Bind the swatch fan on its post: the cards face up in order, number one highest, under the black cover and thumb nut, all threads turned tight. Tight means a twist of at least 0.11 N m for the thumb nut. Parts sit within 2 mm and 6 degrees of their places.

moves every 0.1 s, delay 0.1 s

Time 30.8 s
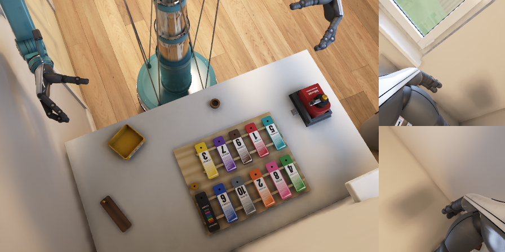C572 R423694334593509464465492407096t515488623i521606624m504606625e383637415 L574662369422501438441468574096t515512623i521394624m504394625e565654483

hold
R501500500
R504502499500500502500
R509504497499500504500
R514507495499500507500
R520510493499499511500e503504496
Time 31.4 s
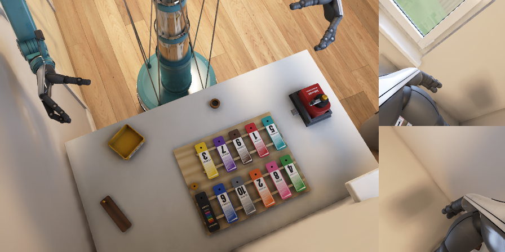C572 R425695333593513464465490407096t515488623i521606624m504606625e384638415 L574662369422501438441468574096t515512623i521394624m504394625e565654483

R526512492498498514500e503504494
R532513492498497517500e505506495
R537515493498496519500e507507495
R541515494497494522500e508508494
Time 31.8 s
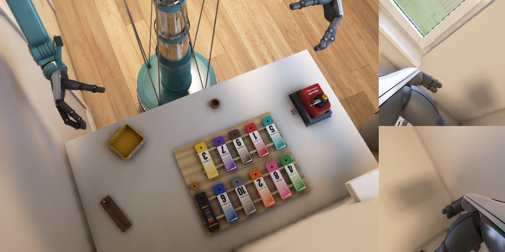C572 R437701330589531467471481406096t515488623i521606624m504606625e387640412 L574662369422501438441468574096t515512623i521394624m504394625e565654483

R546514495496491524500e509509493
R549512498495488526500e510509493
R551510502494485528500e511509492
R551507505493482529500e512509491
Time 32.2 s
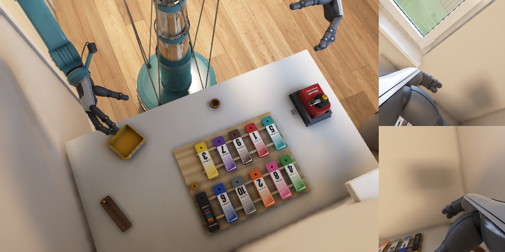C572 R456708329577559476494469405096t515488623i521606624m504606625e391644409 L574662369422501438441468574096t515512623i521394624m504394625e565654483

R551504509492479529500e512509490
R550500513490476529500e513509489
R548496517489473529500e513509489
R544493522489469528500e514508488
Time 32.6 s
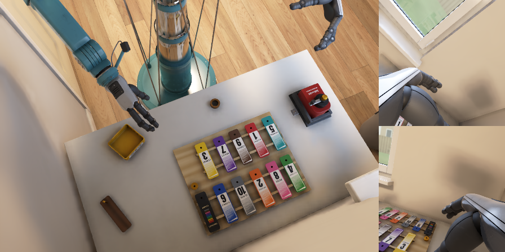C572 R477710334551585487538463415096t515488623i521606624m504606625e397649405 L574662369422501438441468574096t515512623i521394624m504394625e565654483

R539495528491467525500e515508488
R536501538496466520500e517509489
R533506548501464516500e519509491
R531505555503462512500e520509491
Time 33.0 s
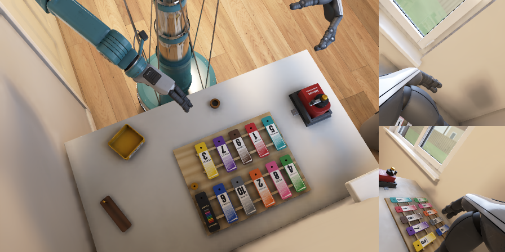C572 R493710348525597495582477448096t515488623i521606624m504606625e405653402 L574662369422501438441468574096t515512623i521394624m504394625e565654483

R528500558503460508500e519508491
R523495557503459504500e519507492
R519489554503460500500e519506492
R515486549502461497500e517505493
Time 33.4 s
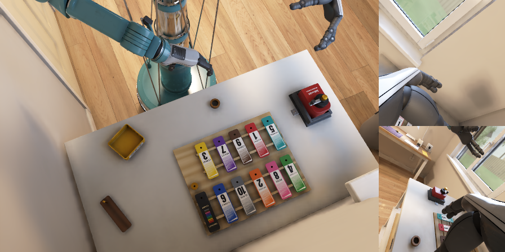C572 R503709372513599509599487503096t515488623i521606624m504606625e413656399 L574662369422501438441468574096t515512623i521394624m504394625e565654483

R510485544501464495500e516505493
R507485538501468494500e514504494
R504486532502472493500e513503495
R502488526502477494500e511502496
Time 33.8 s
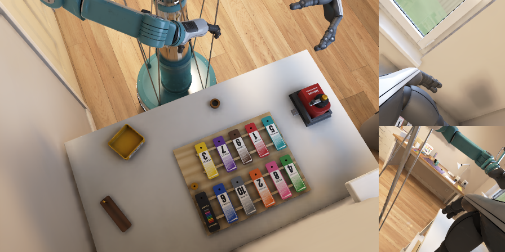C572 R507702390514598516584480550096t515488623i521606624m504606625e419657396 L574662369422501438441468574096t515512623i521394624m504394625e565655483

R501490521502482495500e508501497
R500492515501487496500e505501498
R499496508501493498500
hold
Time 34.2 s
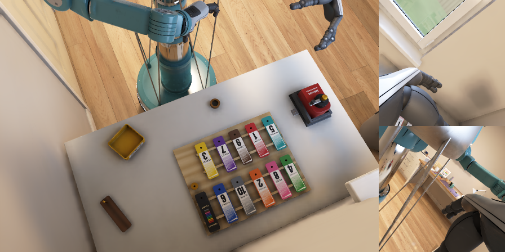C572 R508698398516596521568474569096t515488623i521606624m504606625e421658395 L574662369422501438441468574096t515512623i521394624m504394625e565654483

hold
hold
hold
R500503500e498502496 L500503500
R500508500e497505492 L500507500e499507500
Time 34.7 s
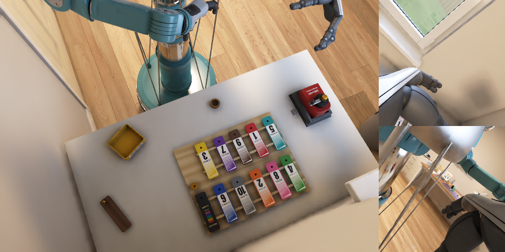C572 R508698399516596522567473569096t515488623i521606624m504606625e421658395 L574662369422501438441468574096t515512623i521394624m504394625e565655483

R500512500e496509490 L500512500e499512499
R501515500e497513491 L500516500e499517500
R500520500e497517491 L500521500e499520500
R500524500e497519492 L500524500e499522499
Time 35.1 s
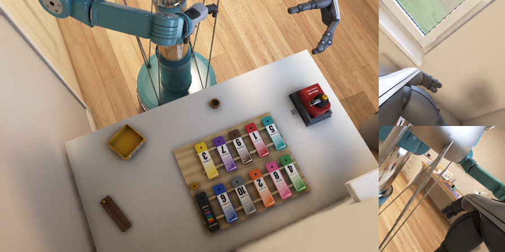C572 R508704399516596522568473569096t515488623i521606624m504606625e419663391 L574668369422501438441468574096t515512623i521394624m504394625e564661482

R500527500e498519493 L501527500e498523498
R500524500e498519494 L501525500e499522499
R500521500e498519495 L500521500e500521500
R500520500e498519495 L499520500e500521500
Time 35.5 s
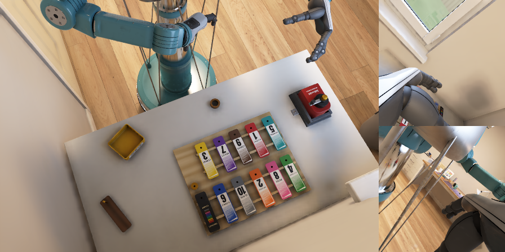C572 R508715399516596522568473569096t515488623i521606624m504606625e419671388 L574678369422501438441468574096t515512623i521394624m504394625e564671482

R500521500e499519495 L500521500e500521500
R500520500e499519495 L500520500e500521500
R500521500e499519495 L500521500e500521500
R500520500e499519496 L500521500e501521500
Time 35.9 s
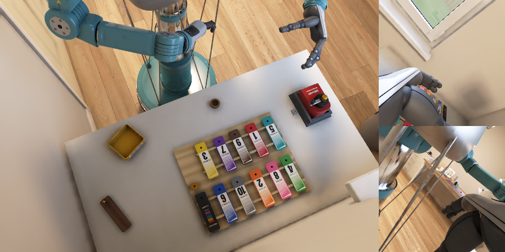C572 R508723399516596522568473569096t515488623i521606624m504606625e418679386 L574687369422501438441468574096t515512623i521394624m504394625e564680482

R500520500e499520496 L500520500e501521500
R500521500e499520496 L500521500e500522500
R500521500e499520495 L500521500e500522500
R500522500e499520495 L500522500e501522500
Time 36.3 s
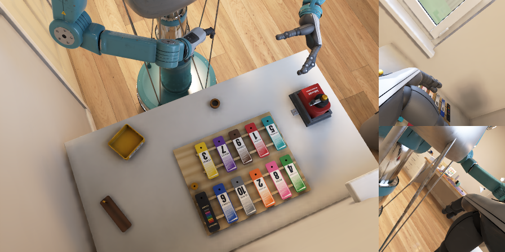C572 R508732399516596522567473569096t515488623i521606624m504606625e418688384 L574696369422501438441468574096t515512623i521394624m504394625e564689482

R500521500e499520496 L500521500e501522500
R500521500e499520496 L500522500e501522500
R500520500e499520495 L500520500e501522500
R500521500e499520495 L500521500e501522500
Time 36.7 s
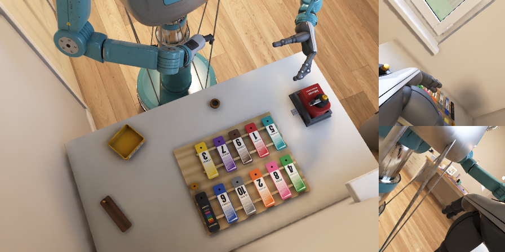C572 R508741399516596522568473569096t515488623i521606624m504606625e417696382 L574705369422501438441468574096t515512623i521394624m504394625e564698482

R500521500e499520495 L500521500e501522500
R500523500e499520495 L500523500e501522500
R500522500e499520495 L500522500e501522500
R499521500e499520495 L500521500e501522500
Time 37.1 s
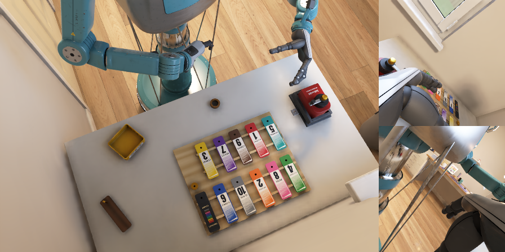C572 R508751399516596522568473569096t515488623i521606624m504606625e417705380 L574715369422501438441468574096t515512623i521394624m504394625e565708482

R500520500e499520495 L500520500e501522501
R500522500e500520494 L500522500e501522501
R500522500e500519493 L500522500e501522501
R500520500e499519492 L500520500e502521501
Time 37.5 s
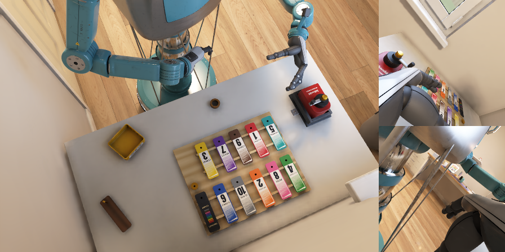C572 R508760399516596522568473569096t515488623i521606624m504606625e416713378 L574724369422501438441468574096t515512623i521394624m504394625e565717483

R500517499e499518492 L500517500e503521501
R500513500e499516492 L500513500e503519502
R500509500e499510492 L500508500e502512501
Re500503494
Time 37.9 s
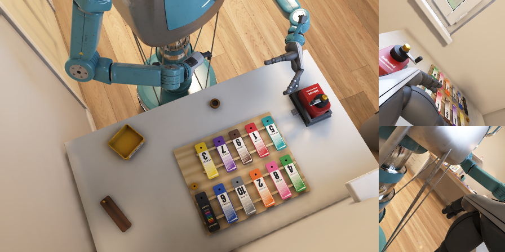C572 R508766399516596522568473569096t515488623i521606624m504606625e416720374 L574730369422501438441468574096t515512623i521394624m504394625e566724483

hold
hold
hold
hold
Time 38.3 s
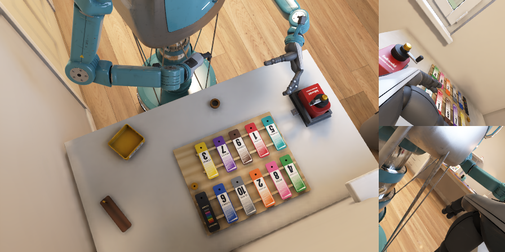C572 R508767399516596522568473569096t515488623i521606624m504606625e416720374 L574730369422501438441468574096t515512623i521394624m504394625e566725483

Re501504510
Re503509524
Re505512532
Re507512534
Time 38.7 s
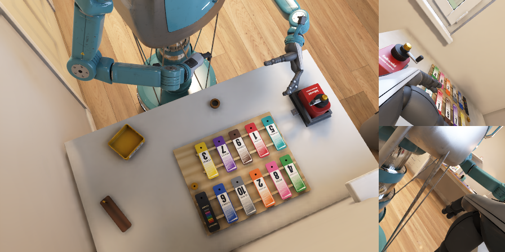C572 R508767399516596522567473569096t515488623i521606624m504606625e417723382 L574730369422501438441468574096t515512623i521394624m504394625e566725483

Re509510534
Re508507527
hold
hold
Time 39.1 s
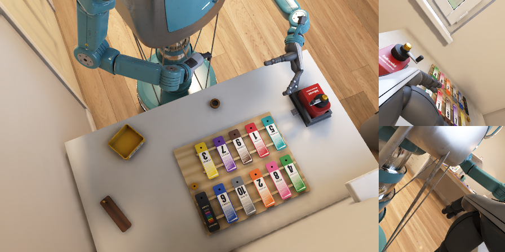C572 R508767399516596522568473569096t515488623i521606624m504606625e420726392 L574730369422501438441468574096t515512623i521394624m504394625e566725483

hold
hold
B500500499
B501498493
B503495482
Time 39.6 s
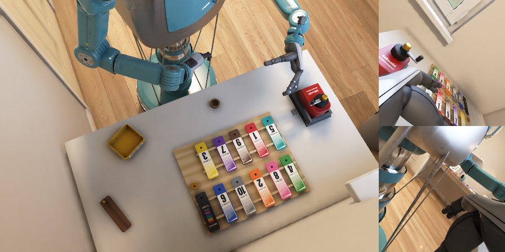C572 R507767398516596522568473568096t515488623i521606624m504606625e419726392 L573730369421501439442468575096t515512623i521394624m504394625e566725482

B506491471
B507488460
B508486451
B510484443
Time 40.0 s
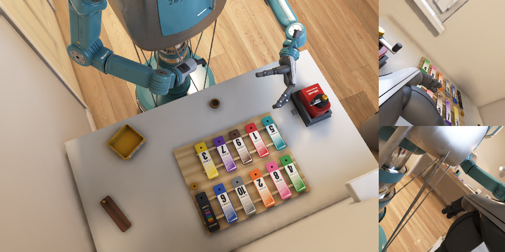C572 R499767390519596520576473560096t515488623i521606624m504606625e411726395 L561730353414501448451468581096t515512623i521394624m504394625e568725467

B511481436
B512479430
B512479426
B512478424
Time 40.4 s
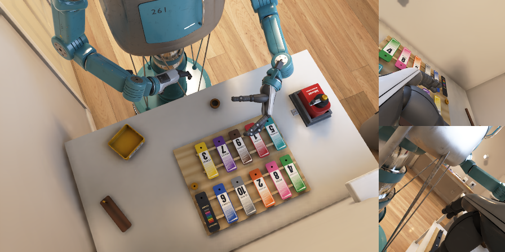C572 R482767379522596516587473542096t515488623i521606624m504606625e397726402 L535730329405501468469468590096t515512623i521394624m504394625e565725439

B513478424
B513478425
B512479427
B511480431
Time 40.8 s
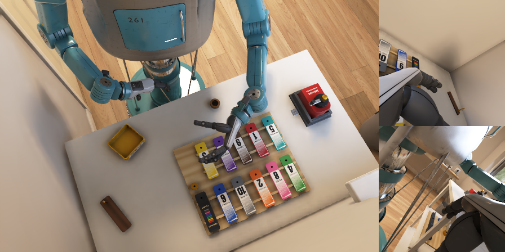C572 R461767371525596510594473521096t515488623i521606624m504606625e383726413 L501730310400501490491468594096t515512623i521394624m504394625e556725410

B510481437
B510484444
B508487453
B507489462
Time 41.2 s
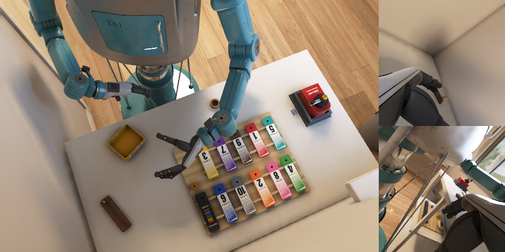C572 R444767368527596505596473504096t515488623i521606624m504606625e375726424 L473730302400501508507468595096t515512623i521394624m504394625e545725391

B505492472
B503495483
hold
hold
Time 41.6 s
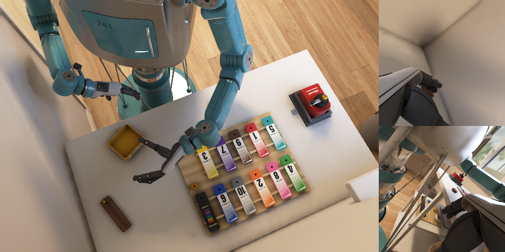C572 R438767368527596504596473499096t515488623i521606624m504606625e373726428 L463730300401501514513468594096t515512623i521394624m504394625e540725385

hold
hold
hold
hold
L497502499499501498500
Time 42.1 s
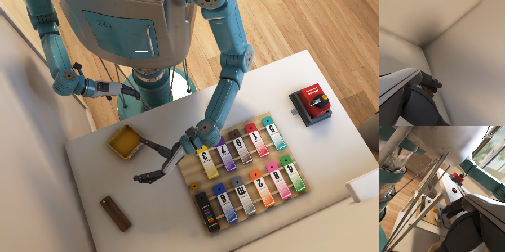C572 R439767368527596504596473499096t515488623i521606624m504606625e373726427 L463730300401501514513468594096t515512623i521394624m504394625e540725385

L490506497496503495500
L481511493492506491500
L472517490489509485500e482501475
L465521488485512480500e477499469
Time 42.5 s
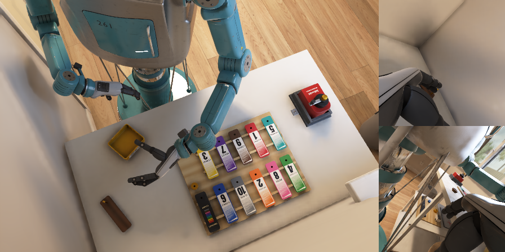C572 R439767368527596504596473499096t515488623i521606624m504606625e373726427 L456735298403515521517476596096t515512623i521394624m504394625e536725378

L460523486481515476500e474495462
L460523483478517472500e472490457
L462523480475519468500e470486455
L468520477473521466500e469481454
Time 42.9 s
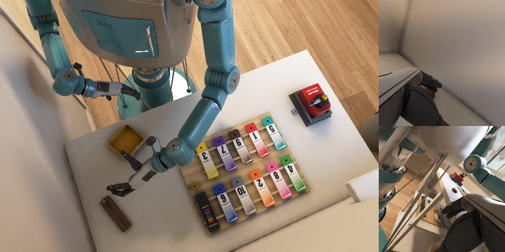C572 R439767368527596504596473499096t515488623i521606624m504606625e373726427 L440747292425558531536496593096t515512623i521394624m504394625e524721360

L476515473472521465500e469476456
L485508468473520464500e470472460
L494501466474518465500e472471465
L500494466476515468500
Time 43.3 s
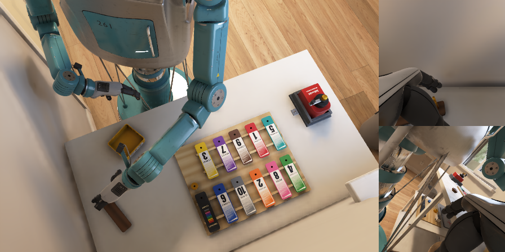C572 R439767368527596504596473499096t515488623i521606624m504606625e373726427 L435753278473595515563505578096t515512623i521394624m504394625e511710343

L504490469480512473500
L505489475485509479500
L504492483490506486500
L502495492495503493500
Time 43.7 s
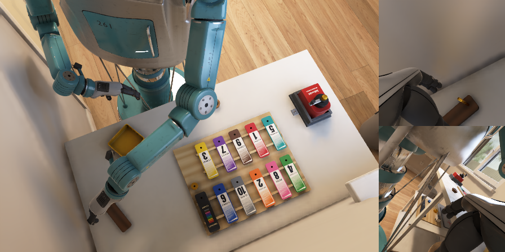C572 R439767368527596504596473499096t515488623i521606624m504606625e373726427 L438749267505600494574500567096t515512623i521394624m504394625e505701336

L501498498498501498500
hold
L500501500
hold
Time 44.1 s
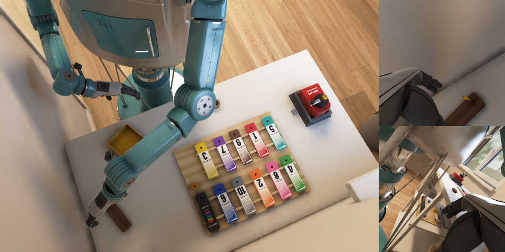C572 R439767368527596504596473499096t515488623i521606624m504606625e373726427 L438749266507599492575500566096t515512623i521394624m504394625e505700335

hold
Li499500500m500507500
Li497500500m500533494
Li495500500m501555473
Lm502549457
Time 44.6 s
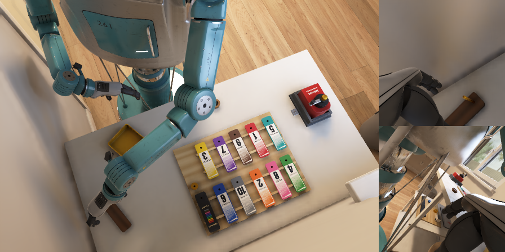C572 R439767368527596504596473499096t515488623i521606624m504606625e373726427 L438749266507599492575500566091t515512623i519394624m504418622e505700335

Li497500500m502526462
hold
Lm500502493
Lm500500494
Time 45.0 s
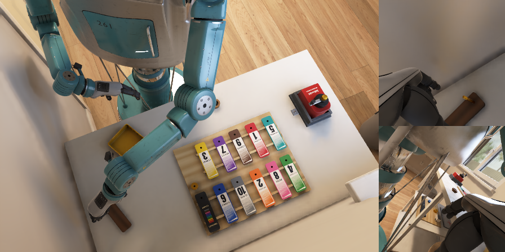C572 R439767368527596504596473499096t515488623i521606624m504606625e373726427 L438749266507599492575500566071t515512623i515395624m506456579e505700335

L500501500t500498501i500507502
L500505500t500492501i500512501
L498511499t500488501i500515498
L497518499t500487501i500511494
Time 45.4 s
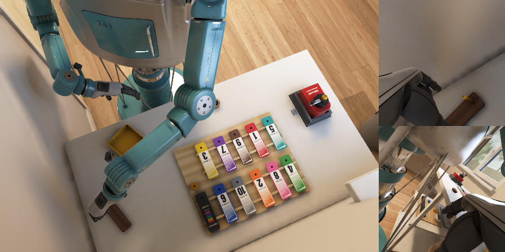C572 R439767368527596504596473499096t515488623i521606624m504606625e373726427 L438750266507599492575500566062t515508624i515406626m506456574e504701336

L496521499i500511487
L497519499i500508487
L498513499t500499497i500503492
L499507500t500495493i500502495
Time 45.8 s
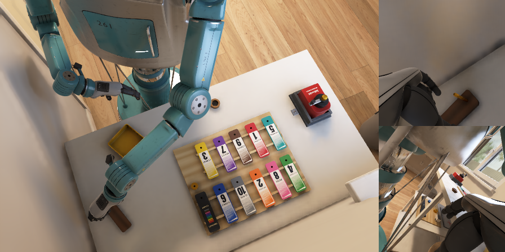C572 R439767368527596504596473499096t515488623i521606624m504606625e373726427 L437758265507599492575500566043t515496625i515420611m506456574e500701337

Lt500490485
Lt501488490i500503500
Lt500488501i501509497m500500498
Lt499503501i500500499m501500500
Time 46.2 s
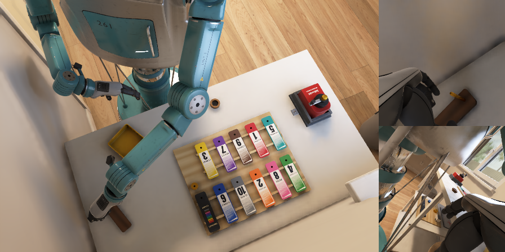C572 R439767368527596504596473499096t515488623i521606624m504606625e373726427 L437759265507599492575500566030t516485613i516423609m506456574e500701337

L500504500t499501495i500498499m500500501
L500511499t500502491i499495501
L500518499
L499520500i500499500
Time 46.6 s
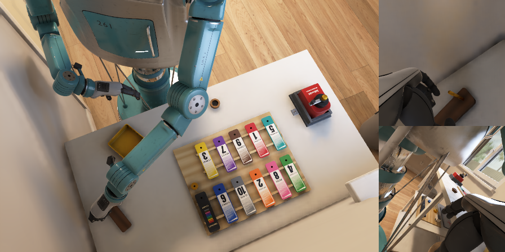C572 R439767368527596504596473499096t515488623i521606624m504606625e373726427 L437762265507599492575500566030t516484609i516422608m506456574e498701337

L499518501
L500513500e494496499
L500508500500499500500e497495498
Le499498499
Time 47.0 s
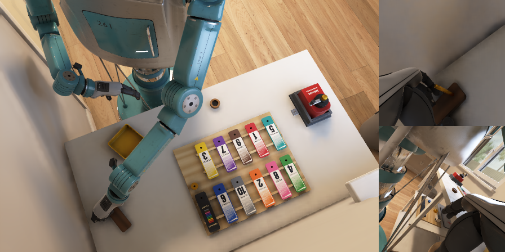C572 R439767368527596504596473499096t515488623i521606624m504606625e373726427 L436769265507599492575500566030t516484607i516422607m506456574e495699337

hold
hold
hold
Lt501496499i501504500
hold
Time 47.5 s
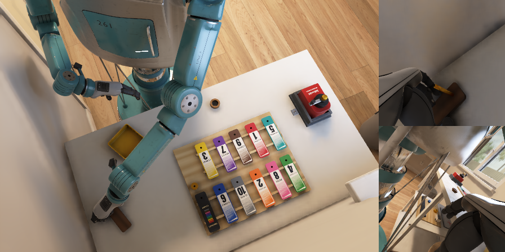C572 R439767368527596504596473499096t515488623i521606624m504606625e373726427 L436769265507599492574500567030t516484607i516422607m506456574e495699337

Lt501495500i500505501
Lt501496500i500504501
Li500504501
Lt500498500i500505501
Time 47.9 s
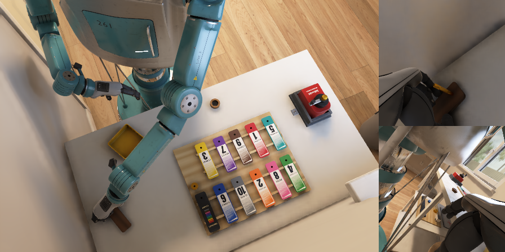C572 R439767368527596504596473499096t515488623i521606624m504606625e373726427 L436769265507599492574500567022t517478607i517428607m506456574e495699337

Lt499503500i500500501
Lt499500499i500502499m500500498
L502504501t500498499m500500497
Lt501497499i501504499m500500497
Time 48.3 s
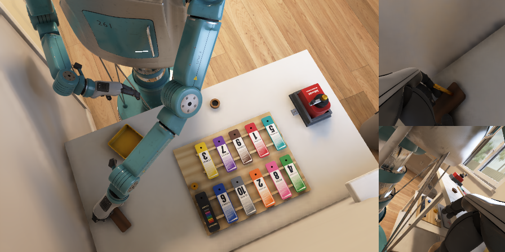C572 R439767368527596504596473499096t515488623i521606624m504606625e373726427 L436769265507599492574500567021t516479606i517429606m506456573e495699337

L501500501m500500497
L501496501t500498500m500500497
L501492500t500497500i500504500m501500497
L500489500m501500497
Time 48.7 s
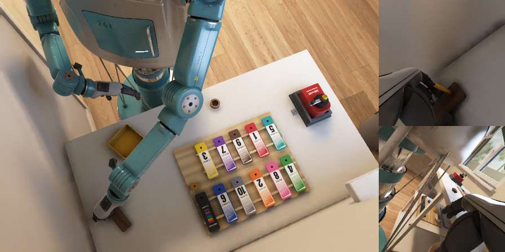C572 R439767368527596504596473499096t515488623i521606624m504606625e373726427 L437767265507599492574500567020t517478607i517430607m506456569e497700337

L500484500
L500477500t500496499m500500497
L504472507500501500500
L511472521500503500500
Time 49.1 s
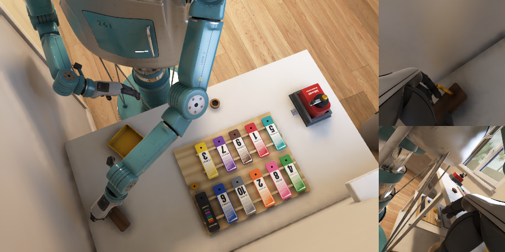C572 R439767368527596504596473499096t515488623i521606624m504606625e373726427 L437758266507599492575500567020t517478607i517430608m507456565e502701336

L519479535501505500500
L524488543501506500500
L526496547501506500500
L527499549501506500500
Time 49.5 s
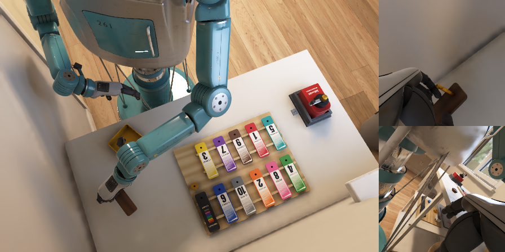C572 R439767368527596504596473499096t515488623i521606624m504606625e373726427 L448752285506599491580500560020t517478607i517430608m507456565e521709343

L527500549501506500500e545509522
L526500549501506500500i501505498
L526501549501507500500
L526501549501507500500
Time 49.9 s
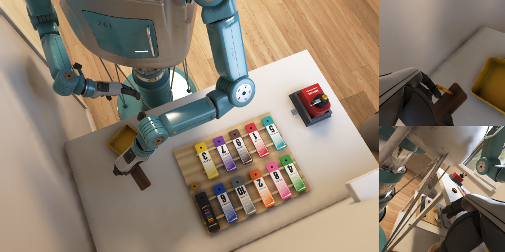C572 R439767368527596504596473499096t515488623i521606624m504606625e373726427 L457752303505599491584501554020t517478607i517430608m507456565e539712353

L527501549501506500500
L526502548501506499500
L526502548501506500500
L526503548501506500500
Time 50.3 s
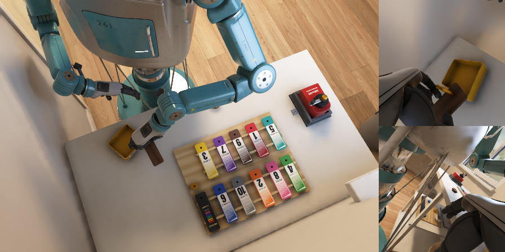C572 R439767368527596504596473499096t515488623i521606624m504606625e373726427 L469752324505599491589500546020t517478607i517430608m507456565e555710364

L525507546500506500500
L522515541500506500500
L516521529501504500500
L508523514
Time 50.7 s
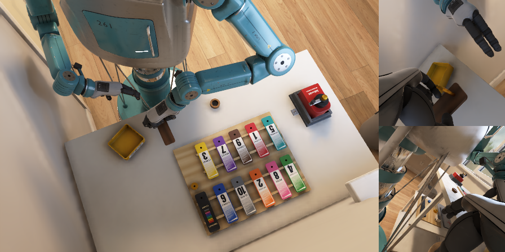C572 R439767368527596504596473499096t515488623i521606624m504606625e373726427 L478758340504599490592501539020t517478607i517430608m507456565e567705375

L502519504
hold
L500502500
hold
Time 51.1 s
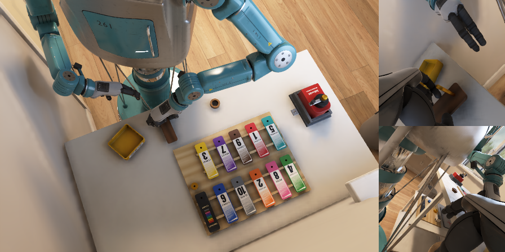C572 R439767368527596504596473499096t515488623i521606624m504606625e373726427 L478762341504599491592500539020t517478607i517430608m507456565e567705377

hold
L500505500
L500510500
L500512500
L499510500
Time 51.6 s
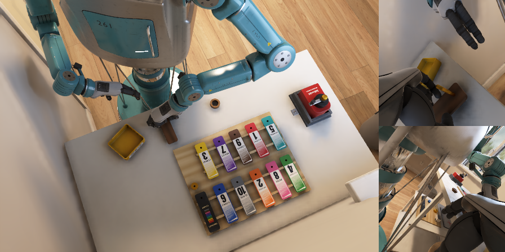C572 R439767368527596504596473499096t515488623i521606624m504606625e373726427 L478766341504600491592500539020t517478607i517430608m507456565e566706378

L499508500
L500507500
hold
hold
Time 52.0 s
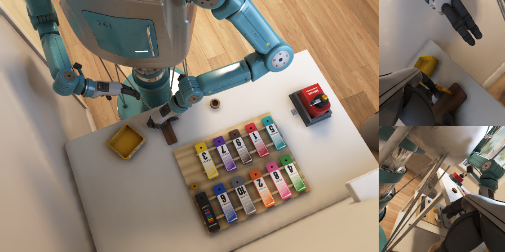C572 R439767368527596504596473499096t515488623i521606624m504606625e373726427 L478768341504599491592500539020t517478607i517430607m507456565e566707378

L501503500500500499500t499497499i500504499
Lt500499500i500501500
Lt500501500i500499500
Lt500502500
L500502500t500503500i500498500
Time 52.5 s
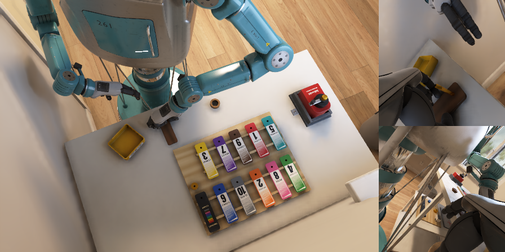C572 R439767368527596504596473499096t515488623i521606624m504606625e373726427 L478768341504599491592500539021t517479607i517429607m507456565e566707378

Lt500503500i500497500
Lt499505501i499493500m500500501
Li499492500m500501505
Li499493500m500500506
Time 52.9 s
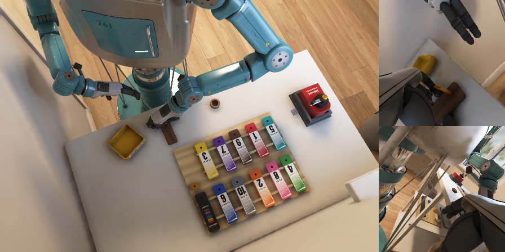C572 R439767368527596504596473499096t515488623i521606624m504606625e373726427 L478769341504599491592500539028t516483607i516424607m507456566e565707378

Lt498501500m500500506
L500499500i500501501m500500504
L500492500t500500499m500500503
L500484500
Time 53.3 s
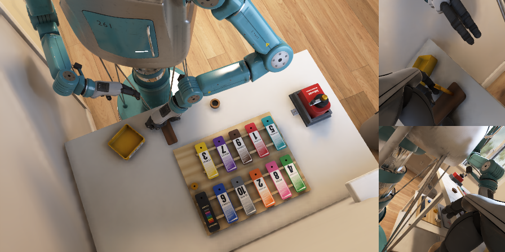C572 R439767368527596504596473499096t515488623i521606624m504606625e373726427 L478768341504599491592500539031t514485607i516420608m507457573e566707378

L500475500t501500500i500501500
L500469500
L500473500
L500481499
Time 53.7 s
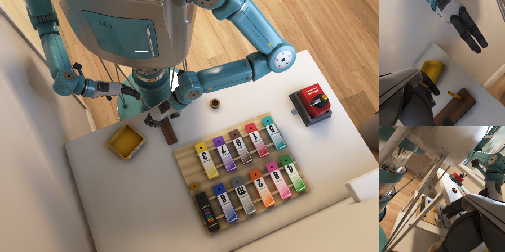C572 R439767368527596504596473499096t515488623i521606624m504606625e373726427 L478757341504599490592500539031t515485607i516421608m507456574e568704376

L500490500
hold
hold
hold
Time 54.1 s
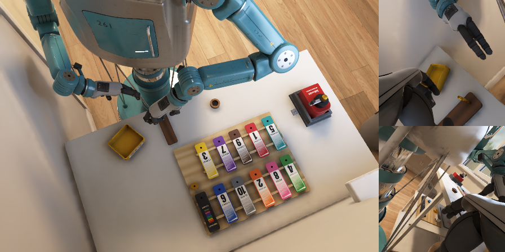C572 R439767368527596504596473499096t515488623i521606624m504606625e373726427 L478754341504599491592500539031t515485607i516421608m507456574e568704375

Lt501500501i500499502
Lt502504508i499494510
Lt502513515i499484516
Lt499522514i500479512
Lt499521507
Li501493501
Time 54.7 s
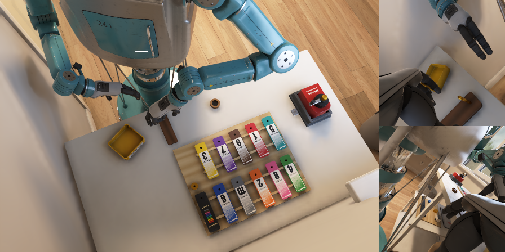C572 R439767368527596504596473499096t515488623i521606624m504606625e373726427 L478754341504599491592500539064t516506624i515399624m507456574e568704375

Lt499505499i500496499
Lt499503499
hold
Li500499500
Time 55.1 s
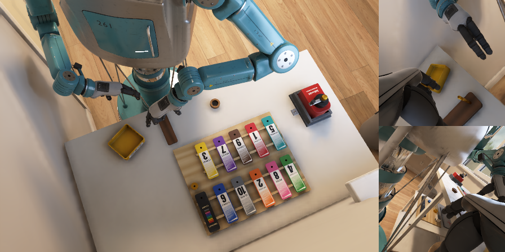C572 R439767368527596504596473499096t515488623i521606624m504606625e373726427 L478754341504599491592500539071t515512623i515395623m507456574e568704375

hold
hold
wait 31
B498501500
B496502500
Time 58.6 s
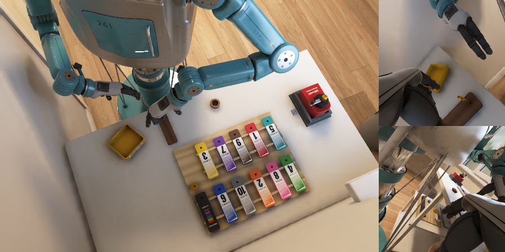C572 R439767368527596504596473499096t515488623i521606624m504606625e373726428 L478754341504599491592500539072t515513623i515394624m507456574e568704375

B495503501
B494504501
B492505500
B492505500
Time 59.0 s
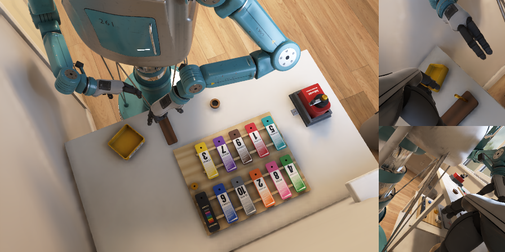C572 R441767371527596504596473499096t515488623i521606624m504606625e375726430 L480754343504599491592500539072t515513623i515394624m507456574e570704378

B492505501
B493504501
B494504500
B495503500
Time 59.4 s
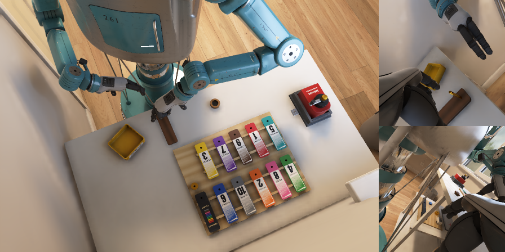C572 R443767374527596504596473499096t515488623i521606624m504606625e378726433 L483754347504599491592500539072t515513623i515394624m507456574e573704381

B496502500
hold
hold
hold
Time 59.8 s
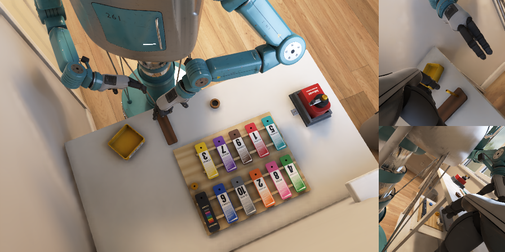C572 R444767375527596504596473499096t515488623i521606624m504606625e379726434 L484754348504599491592500539072t515513623i515394624m507456574e574704382

B500501500
B499501500
hold
B498501500
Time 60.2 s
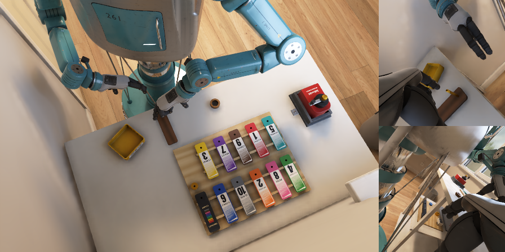C572 R445767375527596504596473499096t515488623i521606624m504606625e379726434 L484754348504599491592500539072t515513623i515394624m507456574e574704382

B497501500
B497501500
B498502501
B498502501
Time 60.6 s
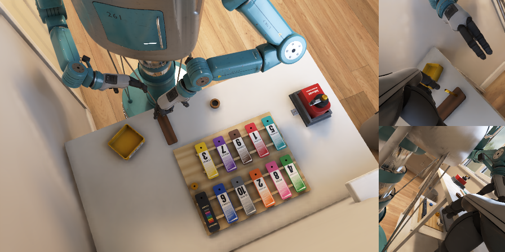C572 R445767376527596504596473499096t515488623i521606624m504606625e380726435 L485754349504599491592500539072t515513623i515394624m507456574e575704383

B497502500
B496502500
B496502500
B497502500
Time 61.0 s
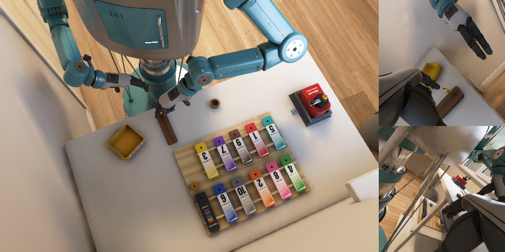C572 R446767377527596504596473499096t515488623i521606624m504606625e381726436 L486754350504599491592500539072t515513623i515394624m507456574e576704384

B497502500
B496502500
B496502500
B496503500
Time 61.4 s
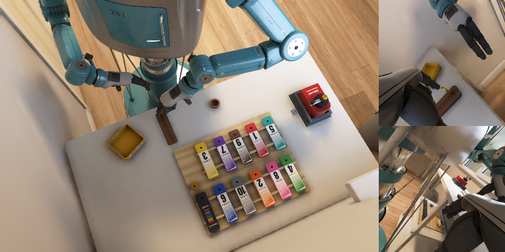C572 R448767379527596504596473499096t515488623i521606624m504606625e382726438 L487754352504599491592500539072t515513623i515394624m507456574e577704386

B495503501
B495503501
B496503500
B496503500
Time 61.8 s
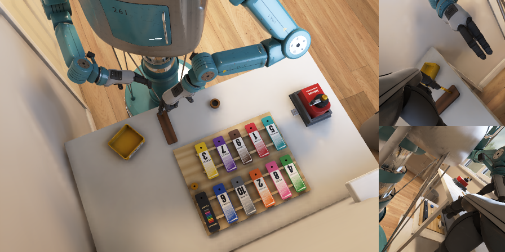C572 R449767380527596504596473499096t515488623i521606624m504606625e384726439 L489754354504599491592500539072t515513623i515394624m507456574e579704388

B495502500
B495502500
B495503500
B496503501
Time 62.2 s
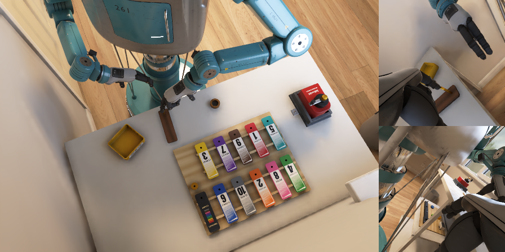C572 R451767382527596504596473499096t515488623i521606624m504606625e385726441 L490754355504599491592500539072t515513623i515394624m507456574e580704390

B496503501
B496503500
B496502500
B496502500
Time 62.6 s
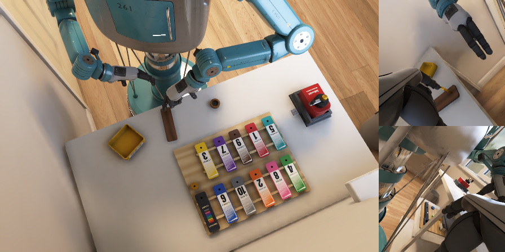C572 R452767384527596504596473500096t515488623i521606624m504606625e386726442 L492754357504599491592500540072t515513623i515394624m507456574e582704391

B496502500
B496503500
B496503500
B496502500
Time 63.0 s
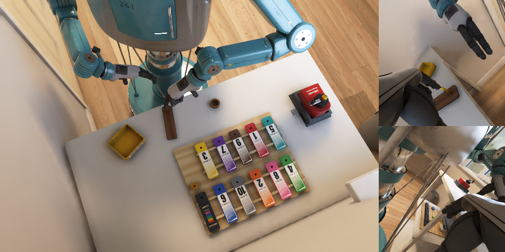C572 R454767385527596504596473500096t515488623i521606624m504606625e388726444 L494754359504599491592500540072t515513623i515394624m507456574e583704393

B497502501
B497502501
B497501500
B497501500
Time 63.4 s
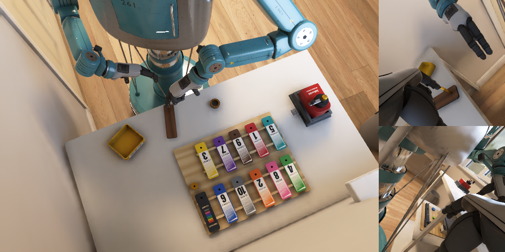C572 R455767387527596504596473500096t515488623i521606624m504606625e389726445 L495754360504599491592500540072t515513623i515394624m507456574e584704395

B498501500
B498501500
B498501500
B499501500
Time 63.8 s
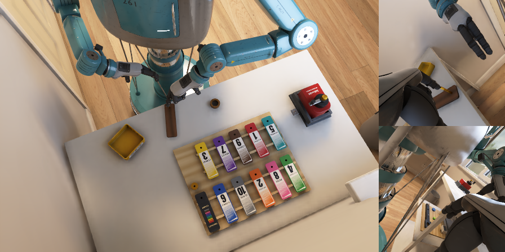C572 R455767387527596504596473500096t515488623i521606624m504606625e389726446 L495754361504599491592500540072t515513623i515394624m507456574e585704395

B499501500
hold
hold
B499500500
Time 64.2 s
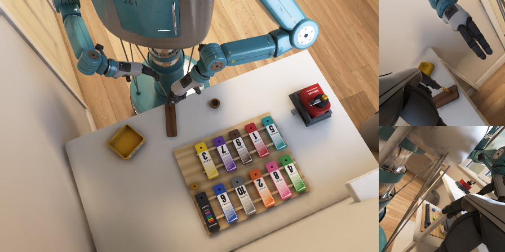C572 R456767388527596504596473500096t515488623i521606624m504606625e390726446 L496754361504599491592500540072t515513623i515394624m507456574e585704396

B497502500
B495504500
B495503500
hold
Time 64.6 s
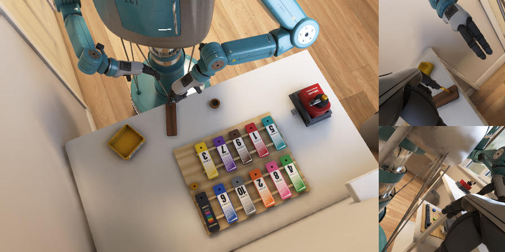C572 R457767389527596504596473500096t515488623i521606624m504606625e391726448 L497754362504599491592500540072t515513623i515394624m507456574e586704397

hold
hold
hold
hold
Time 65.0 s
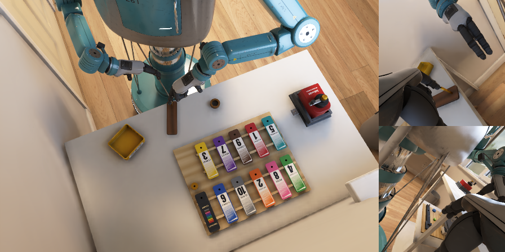C572 R457767389527596504596473500096t515488623i521606624m504606625e391726448 L497754363504599491592500540072t515513623i515394624m507456574e586704397

hold
hold
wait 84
L499494497
L497487493500501500500
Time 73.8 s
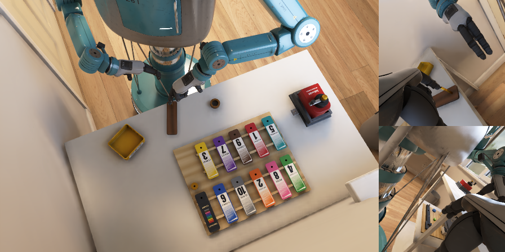C572 R457767389527596504596473500096t515488623i521606624m504606625e391726448 L497753363505599491592500540072t515513623i515394624m507456574e586704397

L493482491500504500500
L489483490500509500500
L485490488500514500500
L483498486500516500500
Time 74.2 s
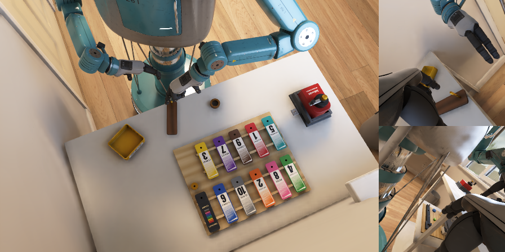C572 R457767389527596504596473500096t515488623i521606624m504606625e391726448 L493747359504599490595500531072t515513623i515394624m507456574e583703389

L482501486500517500500
L484501487500516500500
L487501489500513501500
L491500492500509501500
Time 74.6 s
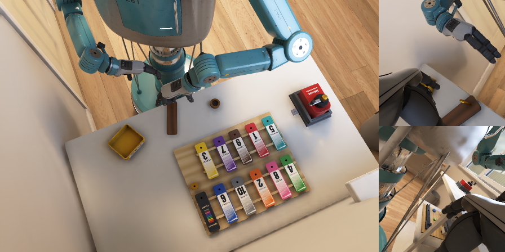C572 R457767389527596504596473500096t515488623i521606624m504606625e391726448 L486747353501599489600499508072t515513623i515394624m507456574e577703380

hold
L498500499500502500500
hold
L500500500
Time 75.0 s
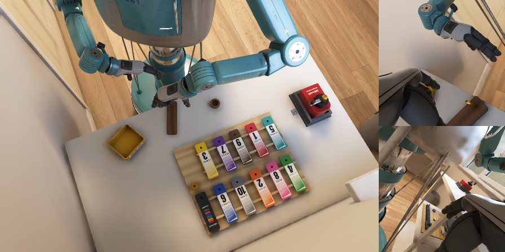C572 R457767389527596504596473500096t515488623i521606624m504606625e391726448 L484747352500599489600500501072t515513623i515394624m507456574e576703379

hold
hold
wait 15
L500506500t500490502i500510502
L500514500t500485502i500515502
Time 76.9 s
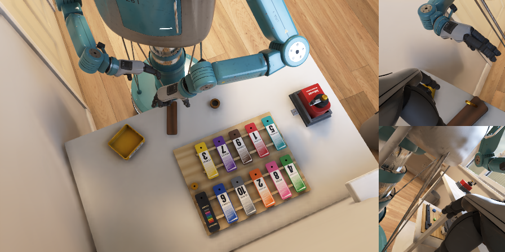C572 R457767389527596504596473500096t515488623i521606624m504606625e391726448 L484747352500599489600500502071t515512623i515395624m507456574e576704379

L501521500t500485499i500516496
L501525500500499500500t500488494i500512491
L500522501t500489487i501511484
L500516501t501490489i500504495
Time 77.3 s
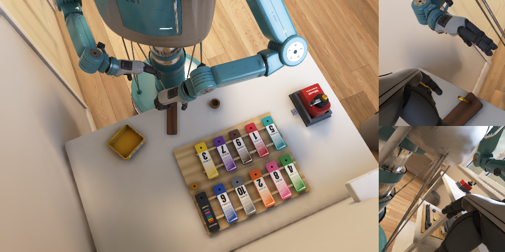C572 R457767389527596504596473500096t515488623i521606624m504606625e391726448 L485756352500599490600500502041t516493621i515416618m507456574e575706381

L500508500t500496499i500503499m500500499
Lt500499496i500502495m500500501
Lt500499497i500500499m499500500
Lt500496495i500501500m500500498
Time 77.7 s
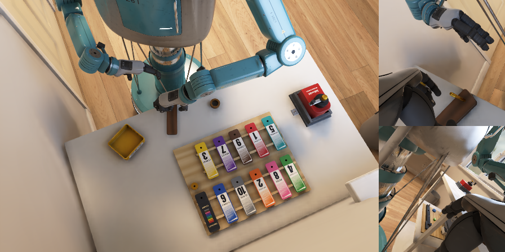C572 R457767389527596504596473500096t515488623i521606624m504606625e391726448 L485759352500599489600500502032t516485611i516421612m506456574e575707382

Lt500499496i500500497m500500501
L500504500t499501501i500502498m500500501
L500511499t500501499i500499498
L500517499t500499498i500500501
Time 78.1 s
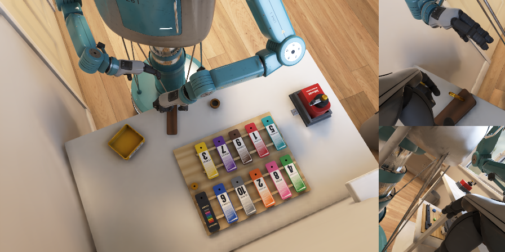C572 R457767389527596504596473500096t515488623i521606624m504606625e391726448 L485761352500599489600500502031t515485610i516422610m506457574e574707382

L500520500t500496497i500502499m500500497
L500518500t500501500i500500499m500499500
L501514500t500498500i500503497m500500499
L501509500t500502500i500499499m500500502
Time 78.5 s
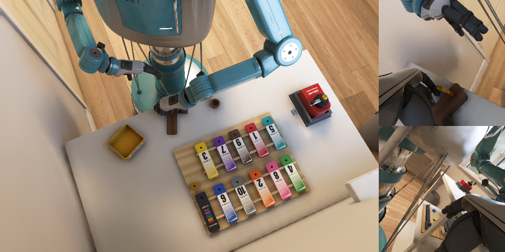C572 R457767389527596504596473500096t515488623i521606624m504606625e391726448 L485768351500599489600500502029t516483608i516423608m506456573e573709384

hold
Li499497500m500500501
hold
Lt500502500
Lt501497500i500502501
L500503500501500500500t501496500i500504501
hold
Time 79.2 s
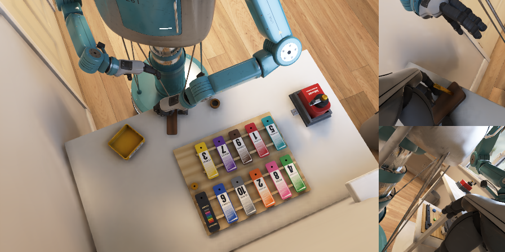C572 R457767390527596504596473500096t515488623i521606624m504606625e391726448 L485769351500599489600500502028t515482607i516422607m506456574e573709384

Lt501496500i500505501
Li501505501
hold
Lt501498500i501505501
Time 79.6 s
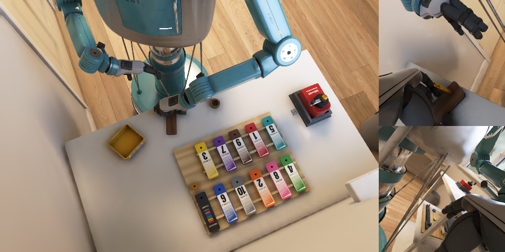C572 R457767390527596504596473500096t515488623i521606624m504606625e391726448 L484769351499599490600501502021t516478607i517428607m506456574e573709384

Lt500502500i500501500
Lt500500499i500502499m500500497
Lt500499499i500502499
L502502501t500497499i500504500m500500497
L502499501m500500497
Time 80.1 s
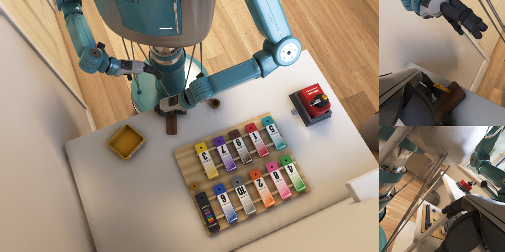C572 R457767389527596504596473500096t515488623i521606624m504606625e391726448 L484769351500599490600501502021t516478606i517429607m506456571e573709384

L501495500m500500497
L501491500t501497499i501504499m500500497
L500489500
L500486500m500500497
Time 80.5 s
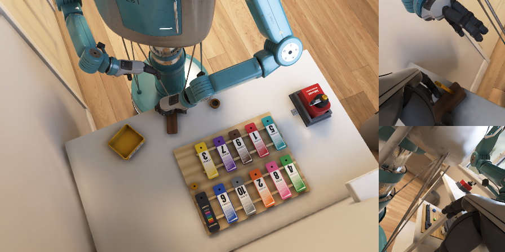C572 R457767389527596504596473500096t515488623i521606624m504606625e391726448 L485766352500599490600500502020t517478606i517429608m506456568e574708383

L500481499
L499472497500498500500
L496467495500495500500t499497500m500499498
L493475490500490500500
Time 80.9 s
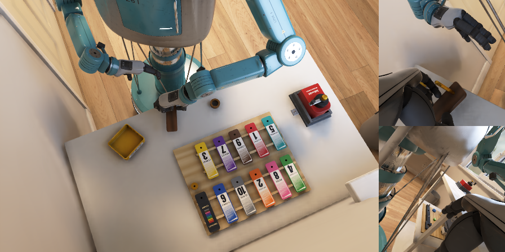C572 R457767389527596504596473500096t515488623i521606624m504606625e391726448 L484755350500599490600500506020t517478606i517429608m506456565e575706381

L490488486500485500500
L489497484500483500500
L490503484500483500500
L491513486500486500500
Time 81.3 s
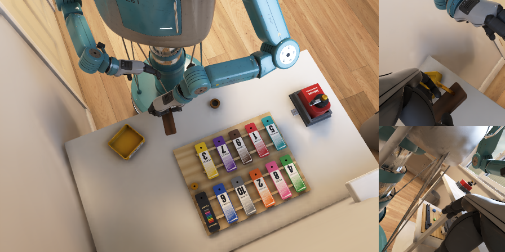C572 R457767389527596504596473500096t515488623i521606624m504606625e391726448 L480753344503599490596500528021t517478607i517429608m506455564e569710380

L493522489500489500500
L496524494500493500500
L499520498
L500512501499500500500
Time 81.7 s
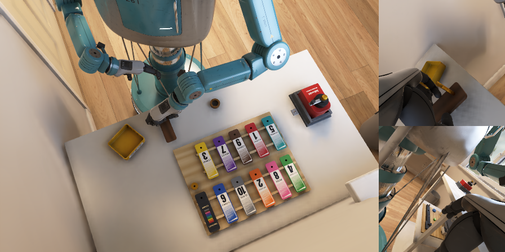C572 R457767389527596504596473500096t515488623i521606624m504606625e391726448 L478762341504600491592500539021t516478607i517429608m506455564e565714383

hold
hold
hold
L500505500
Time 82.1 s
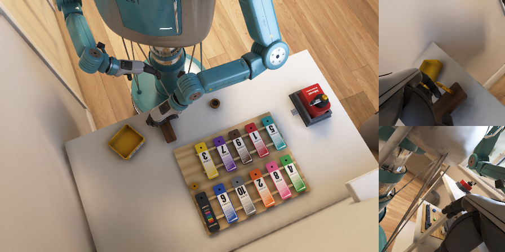C572 R457767389527596504596473500096t515488623i521606624m504606625e391726448 L478763341504599490592500538021t516478607i517429608m506455564e565714384

L500510500
L500511500
L500510500
L500508500
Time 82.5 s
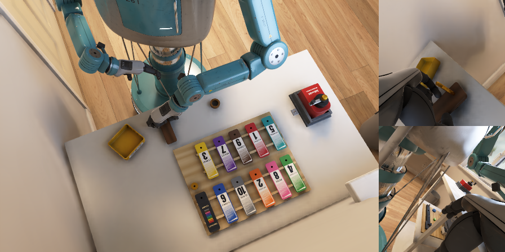C572 R457767389527596504596473500096t515488623i521606624m504606625e391726448 L478767341504599490592500538021t516478607i517429608m506455564e564715385

L500507500
hold
hold
hold
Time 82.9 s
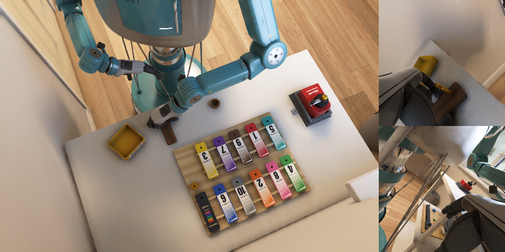C572 R457767389527596504596473500096t515488623i521606624m504606625e391726448 L478768341504599490592500538021t516478607i517430607m506455564e564715385

Lt500498499i500502500
Lt500499500i500501500
Lt500501500i500499500
Lt500502500i500498500
Lt500503500i500497500
L500501500t500504500i500497500
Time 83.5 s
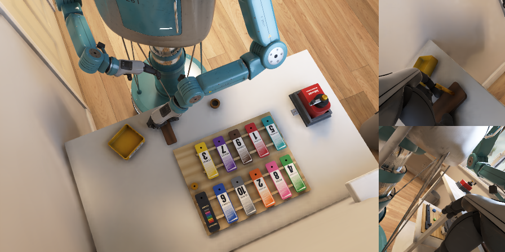C572 R457767389527596504596473500096t515488623i521606624m504606625e391726448 L478768341504599490592500538023t516480607i517428607m506455564e564716385

Lt499505500i499494500m500501504
Lm500501507
Lm500501507
Lm500500505
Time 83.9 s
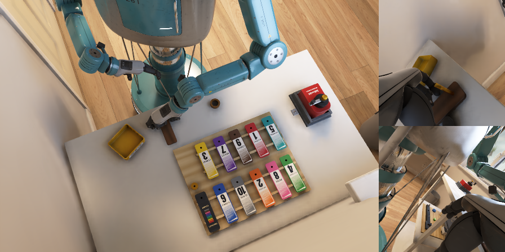C572 R457767389527596504596473500096t515488623i521606624m504606625e391726448 L478769341504599490592500538030t516484607i516422607m506456569e564716385

L500496500m500500503
L500490500m500500502
L500481499
L500472500m500500501
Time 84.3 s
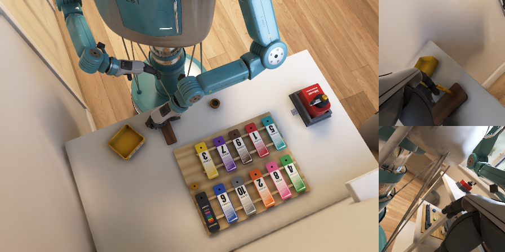C572 R457767389527596504596473500096t515488623i521606624m504606625e391726448 L478766341504599490592500538031t516485607i516422607m506456574e564715384

L500467500
L500466500
L500470500
L500478500
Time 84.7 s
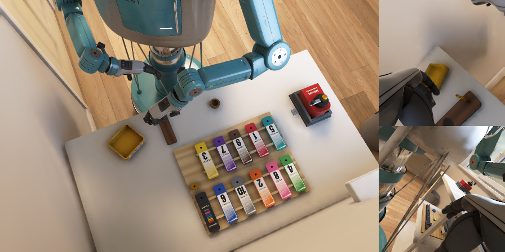C572 R457767389527596504596473500096t515488623i521606624m504606625e391726448 L478752341504599490592501538031t516485607i516422607m506456574e565712380

L500487499
L500495500
hold
L500500500
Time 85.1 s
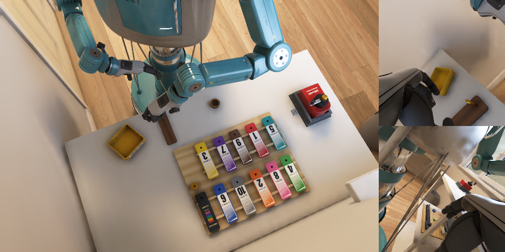C572 R457767389527596504596473500096t515488623i521606624m504606625e391726448 L478747341504599490592500538031t516485607i516422607m506456574e565711379

hold
Li499500501
Lt501501504i499497506
Lt504508512i499489514
Lt500517515i499479515
Lt497523511i500479509
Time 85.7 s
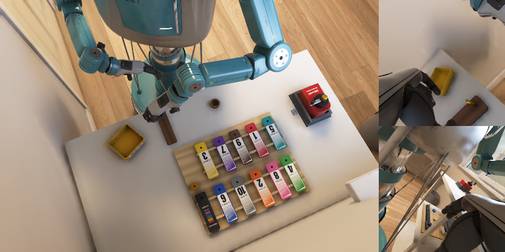C572 R457767389527596504596473500096t515488623i521606624m504606625e391726448 L478747341504599490592500538047t518494619i514407622m506456574e565711379

Lt499517504
Lt500510500i501495500
Lt500504499
hold
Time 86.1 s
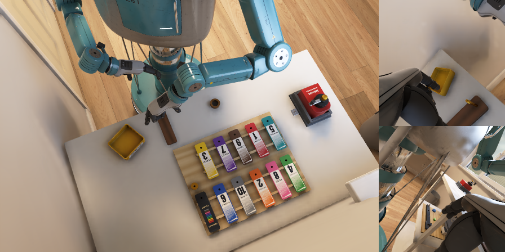C572 R457767389527596504596473500096t515488623i521606624m504606625e391726448 L478747341504599490592500538071t516511623i515395624m506456574e565711379

L501499500t499493501i500502501
L503492497t500487501i500507501
L507485493499500499500t500485501i500512501
L518487483496500498500t500487500i500512500
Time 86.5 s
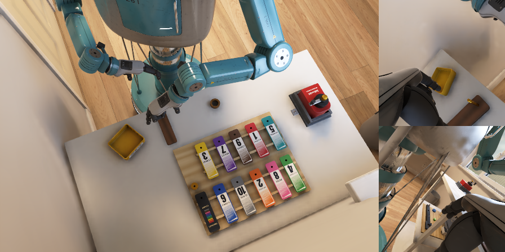C572 R457767389527596504596473500096t515488623i521606624m504606625e391726448 L480744340504599490592500538054t516500624i515404626m506456574e566710378

L528494474494500498500t500487500i500511500
L534499468493500497500t500493500i500512500
L537501466492500497500t500493500i500511500
L537501465492500497500i500505500
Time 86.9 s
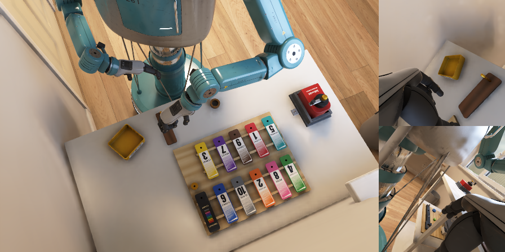C572 R457767389527596504596473500096t515488623i521606624m504606625e391726448 L495743325508597478592500538034t516487624i515421625m506456574e575703378

L537501465492499496500i500503500
L537501465492499496500t499500500i500502500
L537501465492500497500t500496500i500507500m500500498
L537501465492500497500t500499500i500501500m500500501
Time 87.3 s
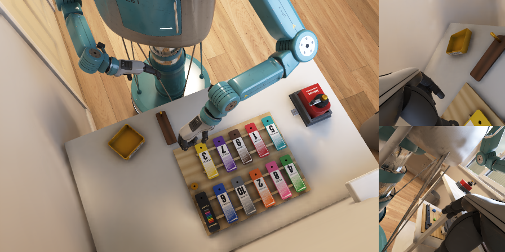C572 R457767389527596504596473500096t515488623i521606624m504606625e391726448 L509743312513594469592500539030t515485624i515424625m506456574e582697379

L537501465492500496500m500500501
L537501466492500496500i500497500m500500501
L537501466492500497500
L537502465492500497500
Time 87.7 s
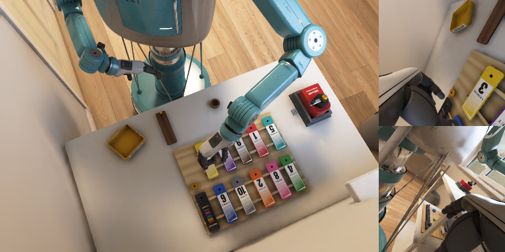C572 R457767389527596504596473500096t515488623i521606624m504606625e391726448 L525743296517589458592500538030t515484624i515423625m506457575e585693378

L536502465492500496500
L535501467492500496500
L533502470492499497500
L525507477494499498500
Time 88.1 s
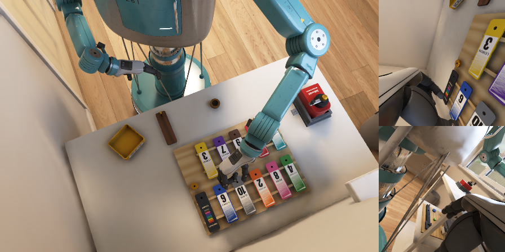C572 R457767389527596504596473500096t515488623i521606624m504606625e391726448 L540744282521583449592500539030t515484624i515422625m506457575e585691376

L516513485496500498500
L507517492
L503517497
L501511500
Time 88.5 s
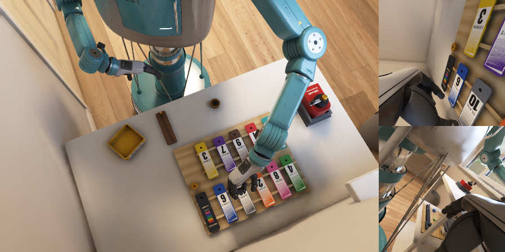C572 R457767389527596504596473500096t515488623i521606624m504606625e391726448 L544750277523581446592500539030t515484624i515422625m506457575e582693375

L500504501
hold
hold
hold
L502508500
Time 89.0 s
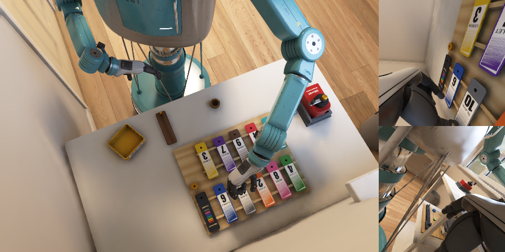C572 R457767389527596504596473500096t515488623i521606624m504606625e391726448 L544751278523581446592500539030t515484624i515422625m506457575e582693375

L503517500
L503521500
L502519500
L501517500
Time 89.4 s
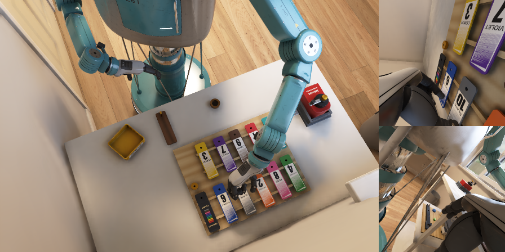C572 R457767389527596504596473500096t515488623i521606624m504606625e391726448 L545757278523581446592500539030t515484624i515422625m506457575e580696375

L501514500
L500508500
L500503501
hold
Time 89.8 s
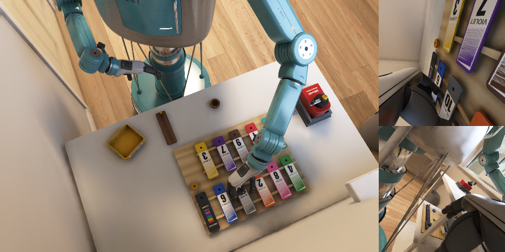C572 R457767389527596504596473500096t515488623i521606624m504606625e391726448 L545762278523581446592500539030t515484624i515422625m506457575e578697375

hold
L500501500
Lt500495500i500505500
hold
Lt500495500i500505500
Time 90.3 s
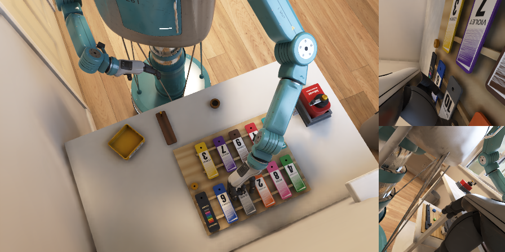C572 R457767390527596504596473500096t515488623i521606624m504606625e391726448 L545762278523581446592500539026t515481624i515425626m506457574e578697375

Lt500495500i500506500
Li500506500
Lt501496500i501506500
Lt501498499i501504499
Lt501493498i501509498m500500498
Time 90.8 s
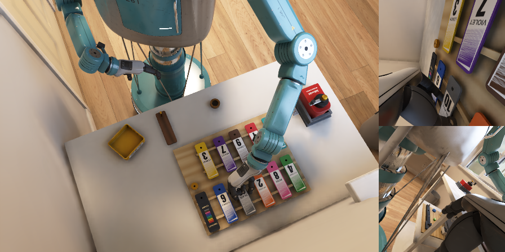C572 R457767389527596504596473500096t515488623i521606624m504606625e391726448 L545762278523581446592500539021t515478624i515428626m506457574e578697375

Lt502488498i502513497m500500497
Lt501487498i502513497m500500497
L500496500i502513497m500500497
L500487500t501487497m500500497
L499474501t501489498i501511498m500500497
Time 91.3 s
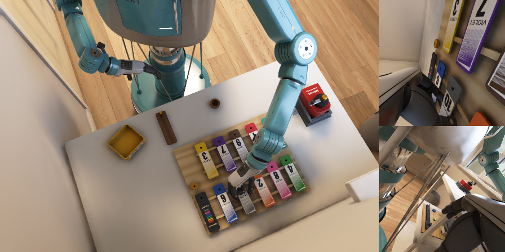C572 R457767389527596504596473500096t515488623i521606624m504606625e391726448 L545761278523581446592500539019t515477624i515429625m506457570e579696375

L495463503t501493499i501507499m500500497
L486466512t500495499i500506499m500500497
L472479525m500500497
L462492535t501494499i501507499m500499498
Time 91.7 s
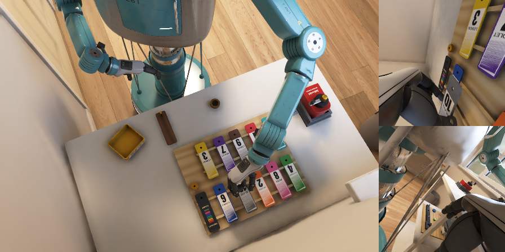C572 R457767389527596504596473500096t515488623i521606624m504606625e391726448 L541748282523581446592500539020t515478624i515429625m506456566e585693378

L459497537t501492499i501509499m500499498
L458500537t501493499i501507499
L458501538t500494499i500506499
L458501538
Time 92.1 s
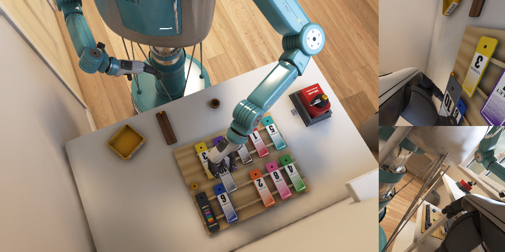C572 R457767389527596504596473500096t515488623i521606624m504606625e391726448 L524747297523581446592500539021t515478624i515429626m506455564e583700384

L459501538m500500501
L459501537
L459501537
L458501538500501500500
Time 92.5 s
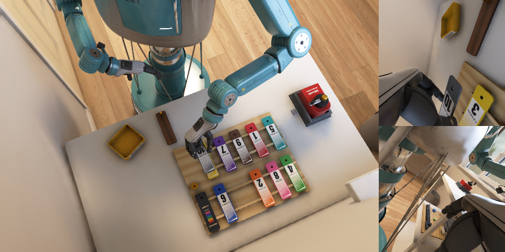C572 R457767389527596504596473500096t515488623i521606624m504606625e391726448 L504747315523581446592500539021t515478624i515429626m506455565e576710389

L458501538
L459500537
L460501536
L465501532
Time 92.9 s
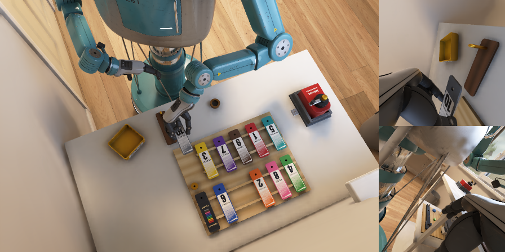C572 R457767389527596504596473500096t515488623i521606624m504606625e391726448 L489747329522581445592500538021t515478624i515429626m506455565e564719394

L474500524
L484500515
hold
L498500501
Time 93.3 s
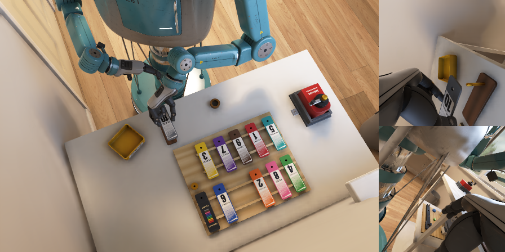C572 R457767389527596504596473500096t515488623i521606624m504606625e391726448 L479748338522581445592500538021t515478624i515429626m506455565e557723397

L500500500
hold
L500501500
L500508501
L500514501
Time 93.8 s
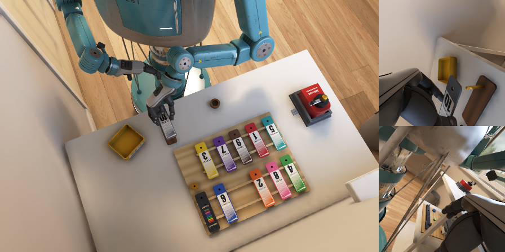C572 R457767389527596504596473500096t515488623i521606624m504606625e391726448 L479748338522581445592500538021t515478624i515429626m506455565e557723397

L501515501
L501511501
L500508501
L500506500
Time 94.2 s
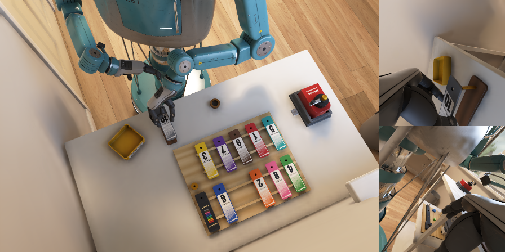C572 R457767389527596504596473500096t515488623i521606624m504606625e391726448 L480754339523581445592500538021t515478624i515429626m506455565e558724399

L500504500
hold
hold
hold
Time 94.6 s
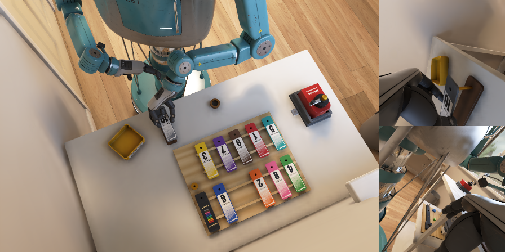C572 R457767389527596504596473500096t515488623i521606624m504606625e391726448 L479755339522581445593500538021t515478624i515429626m506455565e558724400

L500499500
hold
hold
hold
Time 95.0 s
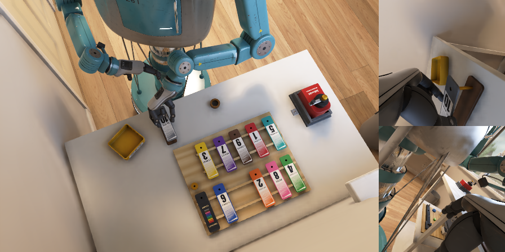C572 R457767389527596504596473500096t515488623i521606624m504606625e391726448 L479755339522581445593500538021t515478624i515429626m506455565e558724400

hold
L500501500
hold
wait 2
L499493500
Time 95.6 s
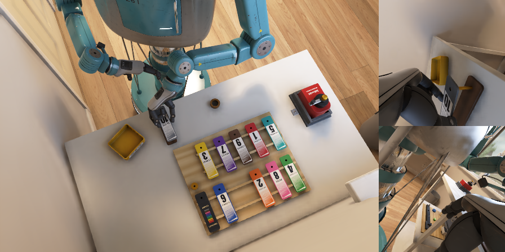C572 R457767389527596504596473500096t515488623i521606624m504606625e391726448 L479755339522581445593500538021t515478624i515429626m506455565e558724400

L499486500t499494499i502506499
L500483500
L500485500
L500490500
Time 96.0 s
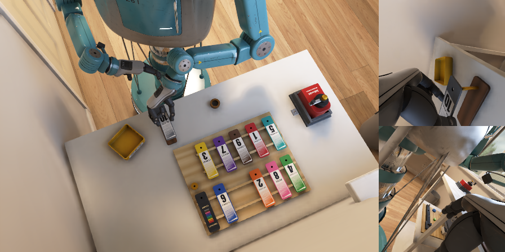C572 R457767389527596504596473500096t515488623i521606624m504606625e391726448 L479750339522581445593500538021t514478624i516429626m506455565e557723398

hold
hold
hold
L499508499
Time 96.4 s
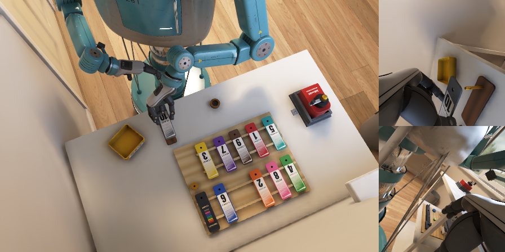C572 R457767389527596504596473500096t515488623i521606624m504606625e391726448 L479748339522581445593500538021t514478624i516429626m506455565e557723398

L498514498
L499514499t502494499i500506499
L499511499
L500509500
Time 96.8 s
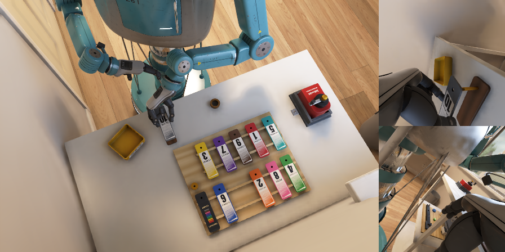C572 R457767389527596504596473500096t515488623i521606624m504606625e391726448 L479753338523581446592500538021t515478624i516429626m506455565e557724399

L500506500
L500504500
hold
L500500500
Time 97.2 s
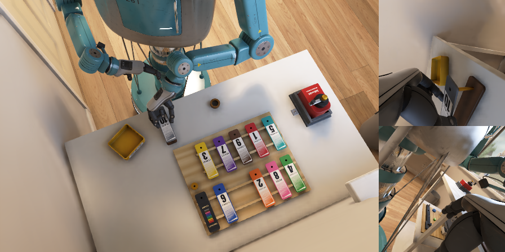C572 R457767389527596504596473500096t515488623i521606624m504606625e391726448 L479755338523581445593500538021t515478624i515429626m506455565e557724399

hold
hold
L501499500
L501498500
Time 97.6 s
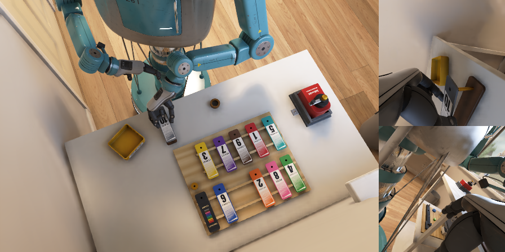C572 R457767389527596504596473500096t515488623i521606624m504606625e391726448 L479755338522581445593500538021t515478624i515429626m506455565e557724399

L501499500
L501500500
hold
L500501500
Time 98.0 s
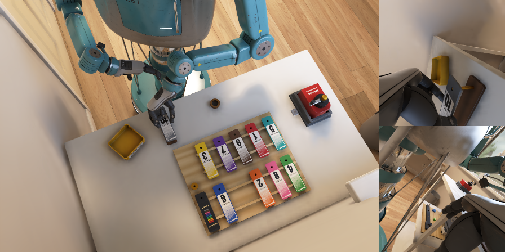C572 R457767389527596504596473500096t515488623i521606624m504606625e391726448 L479755338522581445593500538021t515478624i515429626m506455565e557724399

hold
hold
hold
L499505500
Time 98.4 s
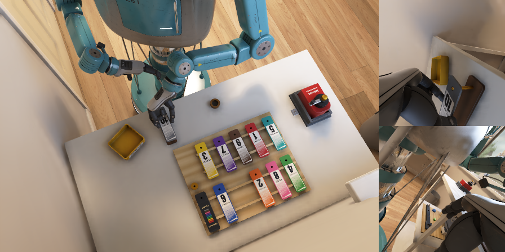C572 R457767389527596504596473500096t515488623i521606624m504606625e391726448 L479755338522581445593500538021t515478624i515429626m506455565e557724399

L499511500499500501500
L499516501
L500519501
L500517500499501500500e502500502
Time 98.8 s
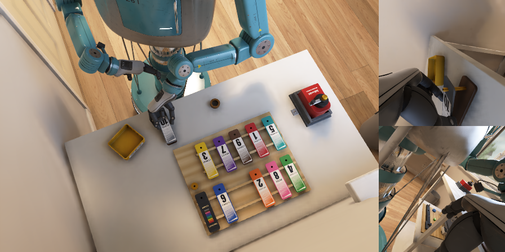C572 R457767389527596504596473500096t515488623i521606624m504606625e391726448 L479762339522580445593501538021t515478624i515429626m506455565e557724402

L500512500e502499501
L500506500e501500501
L500502501500500501500e500500501
hold
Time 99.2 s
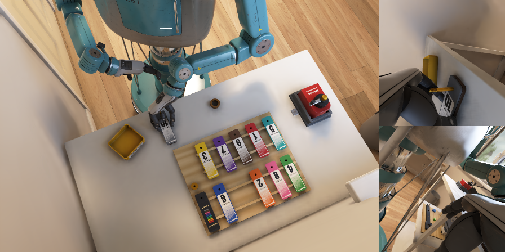C572 R457767390527596504596473500096t515488623i521606624m504606625e391726448 L479764339521580444593502537021t515478624i515429626m506455565e558724402

hold
Lt501495499i500505499
Lt500498500i500502500
Lt500501500i500499500
Lt500502500i500499500
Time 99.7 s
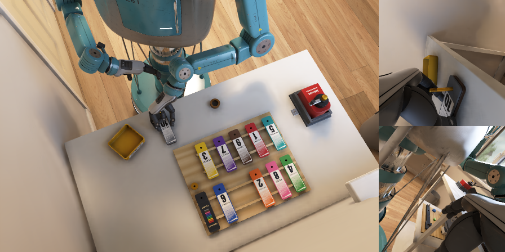C572 R457767389527596504596473500096t515488623i521606624m504606625e391726448 L479764339521580444593502537022t514479624i515428626m506455565e558724402

Lt500502500i500498500
Lt500503500i500498500
Lt501506500i501494500m500500501
Lt501506500i500496500m500501505
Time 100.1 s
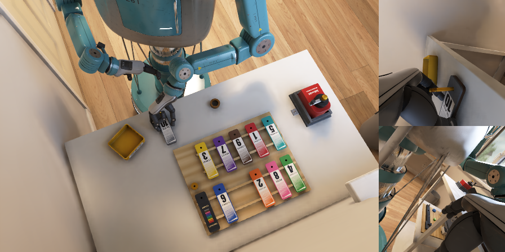C572 R457767389527596504596473500096t515488623i521606624m504606625e391726448 L479764339521580444593502537027t514482624i515425626m506455565e558724402

Lm500500506
Lm500500506
L500499500t501502500m500500504
L500491500m500501503
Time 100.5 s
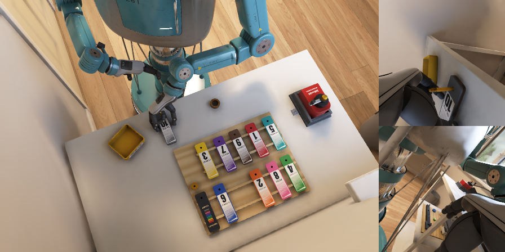C572 R457767389527596504596473500096t515488623i521606624m504606625e391726448 L479764339521580444593502537032t515486624i515423626m506456572e558724402

L500481499t501499500
L503470498t500498500m500500501
L510466497
L525476493501500500500t500498500
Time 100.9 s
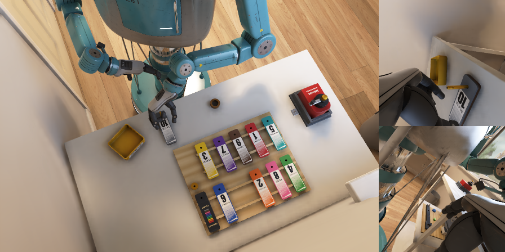C572 R457767389527596504596473500096t515488623i521606624m504606625e391726448 L481753338521580444593502537030t515485624i515423626m506457574e560723399

L540489488502500500500
L549497485502499501500
L550500486502499501500
L550501486502500500500
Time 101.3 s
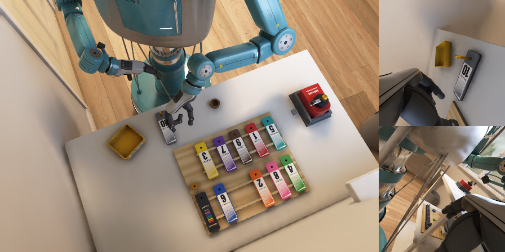C572 R457767389527596504596473500096t515488623i521606624m504606625e391726448 L499751333520582446592502538029t515484624i515423626m506457574e577713398

L550501485502500500500
L550501485
L550501485502499500500
L550501486
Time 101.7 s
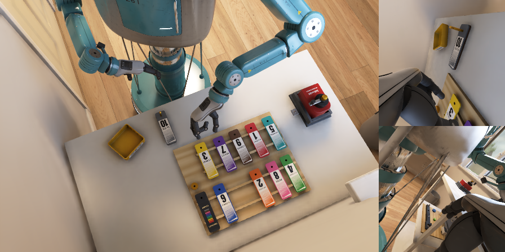C572 R457767389527596504596473500096t515488623i521606624m504606625e391726448 L521751327520583449592501538029t515484624i515423626m506457574e592697399

L550501485502500500500
L547502486502500500500
L543502487
L531506491501499500500
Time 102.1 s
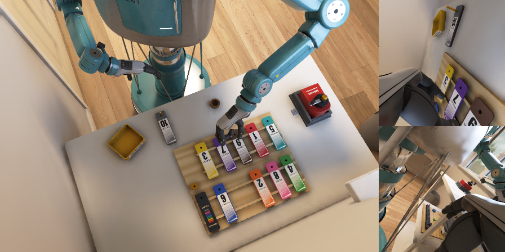C572 R457767389527596504596473500096t515488623i521606624m504606625e391726448 L542752320520584451592500539029t515484624i515423626m506457574e601682398

L518510495
L507508498501500500500
hold
hold
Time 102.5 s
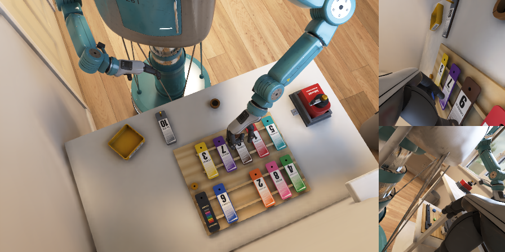C572 R457767389527596504596473500096t515488623i521606624m504606625e391726448 L545754319520585451592500539029t515484624i515423626m506457574e601680398

hold
L500506501
L501511501
L501514500
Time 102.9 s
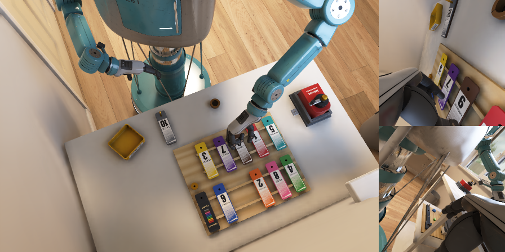C572 R457767389527596504596473500096t515488623i521606624m504606625e391726448 L545757320521585452592500539029t515484624i515423626m506457574e601681398

L500513500
L500512500
L500511500
hold
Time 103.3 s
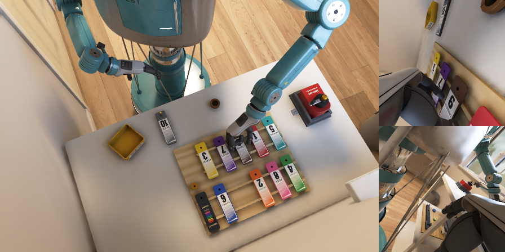C572 R457767389527596504596473500096t515488623i521606624m504606625e391726448 L545762320520585452592500539029t515484624i515423626m506457574e599685398

Li500500499
hold
L500501500
hold
L500501500t500495500i500504500
hold
Li500504500
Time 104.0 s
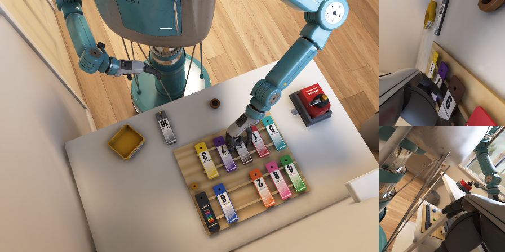C572 R457767390527596504596473500096t515488623i521606624m504606625e391726448 L545762319521585452592500539025t514481624i515425625m506457574e599685398

Lt501496500i500504500
Lt501496500i500504500
Lt501496500i500504500
Lt501495500i500501500
Lt501496499i501504499
Lt502491498i502509498m500500497
Lt502488497i502513497
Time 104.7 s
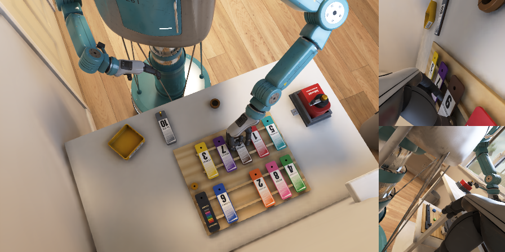C572 R457767390527596504596473500096t515488623i521606624m504606625e391726448 L545762320520585452592500539020t514477624i515428625m506456574e599685398

L500497500m500500497
L500489500m500500497
L499477500t501491498i501510498m500500497
L499467500t500495499i500506499m500500497
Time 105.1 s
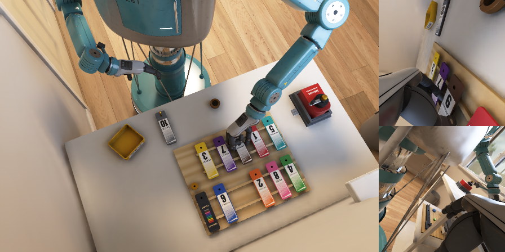C572 R457767389527596504596473500096t515488623i521606624m504606625e391726448 L545759320520585452592500539019t515476624i515428625m506456570e600682398

L489467503t500496500i500505500m500500497
L472475508m500500497
L458485512m500499498
L452494513
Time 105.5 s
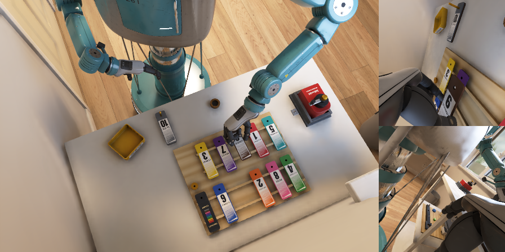C572 R457767389527596504596473500096t515488623i521606624m504606625e391726448 L537747322520585452592500539020t515478625i515428625m506456566e600682398

L450499513
L449501514
L450501514
L450500514
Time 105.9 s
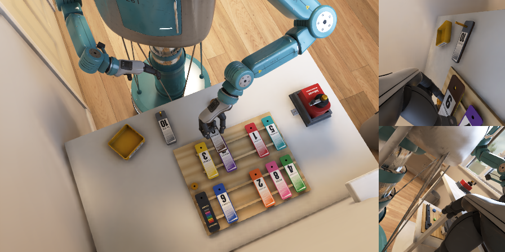C572 R457767389527596504596473500096t515488623i521606624m504606625e391726448 L516747328521585452592500539021t515478625i515428625m506455565e589700396

L450500514e463535491
L450501514500501501500
L451501514
L453501514
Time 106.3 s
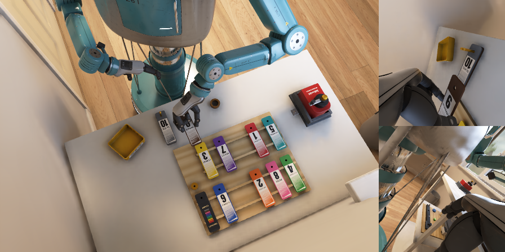C572 R457767389527596504596473500096t515488623i521606624m504606625e391726448 L493747334520585452592501538021t515478625i515428625m506455565e572714393

L460500512
L470500508
L482500505
L492501503
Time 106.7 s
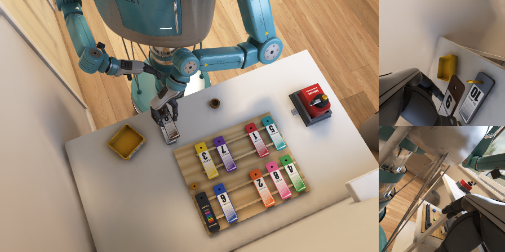C572 R457767389527596504596473500096t515488623i521606624m504606625e391726448 L480747338520585451592500538021t515478625i515428625m506455565e559721392

hold
hold
L501508500
L501516500
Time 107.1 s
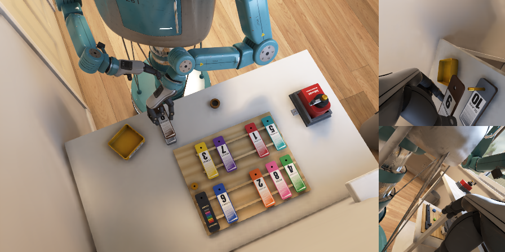C572 R457767389527596504596473500096t515488623i521606624m504606625e391726448 L479747338519585451592501538021t515478625i515428625m506455565e559721392

L501517500
L500512500
L500509500
L500507500
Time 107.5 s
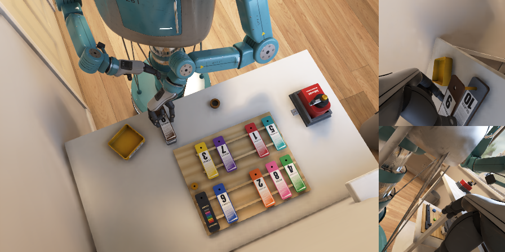C572 R457767389527596504596473500096t515488623i521606624m504606625e391726448 L479754338520585451592501538021t515478625i515428625m506455565e559721394

L500504500
hold
hold
hold
L500509500500500499500
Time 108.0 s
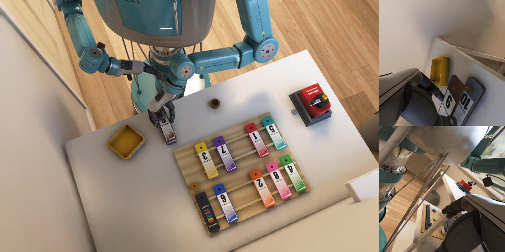C572 R457767389527596504596473500096t515488623i521606624m504606625e391726448 L479755338519585451592501538021t515478625i515428625m506455565e559721395

L500517500499500499500
L500520500
L500519501499501500500
L500512501
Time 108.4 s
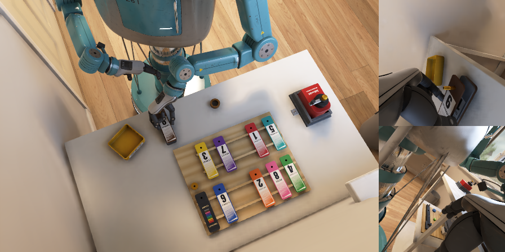C572 R457767389527596504596473500096t515488623i521606624m504606625e391726448 L479763338520584450593500538021t515478625i515428625m506455565e559722397

hold
hold
Lt500496499i501504499
Lt500499500i500501500
Lt500501500i500499500
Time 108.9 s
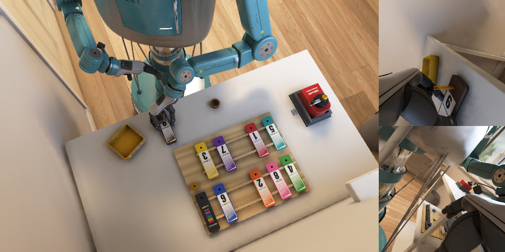C572 R457767389527596504596473500096t515488623i521606624m504606625e391726448 L479764339520584450593500537021t515478625i515428625m506455565e559722397

Lt500501500i500499500
Lt500502500i500498500
Lt500503500i500497500
hold
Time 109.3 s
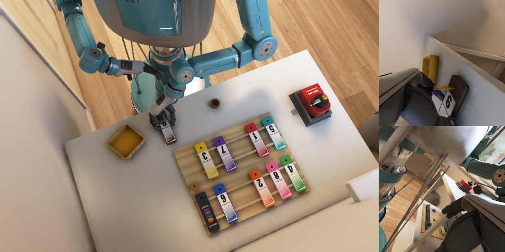C572 R457767389527596504596473500096t515488623i521606624m504606625e391726448 L479764339520584450593500537025t515480625i515426625m506455565e559722397

Li500499500m500501504
L500499500m500500506
L500490500m500500506
L501480499m500500505
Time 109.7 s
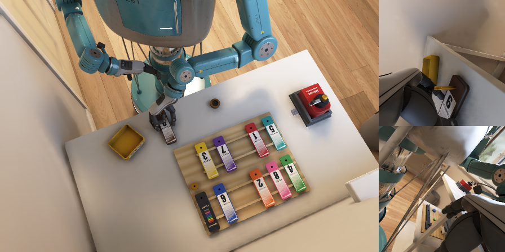C572 R457767389527596504596473500096t515488623i521606624m504606625e391726448 L479762339520584450593500537026t514482625i515425625m506456571e559722397

L507471497
L515469493
L529479486
L541492480
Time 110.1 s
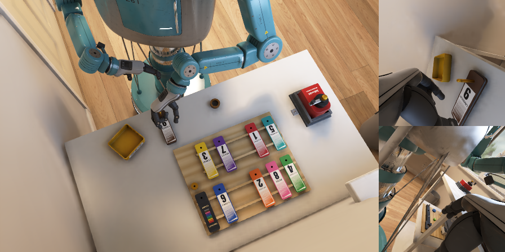C572 R457767389527596504596473500096t515488623i521606624m504606625e391726448 L486751335520584450593500537026t515482625i515424625m506456574e565718393

L547499477499499499500
L548501476
L548502477
L548501477
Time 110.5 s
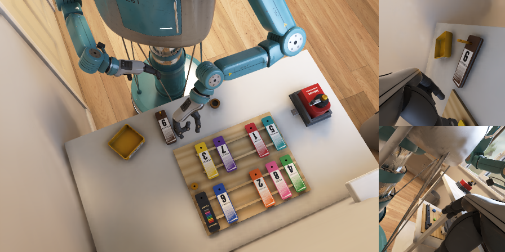C572 R457767389527596504596473500096t515488623i521606624m504606625e391726448 L506751326521584449593500538026t515482625i515424625m506456574e581707393

L547501476499500500500e530466498
L547500476
L548501476
L548500476
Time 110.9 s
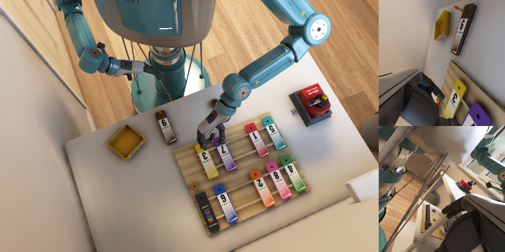C572 R457767389527596504596473500096t515488623i521606624m504606625e391726448 L526751315521583449593500538026t515482625i515424625m506456574e592693392

L548501477499500499500
L547501477
L547502477
L547501476
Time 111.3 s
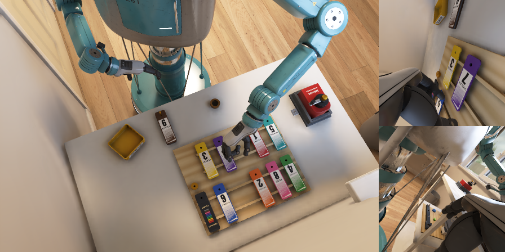C572 R457767390527596504596473500096t515488623i521606624m504606625e391726448 L546751305521583448593500538026t515482625i515424625m506456574e598682391

L544500478499499500500
L540500480
L540501481e499498496
L542500479499500499500
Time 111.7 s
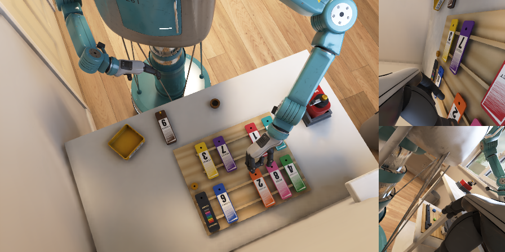C572 R457767389527596504596473500096t515488623i521606624m504606625e391726448 L564751296522582447592500539026t515482625i515424625m506456574e598677388

L535504483
L524508488
L513509494
L505505498
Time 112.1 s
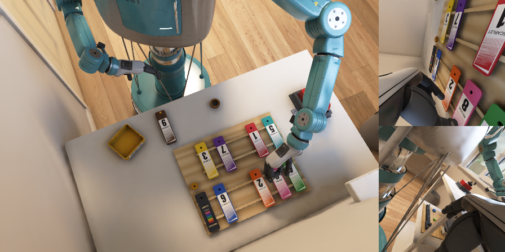C572 R457767389527596504596473500096t515488623i521606624m504606625e391726448 L575754291522582447592500538026t515482625i515424625m506456574e596682387

hold
L500500500
hold
L500501500
L501505500
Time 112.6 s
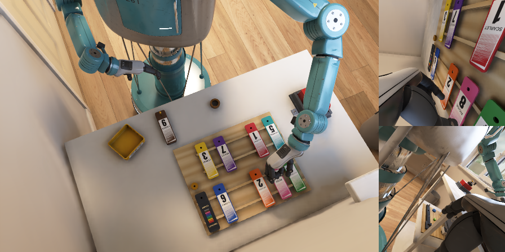C572 R457767389527596504596473500096t515488623i521606624m504606625e391726448 L575754291522582447592500538026t515482625i515424625m506456574e596682387

L501510500
L501513500
L500514500
L500513500
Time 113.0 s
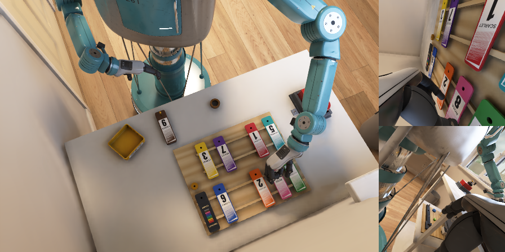C572 R457767389527596504596473500096t515488623i521606624m504606625e391726448 L576759291522582447592500538026t515482625i515424625m506456574e594686386

L500511500
L500507500
hold
Lt501500500
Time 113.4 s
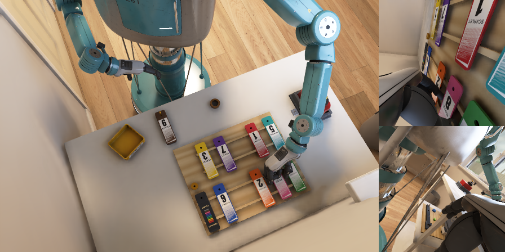C572 R457767390527596504596473500096t515488623i521606624m504606625e391726448 L576762291522581446592500539026t514482625i515425625m506456574e592688386

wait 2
Lt501494500i500505500
hold
Lt501494500i501506500
Lt501494500i501506500
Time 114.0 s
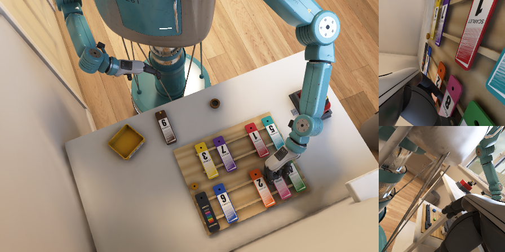C572 R457767390527596504596473500096t515488623i521606624m504606625e391726448 L576762290522581446592500539021t514478625i515427626m506456574e592688386

Lt501495499i501505499
Lt501491498i501510498m500500497
Lt502487497i502514497
Li502514497m500500497
L500497501t502486497i502515497m500500497
L501488501m500500497
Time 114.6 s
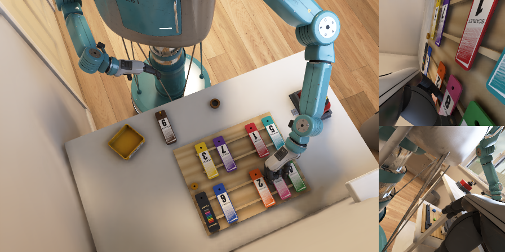C572 R457767390527596504596473500096t515488623i521606624m504606625e391726448 L576762290522581446592500539019t515476624i515429625m507456570e593688386

L499475500t501488497i501513497m500500497
L495465502t500493498i501508498m500500497
L485467507t500494499i501507499m500500497
L471480514
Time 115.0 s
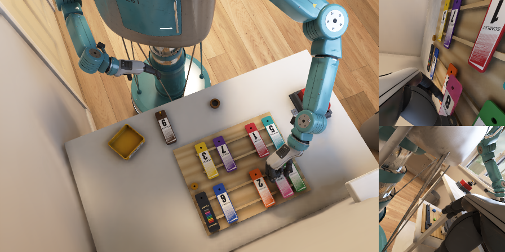C572 R457767389527596504596473500096t515488623i521606624m504606625e391726448 L574751291523581447592500539020t515478624i515429625m507456566e598678388

L461491519
L457497521t501492499
L458500521t501490498i501509498m500499499
L456501521t501493499i501507499
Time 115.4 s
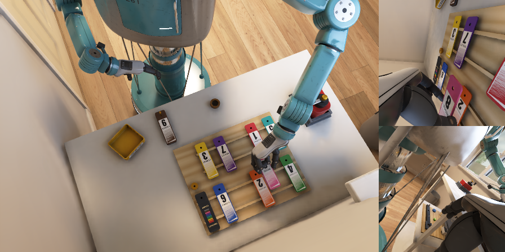C572 R457767389527596504596473500096t515488623i521606624m504606625e391726448 L558747299523581447592499538020t515477624i515429626m507456565e600675390

L454501522
L452500523m500500501
L452500523t500493499
L453500523e487531504
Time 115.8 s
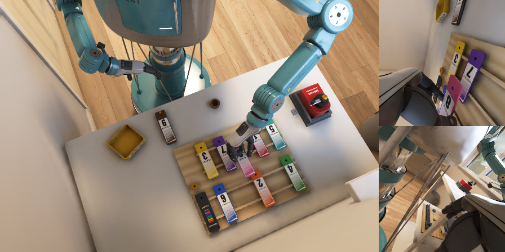C572 R457767389527596504596473500096t515488623i521606624m504606625e391726448 L539748309522582447592500538020t515477625i515429626m507455565e597685391

L453500523
L452500523
L452500523
L452501524
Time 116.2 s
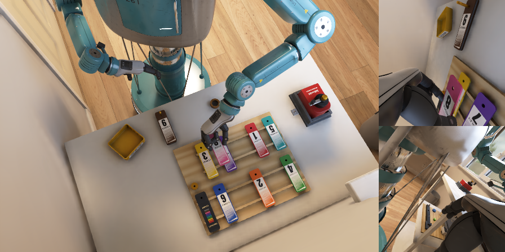C572 R457767389527596504596473500096t515488623i521606624m504606625e391726448 L518747319522582447592500539020t515478625i515429626m507455565e588699392

L452501524
L451501524
L452500523
L453500523
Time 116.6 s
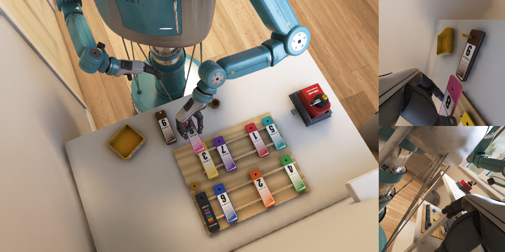C572 R457767389527596504596473500096t515488623i521606624m504606625e391726448 L496748330523582447592500539020t515478625i515429626m507455565e573713392

L455500522
L464501518
L474500513
L486500507500501501500
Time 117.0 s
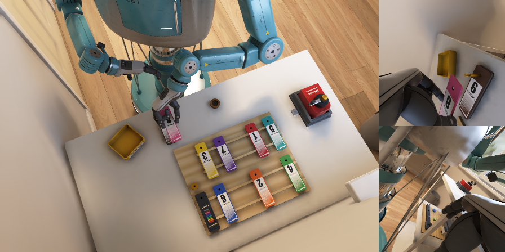C572 R457767389527596504596473500096t515488623i521606624m504606625e391726448 L481748337523581447592500539020t515478625i515429626m507455565e559721393

L495500502
hold
hold
hold
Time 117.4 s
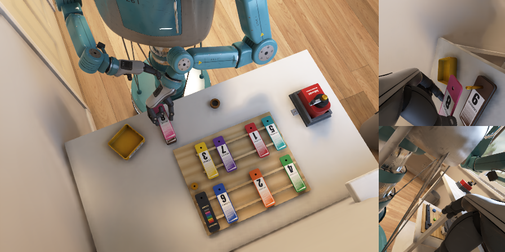C572 R457767389527596504596473500096t515488623i521606624m504606625e391726448 L479748338522582446593500538020t515478625i515429626m507455565e558722393

L500508500
L500515500
L500516500
L501511500
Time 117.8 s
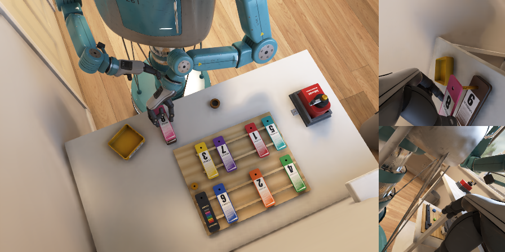C572 R457767389527596504596473500096t515488623i521606624m504606625e391726448 L479753338522582446593500538020t515478625i515429626m507455565e559722395

L501508500
L500507500
hold
hold
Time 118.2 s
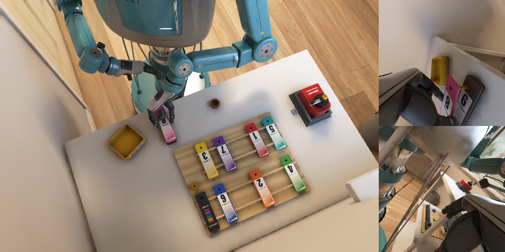C572 R457767389527596504596473500096t515488623i521606624m504606625e391726448 L479756338522582446593500538020t515478625i515429626m507455565e559722396

L500500500
hold
hold
L500499500
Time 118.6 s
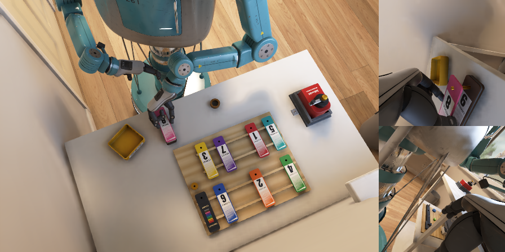C572 R457767389527596504596473500096t515488623i521606624m504606625e391726448 L479756338521582446593500538020t515478625i515429626m507455565e559722396

hold
L500499501
hold
hold
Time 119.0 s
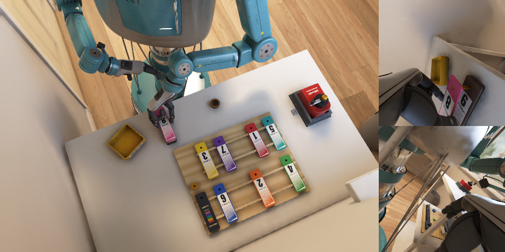C572 R457767389527596504596473500096t515488623i521606624m504606625e391726448 L479755339521582446593501538020t515478625i515429626m507455565e559722396

L500501499
hold
hold
hold
L500508500499500500500
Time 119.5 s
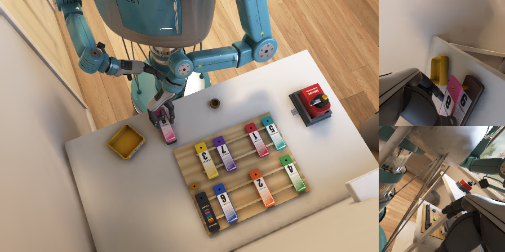C572 R457767389527596504596473500096t515488623i521606624m504606625e391726448 L479756338521582446593501538020t515478625i515429626m507455565e559722396

L500516501498500500500
L500519501498500500500
L500517500t501493499
L500510500499500500500
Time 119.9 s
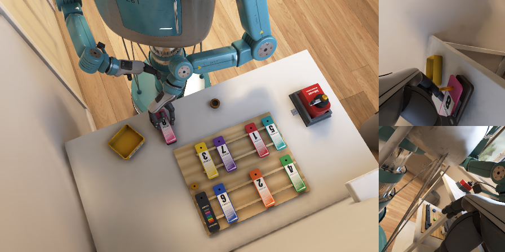C572 R457767389527596504596473500096t515488623i521606624m504606625e391726448 L479762338522580445592501538020t515478625i515429626m507455565e559723398

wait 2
L500501500
hold
Lt501496499i500504499
Lt501500500i501500500
Lt500501500i500499500
Lt500502500i500498500
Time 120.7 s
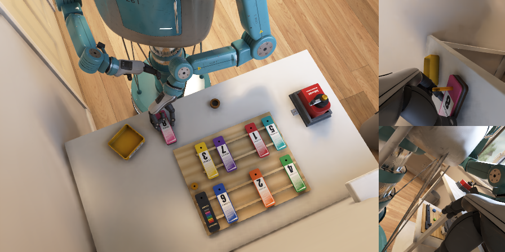C572 R457767389527596504596473500096t515488623i521606624m504606625e391726448 L479763338522580444593501538023t514479625i515427626m507455565e559723399

Lt500502500i500498500
Lt500503500i500497500
Lt500505500i500495500m500501503
Lt501504500m500501505
Li500498500m500500506
Lm500500505
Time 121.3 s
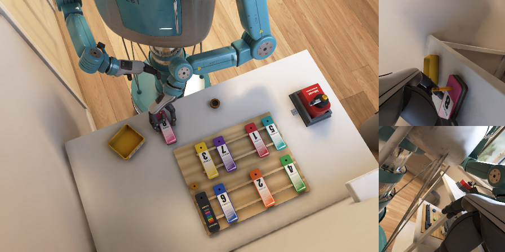C572 R457767389527596504596473500096t515488623i521606624m504606625e391726448 L479763338522580444593501538030t515484625i515422626m507456570e559723399

L500495500m500500504
L500486500
L503476499e505495491
L508469497
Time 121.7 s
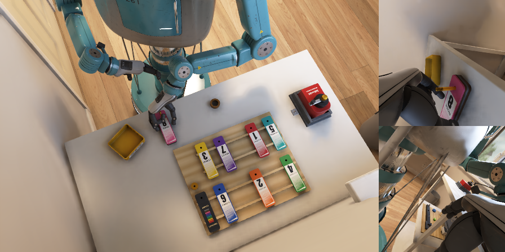C572 R457767389527596504596473500096t515488623i521606624m504606625e391726448 L479759338522580444593501538030t515484625i515422626m507456574e560722397

L519473491501500500500
L532486484
L543496479502499500500
L546500477502499501500
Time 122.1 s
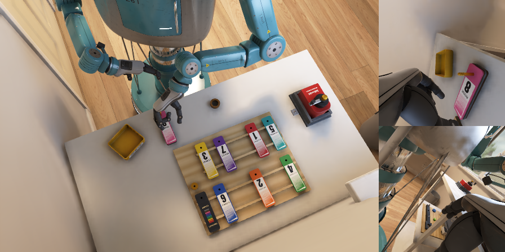C572 R457767389527596504596473500096t515488623i521606624m504606625e391726448 L489751334522581445593501538030t515484625i515422626m507456574e571715393

L546501477502500501500
L546501477502500500500
L547501477502500500500
L546501478502500501500
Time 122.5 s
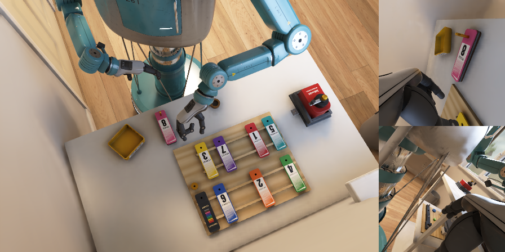C572 R457767389527596504596473500096t515488623i521606624m504606625e391726448 L509751324521583448592501538030t515484625i515422626m507456574e585703392

L545501478502500501500
L543502479
L535504483501499500500
L522508489
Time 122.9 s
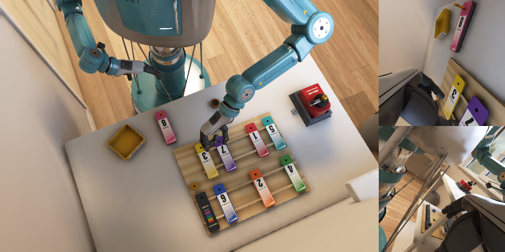C572 R457767389527596504596473500096t515488623i521606624m504606625e391726448 L527752315520584450592501538030t515484625i515422626m507456574e594691392

L511509495501500500500
hold
L501501500
hold
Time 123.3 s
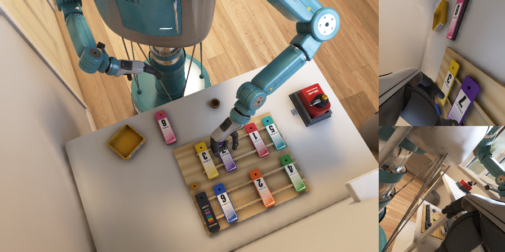C572 R457767389527596504596473500096t515488623i521606624m504606625e391726448 L532754313520585451592500539030t515484625i515422626m507456574e594690391

hold
L499506500
L499511501
L499514501
L500513500
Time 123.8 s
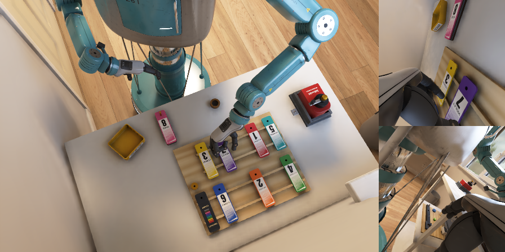C572 R457767389527596504596473500096t515488623i521606624m504606625e391726448 L531758313520585451592500539030t515484625i515422626m507456574e593692392

L499512500
L500511500
hold
L500502501
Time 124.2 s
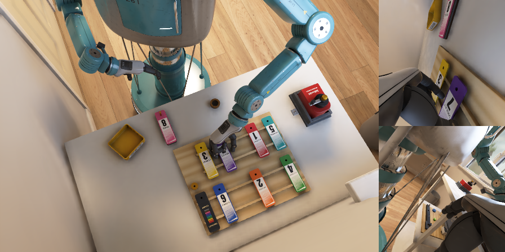C572 R457767390527596504596473500096t515488623i521606624m504606625e391726448 L531762313520584451592500539030t515484624i515422626m507456574e592694392

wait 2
L500501500
Lt500495500i500506500
hold
Li500506500
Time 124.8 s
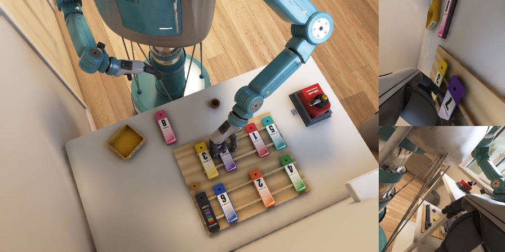C572 R457767390527596504596473500096t515488623i521606624m504606625e391726448 L531762313520584451592500539027t514483625i515424626m507456574e592695392

Lt501495500i500507500
Li500507500
Lt501495500i501508500
Lt501496499i501506498
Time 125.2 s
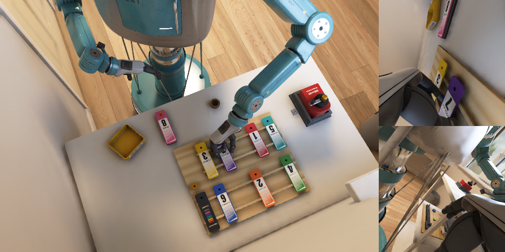C572 R457767390527596504596473500096t515488623i521606624m504606625e391726448 L531762313520585451592500539022t514479625i514429626m507456574e592695392

Lt501491498i501510497m500500498
Lt501486497i502514496m500500497
Lt502486497m500500497
L500496500t502486497i502514497m500500497
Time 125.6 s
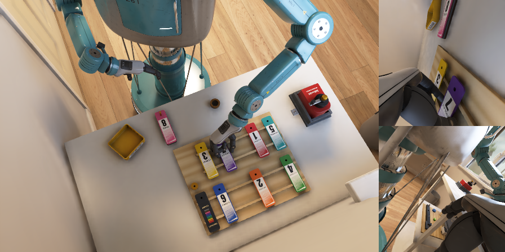C572 R457767390527596504596473500096t515488623i521606624m504606625e391726448 L531762313521585451592500539020t514479624i515431625m507456572e592695392

L500489500m500500497
L500477499t501488498i502512497m500500497
L499467500t500493499i501508498m500500497
L488466505t500494499i501507499m500500497
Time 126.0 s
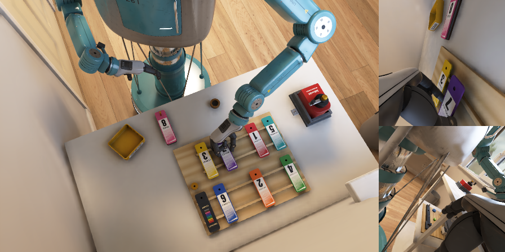C572 R457767389527596504596473500096t515488623i521606624m504606625e391726448 L531756313520585451592500539020t515479624i515431625m507456568e594690392

L472475513m500500497
L460486519
L455495521
L454500522
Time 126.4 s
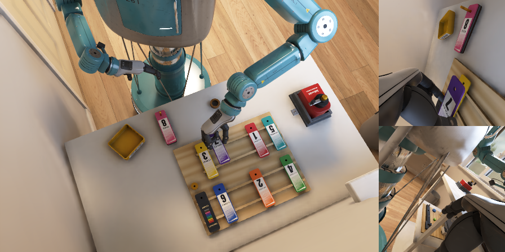C572 R457767389527596504596473500096t515488623i521606624m504606625e391726448 L519746319520585451592500539021t515479624i515430626m507456565e589696390

L453501522
L453501522e468530495
L453500522
L454500522
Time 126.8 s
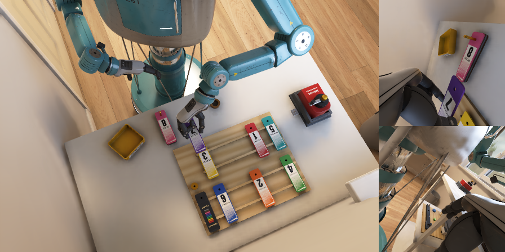C572 R457767389527596504596473500096t515488623i521606624m504606625e391726448 L497747330521585451592500539021t515479624i515430626m507456564e576710389

L456501521
L462501518
L472501513
L483500508
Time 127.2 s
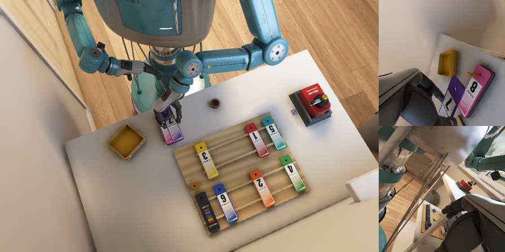C572 R457767389527596504596473500096t515488623i521606624m504606625e391726448 L482747337521585451592500539021t515479624i515430626m507456564e561719389

L493500503500501500500
hold
hold
L500500500
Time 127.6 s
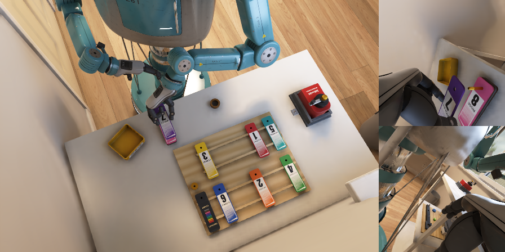C572 R457767389527596504596473500096t515488623i521606624m504606625e391726448 L479747338520584451592500538021t515479624i515430626m507456564e560719389

L500501500
L500508500
L500516500
L499517501
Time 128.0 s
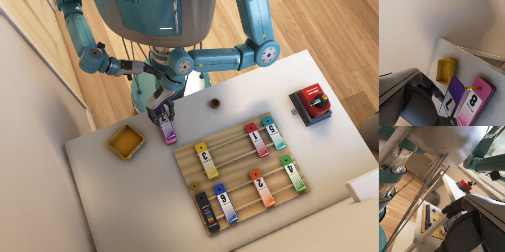C572 R457767389527596504596473500096t515488623i521606624m504606625e391726448 L479750338520584451592500538021t515479624i515430626m507456564e560720390

L499513501
L500509500
L500507500
hold
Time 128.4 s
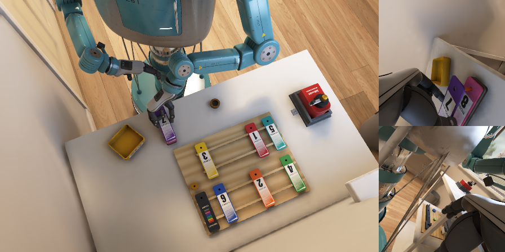C572 R457767389527596504596473500096t515488623i521606624m504606625e391726448 L479755338520584451592500538021t515479624i515430626m507456564e560720392

hold
hold
L500507500499500500500
L500515500
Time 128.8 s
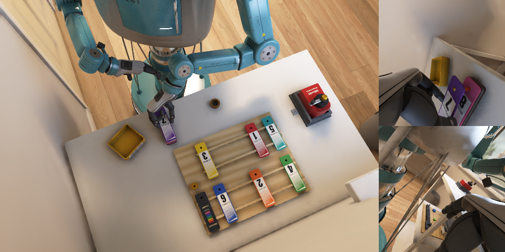C572 R457767389527596504596473500096t515488623i521606624m504606625e391726448 L479756338520584450592500538021t515479624i515430626m507456564e560720392

L500517500499500501500
L500515500499500501500
L501509500499500500500
hold
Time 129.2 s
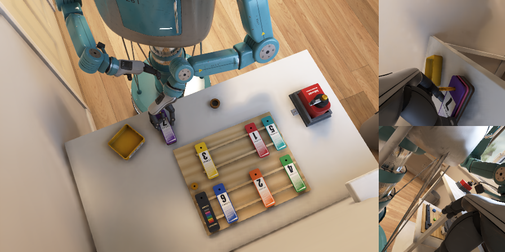C572 R457767389527596504596473500096t515488623i521606624m504606625e391726448 L479762338520584449592501538021t515479624i515430626m507456564e560721395

L500501500
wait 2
Lt501497499i501503499
Lt501500500i500499500
Lt500501500
Lt500502500i500499500
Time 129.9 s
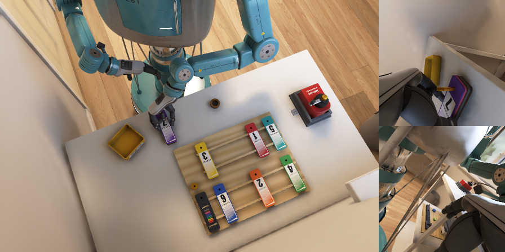C572 R457767389527596504596473500096t515488623i521606624m504606625e391726448 L479762338520584449592501538023t515480624i515429626m507456564e560721395

Lt500502500i500498500
Lt500503500i500497500
Lt500505500i500493500m500500504
Lt500502500m500500506
Li500497499m500500506
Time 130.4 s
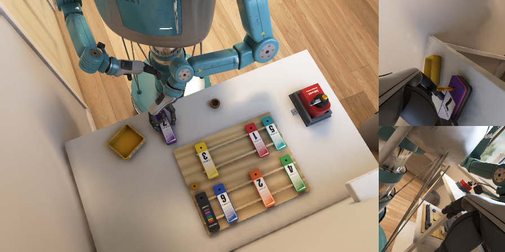C572 R457767389527596504596473500096t515488623i521606624m504606625e391726448 L479762338520584449592501538030t514485624i515422626m507456568e560721395

Lm499500505
L500495500t501500500m499500504
L500485500
L503476496
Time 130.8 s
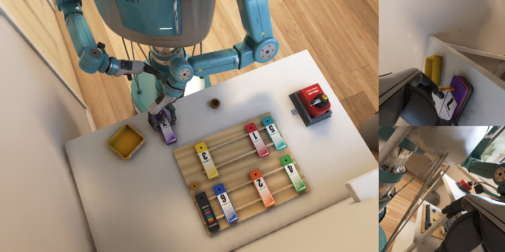C572 R457767389527596504596473500096t515488623i521606624m504606625e391726448 L479760338520584449592501538030t515484624i515422625m506456574e560721394

L508471490
L516476479
L525488468499500499500
L531497461
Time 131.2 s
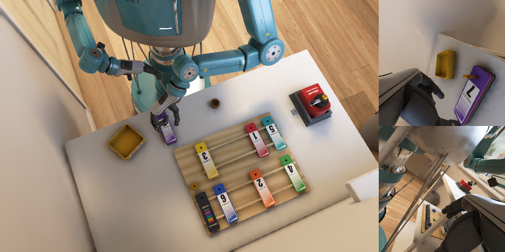C572 R457767389527596504596473500096t515488623i521606624m504606625e391726448 L487750328520583448593501538030t515484624i515422625m506456574e565716388

L533501459e522479484
L532501458499500500500e520478485
L532501459
L532500459499500499500
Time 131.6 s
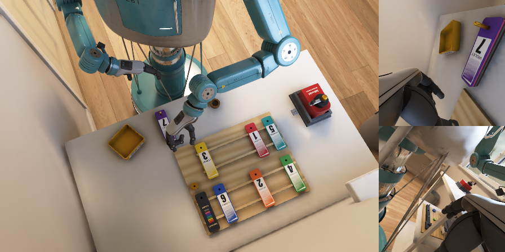C572 R457767389527596504596473500096t515488623i521606624m504606625e391725448 L499751312521582447593501538030t515484624i515422625m506456574e573708382

L533501459
L532501459499499499500
L532501459
L532501459499500500500
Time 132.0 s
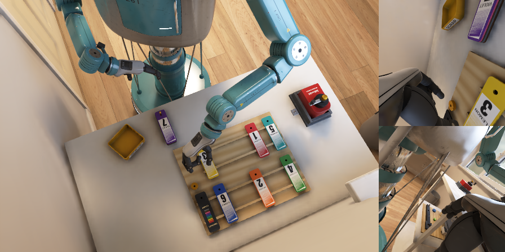C572 R457767389527596504596473500096t515488623i521606624m504606625e391725448 L512751295522582447592500539030t515484624i515422625m506456574e577701376

L533501459
L532501460499500499500
L530501462
L524503469
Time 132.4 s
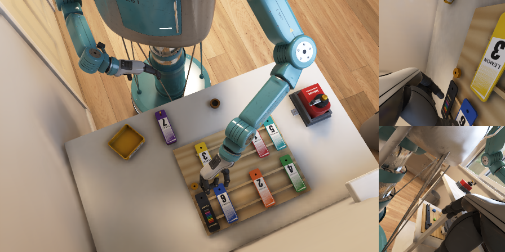C572 R457767389527596504596473500096t515488623i521606624m504606625e391725448 L526752278523581446592500539030t515484624i515422625m506456574e576694369

L516508480499500500500
L508509490
L503505496
hold
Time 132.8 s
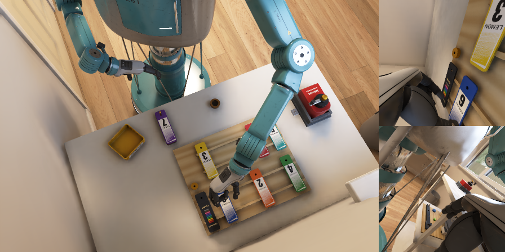C572 R457767389527596504596473500096t515488623i521606624m504606625e391725448 L530754272523580445592500538030t515484624i515422625m506456574e574693366

hold
hold
L499506500
L499511499
L499514499
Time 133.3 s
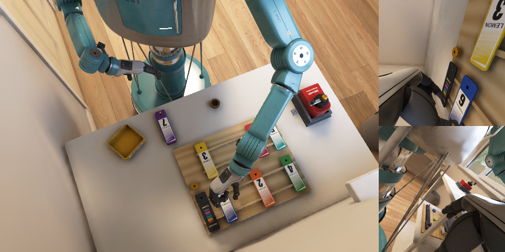C572 R457767389527596504596473500096t515488623i521606624m504606625e391725448 L530756272523580445592500538030t515484624i515422625m506456574e572694366

L500514500
L500513500
L500511500
L500506500
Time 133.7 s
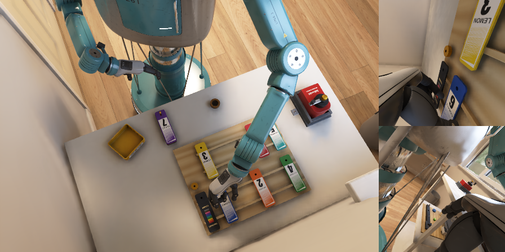C572 R457767389527596504596473500096t515488623i521606624m504606625e391725448 L530761271523580445592500539030t515484624i515422625m506456574e570695365

hold
L500501500
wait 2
Lt500495500i500505500
hold
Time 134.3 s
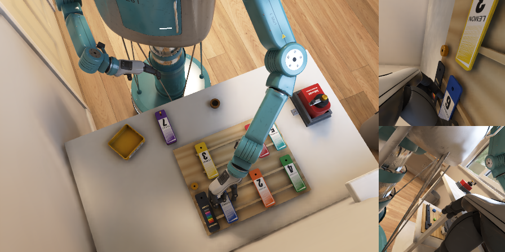C572 R457767390527596504596473500096t515488623i521606624m504606625e391725448 L530762271523580445592500539029t515484624i515423625m506456574e570696365

hold
Lt501496500i500504500
Lt501496500
Li500504500
Lt501496500i500504500
Lt501499500i501500500
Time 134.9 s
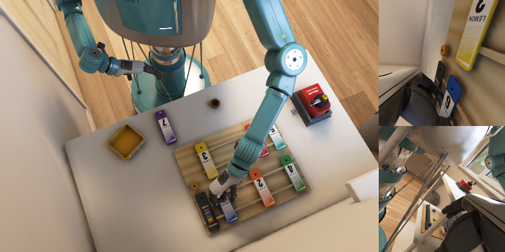C572 R457767390527596504596473500096t515488623i521606624m504606625e391725448 L530762271523580445592500539021t514478624i515428625m506456574e570696365

Lt501495499i501505499m500500499
Lt501490498i501510498m500500497
Lt501487498i501512498
Lm500500497
L500496500t502487498i502513498m501500497
L500488500m501500497
L499476501t501492498i501509498m500500497
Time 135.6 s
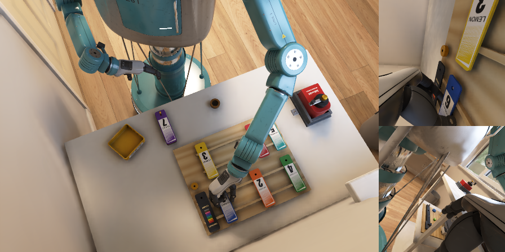C572 R457767389527596504596473500096t515488623i521606624m504606625e391726448 L530761272523580445592500539019t515477624i516429625m506456569e571695366

L497466504t500495499i500506499m500500497
L490467513m500500497
L479479527i500505499m500499498
L471491538t501493499i501507499
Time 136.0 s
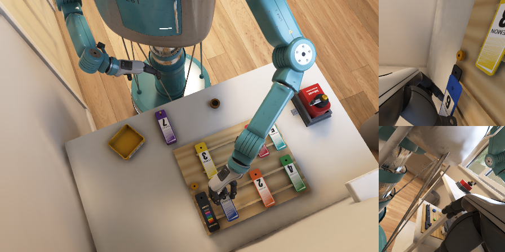C572 R457767389527596504596473500096t515488623i521606624m504606625e391725448 L527749275523580445592500539020t515478624i515429625m507456565e577693369

L468497542t501491498i501508498m500499499
L468500542t501490498i501510498m500500499
L467501542t501489498i501511498
L467501541t501493499i501507499m500500499
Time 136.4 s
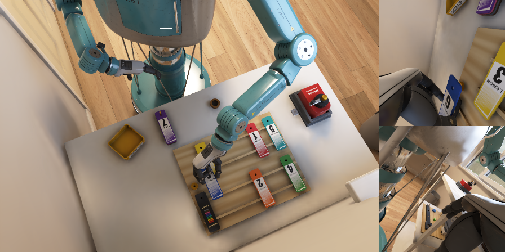C572 R457767389527596504596473500096t515488623i521606624m504606625e391725448 L514748293523580445592500539020t515477624i515429625m506455564e578699376

L467501542t500495499i500505499
L468501542
L467501542m500500501
L467501542
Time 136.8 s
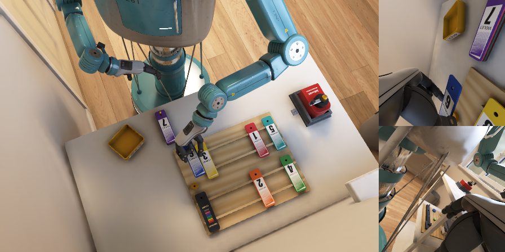C572 R457767389527596504596473500096t515488623i521606624m504606625e391725448 L500748311523580445592500539021t515478624i515429625m507455563e573707382

L468501542
L468501541
L469501540e479518510
L473500535
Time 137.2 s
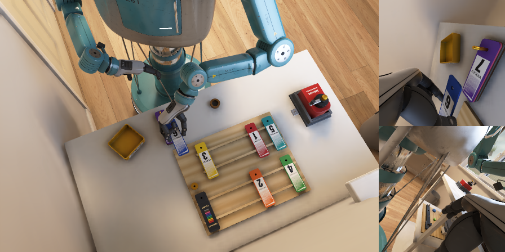C572 R457767389527596504596473500096t515488623i521606624m504606625e391726448 L486748329523580445592500539021t515478624i515429625m506455564e565716387

L480500526
L488500516t500494499m500500501
L495501507i501506499
L499500501500501500500
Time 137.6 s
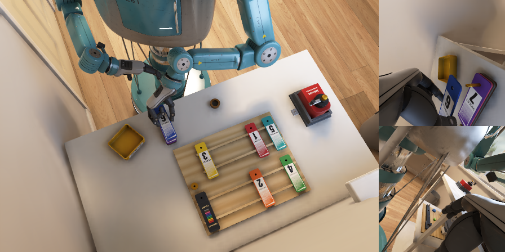C572 R457767389527596504596473500096t515488623i521606624m504606625e391726448 L479748338523580445592500539021t515478624i515429625m506455565e560719389

hold
hold
L500508500
L501515500
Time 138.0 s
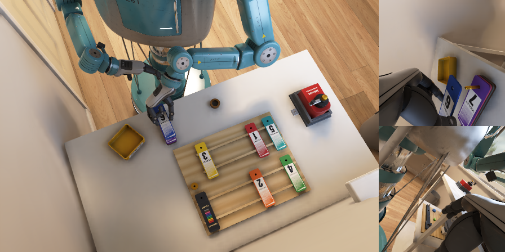C572 R457767389527596504596473500096t515488623i521606624m504606625e391726448 L479748338522580445593500538021t515478624i515429625m506455565e560719390

L501515501
L501511501
L500508500
L500506500
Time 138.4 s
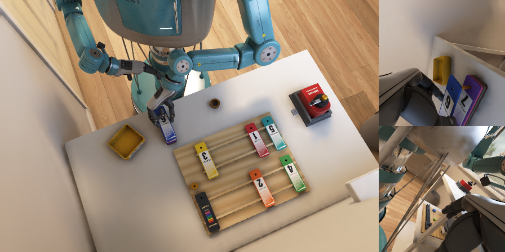C572 R457767389527596504596473500096t515488623i521606624m504606625e391726448 L479754339522580445593500538021t515478624i515429625m506455565e561720391

L500504500
hold
hold
hold
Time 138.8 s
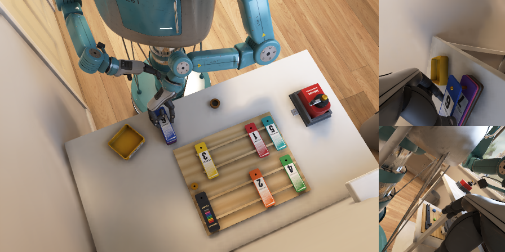C572 R457767389527596504596473500096t515488623i521606624m504606625e391726448 L479755339522580445593500538021t515478624i515429625m506455565e561720392

L500506500
L500513500499500500500
L500515500
L500514501499501500500
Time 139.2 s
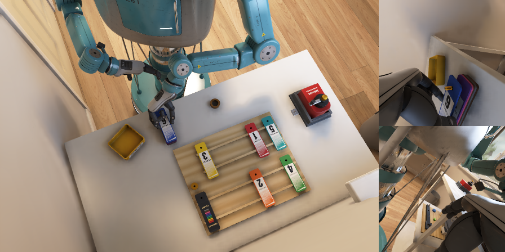C572 R457767389527596504596473500096t515488623i521606624m504606625e391726448 L479760339522580444593500538021t515478624i515429625m506455565e560721393

L500508500
L500503500
hold
hold
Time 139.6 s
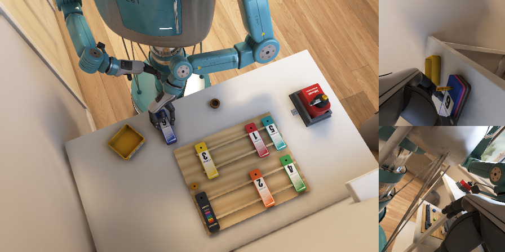C572 R457767389527596504596473500096t515488623i521606624m504606625e391726448 L479762339522579443593501537021t514478624i515429625m506455565e561721394

hold
Lt500497500i501503500
Lt501500500i500501500
Lt500501500i500499500
Lt500502500i500498500
Lt500502500i500498500
Lt500503500i500497500
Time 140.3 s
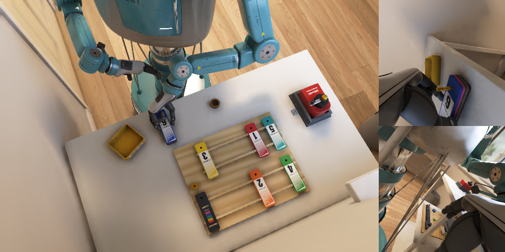C572 R457767389527596504596473500096t515488623i521606624m504606625e391726448 L479762339522580443593501537024t514480624i515427626m506455565e561721394

Lt500504500i500496500m500501503
Lm500501505
Lm500500506
Lt501501500m500500505
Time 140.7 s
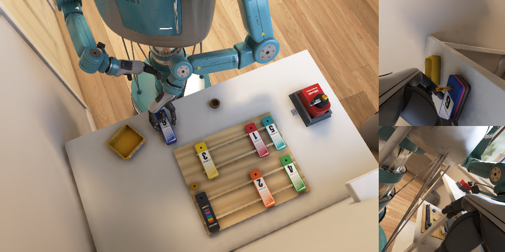C572 R457767389527596504596473500096t515488623i521606624m504606625e391726448 L479762339522580443593501537029t514483624i515423626m506456571e561721394

L500495500m500500504
L500485500
L506477499
L516473499
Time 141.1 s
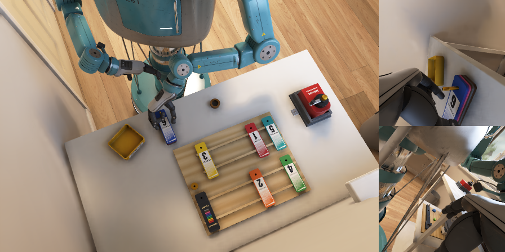C572 R457767389527596504596473500096t515488623i521606624m504606625e391726448 L480756338522579443593501537029t515484624i515423626m506456574e562720393

L529478498501500500500
L542489497
L550498497502499500500
L552501497502499501500e548463508
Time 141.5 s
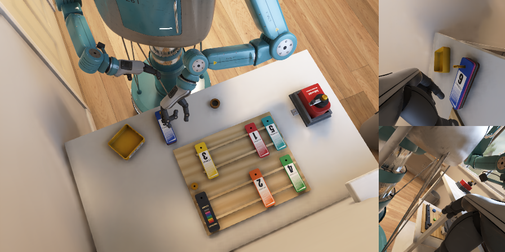C572 R457767389527596504596473500096t515488623i521606624m504606625e391726448 L496750337522580445593500537029t515484624i515423626m506456574e577711394

L552501496
L553501496501500500500
L553501497502500500500
L552500496
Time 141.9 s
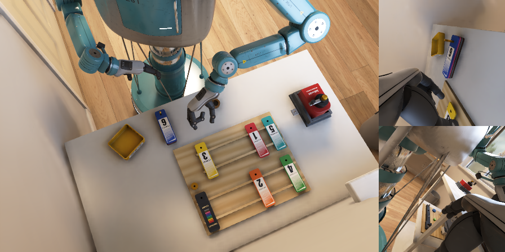C572 R457767389527596504596473500096t515488623i521606624m504606625e391725448 L518751336521582446593500537029t515484624i515423626m506456574e595692398

L552501496502499501500
L553501496
L553501496502500500500
L552501496
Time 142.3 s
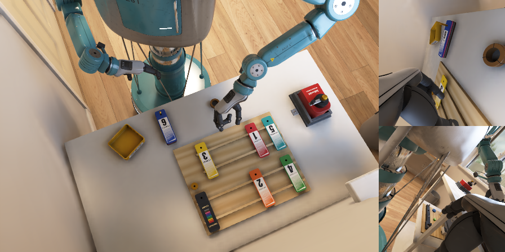C572 R457767390527596504596473500096t515488623i521606624m504606625e391725448 L541751334521583449593500538029t515484624i515423626m506456574e604671401

L549500495501499501500
L544500496501499501500
L539501497
L534501498501500500500
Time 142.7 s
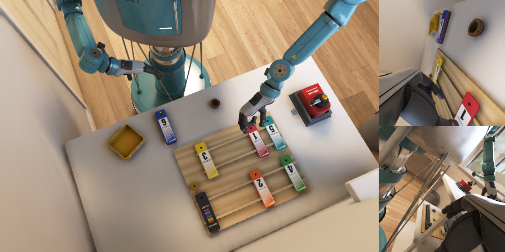C572 R457767389527596504596473500096t515488623i521606624m504606625e391725448 L559751333520584450592500538029t515484624i515423626m506456574e606657400

L528500499
L525500499501499500500
L523501499
L521505499501500501500
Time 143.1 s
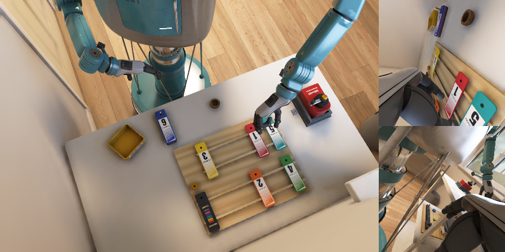C572 R457767389527596504596473500096t515488623i521606624m504606625e391725448 L571751332521585451592500539029t515484624i515423626m506456574e606653400

L517510499501500501500
L510508499
L503503500
hold
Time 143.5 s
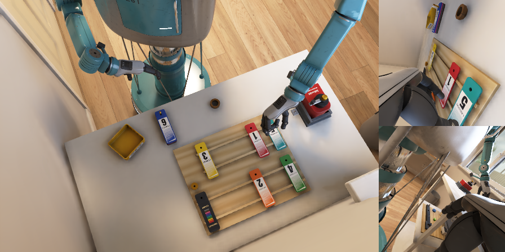C572 R457767389527596504596473500096t515488623i521606624m504606625e391725448 L575754332520585452592500539029t515484624i515423626m506456574e606654400

hold
hold
L501506500
L501511501
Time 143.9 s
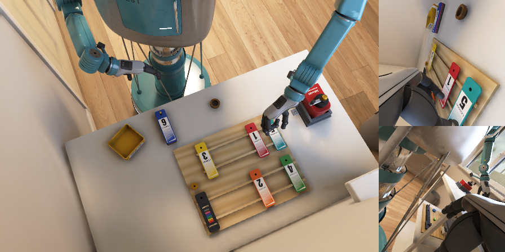C572 R457767389527596504596473500096t515488623i521606624m504606625e391725448 L575755332520585452592500539029t515484624i515423626m506456574e606655400

L501514502
L501514501
L500513500
L500510500
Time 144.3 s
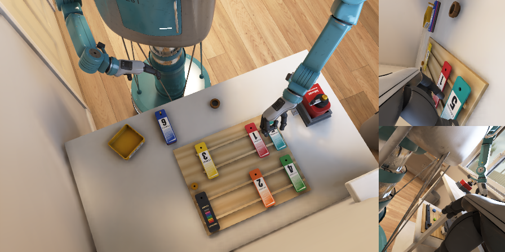C572 R457767389527596504596473500096t515488623i521606624m504606625e391725448 L576761332520585452592500539029t515484624i515423626m506456574e606660401

L500506500
hold
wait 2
Lt500495500i500505500
hold
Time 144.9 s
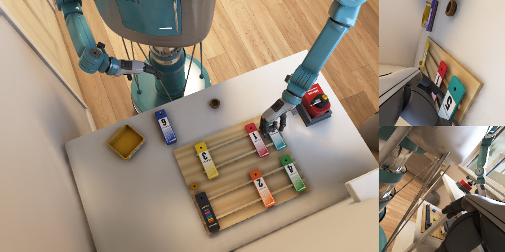C572 R457767390527596504596473500096t515488623i521606624m504606625e391725448 L576762332520585451592501539029t515484624i515422625m506456574e606662401

Lt500495500i500505500
Lt500496500i501506500
Lt500501500i501506500
L500501500t500501500i501507500
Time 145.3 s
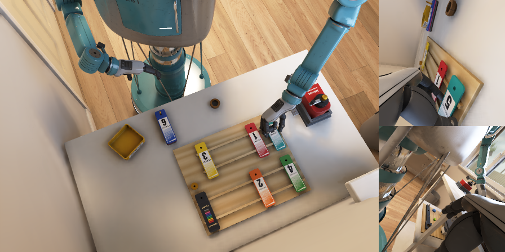C572 R457767390527596504596473500096t515488623i521606624m504606625e391725448 L576762332520585451592501539023t515479625i515427626m506456574e606662401

Lt500499500i501502500
Lt500493499i501505499
Lt501487498i501510498m500500497
Lt501485497i502514497
L500497500m500500497
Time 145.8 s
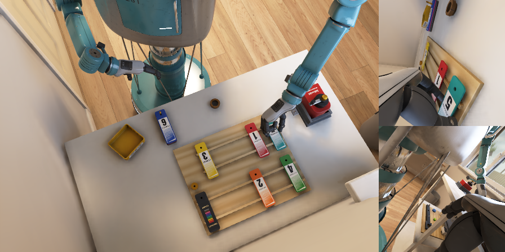C572 R457767390527596504596473500096t515488623i521606624m504606625e391725448 L576762332520585451592501539021t515479625i515430626m507456572e606662401

L500488500t501484497i502513497m500500497
L498475500t501487497i501511497m500500497
L495464500t501491498i500507498m500500497
Re500501500 L490467500t501493499i500506499m500500497e500472503
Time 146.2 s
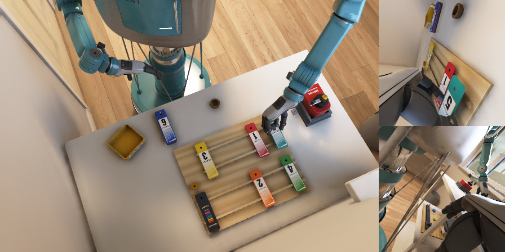C572 R457767389527596504596473500096t515488623i521606624m504606625e391725448 L575753332520585452592500539020t515478624i515430625m507456568e606652400

L483480501m500500497
L477491501
L476495502i501508499
L473497502
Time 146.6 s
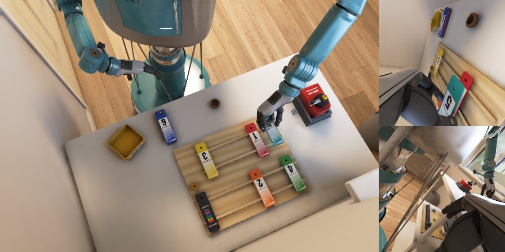C572 R457767389527596504596473500096t515488623i521606624m504606625e391726448 L566747333520585452592500539020t516478624i515429626m507456565e606649400

L467498501
L461500502
L463501502
L470501502
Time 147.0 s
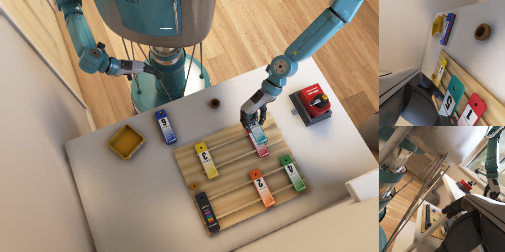C572 R457767389527596504596473500096t515488623i521606624m504606625e391726448 L552746334520585452592500539020t516478625i515429626m507456565e605654397

L475500502
L476500502
L469500500
L459501502
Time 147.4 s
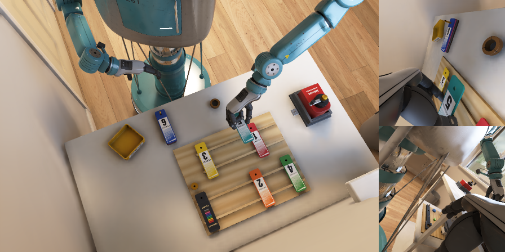C572 R457767390527596504596473500096t515488623i521606624m504606625e391726448 L540747335520585452592500539020t516478625i515429626m507456565e605672404

L449501503
L446500503
L445500503
L446500503
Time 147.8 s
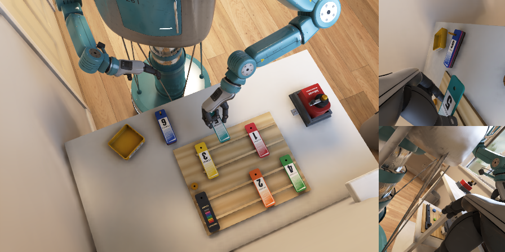C572 R457767389527596504596473500096t515488623i521606624m504606625e391726448 L518747336520585452592500539020t516478625i515429626m507456565e593697403

L446500503500501501500
L446500503
L446500503
L448500503
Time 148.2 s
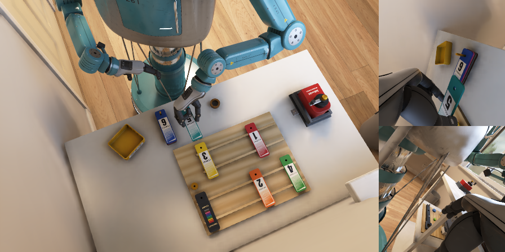C572 R457767389527596504596473500096t515488623i521606624m504606625e391726448 L495747337519585452593501538020t516478625i515429626m507456565e573716399

L454500503
L464501503
L476501502
L489500501
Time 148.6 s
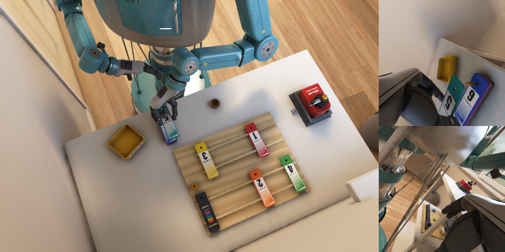C572 R457767389527596504596473500096t515488623i521606624m504606625e391726448 L480747338519585451593501538020t516478625i515429626m507456565e557723396

hold
L500500500
hold
hold
L501507500
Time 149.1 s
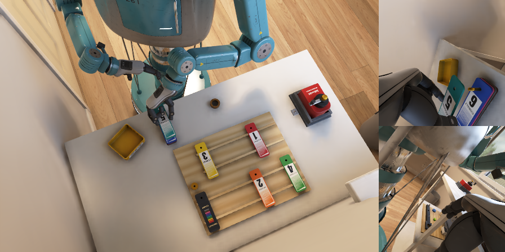C572 R457767389527596504596473500096t515488623i521606624m504606625e391726448 L479747338519585451593501538020t516478625i515429626m507456565e557723396

L501515500
L500517501
L500513500
L500509500
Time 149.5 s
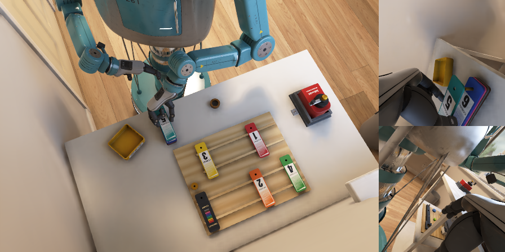C572 R457767389527596504596473500096t515488623i521606624m504606625e391726448 L479753338519585451593501538020t516478625i515429626m507456565e557723398

L500508500
L500505500t499493499
hold
hold
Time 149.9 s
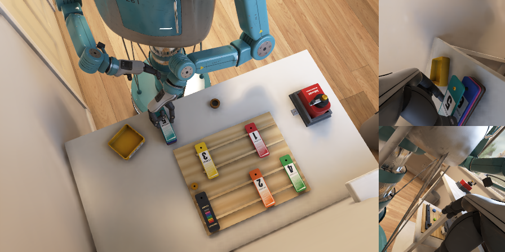C572 R457767389527596504596473500096t515488623i521606624m504606625e391726448 L479755338519585451593501538020t515478625i515430626m507456565e557724399

L500506500499500499500
L500511501498501499500
L500513501498501499500
L500512500
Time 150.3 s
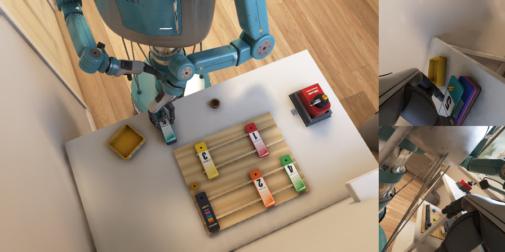C572 R457767389527596504596473500096t515488623i521606624m504606625e391726448 L479759338520584450593500537020t515478625i515430626m507456565e558724400

L500507500499501500500
hold
hold
hold
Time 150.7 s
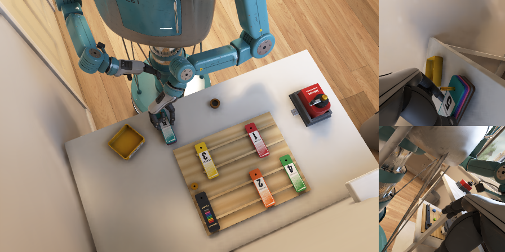C572 R457767389527596504596473500096t515488623i521606624m504606625e391726448 L479761338519584449593501536021t515479624i515429626m507456565e558724401

Lt501496499i501504499
Lt500501500i500501500
Li500499500
Lt500502500i500498500
Lt500502500i500498500
Lt500503500i500497500
Lt500505500i500494500m500500503
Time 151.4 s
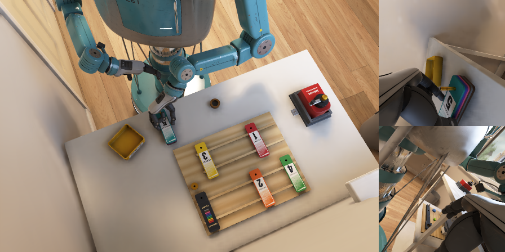C572 R457767389527596504596473500096t515488623i521606624m504606625e391726448 L479761338519584449593501536025t515481625i515426626m507456565e558724401

Lt500503500m500500506
Li500497500m500500506
Lm500500505
L500495500i500501500m500500503
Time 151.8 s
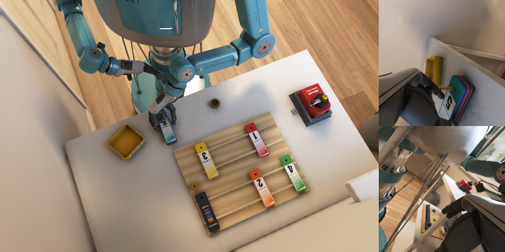C572 R457767389527596504596473500096t515488623i521606624m504606625e391726448 L479761338519584449593501536030t514484625i515422626m507456572e558724401

L500484500m500500502
L508477497
L522476491
L536482486
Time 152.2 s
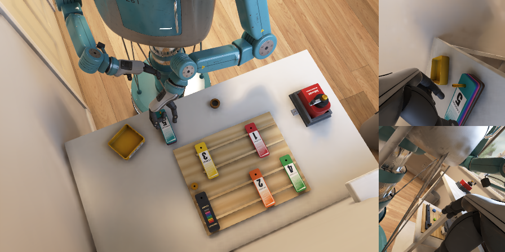C572 R457767389527596504596473500096t515488623i521606624m504606625e391726448 L483753337519584449593501536030t514484625i515422626m507456574e562722398

L546492482m500500501
L551499481499499499500
L552501480
L552501480
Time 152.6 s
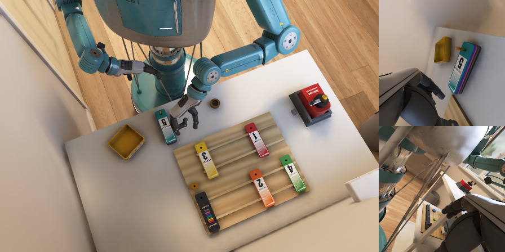C572 R457767389527596504596473500096t515488623i521606624m504606625e391726448 L504750329520583448593501537030t514484625i515422626m507456574e579711397

L552501480
L552501480
L552500480
L553500480499499499500
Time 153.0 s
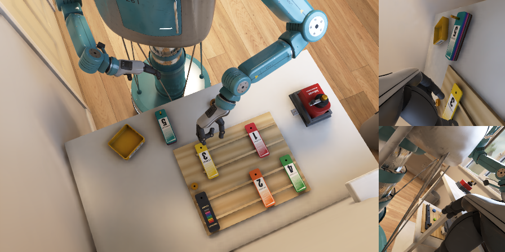C572 R457767389527596504596473500096t515488623i521606624m504606625e391726448 L526751320520583448593501537030t514484625i515422626m507456574e593695398

L552501481
L552502481
L552501480
L548500482
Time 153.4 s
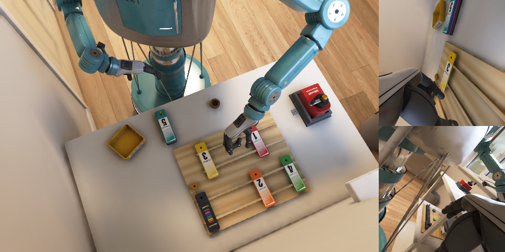C572 R457767389527596504596473500096t515488623i521606624m504606625e391726448 L548751312521582448593500538030t514484625i515422626m507456574e600681396

L541500484
L536501486
L534501487
L532500488499499499500
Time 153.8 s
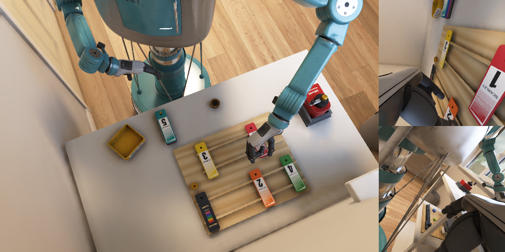C572 R457767389527596504596473500096t515488623i521606624m504606625e391726448 L564751306521582447593500538030t514484625i515422626m507456574e602672393

L530500489
L529501489e498511504
L535501487
L542502485
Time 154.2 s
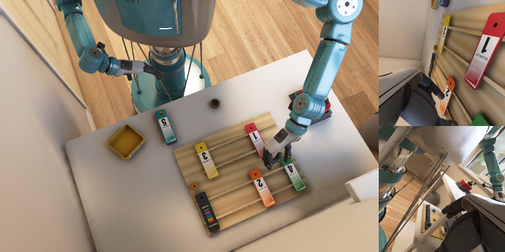C572 R457767389527596504596473500096t515488623i521606624m504606625e391725448 L578751301522582447592500539030t514484625i515422626m507456574e601675394

L535505487
L522510491
L510508496
hold
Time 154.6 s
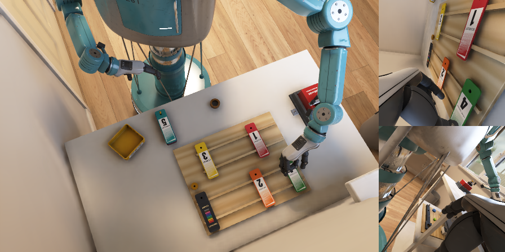C572 R457767389527596504596473500096t515488623i521606624m504606625e391725448 L588754297522582447592500538030t514484625i515422626m507456574e598682393

L501500500
hold
hold
L501506500
L501511499
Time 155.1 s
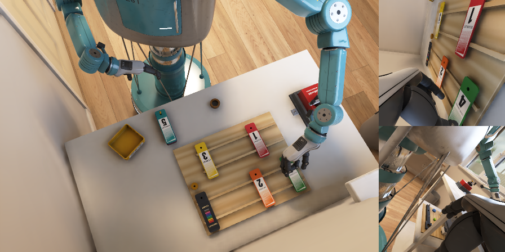C572 R457767389527596504596473500096t515488623i521606624m504606625e391725448 L589755297522582447592500539030t514484625i515422626m507456574e598683392

L500514499
L501513499
L500512500
L500510500
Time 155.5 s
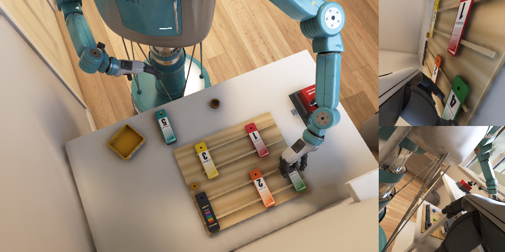C572 R457767389527596504596473500096t515488623i521606624m504606625e391725448 L589761296522582447592500538030t514484625i515422626m507456574e595688391

L500507500
hold
Lt501500500
Li501500499
hold
Lt501495500i501506500
Li500504500
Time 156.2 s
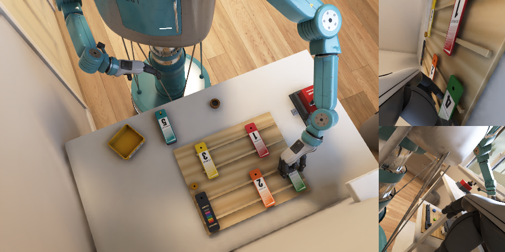C572 R457767390527596504596473500096t515488623i521606624m504606625e391725448 L589762296522582447592500539030t514484625i515422625m507456574e595689391

Lt501495500i500505500
Lt500495500i500505500
Li500505500
Lt501495500i500505500
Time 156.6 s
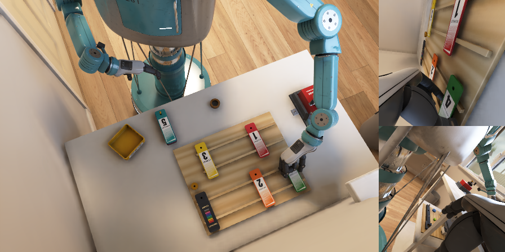C572 R457767390527596504596473500096t515488623i521606624m504606625e391725448 L589762296522582447592500539022t514479625i515428626m507456574e595689391

Lt501499500i501502500
Lt501494499i501506499m500500499
Lt502489497i502511497m500500497
L500502501500500500500t502486497i502514497
L500497501m500500497
L500489500m500500497
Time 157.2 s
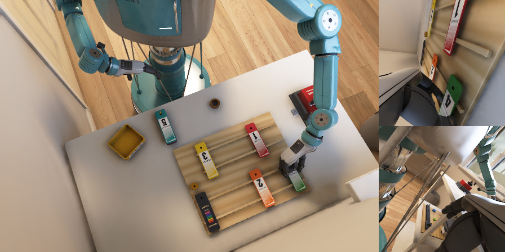C572 R457767389527596504596473500096t515488623i521606624m504606625e391725448 L589762296522582447592500539019t515477624i515429625m507456571e595688392

L499476499t501489498i501511498m500500497
L496465501t500493499i500507499m500500497
L485466506t500494499i500506499m500500497
L469478512m500500497
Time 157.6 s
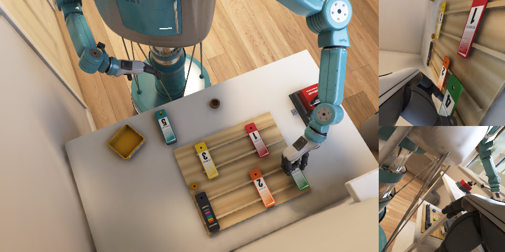C572 R457767389527596504596473500096t515488623i521606624m504606625e391725448 L586750297523581447592500539020t515478624i515429625m507456567e600678394

L459490515
L461496514e505481499
L465500513e502487495
L467500513e501494498
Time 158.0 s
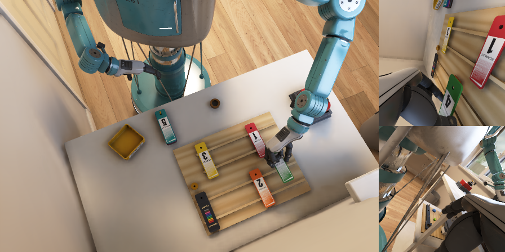C572 R457767389527596504596473500096t515488623i521606624m504606625e391726448 L571747303523581447592499539020t515478624i515429625m507456565e603670394

L466500513e500504503
L467500513e499512506
L464501514
L458501515
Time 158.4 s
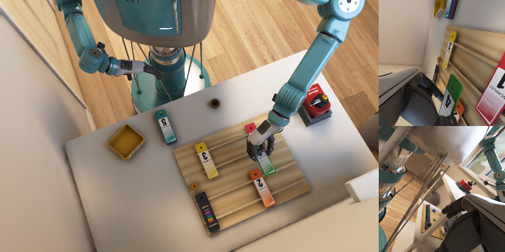C572 R457767389527596504596473500096t515488623i521606624m504606625e391726448 L556747309522582447592500538020t515478624i515429625m507456565e602674396

L453500517
L451500518
L451500518
L451500518
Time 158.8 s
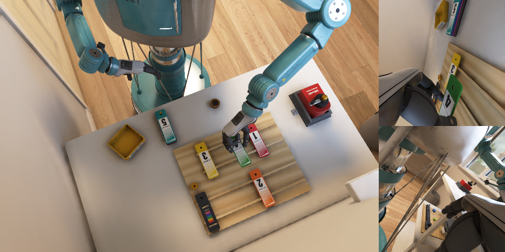C572 R457767389527596504596473500096t515488623i521606624m504606625e391726448 L535747316522582447592500539020t515478624i515429625m507456565e598687397

L451500519
L450500519
L450500519
L450501519
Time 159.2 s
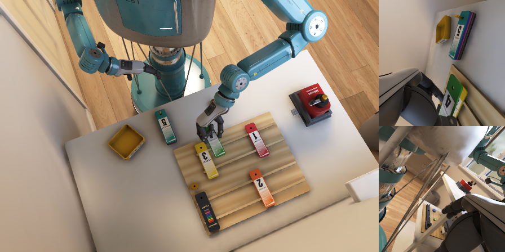C572 R457767389527596504596473500096t515488623i521606624m504606625e391726448 L515748325523582447592500539020t515478624i515429625m507456565e587703397

L451501518
L451500518500501500500
L451500519
L452500518
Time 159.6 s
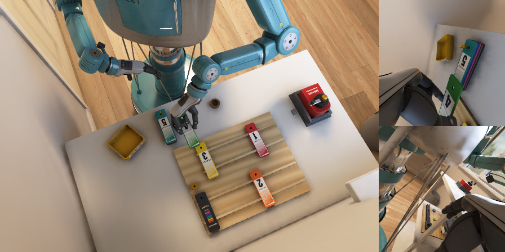C572 R457767389527596504596473500096t515488623i521606624m504606625e391726448 L491748333522582447593500538020t515478624i515429625m507456565e570717397

L458501516
L468500513
L479500508
L490500503t499494499i501507499
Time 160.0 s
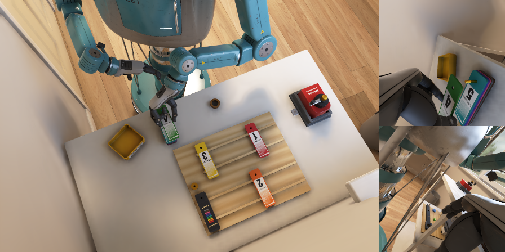C572 R457767389527596504596473500096t515488623i521606624m504606625e391726448 L480748338522582447593500538020t515478624i515429625m507456565e557723397

hold
hold
L501508501
L501515501
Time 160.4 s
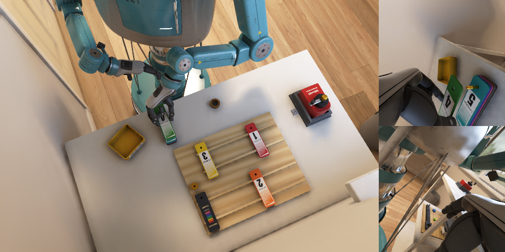C572 R457767389527596504596473500096t515488623i521606624m504606625e391726448 L479749338522582447593500538020t514478624i515429626m507456565e556724398

L501515501
L501511501
L500509501
L500507500
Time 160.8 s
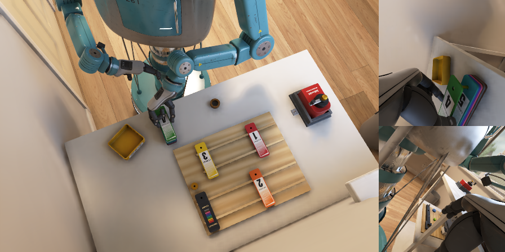C572 R457767389527596504596473500096t515488623i521606624m504606625e391726448 L479754339522582447593500538020t514478624i515429626m507456565e557724400

hold
L500501500
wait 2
L499500500
L498499500
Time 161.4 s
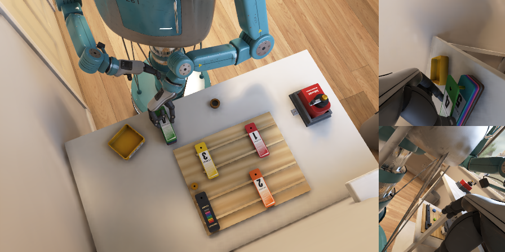C572 R457767389527596504596473500096t515488623i521606624m504606625e391726448 L479755339522582447593500538020t514478624i515429626m507456565e557724400

L498499500
hold
hold
L501501500
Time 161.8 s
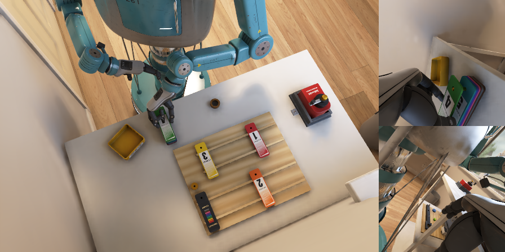C572 R457767389527596504596473500096t515488623i521606624m504606625e391726448 L479755339522582447593500538020t514478624i515429626m507456565e556724400

hold
hold
hold
L500505500499499501500
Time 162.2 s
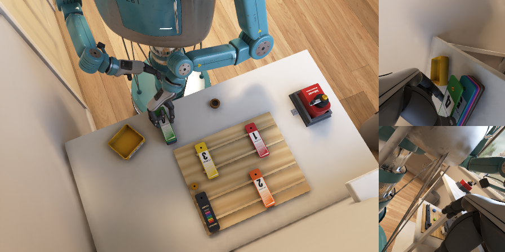C572 R457767389527596504596473500096t515488623i521606624m504606625e391726448 L479755338522582447593500538020t514478624i515429626m507456565e557724400

L501510501t502494499
L502512501499499502500
L502511500
L501507500499500501500
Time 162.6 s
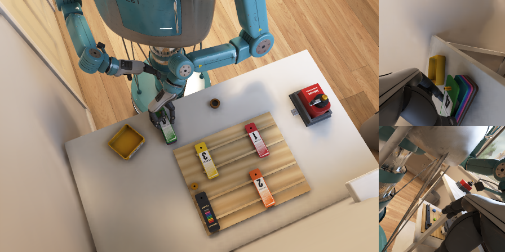C572 R457767389527596504596473500096t515488623i521606624m504606625e391726448 L479760339521581446592502539020t515478624i515429626m507456565e557724402

hold
hold
Lt500493499i501508499m500499499
Lt500491498i502509498
Lt500496499i501505499
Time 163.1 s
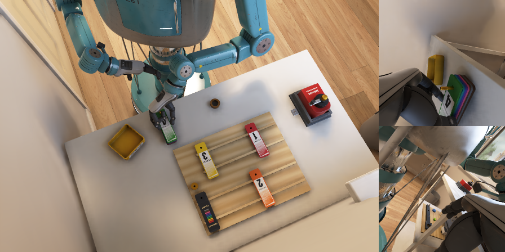C572 R457767389527596504596473500096t515488623i521606624m504606625e391726448 L479760339521581445592503539020t515478624i515429626m507456565e558724403

Lt501500500i499500500m500501501
Lt500501500i499499500
Lt500502500i500499500
Lt500503500i501498500
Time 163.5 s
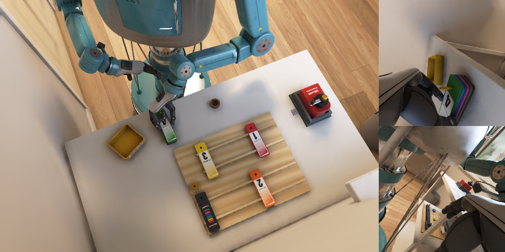C572 R457767389527596504596473500096t515488623i521606624m504606625e391726448 L479760339521581445592503539022t515479624i514427626m507456565e558724403

Lt500503500i500498500
Lt500505500i500495500m500500503
Lm500500506
Li501498500m500500506
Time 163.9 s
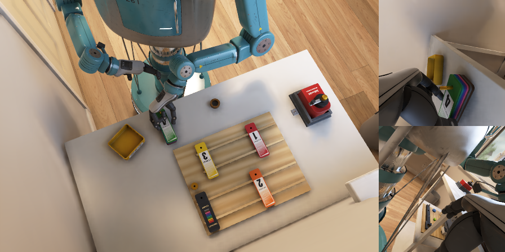C572 R457767389527596504596473500096t515488623i521606624m504606625e391726448 L480760339521581445592503539028t515483624i514423626m507456567e558724403

Lm499500505
L500495500t501500500
L500487500m500500502
L504480496
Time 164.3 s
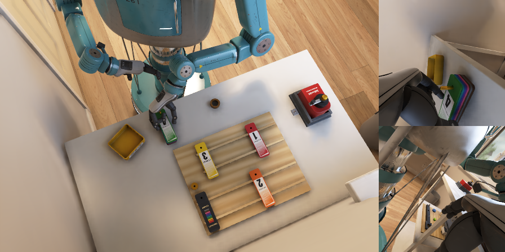C572 R457767389527596504596473500096t515488623i521606624m504606625e391726448 L480759339521581445592503539030t515484624i515422626m506457573e558724402

L512476490
L523481481501500500500
L531491473502500500500
L536498469
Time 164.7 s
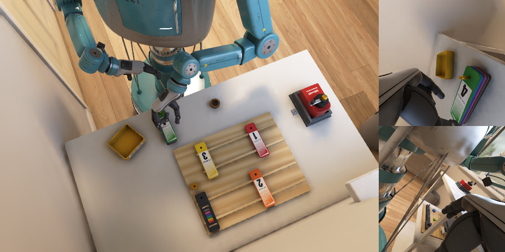C572 R457767389527596504596473500096t515488623i521606624m504606625e391726448 L486751333521582446592503539030t515484624i515422626m506457574e565720397

L537501468502500500500
L538502467
L538501467501500499500
L537501469501500499500
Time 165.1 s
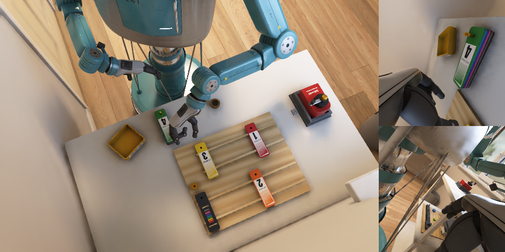C572 R457767389527596504596473500096t515488623i521606624m504606625e391726448 L502751319521583448592501539030t515484624i515422626m506457574e576711391

L534502471502500500500
L527505477
L517508485
L508508493
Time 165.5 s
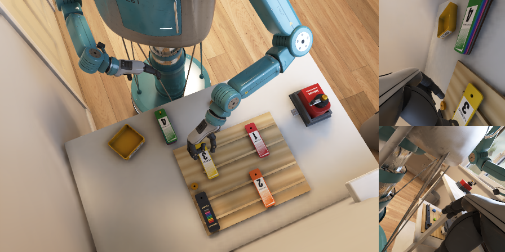C572 R457767389527596504596473500096t515488623i521606624m504606625e391726448 L515753308521584449592500539030t515484624i515422626m506457574e581705388

L503505498
hold
hold
hold
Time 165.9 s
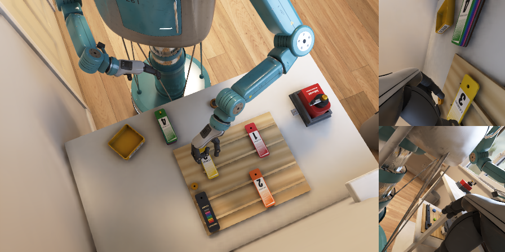C572 R457767389527596504596473500096t515488623i521606624m504606625e391726448 L516754307521584449592500539030t515484624i515422626m506457574e581705388

L499505501
L498511501
L498514501
L499514500
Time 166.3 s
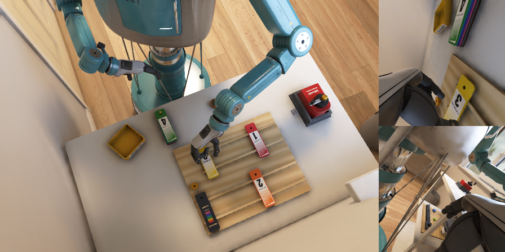C572 R457767389527596504596473500096t515488623i521606624m504606625e391726448 L516758308521584449592500539030t515484624i515422626m506457574e580706388

L499513500
L500511500
L500506501
hold
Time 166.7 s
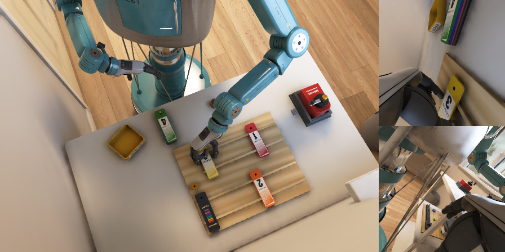C572 R457767390527596504596473500096t515488623i521606624m504606625e391726448 L515762308521583449592500539030t515484624i515422626m506457574e579708389

hold
Lt500497500i500503500
Lt500495500i500506500
hold
Lt501496500i501506500
Lt501496500i501506500
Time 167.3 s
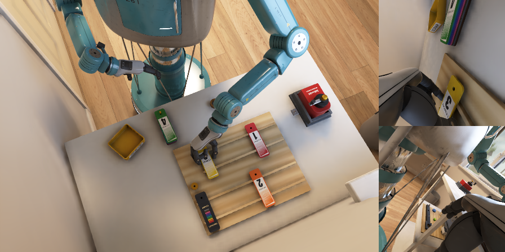C572 R457767390527596504596473500096t515488623i521606624m504606625e391726448 L515762308521583449592500539023t514480624i515427626m506457574e578708389

Li500507499
L501502500t500501500i500503499
Lt501496499i501506498m500500499
Lt502490498i502510498m500500497
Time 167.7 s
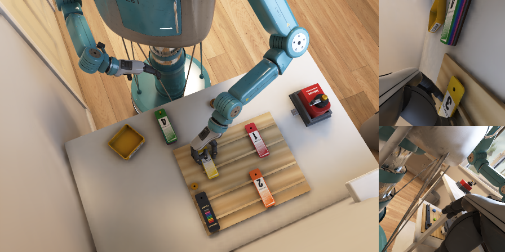C572 R457767390527596504596473500096t515488623i521606624m504606625e391726448 L515762308521583449592500539021t514480624i515430625m506457574e578708389

Lt502486497i502513497
L501500500m500500497
L501494500m500500497
L500484500t501490499i501511498m500500497
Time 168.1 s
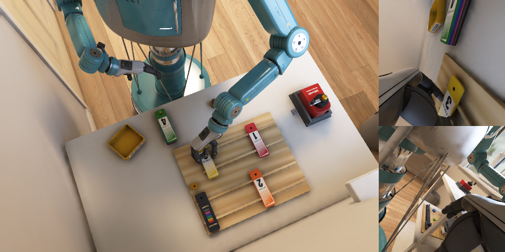C572 R457767389527596504596473500096t515488623i521606624m504606625e391726448 L516761308521584449592500539020t515478624i515430625m507456570e579707389

L499471501t501494499i501507499m500500497
L496465504t501495499i500505499m500500497
L484470513t501495499m500500497
L471480524m500499498
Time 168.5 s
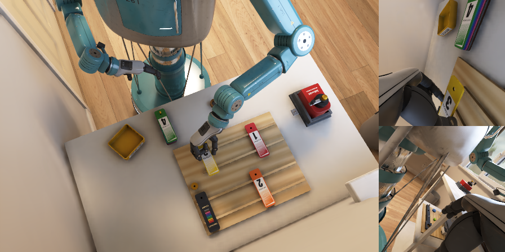C572 R457767389527596504596473500096t515488623i521606624m504606625e391726448 L513749310521584449592500539021t515479624i515430625m507456566e581705388

L462491531
L460498533
L459501534
L460501534
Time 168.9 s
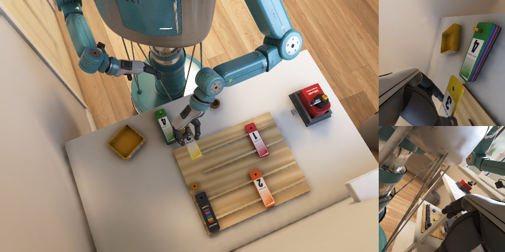C572 R457767389527596504596473500096t515488623i521606624m504606625e391726448 L496747324521584449592500539021t515479624i515430625m507456565e571714390

L461501532500501500500
L464501530
L471501524
L480501517
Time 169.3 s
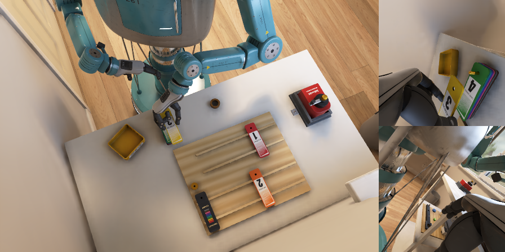C572 R457767389527596504596473500096t515488623i521606624m504606625e391726448 L482747336521584449592500538021t515479624i515430625m507456565e560721394

L490500509
Lt499494499
hold
L500501499
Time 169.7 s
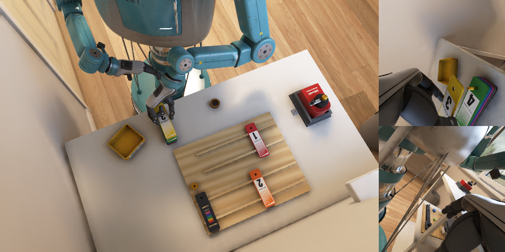C572 R457767389527596504596473500096t515488623i521606624m504606625e391726448 L479747339521584449592500538021t515479624i515430625m507456565e557723395

hold
hold
L499508500
L499516500
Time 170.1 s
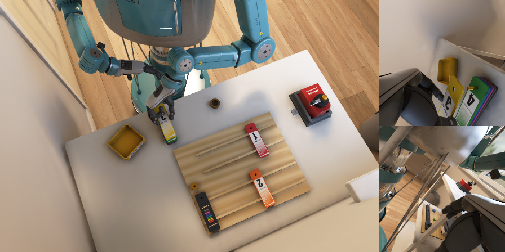C572 R457767389527596504596473500096t515488623i521606624m504606625e391726448 L479748338521584449592500538021t514479624i515430625m507456565e557723395

L499517501
L500513501
L500510500
L500507500
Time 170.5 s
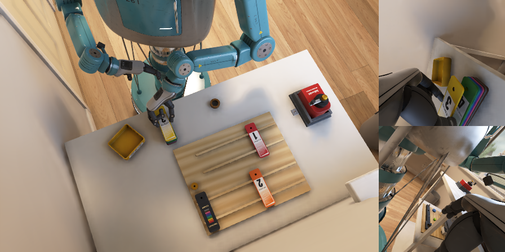C572 R457767389527596504596473500096t515488623i521606624m504606625e391726448 L479754339521584449592500538021t514479624i515430625m507456565e557723397

L500504500
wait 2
L500500500
hold
L500502500
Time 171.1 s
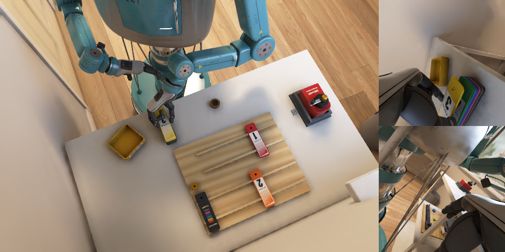C572 R457767389527596504596473500096t515488623i521606624m504606625e391726448 L479755339521584449592500538021t514479624i515430625m507456565e557723398

L500506500499500500500
L500509500499499500500
L501510500499499500500
L501508500
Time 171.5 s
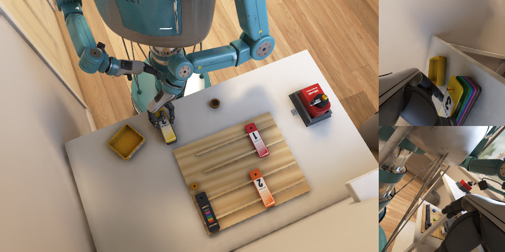C572 R457767389527596504596473500096t515488623i521606624m504606625e391726448 L479759338521583448592500539021t514479624i515430625m507456565e557724399

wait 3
Lt501497500i501503500
Lt501500500i500501500
Lt500501500i500499500
Lt500502500i500498500
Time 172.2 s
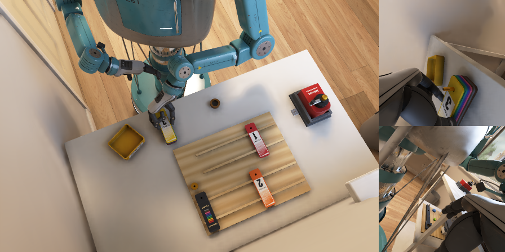C572 R457767389527596504596473500096t515488623i521606624m504606625e391726448 L479760338521583448592501539023t514480624i515429625m507456565e557724399

Lt500502500i500498500
Lt500503500i500497500
Lt500503500i500496500m500500501
Lt501502500i500496500m500501505
Lm500500506
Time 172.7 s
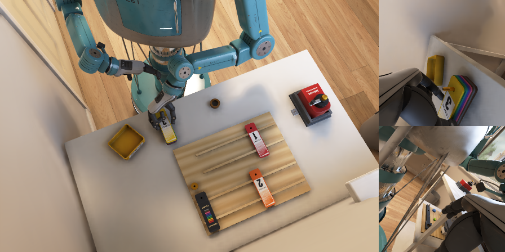C572 R457767389527596504596473500096t515488623i521606624m504606625e391726448 L479760338521583448592501539028t514483624i515424625m507456567e557724399

Lm500500506
L500495500m500500504
L500485500
L507479495m500500502e508494490
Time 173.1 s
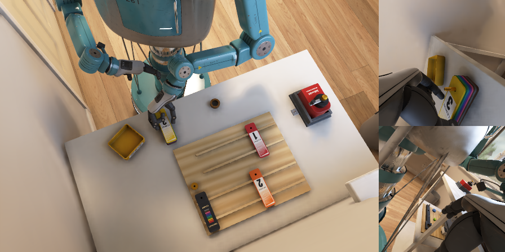C572 R457767389527596504596473500096t515488623i521606624m504606625e391726448 L479757338521583448592501539029t515484624i515423625m507456573e557724399

L520479488
L532485480
L539493475
L542499472
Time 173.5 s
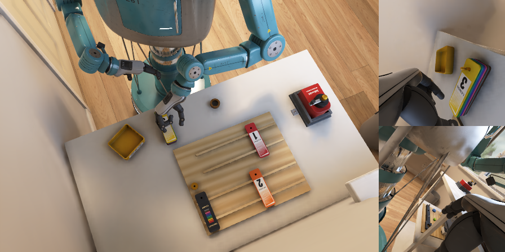C572 R457767389527596504596473500096t515488623i521606624m504606625e391726448 L491750331521583448592501539029t515484624i515423625m507456574e568717394

L544501471499500499500
L544501471
L544501472
L544500471
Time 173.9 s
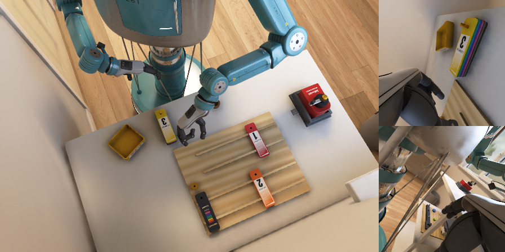C572 R457767389527596504596473500096t515488623i521606624m504606625e391726448 L509751319522582448592500539029t515484624i515423625m507456574e581707392

L544500471
L544501471
L544501472
L544501472
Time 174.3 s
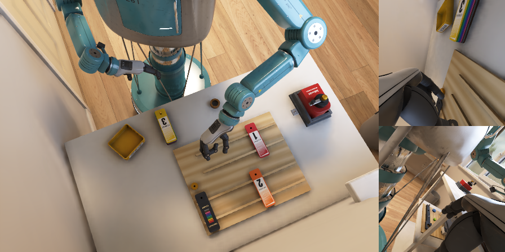C572 R457767389527596504596473500096t515488623i521606624m504606625e391726448 L528751306522582448592500539029t515484624i515423625m507456574e590695389

L544501472499500499500
L544501471
L544501471
L543501472
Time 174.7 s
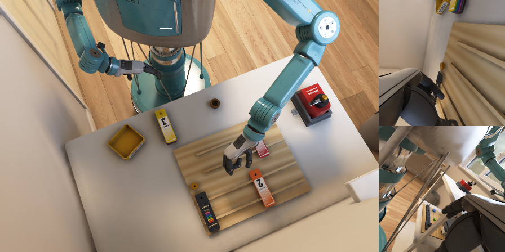C572 R457767389527596504596473500096t515488623i521606624m504606625e391726448 L546751294523582447592500539029t515484624i515423625m507456574e593686385

L541501474
L534503479
L522508486
L511509493
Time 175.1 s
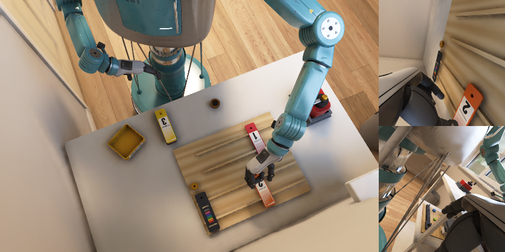C572 R457767389527596504596473500096t515488623i521606624m504606625e391726448 L561753285523582447592500539029t515484624i515423625m507456574e592684381

L503506497
L500501499499500500500
L500500500
hold
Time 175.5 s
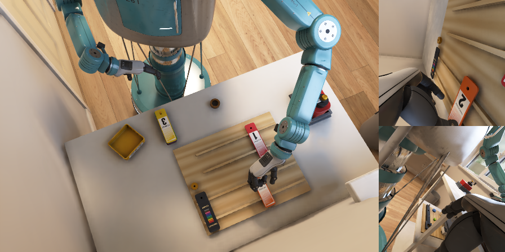C572 R457767389527596504596473500096t515488623i521606624m504606625e391726448 L561754284522581446592500539029t515484624i515423625m507456574e591686381

L500500500
L500501500
L500505500
L500510500
L500513499
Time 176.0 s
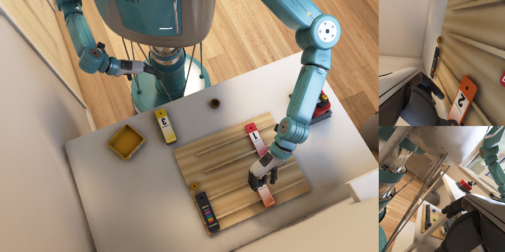C572 R457767389527596504596473500096t515488623i521606624m504606625e391726448 L562756284522581446592500539029t515484624i515423625m507456574e590687380

L501514500
L500513500
L500511500
hold
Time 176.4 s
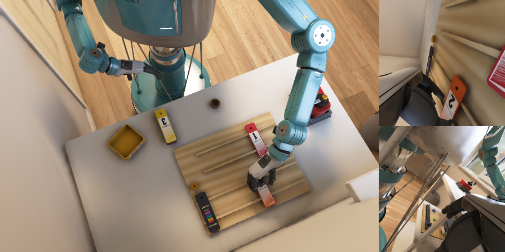C572 R457767389527596504596473500096t515488623i521606624m504606625e391726448 L562761284522581446592500539029t515484624i515423625m507456574e588691380

hold
L500501500
hold
Lt501501501i500499500
Lt501495500i501505500
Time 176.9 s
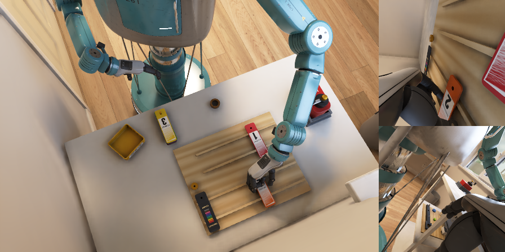C572 R457767390527596504596473500096t515488623i521606624m504606625e391726448 L562762284522581446592500539029t514484624i515423625m507456574e587691380

hold
Li500505500
Lt501496500i500505500
Lt500496500i500505500
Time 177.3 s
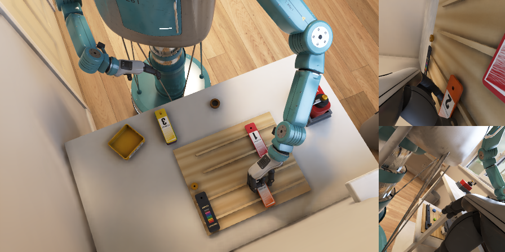C572 R457767390527596504596473500096t515488623i521606624m504606625e391726448 L562762284522581446592500539023t515480624i515428625m507456574e587691380

Li500505500
Lt501498500i501503500
Lt501493499i501508498m500500498
Lt502488498i502513497m500500497
Lt501487498m500500497
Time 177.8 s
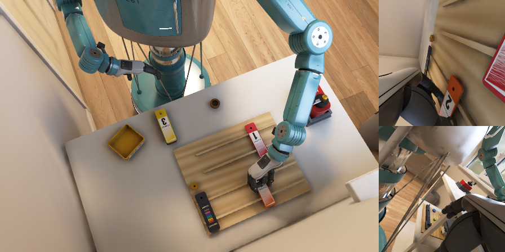C572 R457767390527596504596473500096t515488623i521606624m504606625e391726448 L562762284522581446592500539021t515479624i515430625m507456573e587691380

L500496500t502486497i502513497m500500497
L500488500t502486497m500500497
L498476501t501488498i501511498m500500497
L495465504t500493499i500507499m500500497
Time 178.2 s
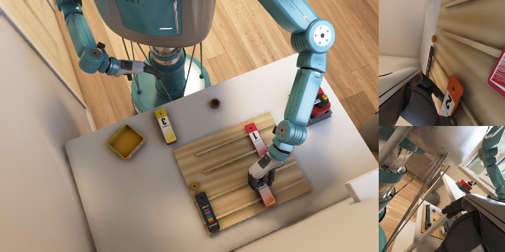C572 R457767389527596504596473500096t515488623i521606624m504606625e391726448 L561757284523581446592500539020t515478624i516430625m507456569e590688380

L484466510t500494499i500506499m500500497
L469480520m500500497
L458492527t501494499
L454498530
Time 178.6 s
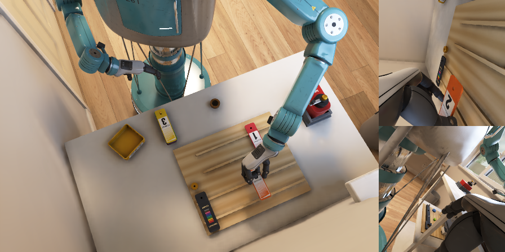C572 R457767389527596504596473500096t515488623i521606624m504606625e391726448 L550748292523581446592500539021t515478624i515430626m507456565e595682384

L454500530t501493499i501508499
L455501529500500500500t500494499i501507499
L455500529
L455500529
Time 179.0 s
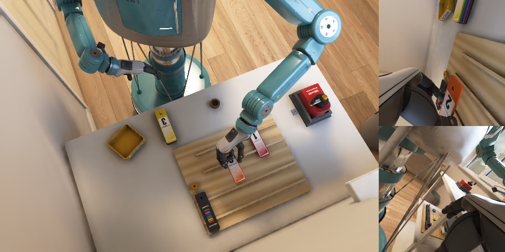C572 R457767389527596504596473500096t515488623i521606624m504606625e391726448 L531748305523581446592500539021t515478624i515430626m507456565e592690387

L454500529
L454501529
L454501530
L454501530
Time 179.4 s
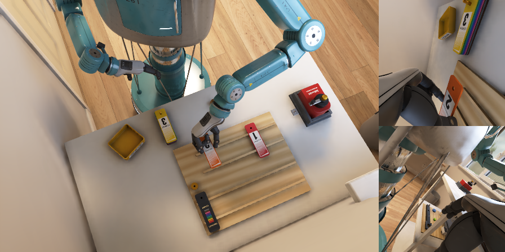C572 R457767389527596504596473500096t515488623i521606624m504606625e391726448 L511748317523581446592500539021t515478624i515430626m507456565e584702389

L454500530
L455500530500501500500
L455501529e467525502
L456501529e465524502
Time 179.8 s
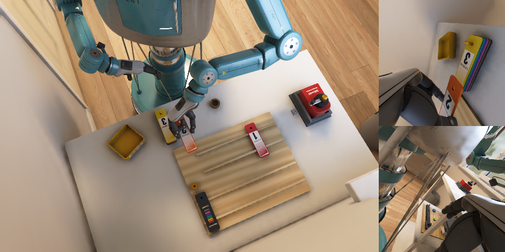C572 R457767389527596504596473500096t515488623i521606624m504606625e391726448 L492748330522581446592500538021t515478624i515430626m507456565e571714390

L462500525
L471500519
L482500511
L492501505
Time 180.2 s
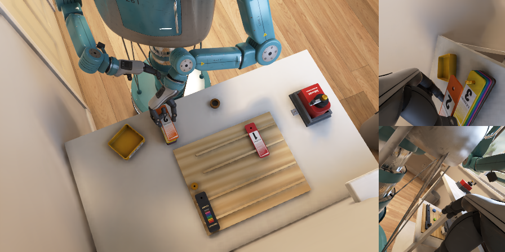C572 R457767389527596504596473500096t515488623i521606624m504606625e391726448 L479748338522581446592500538021t515478624i515430626m507456565e560720391

hold
hold
hold
L500507500
L500514500
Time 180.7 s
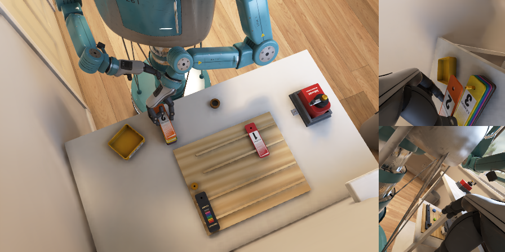C572 R457767389527596504596473500096t515488623i521606624m504606625e391726448 L479748338522581446593500538021t515478624i515430626m507456565e559721392

L500514501
L499510501
L499508500
L500506500
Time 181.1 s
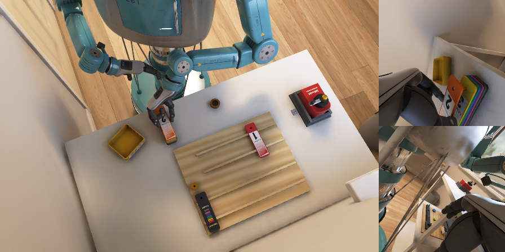C572 R457767389527596504596473500096t515488623i521606624m504606625e391726448 L479754339522581446593500538021t515478624i515430626m507456565e559721394

L500504500
hold
hold
hold
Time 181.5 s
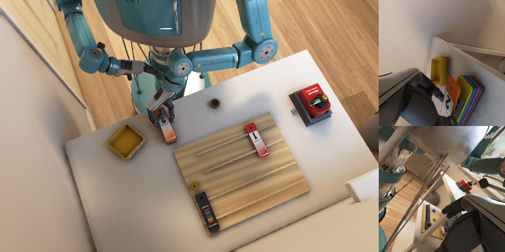C572 R457767389527596504596473500096t515488623i521606624m504606625e391726448 L479755339522581446593500538021t515478624i515430626m507456565e559722394

L501499500
L501498500
hold
hold
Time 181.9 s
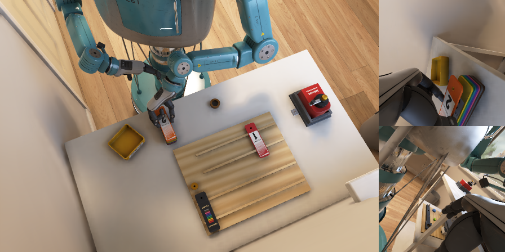C572 R457767389527596504596473500096t515488623i521606624m504606625e391726448 L479755339522581446593500538021t515478624i515430626m507456565e559721394

L500501499
hold
L500501500
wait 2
L500504500
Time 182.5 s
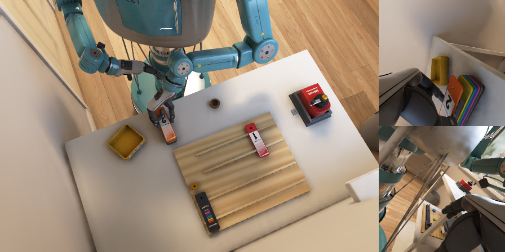C572 R457767389527596504596473500096t515488623i521606624m504606625e391726448 L479755339522581446593500538021t515478624i515430626m507456565e559721394

L500507500499500500500
L500508501
L500507501499500501500
L500505500
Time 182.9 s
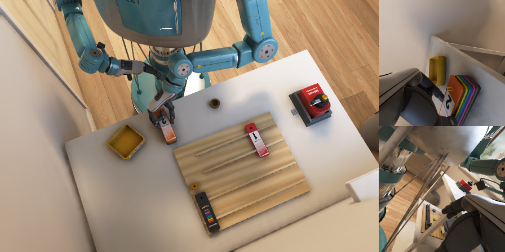C572 R457767389527596504596473500096t515488623i521606624m504606625e391726448 L479758339522581445593501538021t515478624i515430626m507456565e560722395

L500502500499500500500
L500500500
hold
hold
Lt500497499i500503499
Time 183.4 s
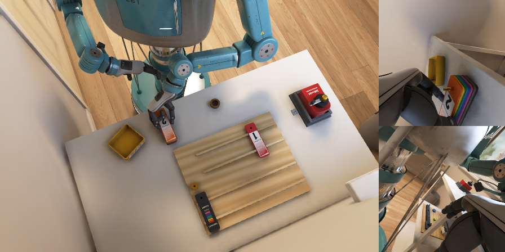C572 R457767389527596504596473500096t515488623i521606624m504606625e391726448 L479759339522580444593501538021t515479624i515430626m507456565e560722396

Lt499500500i500501500
Lt500501500i500499500
Lt500501500i500498500
Lt500502500i500498500
Lt500503500i500497500
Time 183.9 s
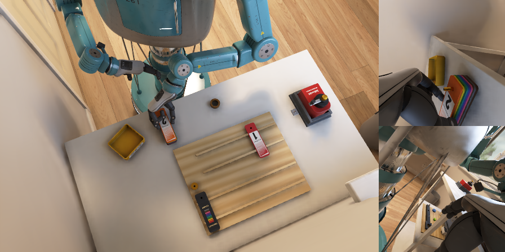C572 R457767389527596504596473500096t515488623i521606624m504606625e391726448 L479759339522580444593501538024t514480624i515427626m507456565e560722396

Lt500505500i500494500m500500504
Lt501503500m500500506
Li500497500m500500506
Lm500500505
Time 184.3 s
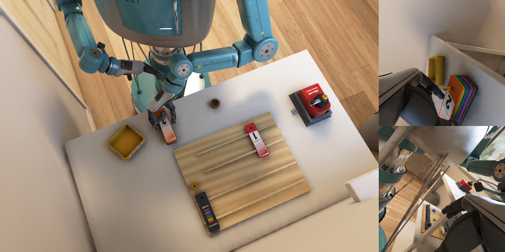C572 R457767389527596504596473500096t515488623i521606624m504606625e391726448 L479759339522580444593501538030t515484624i515422626m507456570e560722396

L500494500
L501485500
L512480498m499500501
L529482495501500500500
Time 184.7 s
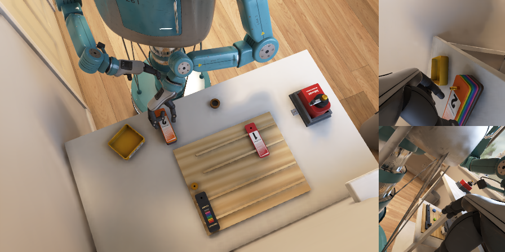C572 R457767389527596504596473500096t515488623i521606624m504606625e391726448 L482752338521580444593501538030t515484624i515422626m506456574e562721395

L543488493502500500500m500500501
L551495492
L554500491501500500500e549463504
L555501491502500500500
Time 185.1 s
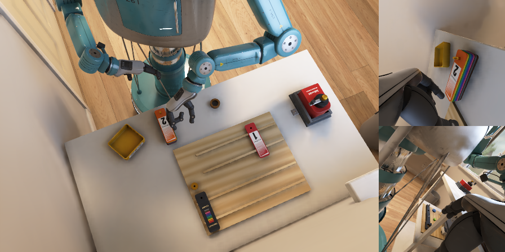C572 R457767389527596504596473500096t515488623i521606624m504606625e391726448 L501751335521581446593501538030t515484624i515422626m506456574e580709395

L555501491502499501500
L554501492502499501500
L554501491502500500500
L555501491502500500500
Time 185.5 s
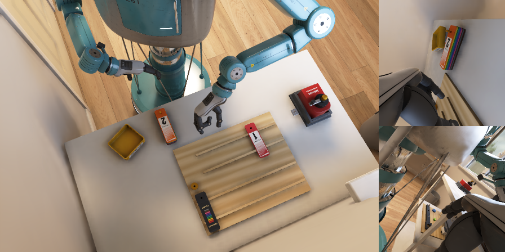C572 R457767390527596504596473500096t515488623i521606624m504606625e391726448 L524751331521583448592500538030t515484624i515422626m506456574e597689398

L555501491
L555501491502500500500
L553501491
L551501491502499501500
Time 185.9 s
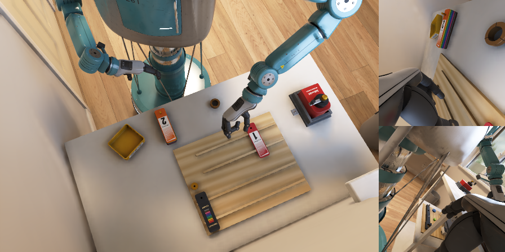C572 R457767389527596504596473500096t515488623i521606624m504606625e391726448 L547751328521584450592500538030t515484624i515422626m506456574e604670400

L542504493
L528509496
L515510498
hold
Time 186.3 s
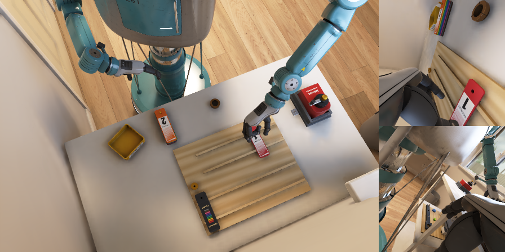C572 R457767389527596504596473500096t515488623i521606624m504606625e391726448 L560754326520585452592500539030t515484624i515422626m506456574e605665400

hold
hold
L500506500
L500511501
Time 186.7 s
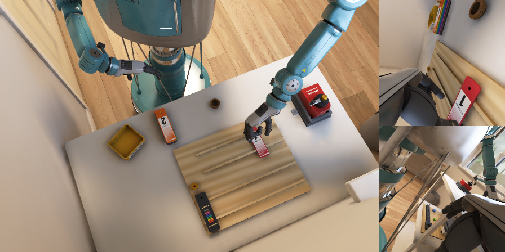C572 R457767389527596504596473500096t515488623i521606624m504606625e391726448 L560755325520585451592500539030t515484624i515422626m506456574e605666400

L500514501
L500514501
L500513500
L500511500
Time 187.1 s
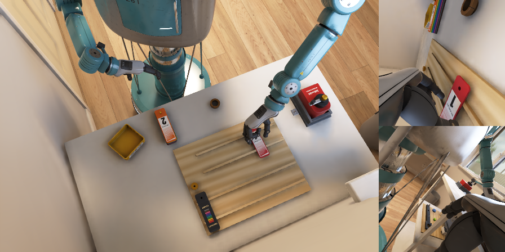C572 R457767389527596504596473500096t515488623i521606624m504606625e391726448 L560761326520585452592500539030t515484624i515422626m506456574e604671401

L500507500
hold
L501502500
Lt501499500i501500499
hold
Lt500495500i500505500
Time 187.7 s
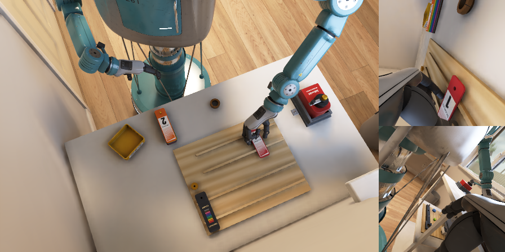C572 R457767390527596504596473500096t515488623i521606624m504606625e391726448 L560762326520585451592500539030t515484624i515422625m506456574e604673401

hold
Lt501495500
Lt501496500i500506500
Lt501496500
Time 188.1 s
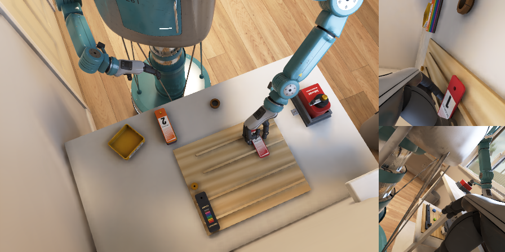C572 R457767390527596504596473500096t515488623i521606624m504606625e391726448 L560762326520585451592500539025t514481624i514426626m506456574e604673401

Lt501496500i501506500
Lt501495500i501506500
Lt501499500i501507500
Lt501496499i501506499m500500499
Lt502491498i502511497m500500497
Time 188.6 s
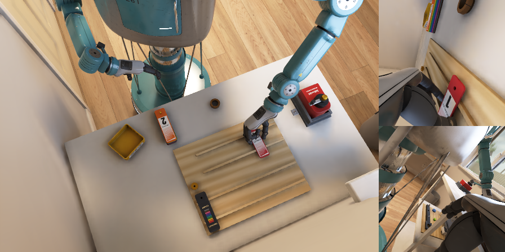C572 R457767390527596504596473500096t515488623i521606624m504606625e391726448 L560762326520585451592501539021t514479624i514429626m506456574e604673401

L501502501501500499500t502486497i502514496
L501502501m500500497
L501498501t502486497m500500497
L501489501i502513497m500500497
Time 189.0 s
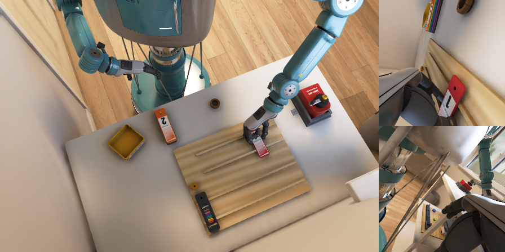C572 R457767389527596504596473500096t515488623i521606624m504606625e391726448 L560762326521585452592500538020t515478624i515430625m507456570e604672400

L500476500t501488498i502511498m500500497
L498465500t500493499i501507499m500500497
L486466502t500494499i501506499m500500497
L468476505m500500497
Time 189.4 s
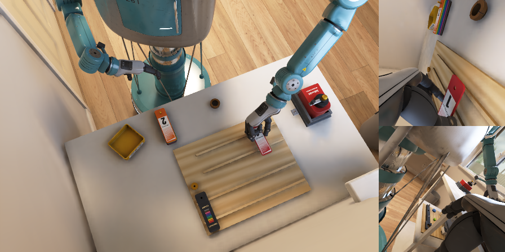C572 R457767389527596504596473500096t515488623i521606624m504606625e391726448 L558750326521585452592499539020t515478624i515430626m507456566e606661400

L455487507
L449495508m500499500
L448499508
L448501508
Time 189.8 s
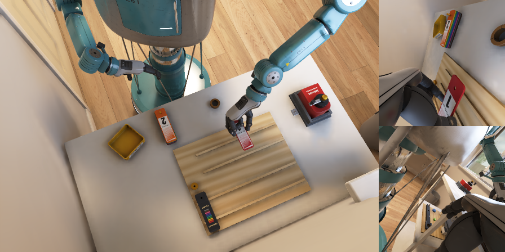C572 R457767389527596504596473500096t515488623i521606624m504606625e391726448 L538746329521585452592499539021t515478624i515430626m507455565e603674399

L448501508
L447500508
L447500508500501501500
L448500508
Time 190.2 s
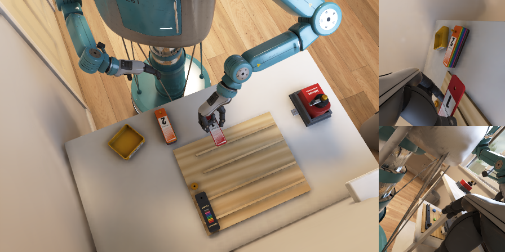C572 R457767389527596504596473500096t515488623i521606624m504606625e391726448 L516747333520585452592500538021t515478624i515430626m507455565e593695396

L448501508
L448501508
L449501508
L450500508
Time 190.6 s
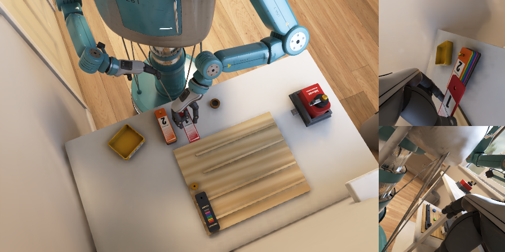C572 R457767389527596504596473500096t515488623i521606624m504606625e391726448 L494747336520585452593500538021t515478624i515430626m507455565e574712392

L457500507
L468500506
L481500503
L492500501
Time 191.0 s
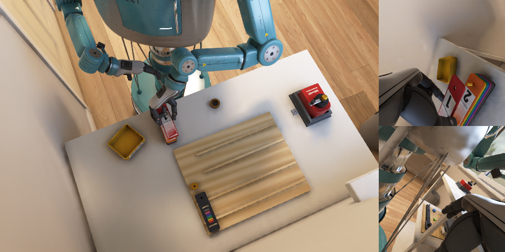C572 R457767389527596504596473500096t515488623i521606624m504606625e391726448 L480747339520585452593500538021t515478624i515430626m507455565e560719390

hold
hold
L500509500
L499517499
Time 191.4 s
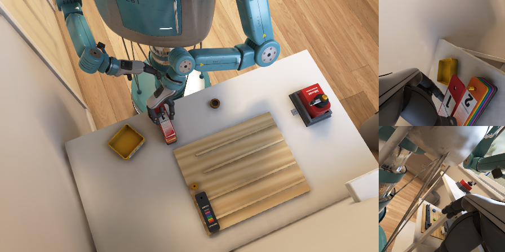C572 R457767389527596504596473500096t515488623i521606624m504606625e391726448 L479749338520585452593500538021t515478624i515430626m507455565e560720390

L499518499
L499513500
L500509500
L500507500
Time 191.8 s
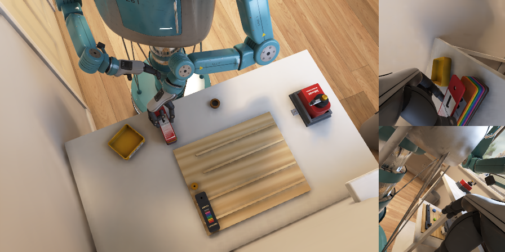C572 R457767389527596504596473500096t515488623i521606624m504606625e391726448 L479754338520585452593500538021t515478624i515430626m507455565e560720392

hold
hold
L500500500
hold
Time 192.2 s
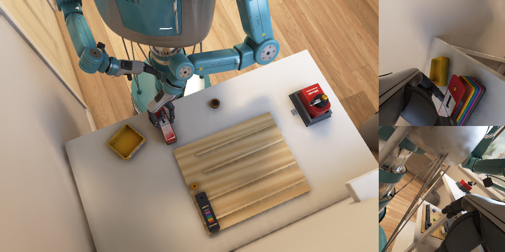C572 R457767389527596504596473500096t515488623i521606624m504606625e391726448 L479755338520585452593500538021t515478624i515430626m507455565e560720392

hold
L500505500498500500500
L500509500497500500500
L500508501
hold
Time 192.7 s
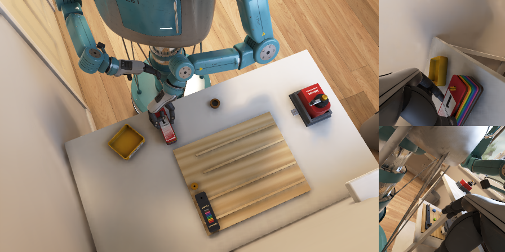C572 R457767389527596504596473500096t515488623i521606624m504606625e391726448 L479758338520584450593501538021t515478624i515430626m507455565e560721394

hold
L500500500
hold
Lt500497500i500503500
Lt501500500i500501500
Lt500501500i500499500
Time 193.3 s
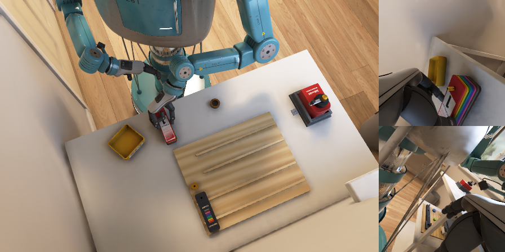C572 R457767389527596504596473500096t515488623i521606624m504606625e391726448 L479758338520584450593501538022t514479624i515429626m507455565e560721394

Lt500502500i500498500
Lt500502500i500498500
Lt500503500i500497500
Lt500504500i500495500m500501503
Lt501503500m500501505
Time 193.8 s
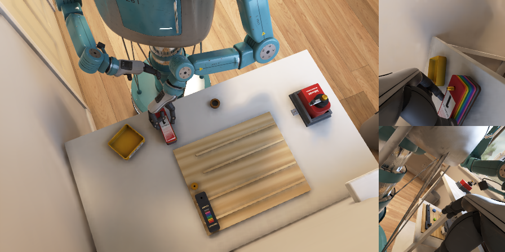C572 R457767389527596504596473500096t515488623i521606624m504606625e391726448 L479758338520584450593501538027t514483624i515425626m507456566e560721394

Lm500501507
hold
L501495499m500500503
L501485499m500500502
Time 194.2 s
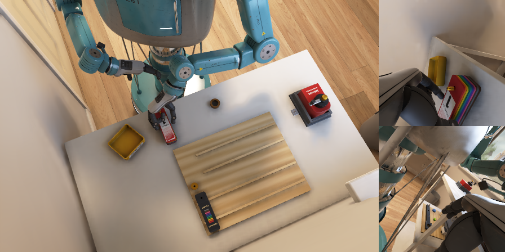C572 R457767389527596504596473500096t515488623i521606624m504606625e391726448 L479757338520584450593501538030t515484624i515422626m507457573e560721394

L506480489
L513483473
L520491460499500499500
L524497453
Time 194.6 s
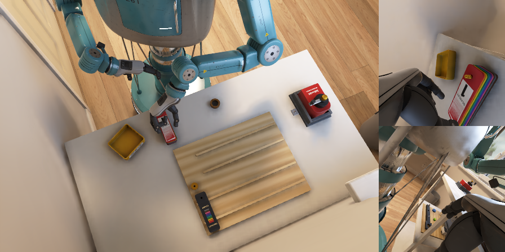C572 R457767389527596504596473500096t515488623i521606624m504606625e391726448 L484751328520584449593501538030t515484624i515422626m507457574e563717388

L525500452499500499500
L525501452498500499500
L525501451
L525501451499499499500
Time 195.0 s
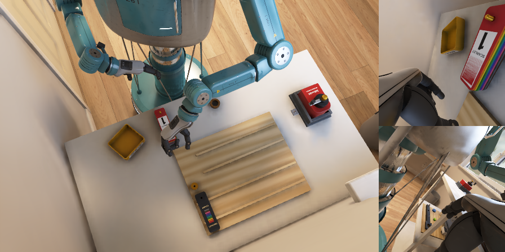C572 R457767389527596504596473500096t515488623i521606624m504606625e391726448 L494751308521582447593500538030t515484624i515422626m507457574e567710379

L525500451499499499500
L525500452498500499500
L525501452
L524501452498500500500
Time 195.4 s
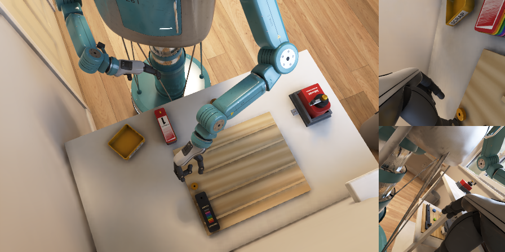C572 R457767389527596504596473500096t515488623i521606624m504606625e391726448 L505751287523581446592500538030t515484624i515422626m507457574e567704371

L523501453
L523501455499500499500
L519504463499500499500
L512509476
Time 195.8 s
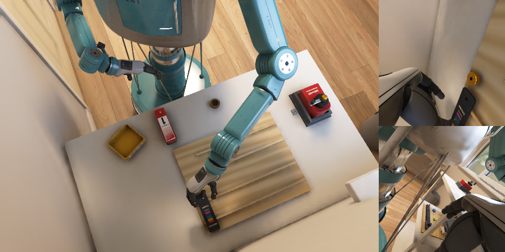C572 R457767389527596504596473500096t515488623i521606624m504606625e391726448 L514752268523580445592500538030t515484624i515422626m507457574e562697362

L507510488
L503505496499500499500
L501501499
hold
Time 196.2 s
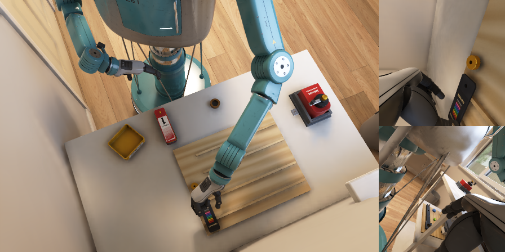C572 R457767389527596504596473500096t515488623i521606624m504606625e391726448 L516755265524579444592499538030t515484624i515422626m507457574e560697360

hold
L498505500
L497511499
L498514499
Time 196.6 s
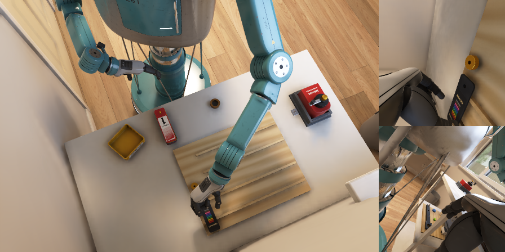C572 R457767389527596504596473500096t515488623i521606624m504606625e391726448 L515758265524579444592499538030t515484624i515422626m507457574e558698360

L499513499
L499512499
L499511500
L500507500
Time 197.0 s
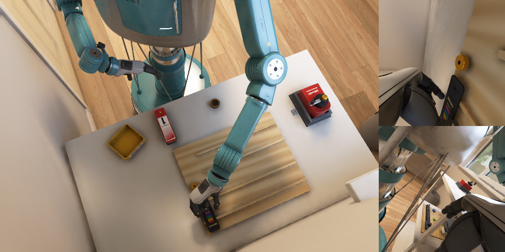C572 R457767389527596504596473500096t515488623i521606624m504606625e391726448 L515762264524579444592499538030t515484624i515422626m507457574e555699360

hold
hold
hold
L500501500500500501500t501495500i500507499
hold
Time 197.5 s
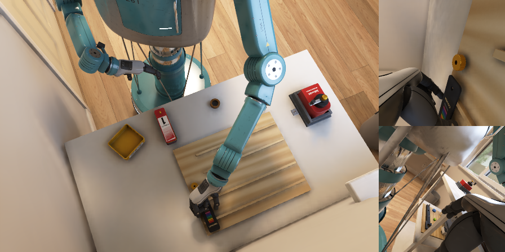C572 R457767390527596504596473500096t515488623i521606624m504606625e391726448 L515762264524579444592500539029t514484624i515424626m507457574e555699360

Li500506500
Lt501495500i500499500
Li500499500
Lt501495500
Lt502495500
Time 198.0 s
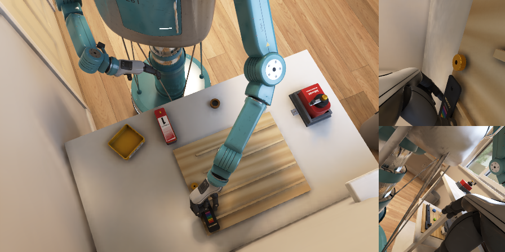C572 R457767390527596504596473500096t515488623i521606624m504606625e391726448 L515762264524579444592500539022t513479624i515426625m507457574e555699360

L500501500t502495500
Lt502495500
Lt502499500i500501500
Lt502494499i501506499m500500499
Lt503490498i502511498m500500497
Lt503486497i502514497
Lm500500497
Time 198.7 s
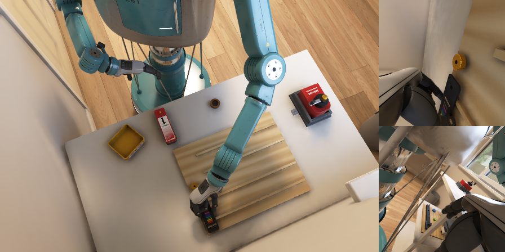C572 R457767389527596504596473500096t515488623i521606624m504606625e391726448 L515762264523579444592500539019t513475624i516427625m507457572e555699360

L500497501m500500497
L500489501m500500497
L500477501t502490498i501512498m500500497
L498466503t500494499i500507499m500500497
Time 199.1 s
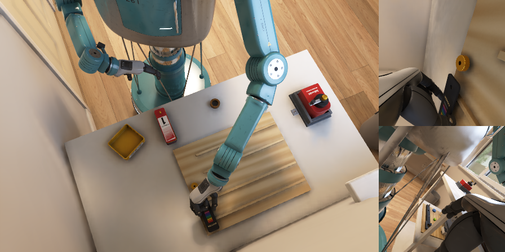C572 R457767389527596504596473500096t515488623i521606624m504606625e391726448 L515758265523579444592500539018t515475624i516427625m507456568e558698360

L493467514t500495499i500506499m500500497
L485478530m500499498
L480490542t501493499i501507499m500499498
L477497546t501492498i501508499
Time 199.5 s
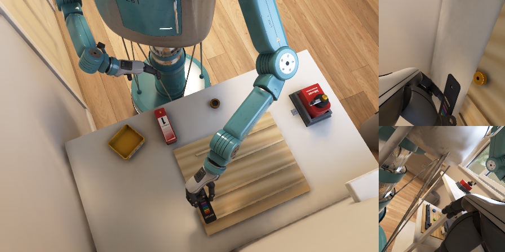C572 R457767389527596504596473500096t515488623i521606624m504606625e391726448 L509748276523579444592500538020t514476624i515427625m507456565e566699366

L477500546t500490498i501510499m500499498
L477501547t500489498i501511498e506513518
L477501547t500488497i501513497
L476501547t501487497
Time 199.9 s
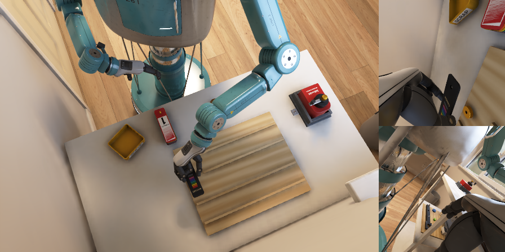C572 R457767389527596504596473500096t515488623i521606624m504606625e391726448 L500748296523579444592500539019t514476624i515428625m507455563e568706374

L476501547
L476501547
L477501547t501489498i502510498
L477501546t501490498i502509498
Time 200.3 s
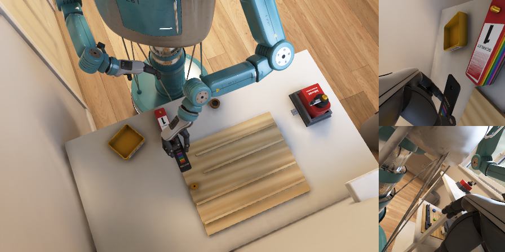C572 R457767389527596504596473500096t515488623i521606624m504606625e391726448 L490748316523579444592500539019t514476624i515428625m507455563e566713382

L477501546500501499500t501495499i501505499
L478500544m500501501
L481501538
L485501529m500501502
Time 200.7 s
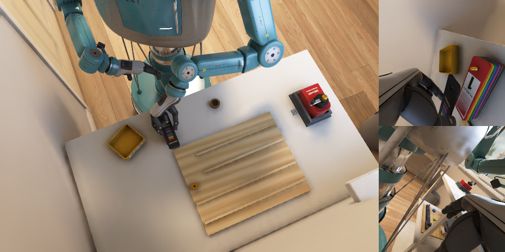C572 R457767389527596504596473500096t515488623i521606624m504606625e391726448 L481748334523579444593500538020t514476624i516427625m507455564e561719390

L491500517
L496500507
hold
hold
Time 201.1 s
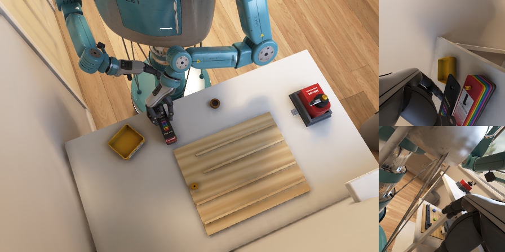C572 R457767389527596504596473500096t515488623i521606624m504606625e391726448 L479748339523579444593500538020t514476624i516427625m507456565e559721392

hold
L502507501
L503514501
L502515501
L501510501
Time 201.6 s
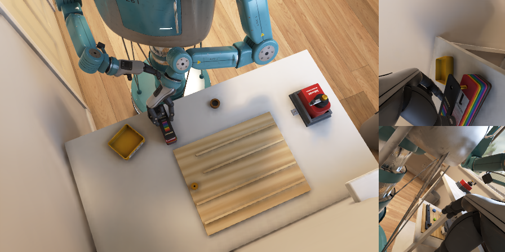C572 R457767389527596504596473500096t515488623i521606624m504606625e391726448 L479753339524579444593499538020t514476624i516427625m507456565e560721393

L500507500
L500506500
L500504500
hold
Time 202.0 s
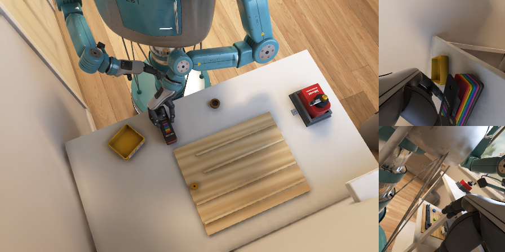C572 R457767389527596504596473500096t515488623i521606624m504606625e391726448 L480755339523579444593499538020t514476624i516427625m507456565e560721394

hold
hold
L499499500
hold
hold
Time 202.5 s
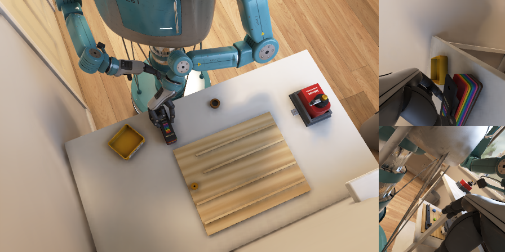C572 R457767389527596504596473500096t515488623i521606624m504606625e391726448 L479755339523579444593499538020t514476624i516427625m507456565e560721394

hold
L500501500
hold
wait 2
L501493500
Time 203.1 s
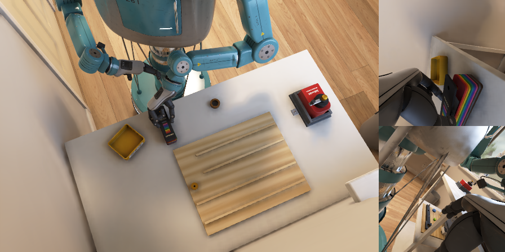C572 R457767389527596504596473500096t515488623i521606624m504606625e391726448 L479755339523579444593500538020t514476624i516427625m507456565e560721394

L501487499
L500484499e501497492
L500485499
L500491500
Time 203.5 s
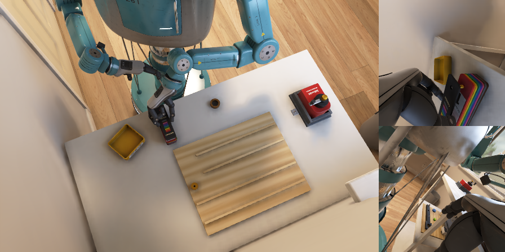C572 R457767389527596504596473500096t515488623i521606624m504606625e391726448 L480750339523579443593500538020t514476624i516427625m507456565e560720392

hold
L500499500t499494499
hold
hold
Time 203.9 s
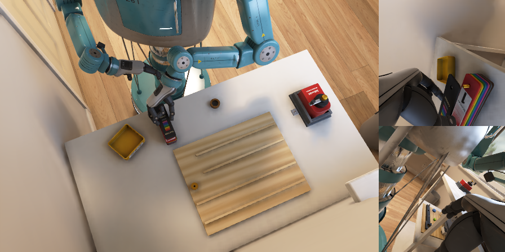C572 R457767389527596504596473500096t515488623i521606624m504606625e391726448 L480749339523579444593500538020t513476624i516427625m507456565e560720392

L500507500
L499514499
L499514499
L499510500
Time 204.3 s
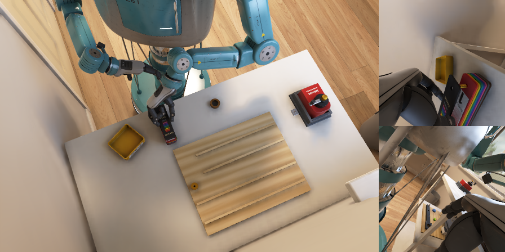C572 R457767389527596504596473500096t515488623i521606624m504606625e391726448 L479752338524579444593499538020t513476624i516427625m507456565e560721393

L500508500
L500506500
L500504500t502494499
hold
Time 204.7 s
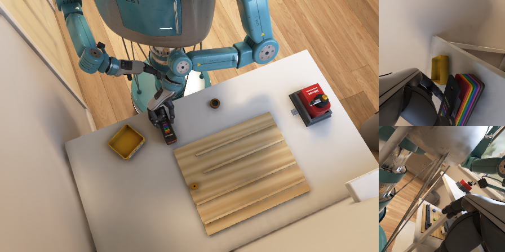C572 R457767389527596504596473500096t515488623i521606624m504606625e391726448 L479755338524579444593499538020t513476624i516427625m507456565e560721394

hold
hold
L501501500500499501500
L502504501500498502500
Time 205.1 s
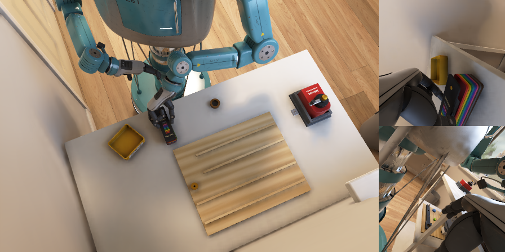C572 R457767389527596504596473500096t515488623i521606624m504606625e391726448 L479755338523579444593500538020t514476624i516427625m507456565e560721394

L502505501499497501500
L501505501499497501500
hold
hold
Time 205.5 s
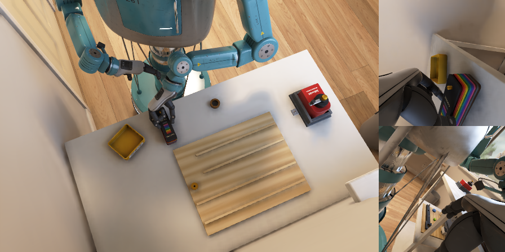C572 R457767390527596504596473500096t515488623i521606624m504606625e391726448 L480757339524579444591502541020t514476624i515427625m507456565e560722396

hold
Lt500496499i500504499
Lt500499500i500501500
Lt500501500i500499500
Lt500501500i500499500
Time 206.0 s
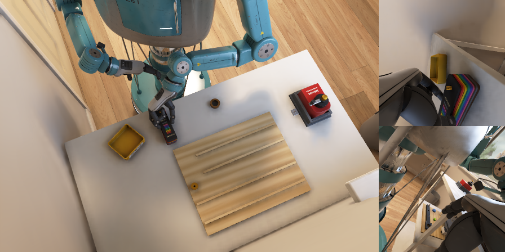C572 R457767389527596504596473500096t515488623i521606624m504606625e391726448 L480757339524579444591502541021t514477624i515426625m507456565e560722396

Lt500502500i500498500
Lt500503500i500498500
Lt500507500i500495500m500500501
Lt501512500i500490500m500501505
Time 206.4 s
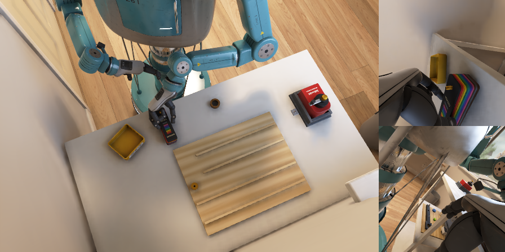C572 R457767389527596504596473500096t515488623i521606624m504606625e391726448 L480757339524579444591502541026t514481624i515423625m507456565e560722396

Li500493500m500500506
Lm500500506
Lm500500504
hold
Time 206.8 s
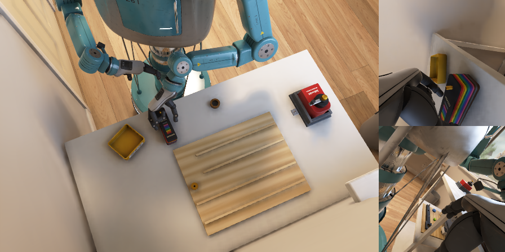C572 R457767389527596504596473500096t515488623i521606624m504606625e391726448 L480757339524579444591502541039t515490624i515416625m507457573e560722396

L500499500m499500502
L500493500
L500485500m500500501
L500477500
L500472499
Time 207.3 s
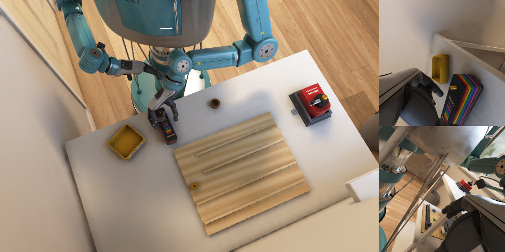C572 R457767389527596504596473500096t515488623i521606624m504606625e391726448 L480753339524579444591502541039t515491624i515416625m506457574e560721395

L500475500
L500482500
L500491500
L500497500
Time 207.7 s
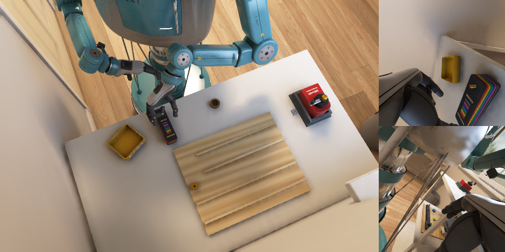C572 R457767389527596504596473500096t515488623i521606624m504606625e391726448 L480744339524579444591502541039t515491624i515416625m506457574e559721392

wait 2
Lt500501500i500498500
Lt500505501i502493501m499499511
Lt500513501i505487501m498486534
Lt500517499i506482499m499463546
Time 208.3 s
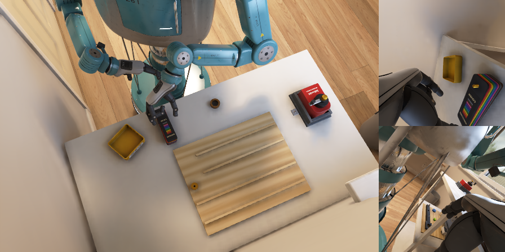C572 R457767389527596504596473500096t515488623i521606624m504606625e391726448 L480744339524579444591502541046t515494625i516411626m506457582e559721392

Lt501515498i506489499m501443536
Li504493498m502452515
Lm502473502
hold
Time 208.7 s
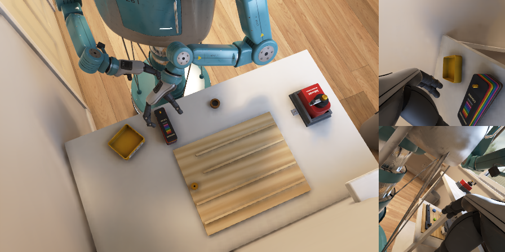C572 R457767389527596504596473500096t515488623i521606624m504606625e391726448 L480744339524579444591502541096t515511623i523396625m506399626e559721392

hold
B502499505
B506496518
B511493536
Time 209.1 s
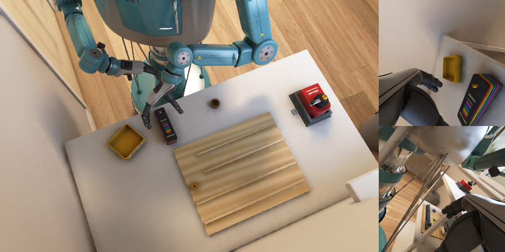C572 R457767389527596504596473501096t515488623i521606624m504606625e390726445 L481744339524579444590502543096t516512623i523394624m507394626e559721393

B516490551
B519489558
B519489557
B516490550
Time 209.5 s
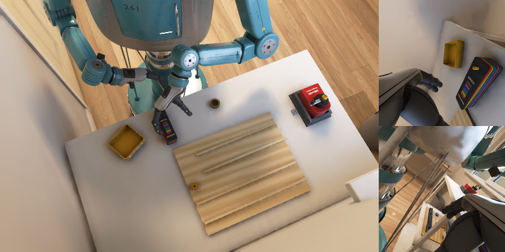C572 R461767380526596508595473516096t515488623i521606624m504606625e385726424 L491744334533579449583502556096t516512623i523394624m507394626e560721401

B511493535
B505497516
hold
hold
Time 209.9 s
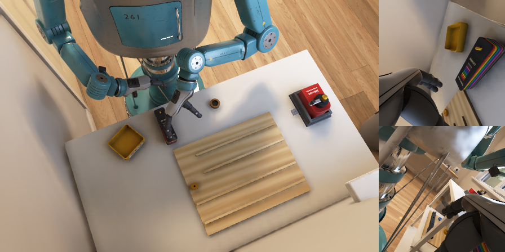C572 R463767375525596511593473524096t515488623i521606624m504606625e384726415 L498744332537579452577502563096t516512623i523394624m507394626e560721404

hold
hold
hold
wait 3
L502500492502499502500t499492501i500509501m500504499
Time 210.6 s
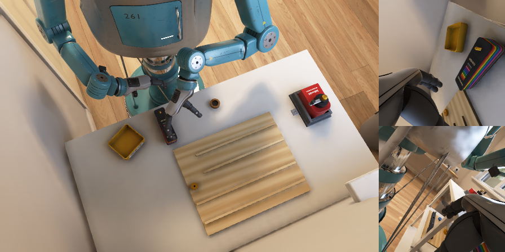C572 R463767375525596511593473524096t515488623i521606624m504606625e384726415 L498744332537579452578502563096t516512623i523394624m507394626e560721404

L505500483505498505500t499486501i500515501m500509499
L508500473508496507500t500486501i500515501m500511500
L510501465510495509500t500488500i500513500m500513500
L511501460511495511500t500488500i500513500m500513500
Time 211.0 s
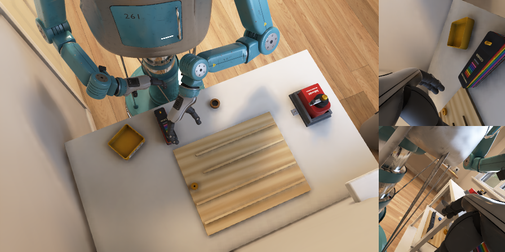C572 R463767375525596511593473524096t515488623i521606624m504606625e384726415 L500744324533586460575502566075t515498625i523410625m507405625e560719397

L511500458511495512500t500488500i500512500m500512500
L512500457511495512500t500488500i500512500m500512500
L512501457512494512500t500490500i500505500m500512500
L512501458512494512500t500497500i500504500m500507500
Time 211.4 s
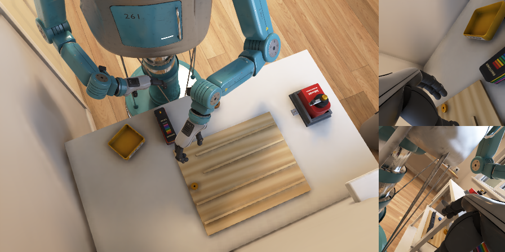C572 R463767375525596511593473524096t515488623i521606624m504606625e384726415 L504745307520595478569502572044t515483625i523426625m507421625e558714384

L512502459511495512500t500499500i500503500m500501500
L512505461510495511500i500502500m500502500
L511510465509495510500t500498500
L507514476506497507500t500493498i500503499m500505499
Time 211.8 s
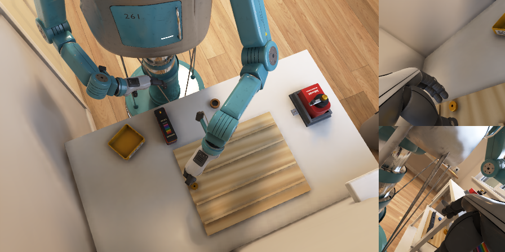C572 R463767375525596511593473524096t515488623i521606624m504606625e384726415 L509747291505600496563501578038t515480625i523429625m507426625e553708373

L503517488503498503500t500498500i500501500m500501500
L502512496t500495499i500502500m500502500
Lt500501501i500498501m500500501
L500501501
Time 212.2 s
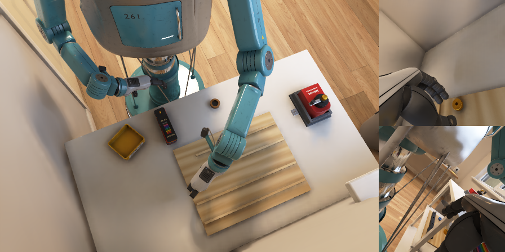C572 R463767375525596511593473524096t515488623i521606624m504606625e384726415 L510752286500600500561500579031t515476624i523431625m507429625e551707370

hold
Lt500501500
L497503499
L491509497
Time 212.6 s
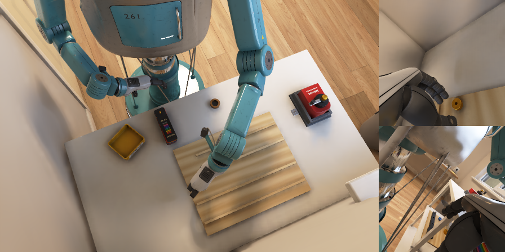C572 R463767375525596511593473524096t515488623i521606624m504606625e384726415 L510752286500600500561500579034t515477625i523429626m507429626e550707371

L488513496
L490516496
L494517498
L498516499
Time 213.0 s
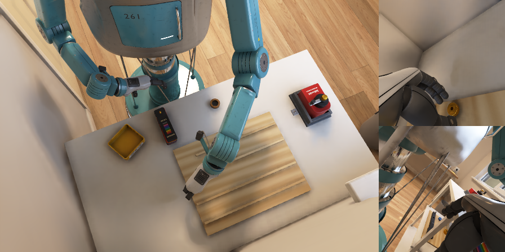C572 R463767375525596511593473524096t515488623i521606624m504606625e384726415 L505758284500600500561500579034t515478624i523429626m507429626e546707369

L499512500
L499506500
L500502500
hold
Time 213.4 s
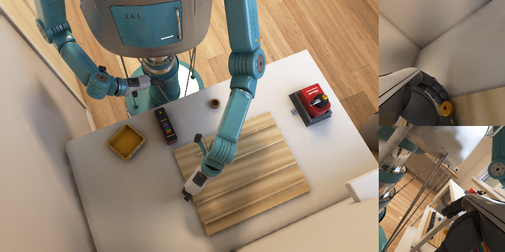C572 R463767375525596511593473524096t515488623i521606624m504606625e384726415 L505762284500600500561500579034t515478624i523429626m507429625e545708369

Lm500499500
Lt500497500i500504500m500503500
Lt500491500i500506500m500505500
Lt500489500i500506500m500505500
Lt500494500i500506500m500505500
Lt500495500i500501500m500505500
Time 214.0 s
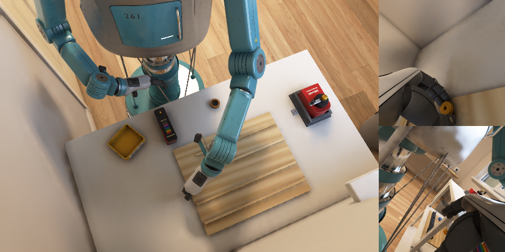C572 R463767375525596511593473524096t515488623i521606624m504606625e384726415 L505762284500600500561500579022t515471625i524433626m507434625e545708369

Lt500497499i500504499m500502499
Lt501492497i500506498m500503498
Lt501491497
L500500500t501489498i499505499m499505499
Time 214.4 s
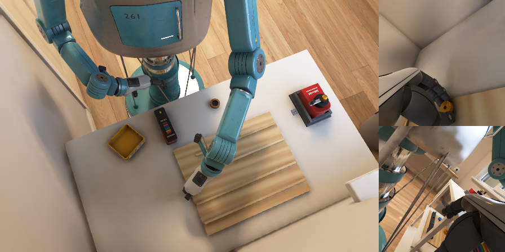C572 R463767375525596511593473524096t515488623i521606624m504606625e384726415 L505762284500600500561500579019t515470624i524437625m507436625e545708369

L500492500t501489498i499505499
L500482500t501488497m499506498
L500469501t501488496i499506498m500507497
L499461504500498501500t501486496i499507498m500508497
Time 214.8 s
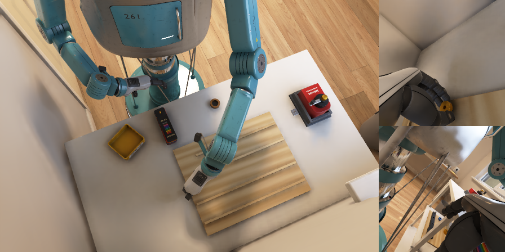C572 R463767375525596511593473524096t515488623i521606624m504606625e384726415 L505757284500600500561500579017t515469624i524437626m506435626e547707369

L494465515500493501500
L488476527501487500500t501485496i499508498m500509497
L484489535501484500500t501484495
L484497536500482500500
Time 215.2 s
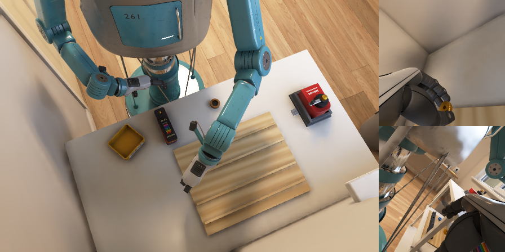C572 R463767375525596511593473524096t515488623i521606624m504606625e384726415 L501744292500600500550500587017t515469624i524438625m506436626e550711375

L484500537500482500500
L483500537501482500500
L483500537501482500500
L483500536500483500500e486514519
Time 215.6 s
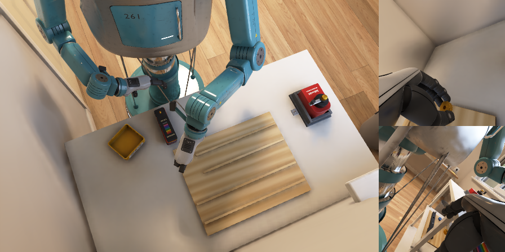C572 R463767375525596511593473524096t515488623i521606624m504606625e384726415 L495744308499600500525500597016t515469624i524438625m506436626e545720386

L483500536500483499500e491509514
L483501537501482499500e489507512
L483501537501482500500e483509515
L484500537500482500500e478511517
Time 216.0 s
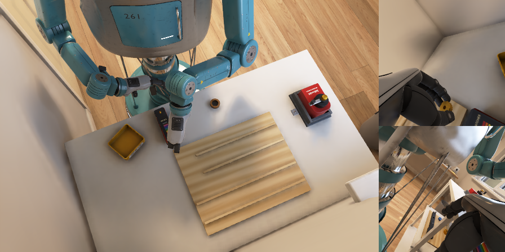C572 R463767375525596511593473524096t515488623i521606624m504606625e384725415 L488744324500600500500500600016t515469624i524438625m506436626e540724392

L484500537500482500500
L483500536501483500500
L483500535501483500500
L485500532501485499500e479503511
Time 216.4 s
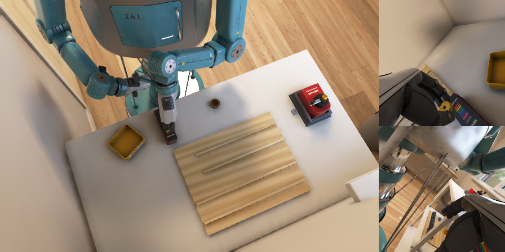C572 R463767375525596511593473524096t515488623i521606624m504606625e384726415 L480744341499600499471500596016t515469624i524438625m506436626e529727400

L491500521500490499500e489501504
hold
L499501501
hold
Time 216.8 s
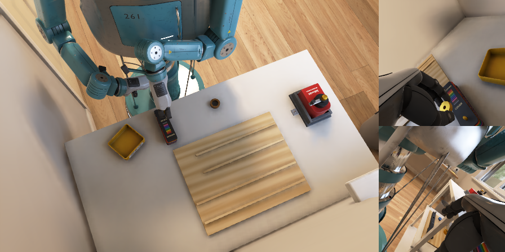C572 R463767375525596511593473524096t515488623i521606624m504606625e384726415 L478744346500600499462501593016t515469624i524438625m506436626e526728402

hold
hold
L500500500501503500500
L500500501501506500500
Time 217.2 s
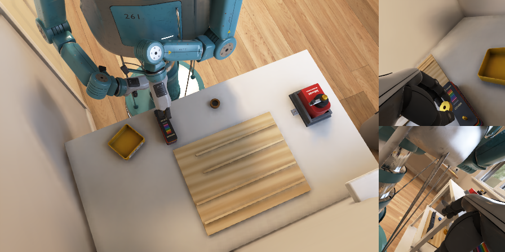C572 R463767375525596511593473524096t515488623i521606624m504606625e384726415 L478744346500600500464500593016t515469624i524438625m506436626e527728402

L500500501500509500500
L499500502500511500500
L499500502500513500500
L499500502500514500500
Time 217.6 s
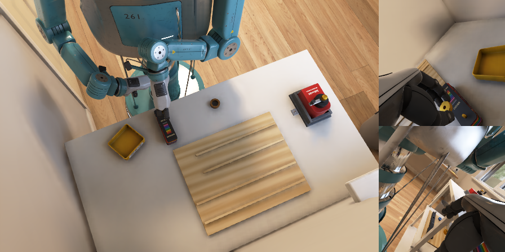C572 R463767375525596511593473524096t515488623i521606624m504606625e384726415 L477744347500600500479500598016t515469624i524438625m506436626e531728401

L499499502500514500500
L499499502500513500500
L499500502500513500500
L499500502501512500500
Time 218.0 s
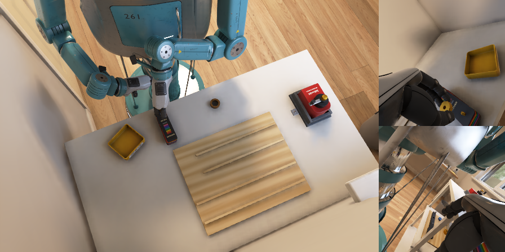C572 R463767375525596511593473524096t515488623i521606624m504606625e384726415 L477744348501600500498500600016t515469624i524438625m506436626e536727401

L499500501501510501500e512497496
L500500501500507501500
hold
L500500500500501500500m500510496
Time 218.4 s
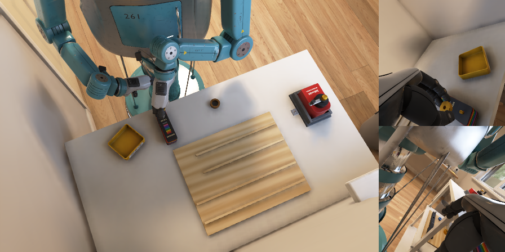C572 R463767375525596511593473524096t515488623i521606624m504606625e384726415 L477744349500600500509500600016t515469624i524438625m506436626e540726400

hold
hold
Rt500512501i500499500m500486500
Rt499513501i501487503m500480501
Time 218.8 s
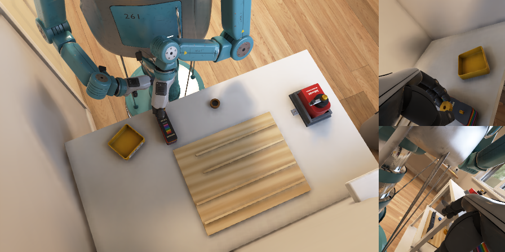C572 R463767375525596511593473524096t515491624i521605624m504602625e384726415 L477744348500600501509500600017t515469624i524438625m507436626e540726400

Rt500515501i501483504m500480500
Rt500509500i500482503m500483500
Ri500488501m500485499
hold
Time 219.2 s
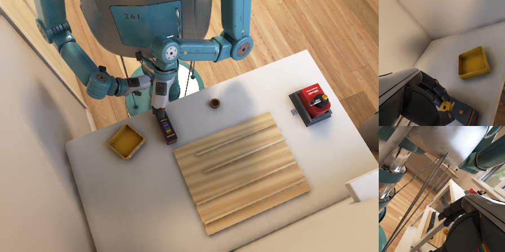C572 R463767375525596511593473524060t515506625i522584628m504577626e384726415 L477744348500600500509500600017t515469624i524438625m507436626e540726400

Ri500495499
Ri499495499
Ri499495499
Ri500494498
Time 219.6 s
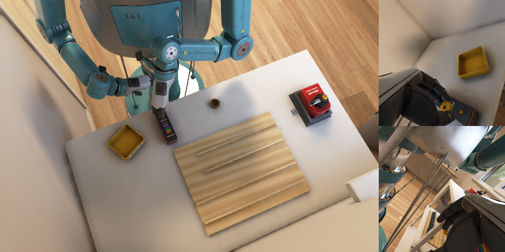C572 R463767375525596511593473524053t515507625i521577627m504573625e384726415 L477744348500600501509500600017t515469624i524438625m507436626e540726400

Ri500495498
hold
hold
R493495494502498503500
R485488487504497506500
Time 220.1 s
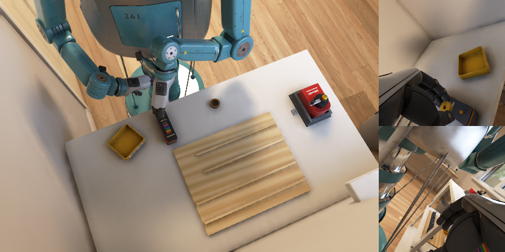C572 R463767375525596511593473524051t515507625i521573625m504573625e384726414 L477744348500600500509500600017t515469624i524438625m507436626e540726400

R477481477505495509500
R473478470506494510500
R479479460506495508500
R489481453504497505500
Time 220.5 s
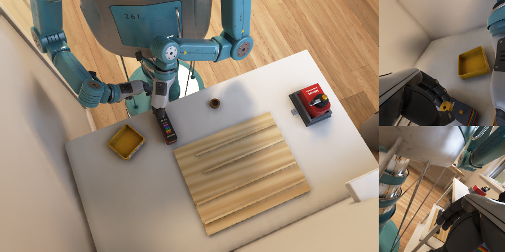C572 R452758363510597521594484530051t515507625i521573625m504573625e382724397 L477744348500600500509500600017t515469624i524438625m507436626e540726400

R497483448502498503500
R501484447e520491454
R503485447500499501500
R503486447
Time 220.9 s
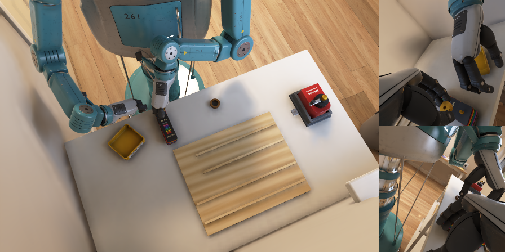C572 R451752343507597523594486531051t515507625i521573625m504573625e389720377 L477744348500600500509500600017t515469624i524438625m507436626e540726400

R502486446500500501500
R503485447500500501500
R508486451500499501500
R515488459500499502500e521468461
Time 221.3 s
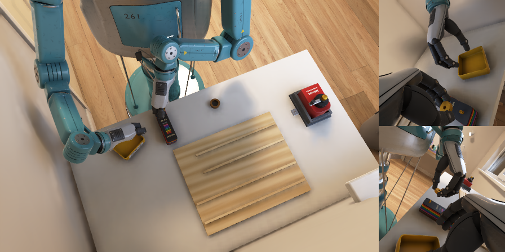C572 R452746321506597524594486532051t515507625i521573625m504573625e398710358 L477744348500600500509500600017t515469624i524438625m507436626e540726400

R526494482500499503500e514475474
R536500505500499503500e509487488
R541503519501499503500e513499497
R542503522502499502500e519504501
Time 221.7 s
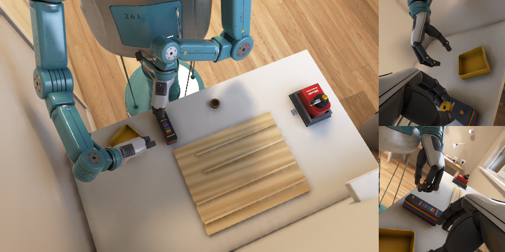C572 R464744316502597525593490534051t515507624i521573625m504573625e405703351 L477744348500600500509500600017t515469624i524438625m507436626e540726400

R541504522502499502500e524505504
R539504521501499502500e525503504 L500499500
R533503518501499502500
R524502513
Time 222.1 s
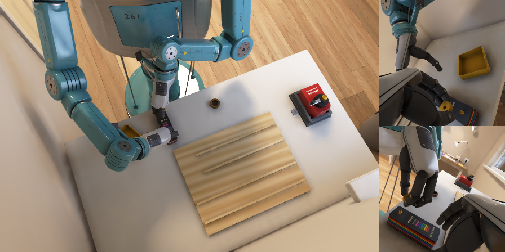C572 R481745325498596528593492535051t515507624i521573625m504573625e415704352 L477744348500600500509500600017t515469624i524438625m507436626e540726400

R513501507
R504501503500500500500
hold
R500500500
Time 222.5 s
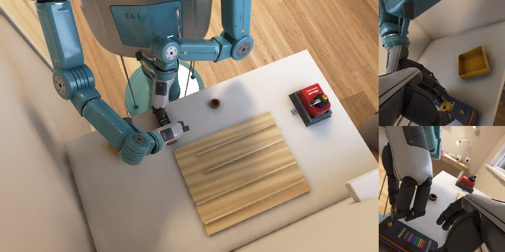C572 R486746328497596528593493536051t515507624i521573625m504573625e417704353 L477744348500600501509500600017t515469624i524438625m507436626e540726400

hold
R500504500 L499503500
R500511500 L496509501
R500518500 L495513501
R500524500 L495515501
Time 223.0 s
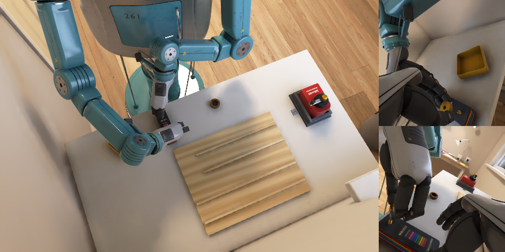C572 R486750328497596528593493536051t515507624i521573625m504573625e417705353 L476747349500600500509500600017t515469624i524438625m507436626e540727401

R500527500 L496513501
R500527500 L497509501
R501522500 L499506500
R502516500 L500505500
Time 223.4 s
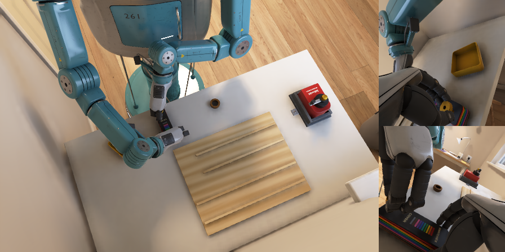C572 R486761328497596528593493536051t515507624i521573625m504573625e421706355 L474751349500600501509499600017t515469624i524438625m507436626e540727403

R501510500e503498497 L500504500
hold
R500501500500500500500 L500501500
hold
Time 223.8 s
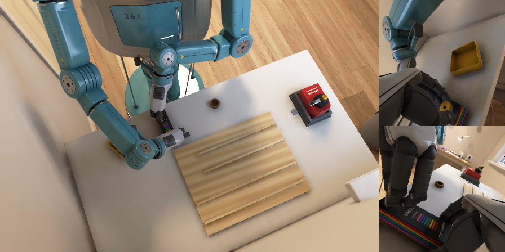C572 R486763328497596528593493536051t515507624i521573625m504573625e421705354 L474752349500600500509500600016t515469624i524438625m507436626e540727403

hold
R502500500 L500502500
R503500501 L500503500t501485496i498507498
L500503501
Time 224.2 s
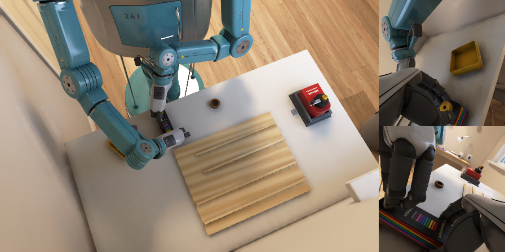C572 R487763328497596528593493536051t515507624i521573625m504573625e422705354 L474753349500600501509499600017t515469624i524438625m507436626e540727403

Lt501486496
Li498506498m499509496
L500500500
hold
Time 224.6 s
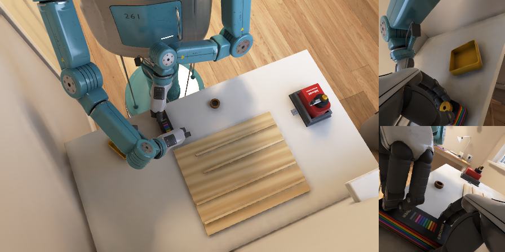C572 R487763328497596528593493536051t515507624i521573625m504573625e422705354 L474753349500600500509500600017t515469625i523438625m506436625e540727403

Ri501497501m499497501
hold
Ri501497501m500497501
Ri500497501m500497501
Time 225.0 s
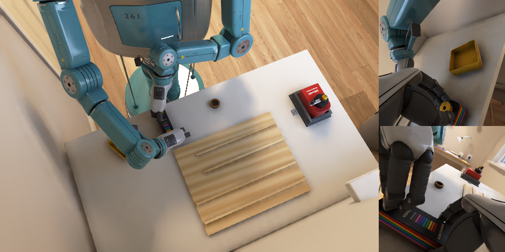C572 R487763328497596528593493536048t515507624i522570626m503570626e422705354 L474753349500600501509500600017t515469625i523438625m506436625e540727403

Ri500497500m500497501
Ri500497500m500497501
Ri500497500m500496500
R500500500i500497500m500496500
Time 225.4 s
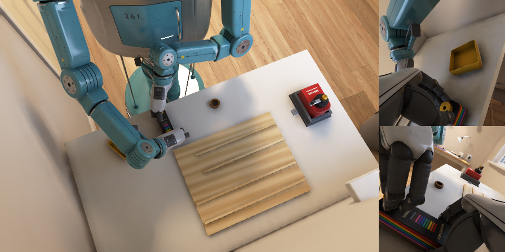C572 R487763328497596528593493536045t515507625i522566627m503566627e422705354 L474753349500600500509500600017t515469625i523438625m506436625e540727403

Ri499496500m501495500
Ri499496500m501495499
Ri499495499m501494498
Ri500494499m500494498
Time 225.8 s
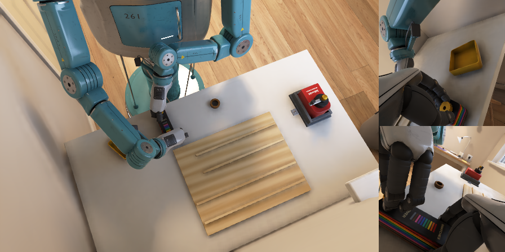C572 R487763328497596528593493536039t515507625i521561626m504560626e422705354 L474753349500600500509500600017t515469625i523438625m506436625e540727403

Rm500495498
Rm499495498
Rt500499500m499495498
Rt500501500 L500500500500501500500
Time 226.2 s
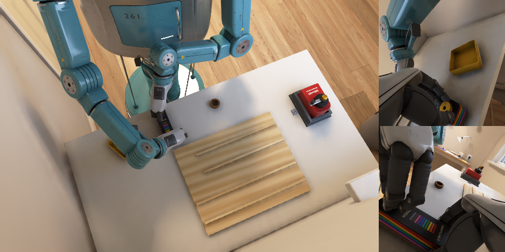C572 R487763328497596528593493536036t515505624i521557626m503556625e422705354 L474753349500600500509500600017t515469625i523438625m506436625e540727403

Rt500502501m500497499 L500500500500507500500
Rt500504501m501499500 L500500500500514500500
Rt500505501m501501501 L501500500500526500500t500486496m500508497e528490486
Rt499504501m501503501 L501500500500536500500
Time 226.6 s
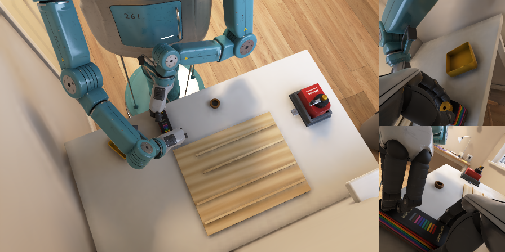C572 R487763328497596528593493536036t515506625i521557626m504556625e422705354 L474753349500600500530500595017t515469625i523438625m506437625e547725401

Rt499502500m501503500 L501501500500544500500
Rt498499500m501503500 L501501500500548500500
Rt499496499i499500500m500500499 L501501499501550500500
Rt499494499i499501500 L501501499501550500500
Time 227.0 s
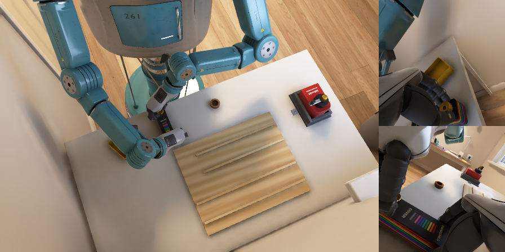C572 R487763328497596528593493536039t514505625i521557626m505559625e422705354 L475754349501600500583499556017t515469625i523438625m507437625e561715389

Rt500497499i500500499m499498500 L502500499501550501500
Rt501502499 L502501498501550501500
Rt501504500 L501501498501550500500
Rt501504500 L500500498500551500500
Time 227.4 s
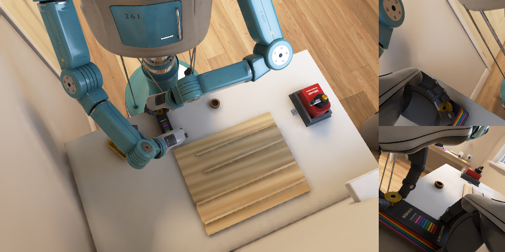C572 R487763328497596528593493536038t514504624i521557625m504557625e422705354 L475754349501600500599499487017t515469625i523438625m507437625e562703373

Rt501503500i500499500 L500501498500551500500
Rt501503501 L500501498501551500500
Rt502504501 L499501499501551500500t499486496i500505499m500507497
Rt502505501 L499500499500547500500
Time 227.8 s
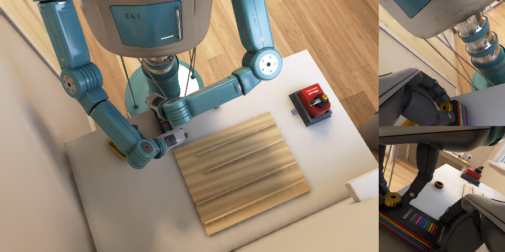C572 R487763328497596528593493536037t515505625i521557625m504557625e422705354 L475754348500600499564500423017t515469625i523438625m507437625e549698362

Rt502504501 L499500499500530500500
Rt501503501
Rt500501500i500498500m501499499 L500501500500503499500
Rt499498500i500497500
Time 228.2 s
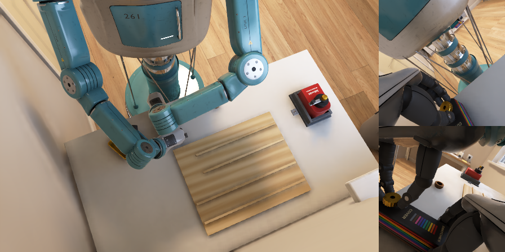C572 R487763328496596528593493536036t515506625i521557625m504557625e422705354 L475754348500600500542500409017t515469625i524438626m507436625e542696359

Rt499497499
Rt498496499 L500500500500499500500t499493498i499503499m500504499
Ri500500499m499500501 L500500500500498500500t501500500i500500501m500501500
R500500500t500501499i500503500 L500501500500494500500t500501500i500499500m500499500
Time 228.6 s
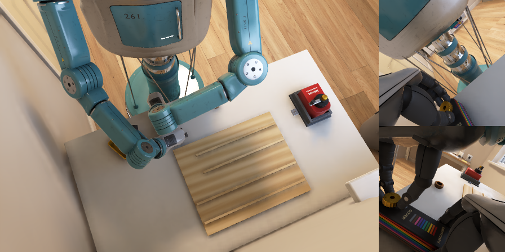C572 R487763328497596528593493536039t514502624i521555625m505557625e422705354 L475753348500600500543500410019t515470625i524438626m507436625e542696359

Rt501503500 L500501500500489500500t500501500i500498500m500498500
Rt501504500 L500500500500480500500t500502500i500498500m500498500
Rt501504500i500500501 L500500500500469500500t500502500i500497500m500497500
Ri500499500 L501500500500460500500t500505500i500494500m500495500
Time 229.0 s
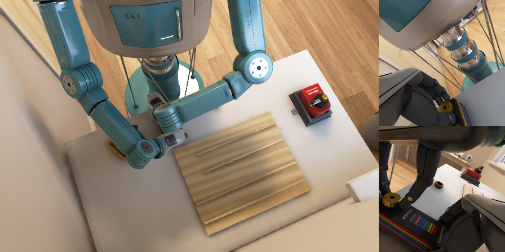C572 R487763328497596528593493536038t515505624i521558626m504557626e422705354 L475754348501600499567499425023t515472625i524435626m507433625e549698362

Rt501504501 L501500501500454500500m500497500
Rt501505501m501500499 L500500501500452501500t500502500i500497500m499500500
Rm501501499 L500500501500451501500i500500499
Rt501504501 L500500501500451500500
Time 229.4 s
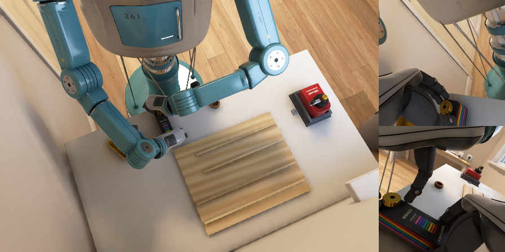C572 R487763328497596528593493536036t515507625i521557626m505558625e422705354 L475754348501600500599499485030t515476625i524431626m506431625e562703373

Rt501503501 L500500501500451500500
Rt501500500i500498499m500498499 L499500501500450501500
Rt500497499m499496499 L499500501500450500500
Rt499494499i500497499 L499500500500450500500
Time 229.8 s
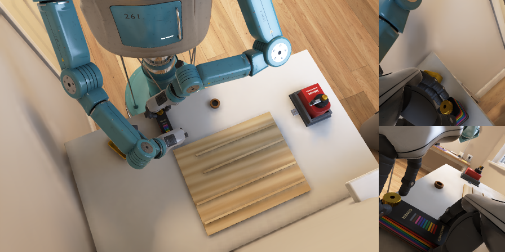C572 R487763328497596528593493536037t515505625i521557625m504557625e422705354 L475754349500600501584499554030t515476625i524431625m506431625e563712386

Rt499494499m499496500 L499500499499450500500
Rt500497500i500500501m500498501 L500500500499450499500
Rt500502500i500502501m500501501 L500500501500450499500
Rt500505500m501504500 L499501501500450499500
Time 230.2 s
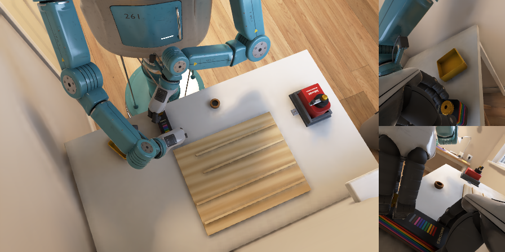C572 R487763328497596528593493536039t515501624i521556625m504555625e422705354 L475753348499600500528500596030t515476625i524431625m506431625e548724399

L499501500500450499500e445514516
Rt500503500 L499500501500461499500
Rm500500501 L499500501501481498500
Rm500499500 L500501501501495498500
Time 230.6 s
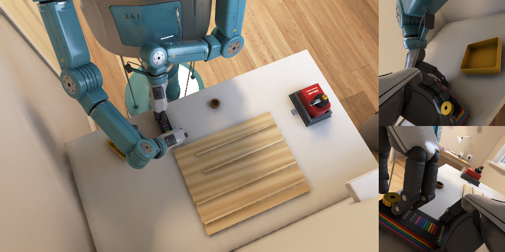C572 R487763328497596528593493536038t515505624i521557626m504558625e422705354 L475753349499600500475499597030t515476625i524431625m506431625e531728404

Rt500502501
Rt501503501 L499501500500500500500
Rt501504501
Rt501501501 Lt501495499i500502500m500503500
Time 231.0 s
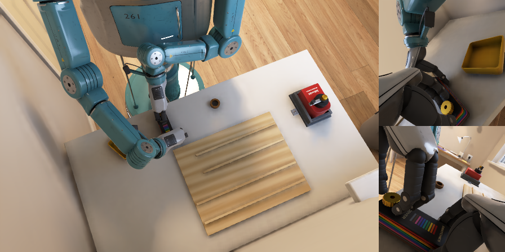C572 R487763328497596528593493536036t515506625i521557626m504557625e422705354 L475753348500600500475500597030t515476625i524431625m506431625e531728404

Rt500499500m499499500 L499500500t501493499i500504500m500505500
Rt500497500 L498500500i500504500m500505500
Rt499495499m499498500 Lt500496500i500504500m500505500
Rt499497499m500499500 L500500500500501500500t500502500i500504500m500500499
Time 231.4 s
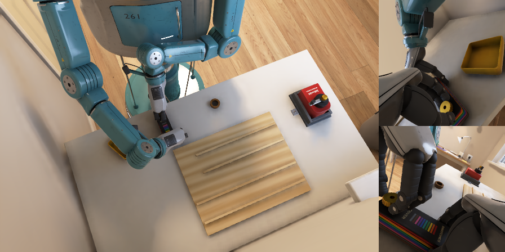C572 R487763328497596528593493536039t515503625i521557626m503557626e422705354 L474753348500600500475500597020t515470624i524435625m506435626e530728403

Rt500501499 L500500501500507500500t501490497i499504499m500506497
Rt500503500m501501500 L500500501500515500500t502478492i498509497m500511495
Rt500503500 L500500500500526500500t502475491i498510496m500513495
L501500500500536500500t502476491i498511496e540491487
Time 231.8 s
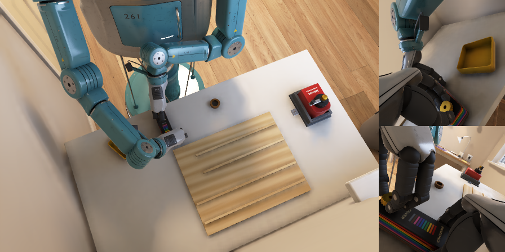C572 R487763328497596528593493536038t515504625i521557626m504557626e422705354 L474754349500600500496500600016t516468624i524437625m506437625e537727402

Rt500502500 L501500500500543500500t502474490i498512496m499513495
L501500500500548500500t502471488i498513496m499515494
Rt501501500 L501500500501550501500t502469486i498514495m499515493
L501500500501550501500e540469468
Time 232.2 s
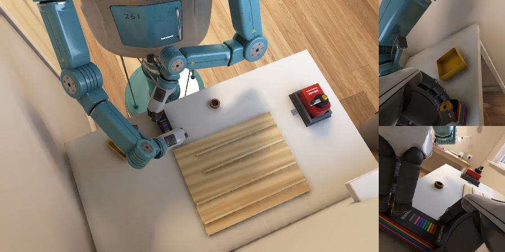C572 R487763328497596528593493536037t515505625i521557626m504557626e422705354 L474754349501600500559499581015t516468624i523437625m506437625e555720393

L501500500501550500500t502472488i498513495m500514494
Rt501502501 L501500499501550500500t501475490i498512496
Rt501503501 L501500499501550501500t501476491i498511496m500512495
Rt500503501 L501500499501550501500t500478491
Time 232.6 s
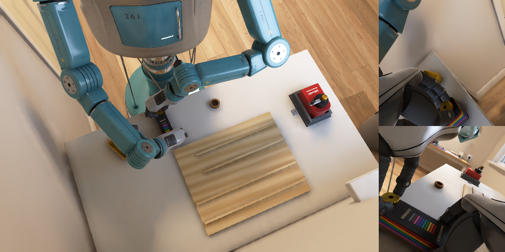C572 R487763328497596528593493536037t515506625i521557626m504558626e422705354 L475754349501600500598499521016t516468624i523437625m506437625e565706378

Rt499501500 L501500499501550500500t500479493i499509497m500511496
Rt498499500m500499499 L500500499501550500500t500480493m500510496e477486471
Rt498497499m499498499 L500500499501550500500
Rt499495499m499498499 L499500499501550500500t500481493i498508497
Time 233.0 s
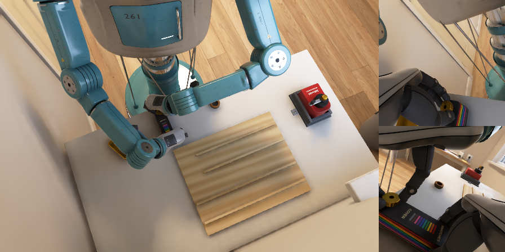C572 R487763328497596528593493536038t514504625i521557626m504557625e422705354 L475754348500600499587499451016t516468624i524437625m506437625e557699366

Rt500497499 L499500499500550500500
Rt501501500m501500500 L499500500500547500500t500480493i498509497
Rt501504500 L500500500500530500500t500478492i499510497m499512495
L500500500501512499500t500476491i499511497
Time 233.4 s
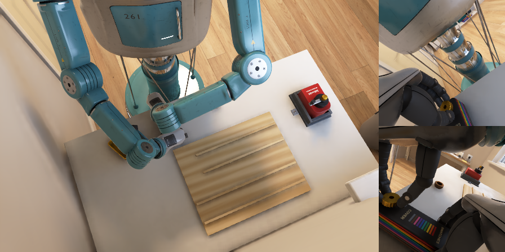C572 R487763328497596528593493536039t514503624i521557626m504556625e422705354 L474754348499600499544500410016t516468624i524437625m506437625e543695358

Rt501504501 Lt500479492i499510497m500511495
Rt501504501 Lt499484495i498507498m500509497
Rt502504501 Lt499485495
Rt502502501m499501501 Lt500492498i499503499m500504498
Rt501500500 L500500500499499500500t500499500i501500500m500501500
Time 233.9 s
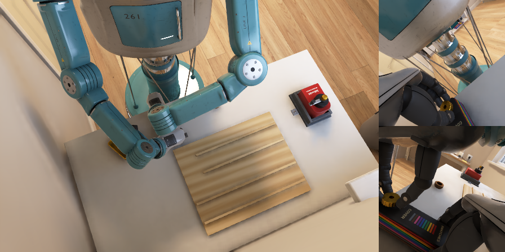C572 R487763328497596528593493536037t515506625i521557626m504557625e422705354 L475754348500600500542500409016t515468624i524437625m506437626e542695358

Rt501499499 L500500500499494500500t500501500i501499500m500499500
Rt499497499 L500500500500489500500i500499500m500499500
Rt499498499 L500500500500480500500t500501500i500498500m500498500
Rt499500500 L500500500500469500500t500502500i500497500m500498500
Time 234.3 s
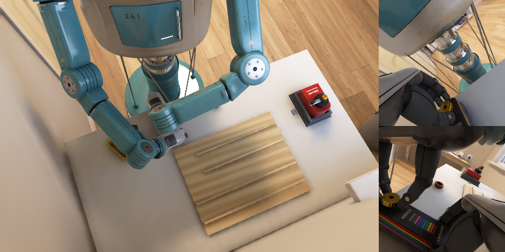C572 R487763328497596528593493536039t515504625i521557626m503558626e422705354 L475754348500600499552499415020t515471624i525435625m506435626e546696360

Rt500502500m501499499 L501500501500460500500t500505500i500495500m500496500e534506518
Rt500503500 L501501501500454500500
L500500501500451501500i499498500
L500500501500451501500
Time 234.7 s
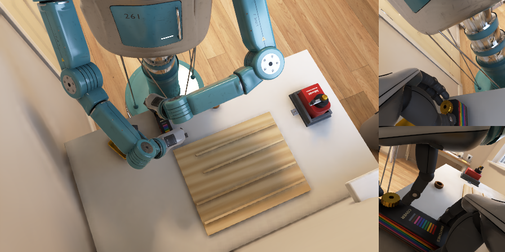C572 R487763328497596528593493536037t515505624i521557626m504557625e422705354 L475754348501600500595499468030t515475624i524430625m506431626e560700368

L500500501500451501500
Rt500502501m499500500 L500500501500451500500
Rt500504501 L499500501500451500500
L499500501500450500500
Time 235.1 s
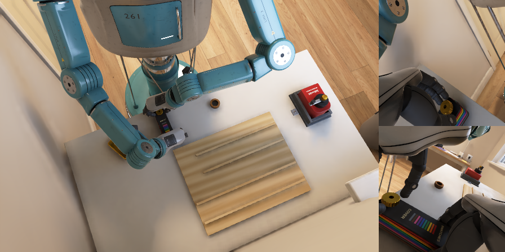C572 R487763328497596528593493536037t515505625i521557626m504557625e422705354 L475754349501600500596499529030t515475624i524430625m506431626e565707380

Rt499502501 L499500501499450500500
Rt499500500m501499500 L500500500499450500500
Rt499498500 L500500500500450500500
Rt499496499m501498500 L499501500500450499500
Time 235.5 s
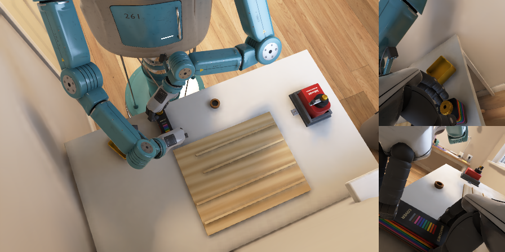C572 R487763328497596528593493536037t514505625i521557626m504557626e422705354 L475753349500600501553500585030t515475624i524430625m506431626e554720394

Rt500496499m501498499 L499501500500450499500
Rt500499499m500499499 L499501501500450499500
Rt501502500 L499501502500461498500
Rt501503500m499501500 L499500502500480498500
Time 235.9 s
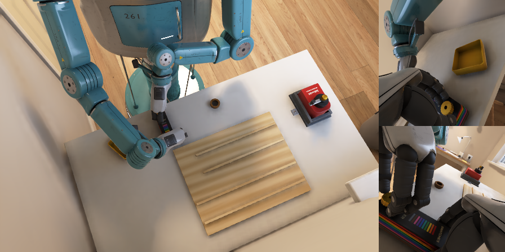C572 R487763328497596528593493536039t514502624i521557626m505556625e422705354 L474753349499600500485500599030t515475624i524430625m506431626e533728402

Rt501503500
hold
Rt500502500
hold
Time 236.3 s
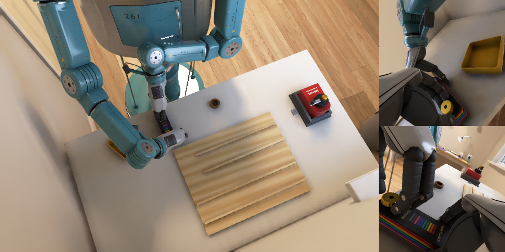C572 R487763328497596528593493536037t515505624i521557626m504557625e422705354 L474753349500600500475500597030t515475624i524430625m506431626e531728403

Rt500502501
Rt501504501 Lt500495500i500504500m500506499
Rm501500501 L499501499e501499496
Rt500501501 Li500504500m500506500
Rt500499500m501499500 Lt500496500i500504500m500499500
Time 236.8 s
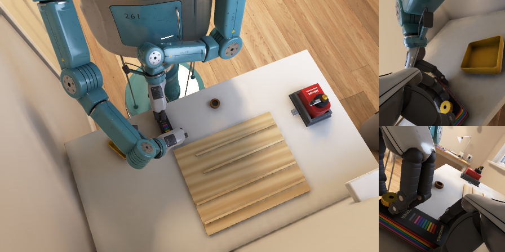C572 R487763328497596528593493536037t515506625i521557626m505558626e422705354 L474754349500600500475500597022t515471624i524434625m506435625e532728402

Rt500497499m500498499 L500500500500504500500t500501500i500504500
Rt499495499 L500500500500510500500t500495499i500502500m500504499
Rt500497499m499498498 L500500500500520500500t501484495i499507498m500511497
Rt500501500m499499499 L501500500501531500500t501482494i499507497
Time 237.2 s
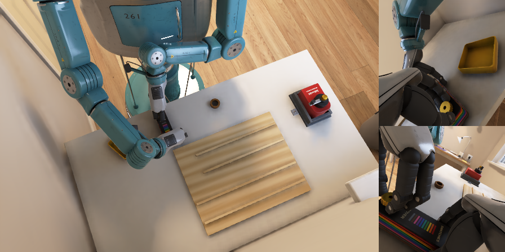C572 R487763328497596528593493536040t515502625i521557626m504556625e422705354 L474754349501600500490500599018t516469624i524437625m506436625e536727401

Rt500503500m500501500 L501500500500540500500t501481494i499508497m500510496e544488485
Rt500503500 L501500499500546501500t501479492i499508497m499512495
Rt500503500m500501501 L501500500501549501500t501476491i498509497m499513494
L501500500501550501500t501474489i498510496m499514493
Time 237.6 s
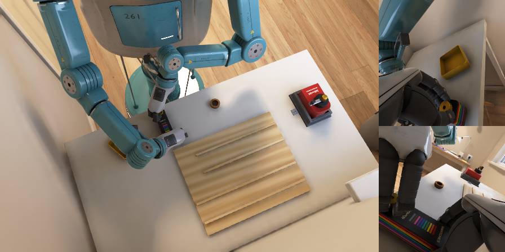C572 R487763328497596528593493536038t515505625i521557626m504557625e422705354 L474754349501600500559499581015t517468624i524438624m505437625e554720393

Rt501503500 L501500499500550501500t501472488i498512496m500516493
Rt501502501 L501500499500550501500t501471487m500516493
Rt501503501 L501500499501550500500i498512496
Rt501503501 L501500498501550500500t500473488i498511496
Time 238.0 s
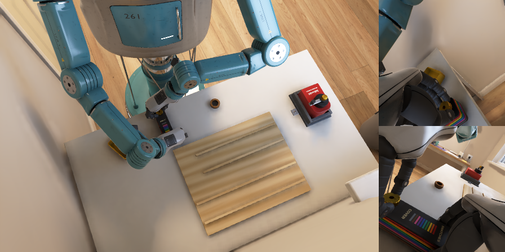C572 R487763328497596528593493536037t515505625i521557626m504557626e422705354 L475754349501600500595499530014t517467623i524439624m505437625e565707380

Rt501501501 L501500498501549500500t500475489i498510496m500515493
Rt500499500 L500500498501549500500t499477491i498509497m500514494
Rt500498499m500499499 L500500498501550500500t499478491m501513494
Rt499497499 L500500498501551500500t499479492i498508497
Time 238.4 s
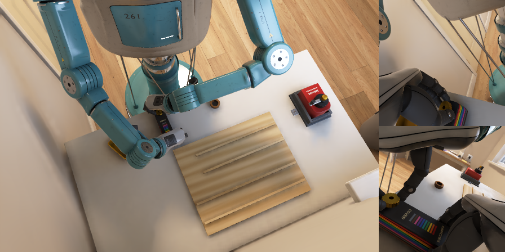C572 R487763328497596528593493536038t515504625i521557626m504557625e422705354 L475754348501600499592499460015t517467623i524438624m505436625e559698366

Rt499499499 L499500499500551500500m500513495
Rm500501500 L499500499500550500500i499508497
Rt500502500 L499500500501539500500t498479492
Rt500503500 L499499500501521500500
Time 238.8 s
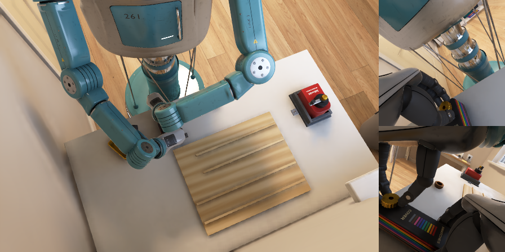C572 R487763328497596528593493536039t514503624i521557626m504557625e422705354 L475754348500600500547500412015t517468623i524438624m506436625e544694358

Lt499478491i498509497m500514494
L500500500t499480493i498507498m500513494
Rt501502501 Lt499485495i499505499m500511495
Rt501503501 Lt499489497i499504499m500509497
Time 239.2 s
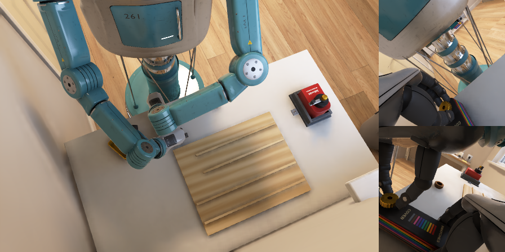C572 R487763328497596528593493536038t515505625i521557626m504557625e422705354 L475754348500600500541500409016t516468623i523438624m506436625e542694357

L500500500500499499500t500496499i500502499m500503499
Rt501501501 L500500500500497500500t500500499i500500499m500499500
Rt501500500 L499500500499491500500t500500499i500499500m500499500
Rt500498500 L500500500499485500500t500501500i500498500m500498500
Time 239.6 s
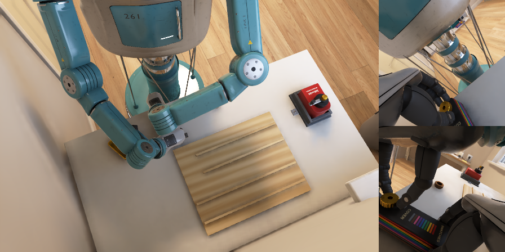C572 R487763328497596528593493536037t515505626i521557626m504558625e422705354 L474754348500600499547500412019t515470623i524437624m506434626e543694358

Rt499497499 L501500500500474500500t500501500i500498500m500498500
Rt499497499 L500500500500464500500t500503500i500496500m500497500
Rt499500499 L500500501500457500500m500497500
Rt500503500 L500500501500453500500i500498500e535506521
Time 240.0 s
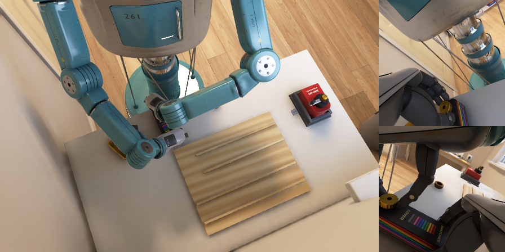C572 R487763328497596528593493536040t515502624i521557626m504558625e422705354 L475754348501600499582499443025t515472623i524433624m506431626e555697364

L500500501500451501500t500502501m500499500
L500500501500451501500t500502501i500499501m501500500
Rt500502500 L500500501500451501500t500502501
L499500501500450501500
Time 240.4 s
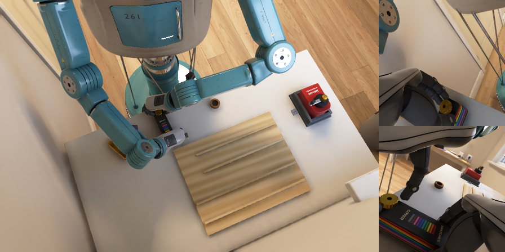C572 R487763328497596528593493536038t515505625i521557626m504558625e422705354 L475754348501600500599499511029t515475624i524432625m506430626e565702374

Rt500501500 L499500501500450500500i500499500
Rm500499501 L499500501500450500500
Rt501502501m500498501 L499500500500450500500
Rm500499500 L499501500500450500500
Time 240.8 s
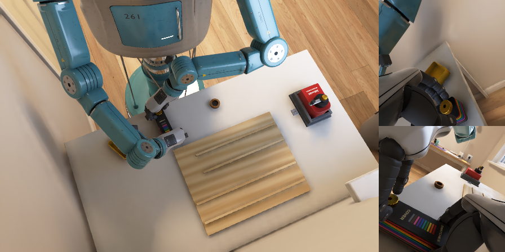C572 R487763328497596528593493536037t515505625i521557626m504557626e422705354 L474754349500600501560500580030t515476625i524431625m507430626e560715387

L499501500500450499500
Rt500501500 L499501501500450499500
Rt500499500m501499499 L499501501500450499500
Rt499498500 L499501501500453498500
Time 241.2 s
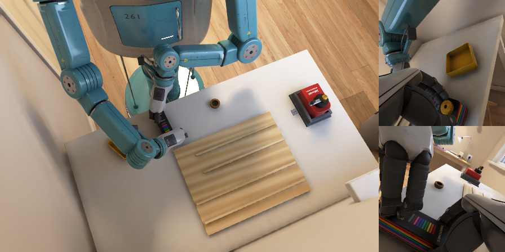C572 R487763328497596528593493536037t515505625i521557626m504557625e422705354 L474754349499600501501500600030t515475625i524431625m507430626e541726398

Rt499497499 L499500501500470498500
Rm500500499
Rt500501500m499500500
Rt501503500
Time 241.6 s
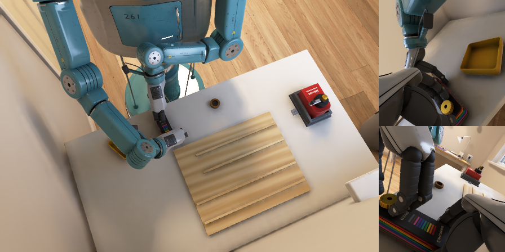C572 R487763328497596528593493536039t514503625i521557626m505557625e422705354 L474754349500600500475500597030t515475625i524431625m507430626e532727400

hold
hold
Rt500502500 L499501500t500496500i500502500m500504500
L498501499t500494500i500504500m500506500
Li500504500m500506499
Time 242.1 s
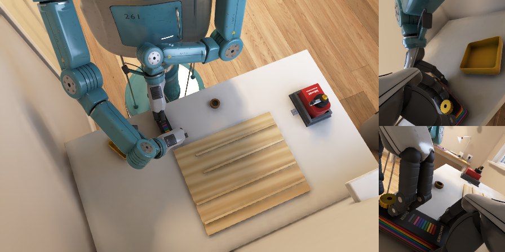C572 R487763328497596528593493536037t515505625i521557626m504557625e422705354 L473754349500600500475500597026t515473625i524432625m507432626e532727400

Rm501500501 Lt500495500i500505500m500501499
Rt500503501 L500500500500506500500i500505500
Rt501504501 L500500500500515500500t500493498i500502499m500505498e517496494
Rm500499499 L500500500500526500500t501483494i499507498m499511497
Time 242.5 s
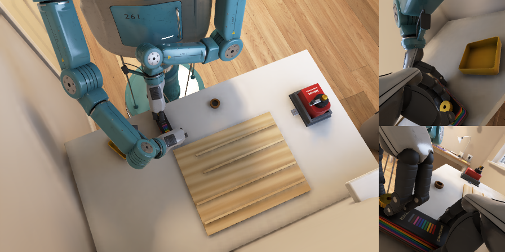C572 R487763328497596528593493536037t515506625i521557626m505558626e422705354 L473754349500600500481500598019t515470625i524436626m507434625e535727399

Rt500501500m499498498 L501500500500536500500t502478492i498509497m499513496
Rt500498500 L501500500500544500500t502479492e547484482
Rt500496499m499498498 L501500500501548501500t502478491i498510496m500512495
Rt500496499 L502500499501549501500t501476491i498511496m500513495
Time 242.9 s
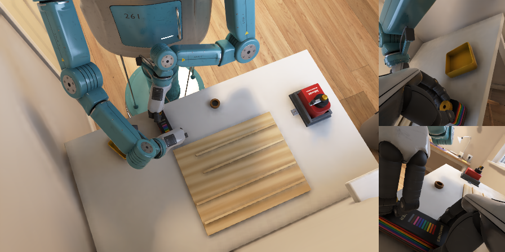C572 R487763328497596528593493536038t515504625i521557626m504557625e422705354 L473754349501600500535500594016t516467624i524437625m506436625e552720392

Rm500499500 L502500500501550501500t501476490
Rt500502500m500500501 L501500500500550500500m500513494
Rt500504500m501501501 L501500499501550500500
L501500498501550501500t500477491m499512495
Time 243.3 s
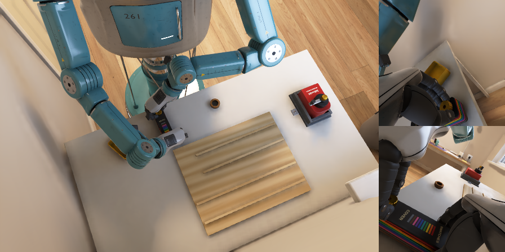C572 R487763328497596528593493536039t515503624i521557626m504556625e422705354 L474754349501600499588499547016t516468624i523437625m506436625e564707379

Rt500503500 L501500498501550501500
Rt500503501 L501500498501550500500
Rt500504501 L500500498501550500500
Rt501505501 L500500498500550500500
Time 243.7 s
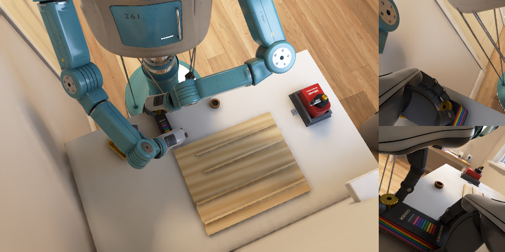C572 R487763328497596528593493536037t514505625i521557626m504557625e422705354 L474754348501600500597499476016t516468624i523437625m505437625e560697366

Rt501503501m499500501 L500500499500550500500
Rt501501501 L499500499501550500500
Rt501499500m499499500 L499499499501547500500
Rt501497499m500498499 L499499499500531500500
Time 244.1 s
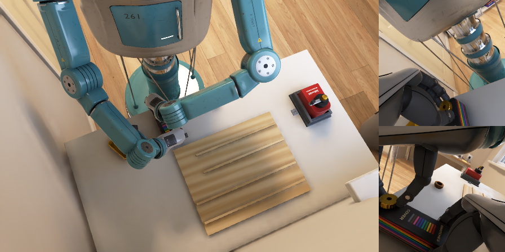C572 R487763328497596528593493536037t515505626i521557626m503558626e422705354 L474754348500600500558500418016t516468624i523437625m505437625e544693357

Rt500496499
Rt500497499m501498499 Lt499480493i499509497m501511496
Rt498499499m501500500 L500500500500500499500t498485495i500507498m501508497
Rt497500499
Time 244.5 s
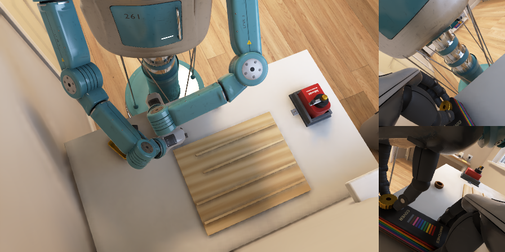C572 R487763328497596528593493536040t515502625i521557626m504556625e422705354 L474754348499600500542500409016t515468624i523437625m506436625e541693356

Rm500501500 Li499506498
L500499500t500492498i499503499m500505498
L500498500500498500500t501500500i499500500m500501500
L500497500500494500500t501501500i500499500m500499500
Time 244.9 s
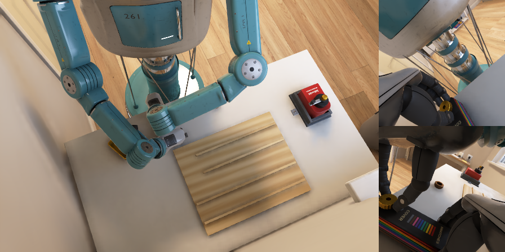C572 R487763328497596528593493536040t512502624i521557626m504557625e422705354 L474754348500600500543500410018t514469624i524437625m506435626e541693356

L500498500500489500500t501501500i500498500m500499500
L500499501500480500500t500501500i500497500m500498500
L501500501500469500500t500502500i500497500m500497500
L501501501500460500500t500505500i500496501m500496500e534505516
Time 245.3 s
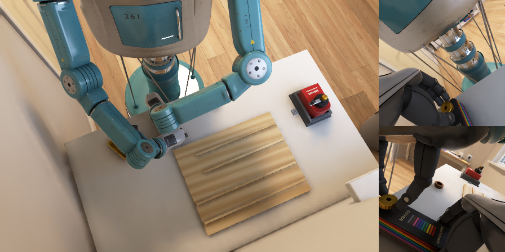C572 R487763328497596528593493536040t512502624i521557626m504557625e422705354 L474753348501600500561499421022t515471624i524434625m506433626e549694359

L501501500500454500500m500498500
L500500501500452500500
L500500501500451501500
L500500501500451501500
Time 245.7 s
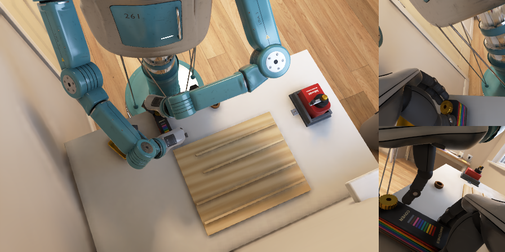C572 R487763328497596528593493536040t512502624i521557626m504557625e422705354 L474753348501600500597499476030t514476624i524431626m506431626e563697368

L499500502500451501500
L499499501500450500500
L499500501500450500500
L499500500499450500500
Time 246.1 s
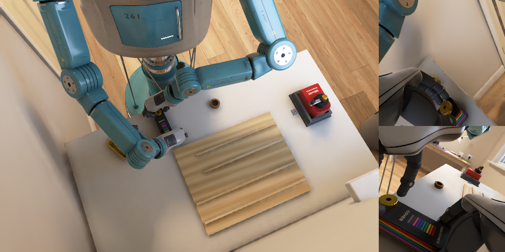C572 R487763328497596528593493536040t512502624i521557626m504557625e422705354 L474753349501600501589499546030t515476624i524431626m506431626e564707380

L499500500499450500500
L499500500500450499500
L499501500500450499500
L499501500500450499500
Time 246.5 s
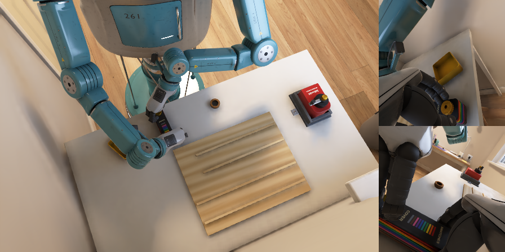C572 R487763328497596528593493536040t512502624i521557626m504557625e422705354 L473753349499600501537499593030t515476624i524431626m506431626e550721392

L499501501500450499500
L499501502500461499500e456511510
L499501502500480498500
hold
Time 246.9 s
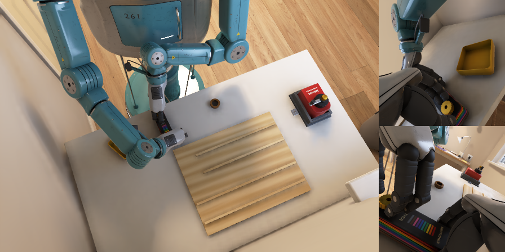C572 R487763328497596528593493536040t512502624i521557626m504557625e422705354 L473753349499600500475500597030t515476624i524431626m506431626e533726397

hold
L500500500
Lt501496500i500504500m500504500
L500501499t501494500i500506500m500506500
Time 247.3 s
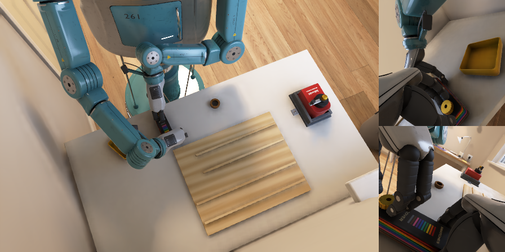C572 R487763328497596528593493536040t512502624i521557626m504557625e422705354 L473753349500600500475500597028t515475624i524432626m506432626e533726397

L499502499i500506500m500506500
L499502499t500495500i500502499m500501499
L500501500500501500500t500494498i499504498m500504498
L500501501500506500500t502481494i498510497m500510496
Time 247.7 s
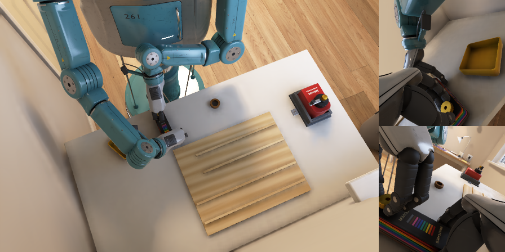C572 R487763328497596528593493536040t512502624i521557626m504557625e422705354 L473754348500600500475500597020t515470625i524436625m506435625e533726396

L500501500500514500500t503471488i498515495m499515494
L501500500500526500500t503468485i498517494m499517492
L501500500500536500500t503470487m499516493
L501500500501544500500t502472488i497514495e547481483
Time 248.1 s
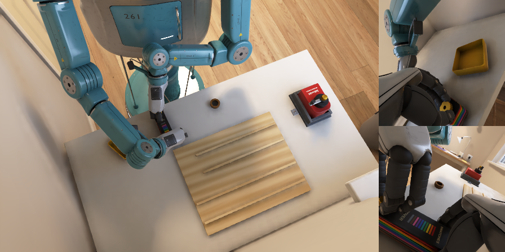C572 R487763328497596528593493536040t512502624i521557626m504557625e422705354 L473754348501600500510500600015t517468624i525439625m506437625e543724394

L501500500501548500500
L502500500501550501500t501475490i497512496m500514494
L502501500501551501500t500477491i498510496m500512495
L501501499501550501500t500480493i498510497m500511496
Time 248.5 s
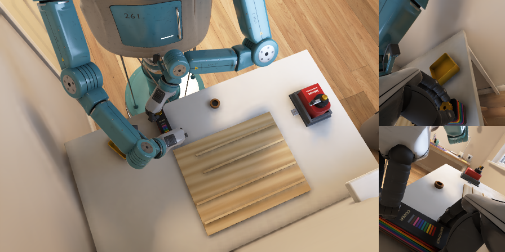C572 R487763328497596528593493536040t512502624i521557626m504557625e422705354 L473754349501600500573499569015t516468624i524439625m506437625e561712385

L501500499501550501500t500481493i499509497m500510496
L501500498500550501500t499482494i499508498
L501501498500550500500t499483494i499507498
L501501498501550500500i498507498
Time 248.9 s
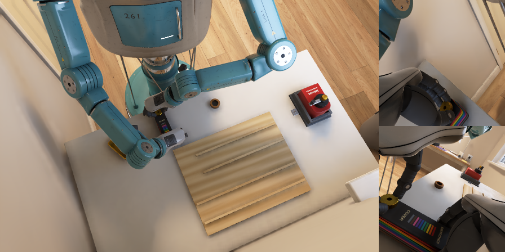C572 R487763328497596528593493536040t512502624i521557626m504557625e422705354 L474754348501600499600499503016t516469624i524439625m506437625e565698371

L501500498501550500500
L500500498501550500500
L499501499500550500500t499481493i498509497m499511496
Rt501500500 L499500499500550500500
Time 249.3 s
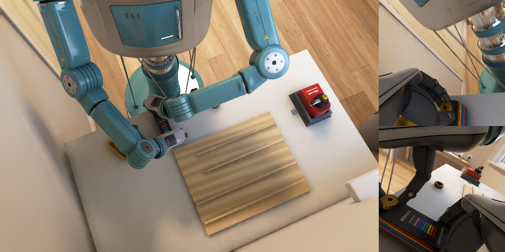C572 R487763328497596528593493536040t512502624i521557626m504557625e422705354 L474754348500600499577499437016t516469624i524439625m506437625e553693360

Rt503500500 L499500499500547500500t500480493
Rt503501500 L499500499501531500500t500479492m500512495
Rt503502500 Li498509497
Rt500502500
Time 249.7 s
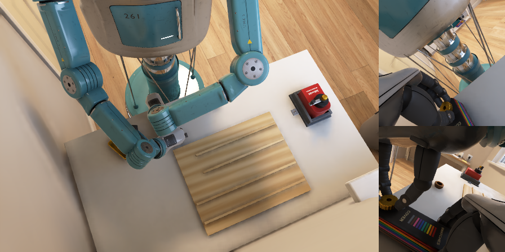C572 R487763328497596528593493536040t515502624i521557626m504557625e422705354 L474754348499600500542500409016t516468624i524439625m505437625e541691356

Lt499482494i499508497m500511496
Rt501501500 Lt499486496i499506498m501509497
Rt503502500 Lt499493498i499503499m500505498
L500499500499499500500t500499500i499500500m499500500
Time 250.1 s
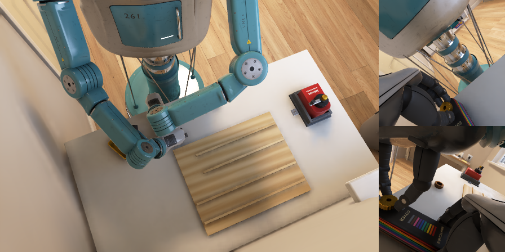C572 R487763328497596528593493536039t516503624i521557626m504557625e422705354 L474754348500600500542500409017t515469624i524439625m506436625e541691356

Rt503502500 L500498500499495500500t501500500i500499500m499499500
L500498500500489499500t500501500i500498500m500499500
L500499500500480500500i500498500m500498500
L500500500500469500500t500502499i500497500m500498499e528504510
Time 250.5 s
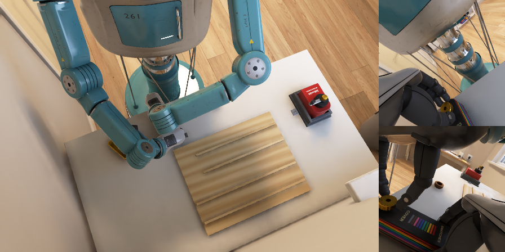C572 R487763328497596528593493536038t518504624i521557626m504557625e422705354 L474753348500600499556499417021t516471624i524436625m505434626e546692357

L501501500500459500500t500504500i500494500m501496499
L501501500500454500500i500496500m501497500
Rt500501500m500500501 L500500501500452501500
L500499501500451501500t500502500
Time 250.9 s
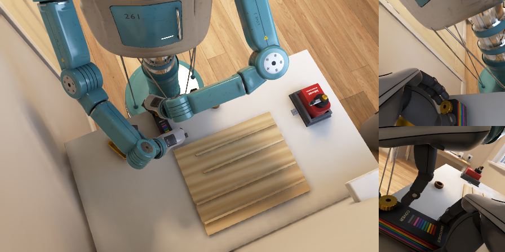C572 R487763328497596528593493536038t518505624i521557626m504557626e422705354 L474753348501600499597499476029t515475624i524431625m506430625e560694364

Rt499501500 L500500502500451501500
Rm500499500 L499500502500451501500
Rm500500499 L499500501500450500500
Rt499501500 L499500500500450500500
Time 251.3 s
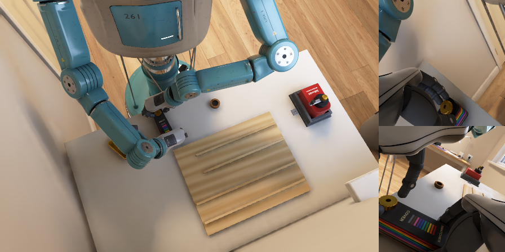C572 R487763328497596528593493536038t518505624i521557626m504557626e422705354 L474753348501600500593499537030t515476624i524431625m506430625e566702375

L499500500500450500500
Rm500499499 L499500500500450500500
L499500500499450500500
Rt499501500m500499500 L499501500499450499500
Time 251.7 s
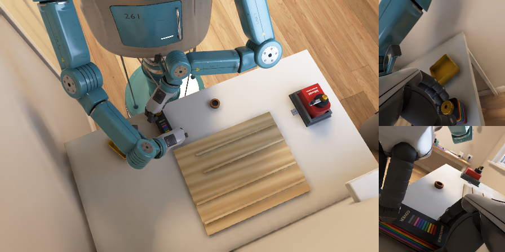C572 R487763328497596528593493536038t517505624i521557626m504557625e422705354 L473753348499600500537500593030t515476624i524431625m506430625e555717387

Rm500499500 L499501501500450499500e450524517
Rm500498500 L499501501501450499500
L500501501500461498500
Rt499501500 L500501502500480498500
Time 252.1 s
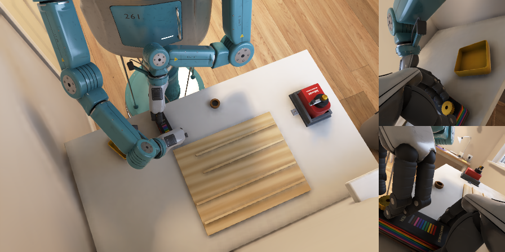C572 R487763328497596528593493536037t517505624i521557626m504557626e422705354 L473753348499600500477500597030t515476624i524431625m506430625e536725394

Rm500498499
hold
L499500500
Rm500499499 Lt500498500i500502500m500503500
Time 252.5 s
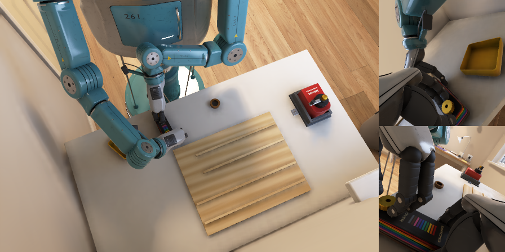C572 R487763328497596528593493536037t517505624i521557626m504557625e422705354 L473753348500600500475500597030t515476624i524431625m506430625e534725394

L499501500t500496500i500504500m500505500
Rm500500499 L498503499i500504500m500505500
Lt500497500i500505500m500505500
Rt500501500m500500501 L499501500500501500500t500497501i500504500m500501500
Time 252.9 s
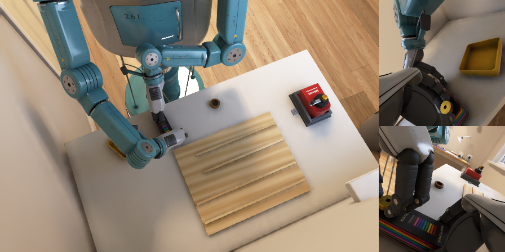C572 R487763328497596528593493536037t517505624i521557626m504558625e422705354 L472754348500600500475500597021t516472624i524436625m506435626e534725394

L500500501500506500500i500503500
Rm500498501 L501500501500514500500t500501500i500501500m500502499
Rt499501500m500498500 L501501500501526500500t501488496i499507498m500509497e530492490
Rm501497499 L501501500501536500500t502476490i498513495m500514494
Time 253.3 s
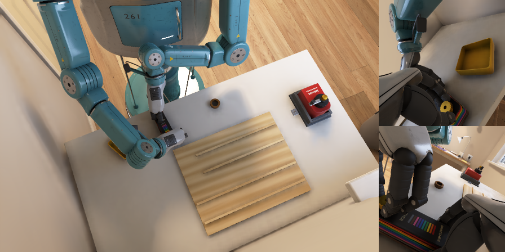C572 R487763328497596528593493536037t517505624i521557626m504557627e422705354 L473754348501600500496500600018t516470624i524437626m506437625e540724392

Rm501499499 L501500500500544500500t502472489i497515495m499514494
Rm500500499 L501500500500548501500t502474490i497513495e546475481
Rt498501500m499502499 L501500500501550501500t502475490m499512495
L501500500501550500500t502476490m500511495
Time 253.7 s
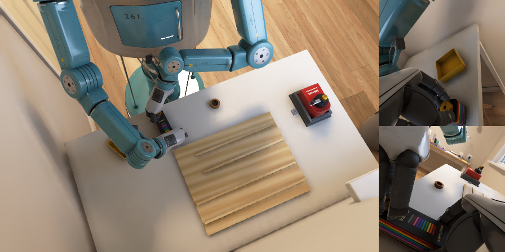C572 R487763328497596528593493536037t516505624i521557626m504558626e422705354 L473754348501600500559499581016t516469624i523438625m505438625e558714384

L501500499501550500500t501477492i499512496m501510496
Rm500499500 L501500499501550501500t501479492
L502500499501549501500i498511496
L502500499501549501500t501481493i498510497m499509496
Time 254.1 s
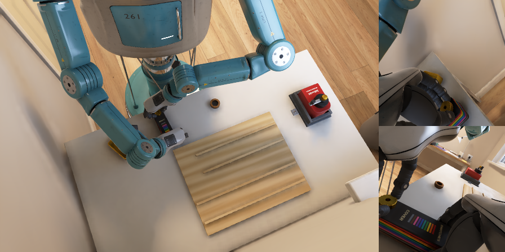C572 R487763328497596528593493536037t515505624i521557626m504558625e422705354 L473754348501600500598499521016t516469624i524439625m507438625e565699372

Rm500498500 L501500498501550500500t501482494i498509497m499508497
Rm501497500 L500500497500550500500
Rm501497499 L499500498500550500500
Rt501500500m501497499 L499500499501550500500t500483494
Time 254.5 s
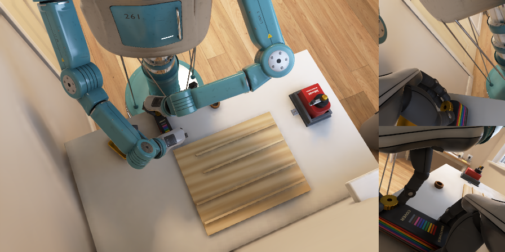C572 R487763328497596528593493536037t515505624i521557626m505557626e422705354 L474754348500600499583499444016t516469624i524438625m506438625e557691361

Rt502500500m500497498 L499500499501551500500
Rm499498498 L499500499500547500500t500481493i498510496m500509496
Rt502501500m499499499 L499499499500530500500t500479493i498511496
Rm499501500 L499500500500512499500t501478492m500510496
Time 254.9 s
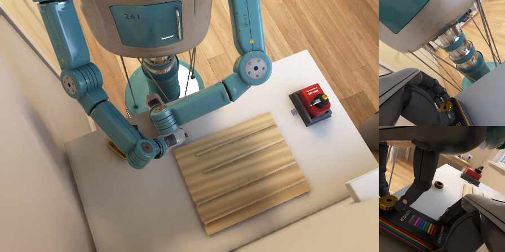C572 R487763328497596528593493536037t516505624i521557626m504556624e422705354 L473754347499600500544500410016t516469624i524438625m506438625e542690355

L500500500t501477491i498512496m500511495
Rm500502501
hold
Rt500501500m501501501 L500499500t501488497i498506498m500506498
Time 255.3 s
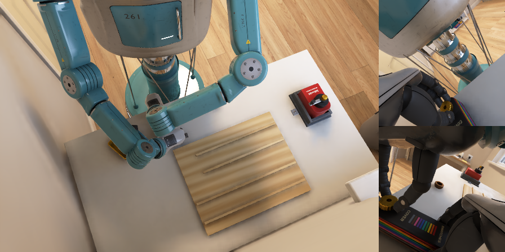C572 R487763328497596528593493536038t517505624i521557626m504558626e422705354 L473754347500600500542500409016t515469623i525438625m506438625e541690355

Rt499501500m501499500 L500498500500499500500t500501500i499500500m500501500
Rm500499500 L500497500500494500500i500499500m500499500
Rt498501500 L500498500500489500500t500501500i500498500m500498500
Rm500499500 L500500500500480500500t500501500i500498500m500498500e518500505
Rm500498499 L500500500500469500500t500502500i500498500m500498500
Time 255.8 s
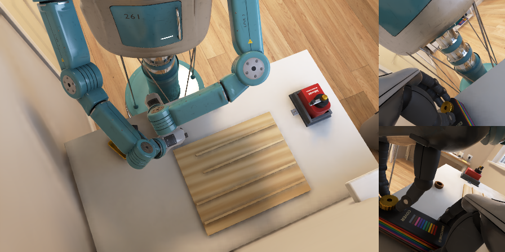C572 R487763328497596528593493536037t515505624i521557626m504558626e422705354 L473753347500600500552500415021t515472624i524436625m506436625e545690356

Rm500497498 L501500501500460500500t500503500i500496500m500497500
Rm500497498 L501501501500454500500
Rt500501500m500497498 L501500501500451500500m500497500
L500500501500451501500t500501500i500499500
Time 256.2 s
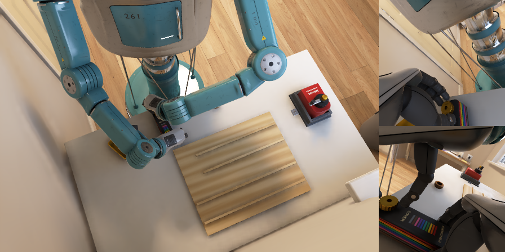C572 R487763328497596528593493536037t515505624i521557626m504557625e422705354 L474754347501600500591499459027t515474624i524432625m506433625e560692362

Rt501501500 L500500501500451501500i500499500
Rm501499500 L499500502500451501500
Rm501499501 L499500501500450500500
Rt501501500 L499500500500450500500
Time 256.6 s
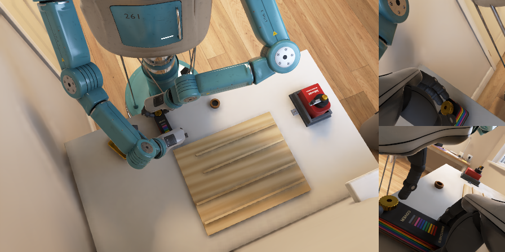C572 R487763328497596528593493536037t516505624i521557626m504557625e422705354 L473753348501600500596499529029t515475624i524431625m506431626e566700373

Rm500499501 L499500500499450500500
L500500500499450500500
L500500500500450499500
L499501500500450499500e456530519
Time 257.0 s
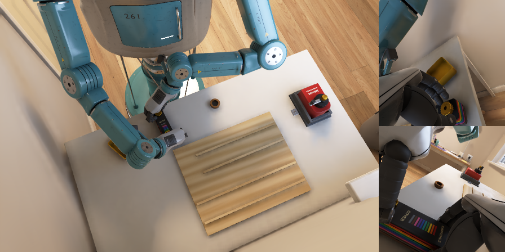C572 R487763328497596528593493536037t516505624i521557626m505557627e422705354 L473753348499600501553500585029t515475624i524431625m506431626e556715384

L499501500500450499500
L499501500500450499500
L500500501500460498500e456513510
L500501502500480498500
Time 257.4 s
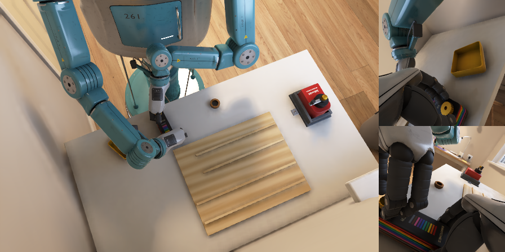C572 R487763328497596528593493536037t516505624i521557626m505557627e422705354 L473753348498600500485499599029t515475624i524431625m506431626e537724391

L500501501
hold
hold
L500502500t500498500i500502500m500503499
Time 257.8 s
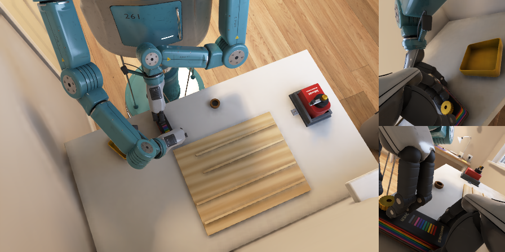C572 R487763328497596528593493536037t516505624i521557626m505557627e422705354 L473753348500600500475500597029t515475624i524431625m506431626e535724391

L500503499t500496500i500504500m500506499
L500503499i500504500m500505500
Lt500497500i500504500m500499500
L500500501500506500500t500497500i500504500m500498500
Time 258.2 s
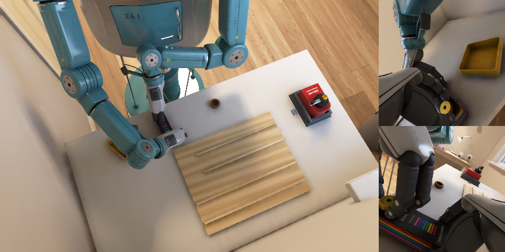C572 R487763328497596528593493536037t516505624i521557626m505557627e422705354 L473754348500600500475500597022t515472624i524435625m506435625e535724391

L501500501500514500500
L501500500500526500500t500499500i499500500
L501500500500536500500t501491497i499504498m500505498e539486488
L502500499500544500500t502480493i498510496m500510496
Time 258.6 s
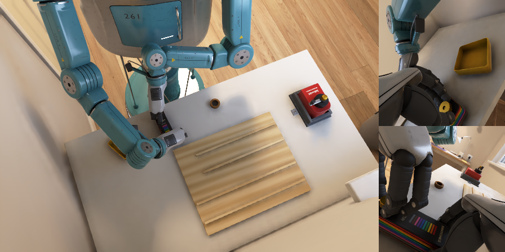C572 R487763328497596528593493536037t516505624i521557626m505557627e422705354 L473754348500600500502500600020t516470624i524437625m506433625e546721388

L502500499501548500500t503470487i498515495m499515494
L501500499501550501500t502467485i497515495m499517493e542468478
L501500499500550501500
L502500499500550501500i497514494m500517493
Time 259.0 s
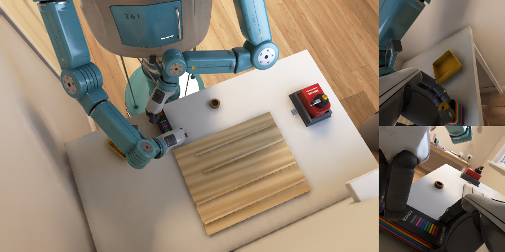C572 R487763328497596528593493536037t516505624i521557626m505557627e422705354 L473754348501600500566499575013t518466623i523441624m505436624e562708379

L502499498501550500500t500477488i499510496m500515494
Rt499501500m499501499 L501499498501549500500t498516506i502494502m501491505
Rt498501500i500498499 L500499498501546501500m501490506
L499499499501530501500i501495502
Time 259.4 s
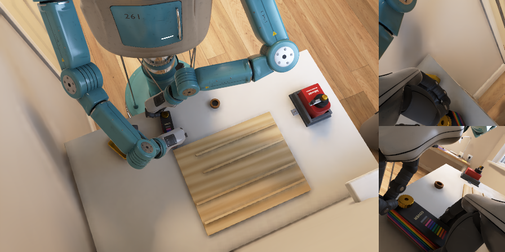C572 R487763328497596528593493536037t516505624i521558626m504557626e422705354 L474755348501600500599499514000t516457621i523442624m506444622e565693366

Rt498501500i499497499 Lt499509503
Ri499496499 L501500499t498507502
Rt500501500 L501501499500500500500t498507502
hold
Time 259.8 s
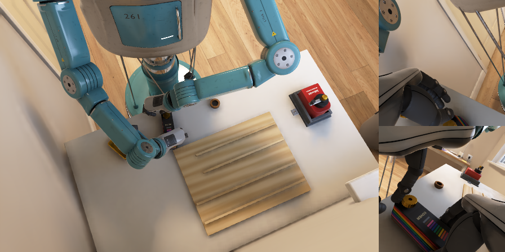C572 R487763328497596528593493536038t515505624i520557625m504557626e422705354 L474754348501600500600499496012t517466624i524439626m506439625e564691365

L501501499t497506501
R500500500 L500500500
hold
Lt497505500
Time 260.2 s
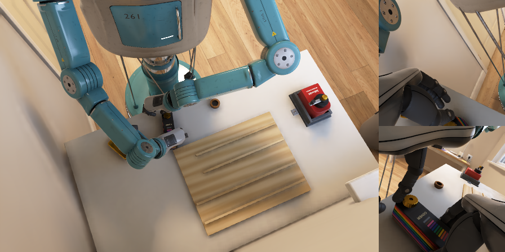C572 R487763328497596528593493536038t515505624i520557626m504557626e422705354 L473754348500600500600500496014t516468625i524439626m506439625e564691365

Lt497504500
hold
Lt497504500i500499500m500498500
L501497499t497511500i500493500m500493500
L501492499t497516499i500489500m500489500
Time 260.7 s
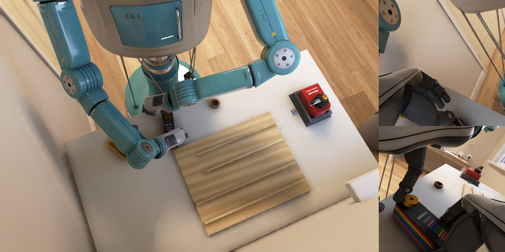C572 R487763328497596528593493536038t515505624i520557626m504557626e422705354 L473754348500600500600500496017t516470624i524438626m506438625e564691365

L500487499t497516499
L500484499t498512499
L500484499t499507500
L500487500t501498501
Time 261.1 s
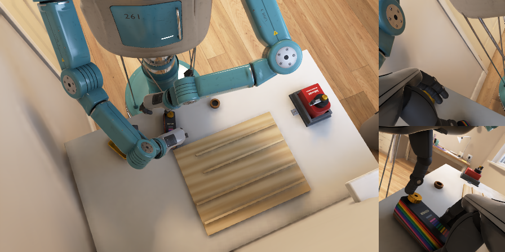C572 R487763328497596528593493536037t515505624i520556625m504557626e422705354 L473747348500600500600500496044t513487623i524428626m506428625e565688364

Rt501501500i501501500 L500492500t502493501
Ri502502500 Lt502492501
Rt502501500i502502501 L500499500
hold
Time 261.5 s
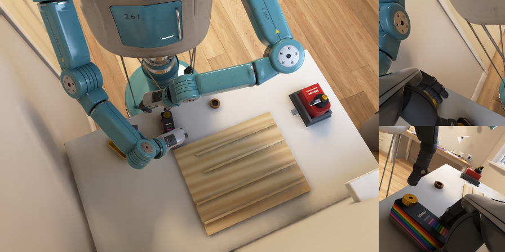C572 R487763328497596528593493536038t515505624i522558625m504557626e422705354 L473745348501600500600499496038t514480625i524428626m506428625e565687363

Ri500499500
Ri499498499 L502500499
L508502497
Rt499501500i498497499 L513503495
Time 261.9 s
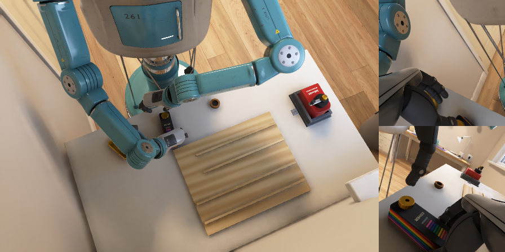C572 R487763328497596528593493536037t517505624i522558626m504557626e422705354 L475745347501600500600499496036t515479625i524428626m506428625e566687364

Rt498501500 L515504494
Ri499496499 L513503495
Rt498501500 L507502497
Ri500496499
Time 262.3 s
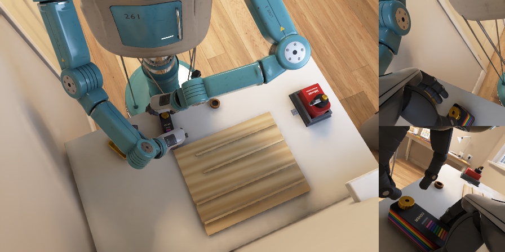C572 R487763328497596528593493536037t515505624i520557625m504557626e422705354 L480747345500600500600500496036t515479625i524428626m506428625e570687366

Rt499501500i501497499
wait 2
L500503500
L500508499
L500512499
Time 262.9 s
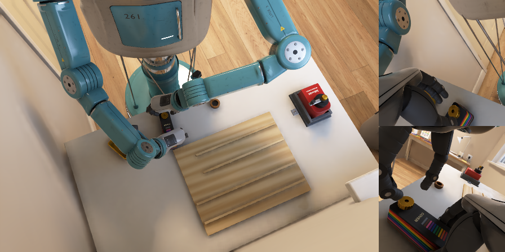C572 R487763328497596528593493536037t515505624i522556625m504557626e422705354 L480748345501600500600499496036t515479625i524428626m506428625e569687366

L500513500
L500513500
L500511500
L499507500
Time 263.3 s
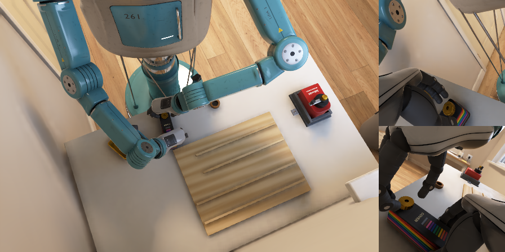C572 R487763328497596528593493536037t515505624i522556625m504557626e422705354 L480753345501600500600499496036t515479625i524428626m506428625e568690367

hold
hold
hold
L500498500500493501500t500497500i500503500m500503500
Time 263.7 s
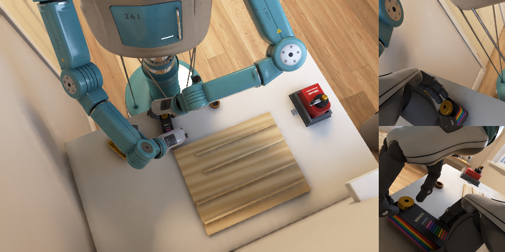C572 R487763328497596528593493536037t515505624i522556625m504557626e422705354 L480754345501600500600499496036t515479625i524428626m506428625e568690367

L500497500500485500500t501492498i500504499m500503499
L500499501500473500500t500498500i500502500m500501500
L500500501500461500500t501494499i500503500m500502500
L500500501500454500500t500502501i500500501m500500501
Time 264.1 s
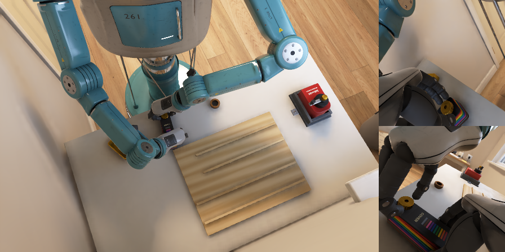C572 R487763328497596528593493536037t515505624i522556625m504557626e422705354 L480754345501600500595499532028t515474624i524431625m506430625e571695372

L499499500499452500500
L499499500499452500500i500499500
L499499500499452500500t500501500e472535520
L499500500500451500500
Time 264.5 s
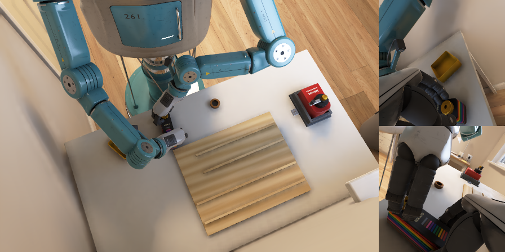C572 R487763328497596528593493536037t515505624i522556625m504557626e422705354 L479753346500600501552500585030t515475625i524431626m506430626e564710383

L498500500500451500500
L499500500500452499500e451526511
L499500500500454499500
L499501501500469499500
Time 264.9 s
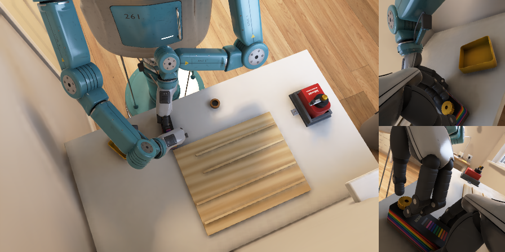C572 R487763328497596528593493536037t515505624i522556625m504557626e422705354 L479753345499600500485499599030t515475625i524431626m506430626e545721388

hold
hold
L500500500500500499500
hold
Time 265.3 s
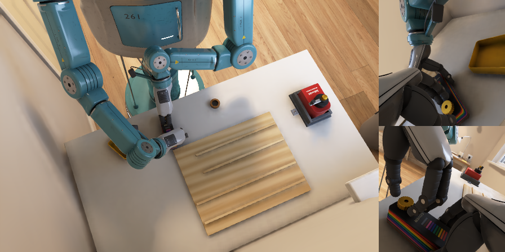C572 R487763328497596528593493536037t515505624i522556625m504557626e422705354 L479753345500600500474500597030t515475625i524431626m506430626e541722389

hold
Rt501495500i500503500m501504500
Ri499503500
Rt501495500i499503500
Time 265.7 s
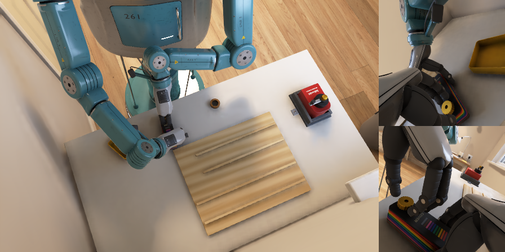C572 R487763328497596528593493536043t515501624i521558625m504560625e422705354 L479753345500600500474500597030t515475625i524431626m506430626e541722389

Rt500499500i499503500m500504500
Rt500503500i500503500
Rt500505500i500503500m500503499
Rt500506500i500503500m500503499
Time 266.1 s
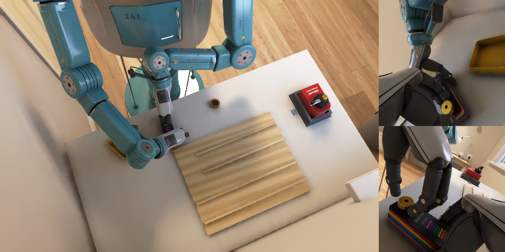C572 R487763328497596528593493536046t515502624i521562625m504564625e422705354 L479753345500600500475500597030t515475625i524431626m506430626e541722389

Ri500503500m500504500
Ri500503500m500505501
Rt500503501i500503500m500505501
Rt500502500i500504500m500505500
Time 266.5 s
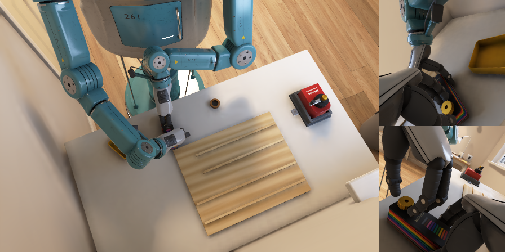C572 R487763328497596528593493536047t515506624i521565625m504569625e422705354 L479753345500600500475500597030t515475625i524431626m506430626e541722389

Rt500501500i500504500
Rt499501500i500505500
R498499500t499503500i500504500
R495497499t500504501
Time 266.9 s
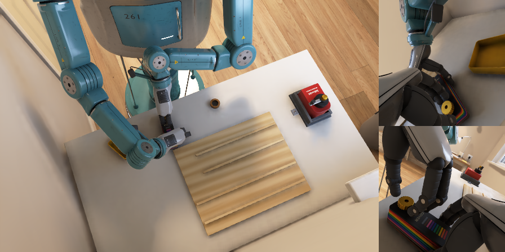C572 R487763328497596528593493536050t515507624i521571625m504573625e422705354 L479753345500600500475500597030t515475625i524431626m506430626e541722389

R494494498t500503501
R496488499t500499500
R499488500
R500493500t500498499
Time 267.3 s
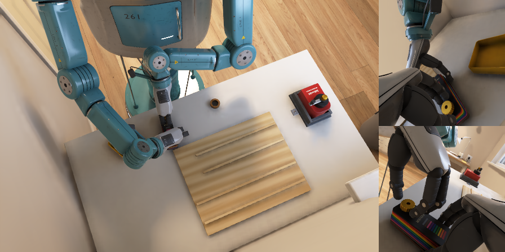C572 R485759328497596528593493536049t515508625i521572625m504573625e419705354 L479753345500600500475500597030t515475625i524431626m506430626e541722389

hold
hold
hold
R500505500
R501510500
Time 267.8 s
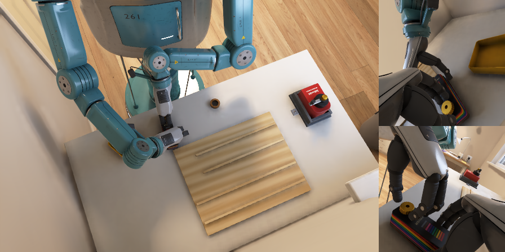C572 R485759327497596528593493536050t515507624i521572625m504573625e419705354 L479753345500600500475500597030t515475625i524431626m506430626e541722389

R501512501
R502510501
R504505501
R506501501
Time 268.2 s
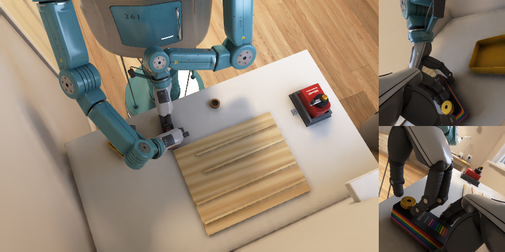C572 R486763328497596528593493536050t515507624i521572625m504573625e421705354 L479753345500600500475500597030t515475625i524431626m506430626e541722389

hold
hold
Rt501500501
Rt502503501
Rt502504501
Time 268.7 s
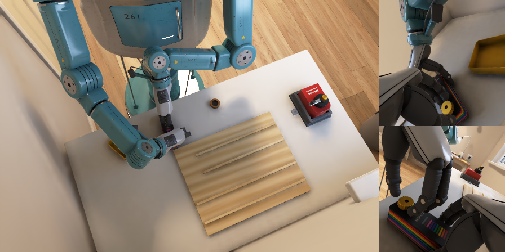C572 R487763328497596528593493536051t515506624i521572625m504573625e422705354 L479753345500600500475500597030t515475625i524431626m506430626e541722389

Rt501502501i501497501m499497501
Rt500499500
Rt499496500i501497501m499497501
Rt498494499i500497501m500497501
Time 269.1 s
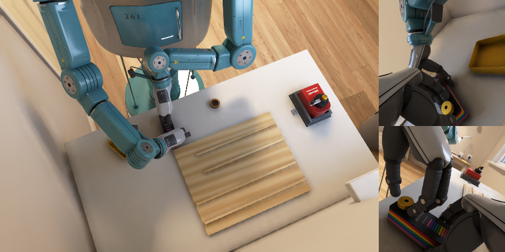C572 R487763328497596528593493536048t516507625i522569626m503570626e422705354 L479753345500600500475500597030t515475625i524431626m506430626e541722389

Rt499498499i500497500m500497501
Rt500501499i500497500m500496500
Rt500503500i500496500m500495500
Rm500495499
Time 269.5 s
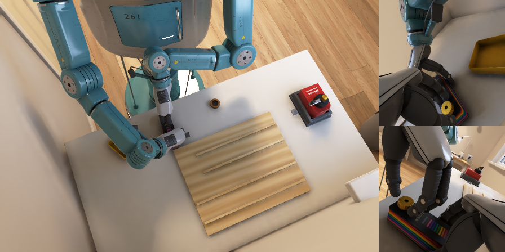C572 R487763328497596528593493536046t515505624i522566627m503566627e422705354 L479753345500600500475500597030t515475625i524431626m506430626e541722389

Ri500496499m501495499
Ri500495499m501495499
Ri500495499m500495499
hold
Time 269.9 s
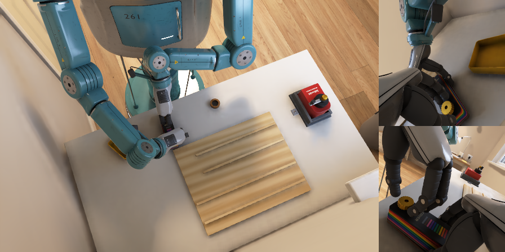C572 R487763328497596528593493536039t515507625i522561626m504560626e422705354 L479753345500600500475500597030t515475625i524431626m506430626e541722389

Ri499497500
Ri499496500
Rt500495500i500503500m500504500
Rt500494499i500503500
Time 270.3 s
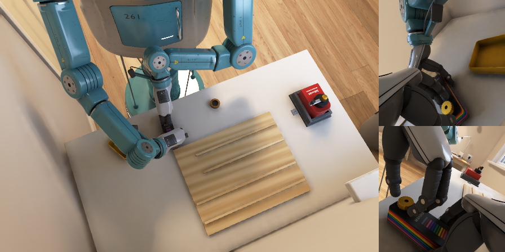C572 R487763328497596528593493536037t515506625i521558626m504558625e422705354 L479753345500600500475500597030t515475625i524431626m506430626e541722389

Rt500494499i500503500
Rt500500499i500503500m500504500
Rt500504501i500503500
Rt500505501i500503500m501504500
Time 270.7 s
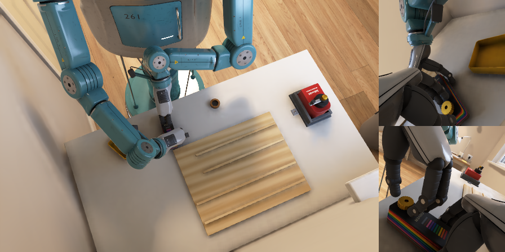C572 R487763328497596528593493536046t515502624i521562626m504563625e422705354 L479753345500600500475500597030t515475625i524431626m506430626e541722389

Ri500503500m501504500
Rt500502500i500503500
Rt500502500i500503500m500504500
Ri500503500m500504500
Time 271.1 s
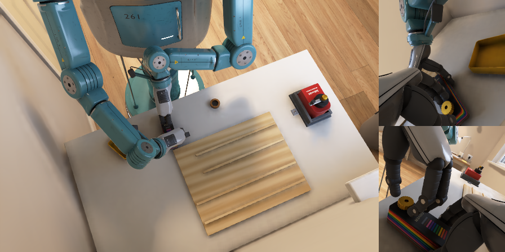C572 R487763328497596528593493536046t515506625i521566626m505567625e422705354 L479753345500600500475500597030t515475625i524431626m506430626e541722389

Ri500503500m500504500
Ri500503500
Ri500503500
Ri500503500
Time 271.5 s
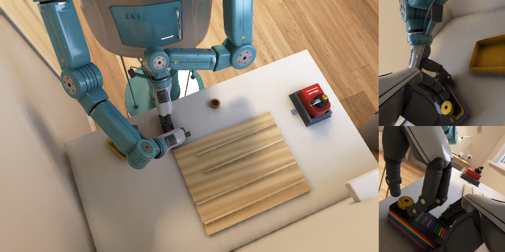C572 R487763328497596528593493536049t515507625i521570626m505572625e422705354 L479753345500600500475500597030t515475625i524431626m506430626e541722389

R498500499
R495499499i500501499
R494495499
R496488499
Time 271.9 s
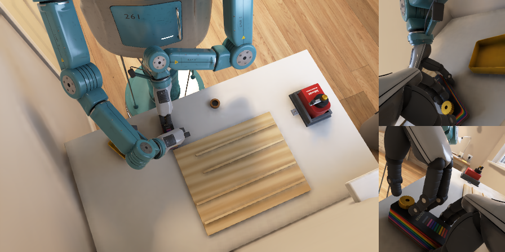C572 R486763328497596528593493536050t515507625i521572625m505572625e420705354 L479753345500600500475500597030t515475625i524431626m506430626e541722389

R498487499
R497492499
R496497499
hold
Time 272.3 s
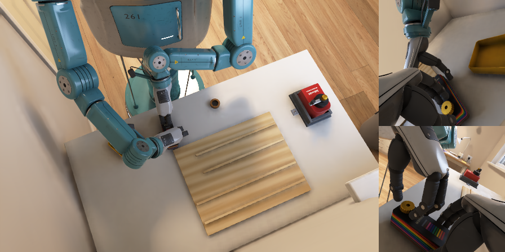C572 R485758327497596528593493536050t515507625i521572625m505572625e418705354 L479753345500600500475500597030t515475625i524431626m506430626e541722389

hold
hold
R503504501
R504508501
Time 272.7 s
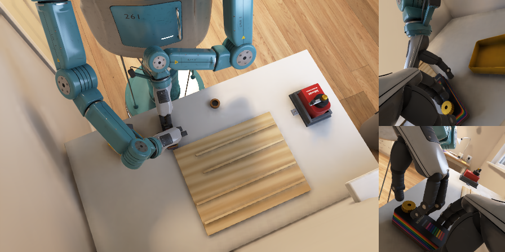C572 R484758327497596528593493536050t515507625i521572625m505572625e419705354 L479753345500600500475500597030t515475625i524431626m506430626e541722389

R504511501
R503511501
R504507501
R505503501
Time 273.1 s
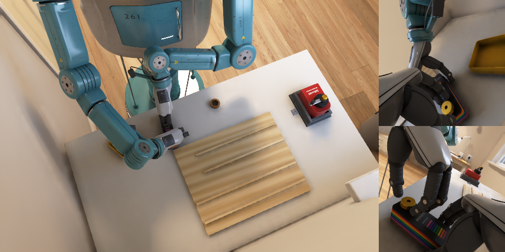C572 R486763328497596528593493536050t515507625i521572625m505572625e421705354 L479753345500600500475500597030t515475625i524431626m506430626e541722389

R504500501
hold
R501500500
hold
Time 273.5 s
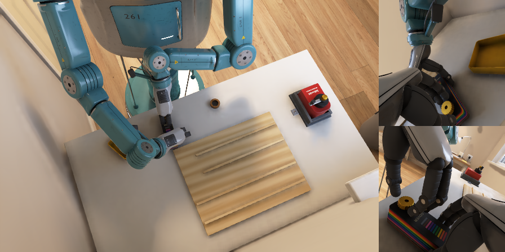C572 R487763328497596528593493536050t515507625i521572625m505572625e422705354 L479753345500600500475500597030t515475625i524431626m506430626e541722389

hold
Ri501497501m499497501
Rt500499500
Rt500498500i501497501m499497501
Rt500499500i500497501m500497501
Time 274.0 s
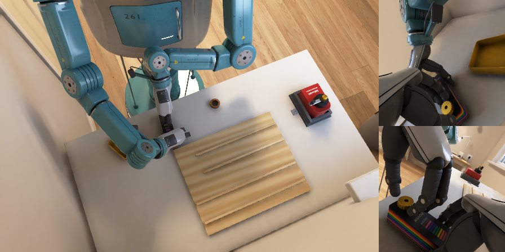C572 R487763328497596528593493536048t515506625i522569626m504569627e422705354 L479753345500600500475500597030t515475625i524431626m506430626e541722389

Rt500501500i500497501m500496501
Ri500497500m500496500
Ri499496500m500495499
Ri499495500m500494499
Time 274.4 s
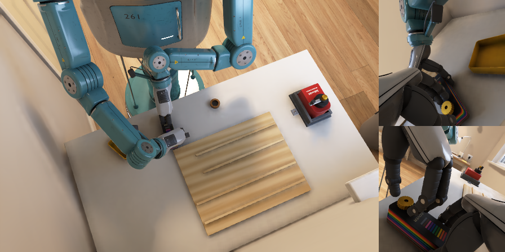C572 R487763328497596528593493536043t515506625i522565627m504563627e422705354 L479753345500600500475500597030t515475625i524431626m506430626e541722389

Ri499495500m500495499
Ri500494499m501495499
Ri500495499
hold
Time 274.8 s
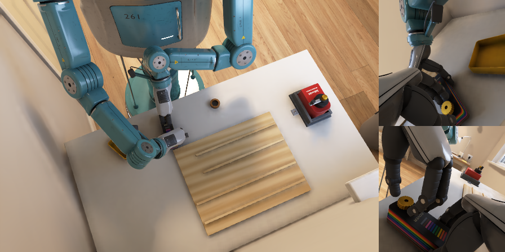C572 R487763328497596528593493536037t515506625i521559626m504558626e422705354 L479753345500600500475500597030t515475625i524431626m506430626e541722389

Rt500499500i500498499
Rt500498500 L499501500t500494500i500506500m500506500
Rt500498500 L499502500
Ri499497499 L499502500t500495500i500506500m500506500
Rt500501500i499496499 Lt500497499i500502499m500502499
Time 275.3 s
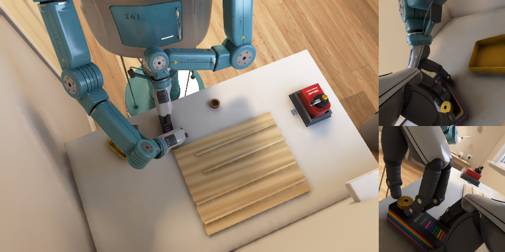C572 R487763328497596528593493536038t515504625i521557625m505557626e422705354 L479754345500600500475500597020t515471625i524436626m506435626e541722389

L500501500500504500500t501487496i499507498m500506497
Ri500497499 L500501500500510500500t502477491i498511496m499511495
Ri500498499 L500501500500520500500t503473489i498513495m499513494e522491494
Ri501499499 L500500500500531500500i498513495
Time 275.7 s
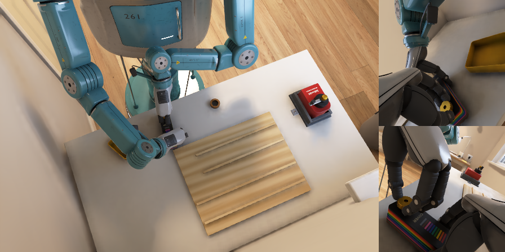C572 R487763328497596528593493536038t515504625i521556625m505557626e422705354 L478754345500600500489500599016t516468623i524437625m506436625e546721388

Rt500502501i501501500 L501500500500540500500t502477491i498513496m500512495
Rt500504501 L501500500500546500500t502474489i497514495m500514494e545473486
Ri501502501 L501500500500550501500t502472488i497515495
L501500500501550501500t502473489
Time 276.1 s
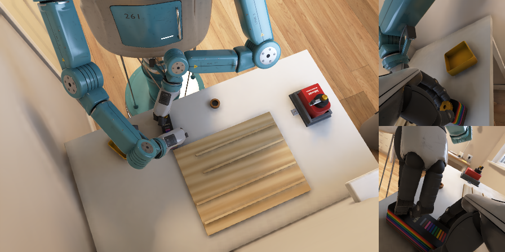C572 R487763328497596528593493536037t515506625i522558625m505557626e422705354 L479754346501600500551500586015t516467624i523437625m506437624e563710382

Rt500499499i499499500 L501500500501550501500t502474490i498514495m500513495
Rt500497499i498497500 L500501499501550500500t501476490m500512495
Ri498495499 L500501499501549500500t501477491i498513496m500512496
Ri499495498 L500500499501547501500t501478492i498512496m500511496
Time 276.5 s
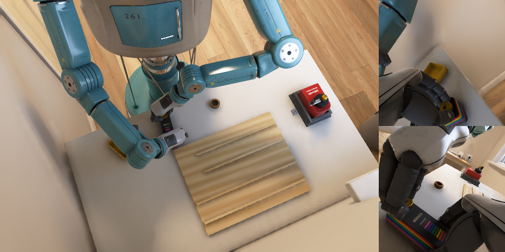C572 R487763328497596528593493536038t515504625i520556626m505557626e422705354 L479754346501600500595499531016t515468624i524438625m506437625e570694371

Rt500501500i500499499 L500500499501546501500t501479492i498511496
Rt500503500i501502500 L500501498500545500500t501480493i499510497m500510496
Rt499505501i502503501 L500501498500546500500t501481493
Rt499505501i502504501 L499500499501548500500
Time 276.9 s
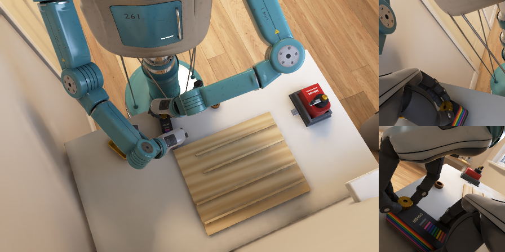C572 R487763328497596528593493536038t515505625i521557625m505557626e422705354 L479754345500600499594499465016t515468624i524438625m506436625e563686361

Rt499505501 L499500499501549500500t501482494
Rt499503501i499500500 L499501500500550500500
Rt500501500i499498499 L498500500500546500500
Rt500498500 L498500500500528499500
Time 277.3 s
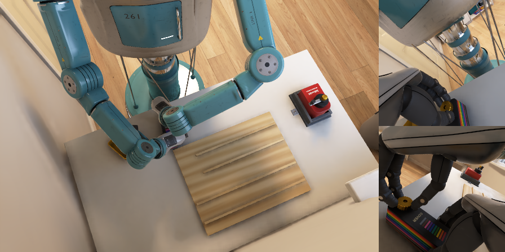C572 R487763328497596528593493536037t515506626i522559626m505557626e422705354 L479754345499600500550500413016t515469624i524438625m507437625e547687354

Rt500496499 L499500500500510499500
Rt500496499i500498500 L501500500500502499500t501484495i498508498m499507498
Rt500498499 Lt500487496i498506498m500506498
Rt500502499i500499500 Lm500506498
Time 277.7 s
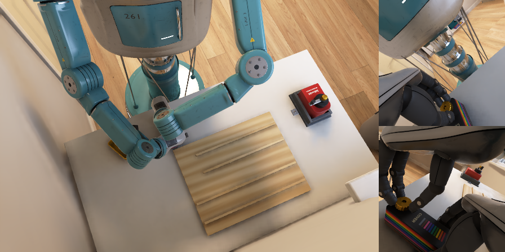C572 R487763328497596528593493536040t514502625i521557625m505557626e422705354 L479754345500600500542500409017t515469624i524438625m506436625e544686354

Rt500503500 Lt500494499i500503499m500503499
Rt500503500i499500500 L500498500500498500500t501500500i501500500m500501500
Rt501503500 L500498500500494500500t500501500i500499500m500499500
Ri499500500 L500499500500488500500t500501500i500498500m500498500e511497501
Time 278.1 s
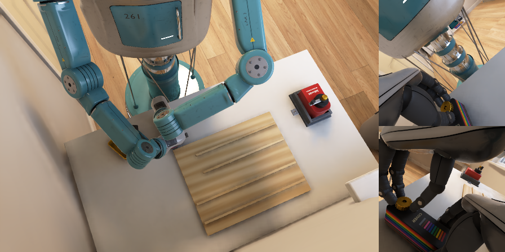C572 R487763328497596528593493536037t515505624i521557626m505557626e422705354 L479754345500600500545500411020t515471624i525437625m506435626e545686354

Rt501503501 L500500500500479500500t500501500i500498500m500498500
Rt501505501 L501499500500468500500t500503500i500497500m500497500
Ri501499500 L501500501500459500500t500504500i500495500m500496500
Ri501498499 L501500501500454500500i499496500m500498500
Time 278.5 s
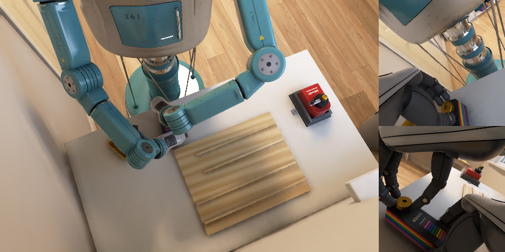C572 R487763328497596528593493536036t515507625i521558626m505557626e422705354 L479754345501600500578499438026t515474624i525433625m506432626e556686358

Rt500502501i501497499 L500500500500451500500
Rt500501500m499499499 L500500502500451501500t500501500e530508523
Rt500499500i500496499 L500500502500452501500e523524531
L500500501500452501500
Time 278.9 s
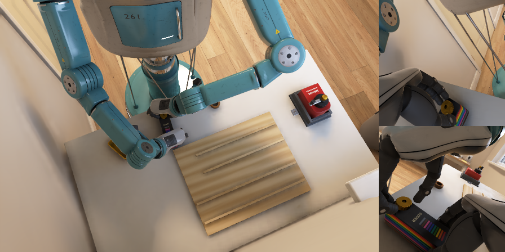C572 R487763328497596528593493536036t515506625i522557625m504557625e422705354 L479754345500600500600500503029t515475624i524430625m506431626e569691367

L500500500500451500500
Rt499499499i499501500 L499500500500451500500
Rt499499499i499502500 L499500500499450500500
Rt499499499i499502500 L499500500499450499500
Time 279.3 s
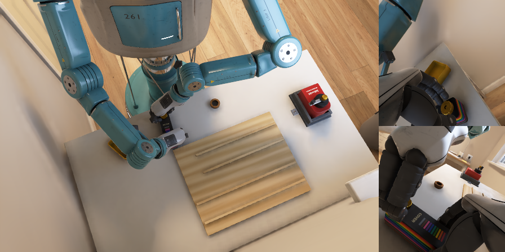C572 R487763328497596528593493536038t515504624i521557625m504557625e422705354 L479753346500600501574500568030t515475624i524430625m506431626e568705380

Rt500501500m501500501 L500500500500450499500
Rt501502500i500499500 L500501500500450499500
Rt501503500 L500501500500450499500
L499501500500450499500
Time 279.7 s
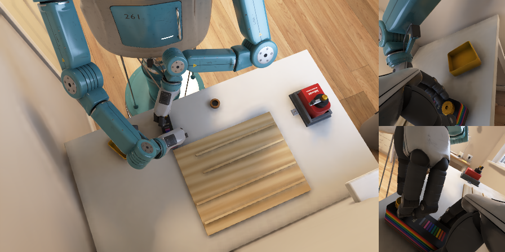C572 R487763328497596528593493536037t515505624i521558625m504557626e422705354 L478753345499600500511500599030t515475624i524430625m506431626e552719388

Rt500502501 L499501501500461499500e456515508
Rt500504501i501499500 L499501502500480498500
Rt501505501i501498500 L500501501500494498500
R500500500i501497500
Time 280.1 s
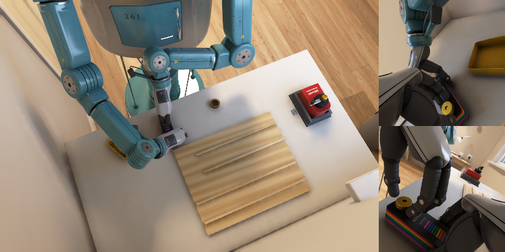C572 R487763328497596528593493536036t515507625i522558626m504557626e422705354 L478753345500600500475500597030t515475624i524430625m506431626e540723391

Rt500502501m499500499
Rt500501500i499497499m499501499
Rt499498500i499500499
Lt500495500i500505500m500506500
L499502501
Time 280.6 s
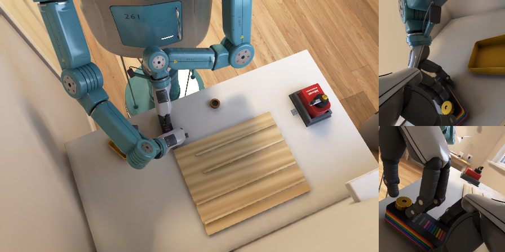C572 R487763328497596528593493536038t515505625i521558626m504558625e422705354 L478753345500600500475500597027t515474624i524432626m506433626e540723391

Rt500500499i500499499m501499500 L499503501t500495500i500506500m500506500
Ri500498500 Lt500496500i500505500m500501499
Rt500501499i500499500 L499501500500504500500t501491497i499505498m500506497
Ri500498500 L499501500500510500500t502480493i499509496m500510495
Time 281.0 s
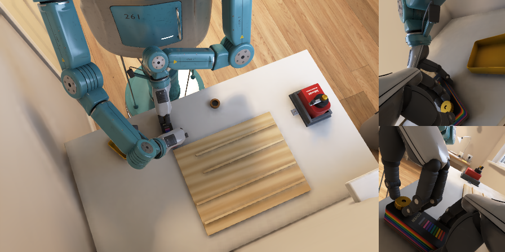C572 R487763328497596528593493536037t515505624i521557625m504557625e422705354 L478754346500600500477500597019t515470624i524437626m506436625e540723391

Rt501501500i499499500 L500500500500520500500t502478492i498510496m499512495
Rt501504501 L501500500500531500500
Rt501505501 L501500500500540500500t502478492i498511497e543480488
Rt501505501 L501500500501546500500t502474490i498513496m500513495
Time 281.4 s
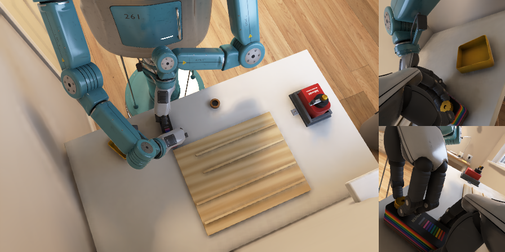C572 R487763328497596528593493536036t515506625i520557626m505557625e422705354 L478754346501600500518500598016t516469624i523437625m505438625e553718388

Ri501499499 L501500500501549500500t503471488i498514495m500514494
Rt500503501i501500500 L501500500501550501500t503469486i498515494m500515493
Rt500501500 L501500500501550501500t503471488i498514495m500514494e529461474
L501500500501550501500t502473488
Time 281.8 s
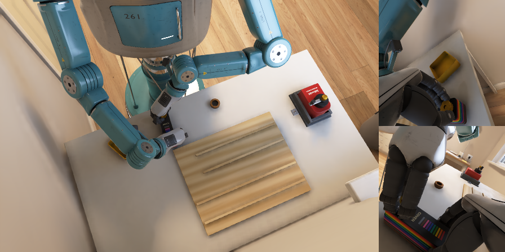C572 R487763328497596528593493536036t515507625i521558626m505557625e422705354 L478754346501600500579499562016t516468624i524437625m506438625e567705379

Rt499497499i499498499m499499501 L500500499501549501500t502475490i498512496m499513495
Rt498496499 L500500499501548501500t502477491i498511496m499512495
Ri499498499 L500500498500548500500t501479492i498510497m500511496
Ri500498499m500500499 L500500498500548500500m500510496
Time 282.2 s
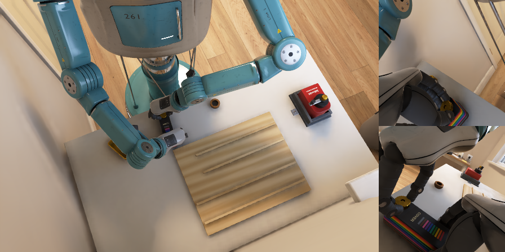C572 R487763328497596528593493536039t514503624i520556625m504557626e422705354 L478754346501600499600499496016t516468624i523437625m506438625e567690366

Rt501502500i501500500 L500500498501548500500t501480493i499510497
Rt501503500 L499500499501549500500t501481493
Rt501504500 L499500500501550500500
Rt501504500 L499500500500551500500
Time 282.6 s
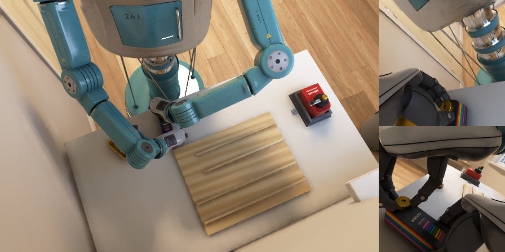C572 R487763328497596528593493536038t514504624i521557625m504557625e422705354 L478754345500600500574500432016t515468624i524437625m506437625e554688358

Rt502505501 L498500500500543500500t501480493
Rt502505501i499500500 L499500500500524499500t501478492i498511496m500511495
Rt502505501 L499500500500508499500
Rt501504501i499498500 Lt501480493i498510497
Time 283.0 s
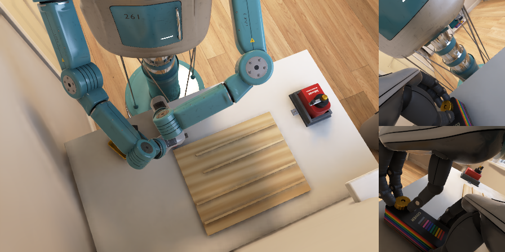C572 R487763328497596528593493536036t515506625i521558625m504557625e422705354 L478754345499600500542500409016t515468624i524437625m506438625e544687354

Rt501503501 Lt500485495i498507498m500508497
Rt500501500i500497499m501500500 Lt500487496i499506498m500506497
Rt499498500i501496499 L500499500t500494498i500503499m500503499
Rt498496499 L500498500500498500500t500500499i501500500m499500500
Rt498495499 L501497500500493500500t500501500i500499500m500499500
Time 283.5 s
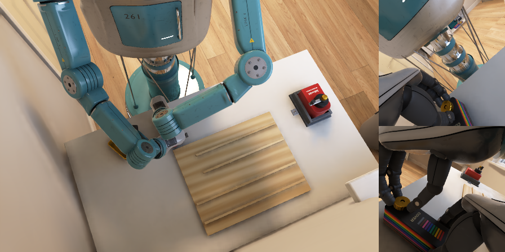C572 R487763328497596528593493536038t515504625i521555625m505557625e422705354 L478754345500600500543500410019t515470624i525437625m506437625e544687354

Ri501501500 L501498500500487500500t500501500i500498500m500499500
Rt500500499i500503500 L501500500500476500500t500501500i499498500m500498500
Rt501504500 L500501500500465500500t500503500i500496500m500497500e530501511
Rt501505500 L501500501500458500500m500497500
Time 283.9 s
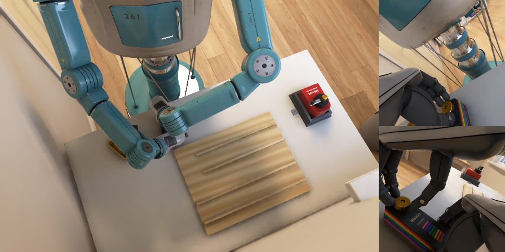C572 R487763328497596528593493536040t514502624i522557625m505557625e422705354 L478754345500600500570500429023t515472624i524434625m506434625e553688357

Rt501504500 L501500501500454500500i500498500m500497500
Rt501505500 L501500501500452500500t500502500
Rt502504501i500499500 L500500502500452501500e528508522
Rt502505501 L499500502500453501500t500502501e521519527
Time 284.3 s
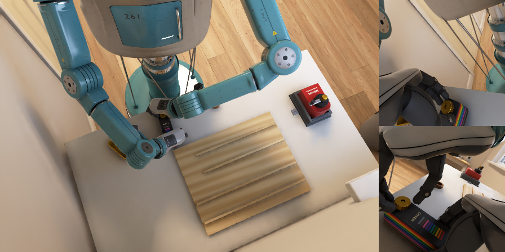C572 R487763328497596528593493536036t515506624i522558625m505557625e422705354 L478754345501600499599499489028t515475624i524432625m506431625e567689365

Rt502505501i499498500 L499500502500453501500
Rt501504501i499497500m499500500 L500500501500452500500i500499501
Rt500502500m499499500 L500500500500451500500i500499500
Rt499499500i499496499 L500500499500450500500
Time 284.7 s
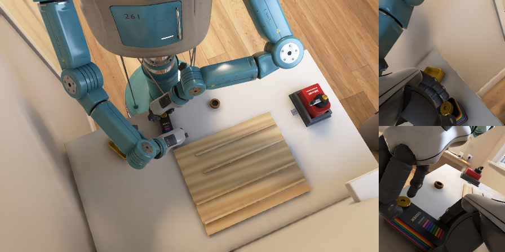C572 R487763328497596528593493536036t516507625i521557626m504557625e422705354 L478754346500600501584499555030t515476625i524431626m506431625e569702377

Rt499497500i500498499 L499500500499450500500
Rt499496500i501500500 L499500500499450499500
Rt499496499i501503500 L499500500500450499500
Rt500502500i500501500 L500501500500450499500
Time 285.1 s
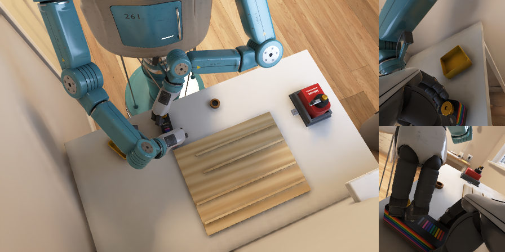C572 R487763328497596528593493536040t514502625i521557626m504557625e422705354 L478753346499600500527500596030t515476625i524431625m506431625e555717387

L500501501500450499500e448522512
Rt501503500 L500501502500462499500
Ri500499500 L499501501500482498500
hold
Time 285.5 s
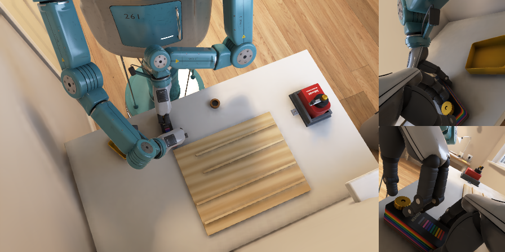C572 R487763328497596528593493536037t515505625i521558626m504557625e422705354 L478753346499600500475500597030t515476625i524431625m506431625e540723391

Rm501501500
hold
Rt499500500 Lt500496500i500502501m500504500
Rt499499500 L500502500t500494500i500504501m500505500
Ri501501500m500499500 L500503500t500494500i500505500m500505500
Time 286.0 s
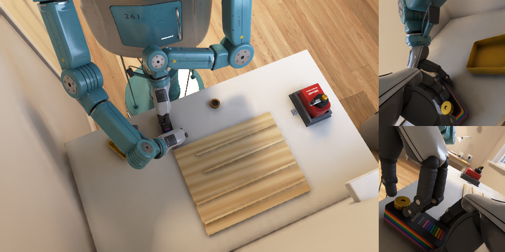C572 R487763328497596528593493536038t515505625i521557626m505558625e422705354 L478754346500600500475500597027t515474625i524432626m506433626e540723390

Lt500495500i500507500m500505500
Rt500501500i500500499 L500501501500501500500t501492497i499505498m500504498
Rt501502500 L499501501500507500500t502481493i498509497m500509496
Ri499499500 L499501501500515500500t503475490i498511496m499512494
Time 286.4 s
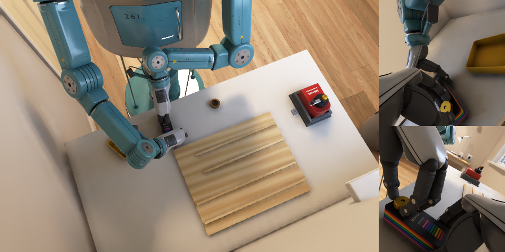C572 R487763328497596528593493536038t514505625i522558625m505557625e422705354 L478754346500600500477500597018t515470624i524437625m506436625e541723391

L500500500500527500500t502481493i498509497m499510496
Ri500499500 L500500500501536501500t502480493i498510497m500510496e539483489
Rt500499500 L501500500501541501500t501478492i498511496m500511495
L501500501500539500500t501475490i498513495m500512495
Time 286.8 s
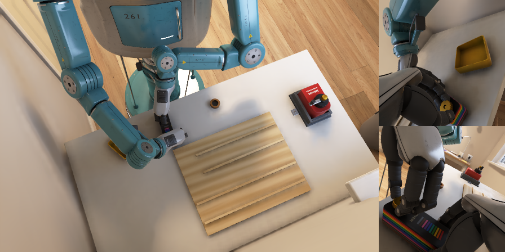C572 R487763328497596528593493536037t515505625i521557625m505557625e422705354 L477754346500600500519500598016t517468624i524437625m506437625e555717387

L500499501500524500500t501473488i498514495m500513494
Lt501472488
Rt500501500
hold
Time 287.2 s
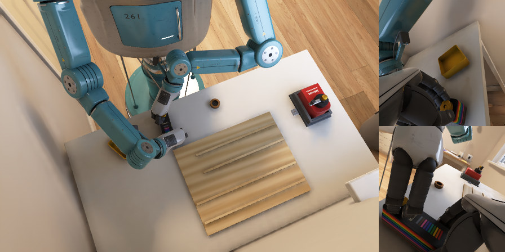C572 R487763328497596528593493536038t515504625i521557625m505557625e422705354 L477754347501600500546500589016t517468623i524437625m507437624e560713385

Rt500502500 Lt500475490i498513496m499512495
Lt500488496i499506498m499506498
Rt500501500 L500498500500499500500t501500500i499500500m501500500
L500497500500494500500t500501500i500499500m501499500
L499498500500488500500t500501500i500499500m500498500
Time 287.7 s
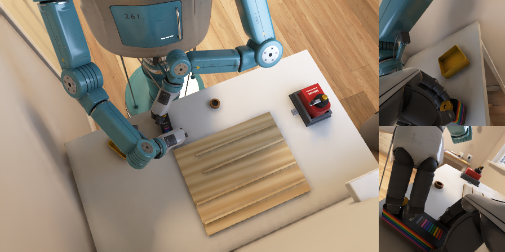C572 R487763328497596528593493536037t515505625i521557625m505557625e422705354 L478754346500600500544500590019t517470624i524436625m507436625e559714385

Rt499502500 L498500500500479500500t500501500i500498500
L498500500500468500500t500502500i500497500m500497500e469517507
Rt500503501 L499500500500461500500t500503500i500496500
Rt500504501i499498500 L499500500500460500500i500499500
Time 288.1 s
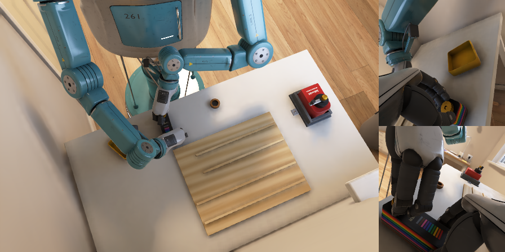C572 R487763328497596528593493536037t514505625i521557625m505557625e422705354 L477754346500600501509500600024t517472624i524433625m506433625e548720388

Rt501503501 L499500501500470499500t499503500i500499500
Rt501501500m499500500 L500500501499485499500m500499500
Rt501498499i500497499
Rt501496499i501498499 L500500500
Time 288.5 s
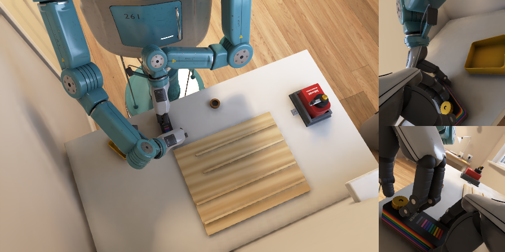C572 R487763328497596528593493536036t515506625i520557626m504557625e422705354 L477754347500600500475500597028t516475624i524431625m507431625e539723391

Rt500495499i501500500
Ri502502500
Rt500502500i501503500
Rt500505500i500501500 L500501500t499496500i500505500m500505500
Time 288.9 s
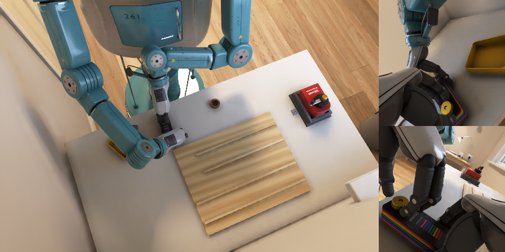C572 R487763328497596528593493536041t515501624i522557625m504557625e422705354 L477753347500600500475500597029t516475624i524431625m507431625e539723391

Ri499500500 L500503499
Ri499499500 L500503499i500505500m500505500
Rt500502500 Lt500497500i500504500m500499500
Rt499503501 L500501501500504500500t500501500i499500500m500501500
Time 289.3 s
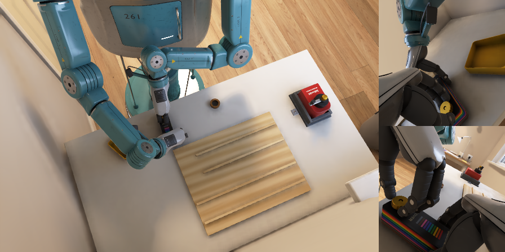C572 R487763328497596528593493536037t515505624i521557625m504557625e422705354 L477754346500600500475500597021t515472624i524437625m507435625e539723391

Rt499505501 L500500501500511500500t501486496i499506498m499508497
Rt499505501 L500500500501522500500t502476492i498512496m499513495e524491492
Rt499503501i500499500m501500500 L500500500501532500500t502479493i498511496m499511495
Rt499501500i500498499 L501500500500530500500t502477491i498511496m500513494
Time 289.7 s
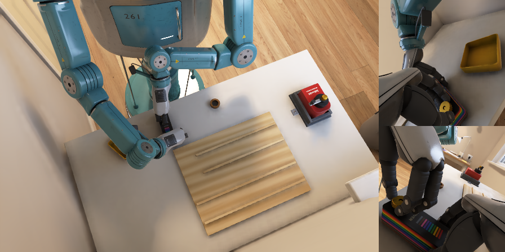C572 R487763328497596528593493536036t515507625i521558626m504557626e422705354 L477754346501600500497500600016t516469624i524439625m506436625e548720388

Rt499498500i500497499m501499499 L500500501500520501500t502475490i498511496m500514494
Rt499495499i500496499 L500499501500509501500t502473488i498512495
Rt500494499 Lt502472488i498513495m499515493
Ri499498500 L500500500500501500500t501473488
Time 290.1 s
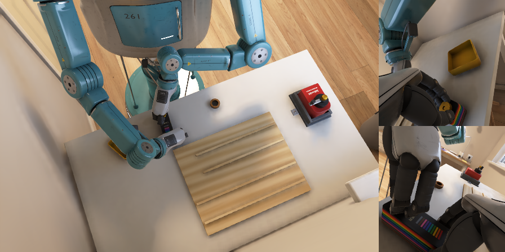C572 R487763328497596528593493536038t514503625i521556625m505557625e422705354 L477754347500600500522500598015t516468623i523440624m507436625e553718388

Rt501501500i499500501m499500501 Lt501474489i498512495
Rt501504500i499502501 Lt501476490i498511496m499514494
Ri500502500 Lt500483494i499507497m499510496
Rt500504500i501503500 L500498500500501500500t500495498i500502499m500503499
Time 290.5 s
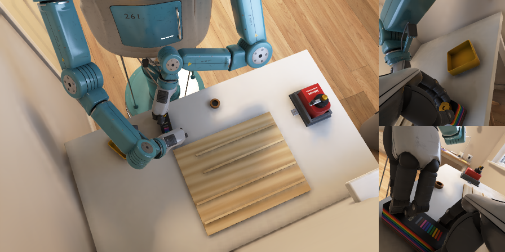C572 R487763328497596528593493536038t515503625i520556626m504557626e422705354 L477755347500600500523500597015t516468623i523440624m506436625e553718388

Rt500504501i501501500 L501497500500504500500t500501500i500499500m501499500
Rt500504501 L501497499500511500500t500501500i500499500m501499500
L501498500500516500500t500501500i500498500m500498500e517488491
Rt500501500 L501499500500512500500t500501500i500497500m500498500
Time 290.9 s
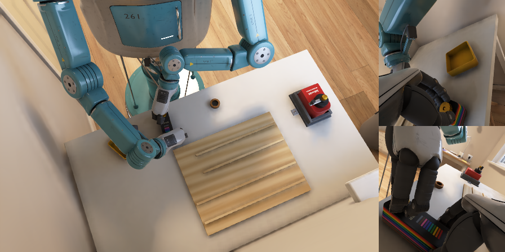C572 R487763328497596528593493536037t515506625i521558626m504557626e422705354 L477754347500600500533500594020t517471624i524438624m507435625e557715386

Rt500499500i500498499 Lt499503500i500495501m500496500
Rt500497499m501501499 Lt499504500i500495501m500497500
Rt500496499 Lt499504500
Li500498500
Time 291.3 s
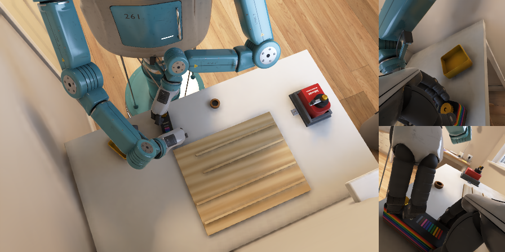C572 R487763328497596528593493536038t515504625i521557625m504557625e422705354 L477754347500600500540500592028t516474624i524433625m507431625e558714385

Rt500501500i499499500m499500500 Lt499501501i500501500
Rt500503500i499500500 L501502500t499494501i500505500m500506500
Rt500504500 L502503501t500489500i500510500m500511500
L502503501t501490498i499505499m500505499
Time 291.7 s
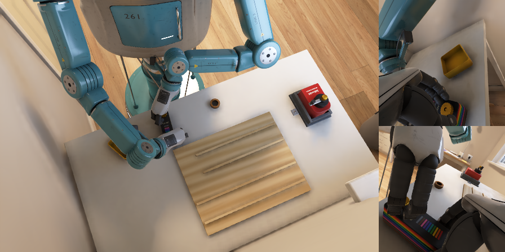C572 R487763328497596528593493536038t515504624i520557625m504557625e422705354 L477754347500600500540500592023t515473625i524435625m507434625e559714385

Ri501500500 Lt500500499i500501500m500499500
Rt501502500 Lt501485496i499507498m499508497
Rt501504501 Lt503472490i498514495m499516494
Rt501505501i501499500 Lt503472489i497515494
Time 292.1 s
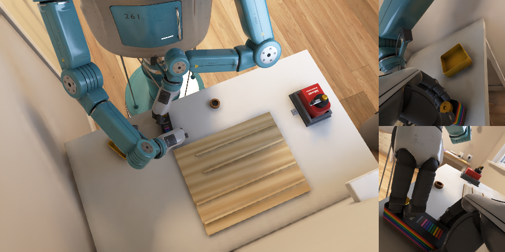C572 R487763328497596528593493536037t515505624i521557625m504557625e422705354 L478754347500600500540500592017t515469624i524438625m506437625e559714385

Rt501505501 Lt502475490i497513495m499513494
Rt501503501i500497500
Rt500501500i499496499m501499500 Lm500513494
Rt499498500i498496498
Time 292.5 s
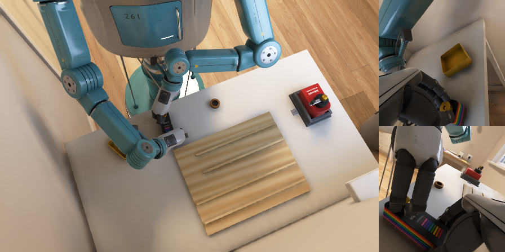C572 R487763328497596528593493536036t515507625i522558626m504558625e422705354 L478754347500600500540500592016t515469624i523439625m505437625e559714385

Rt499496499i499498499 L500500500500503500500
L500500500500516500500
Rt500501499i501501500 L501501500500529500500
L501501500500535500500t502473489i498514495m499514494
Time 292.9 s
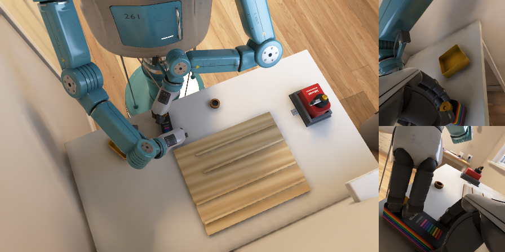C572 R487763328497596528593493536039t515503625i521556625m505557625e422705354 L478754347501600500553500585016t515469624i523439625m506437625e564710383

Rt500503500 L501500499500532500500t503469487i498515494m499515493
Rt500503501 L501500499501520501500t503466484i498517493m499517492
Rt500505501 Lt503465483i497518493
Rt500505501
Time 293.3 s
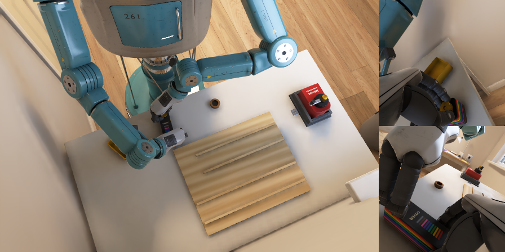C572 R487763328497596528593493536037t515505625i522557625m505557625e422705354 L478754347500600500580500560015t516468624i525439625m505438625e568704379

Ri499499500 Lt502472489i497514495m500514494
Rt501502501i499498500 Lt501476491i498513496m501513495
Rt501500500i499497499m499501500 L500501500500509500500i498513495
Rt501498500 L500501500500524499500m500512494
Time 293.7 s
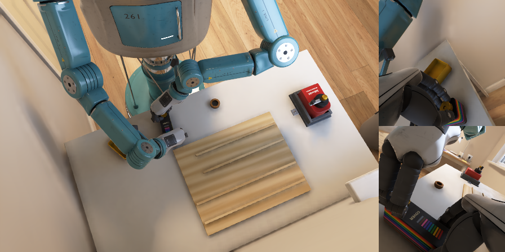C572 R487763328497596528593493536036t515506625i521557626m505557625e422705354 L478754347500600500581500559016t515469624i524439625m506437625e569703378

Rt500497499i499497499 L500501500500533499500
Rt500496499i500497500 L501501500500535500500t502473489m499514494
Rm500499500 L501500499500527501500t503468486i497515494m499516493e498477480
Rt500501500i501500500 Lt503465483i496517493m499518492
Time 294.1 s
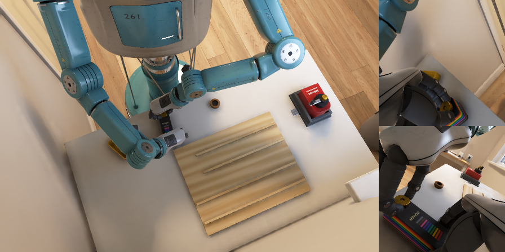C572 R487763328497596528593493536040t515502624i520555625m504558625e422705354 L478754347500600500598500518015t515469624i524439625m506437625e570692369

Rt500504500i502502500
Rt500506500i502503500 Lt502468486i497516494m500516493
Rt500508500i500502500 Lt501475491i499513496m500513495
Rt500507501
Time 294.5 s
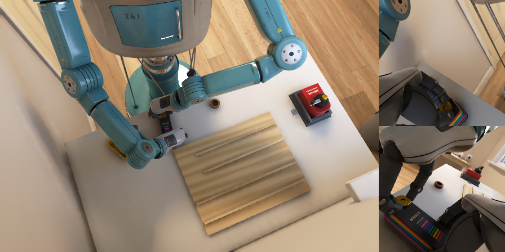C572 R487763328497596528593493536038t515504624i522557625m504557625e422705354 L478754347500600500599500512015t515468624i523439625m506438625e569692369

L500501500500501500500t501474490i498513495m500513494
Rt501505501i499498500 Lt501476491i498512496m500512495
Rt501503501i498497500m501500500 L500501500500503499500
Rt501501500 L500501500500516499500t502473489i497513495m500513494
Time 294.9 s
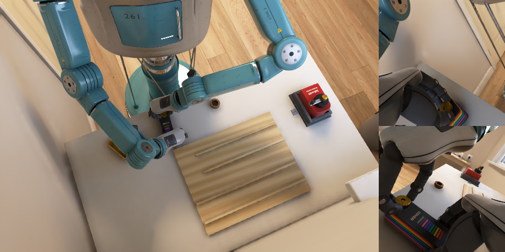C572 R487763328497596528593493536036t515507625i521558626m504557625e422705354 L478754347500600500599500511015t515469624i524439625m505438625e569691368

Rt501498500i499496499 L500501499500529500500t502470487i497515494m500515493
Rt501496499i501497499 L500501499501535500500t503467485i497517493m500516492
Rt501496499i501500500 L500500499501533500500t503466484m500517492
L500500500500520500500
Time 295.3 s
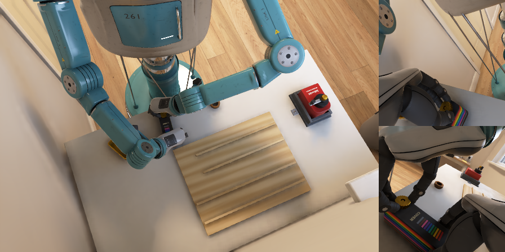C572 R487763328497596528593493536039t515503625i520555625m505557625e422705354 L478755346500600500596500471015t515468624i525440625m506438625e563688362

Rt500504500i501502500 L499500500500507500500
Lt501473489i496513495m499514494
Rt499505500 Lt501476491i497511496m499512495
Rt499505501 Lt501474490i497512495m499512494
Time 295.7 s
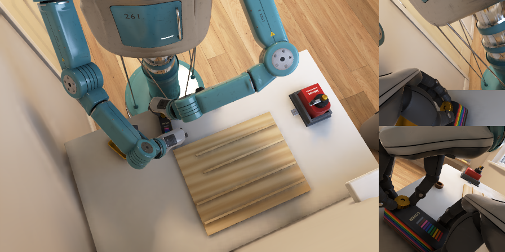C572 R487763328497596528593493536038t515504624i521557625m505557625e422705354 L478754346500600500592500460015t515469624i524439625m507438625e562688361

Rt499505501 L500499500t500487496i499506498m499506497
Rt499505501i500499500 L500498500500498500500t500499500i501500500m500501500
Rt499503501i499499500 L500498499500494500500t500501500i500499500m500499500
Rt499501500i499498499m499500500 L500498499500489500500t500501500i500499500m501499500
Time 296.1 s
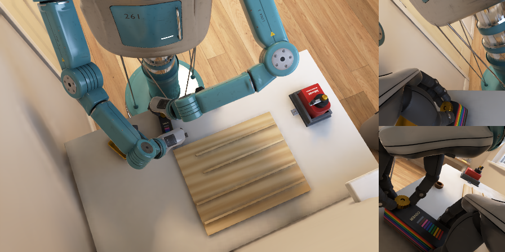C572 R487763328497596528593493536036t514507625i522558626m505557625e422705354 L478754346500600500593500462018t515471624i525438625m507436626e563687361

Rt500498500i499497499 L500499500500479500500t500501500i500498500m500498500
Rt500496499i499496499 L501500501500467500500t500502500i500497500m500497500
Rt501495499i500496499 L500500502500459500500t500506500i499493500m500494500e518517524
Rt502497499 L500500502500454500500t500504500m500496500
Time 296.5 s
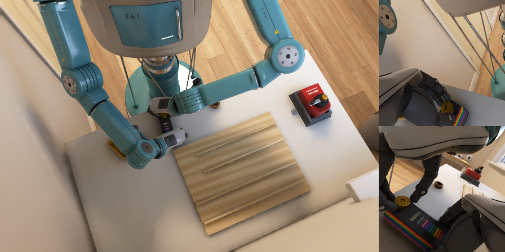C572 R487763328497596528593493536038t514503625i520556625m504557625e422705354 L478754346501600500600499498024t515473624i525435625m507433626e569690367

Rt501501500i501499500 L500500501500451500500i499497500e504538534
Rt500504500i501501500 L499500500499449500500m499500500
Rt500504500i502503501 L499500499499449500500
Rt500505500i501504500 L499500499499450500500
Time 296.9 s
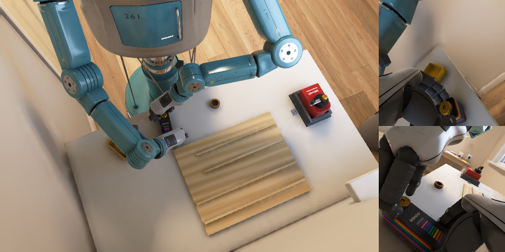C572 R487763328497596528593493536038t515503624i521556625m504557625e422705354 L478754347500600501577499563031t515476624i524431625m507430626e567706380

Rt499505501i500504501 L500500500499462500500
Ri499501500 L500500501499481500500
Rt499504501i499498500
Rt499501501m501499500
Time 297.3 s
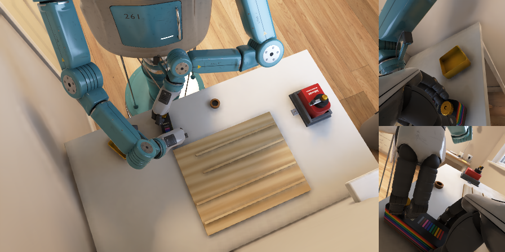C572 R487763328497596528593493536037t514507625i522559626m504557625e422705354 L478754347499600500543500590031t515476624i524431625m506430626e560714385

Rt500498500
Rt500495499i499497499
Rt501495498i499496499m501499499 Lt500499500m500502499
Rt501498499m500500499 L500501500t500493500i500506500m500507499
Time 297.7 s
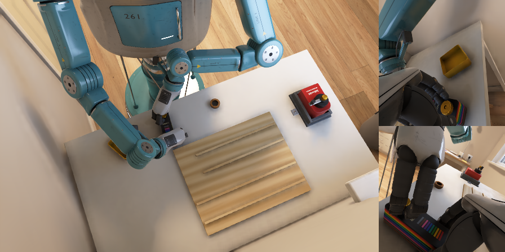C572 R487763328497596528593493536039t515503625i521556625m505556625e422705354 L478754347500600500543500590030t515476624i524431625m506430626e560714385

Rt500503500i500498499m499500500 L499502499t500489500i500511500m500511500
Rt500505500i501500499 L499503499t501490498i499504499m500504499
Rt500505500i502502500 Lt502481493i499507497m500507496
Rt500505500i502503501 Lt504470486i498511495m499512493
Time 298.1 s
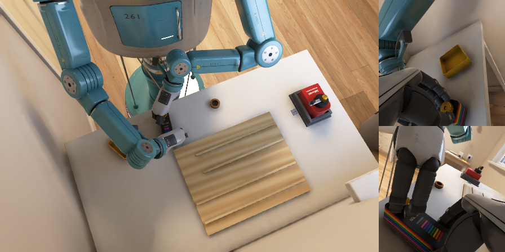C572 R487763328497596528593493536037t515505624i522556625m504557625e422705354 L478754347500600500543500590017t515469624i523437625m506436625e560714385

Rt500505501i501503501 Lt504468485i498514495m499515493
Rt500505501i499501501 Lt502477490i498511496m500511495
Rt500505501i499499500m500501500 Lt501482493i498509497m500509496
Rt500503501m501501500 Lt502478491i498511496m500511495
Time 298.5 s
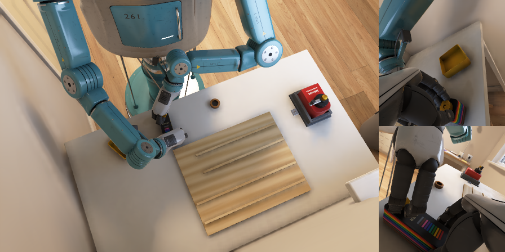C572 R487763328497596528593493536036t515507625i522559626m504557625e422705354 L478755347500600500543500590016t516467623i523437625m506436624e560714386

Rt501501501 Lt501480492i499509497m500509496
Rt501498500i499497499m501499500
Rt501495499i499496499m500499500 L500500500500503500500
Rt501494499i499495499 L500500500500516500500e512487490
Rt501497499i499496499 L500500500500529500500
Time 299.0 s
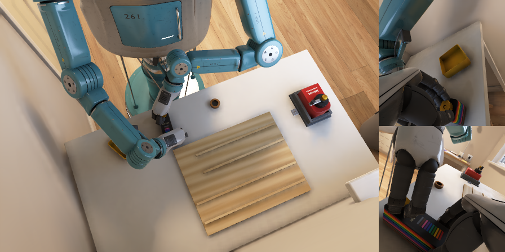C572 R487763328497596528593493536039t515503625i521556625m505557625e422705354 L478755347500600500547500588016t516467623i524436625m506436624e562712384

Rt500501499i500500499 L501500499500535500500t501479492i498510497m500510496
Rt499504499i501503500 L501500499501533500500t502476490i498512496m500512495
Rt499505500i501504501 L501500499501520500500t502472487i498514495m500513494
Rt500508500 Lt502471486i498515494m500514493
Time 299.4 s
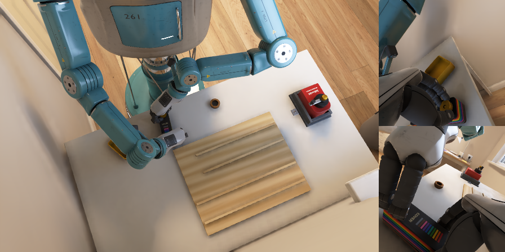C572 R487763328497596528593493536039t515503624i521556625m505557625e422705354 L478754346500600500581500559016t516467623i524436625m506436624e569703378

Rt502510500i500501501 Lt502471488i497516495m499516494
Rt502509501 Lt500479492i497512496m499512496
Rt502505501i500498500m499500500 Lt501475490i497513496m500513495
Rt502505501i500496499m499499499 Lt501477492i498512497m500511496
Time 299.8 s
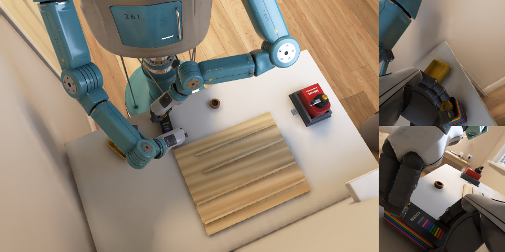C572 R487763328497596528593493536035t516508624i521559626m504558626e422705354 L478754346500600500582500557016t515468623i523437625m505437624e569702378

Rt501504501m499498499 L500500500500510500500t501477491i499512496
Rt501503501i499498499m500497498 L500501500500524500500
Rt500501500m500497498 L500501499500533500500
Rt500497500i499499499m501497498 L500501499500535500500t501473489i497513496m500513495
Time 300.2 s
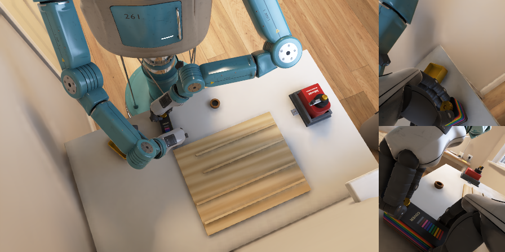C572 R487763328497596528593493536035t516507625i521558626m503557625e422705354 L478755346500600500593500537015t516468623i524438625m505437624e570696372

Rt499495499i500499499m501497499 L500500499500527500500t501470487i497515495m500514494
Rt499500499i501500500m501501501 Lt502467485i497517494m500516493
Rt498501499m500502502
Rt498503500 Lt501470487i497515494m500514494
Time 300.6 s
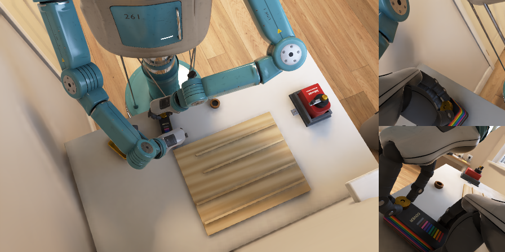C572 R487763328497596528593493536038t515504624i521557625m504557625e422705354 L478754346500600500600500508015t516468624i524438625m506437625e569691368

Rt498503500 Lt502467484i497516493m500516492
Rt498505501 L500501500500504500500
Rt499505501 L500501500500516500500m500516493
Rt500505501 L500500499500527500500
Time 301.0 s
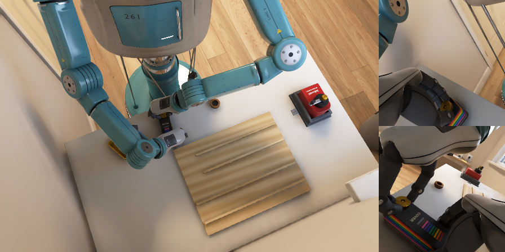C572 R487763328497596528593493536037t514506625i521558626m504557626e422705354 L478754346500600500600500499015t516468624i523438624m506437624e568690366

Rt501503501i499499500 L499501499500532500500
Rt502501500i499498499 L499501500500530500500
Rt502499500i499497499 L499500500500519500500
Rt501497499i500497499
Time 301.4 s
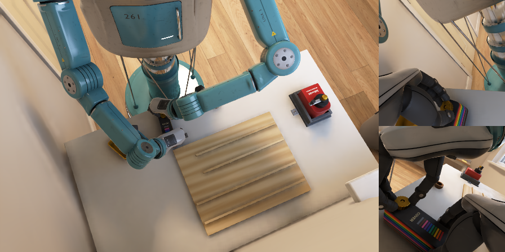C572 R487763328497596528593493536037t515505625i521557625m504557626e422705354 L478754346499600500592500461015t516468624i523438624m507437625e562688361

Rt500496499
Ri501498500
Rt499500500i501500501
Rt500503500i500502500
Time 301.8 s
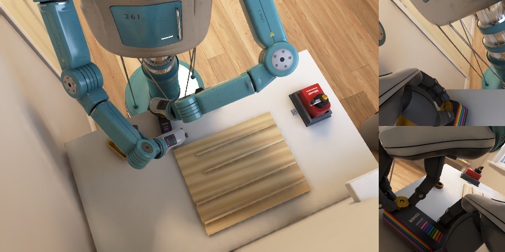C572 R487763328497596528593493536040t515501624i521555625m504557626e422705354 L478754346500600500592500460015t516468624i523438624m507437625e562688361

Rt500506501i500502500 Lt500476490i498511496m499512495
Rt500507501 L500499500t500493498i500503499m500504499
L500498500500497500500t500501500i500499500m500499500
Rt499505500 L500498500500491500500t500501500i500499500m500499500
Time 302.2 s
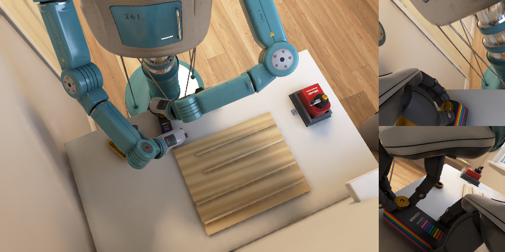C572 R487763328497596528593493536037t515506625i521557625m504557626e422705354 L478754346500600500592500462018t516470624i524436625m507436625e562688361

Rt499503500i499499500 L500499500500484500500t500501500i500498500m500498500e509496504
Rt499500500 L500499500500473500500t500501500i500498500m500498500
Rt500499500i499497499m500499499 L500499501500464500500t500505500i500495500m500495500e517507516
Rt501497500i500496499 L500500502500457500500t499505500i500494500m500496500e515525527
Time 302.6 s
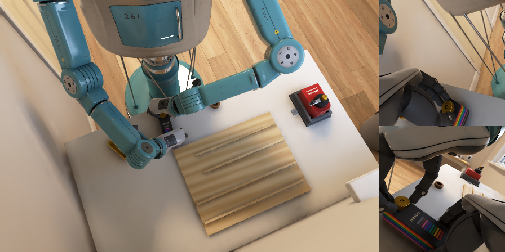C572 R487763328497596528593493536037t514506625i521557626m504557626e422705354 L478754346500600500600500497024t516472624i524433625m507433625e568688365

Rt501497500 L500500501500453500500i500496500
Rt501496500i501497499 L499500500500450500500i500500501
Ri501499499 L499500500500448500500
Rt500499499i501501499 L499500500499448500500m499500500
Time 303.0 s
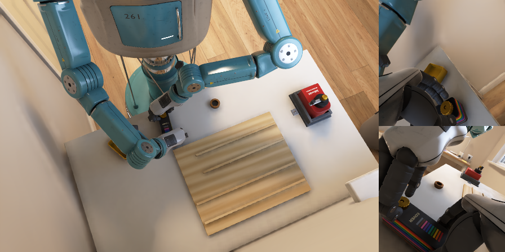C572 R487763328497596528593493536039t515501625i522555625m504557625e422705354 L478754347500600501578499563031t515476624i524430626m507430625e568703378

Rt499502499i500503500 L499499499499451500500
Rt499504500i500503501 L500499499499468500500
Rt500504500i499500500 L500500500
Ri499499500
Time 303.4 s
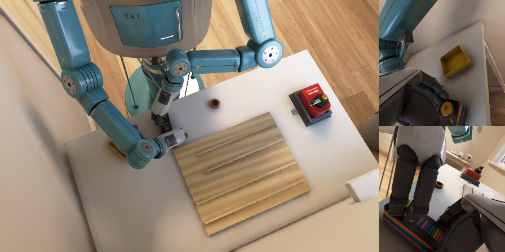C572 R487763328497596528593493536038t515504624i521558625m504557625e422705354 L477753346499600500541500591030t515476624i524431626m506430625e560713385

Rt500503500 L500501500500500499500
hold
Rt500504501
Rt500505501i501499500 L500501501t500495501i500506500m500506500
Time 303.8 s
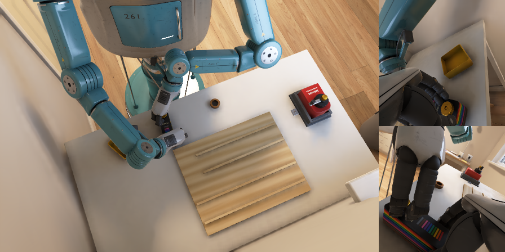C572 R487763328497596528593493536036t515506625i521557625m504557625e422705354 L477754346500600500541500591030t515476624i524431626m506430625e559714384

Ri501497500 L500503501t500490501m500511500
Rt500503501 L500503501t500490500i500507500m500505500
Rt500501500 Lt500494500i500507500m500499500
Rt500498500i499497499 Lt501486495i499507497m500508496
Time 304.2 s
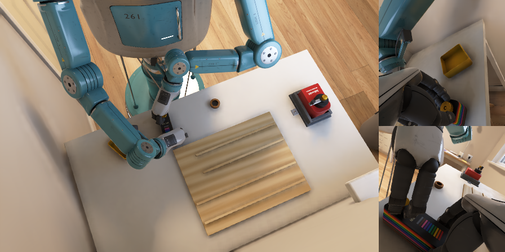C572 R487763328497596528593493536036t515506625i522557626m504557625e422705354 L477754346500600500541500591019t515470625i524437626m506435626e559714385

Rt499496499 Lt503473489i498513495m500516493
Rt499495499 Lt503470487i497514494m499517493
Rt499496499i499500499 Lt502476490i497512495m499514494
Rt500501500i499502500 Lt502476490m499515494
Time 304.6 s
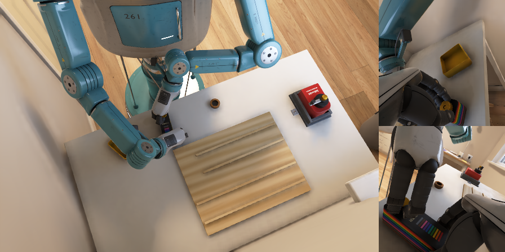C572 R487763328497596528593493536041t514501624i521556625m504557625e422705354 L477755347500600500541500591015t515468624i524438625m505436625e559714385

Rt501504500i499503500 Lt503475490
Li498512496
Rt501503500i501500500 L500500500500502500500
Rt500502500 L500500500500514500500
Ri501499500 L501500500500528500500
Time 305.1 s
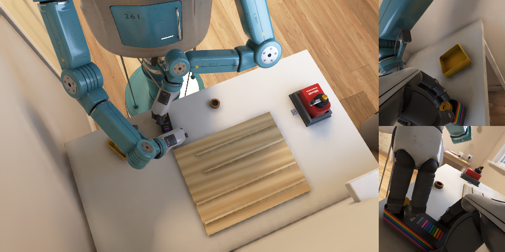C572 R487763328497596528593493536037t515505624i521558625m504557625e422705354 L478755347500600500548500588015t516468624i524439625m505437625e561712384

L501500499500535500500
Rt500502500 L501500499501533500500t499473489i497513496e519472481
Rt500504501 L501500499501521501500t498470487i497514495m500515493
Rt500505501 L501500499500508501500t498466484i497516494m500517492
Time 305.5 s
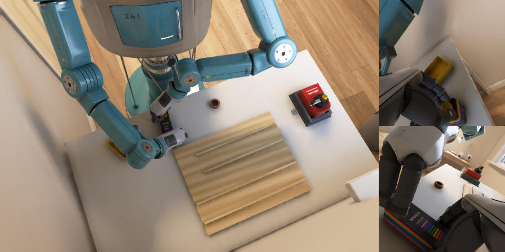C572 R487763328497596528593493536037t515506625i521558625m504557625e422705354 L478755346500600500580500560014t520468624i523439625m505438625e568703378

Rt500505501i500499500 Lt497468485i498515494m501516492
Rt500503501i500497500 Lt497467484i498516494
Rt500501500 Lt497466483i498517493m500518491
Rt500499500 L499500500500507500500i497516494m499517492
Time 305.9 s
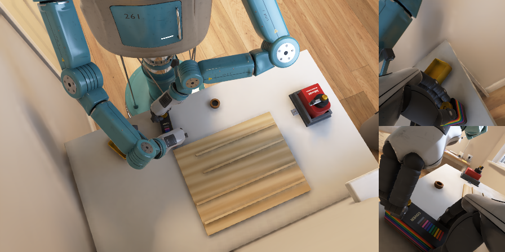C572 R487763328497596528593493536036t515506625i521557626m504557625e422705354 L478755346500600500581500559014t520467624i524440625m507438625e569703378

Rt500497499i499497499 L500501500500518499500t496467484i497515494
Rt500497499 L500501499500520500500
Ri499499499 L500500499501511500500t495468485i498514494m499516492
Rt500501500i500502500 L500500500t494469486i498513495
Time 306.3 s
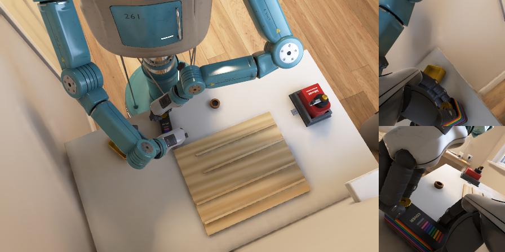C572 R487763328497596528593493536039t515501624i520555625m504557625e422705354 L478755346500600500591500541014t519468624i524440625m507437625e570698374

Rt501504500i500503500
Rt501506501i501502501
Rt502507501 L500500500500502500500
Rt502505501 L500501500500512500500
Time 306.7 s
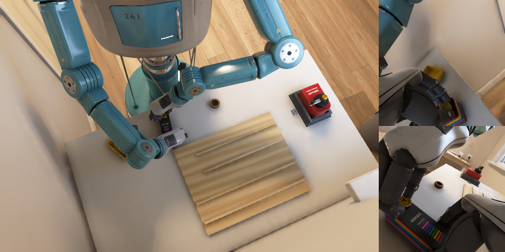C572 R487763328497596528593493536038t515504625i521558626m504557625e422705354 L478755346500600500592500540014t517468624i524440625m507437625e570697374

Rt501505501i500499500 L500501499500521500500
L500500499500517500500
hold
Rt501503500 L500500499
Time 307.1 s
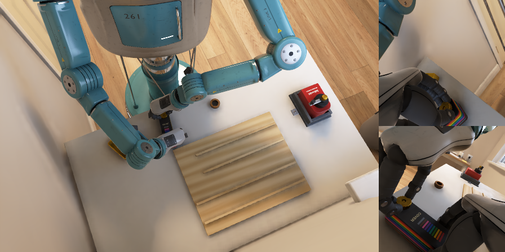C572 R487763328497596528593493536037t515505625i521557626m504557625e422705354 L478755346500600500598500521014t517468624i524440625m507437625e570693370

Rt500502500
Rt500501500
Rt500500499 Lt497483494i499506498m499509496
L500498499500498500500t501500500i500501500m500501500
L500497499500494500500t500501500i500499500m500499500
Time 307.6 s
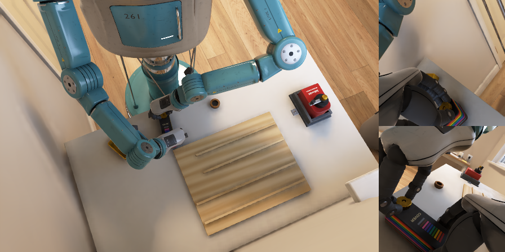C572 R487763328497596528593493536038t515504625i521557626m504557625e422705354 L478754346500600500598500521015t517468624i524440625m507436625e570693370

Rt501502500 L500498500500489500500t500501500i500498500m500498500
Rt501504501 L500499500500480500500t500501500i500498500m500498500
Rt501505501 L500500500500469500500t500501500i500497500m500498500
Rt501505501 L500500501500464500500t499506500i500493500m500495500
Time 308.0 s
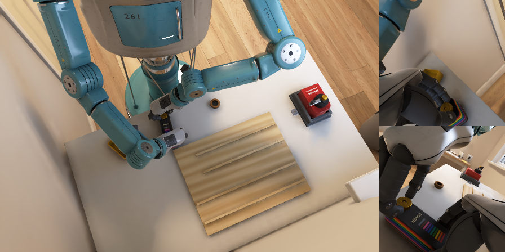C572 R487763328497596528593493536037t515505625i521557626m504557625e422705354 L478754346501600500591499543021t517471625i524437625m507434626e570699375

Ri500501500 L500500501499465500500i499493500
Ri500501500 L500500500499473500500t499503500i499496501m500498500
Rt500501500 Lt499501500m500501500
Rt500499500 L500500500500497500500t499500500
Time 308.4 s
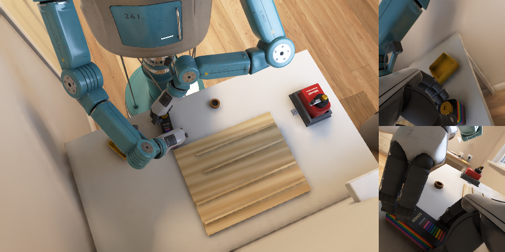C572 R487763328497596528593493536036t516507625i521559626m504557625e422705354 L478754346500600500564500577031t516476625i524430626m507430625e566708381

Rt500498500i500498499
Rt500497500m500500501
Rt500496499 Lt500496500i500505500m500503500
Rt499499500i500498500m499500500 L500502500t500491500i500507500m500509500
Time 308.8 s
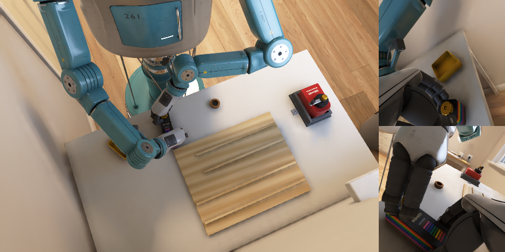C572 R487763328497596528593493536039t516504625i521557625m504557626e422705354 L478754346500600500563500577029t516475625i523432626m507431625e566708381

Rt499502500m500500499 L500503500i500507500m500505500
Rt500503500i499497500 L500503500i500507500m500501500
Lt500493498i500505498m499505498
Ri499498499 Lt502479492i498511496m499512495
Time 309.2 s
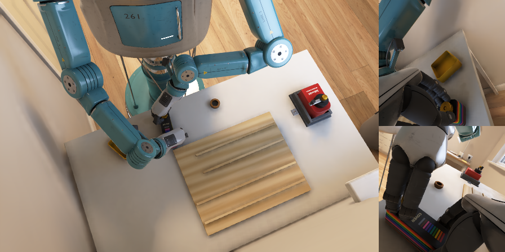C572 R487763328497596528593493536037t515505625i521556626m504557625e422705354 L478754346500600500564500577018t515470625i524438626m507435626e565708381

Rt500501500i500501500 Lt504467485i497516493m499518492
Ri501503500 Lt503473489i498513495m499515494
Rt499500500i502503500 Lt502476491i498512496m499514494
Rt499501500i501501499 Lt502476490i498511496
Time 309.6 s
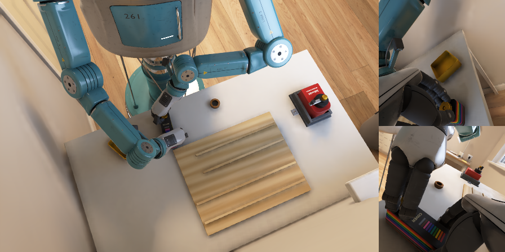C572 R487763328497596528593493536038t515505625i521559626m504557625e422705354 L478755346500600500564500577015t516468624i524440625m506436625e565708381

Rt500501500i500499500 Lt502472488i498513495m499516493
Ri499498500 Lt502476490i498511496m499515494
L500500499500506500500t502474489m500516493e504493494
L501500499500518500500t502471487i497513495m500517492
Ri500498499 L501500499500526500500t503468485i497515494m500519491
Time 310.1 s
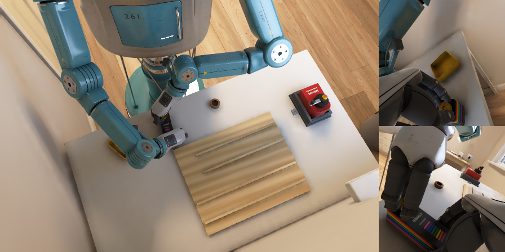C572 R487763328497596528593493536037t514505625i521558626m504557625e422705354 L478755346500600500569500573014t517468624i524440625m506436625e567705379

Rt501500500i500497499 L501500500500529500500t502466483i497516493m499519491
L501500500500524500500
Rt501502501 Lt498467484
Rt500504501i500498500
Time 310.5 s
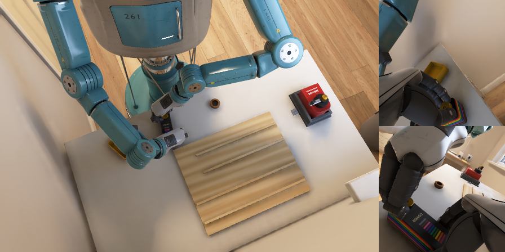C572 R487763328497596528593493536038t515504625i521556625m504557625e422705354 L479755346500600499590500544012t521467623i525440625m506438625e570698374

Rt499505501
Lt496469485i496514494m500517492
Rt498504500i500499500 L500500499500503500500
L500500500501513500500t495469485
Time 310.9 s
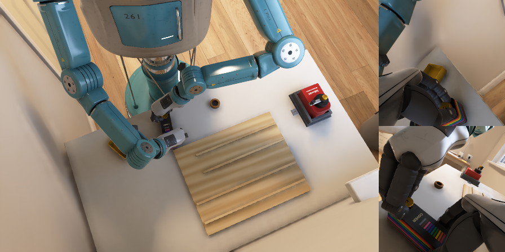C572 R487763328497596528593493536037t515505625i521556626m504557625e422705354 L479755346500600500590500543013t521467624i524440625m506438625e570697374

L500500499500521500500
L500500499500516500500
Lt494469485m499516492
hold
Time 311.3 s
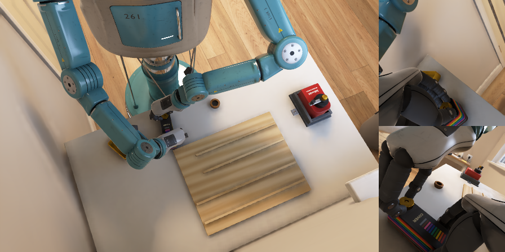C572 R487763328497596528593493536037t514505625i521557626m504557625e422705354 L479755346500600500597500524013t521467624i523440625m506438625e570693370

hold
L500500499500512500500t493468484m500517492
L501500499500522500500
L500500498500517500500e495486487
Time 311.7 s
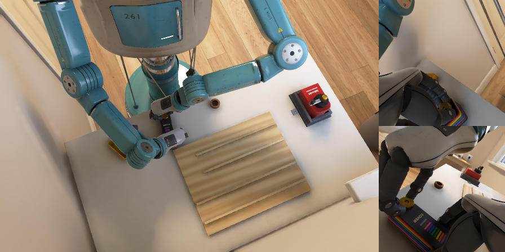C572 R487763328497596528593493536037t514505625i521557626m504557625e422705354 L479755346500600500600500509014t519468624i523440624m507437625e569690367

hold
hold
hold
L500498499500500500500t496482494i499507498m499509497
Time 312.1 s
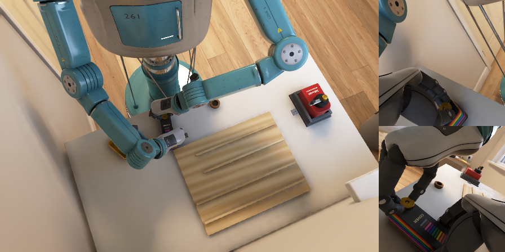C572 R487763328497596528593493536038t513505625i521557626m504557625e422705354 L479755345500600500600500504014t518468624i523441624m508437625e569688366

L500497499500498500500t501500500i500500501m500501500
L500497499500492500500t500501500i500499500m500499500
Rt503501500i500502500 L500499500500485500500t500501499i500499499m500499499
Rt504500499i500503500 L501500501500474500500t499501499i500498499m500498499
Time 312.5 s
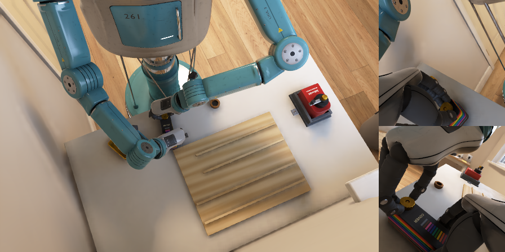C572 R487763328497596528593493536038t514505625i521557626m504557625e422705354 L479754345500600500599500515019t519471624i524439625m507435625e570689367

Rt505499499i500503500 L501500500500464500500t500502500i500498500m500498500
Rt503500499i500500499 L500500500500455500500t499505500i500493500m500495500
Rt499502500i500498499 L499500499500451500500t498504501i500493501
Ri500498500 L499499499499466500500i500496501m499497500
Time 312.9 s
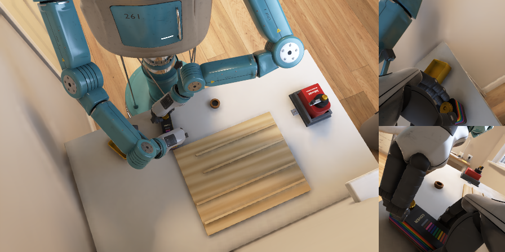C572 R487763328497596528593493536038t518505624i521559625m504557625e422705354 L479754345500600501573499569028t518475624i524432625m507431625e568703378

Rt497502500i500498500 L500499500t498501500m499500500
Rt497502500i500497500
Rt496505501 L500501501500500500500t499500500
Ri500496499
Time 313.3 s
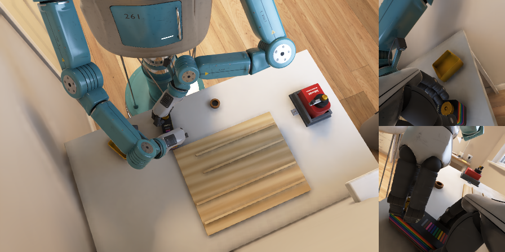C572 R487763328497596528593493536036t515506624i521558626m504557625e422705354 L479754345500600500564500577030t516476624i524431626m506430625e567705379

Rt497506501
Rt498504500i499495498 Li500499500
Rt499501500 Lt500498500i500504500m500502500
Rt500499500 L500502500t500492500i500506500m500508500
L501503500t499490500i500506500m500511500
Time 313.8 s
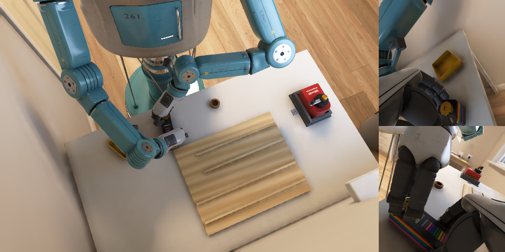C572 R487763328497596528593493536037t514506625i521557625m504557625e422705354 L479754345500600500564500577024t516473624i524434626m506433625e567705380

Rt501500499i501500500 L501503500t499496500i500506500m500499500
Rt502499499 Lt500496499i500504499m500503499
Ri501500500 Lt502481493i498510496m499511495
Lt504469486i497516493m499518492
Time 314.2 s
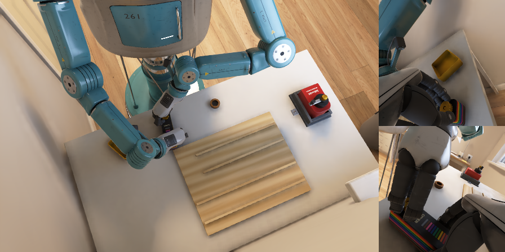C572 R487763328497596528593493536038t516505624i522558626m504557625e422705354 L479754345500600500564500577017t515469624i524438625m506435625e567706380

Rt500502500i500498500 Lt504465483i497517493m499519491
Ri499497499 Li497517494m499520491
Ri498496499
Rt499502500i498495498
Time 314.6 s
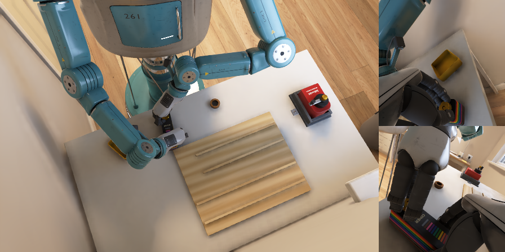C572 R487763328497596528593493536037t516505624i520557626m504557625e422705354 L479755345500600500564500577014t516467624i523440625m506435625e567706380

Rt499505501 Li497516493
Ri500496498
Rt499505501i501496499 L501500499500506500500
L501500499500518500500
Rt499503501 L502500499500527500500
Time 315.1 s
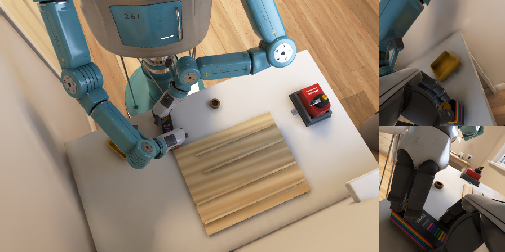C572 R487763328497596528593493536036t515507625i521557626m504557625e422705354 L479755345500600500573500569014t517467624i523440625m505436625e569703378

Rt499502500i501495498 L502500499500530500500
L501500498500523500500
L501500499500512500500t497468484i498518493e502487490
hold
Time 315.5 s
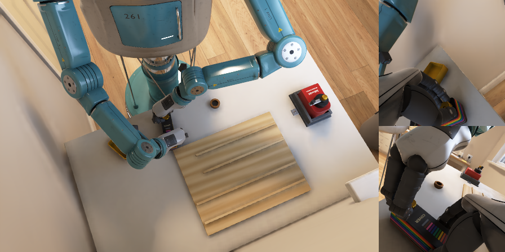C572 R487763328497596528593493536036t515506625i522557625m504557625e422705354 L480755345500600499590500543012t522466623i523439625m505438625e571695373

hold
Lt494469485i497517493m500516492
L500500500501502500500
L500500500501512500500t493470486i496516494m501516492
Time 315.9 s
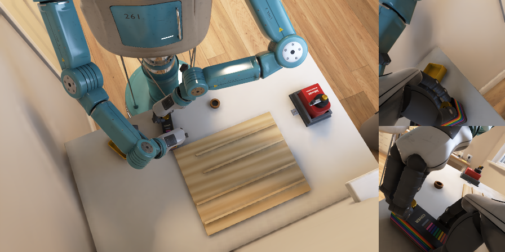C572 R487763328497596528593493536036t515506625i522557625m504557625e422705354 L480755345500600500591500542011t521465623i525441624m504438625e571695373

L500500498500521500500i496513495m501517492
L500500498499516500500
L500500498500507500500t492471486
L500500499500502500500
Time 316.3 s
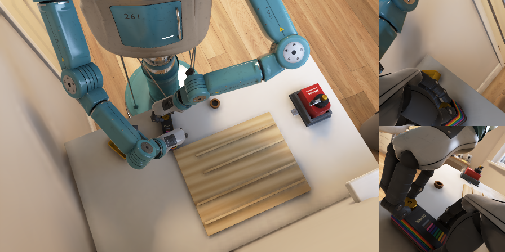C572 R487763328497596528593493536037t515505625i522557625m504557625e422705354 L480755345500600500597500523011t521465623i524441624m503437625e571690369

hold
Lt491471486m502518491
Lt495485495i499507498m501510496
Lt501500500i500500501m500501500
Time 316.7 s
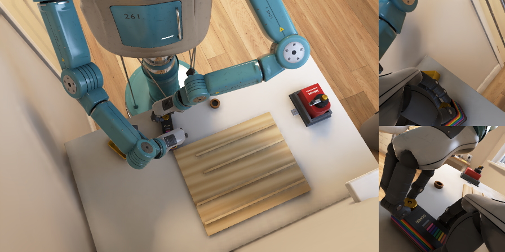C572 R487763328497596528593493536037t515505625i522557625m504557625e422705354 L480755345500600500597500523011t521466623i524441625m504437625e571690369

Lt500501500i500499500m499499500
L500500499t500501500i500499500m500498500
Lt499501499i500498499m500498499
Lt499502500i499498500m500498500
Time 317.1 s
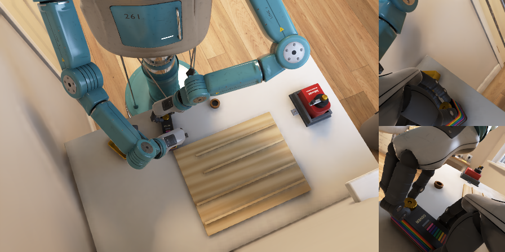C572 R487763328497596528593493536037t515505625i522557625m504557625e422705354 L480755345500600500597500523016t522468623i524439625m503435625e571690369

Lt496507500i500493500m501494500
Lt494509501i499492500m502494500
Lt495506501i500492500m503497500
Li500497500m502501500
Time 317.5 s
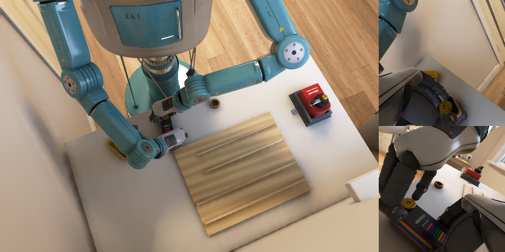C572 R487763328497596528593493536037t514505625i522556625m504557625e422705354 L480755345500600500597500522031t517476624i523430625m505429625e571690369

Lt499500500
Li500502500
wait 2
L500499500500493500500t499500500
L500497500500486500500
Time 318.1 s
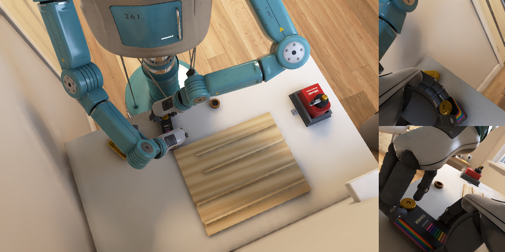C572 R487763328497596528593493536037t514505625i522556625m504557625e422705354 L480755345500600500597500523030t516476624i524431625m506431625e571691369

L501497500500478500500
L500499500500473500500
L500500500500470500500
L500500500500471500500
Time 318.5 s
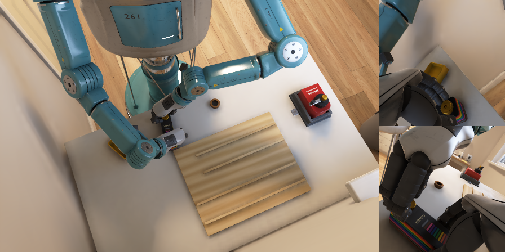C572 R487763328497596528593493536037t514505625i522556625m504557625e422705354 L480754345500600500584500554030t515476624i524431625m506431625e571699376

L500500500499481500500
hold
hold
hold
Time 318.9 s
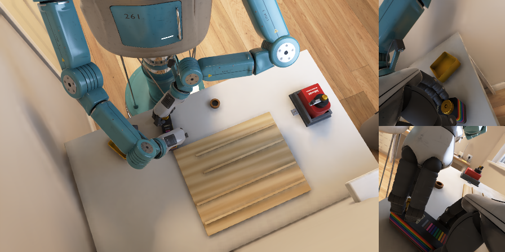C572 R487763328497596528593493536037t514505625i522556625m504557625e422705354 L480754345500600500570500572030t515476624i524431625m506431625e569703378

L498502499t500498500i500502500m501502500
L497503499t500492500i500507500m501507500
Lt500494500i500506500m500505500
Lt501491498i500504499m500504499
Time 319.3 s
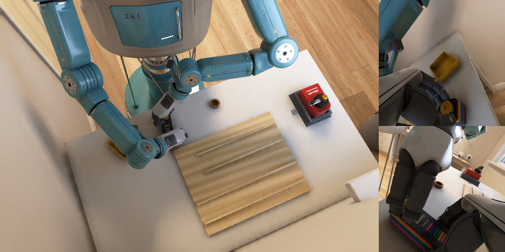C572 R487763328497596528593493536037t514505625i522556625m504557625e422705354 L479755344500600500570500571020t515471624i524436625m507435625e568703378

Lt502479493i499508497m499509496
Lt504467486i498515495m499515493
Lt504467485i497516494m499516492
L500500500t503467484i497518493m499517492
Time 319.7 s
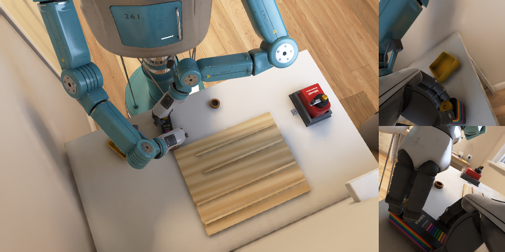C572 R487763328497596528593493536037t514505625i522556625m504557625e422705354 L479755344500600500570500571015t516467623i524437625m505437624e568703378

Lt503468485m500518492
hold
hold
L500500500501512500500
L500500500501525500500e509477484
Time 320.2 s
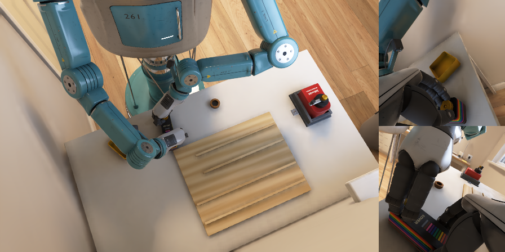C572 R487763328497596528593493536037t514505625i522556625m504557625e422705354 L479755344500600500574500567016t517468624i525437625m508437624e569702377

L501500500500530500500
L501500499500528500500
L500500499500518500500t498467484i497516494
hold
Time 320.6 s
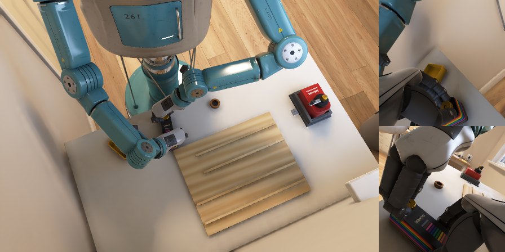C572 R487763328497596528593493536037t515505625i522556625m504557625e422705354 L480755344500600500594500535014t522468624i524439624m508438624e571693371

Lt495466484m498515493
hold
hold
L500500500500512500500t494467484i497515495
L500500500500522500500
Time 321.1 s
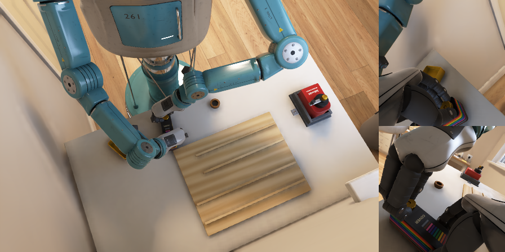C572 R487763328497596528593493536037t515505625i522556625m504557625e422705354 L480755344500600500594500534014t521467624i525439624m506438624e571691369

L499500499500517500500
hold
L500500500
Lt493467484
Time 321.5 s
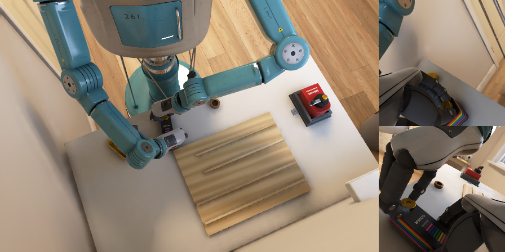C572 R487763328497596528593493536037t515505625i522556625m504557625e422705354 L480755344500600500599500515014t521467624i525439625m506438624e570688366

hold
L500500500500507500500
L500501500500517500500t492467484
L499500499500518500500
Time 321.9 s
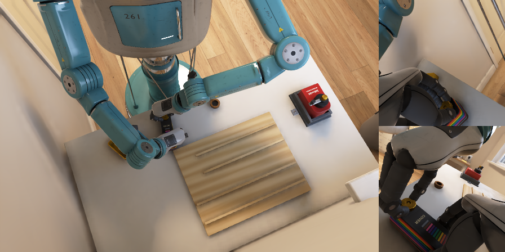C572 R487763328497596528593493536037t515505625i522556625m504557625e422705354 L480755344500600500600500509014t520467624i525439625m506438624e569686365

L499500499500511500500
hold
hold
Lt492467484i497514494
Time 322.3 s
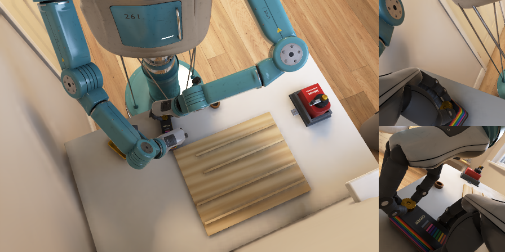C572 R487763328497596528593493536037t514504625i522556625m504557625e422705354 L480755344500600500600500496014t519467624i525439625m506438625e568685363

Lt497476490i497511496m500512495
L500499500500499500500t497491497i499504499m500504498
L500497500500497500500t500501500i500499500m500499500e501496499
L500498500500492500500m500499500
L500499500500486500500t500501500i500498500m500498500
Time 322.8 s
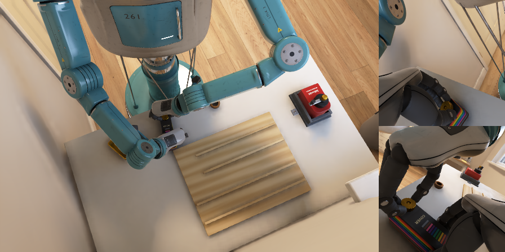C572 R487763328497596528593493536037t514504625i522556625m504557625e422705354 L480754344500600500600500502018t520470624i525437625m506436625e568684363

L500500501501475500500t499501500i500498500m500498500
L500500501500466500500t499506500i500495500m500495500
L500500500500464500500t497506500i500495500m500495500
L499499500500466500500t497504500
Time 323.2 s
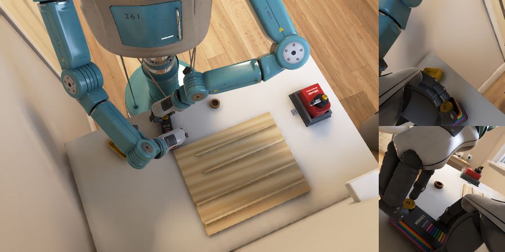C572 R487763328497596528593493536037t514505625i522556625m504557625e422705354 L480754344500600500590499543028t519474624i525432625m506431625e571692370

L499500500499469500500t497501500i499499500m501500500
L499500500499472500500m500501500
L499500500500482500500
L500500500500493500500
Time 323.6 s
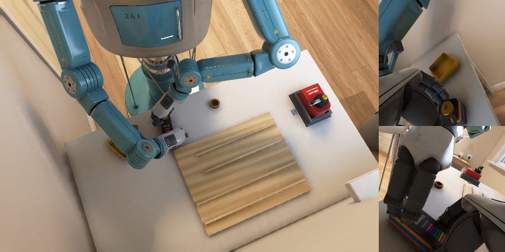C572 R487763328497596528593493536037t514505625i522556625m504557625e422705354 L479754344500600500568500574030t516476624i524431625m506431625e568702376

hold
hold
L499502501t499496500i500504500m500505500
L499503501t499490500i500510500m500511500
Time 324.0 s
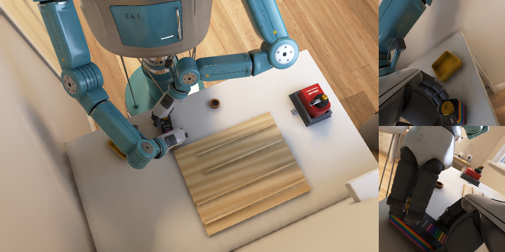C572 R487763328497596528593493536037t514505625i522556625m504557625e422705354 L479754344500600500567500574028t516475624i524432625m506432625e568702377

Lt500497500i500501500m500501500
L500501501t501486496i499505498m500505497
Lt503473489i498511496m499511494
Lt504467485i498516494m499517492
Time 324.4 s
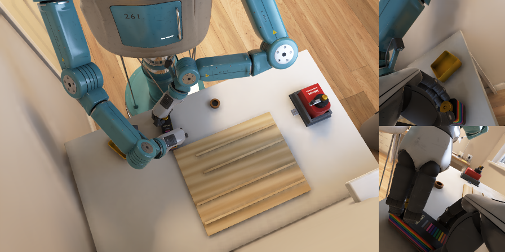C572 R487763328497596528593493536037t514505625i522556625m504557625e422705354 L479755345500600500567500574017t516468623i524437624m506435624e568702377

hold
Lt502475490i498513496m500515494
Lt501479492i497511497m500513495
hold
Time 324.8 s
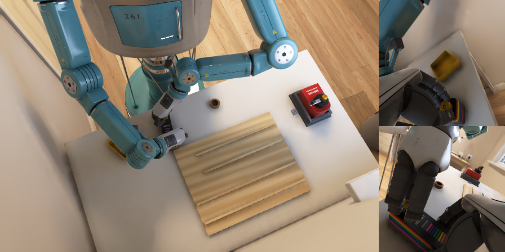C572 R487763328497596528593493536037t514505625i522556625m504557625e422705354 L479755345500600500567500574016t516467623i524438625m505436624e568702377

hold
L500500499500512500500
L501500499500524500500
L501500499500529500500t501476491
L501500499500528500500t500473488i498513495m501514494
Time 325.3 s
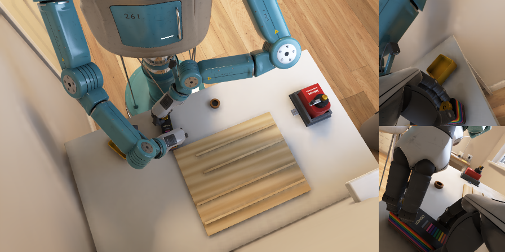C572 R487763328497596528593493536037t514505625i522556625m504557625e422705354 L479755344500600500582500558015t518467623i523438625m505437624e570696373

L501500499500518500500t499470486i498515494m501515493e502481487
Lt497469485i498516494m500516493
Lt495469485
hold
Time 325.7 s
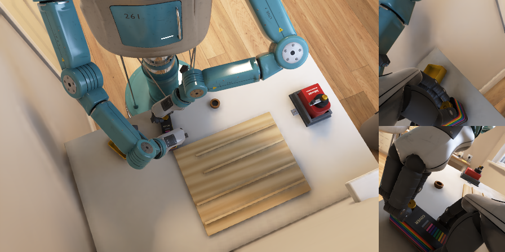C572 R487763328497596528593493536037t514505625i522556625m504557625e422705354 L480755344500600500592500540014t521467623i523438625m506438624e571692370

hold
L500500500500513500500t494469486
L500500500500522500500
L499500499500517500500t492469485
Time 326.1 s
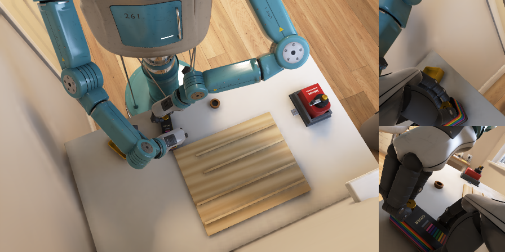C572 R487763328497596528593493536037t514505625i522556625m504557625e422705354 L480755344500600500597500525013t521466623i523438625m505438624e570688367

hold
hold
Lt491469485
hold
L500500499500505500500
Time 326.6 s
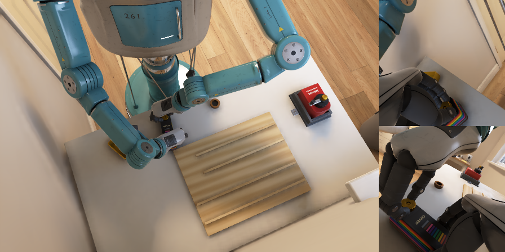C572 R487763328497596528593493536037t514504625i522556625m504557625e422705354 L479755344500600500598500520013t521466623i523438625m505438624e570686366

L500500499500513500500t490469485
L500500498500515500500
Lt489469485
L499500499
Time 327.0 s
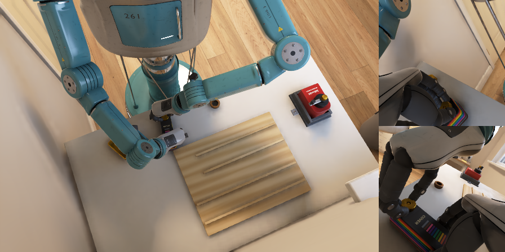C572 R487763328497596528593493536037t514504625i522556625m504557625e422705354 L480754344500600500600500506014t519467623i523438625m505438624e568683363

hold
hold
Lt495484494i499508497m501508497
Lt501500500i500501500m500501500
Lt501500500i500499500m500499500
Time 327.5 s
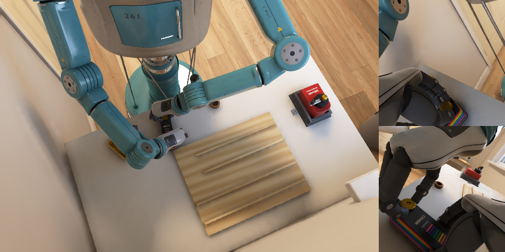C572 R487763328497596528593493536037t514504625i522555625m504557625e422705354 L480754344500600500600500505017t517469624i524437625m505438625e568683363

Lt500500499i500499500m500498500
Lt499500499i500498500m500497500
Lt499501500i500498500m500497500
Lt498506500i499495500m500494500
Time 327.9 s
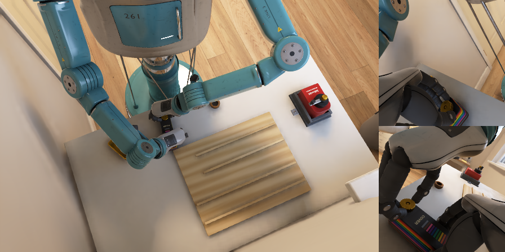C572 R487763328497596528593493536037t514504625i522555625m504557625e422705354 L479755344500600500600500505021t518471624i524434625m505435625e568683363

Lt497506500i500496500m501496500
Lt498504500i500498500
hold
hold
Lm501500500
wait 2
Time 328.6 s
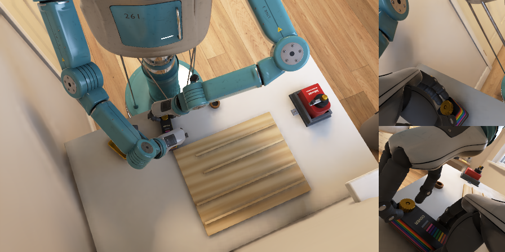C572 R487763328497596528593493536037t514505625i522556625m504557625e422705354 L479755344500600500600500505031t515476624i524431625m506431625e568683363

L500499500500494500500
L500498501500485500500
L500498502500472500500e508526521
L500499501500460500500
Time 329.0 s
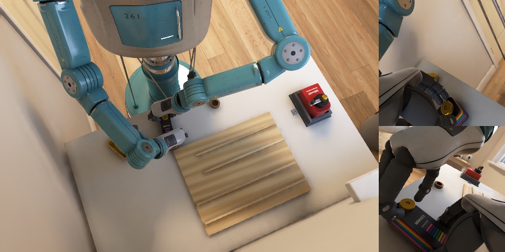C572 R487763328497596528593493536037t514505625i522556625m504557625e422705354 L479754344501600500597499526031t515476624i524431625m507431625e570688367

L500500500500454500500
L499499499499455500500
L499499499499471500500
L500499499499489500500
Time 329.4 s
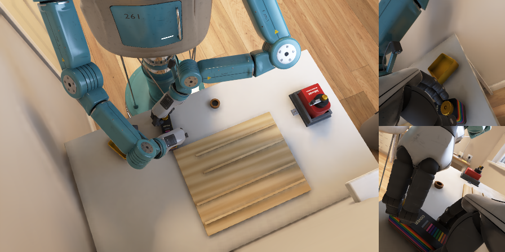C572 R487763328497596528593493536037t514505625i522556625m504557625e422705354 L479754344500600501567499574031t515476624i524431625m507431625e568702377

L500500500499498500500
hold
hold
L499502501t500496500i500505500m500505500
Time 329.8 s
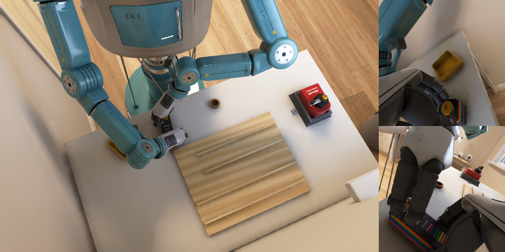C572 R487763328497596528593493536037t514505625i522556625m504557625e422705354 L479754344500600500566500575031t515476624i524431625m507431625e567703377

L499504501t500490500i500510500m500510500
L499503501t500490500i500510500m500510500
Lt500495501i500505500m500498500
Lt500495499i499502499m500503499
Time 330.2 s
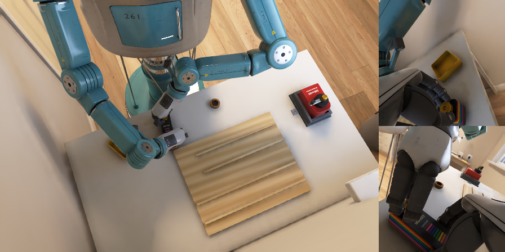C572 R487763328497596528593493536037t514505625i522556625m504557625e422705354 L479754344500600500566500575019t515470625i524438626m507435625e567703377

Lt502481493i498509496m499511495
Lt504468485i497516493m499518492
hold
Lt503476491i498512496m499513495
Lt502478491
hold
L500500500500507500500
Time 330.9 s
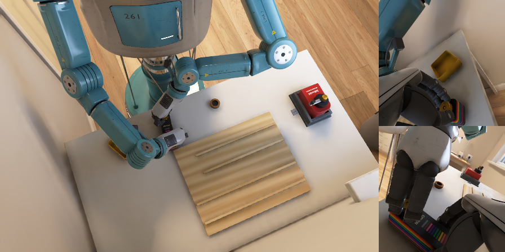C572 R487763328497596528593493536037t514505625i522556625m504557625e422705354 L479755345500600500566500575016t515469624i524439625m505437625e567703377

L501500500500518500500
L501500500500527500500
L501501500500530500500
L500500499501523500500
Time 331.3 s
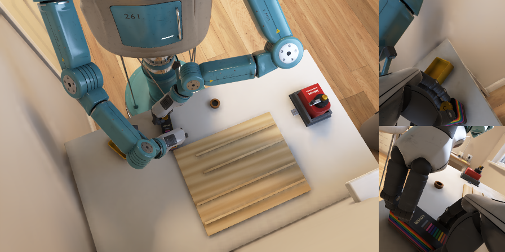C572 R487763328497596528593493536037t514505625i522556625m504557625e422705354 L479755344500600499587500549014t519468623i524439625m505438625e570696373

L500500499501511500500t498474490i497513495m501513494
Lt498471487i497514494m501515492
Lt498468485i497516494m500517492
Li498515494
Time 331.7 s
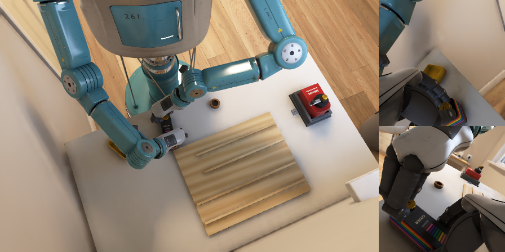C572 R487763328497596528593493536037t514505625i522556625m504557625e422705354 L479755344500600500591500541014t520468623i523441625m507438625e571693371

L500500500500502500500t497468485m499516492
L501500500500512500500
L501500499500521500500
L500500499500516500500
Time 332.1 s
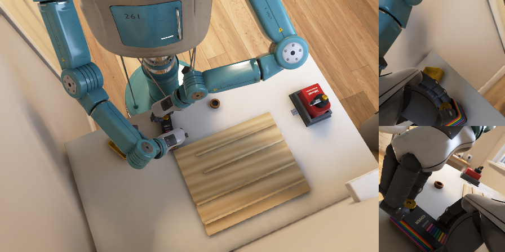C572 R487763328497596528593493536037t514505625i522556625m504557625e422705354 L479755344500600500597500526013t521468623i523441625m506438624e570689368

L500500499
Lt493469485
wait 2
Lt496484494i499507497m500508496
Lt501500500i500501500m500501500
Lt500501500i500499500m500499500
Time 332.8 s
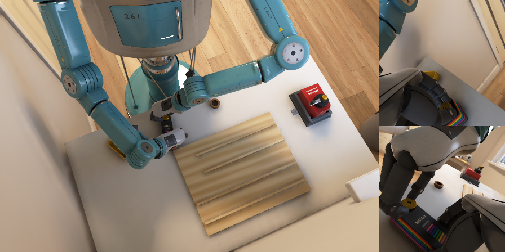C572 R487763328497596528593493536037t514505625i522556625m504557625e422705354 L479755344500600500598500521014t522468623i524440625m506438624e570688367

Lt499501500i500499500m500498500
Lt498501500i500498500m500498500
Lt498502500i500498500m500497500
Lt496505500i500493500m500494500
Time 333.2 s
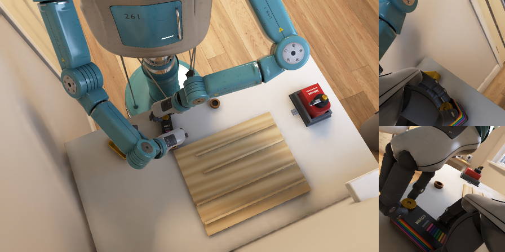C572 R487763328497596528593493536037t514505625i522556625m504557625e422705354 L479755344500600500598500521019t522471623i524438625m506435625e570688367

Lt494506500i500492500
Lt495504501m500497501
Lt497501501
Li500500501
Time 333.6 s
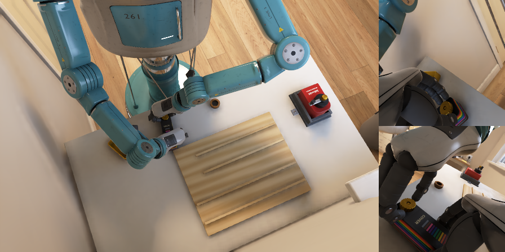C572 R487763328497596528593493536037t514505625i522556625m504557625e422705354 L479755344500600500598500521031t516476624i524430625m506430626e570688367

hold
Lt499500500i500501500
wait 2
L500498500500494500500
L500497500500486500500
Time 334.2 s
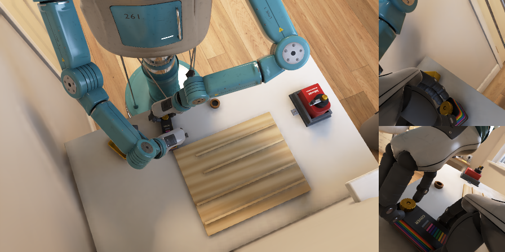C572 R487763328497596528593493536037t514505625i522556625m504557625e422705354 L479755344500600500598500522030t515476624i524431625m506430626e570688367

L500498501500477500500
L501499501500470500500
L501500500500466500500e495525517
L500500499499468500500
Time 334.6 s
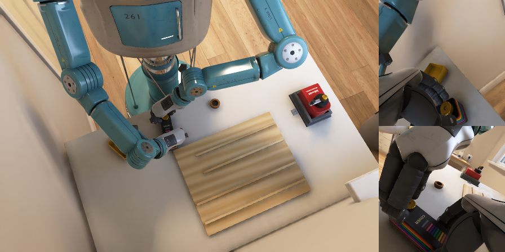C572 R487763328497596528593493536037t514505625i522556625m504557625e422705354 L480754345500600501584500555030t515476624i524431625m506430626e570697374

L499499499499479500500
hold
hold
hold
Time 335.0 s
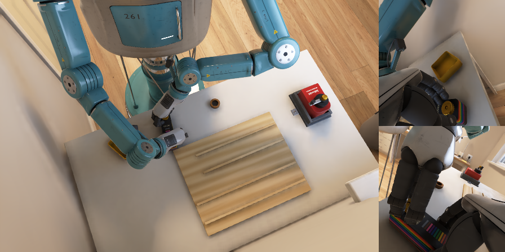C572 R487763328497596528593493536037t514505625i522556625m504557625e422705354 L480754344500600500568500574030t515476624i524431625m506430626e568702376

hold
L500502501t500497500i500502500m500503500
L499503502t500491500i500508500m500509500
L499503501t500497499i500502500m500502499
Lt501486496i499506498m500506497
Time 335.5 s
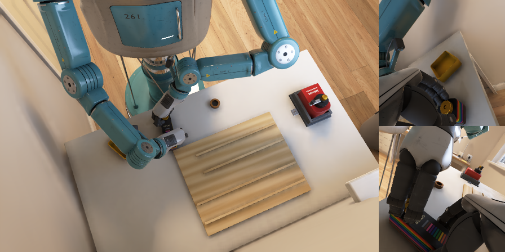C572 R487763328497596528593493536037t514505625i522556625m504557625e422705354 L479754345500600500568500574021t515471625i524435625m506435626e568702377

Lt503475490i498511496m499512494
Lt504467485i498516494m499517493
Lt503472488i498514495m499515494
Lt502478492i498511497m500512496
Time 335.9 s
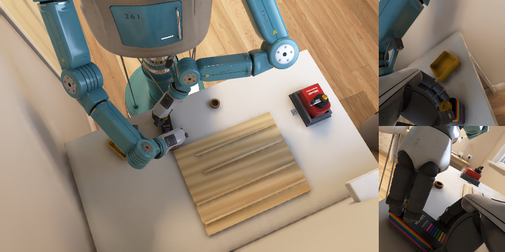C572 R487763328497596528593493536037t514505625i522556625m504557625e422705354 L479755345500600500568500573015t516467623i524437624m506436624e568702377

Lt501479492
hold
Lm500512495
L501500500500507500500
L501500500500518500500
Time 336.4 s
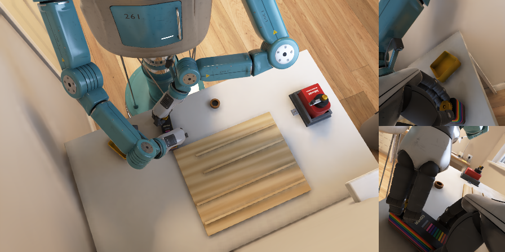C572 R487763328497596528593493536037t514505625i522556625m504557625e422705354 L479755345500600500571500571016t516467623i523437625m506436625e569701376

L501500500500526500500
L501500500501529500500t500477491i498513496m500512495
L500500500501524500500t499473488i498515494m500513494
L500500499500512500500t498469486i498516494m499514494
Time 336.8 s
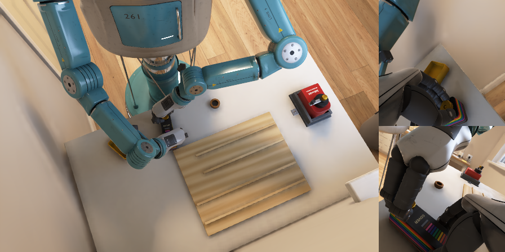C572 R487763328497596528593493536037t515505625i522556625m504557625e422705354 L480755345500600500591500541015t520467623i523438624m506437624e571692370

L500500499t498468485m499515493
Lt497468485
Lt496473488i499512496m500514494
L500500499500502500500t495478491i499509497m501512495
L500500499500512500500t495474488i498511496m500513494
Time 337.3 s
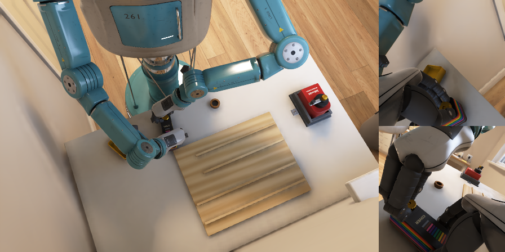C572 R487763328497596528593493536037t514505625i522556625m504557625e422705354 L480755345500600500593500538014t519467623i524439624m505437625e571691370

L501500499500521500500t496470486i498512495m500515493
L501500498500516500500t496469485i498513495m500516493
Lt495470486
L500500499t493470486
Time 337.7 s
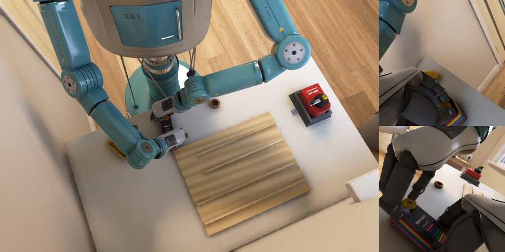C572 R487763328497596528593493536037t514505625i522556625m504557625e422705354 L480755344500600500598500519012t521466623i524439624m506437625e570686366

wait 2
L500500499500501500500t495484494i499506498m500508497
Lt500501500i500501500m500501500
Li500499500m500499500
Lt499501500i500499500m500498500
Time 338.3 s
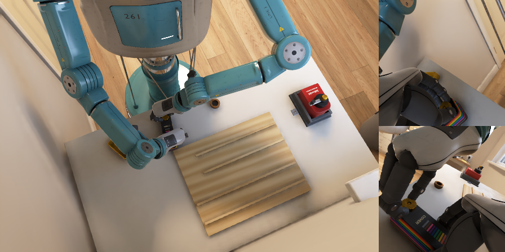C572 R487763328497596528593493536037t514505625i522556625m504557625e422705354 L480755344500600500598500518015t522468623i524438624m506436625e570686366

Lt498501500i500498500m500498500
Lt498502500i500498500m500497500
Lt496506500i499494500m500495500
Lt494507500i499493500
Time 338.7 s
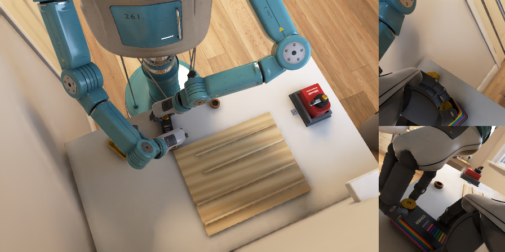C572 R487763328497596528593493536037t514505625i522556625m504557625e422705354 L480755344500600500598500518021t521470624i525435625m506433625e570686366

Lt495505501i499495501m501498500
Li500499501
hold
hold
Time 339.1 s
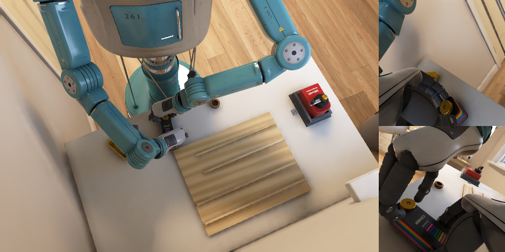C572 R487763328497596528593493536037t514505625i522556625m504557625e422705354 L480755344500600500598500518031t515476625i524431625m507430625e570686366

Li500501500
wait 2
Rt502497500i499503500m500504500
Rt502496500
Rt503495500i499503500
Rt501500500i499503500m500504500 Lm500499500
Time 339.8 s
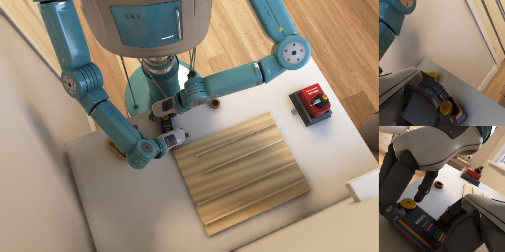C572 R487763328497596528593493536044t516501625i521559625m504561625e422705354 L480755344500600500598500518031t515476625i524431625m507430625e570686366

Rt499503500i500503500
Rt498504500i500503500m500504500
Rt499504500i500503500m500504500
Ri500504500m500504500
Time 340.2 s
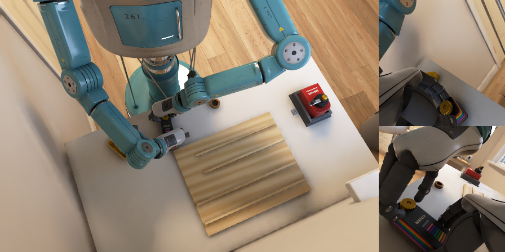C572 R487763328497596528593493536045t515504625i521562625m504566625e422705354 L480755344500600500598500518031t515476625i524431625m507429625e570686366

Ri500504500m500504500 Lm500501500
Ri500505500m500505500
Rt499501499i500505500m500504500
Ri500506500
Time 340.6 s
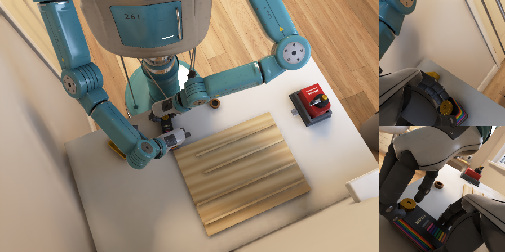C572 R487763328497596528593493536050t515505625i521568625m504571625e422705354 L480755344500600500598500518031t515476625i524431625m507430625e570686366

Rt498501500i500504501
R499499500t499501500 L500498500t500505500i500495500m500495500
R497497499t500503501 L500493500e500493497
R497492499 L500487500
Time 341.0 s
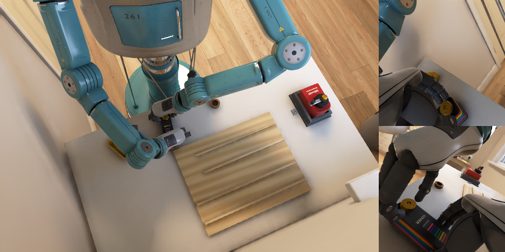C572 R487762328497596528593493536050t514507625i521572626m504572625e422705354 L480753344500600500598500518039t515480625i524427625m507426625e570685365

R498485500t501501500 L499481501
R499479500t501499500 L499478502
R500475499 L498475504
R502472498 L498474506
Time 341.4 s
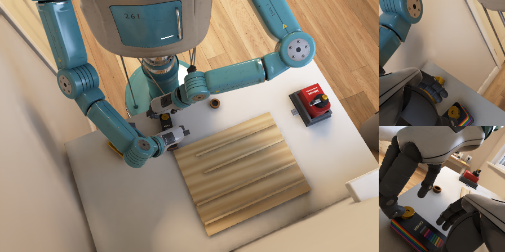C572 R486754328497596528593493536050t515507625i521572626m504572625e419705353 L479745345500600500598500518040t515481625i524426625m507425625e572681364

R503471496 L497475506
R504472495 L498480505
R505475494 L498485504
R504479495 L499491503
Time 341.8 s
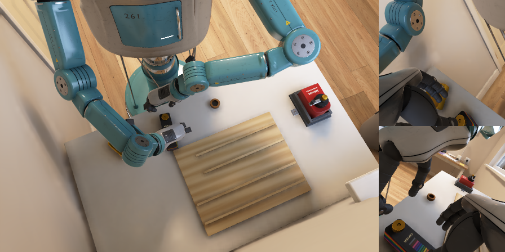C572 R488743326497596528593493536051t515507625i521572626m504572625e419701351 L478736347500600500598500518040t515481625i524426625m507425625e573677363

R503484496
R502490498
hold
hold
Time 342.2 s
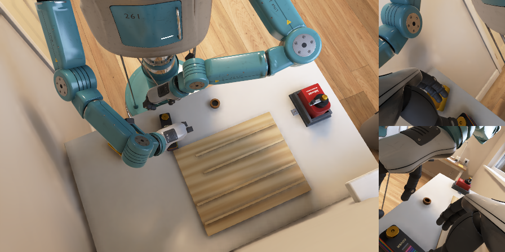C572 R489738325497596528593493536051t515507625i521572626m504572625e420699349 L478735348500600500598500518040t515481625i524426625m507425625e573677363

hold
hold
hold
hold
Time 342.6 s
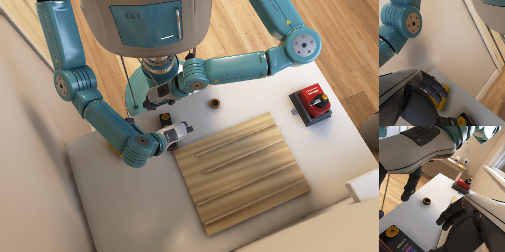C572 R489738325497596528593493536051t515507625i521572626m504572625e420699349 L478735348500600500598500518040t515481625i524426625m507425625e573677363

hold
hold
hold
hold
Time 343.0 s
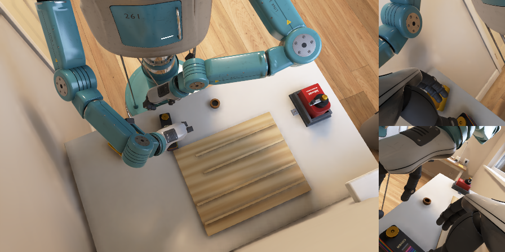C572 R489738325497596528593493536051t515507625i521572626m504572625e420699349 L478735348500600500598500518040t515481625i524426625m507425625e573677363

done
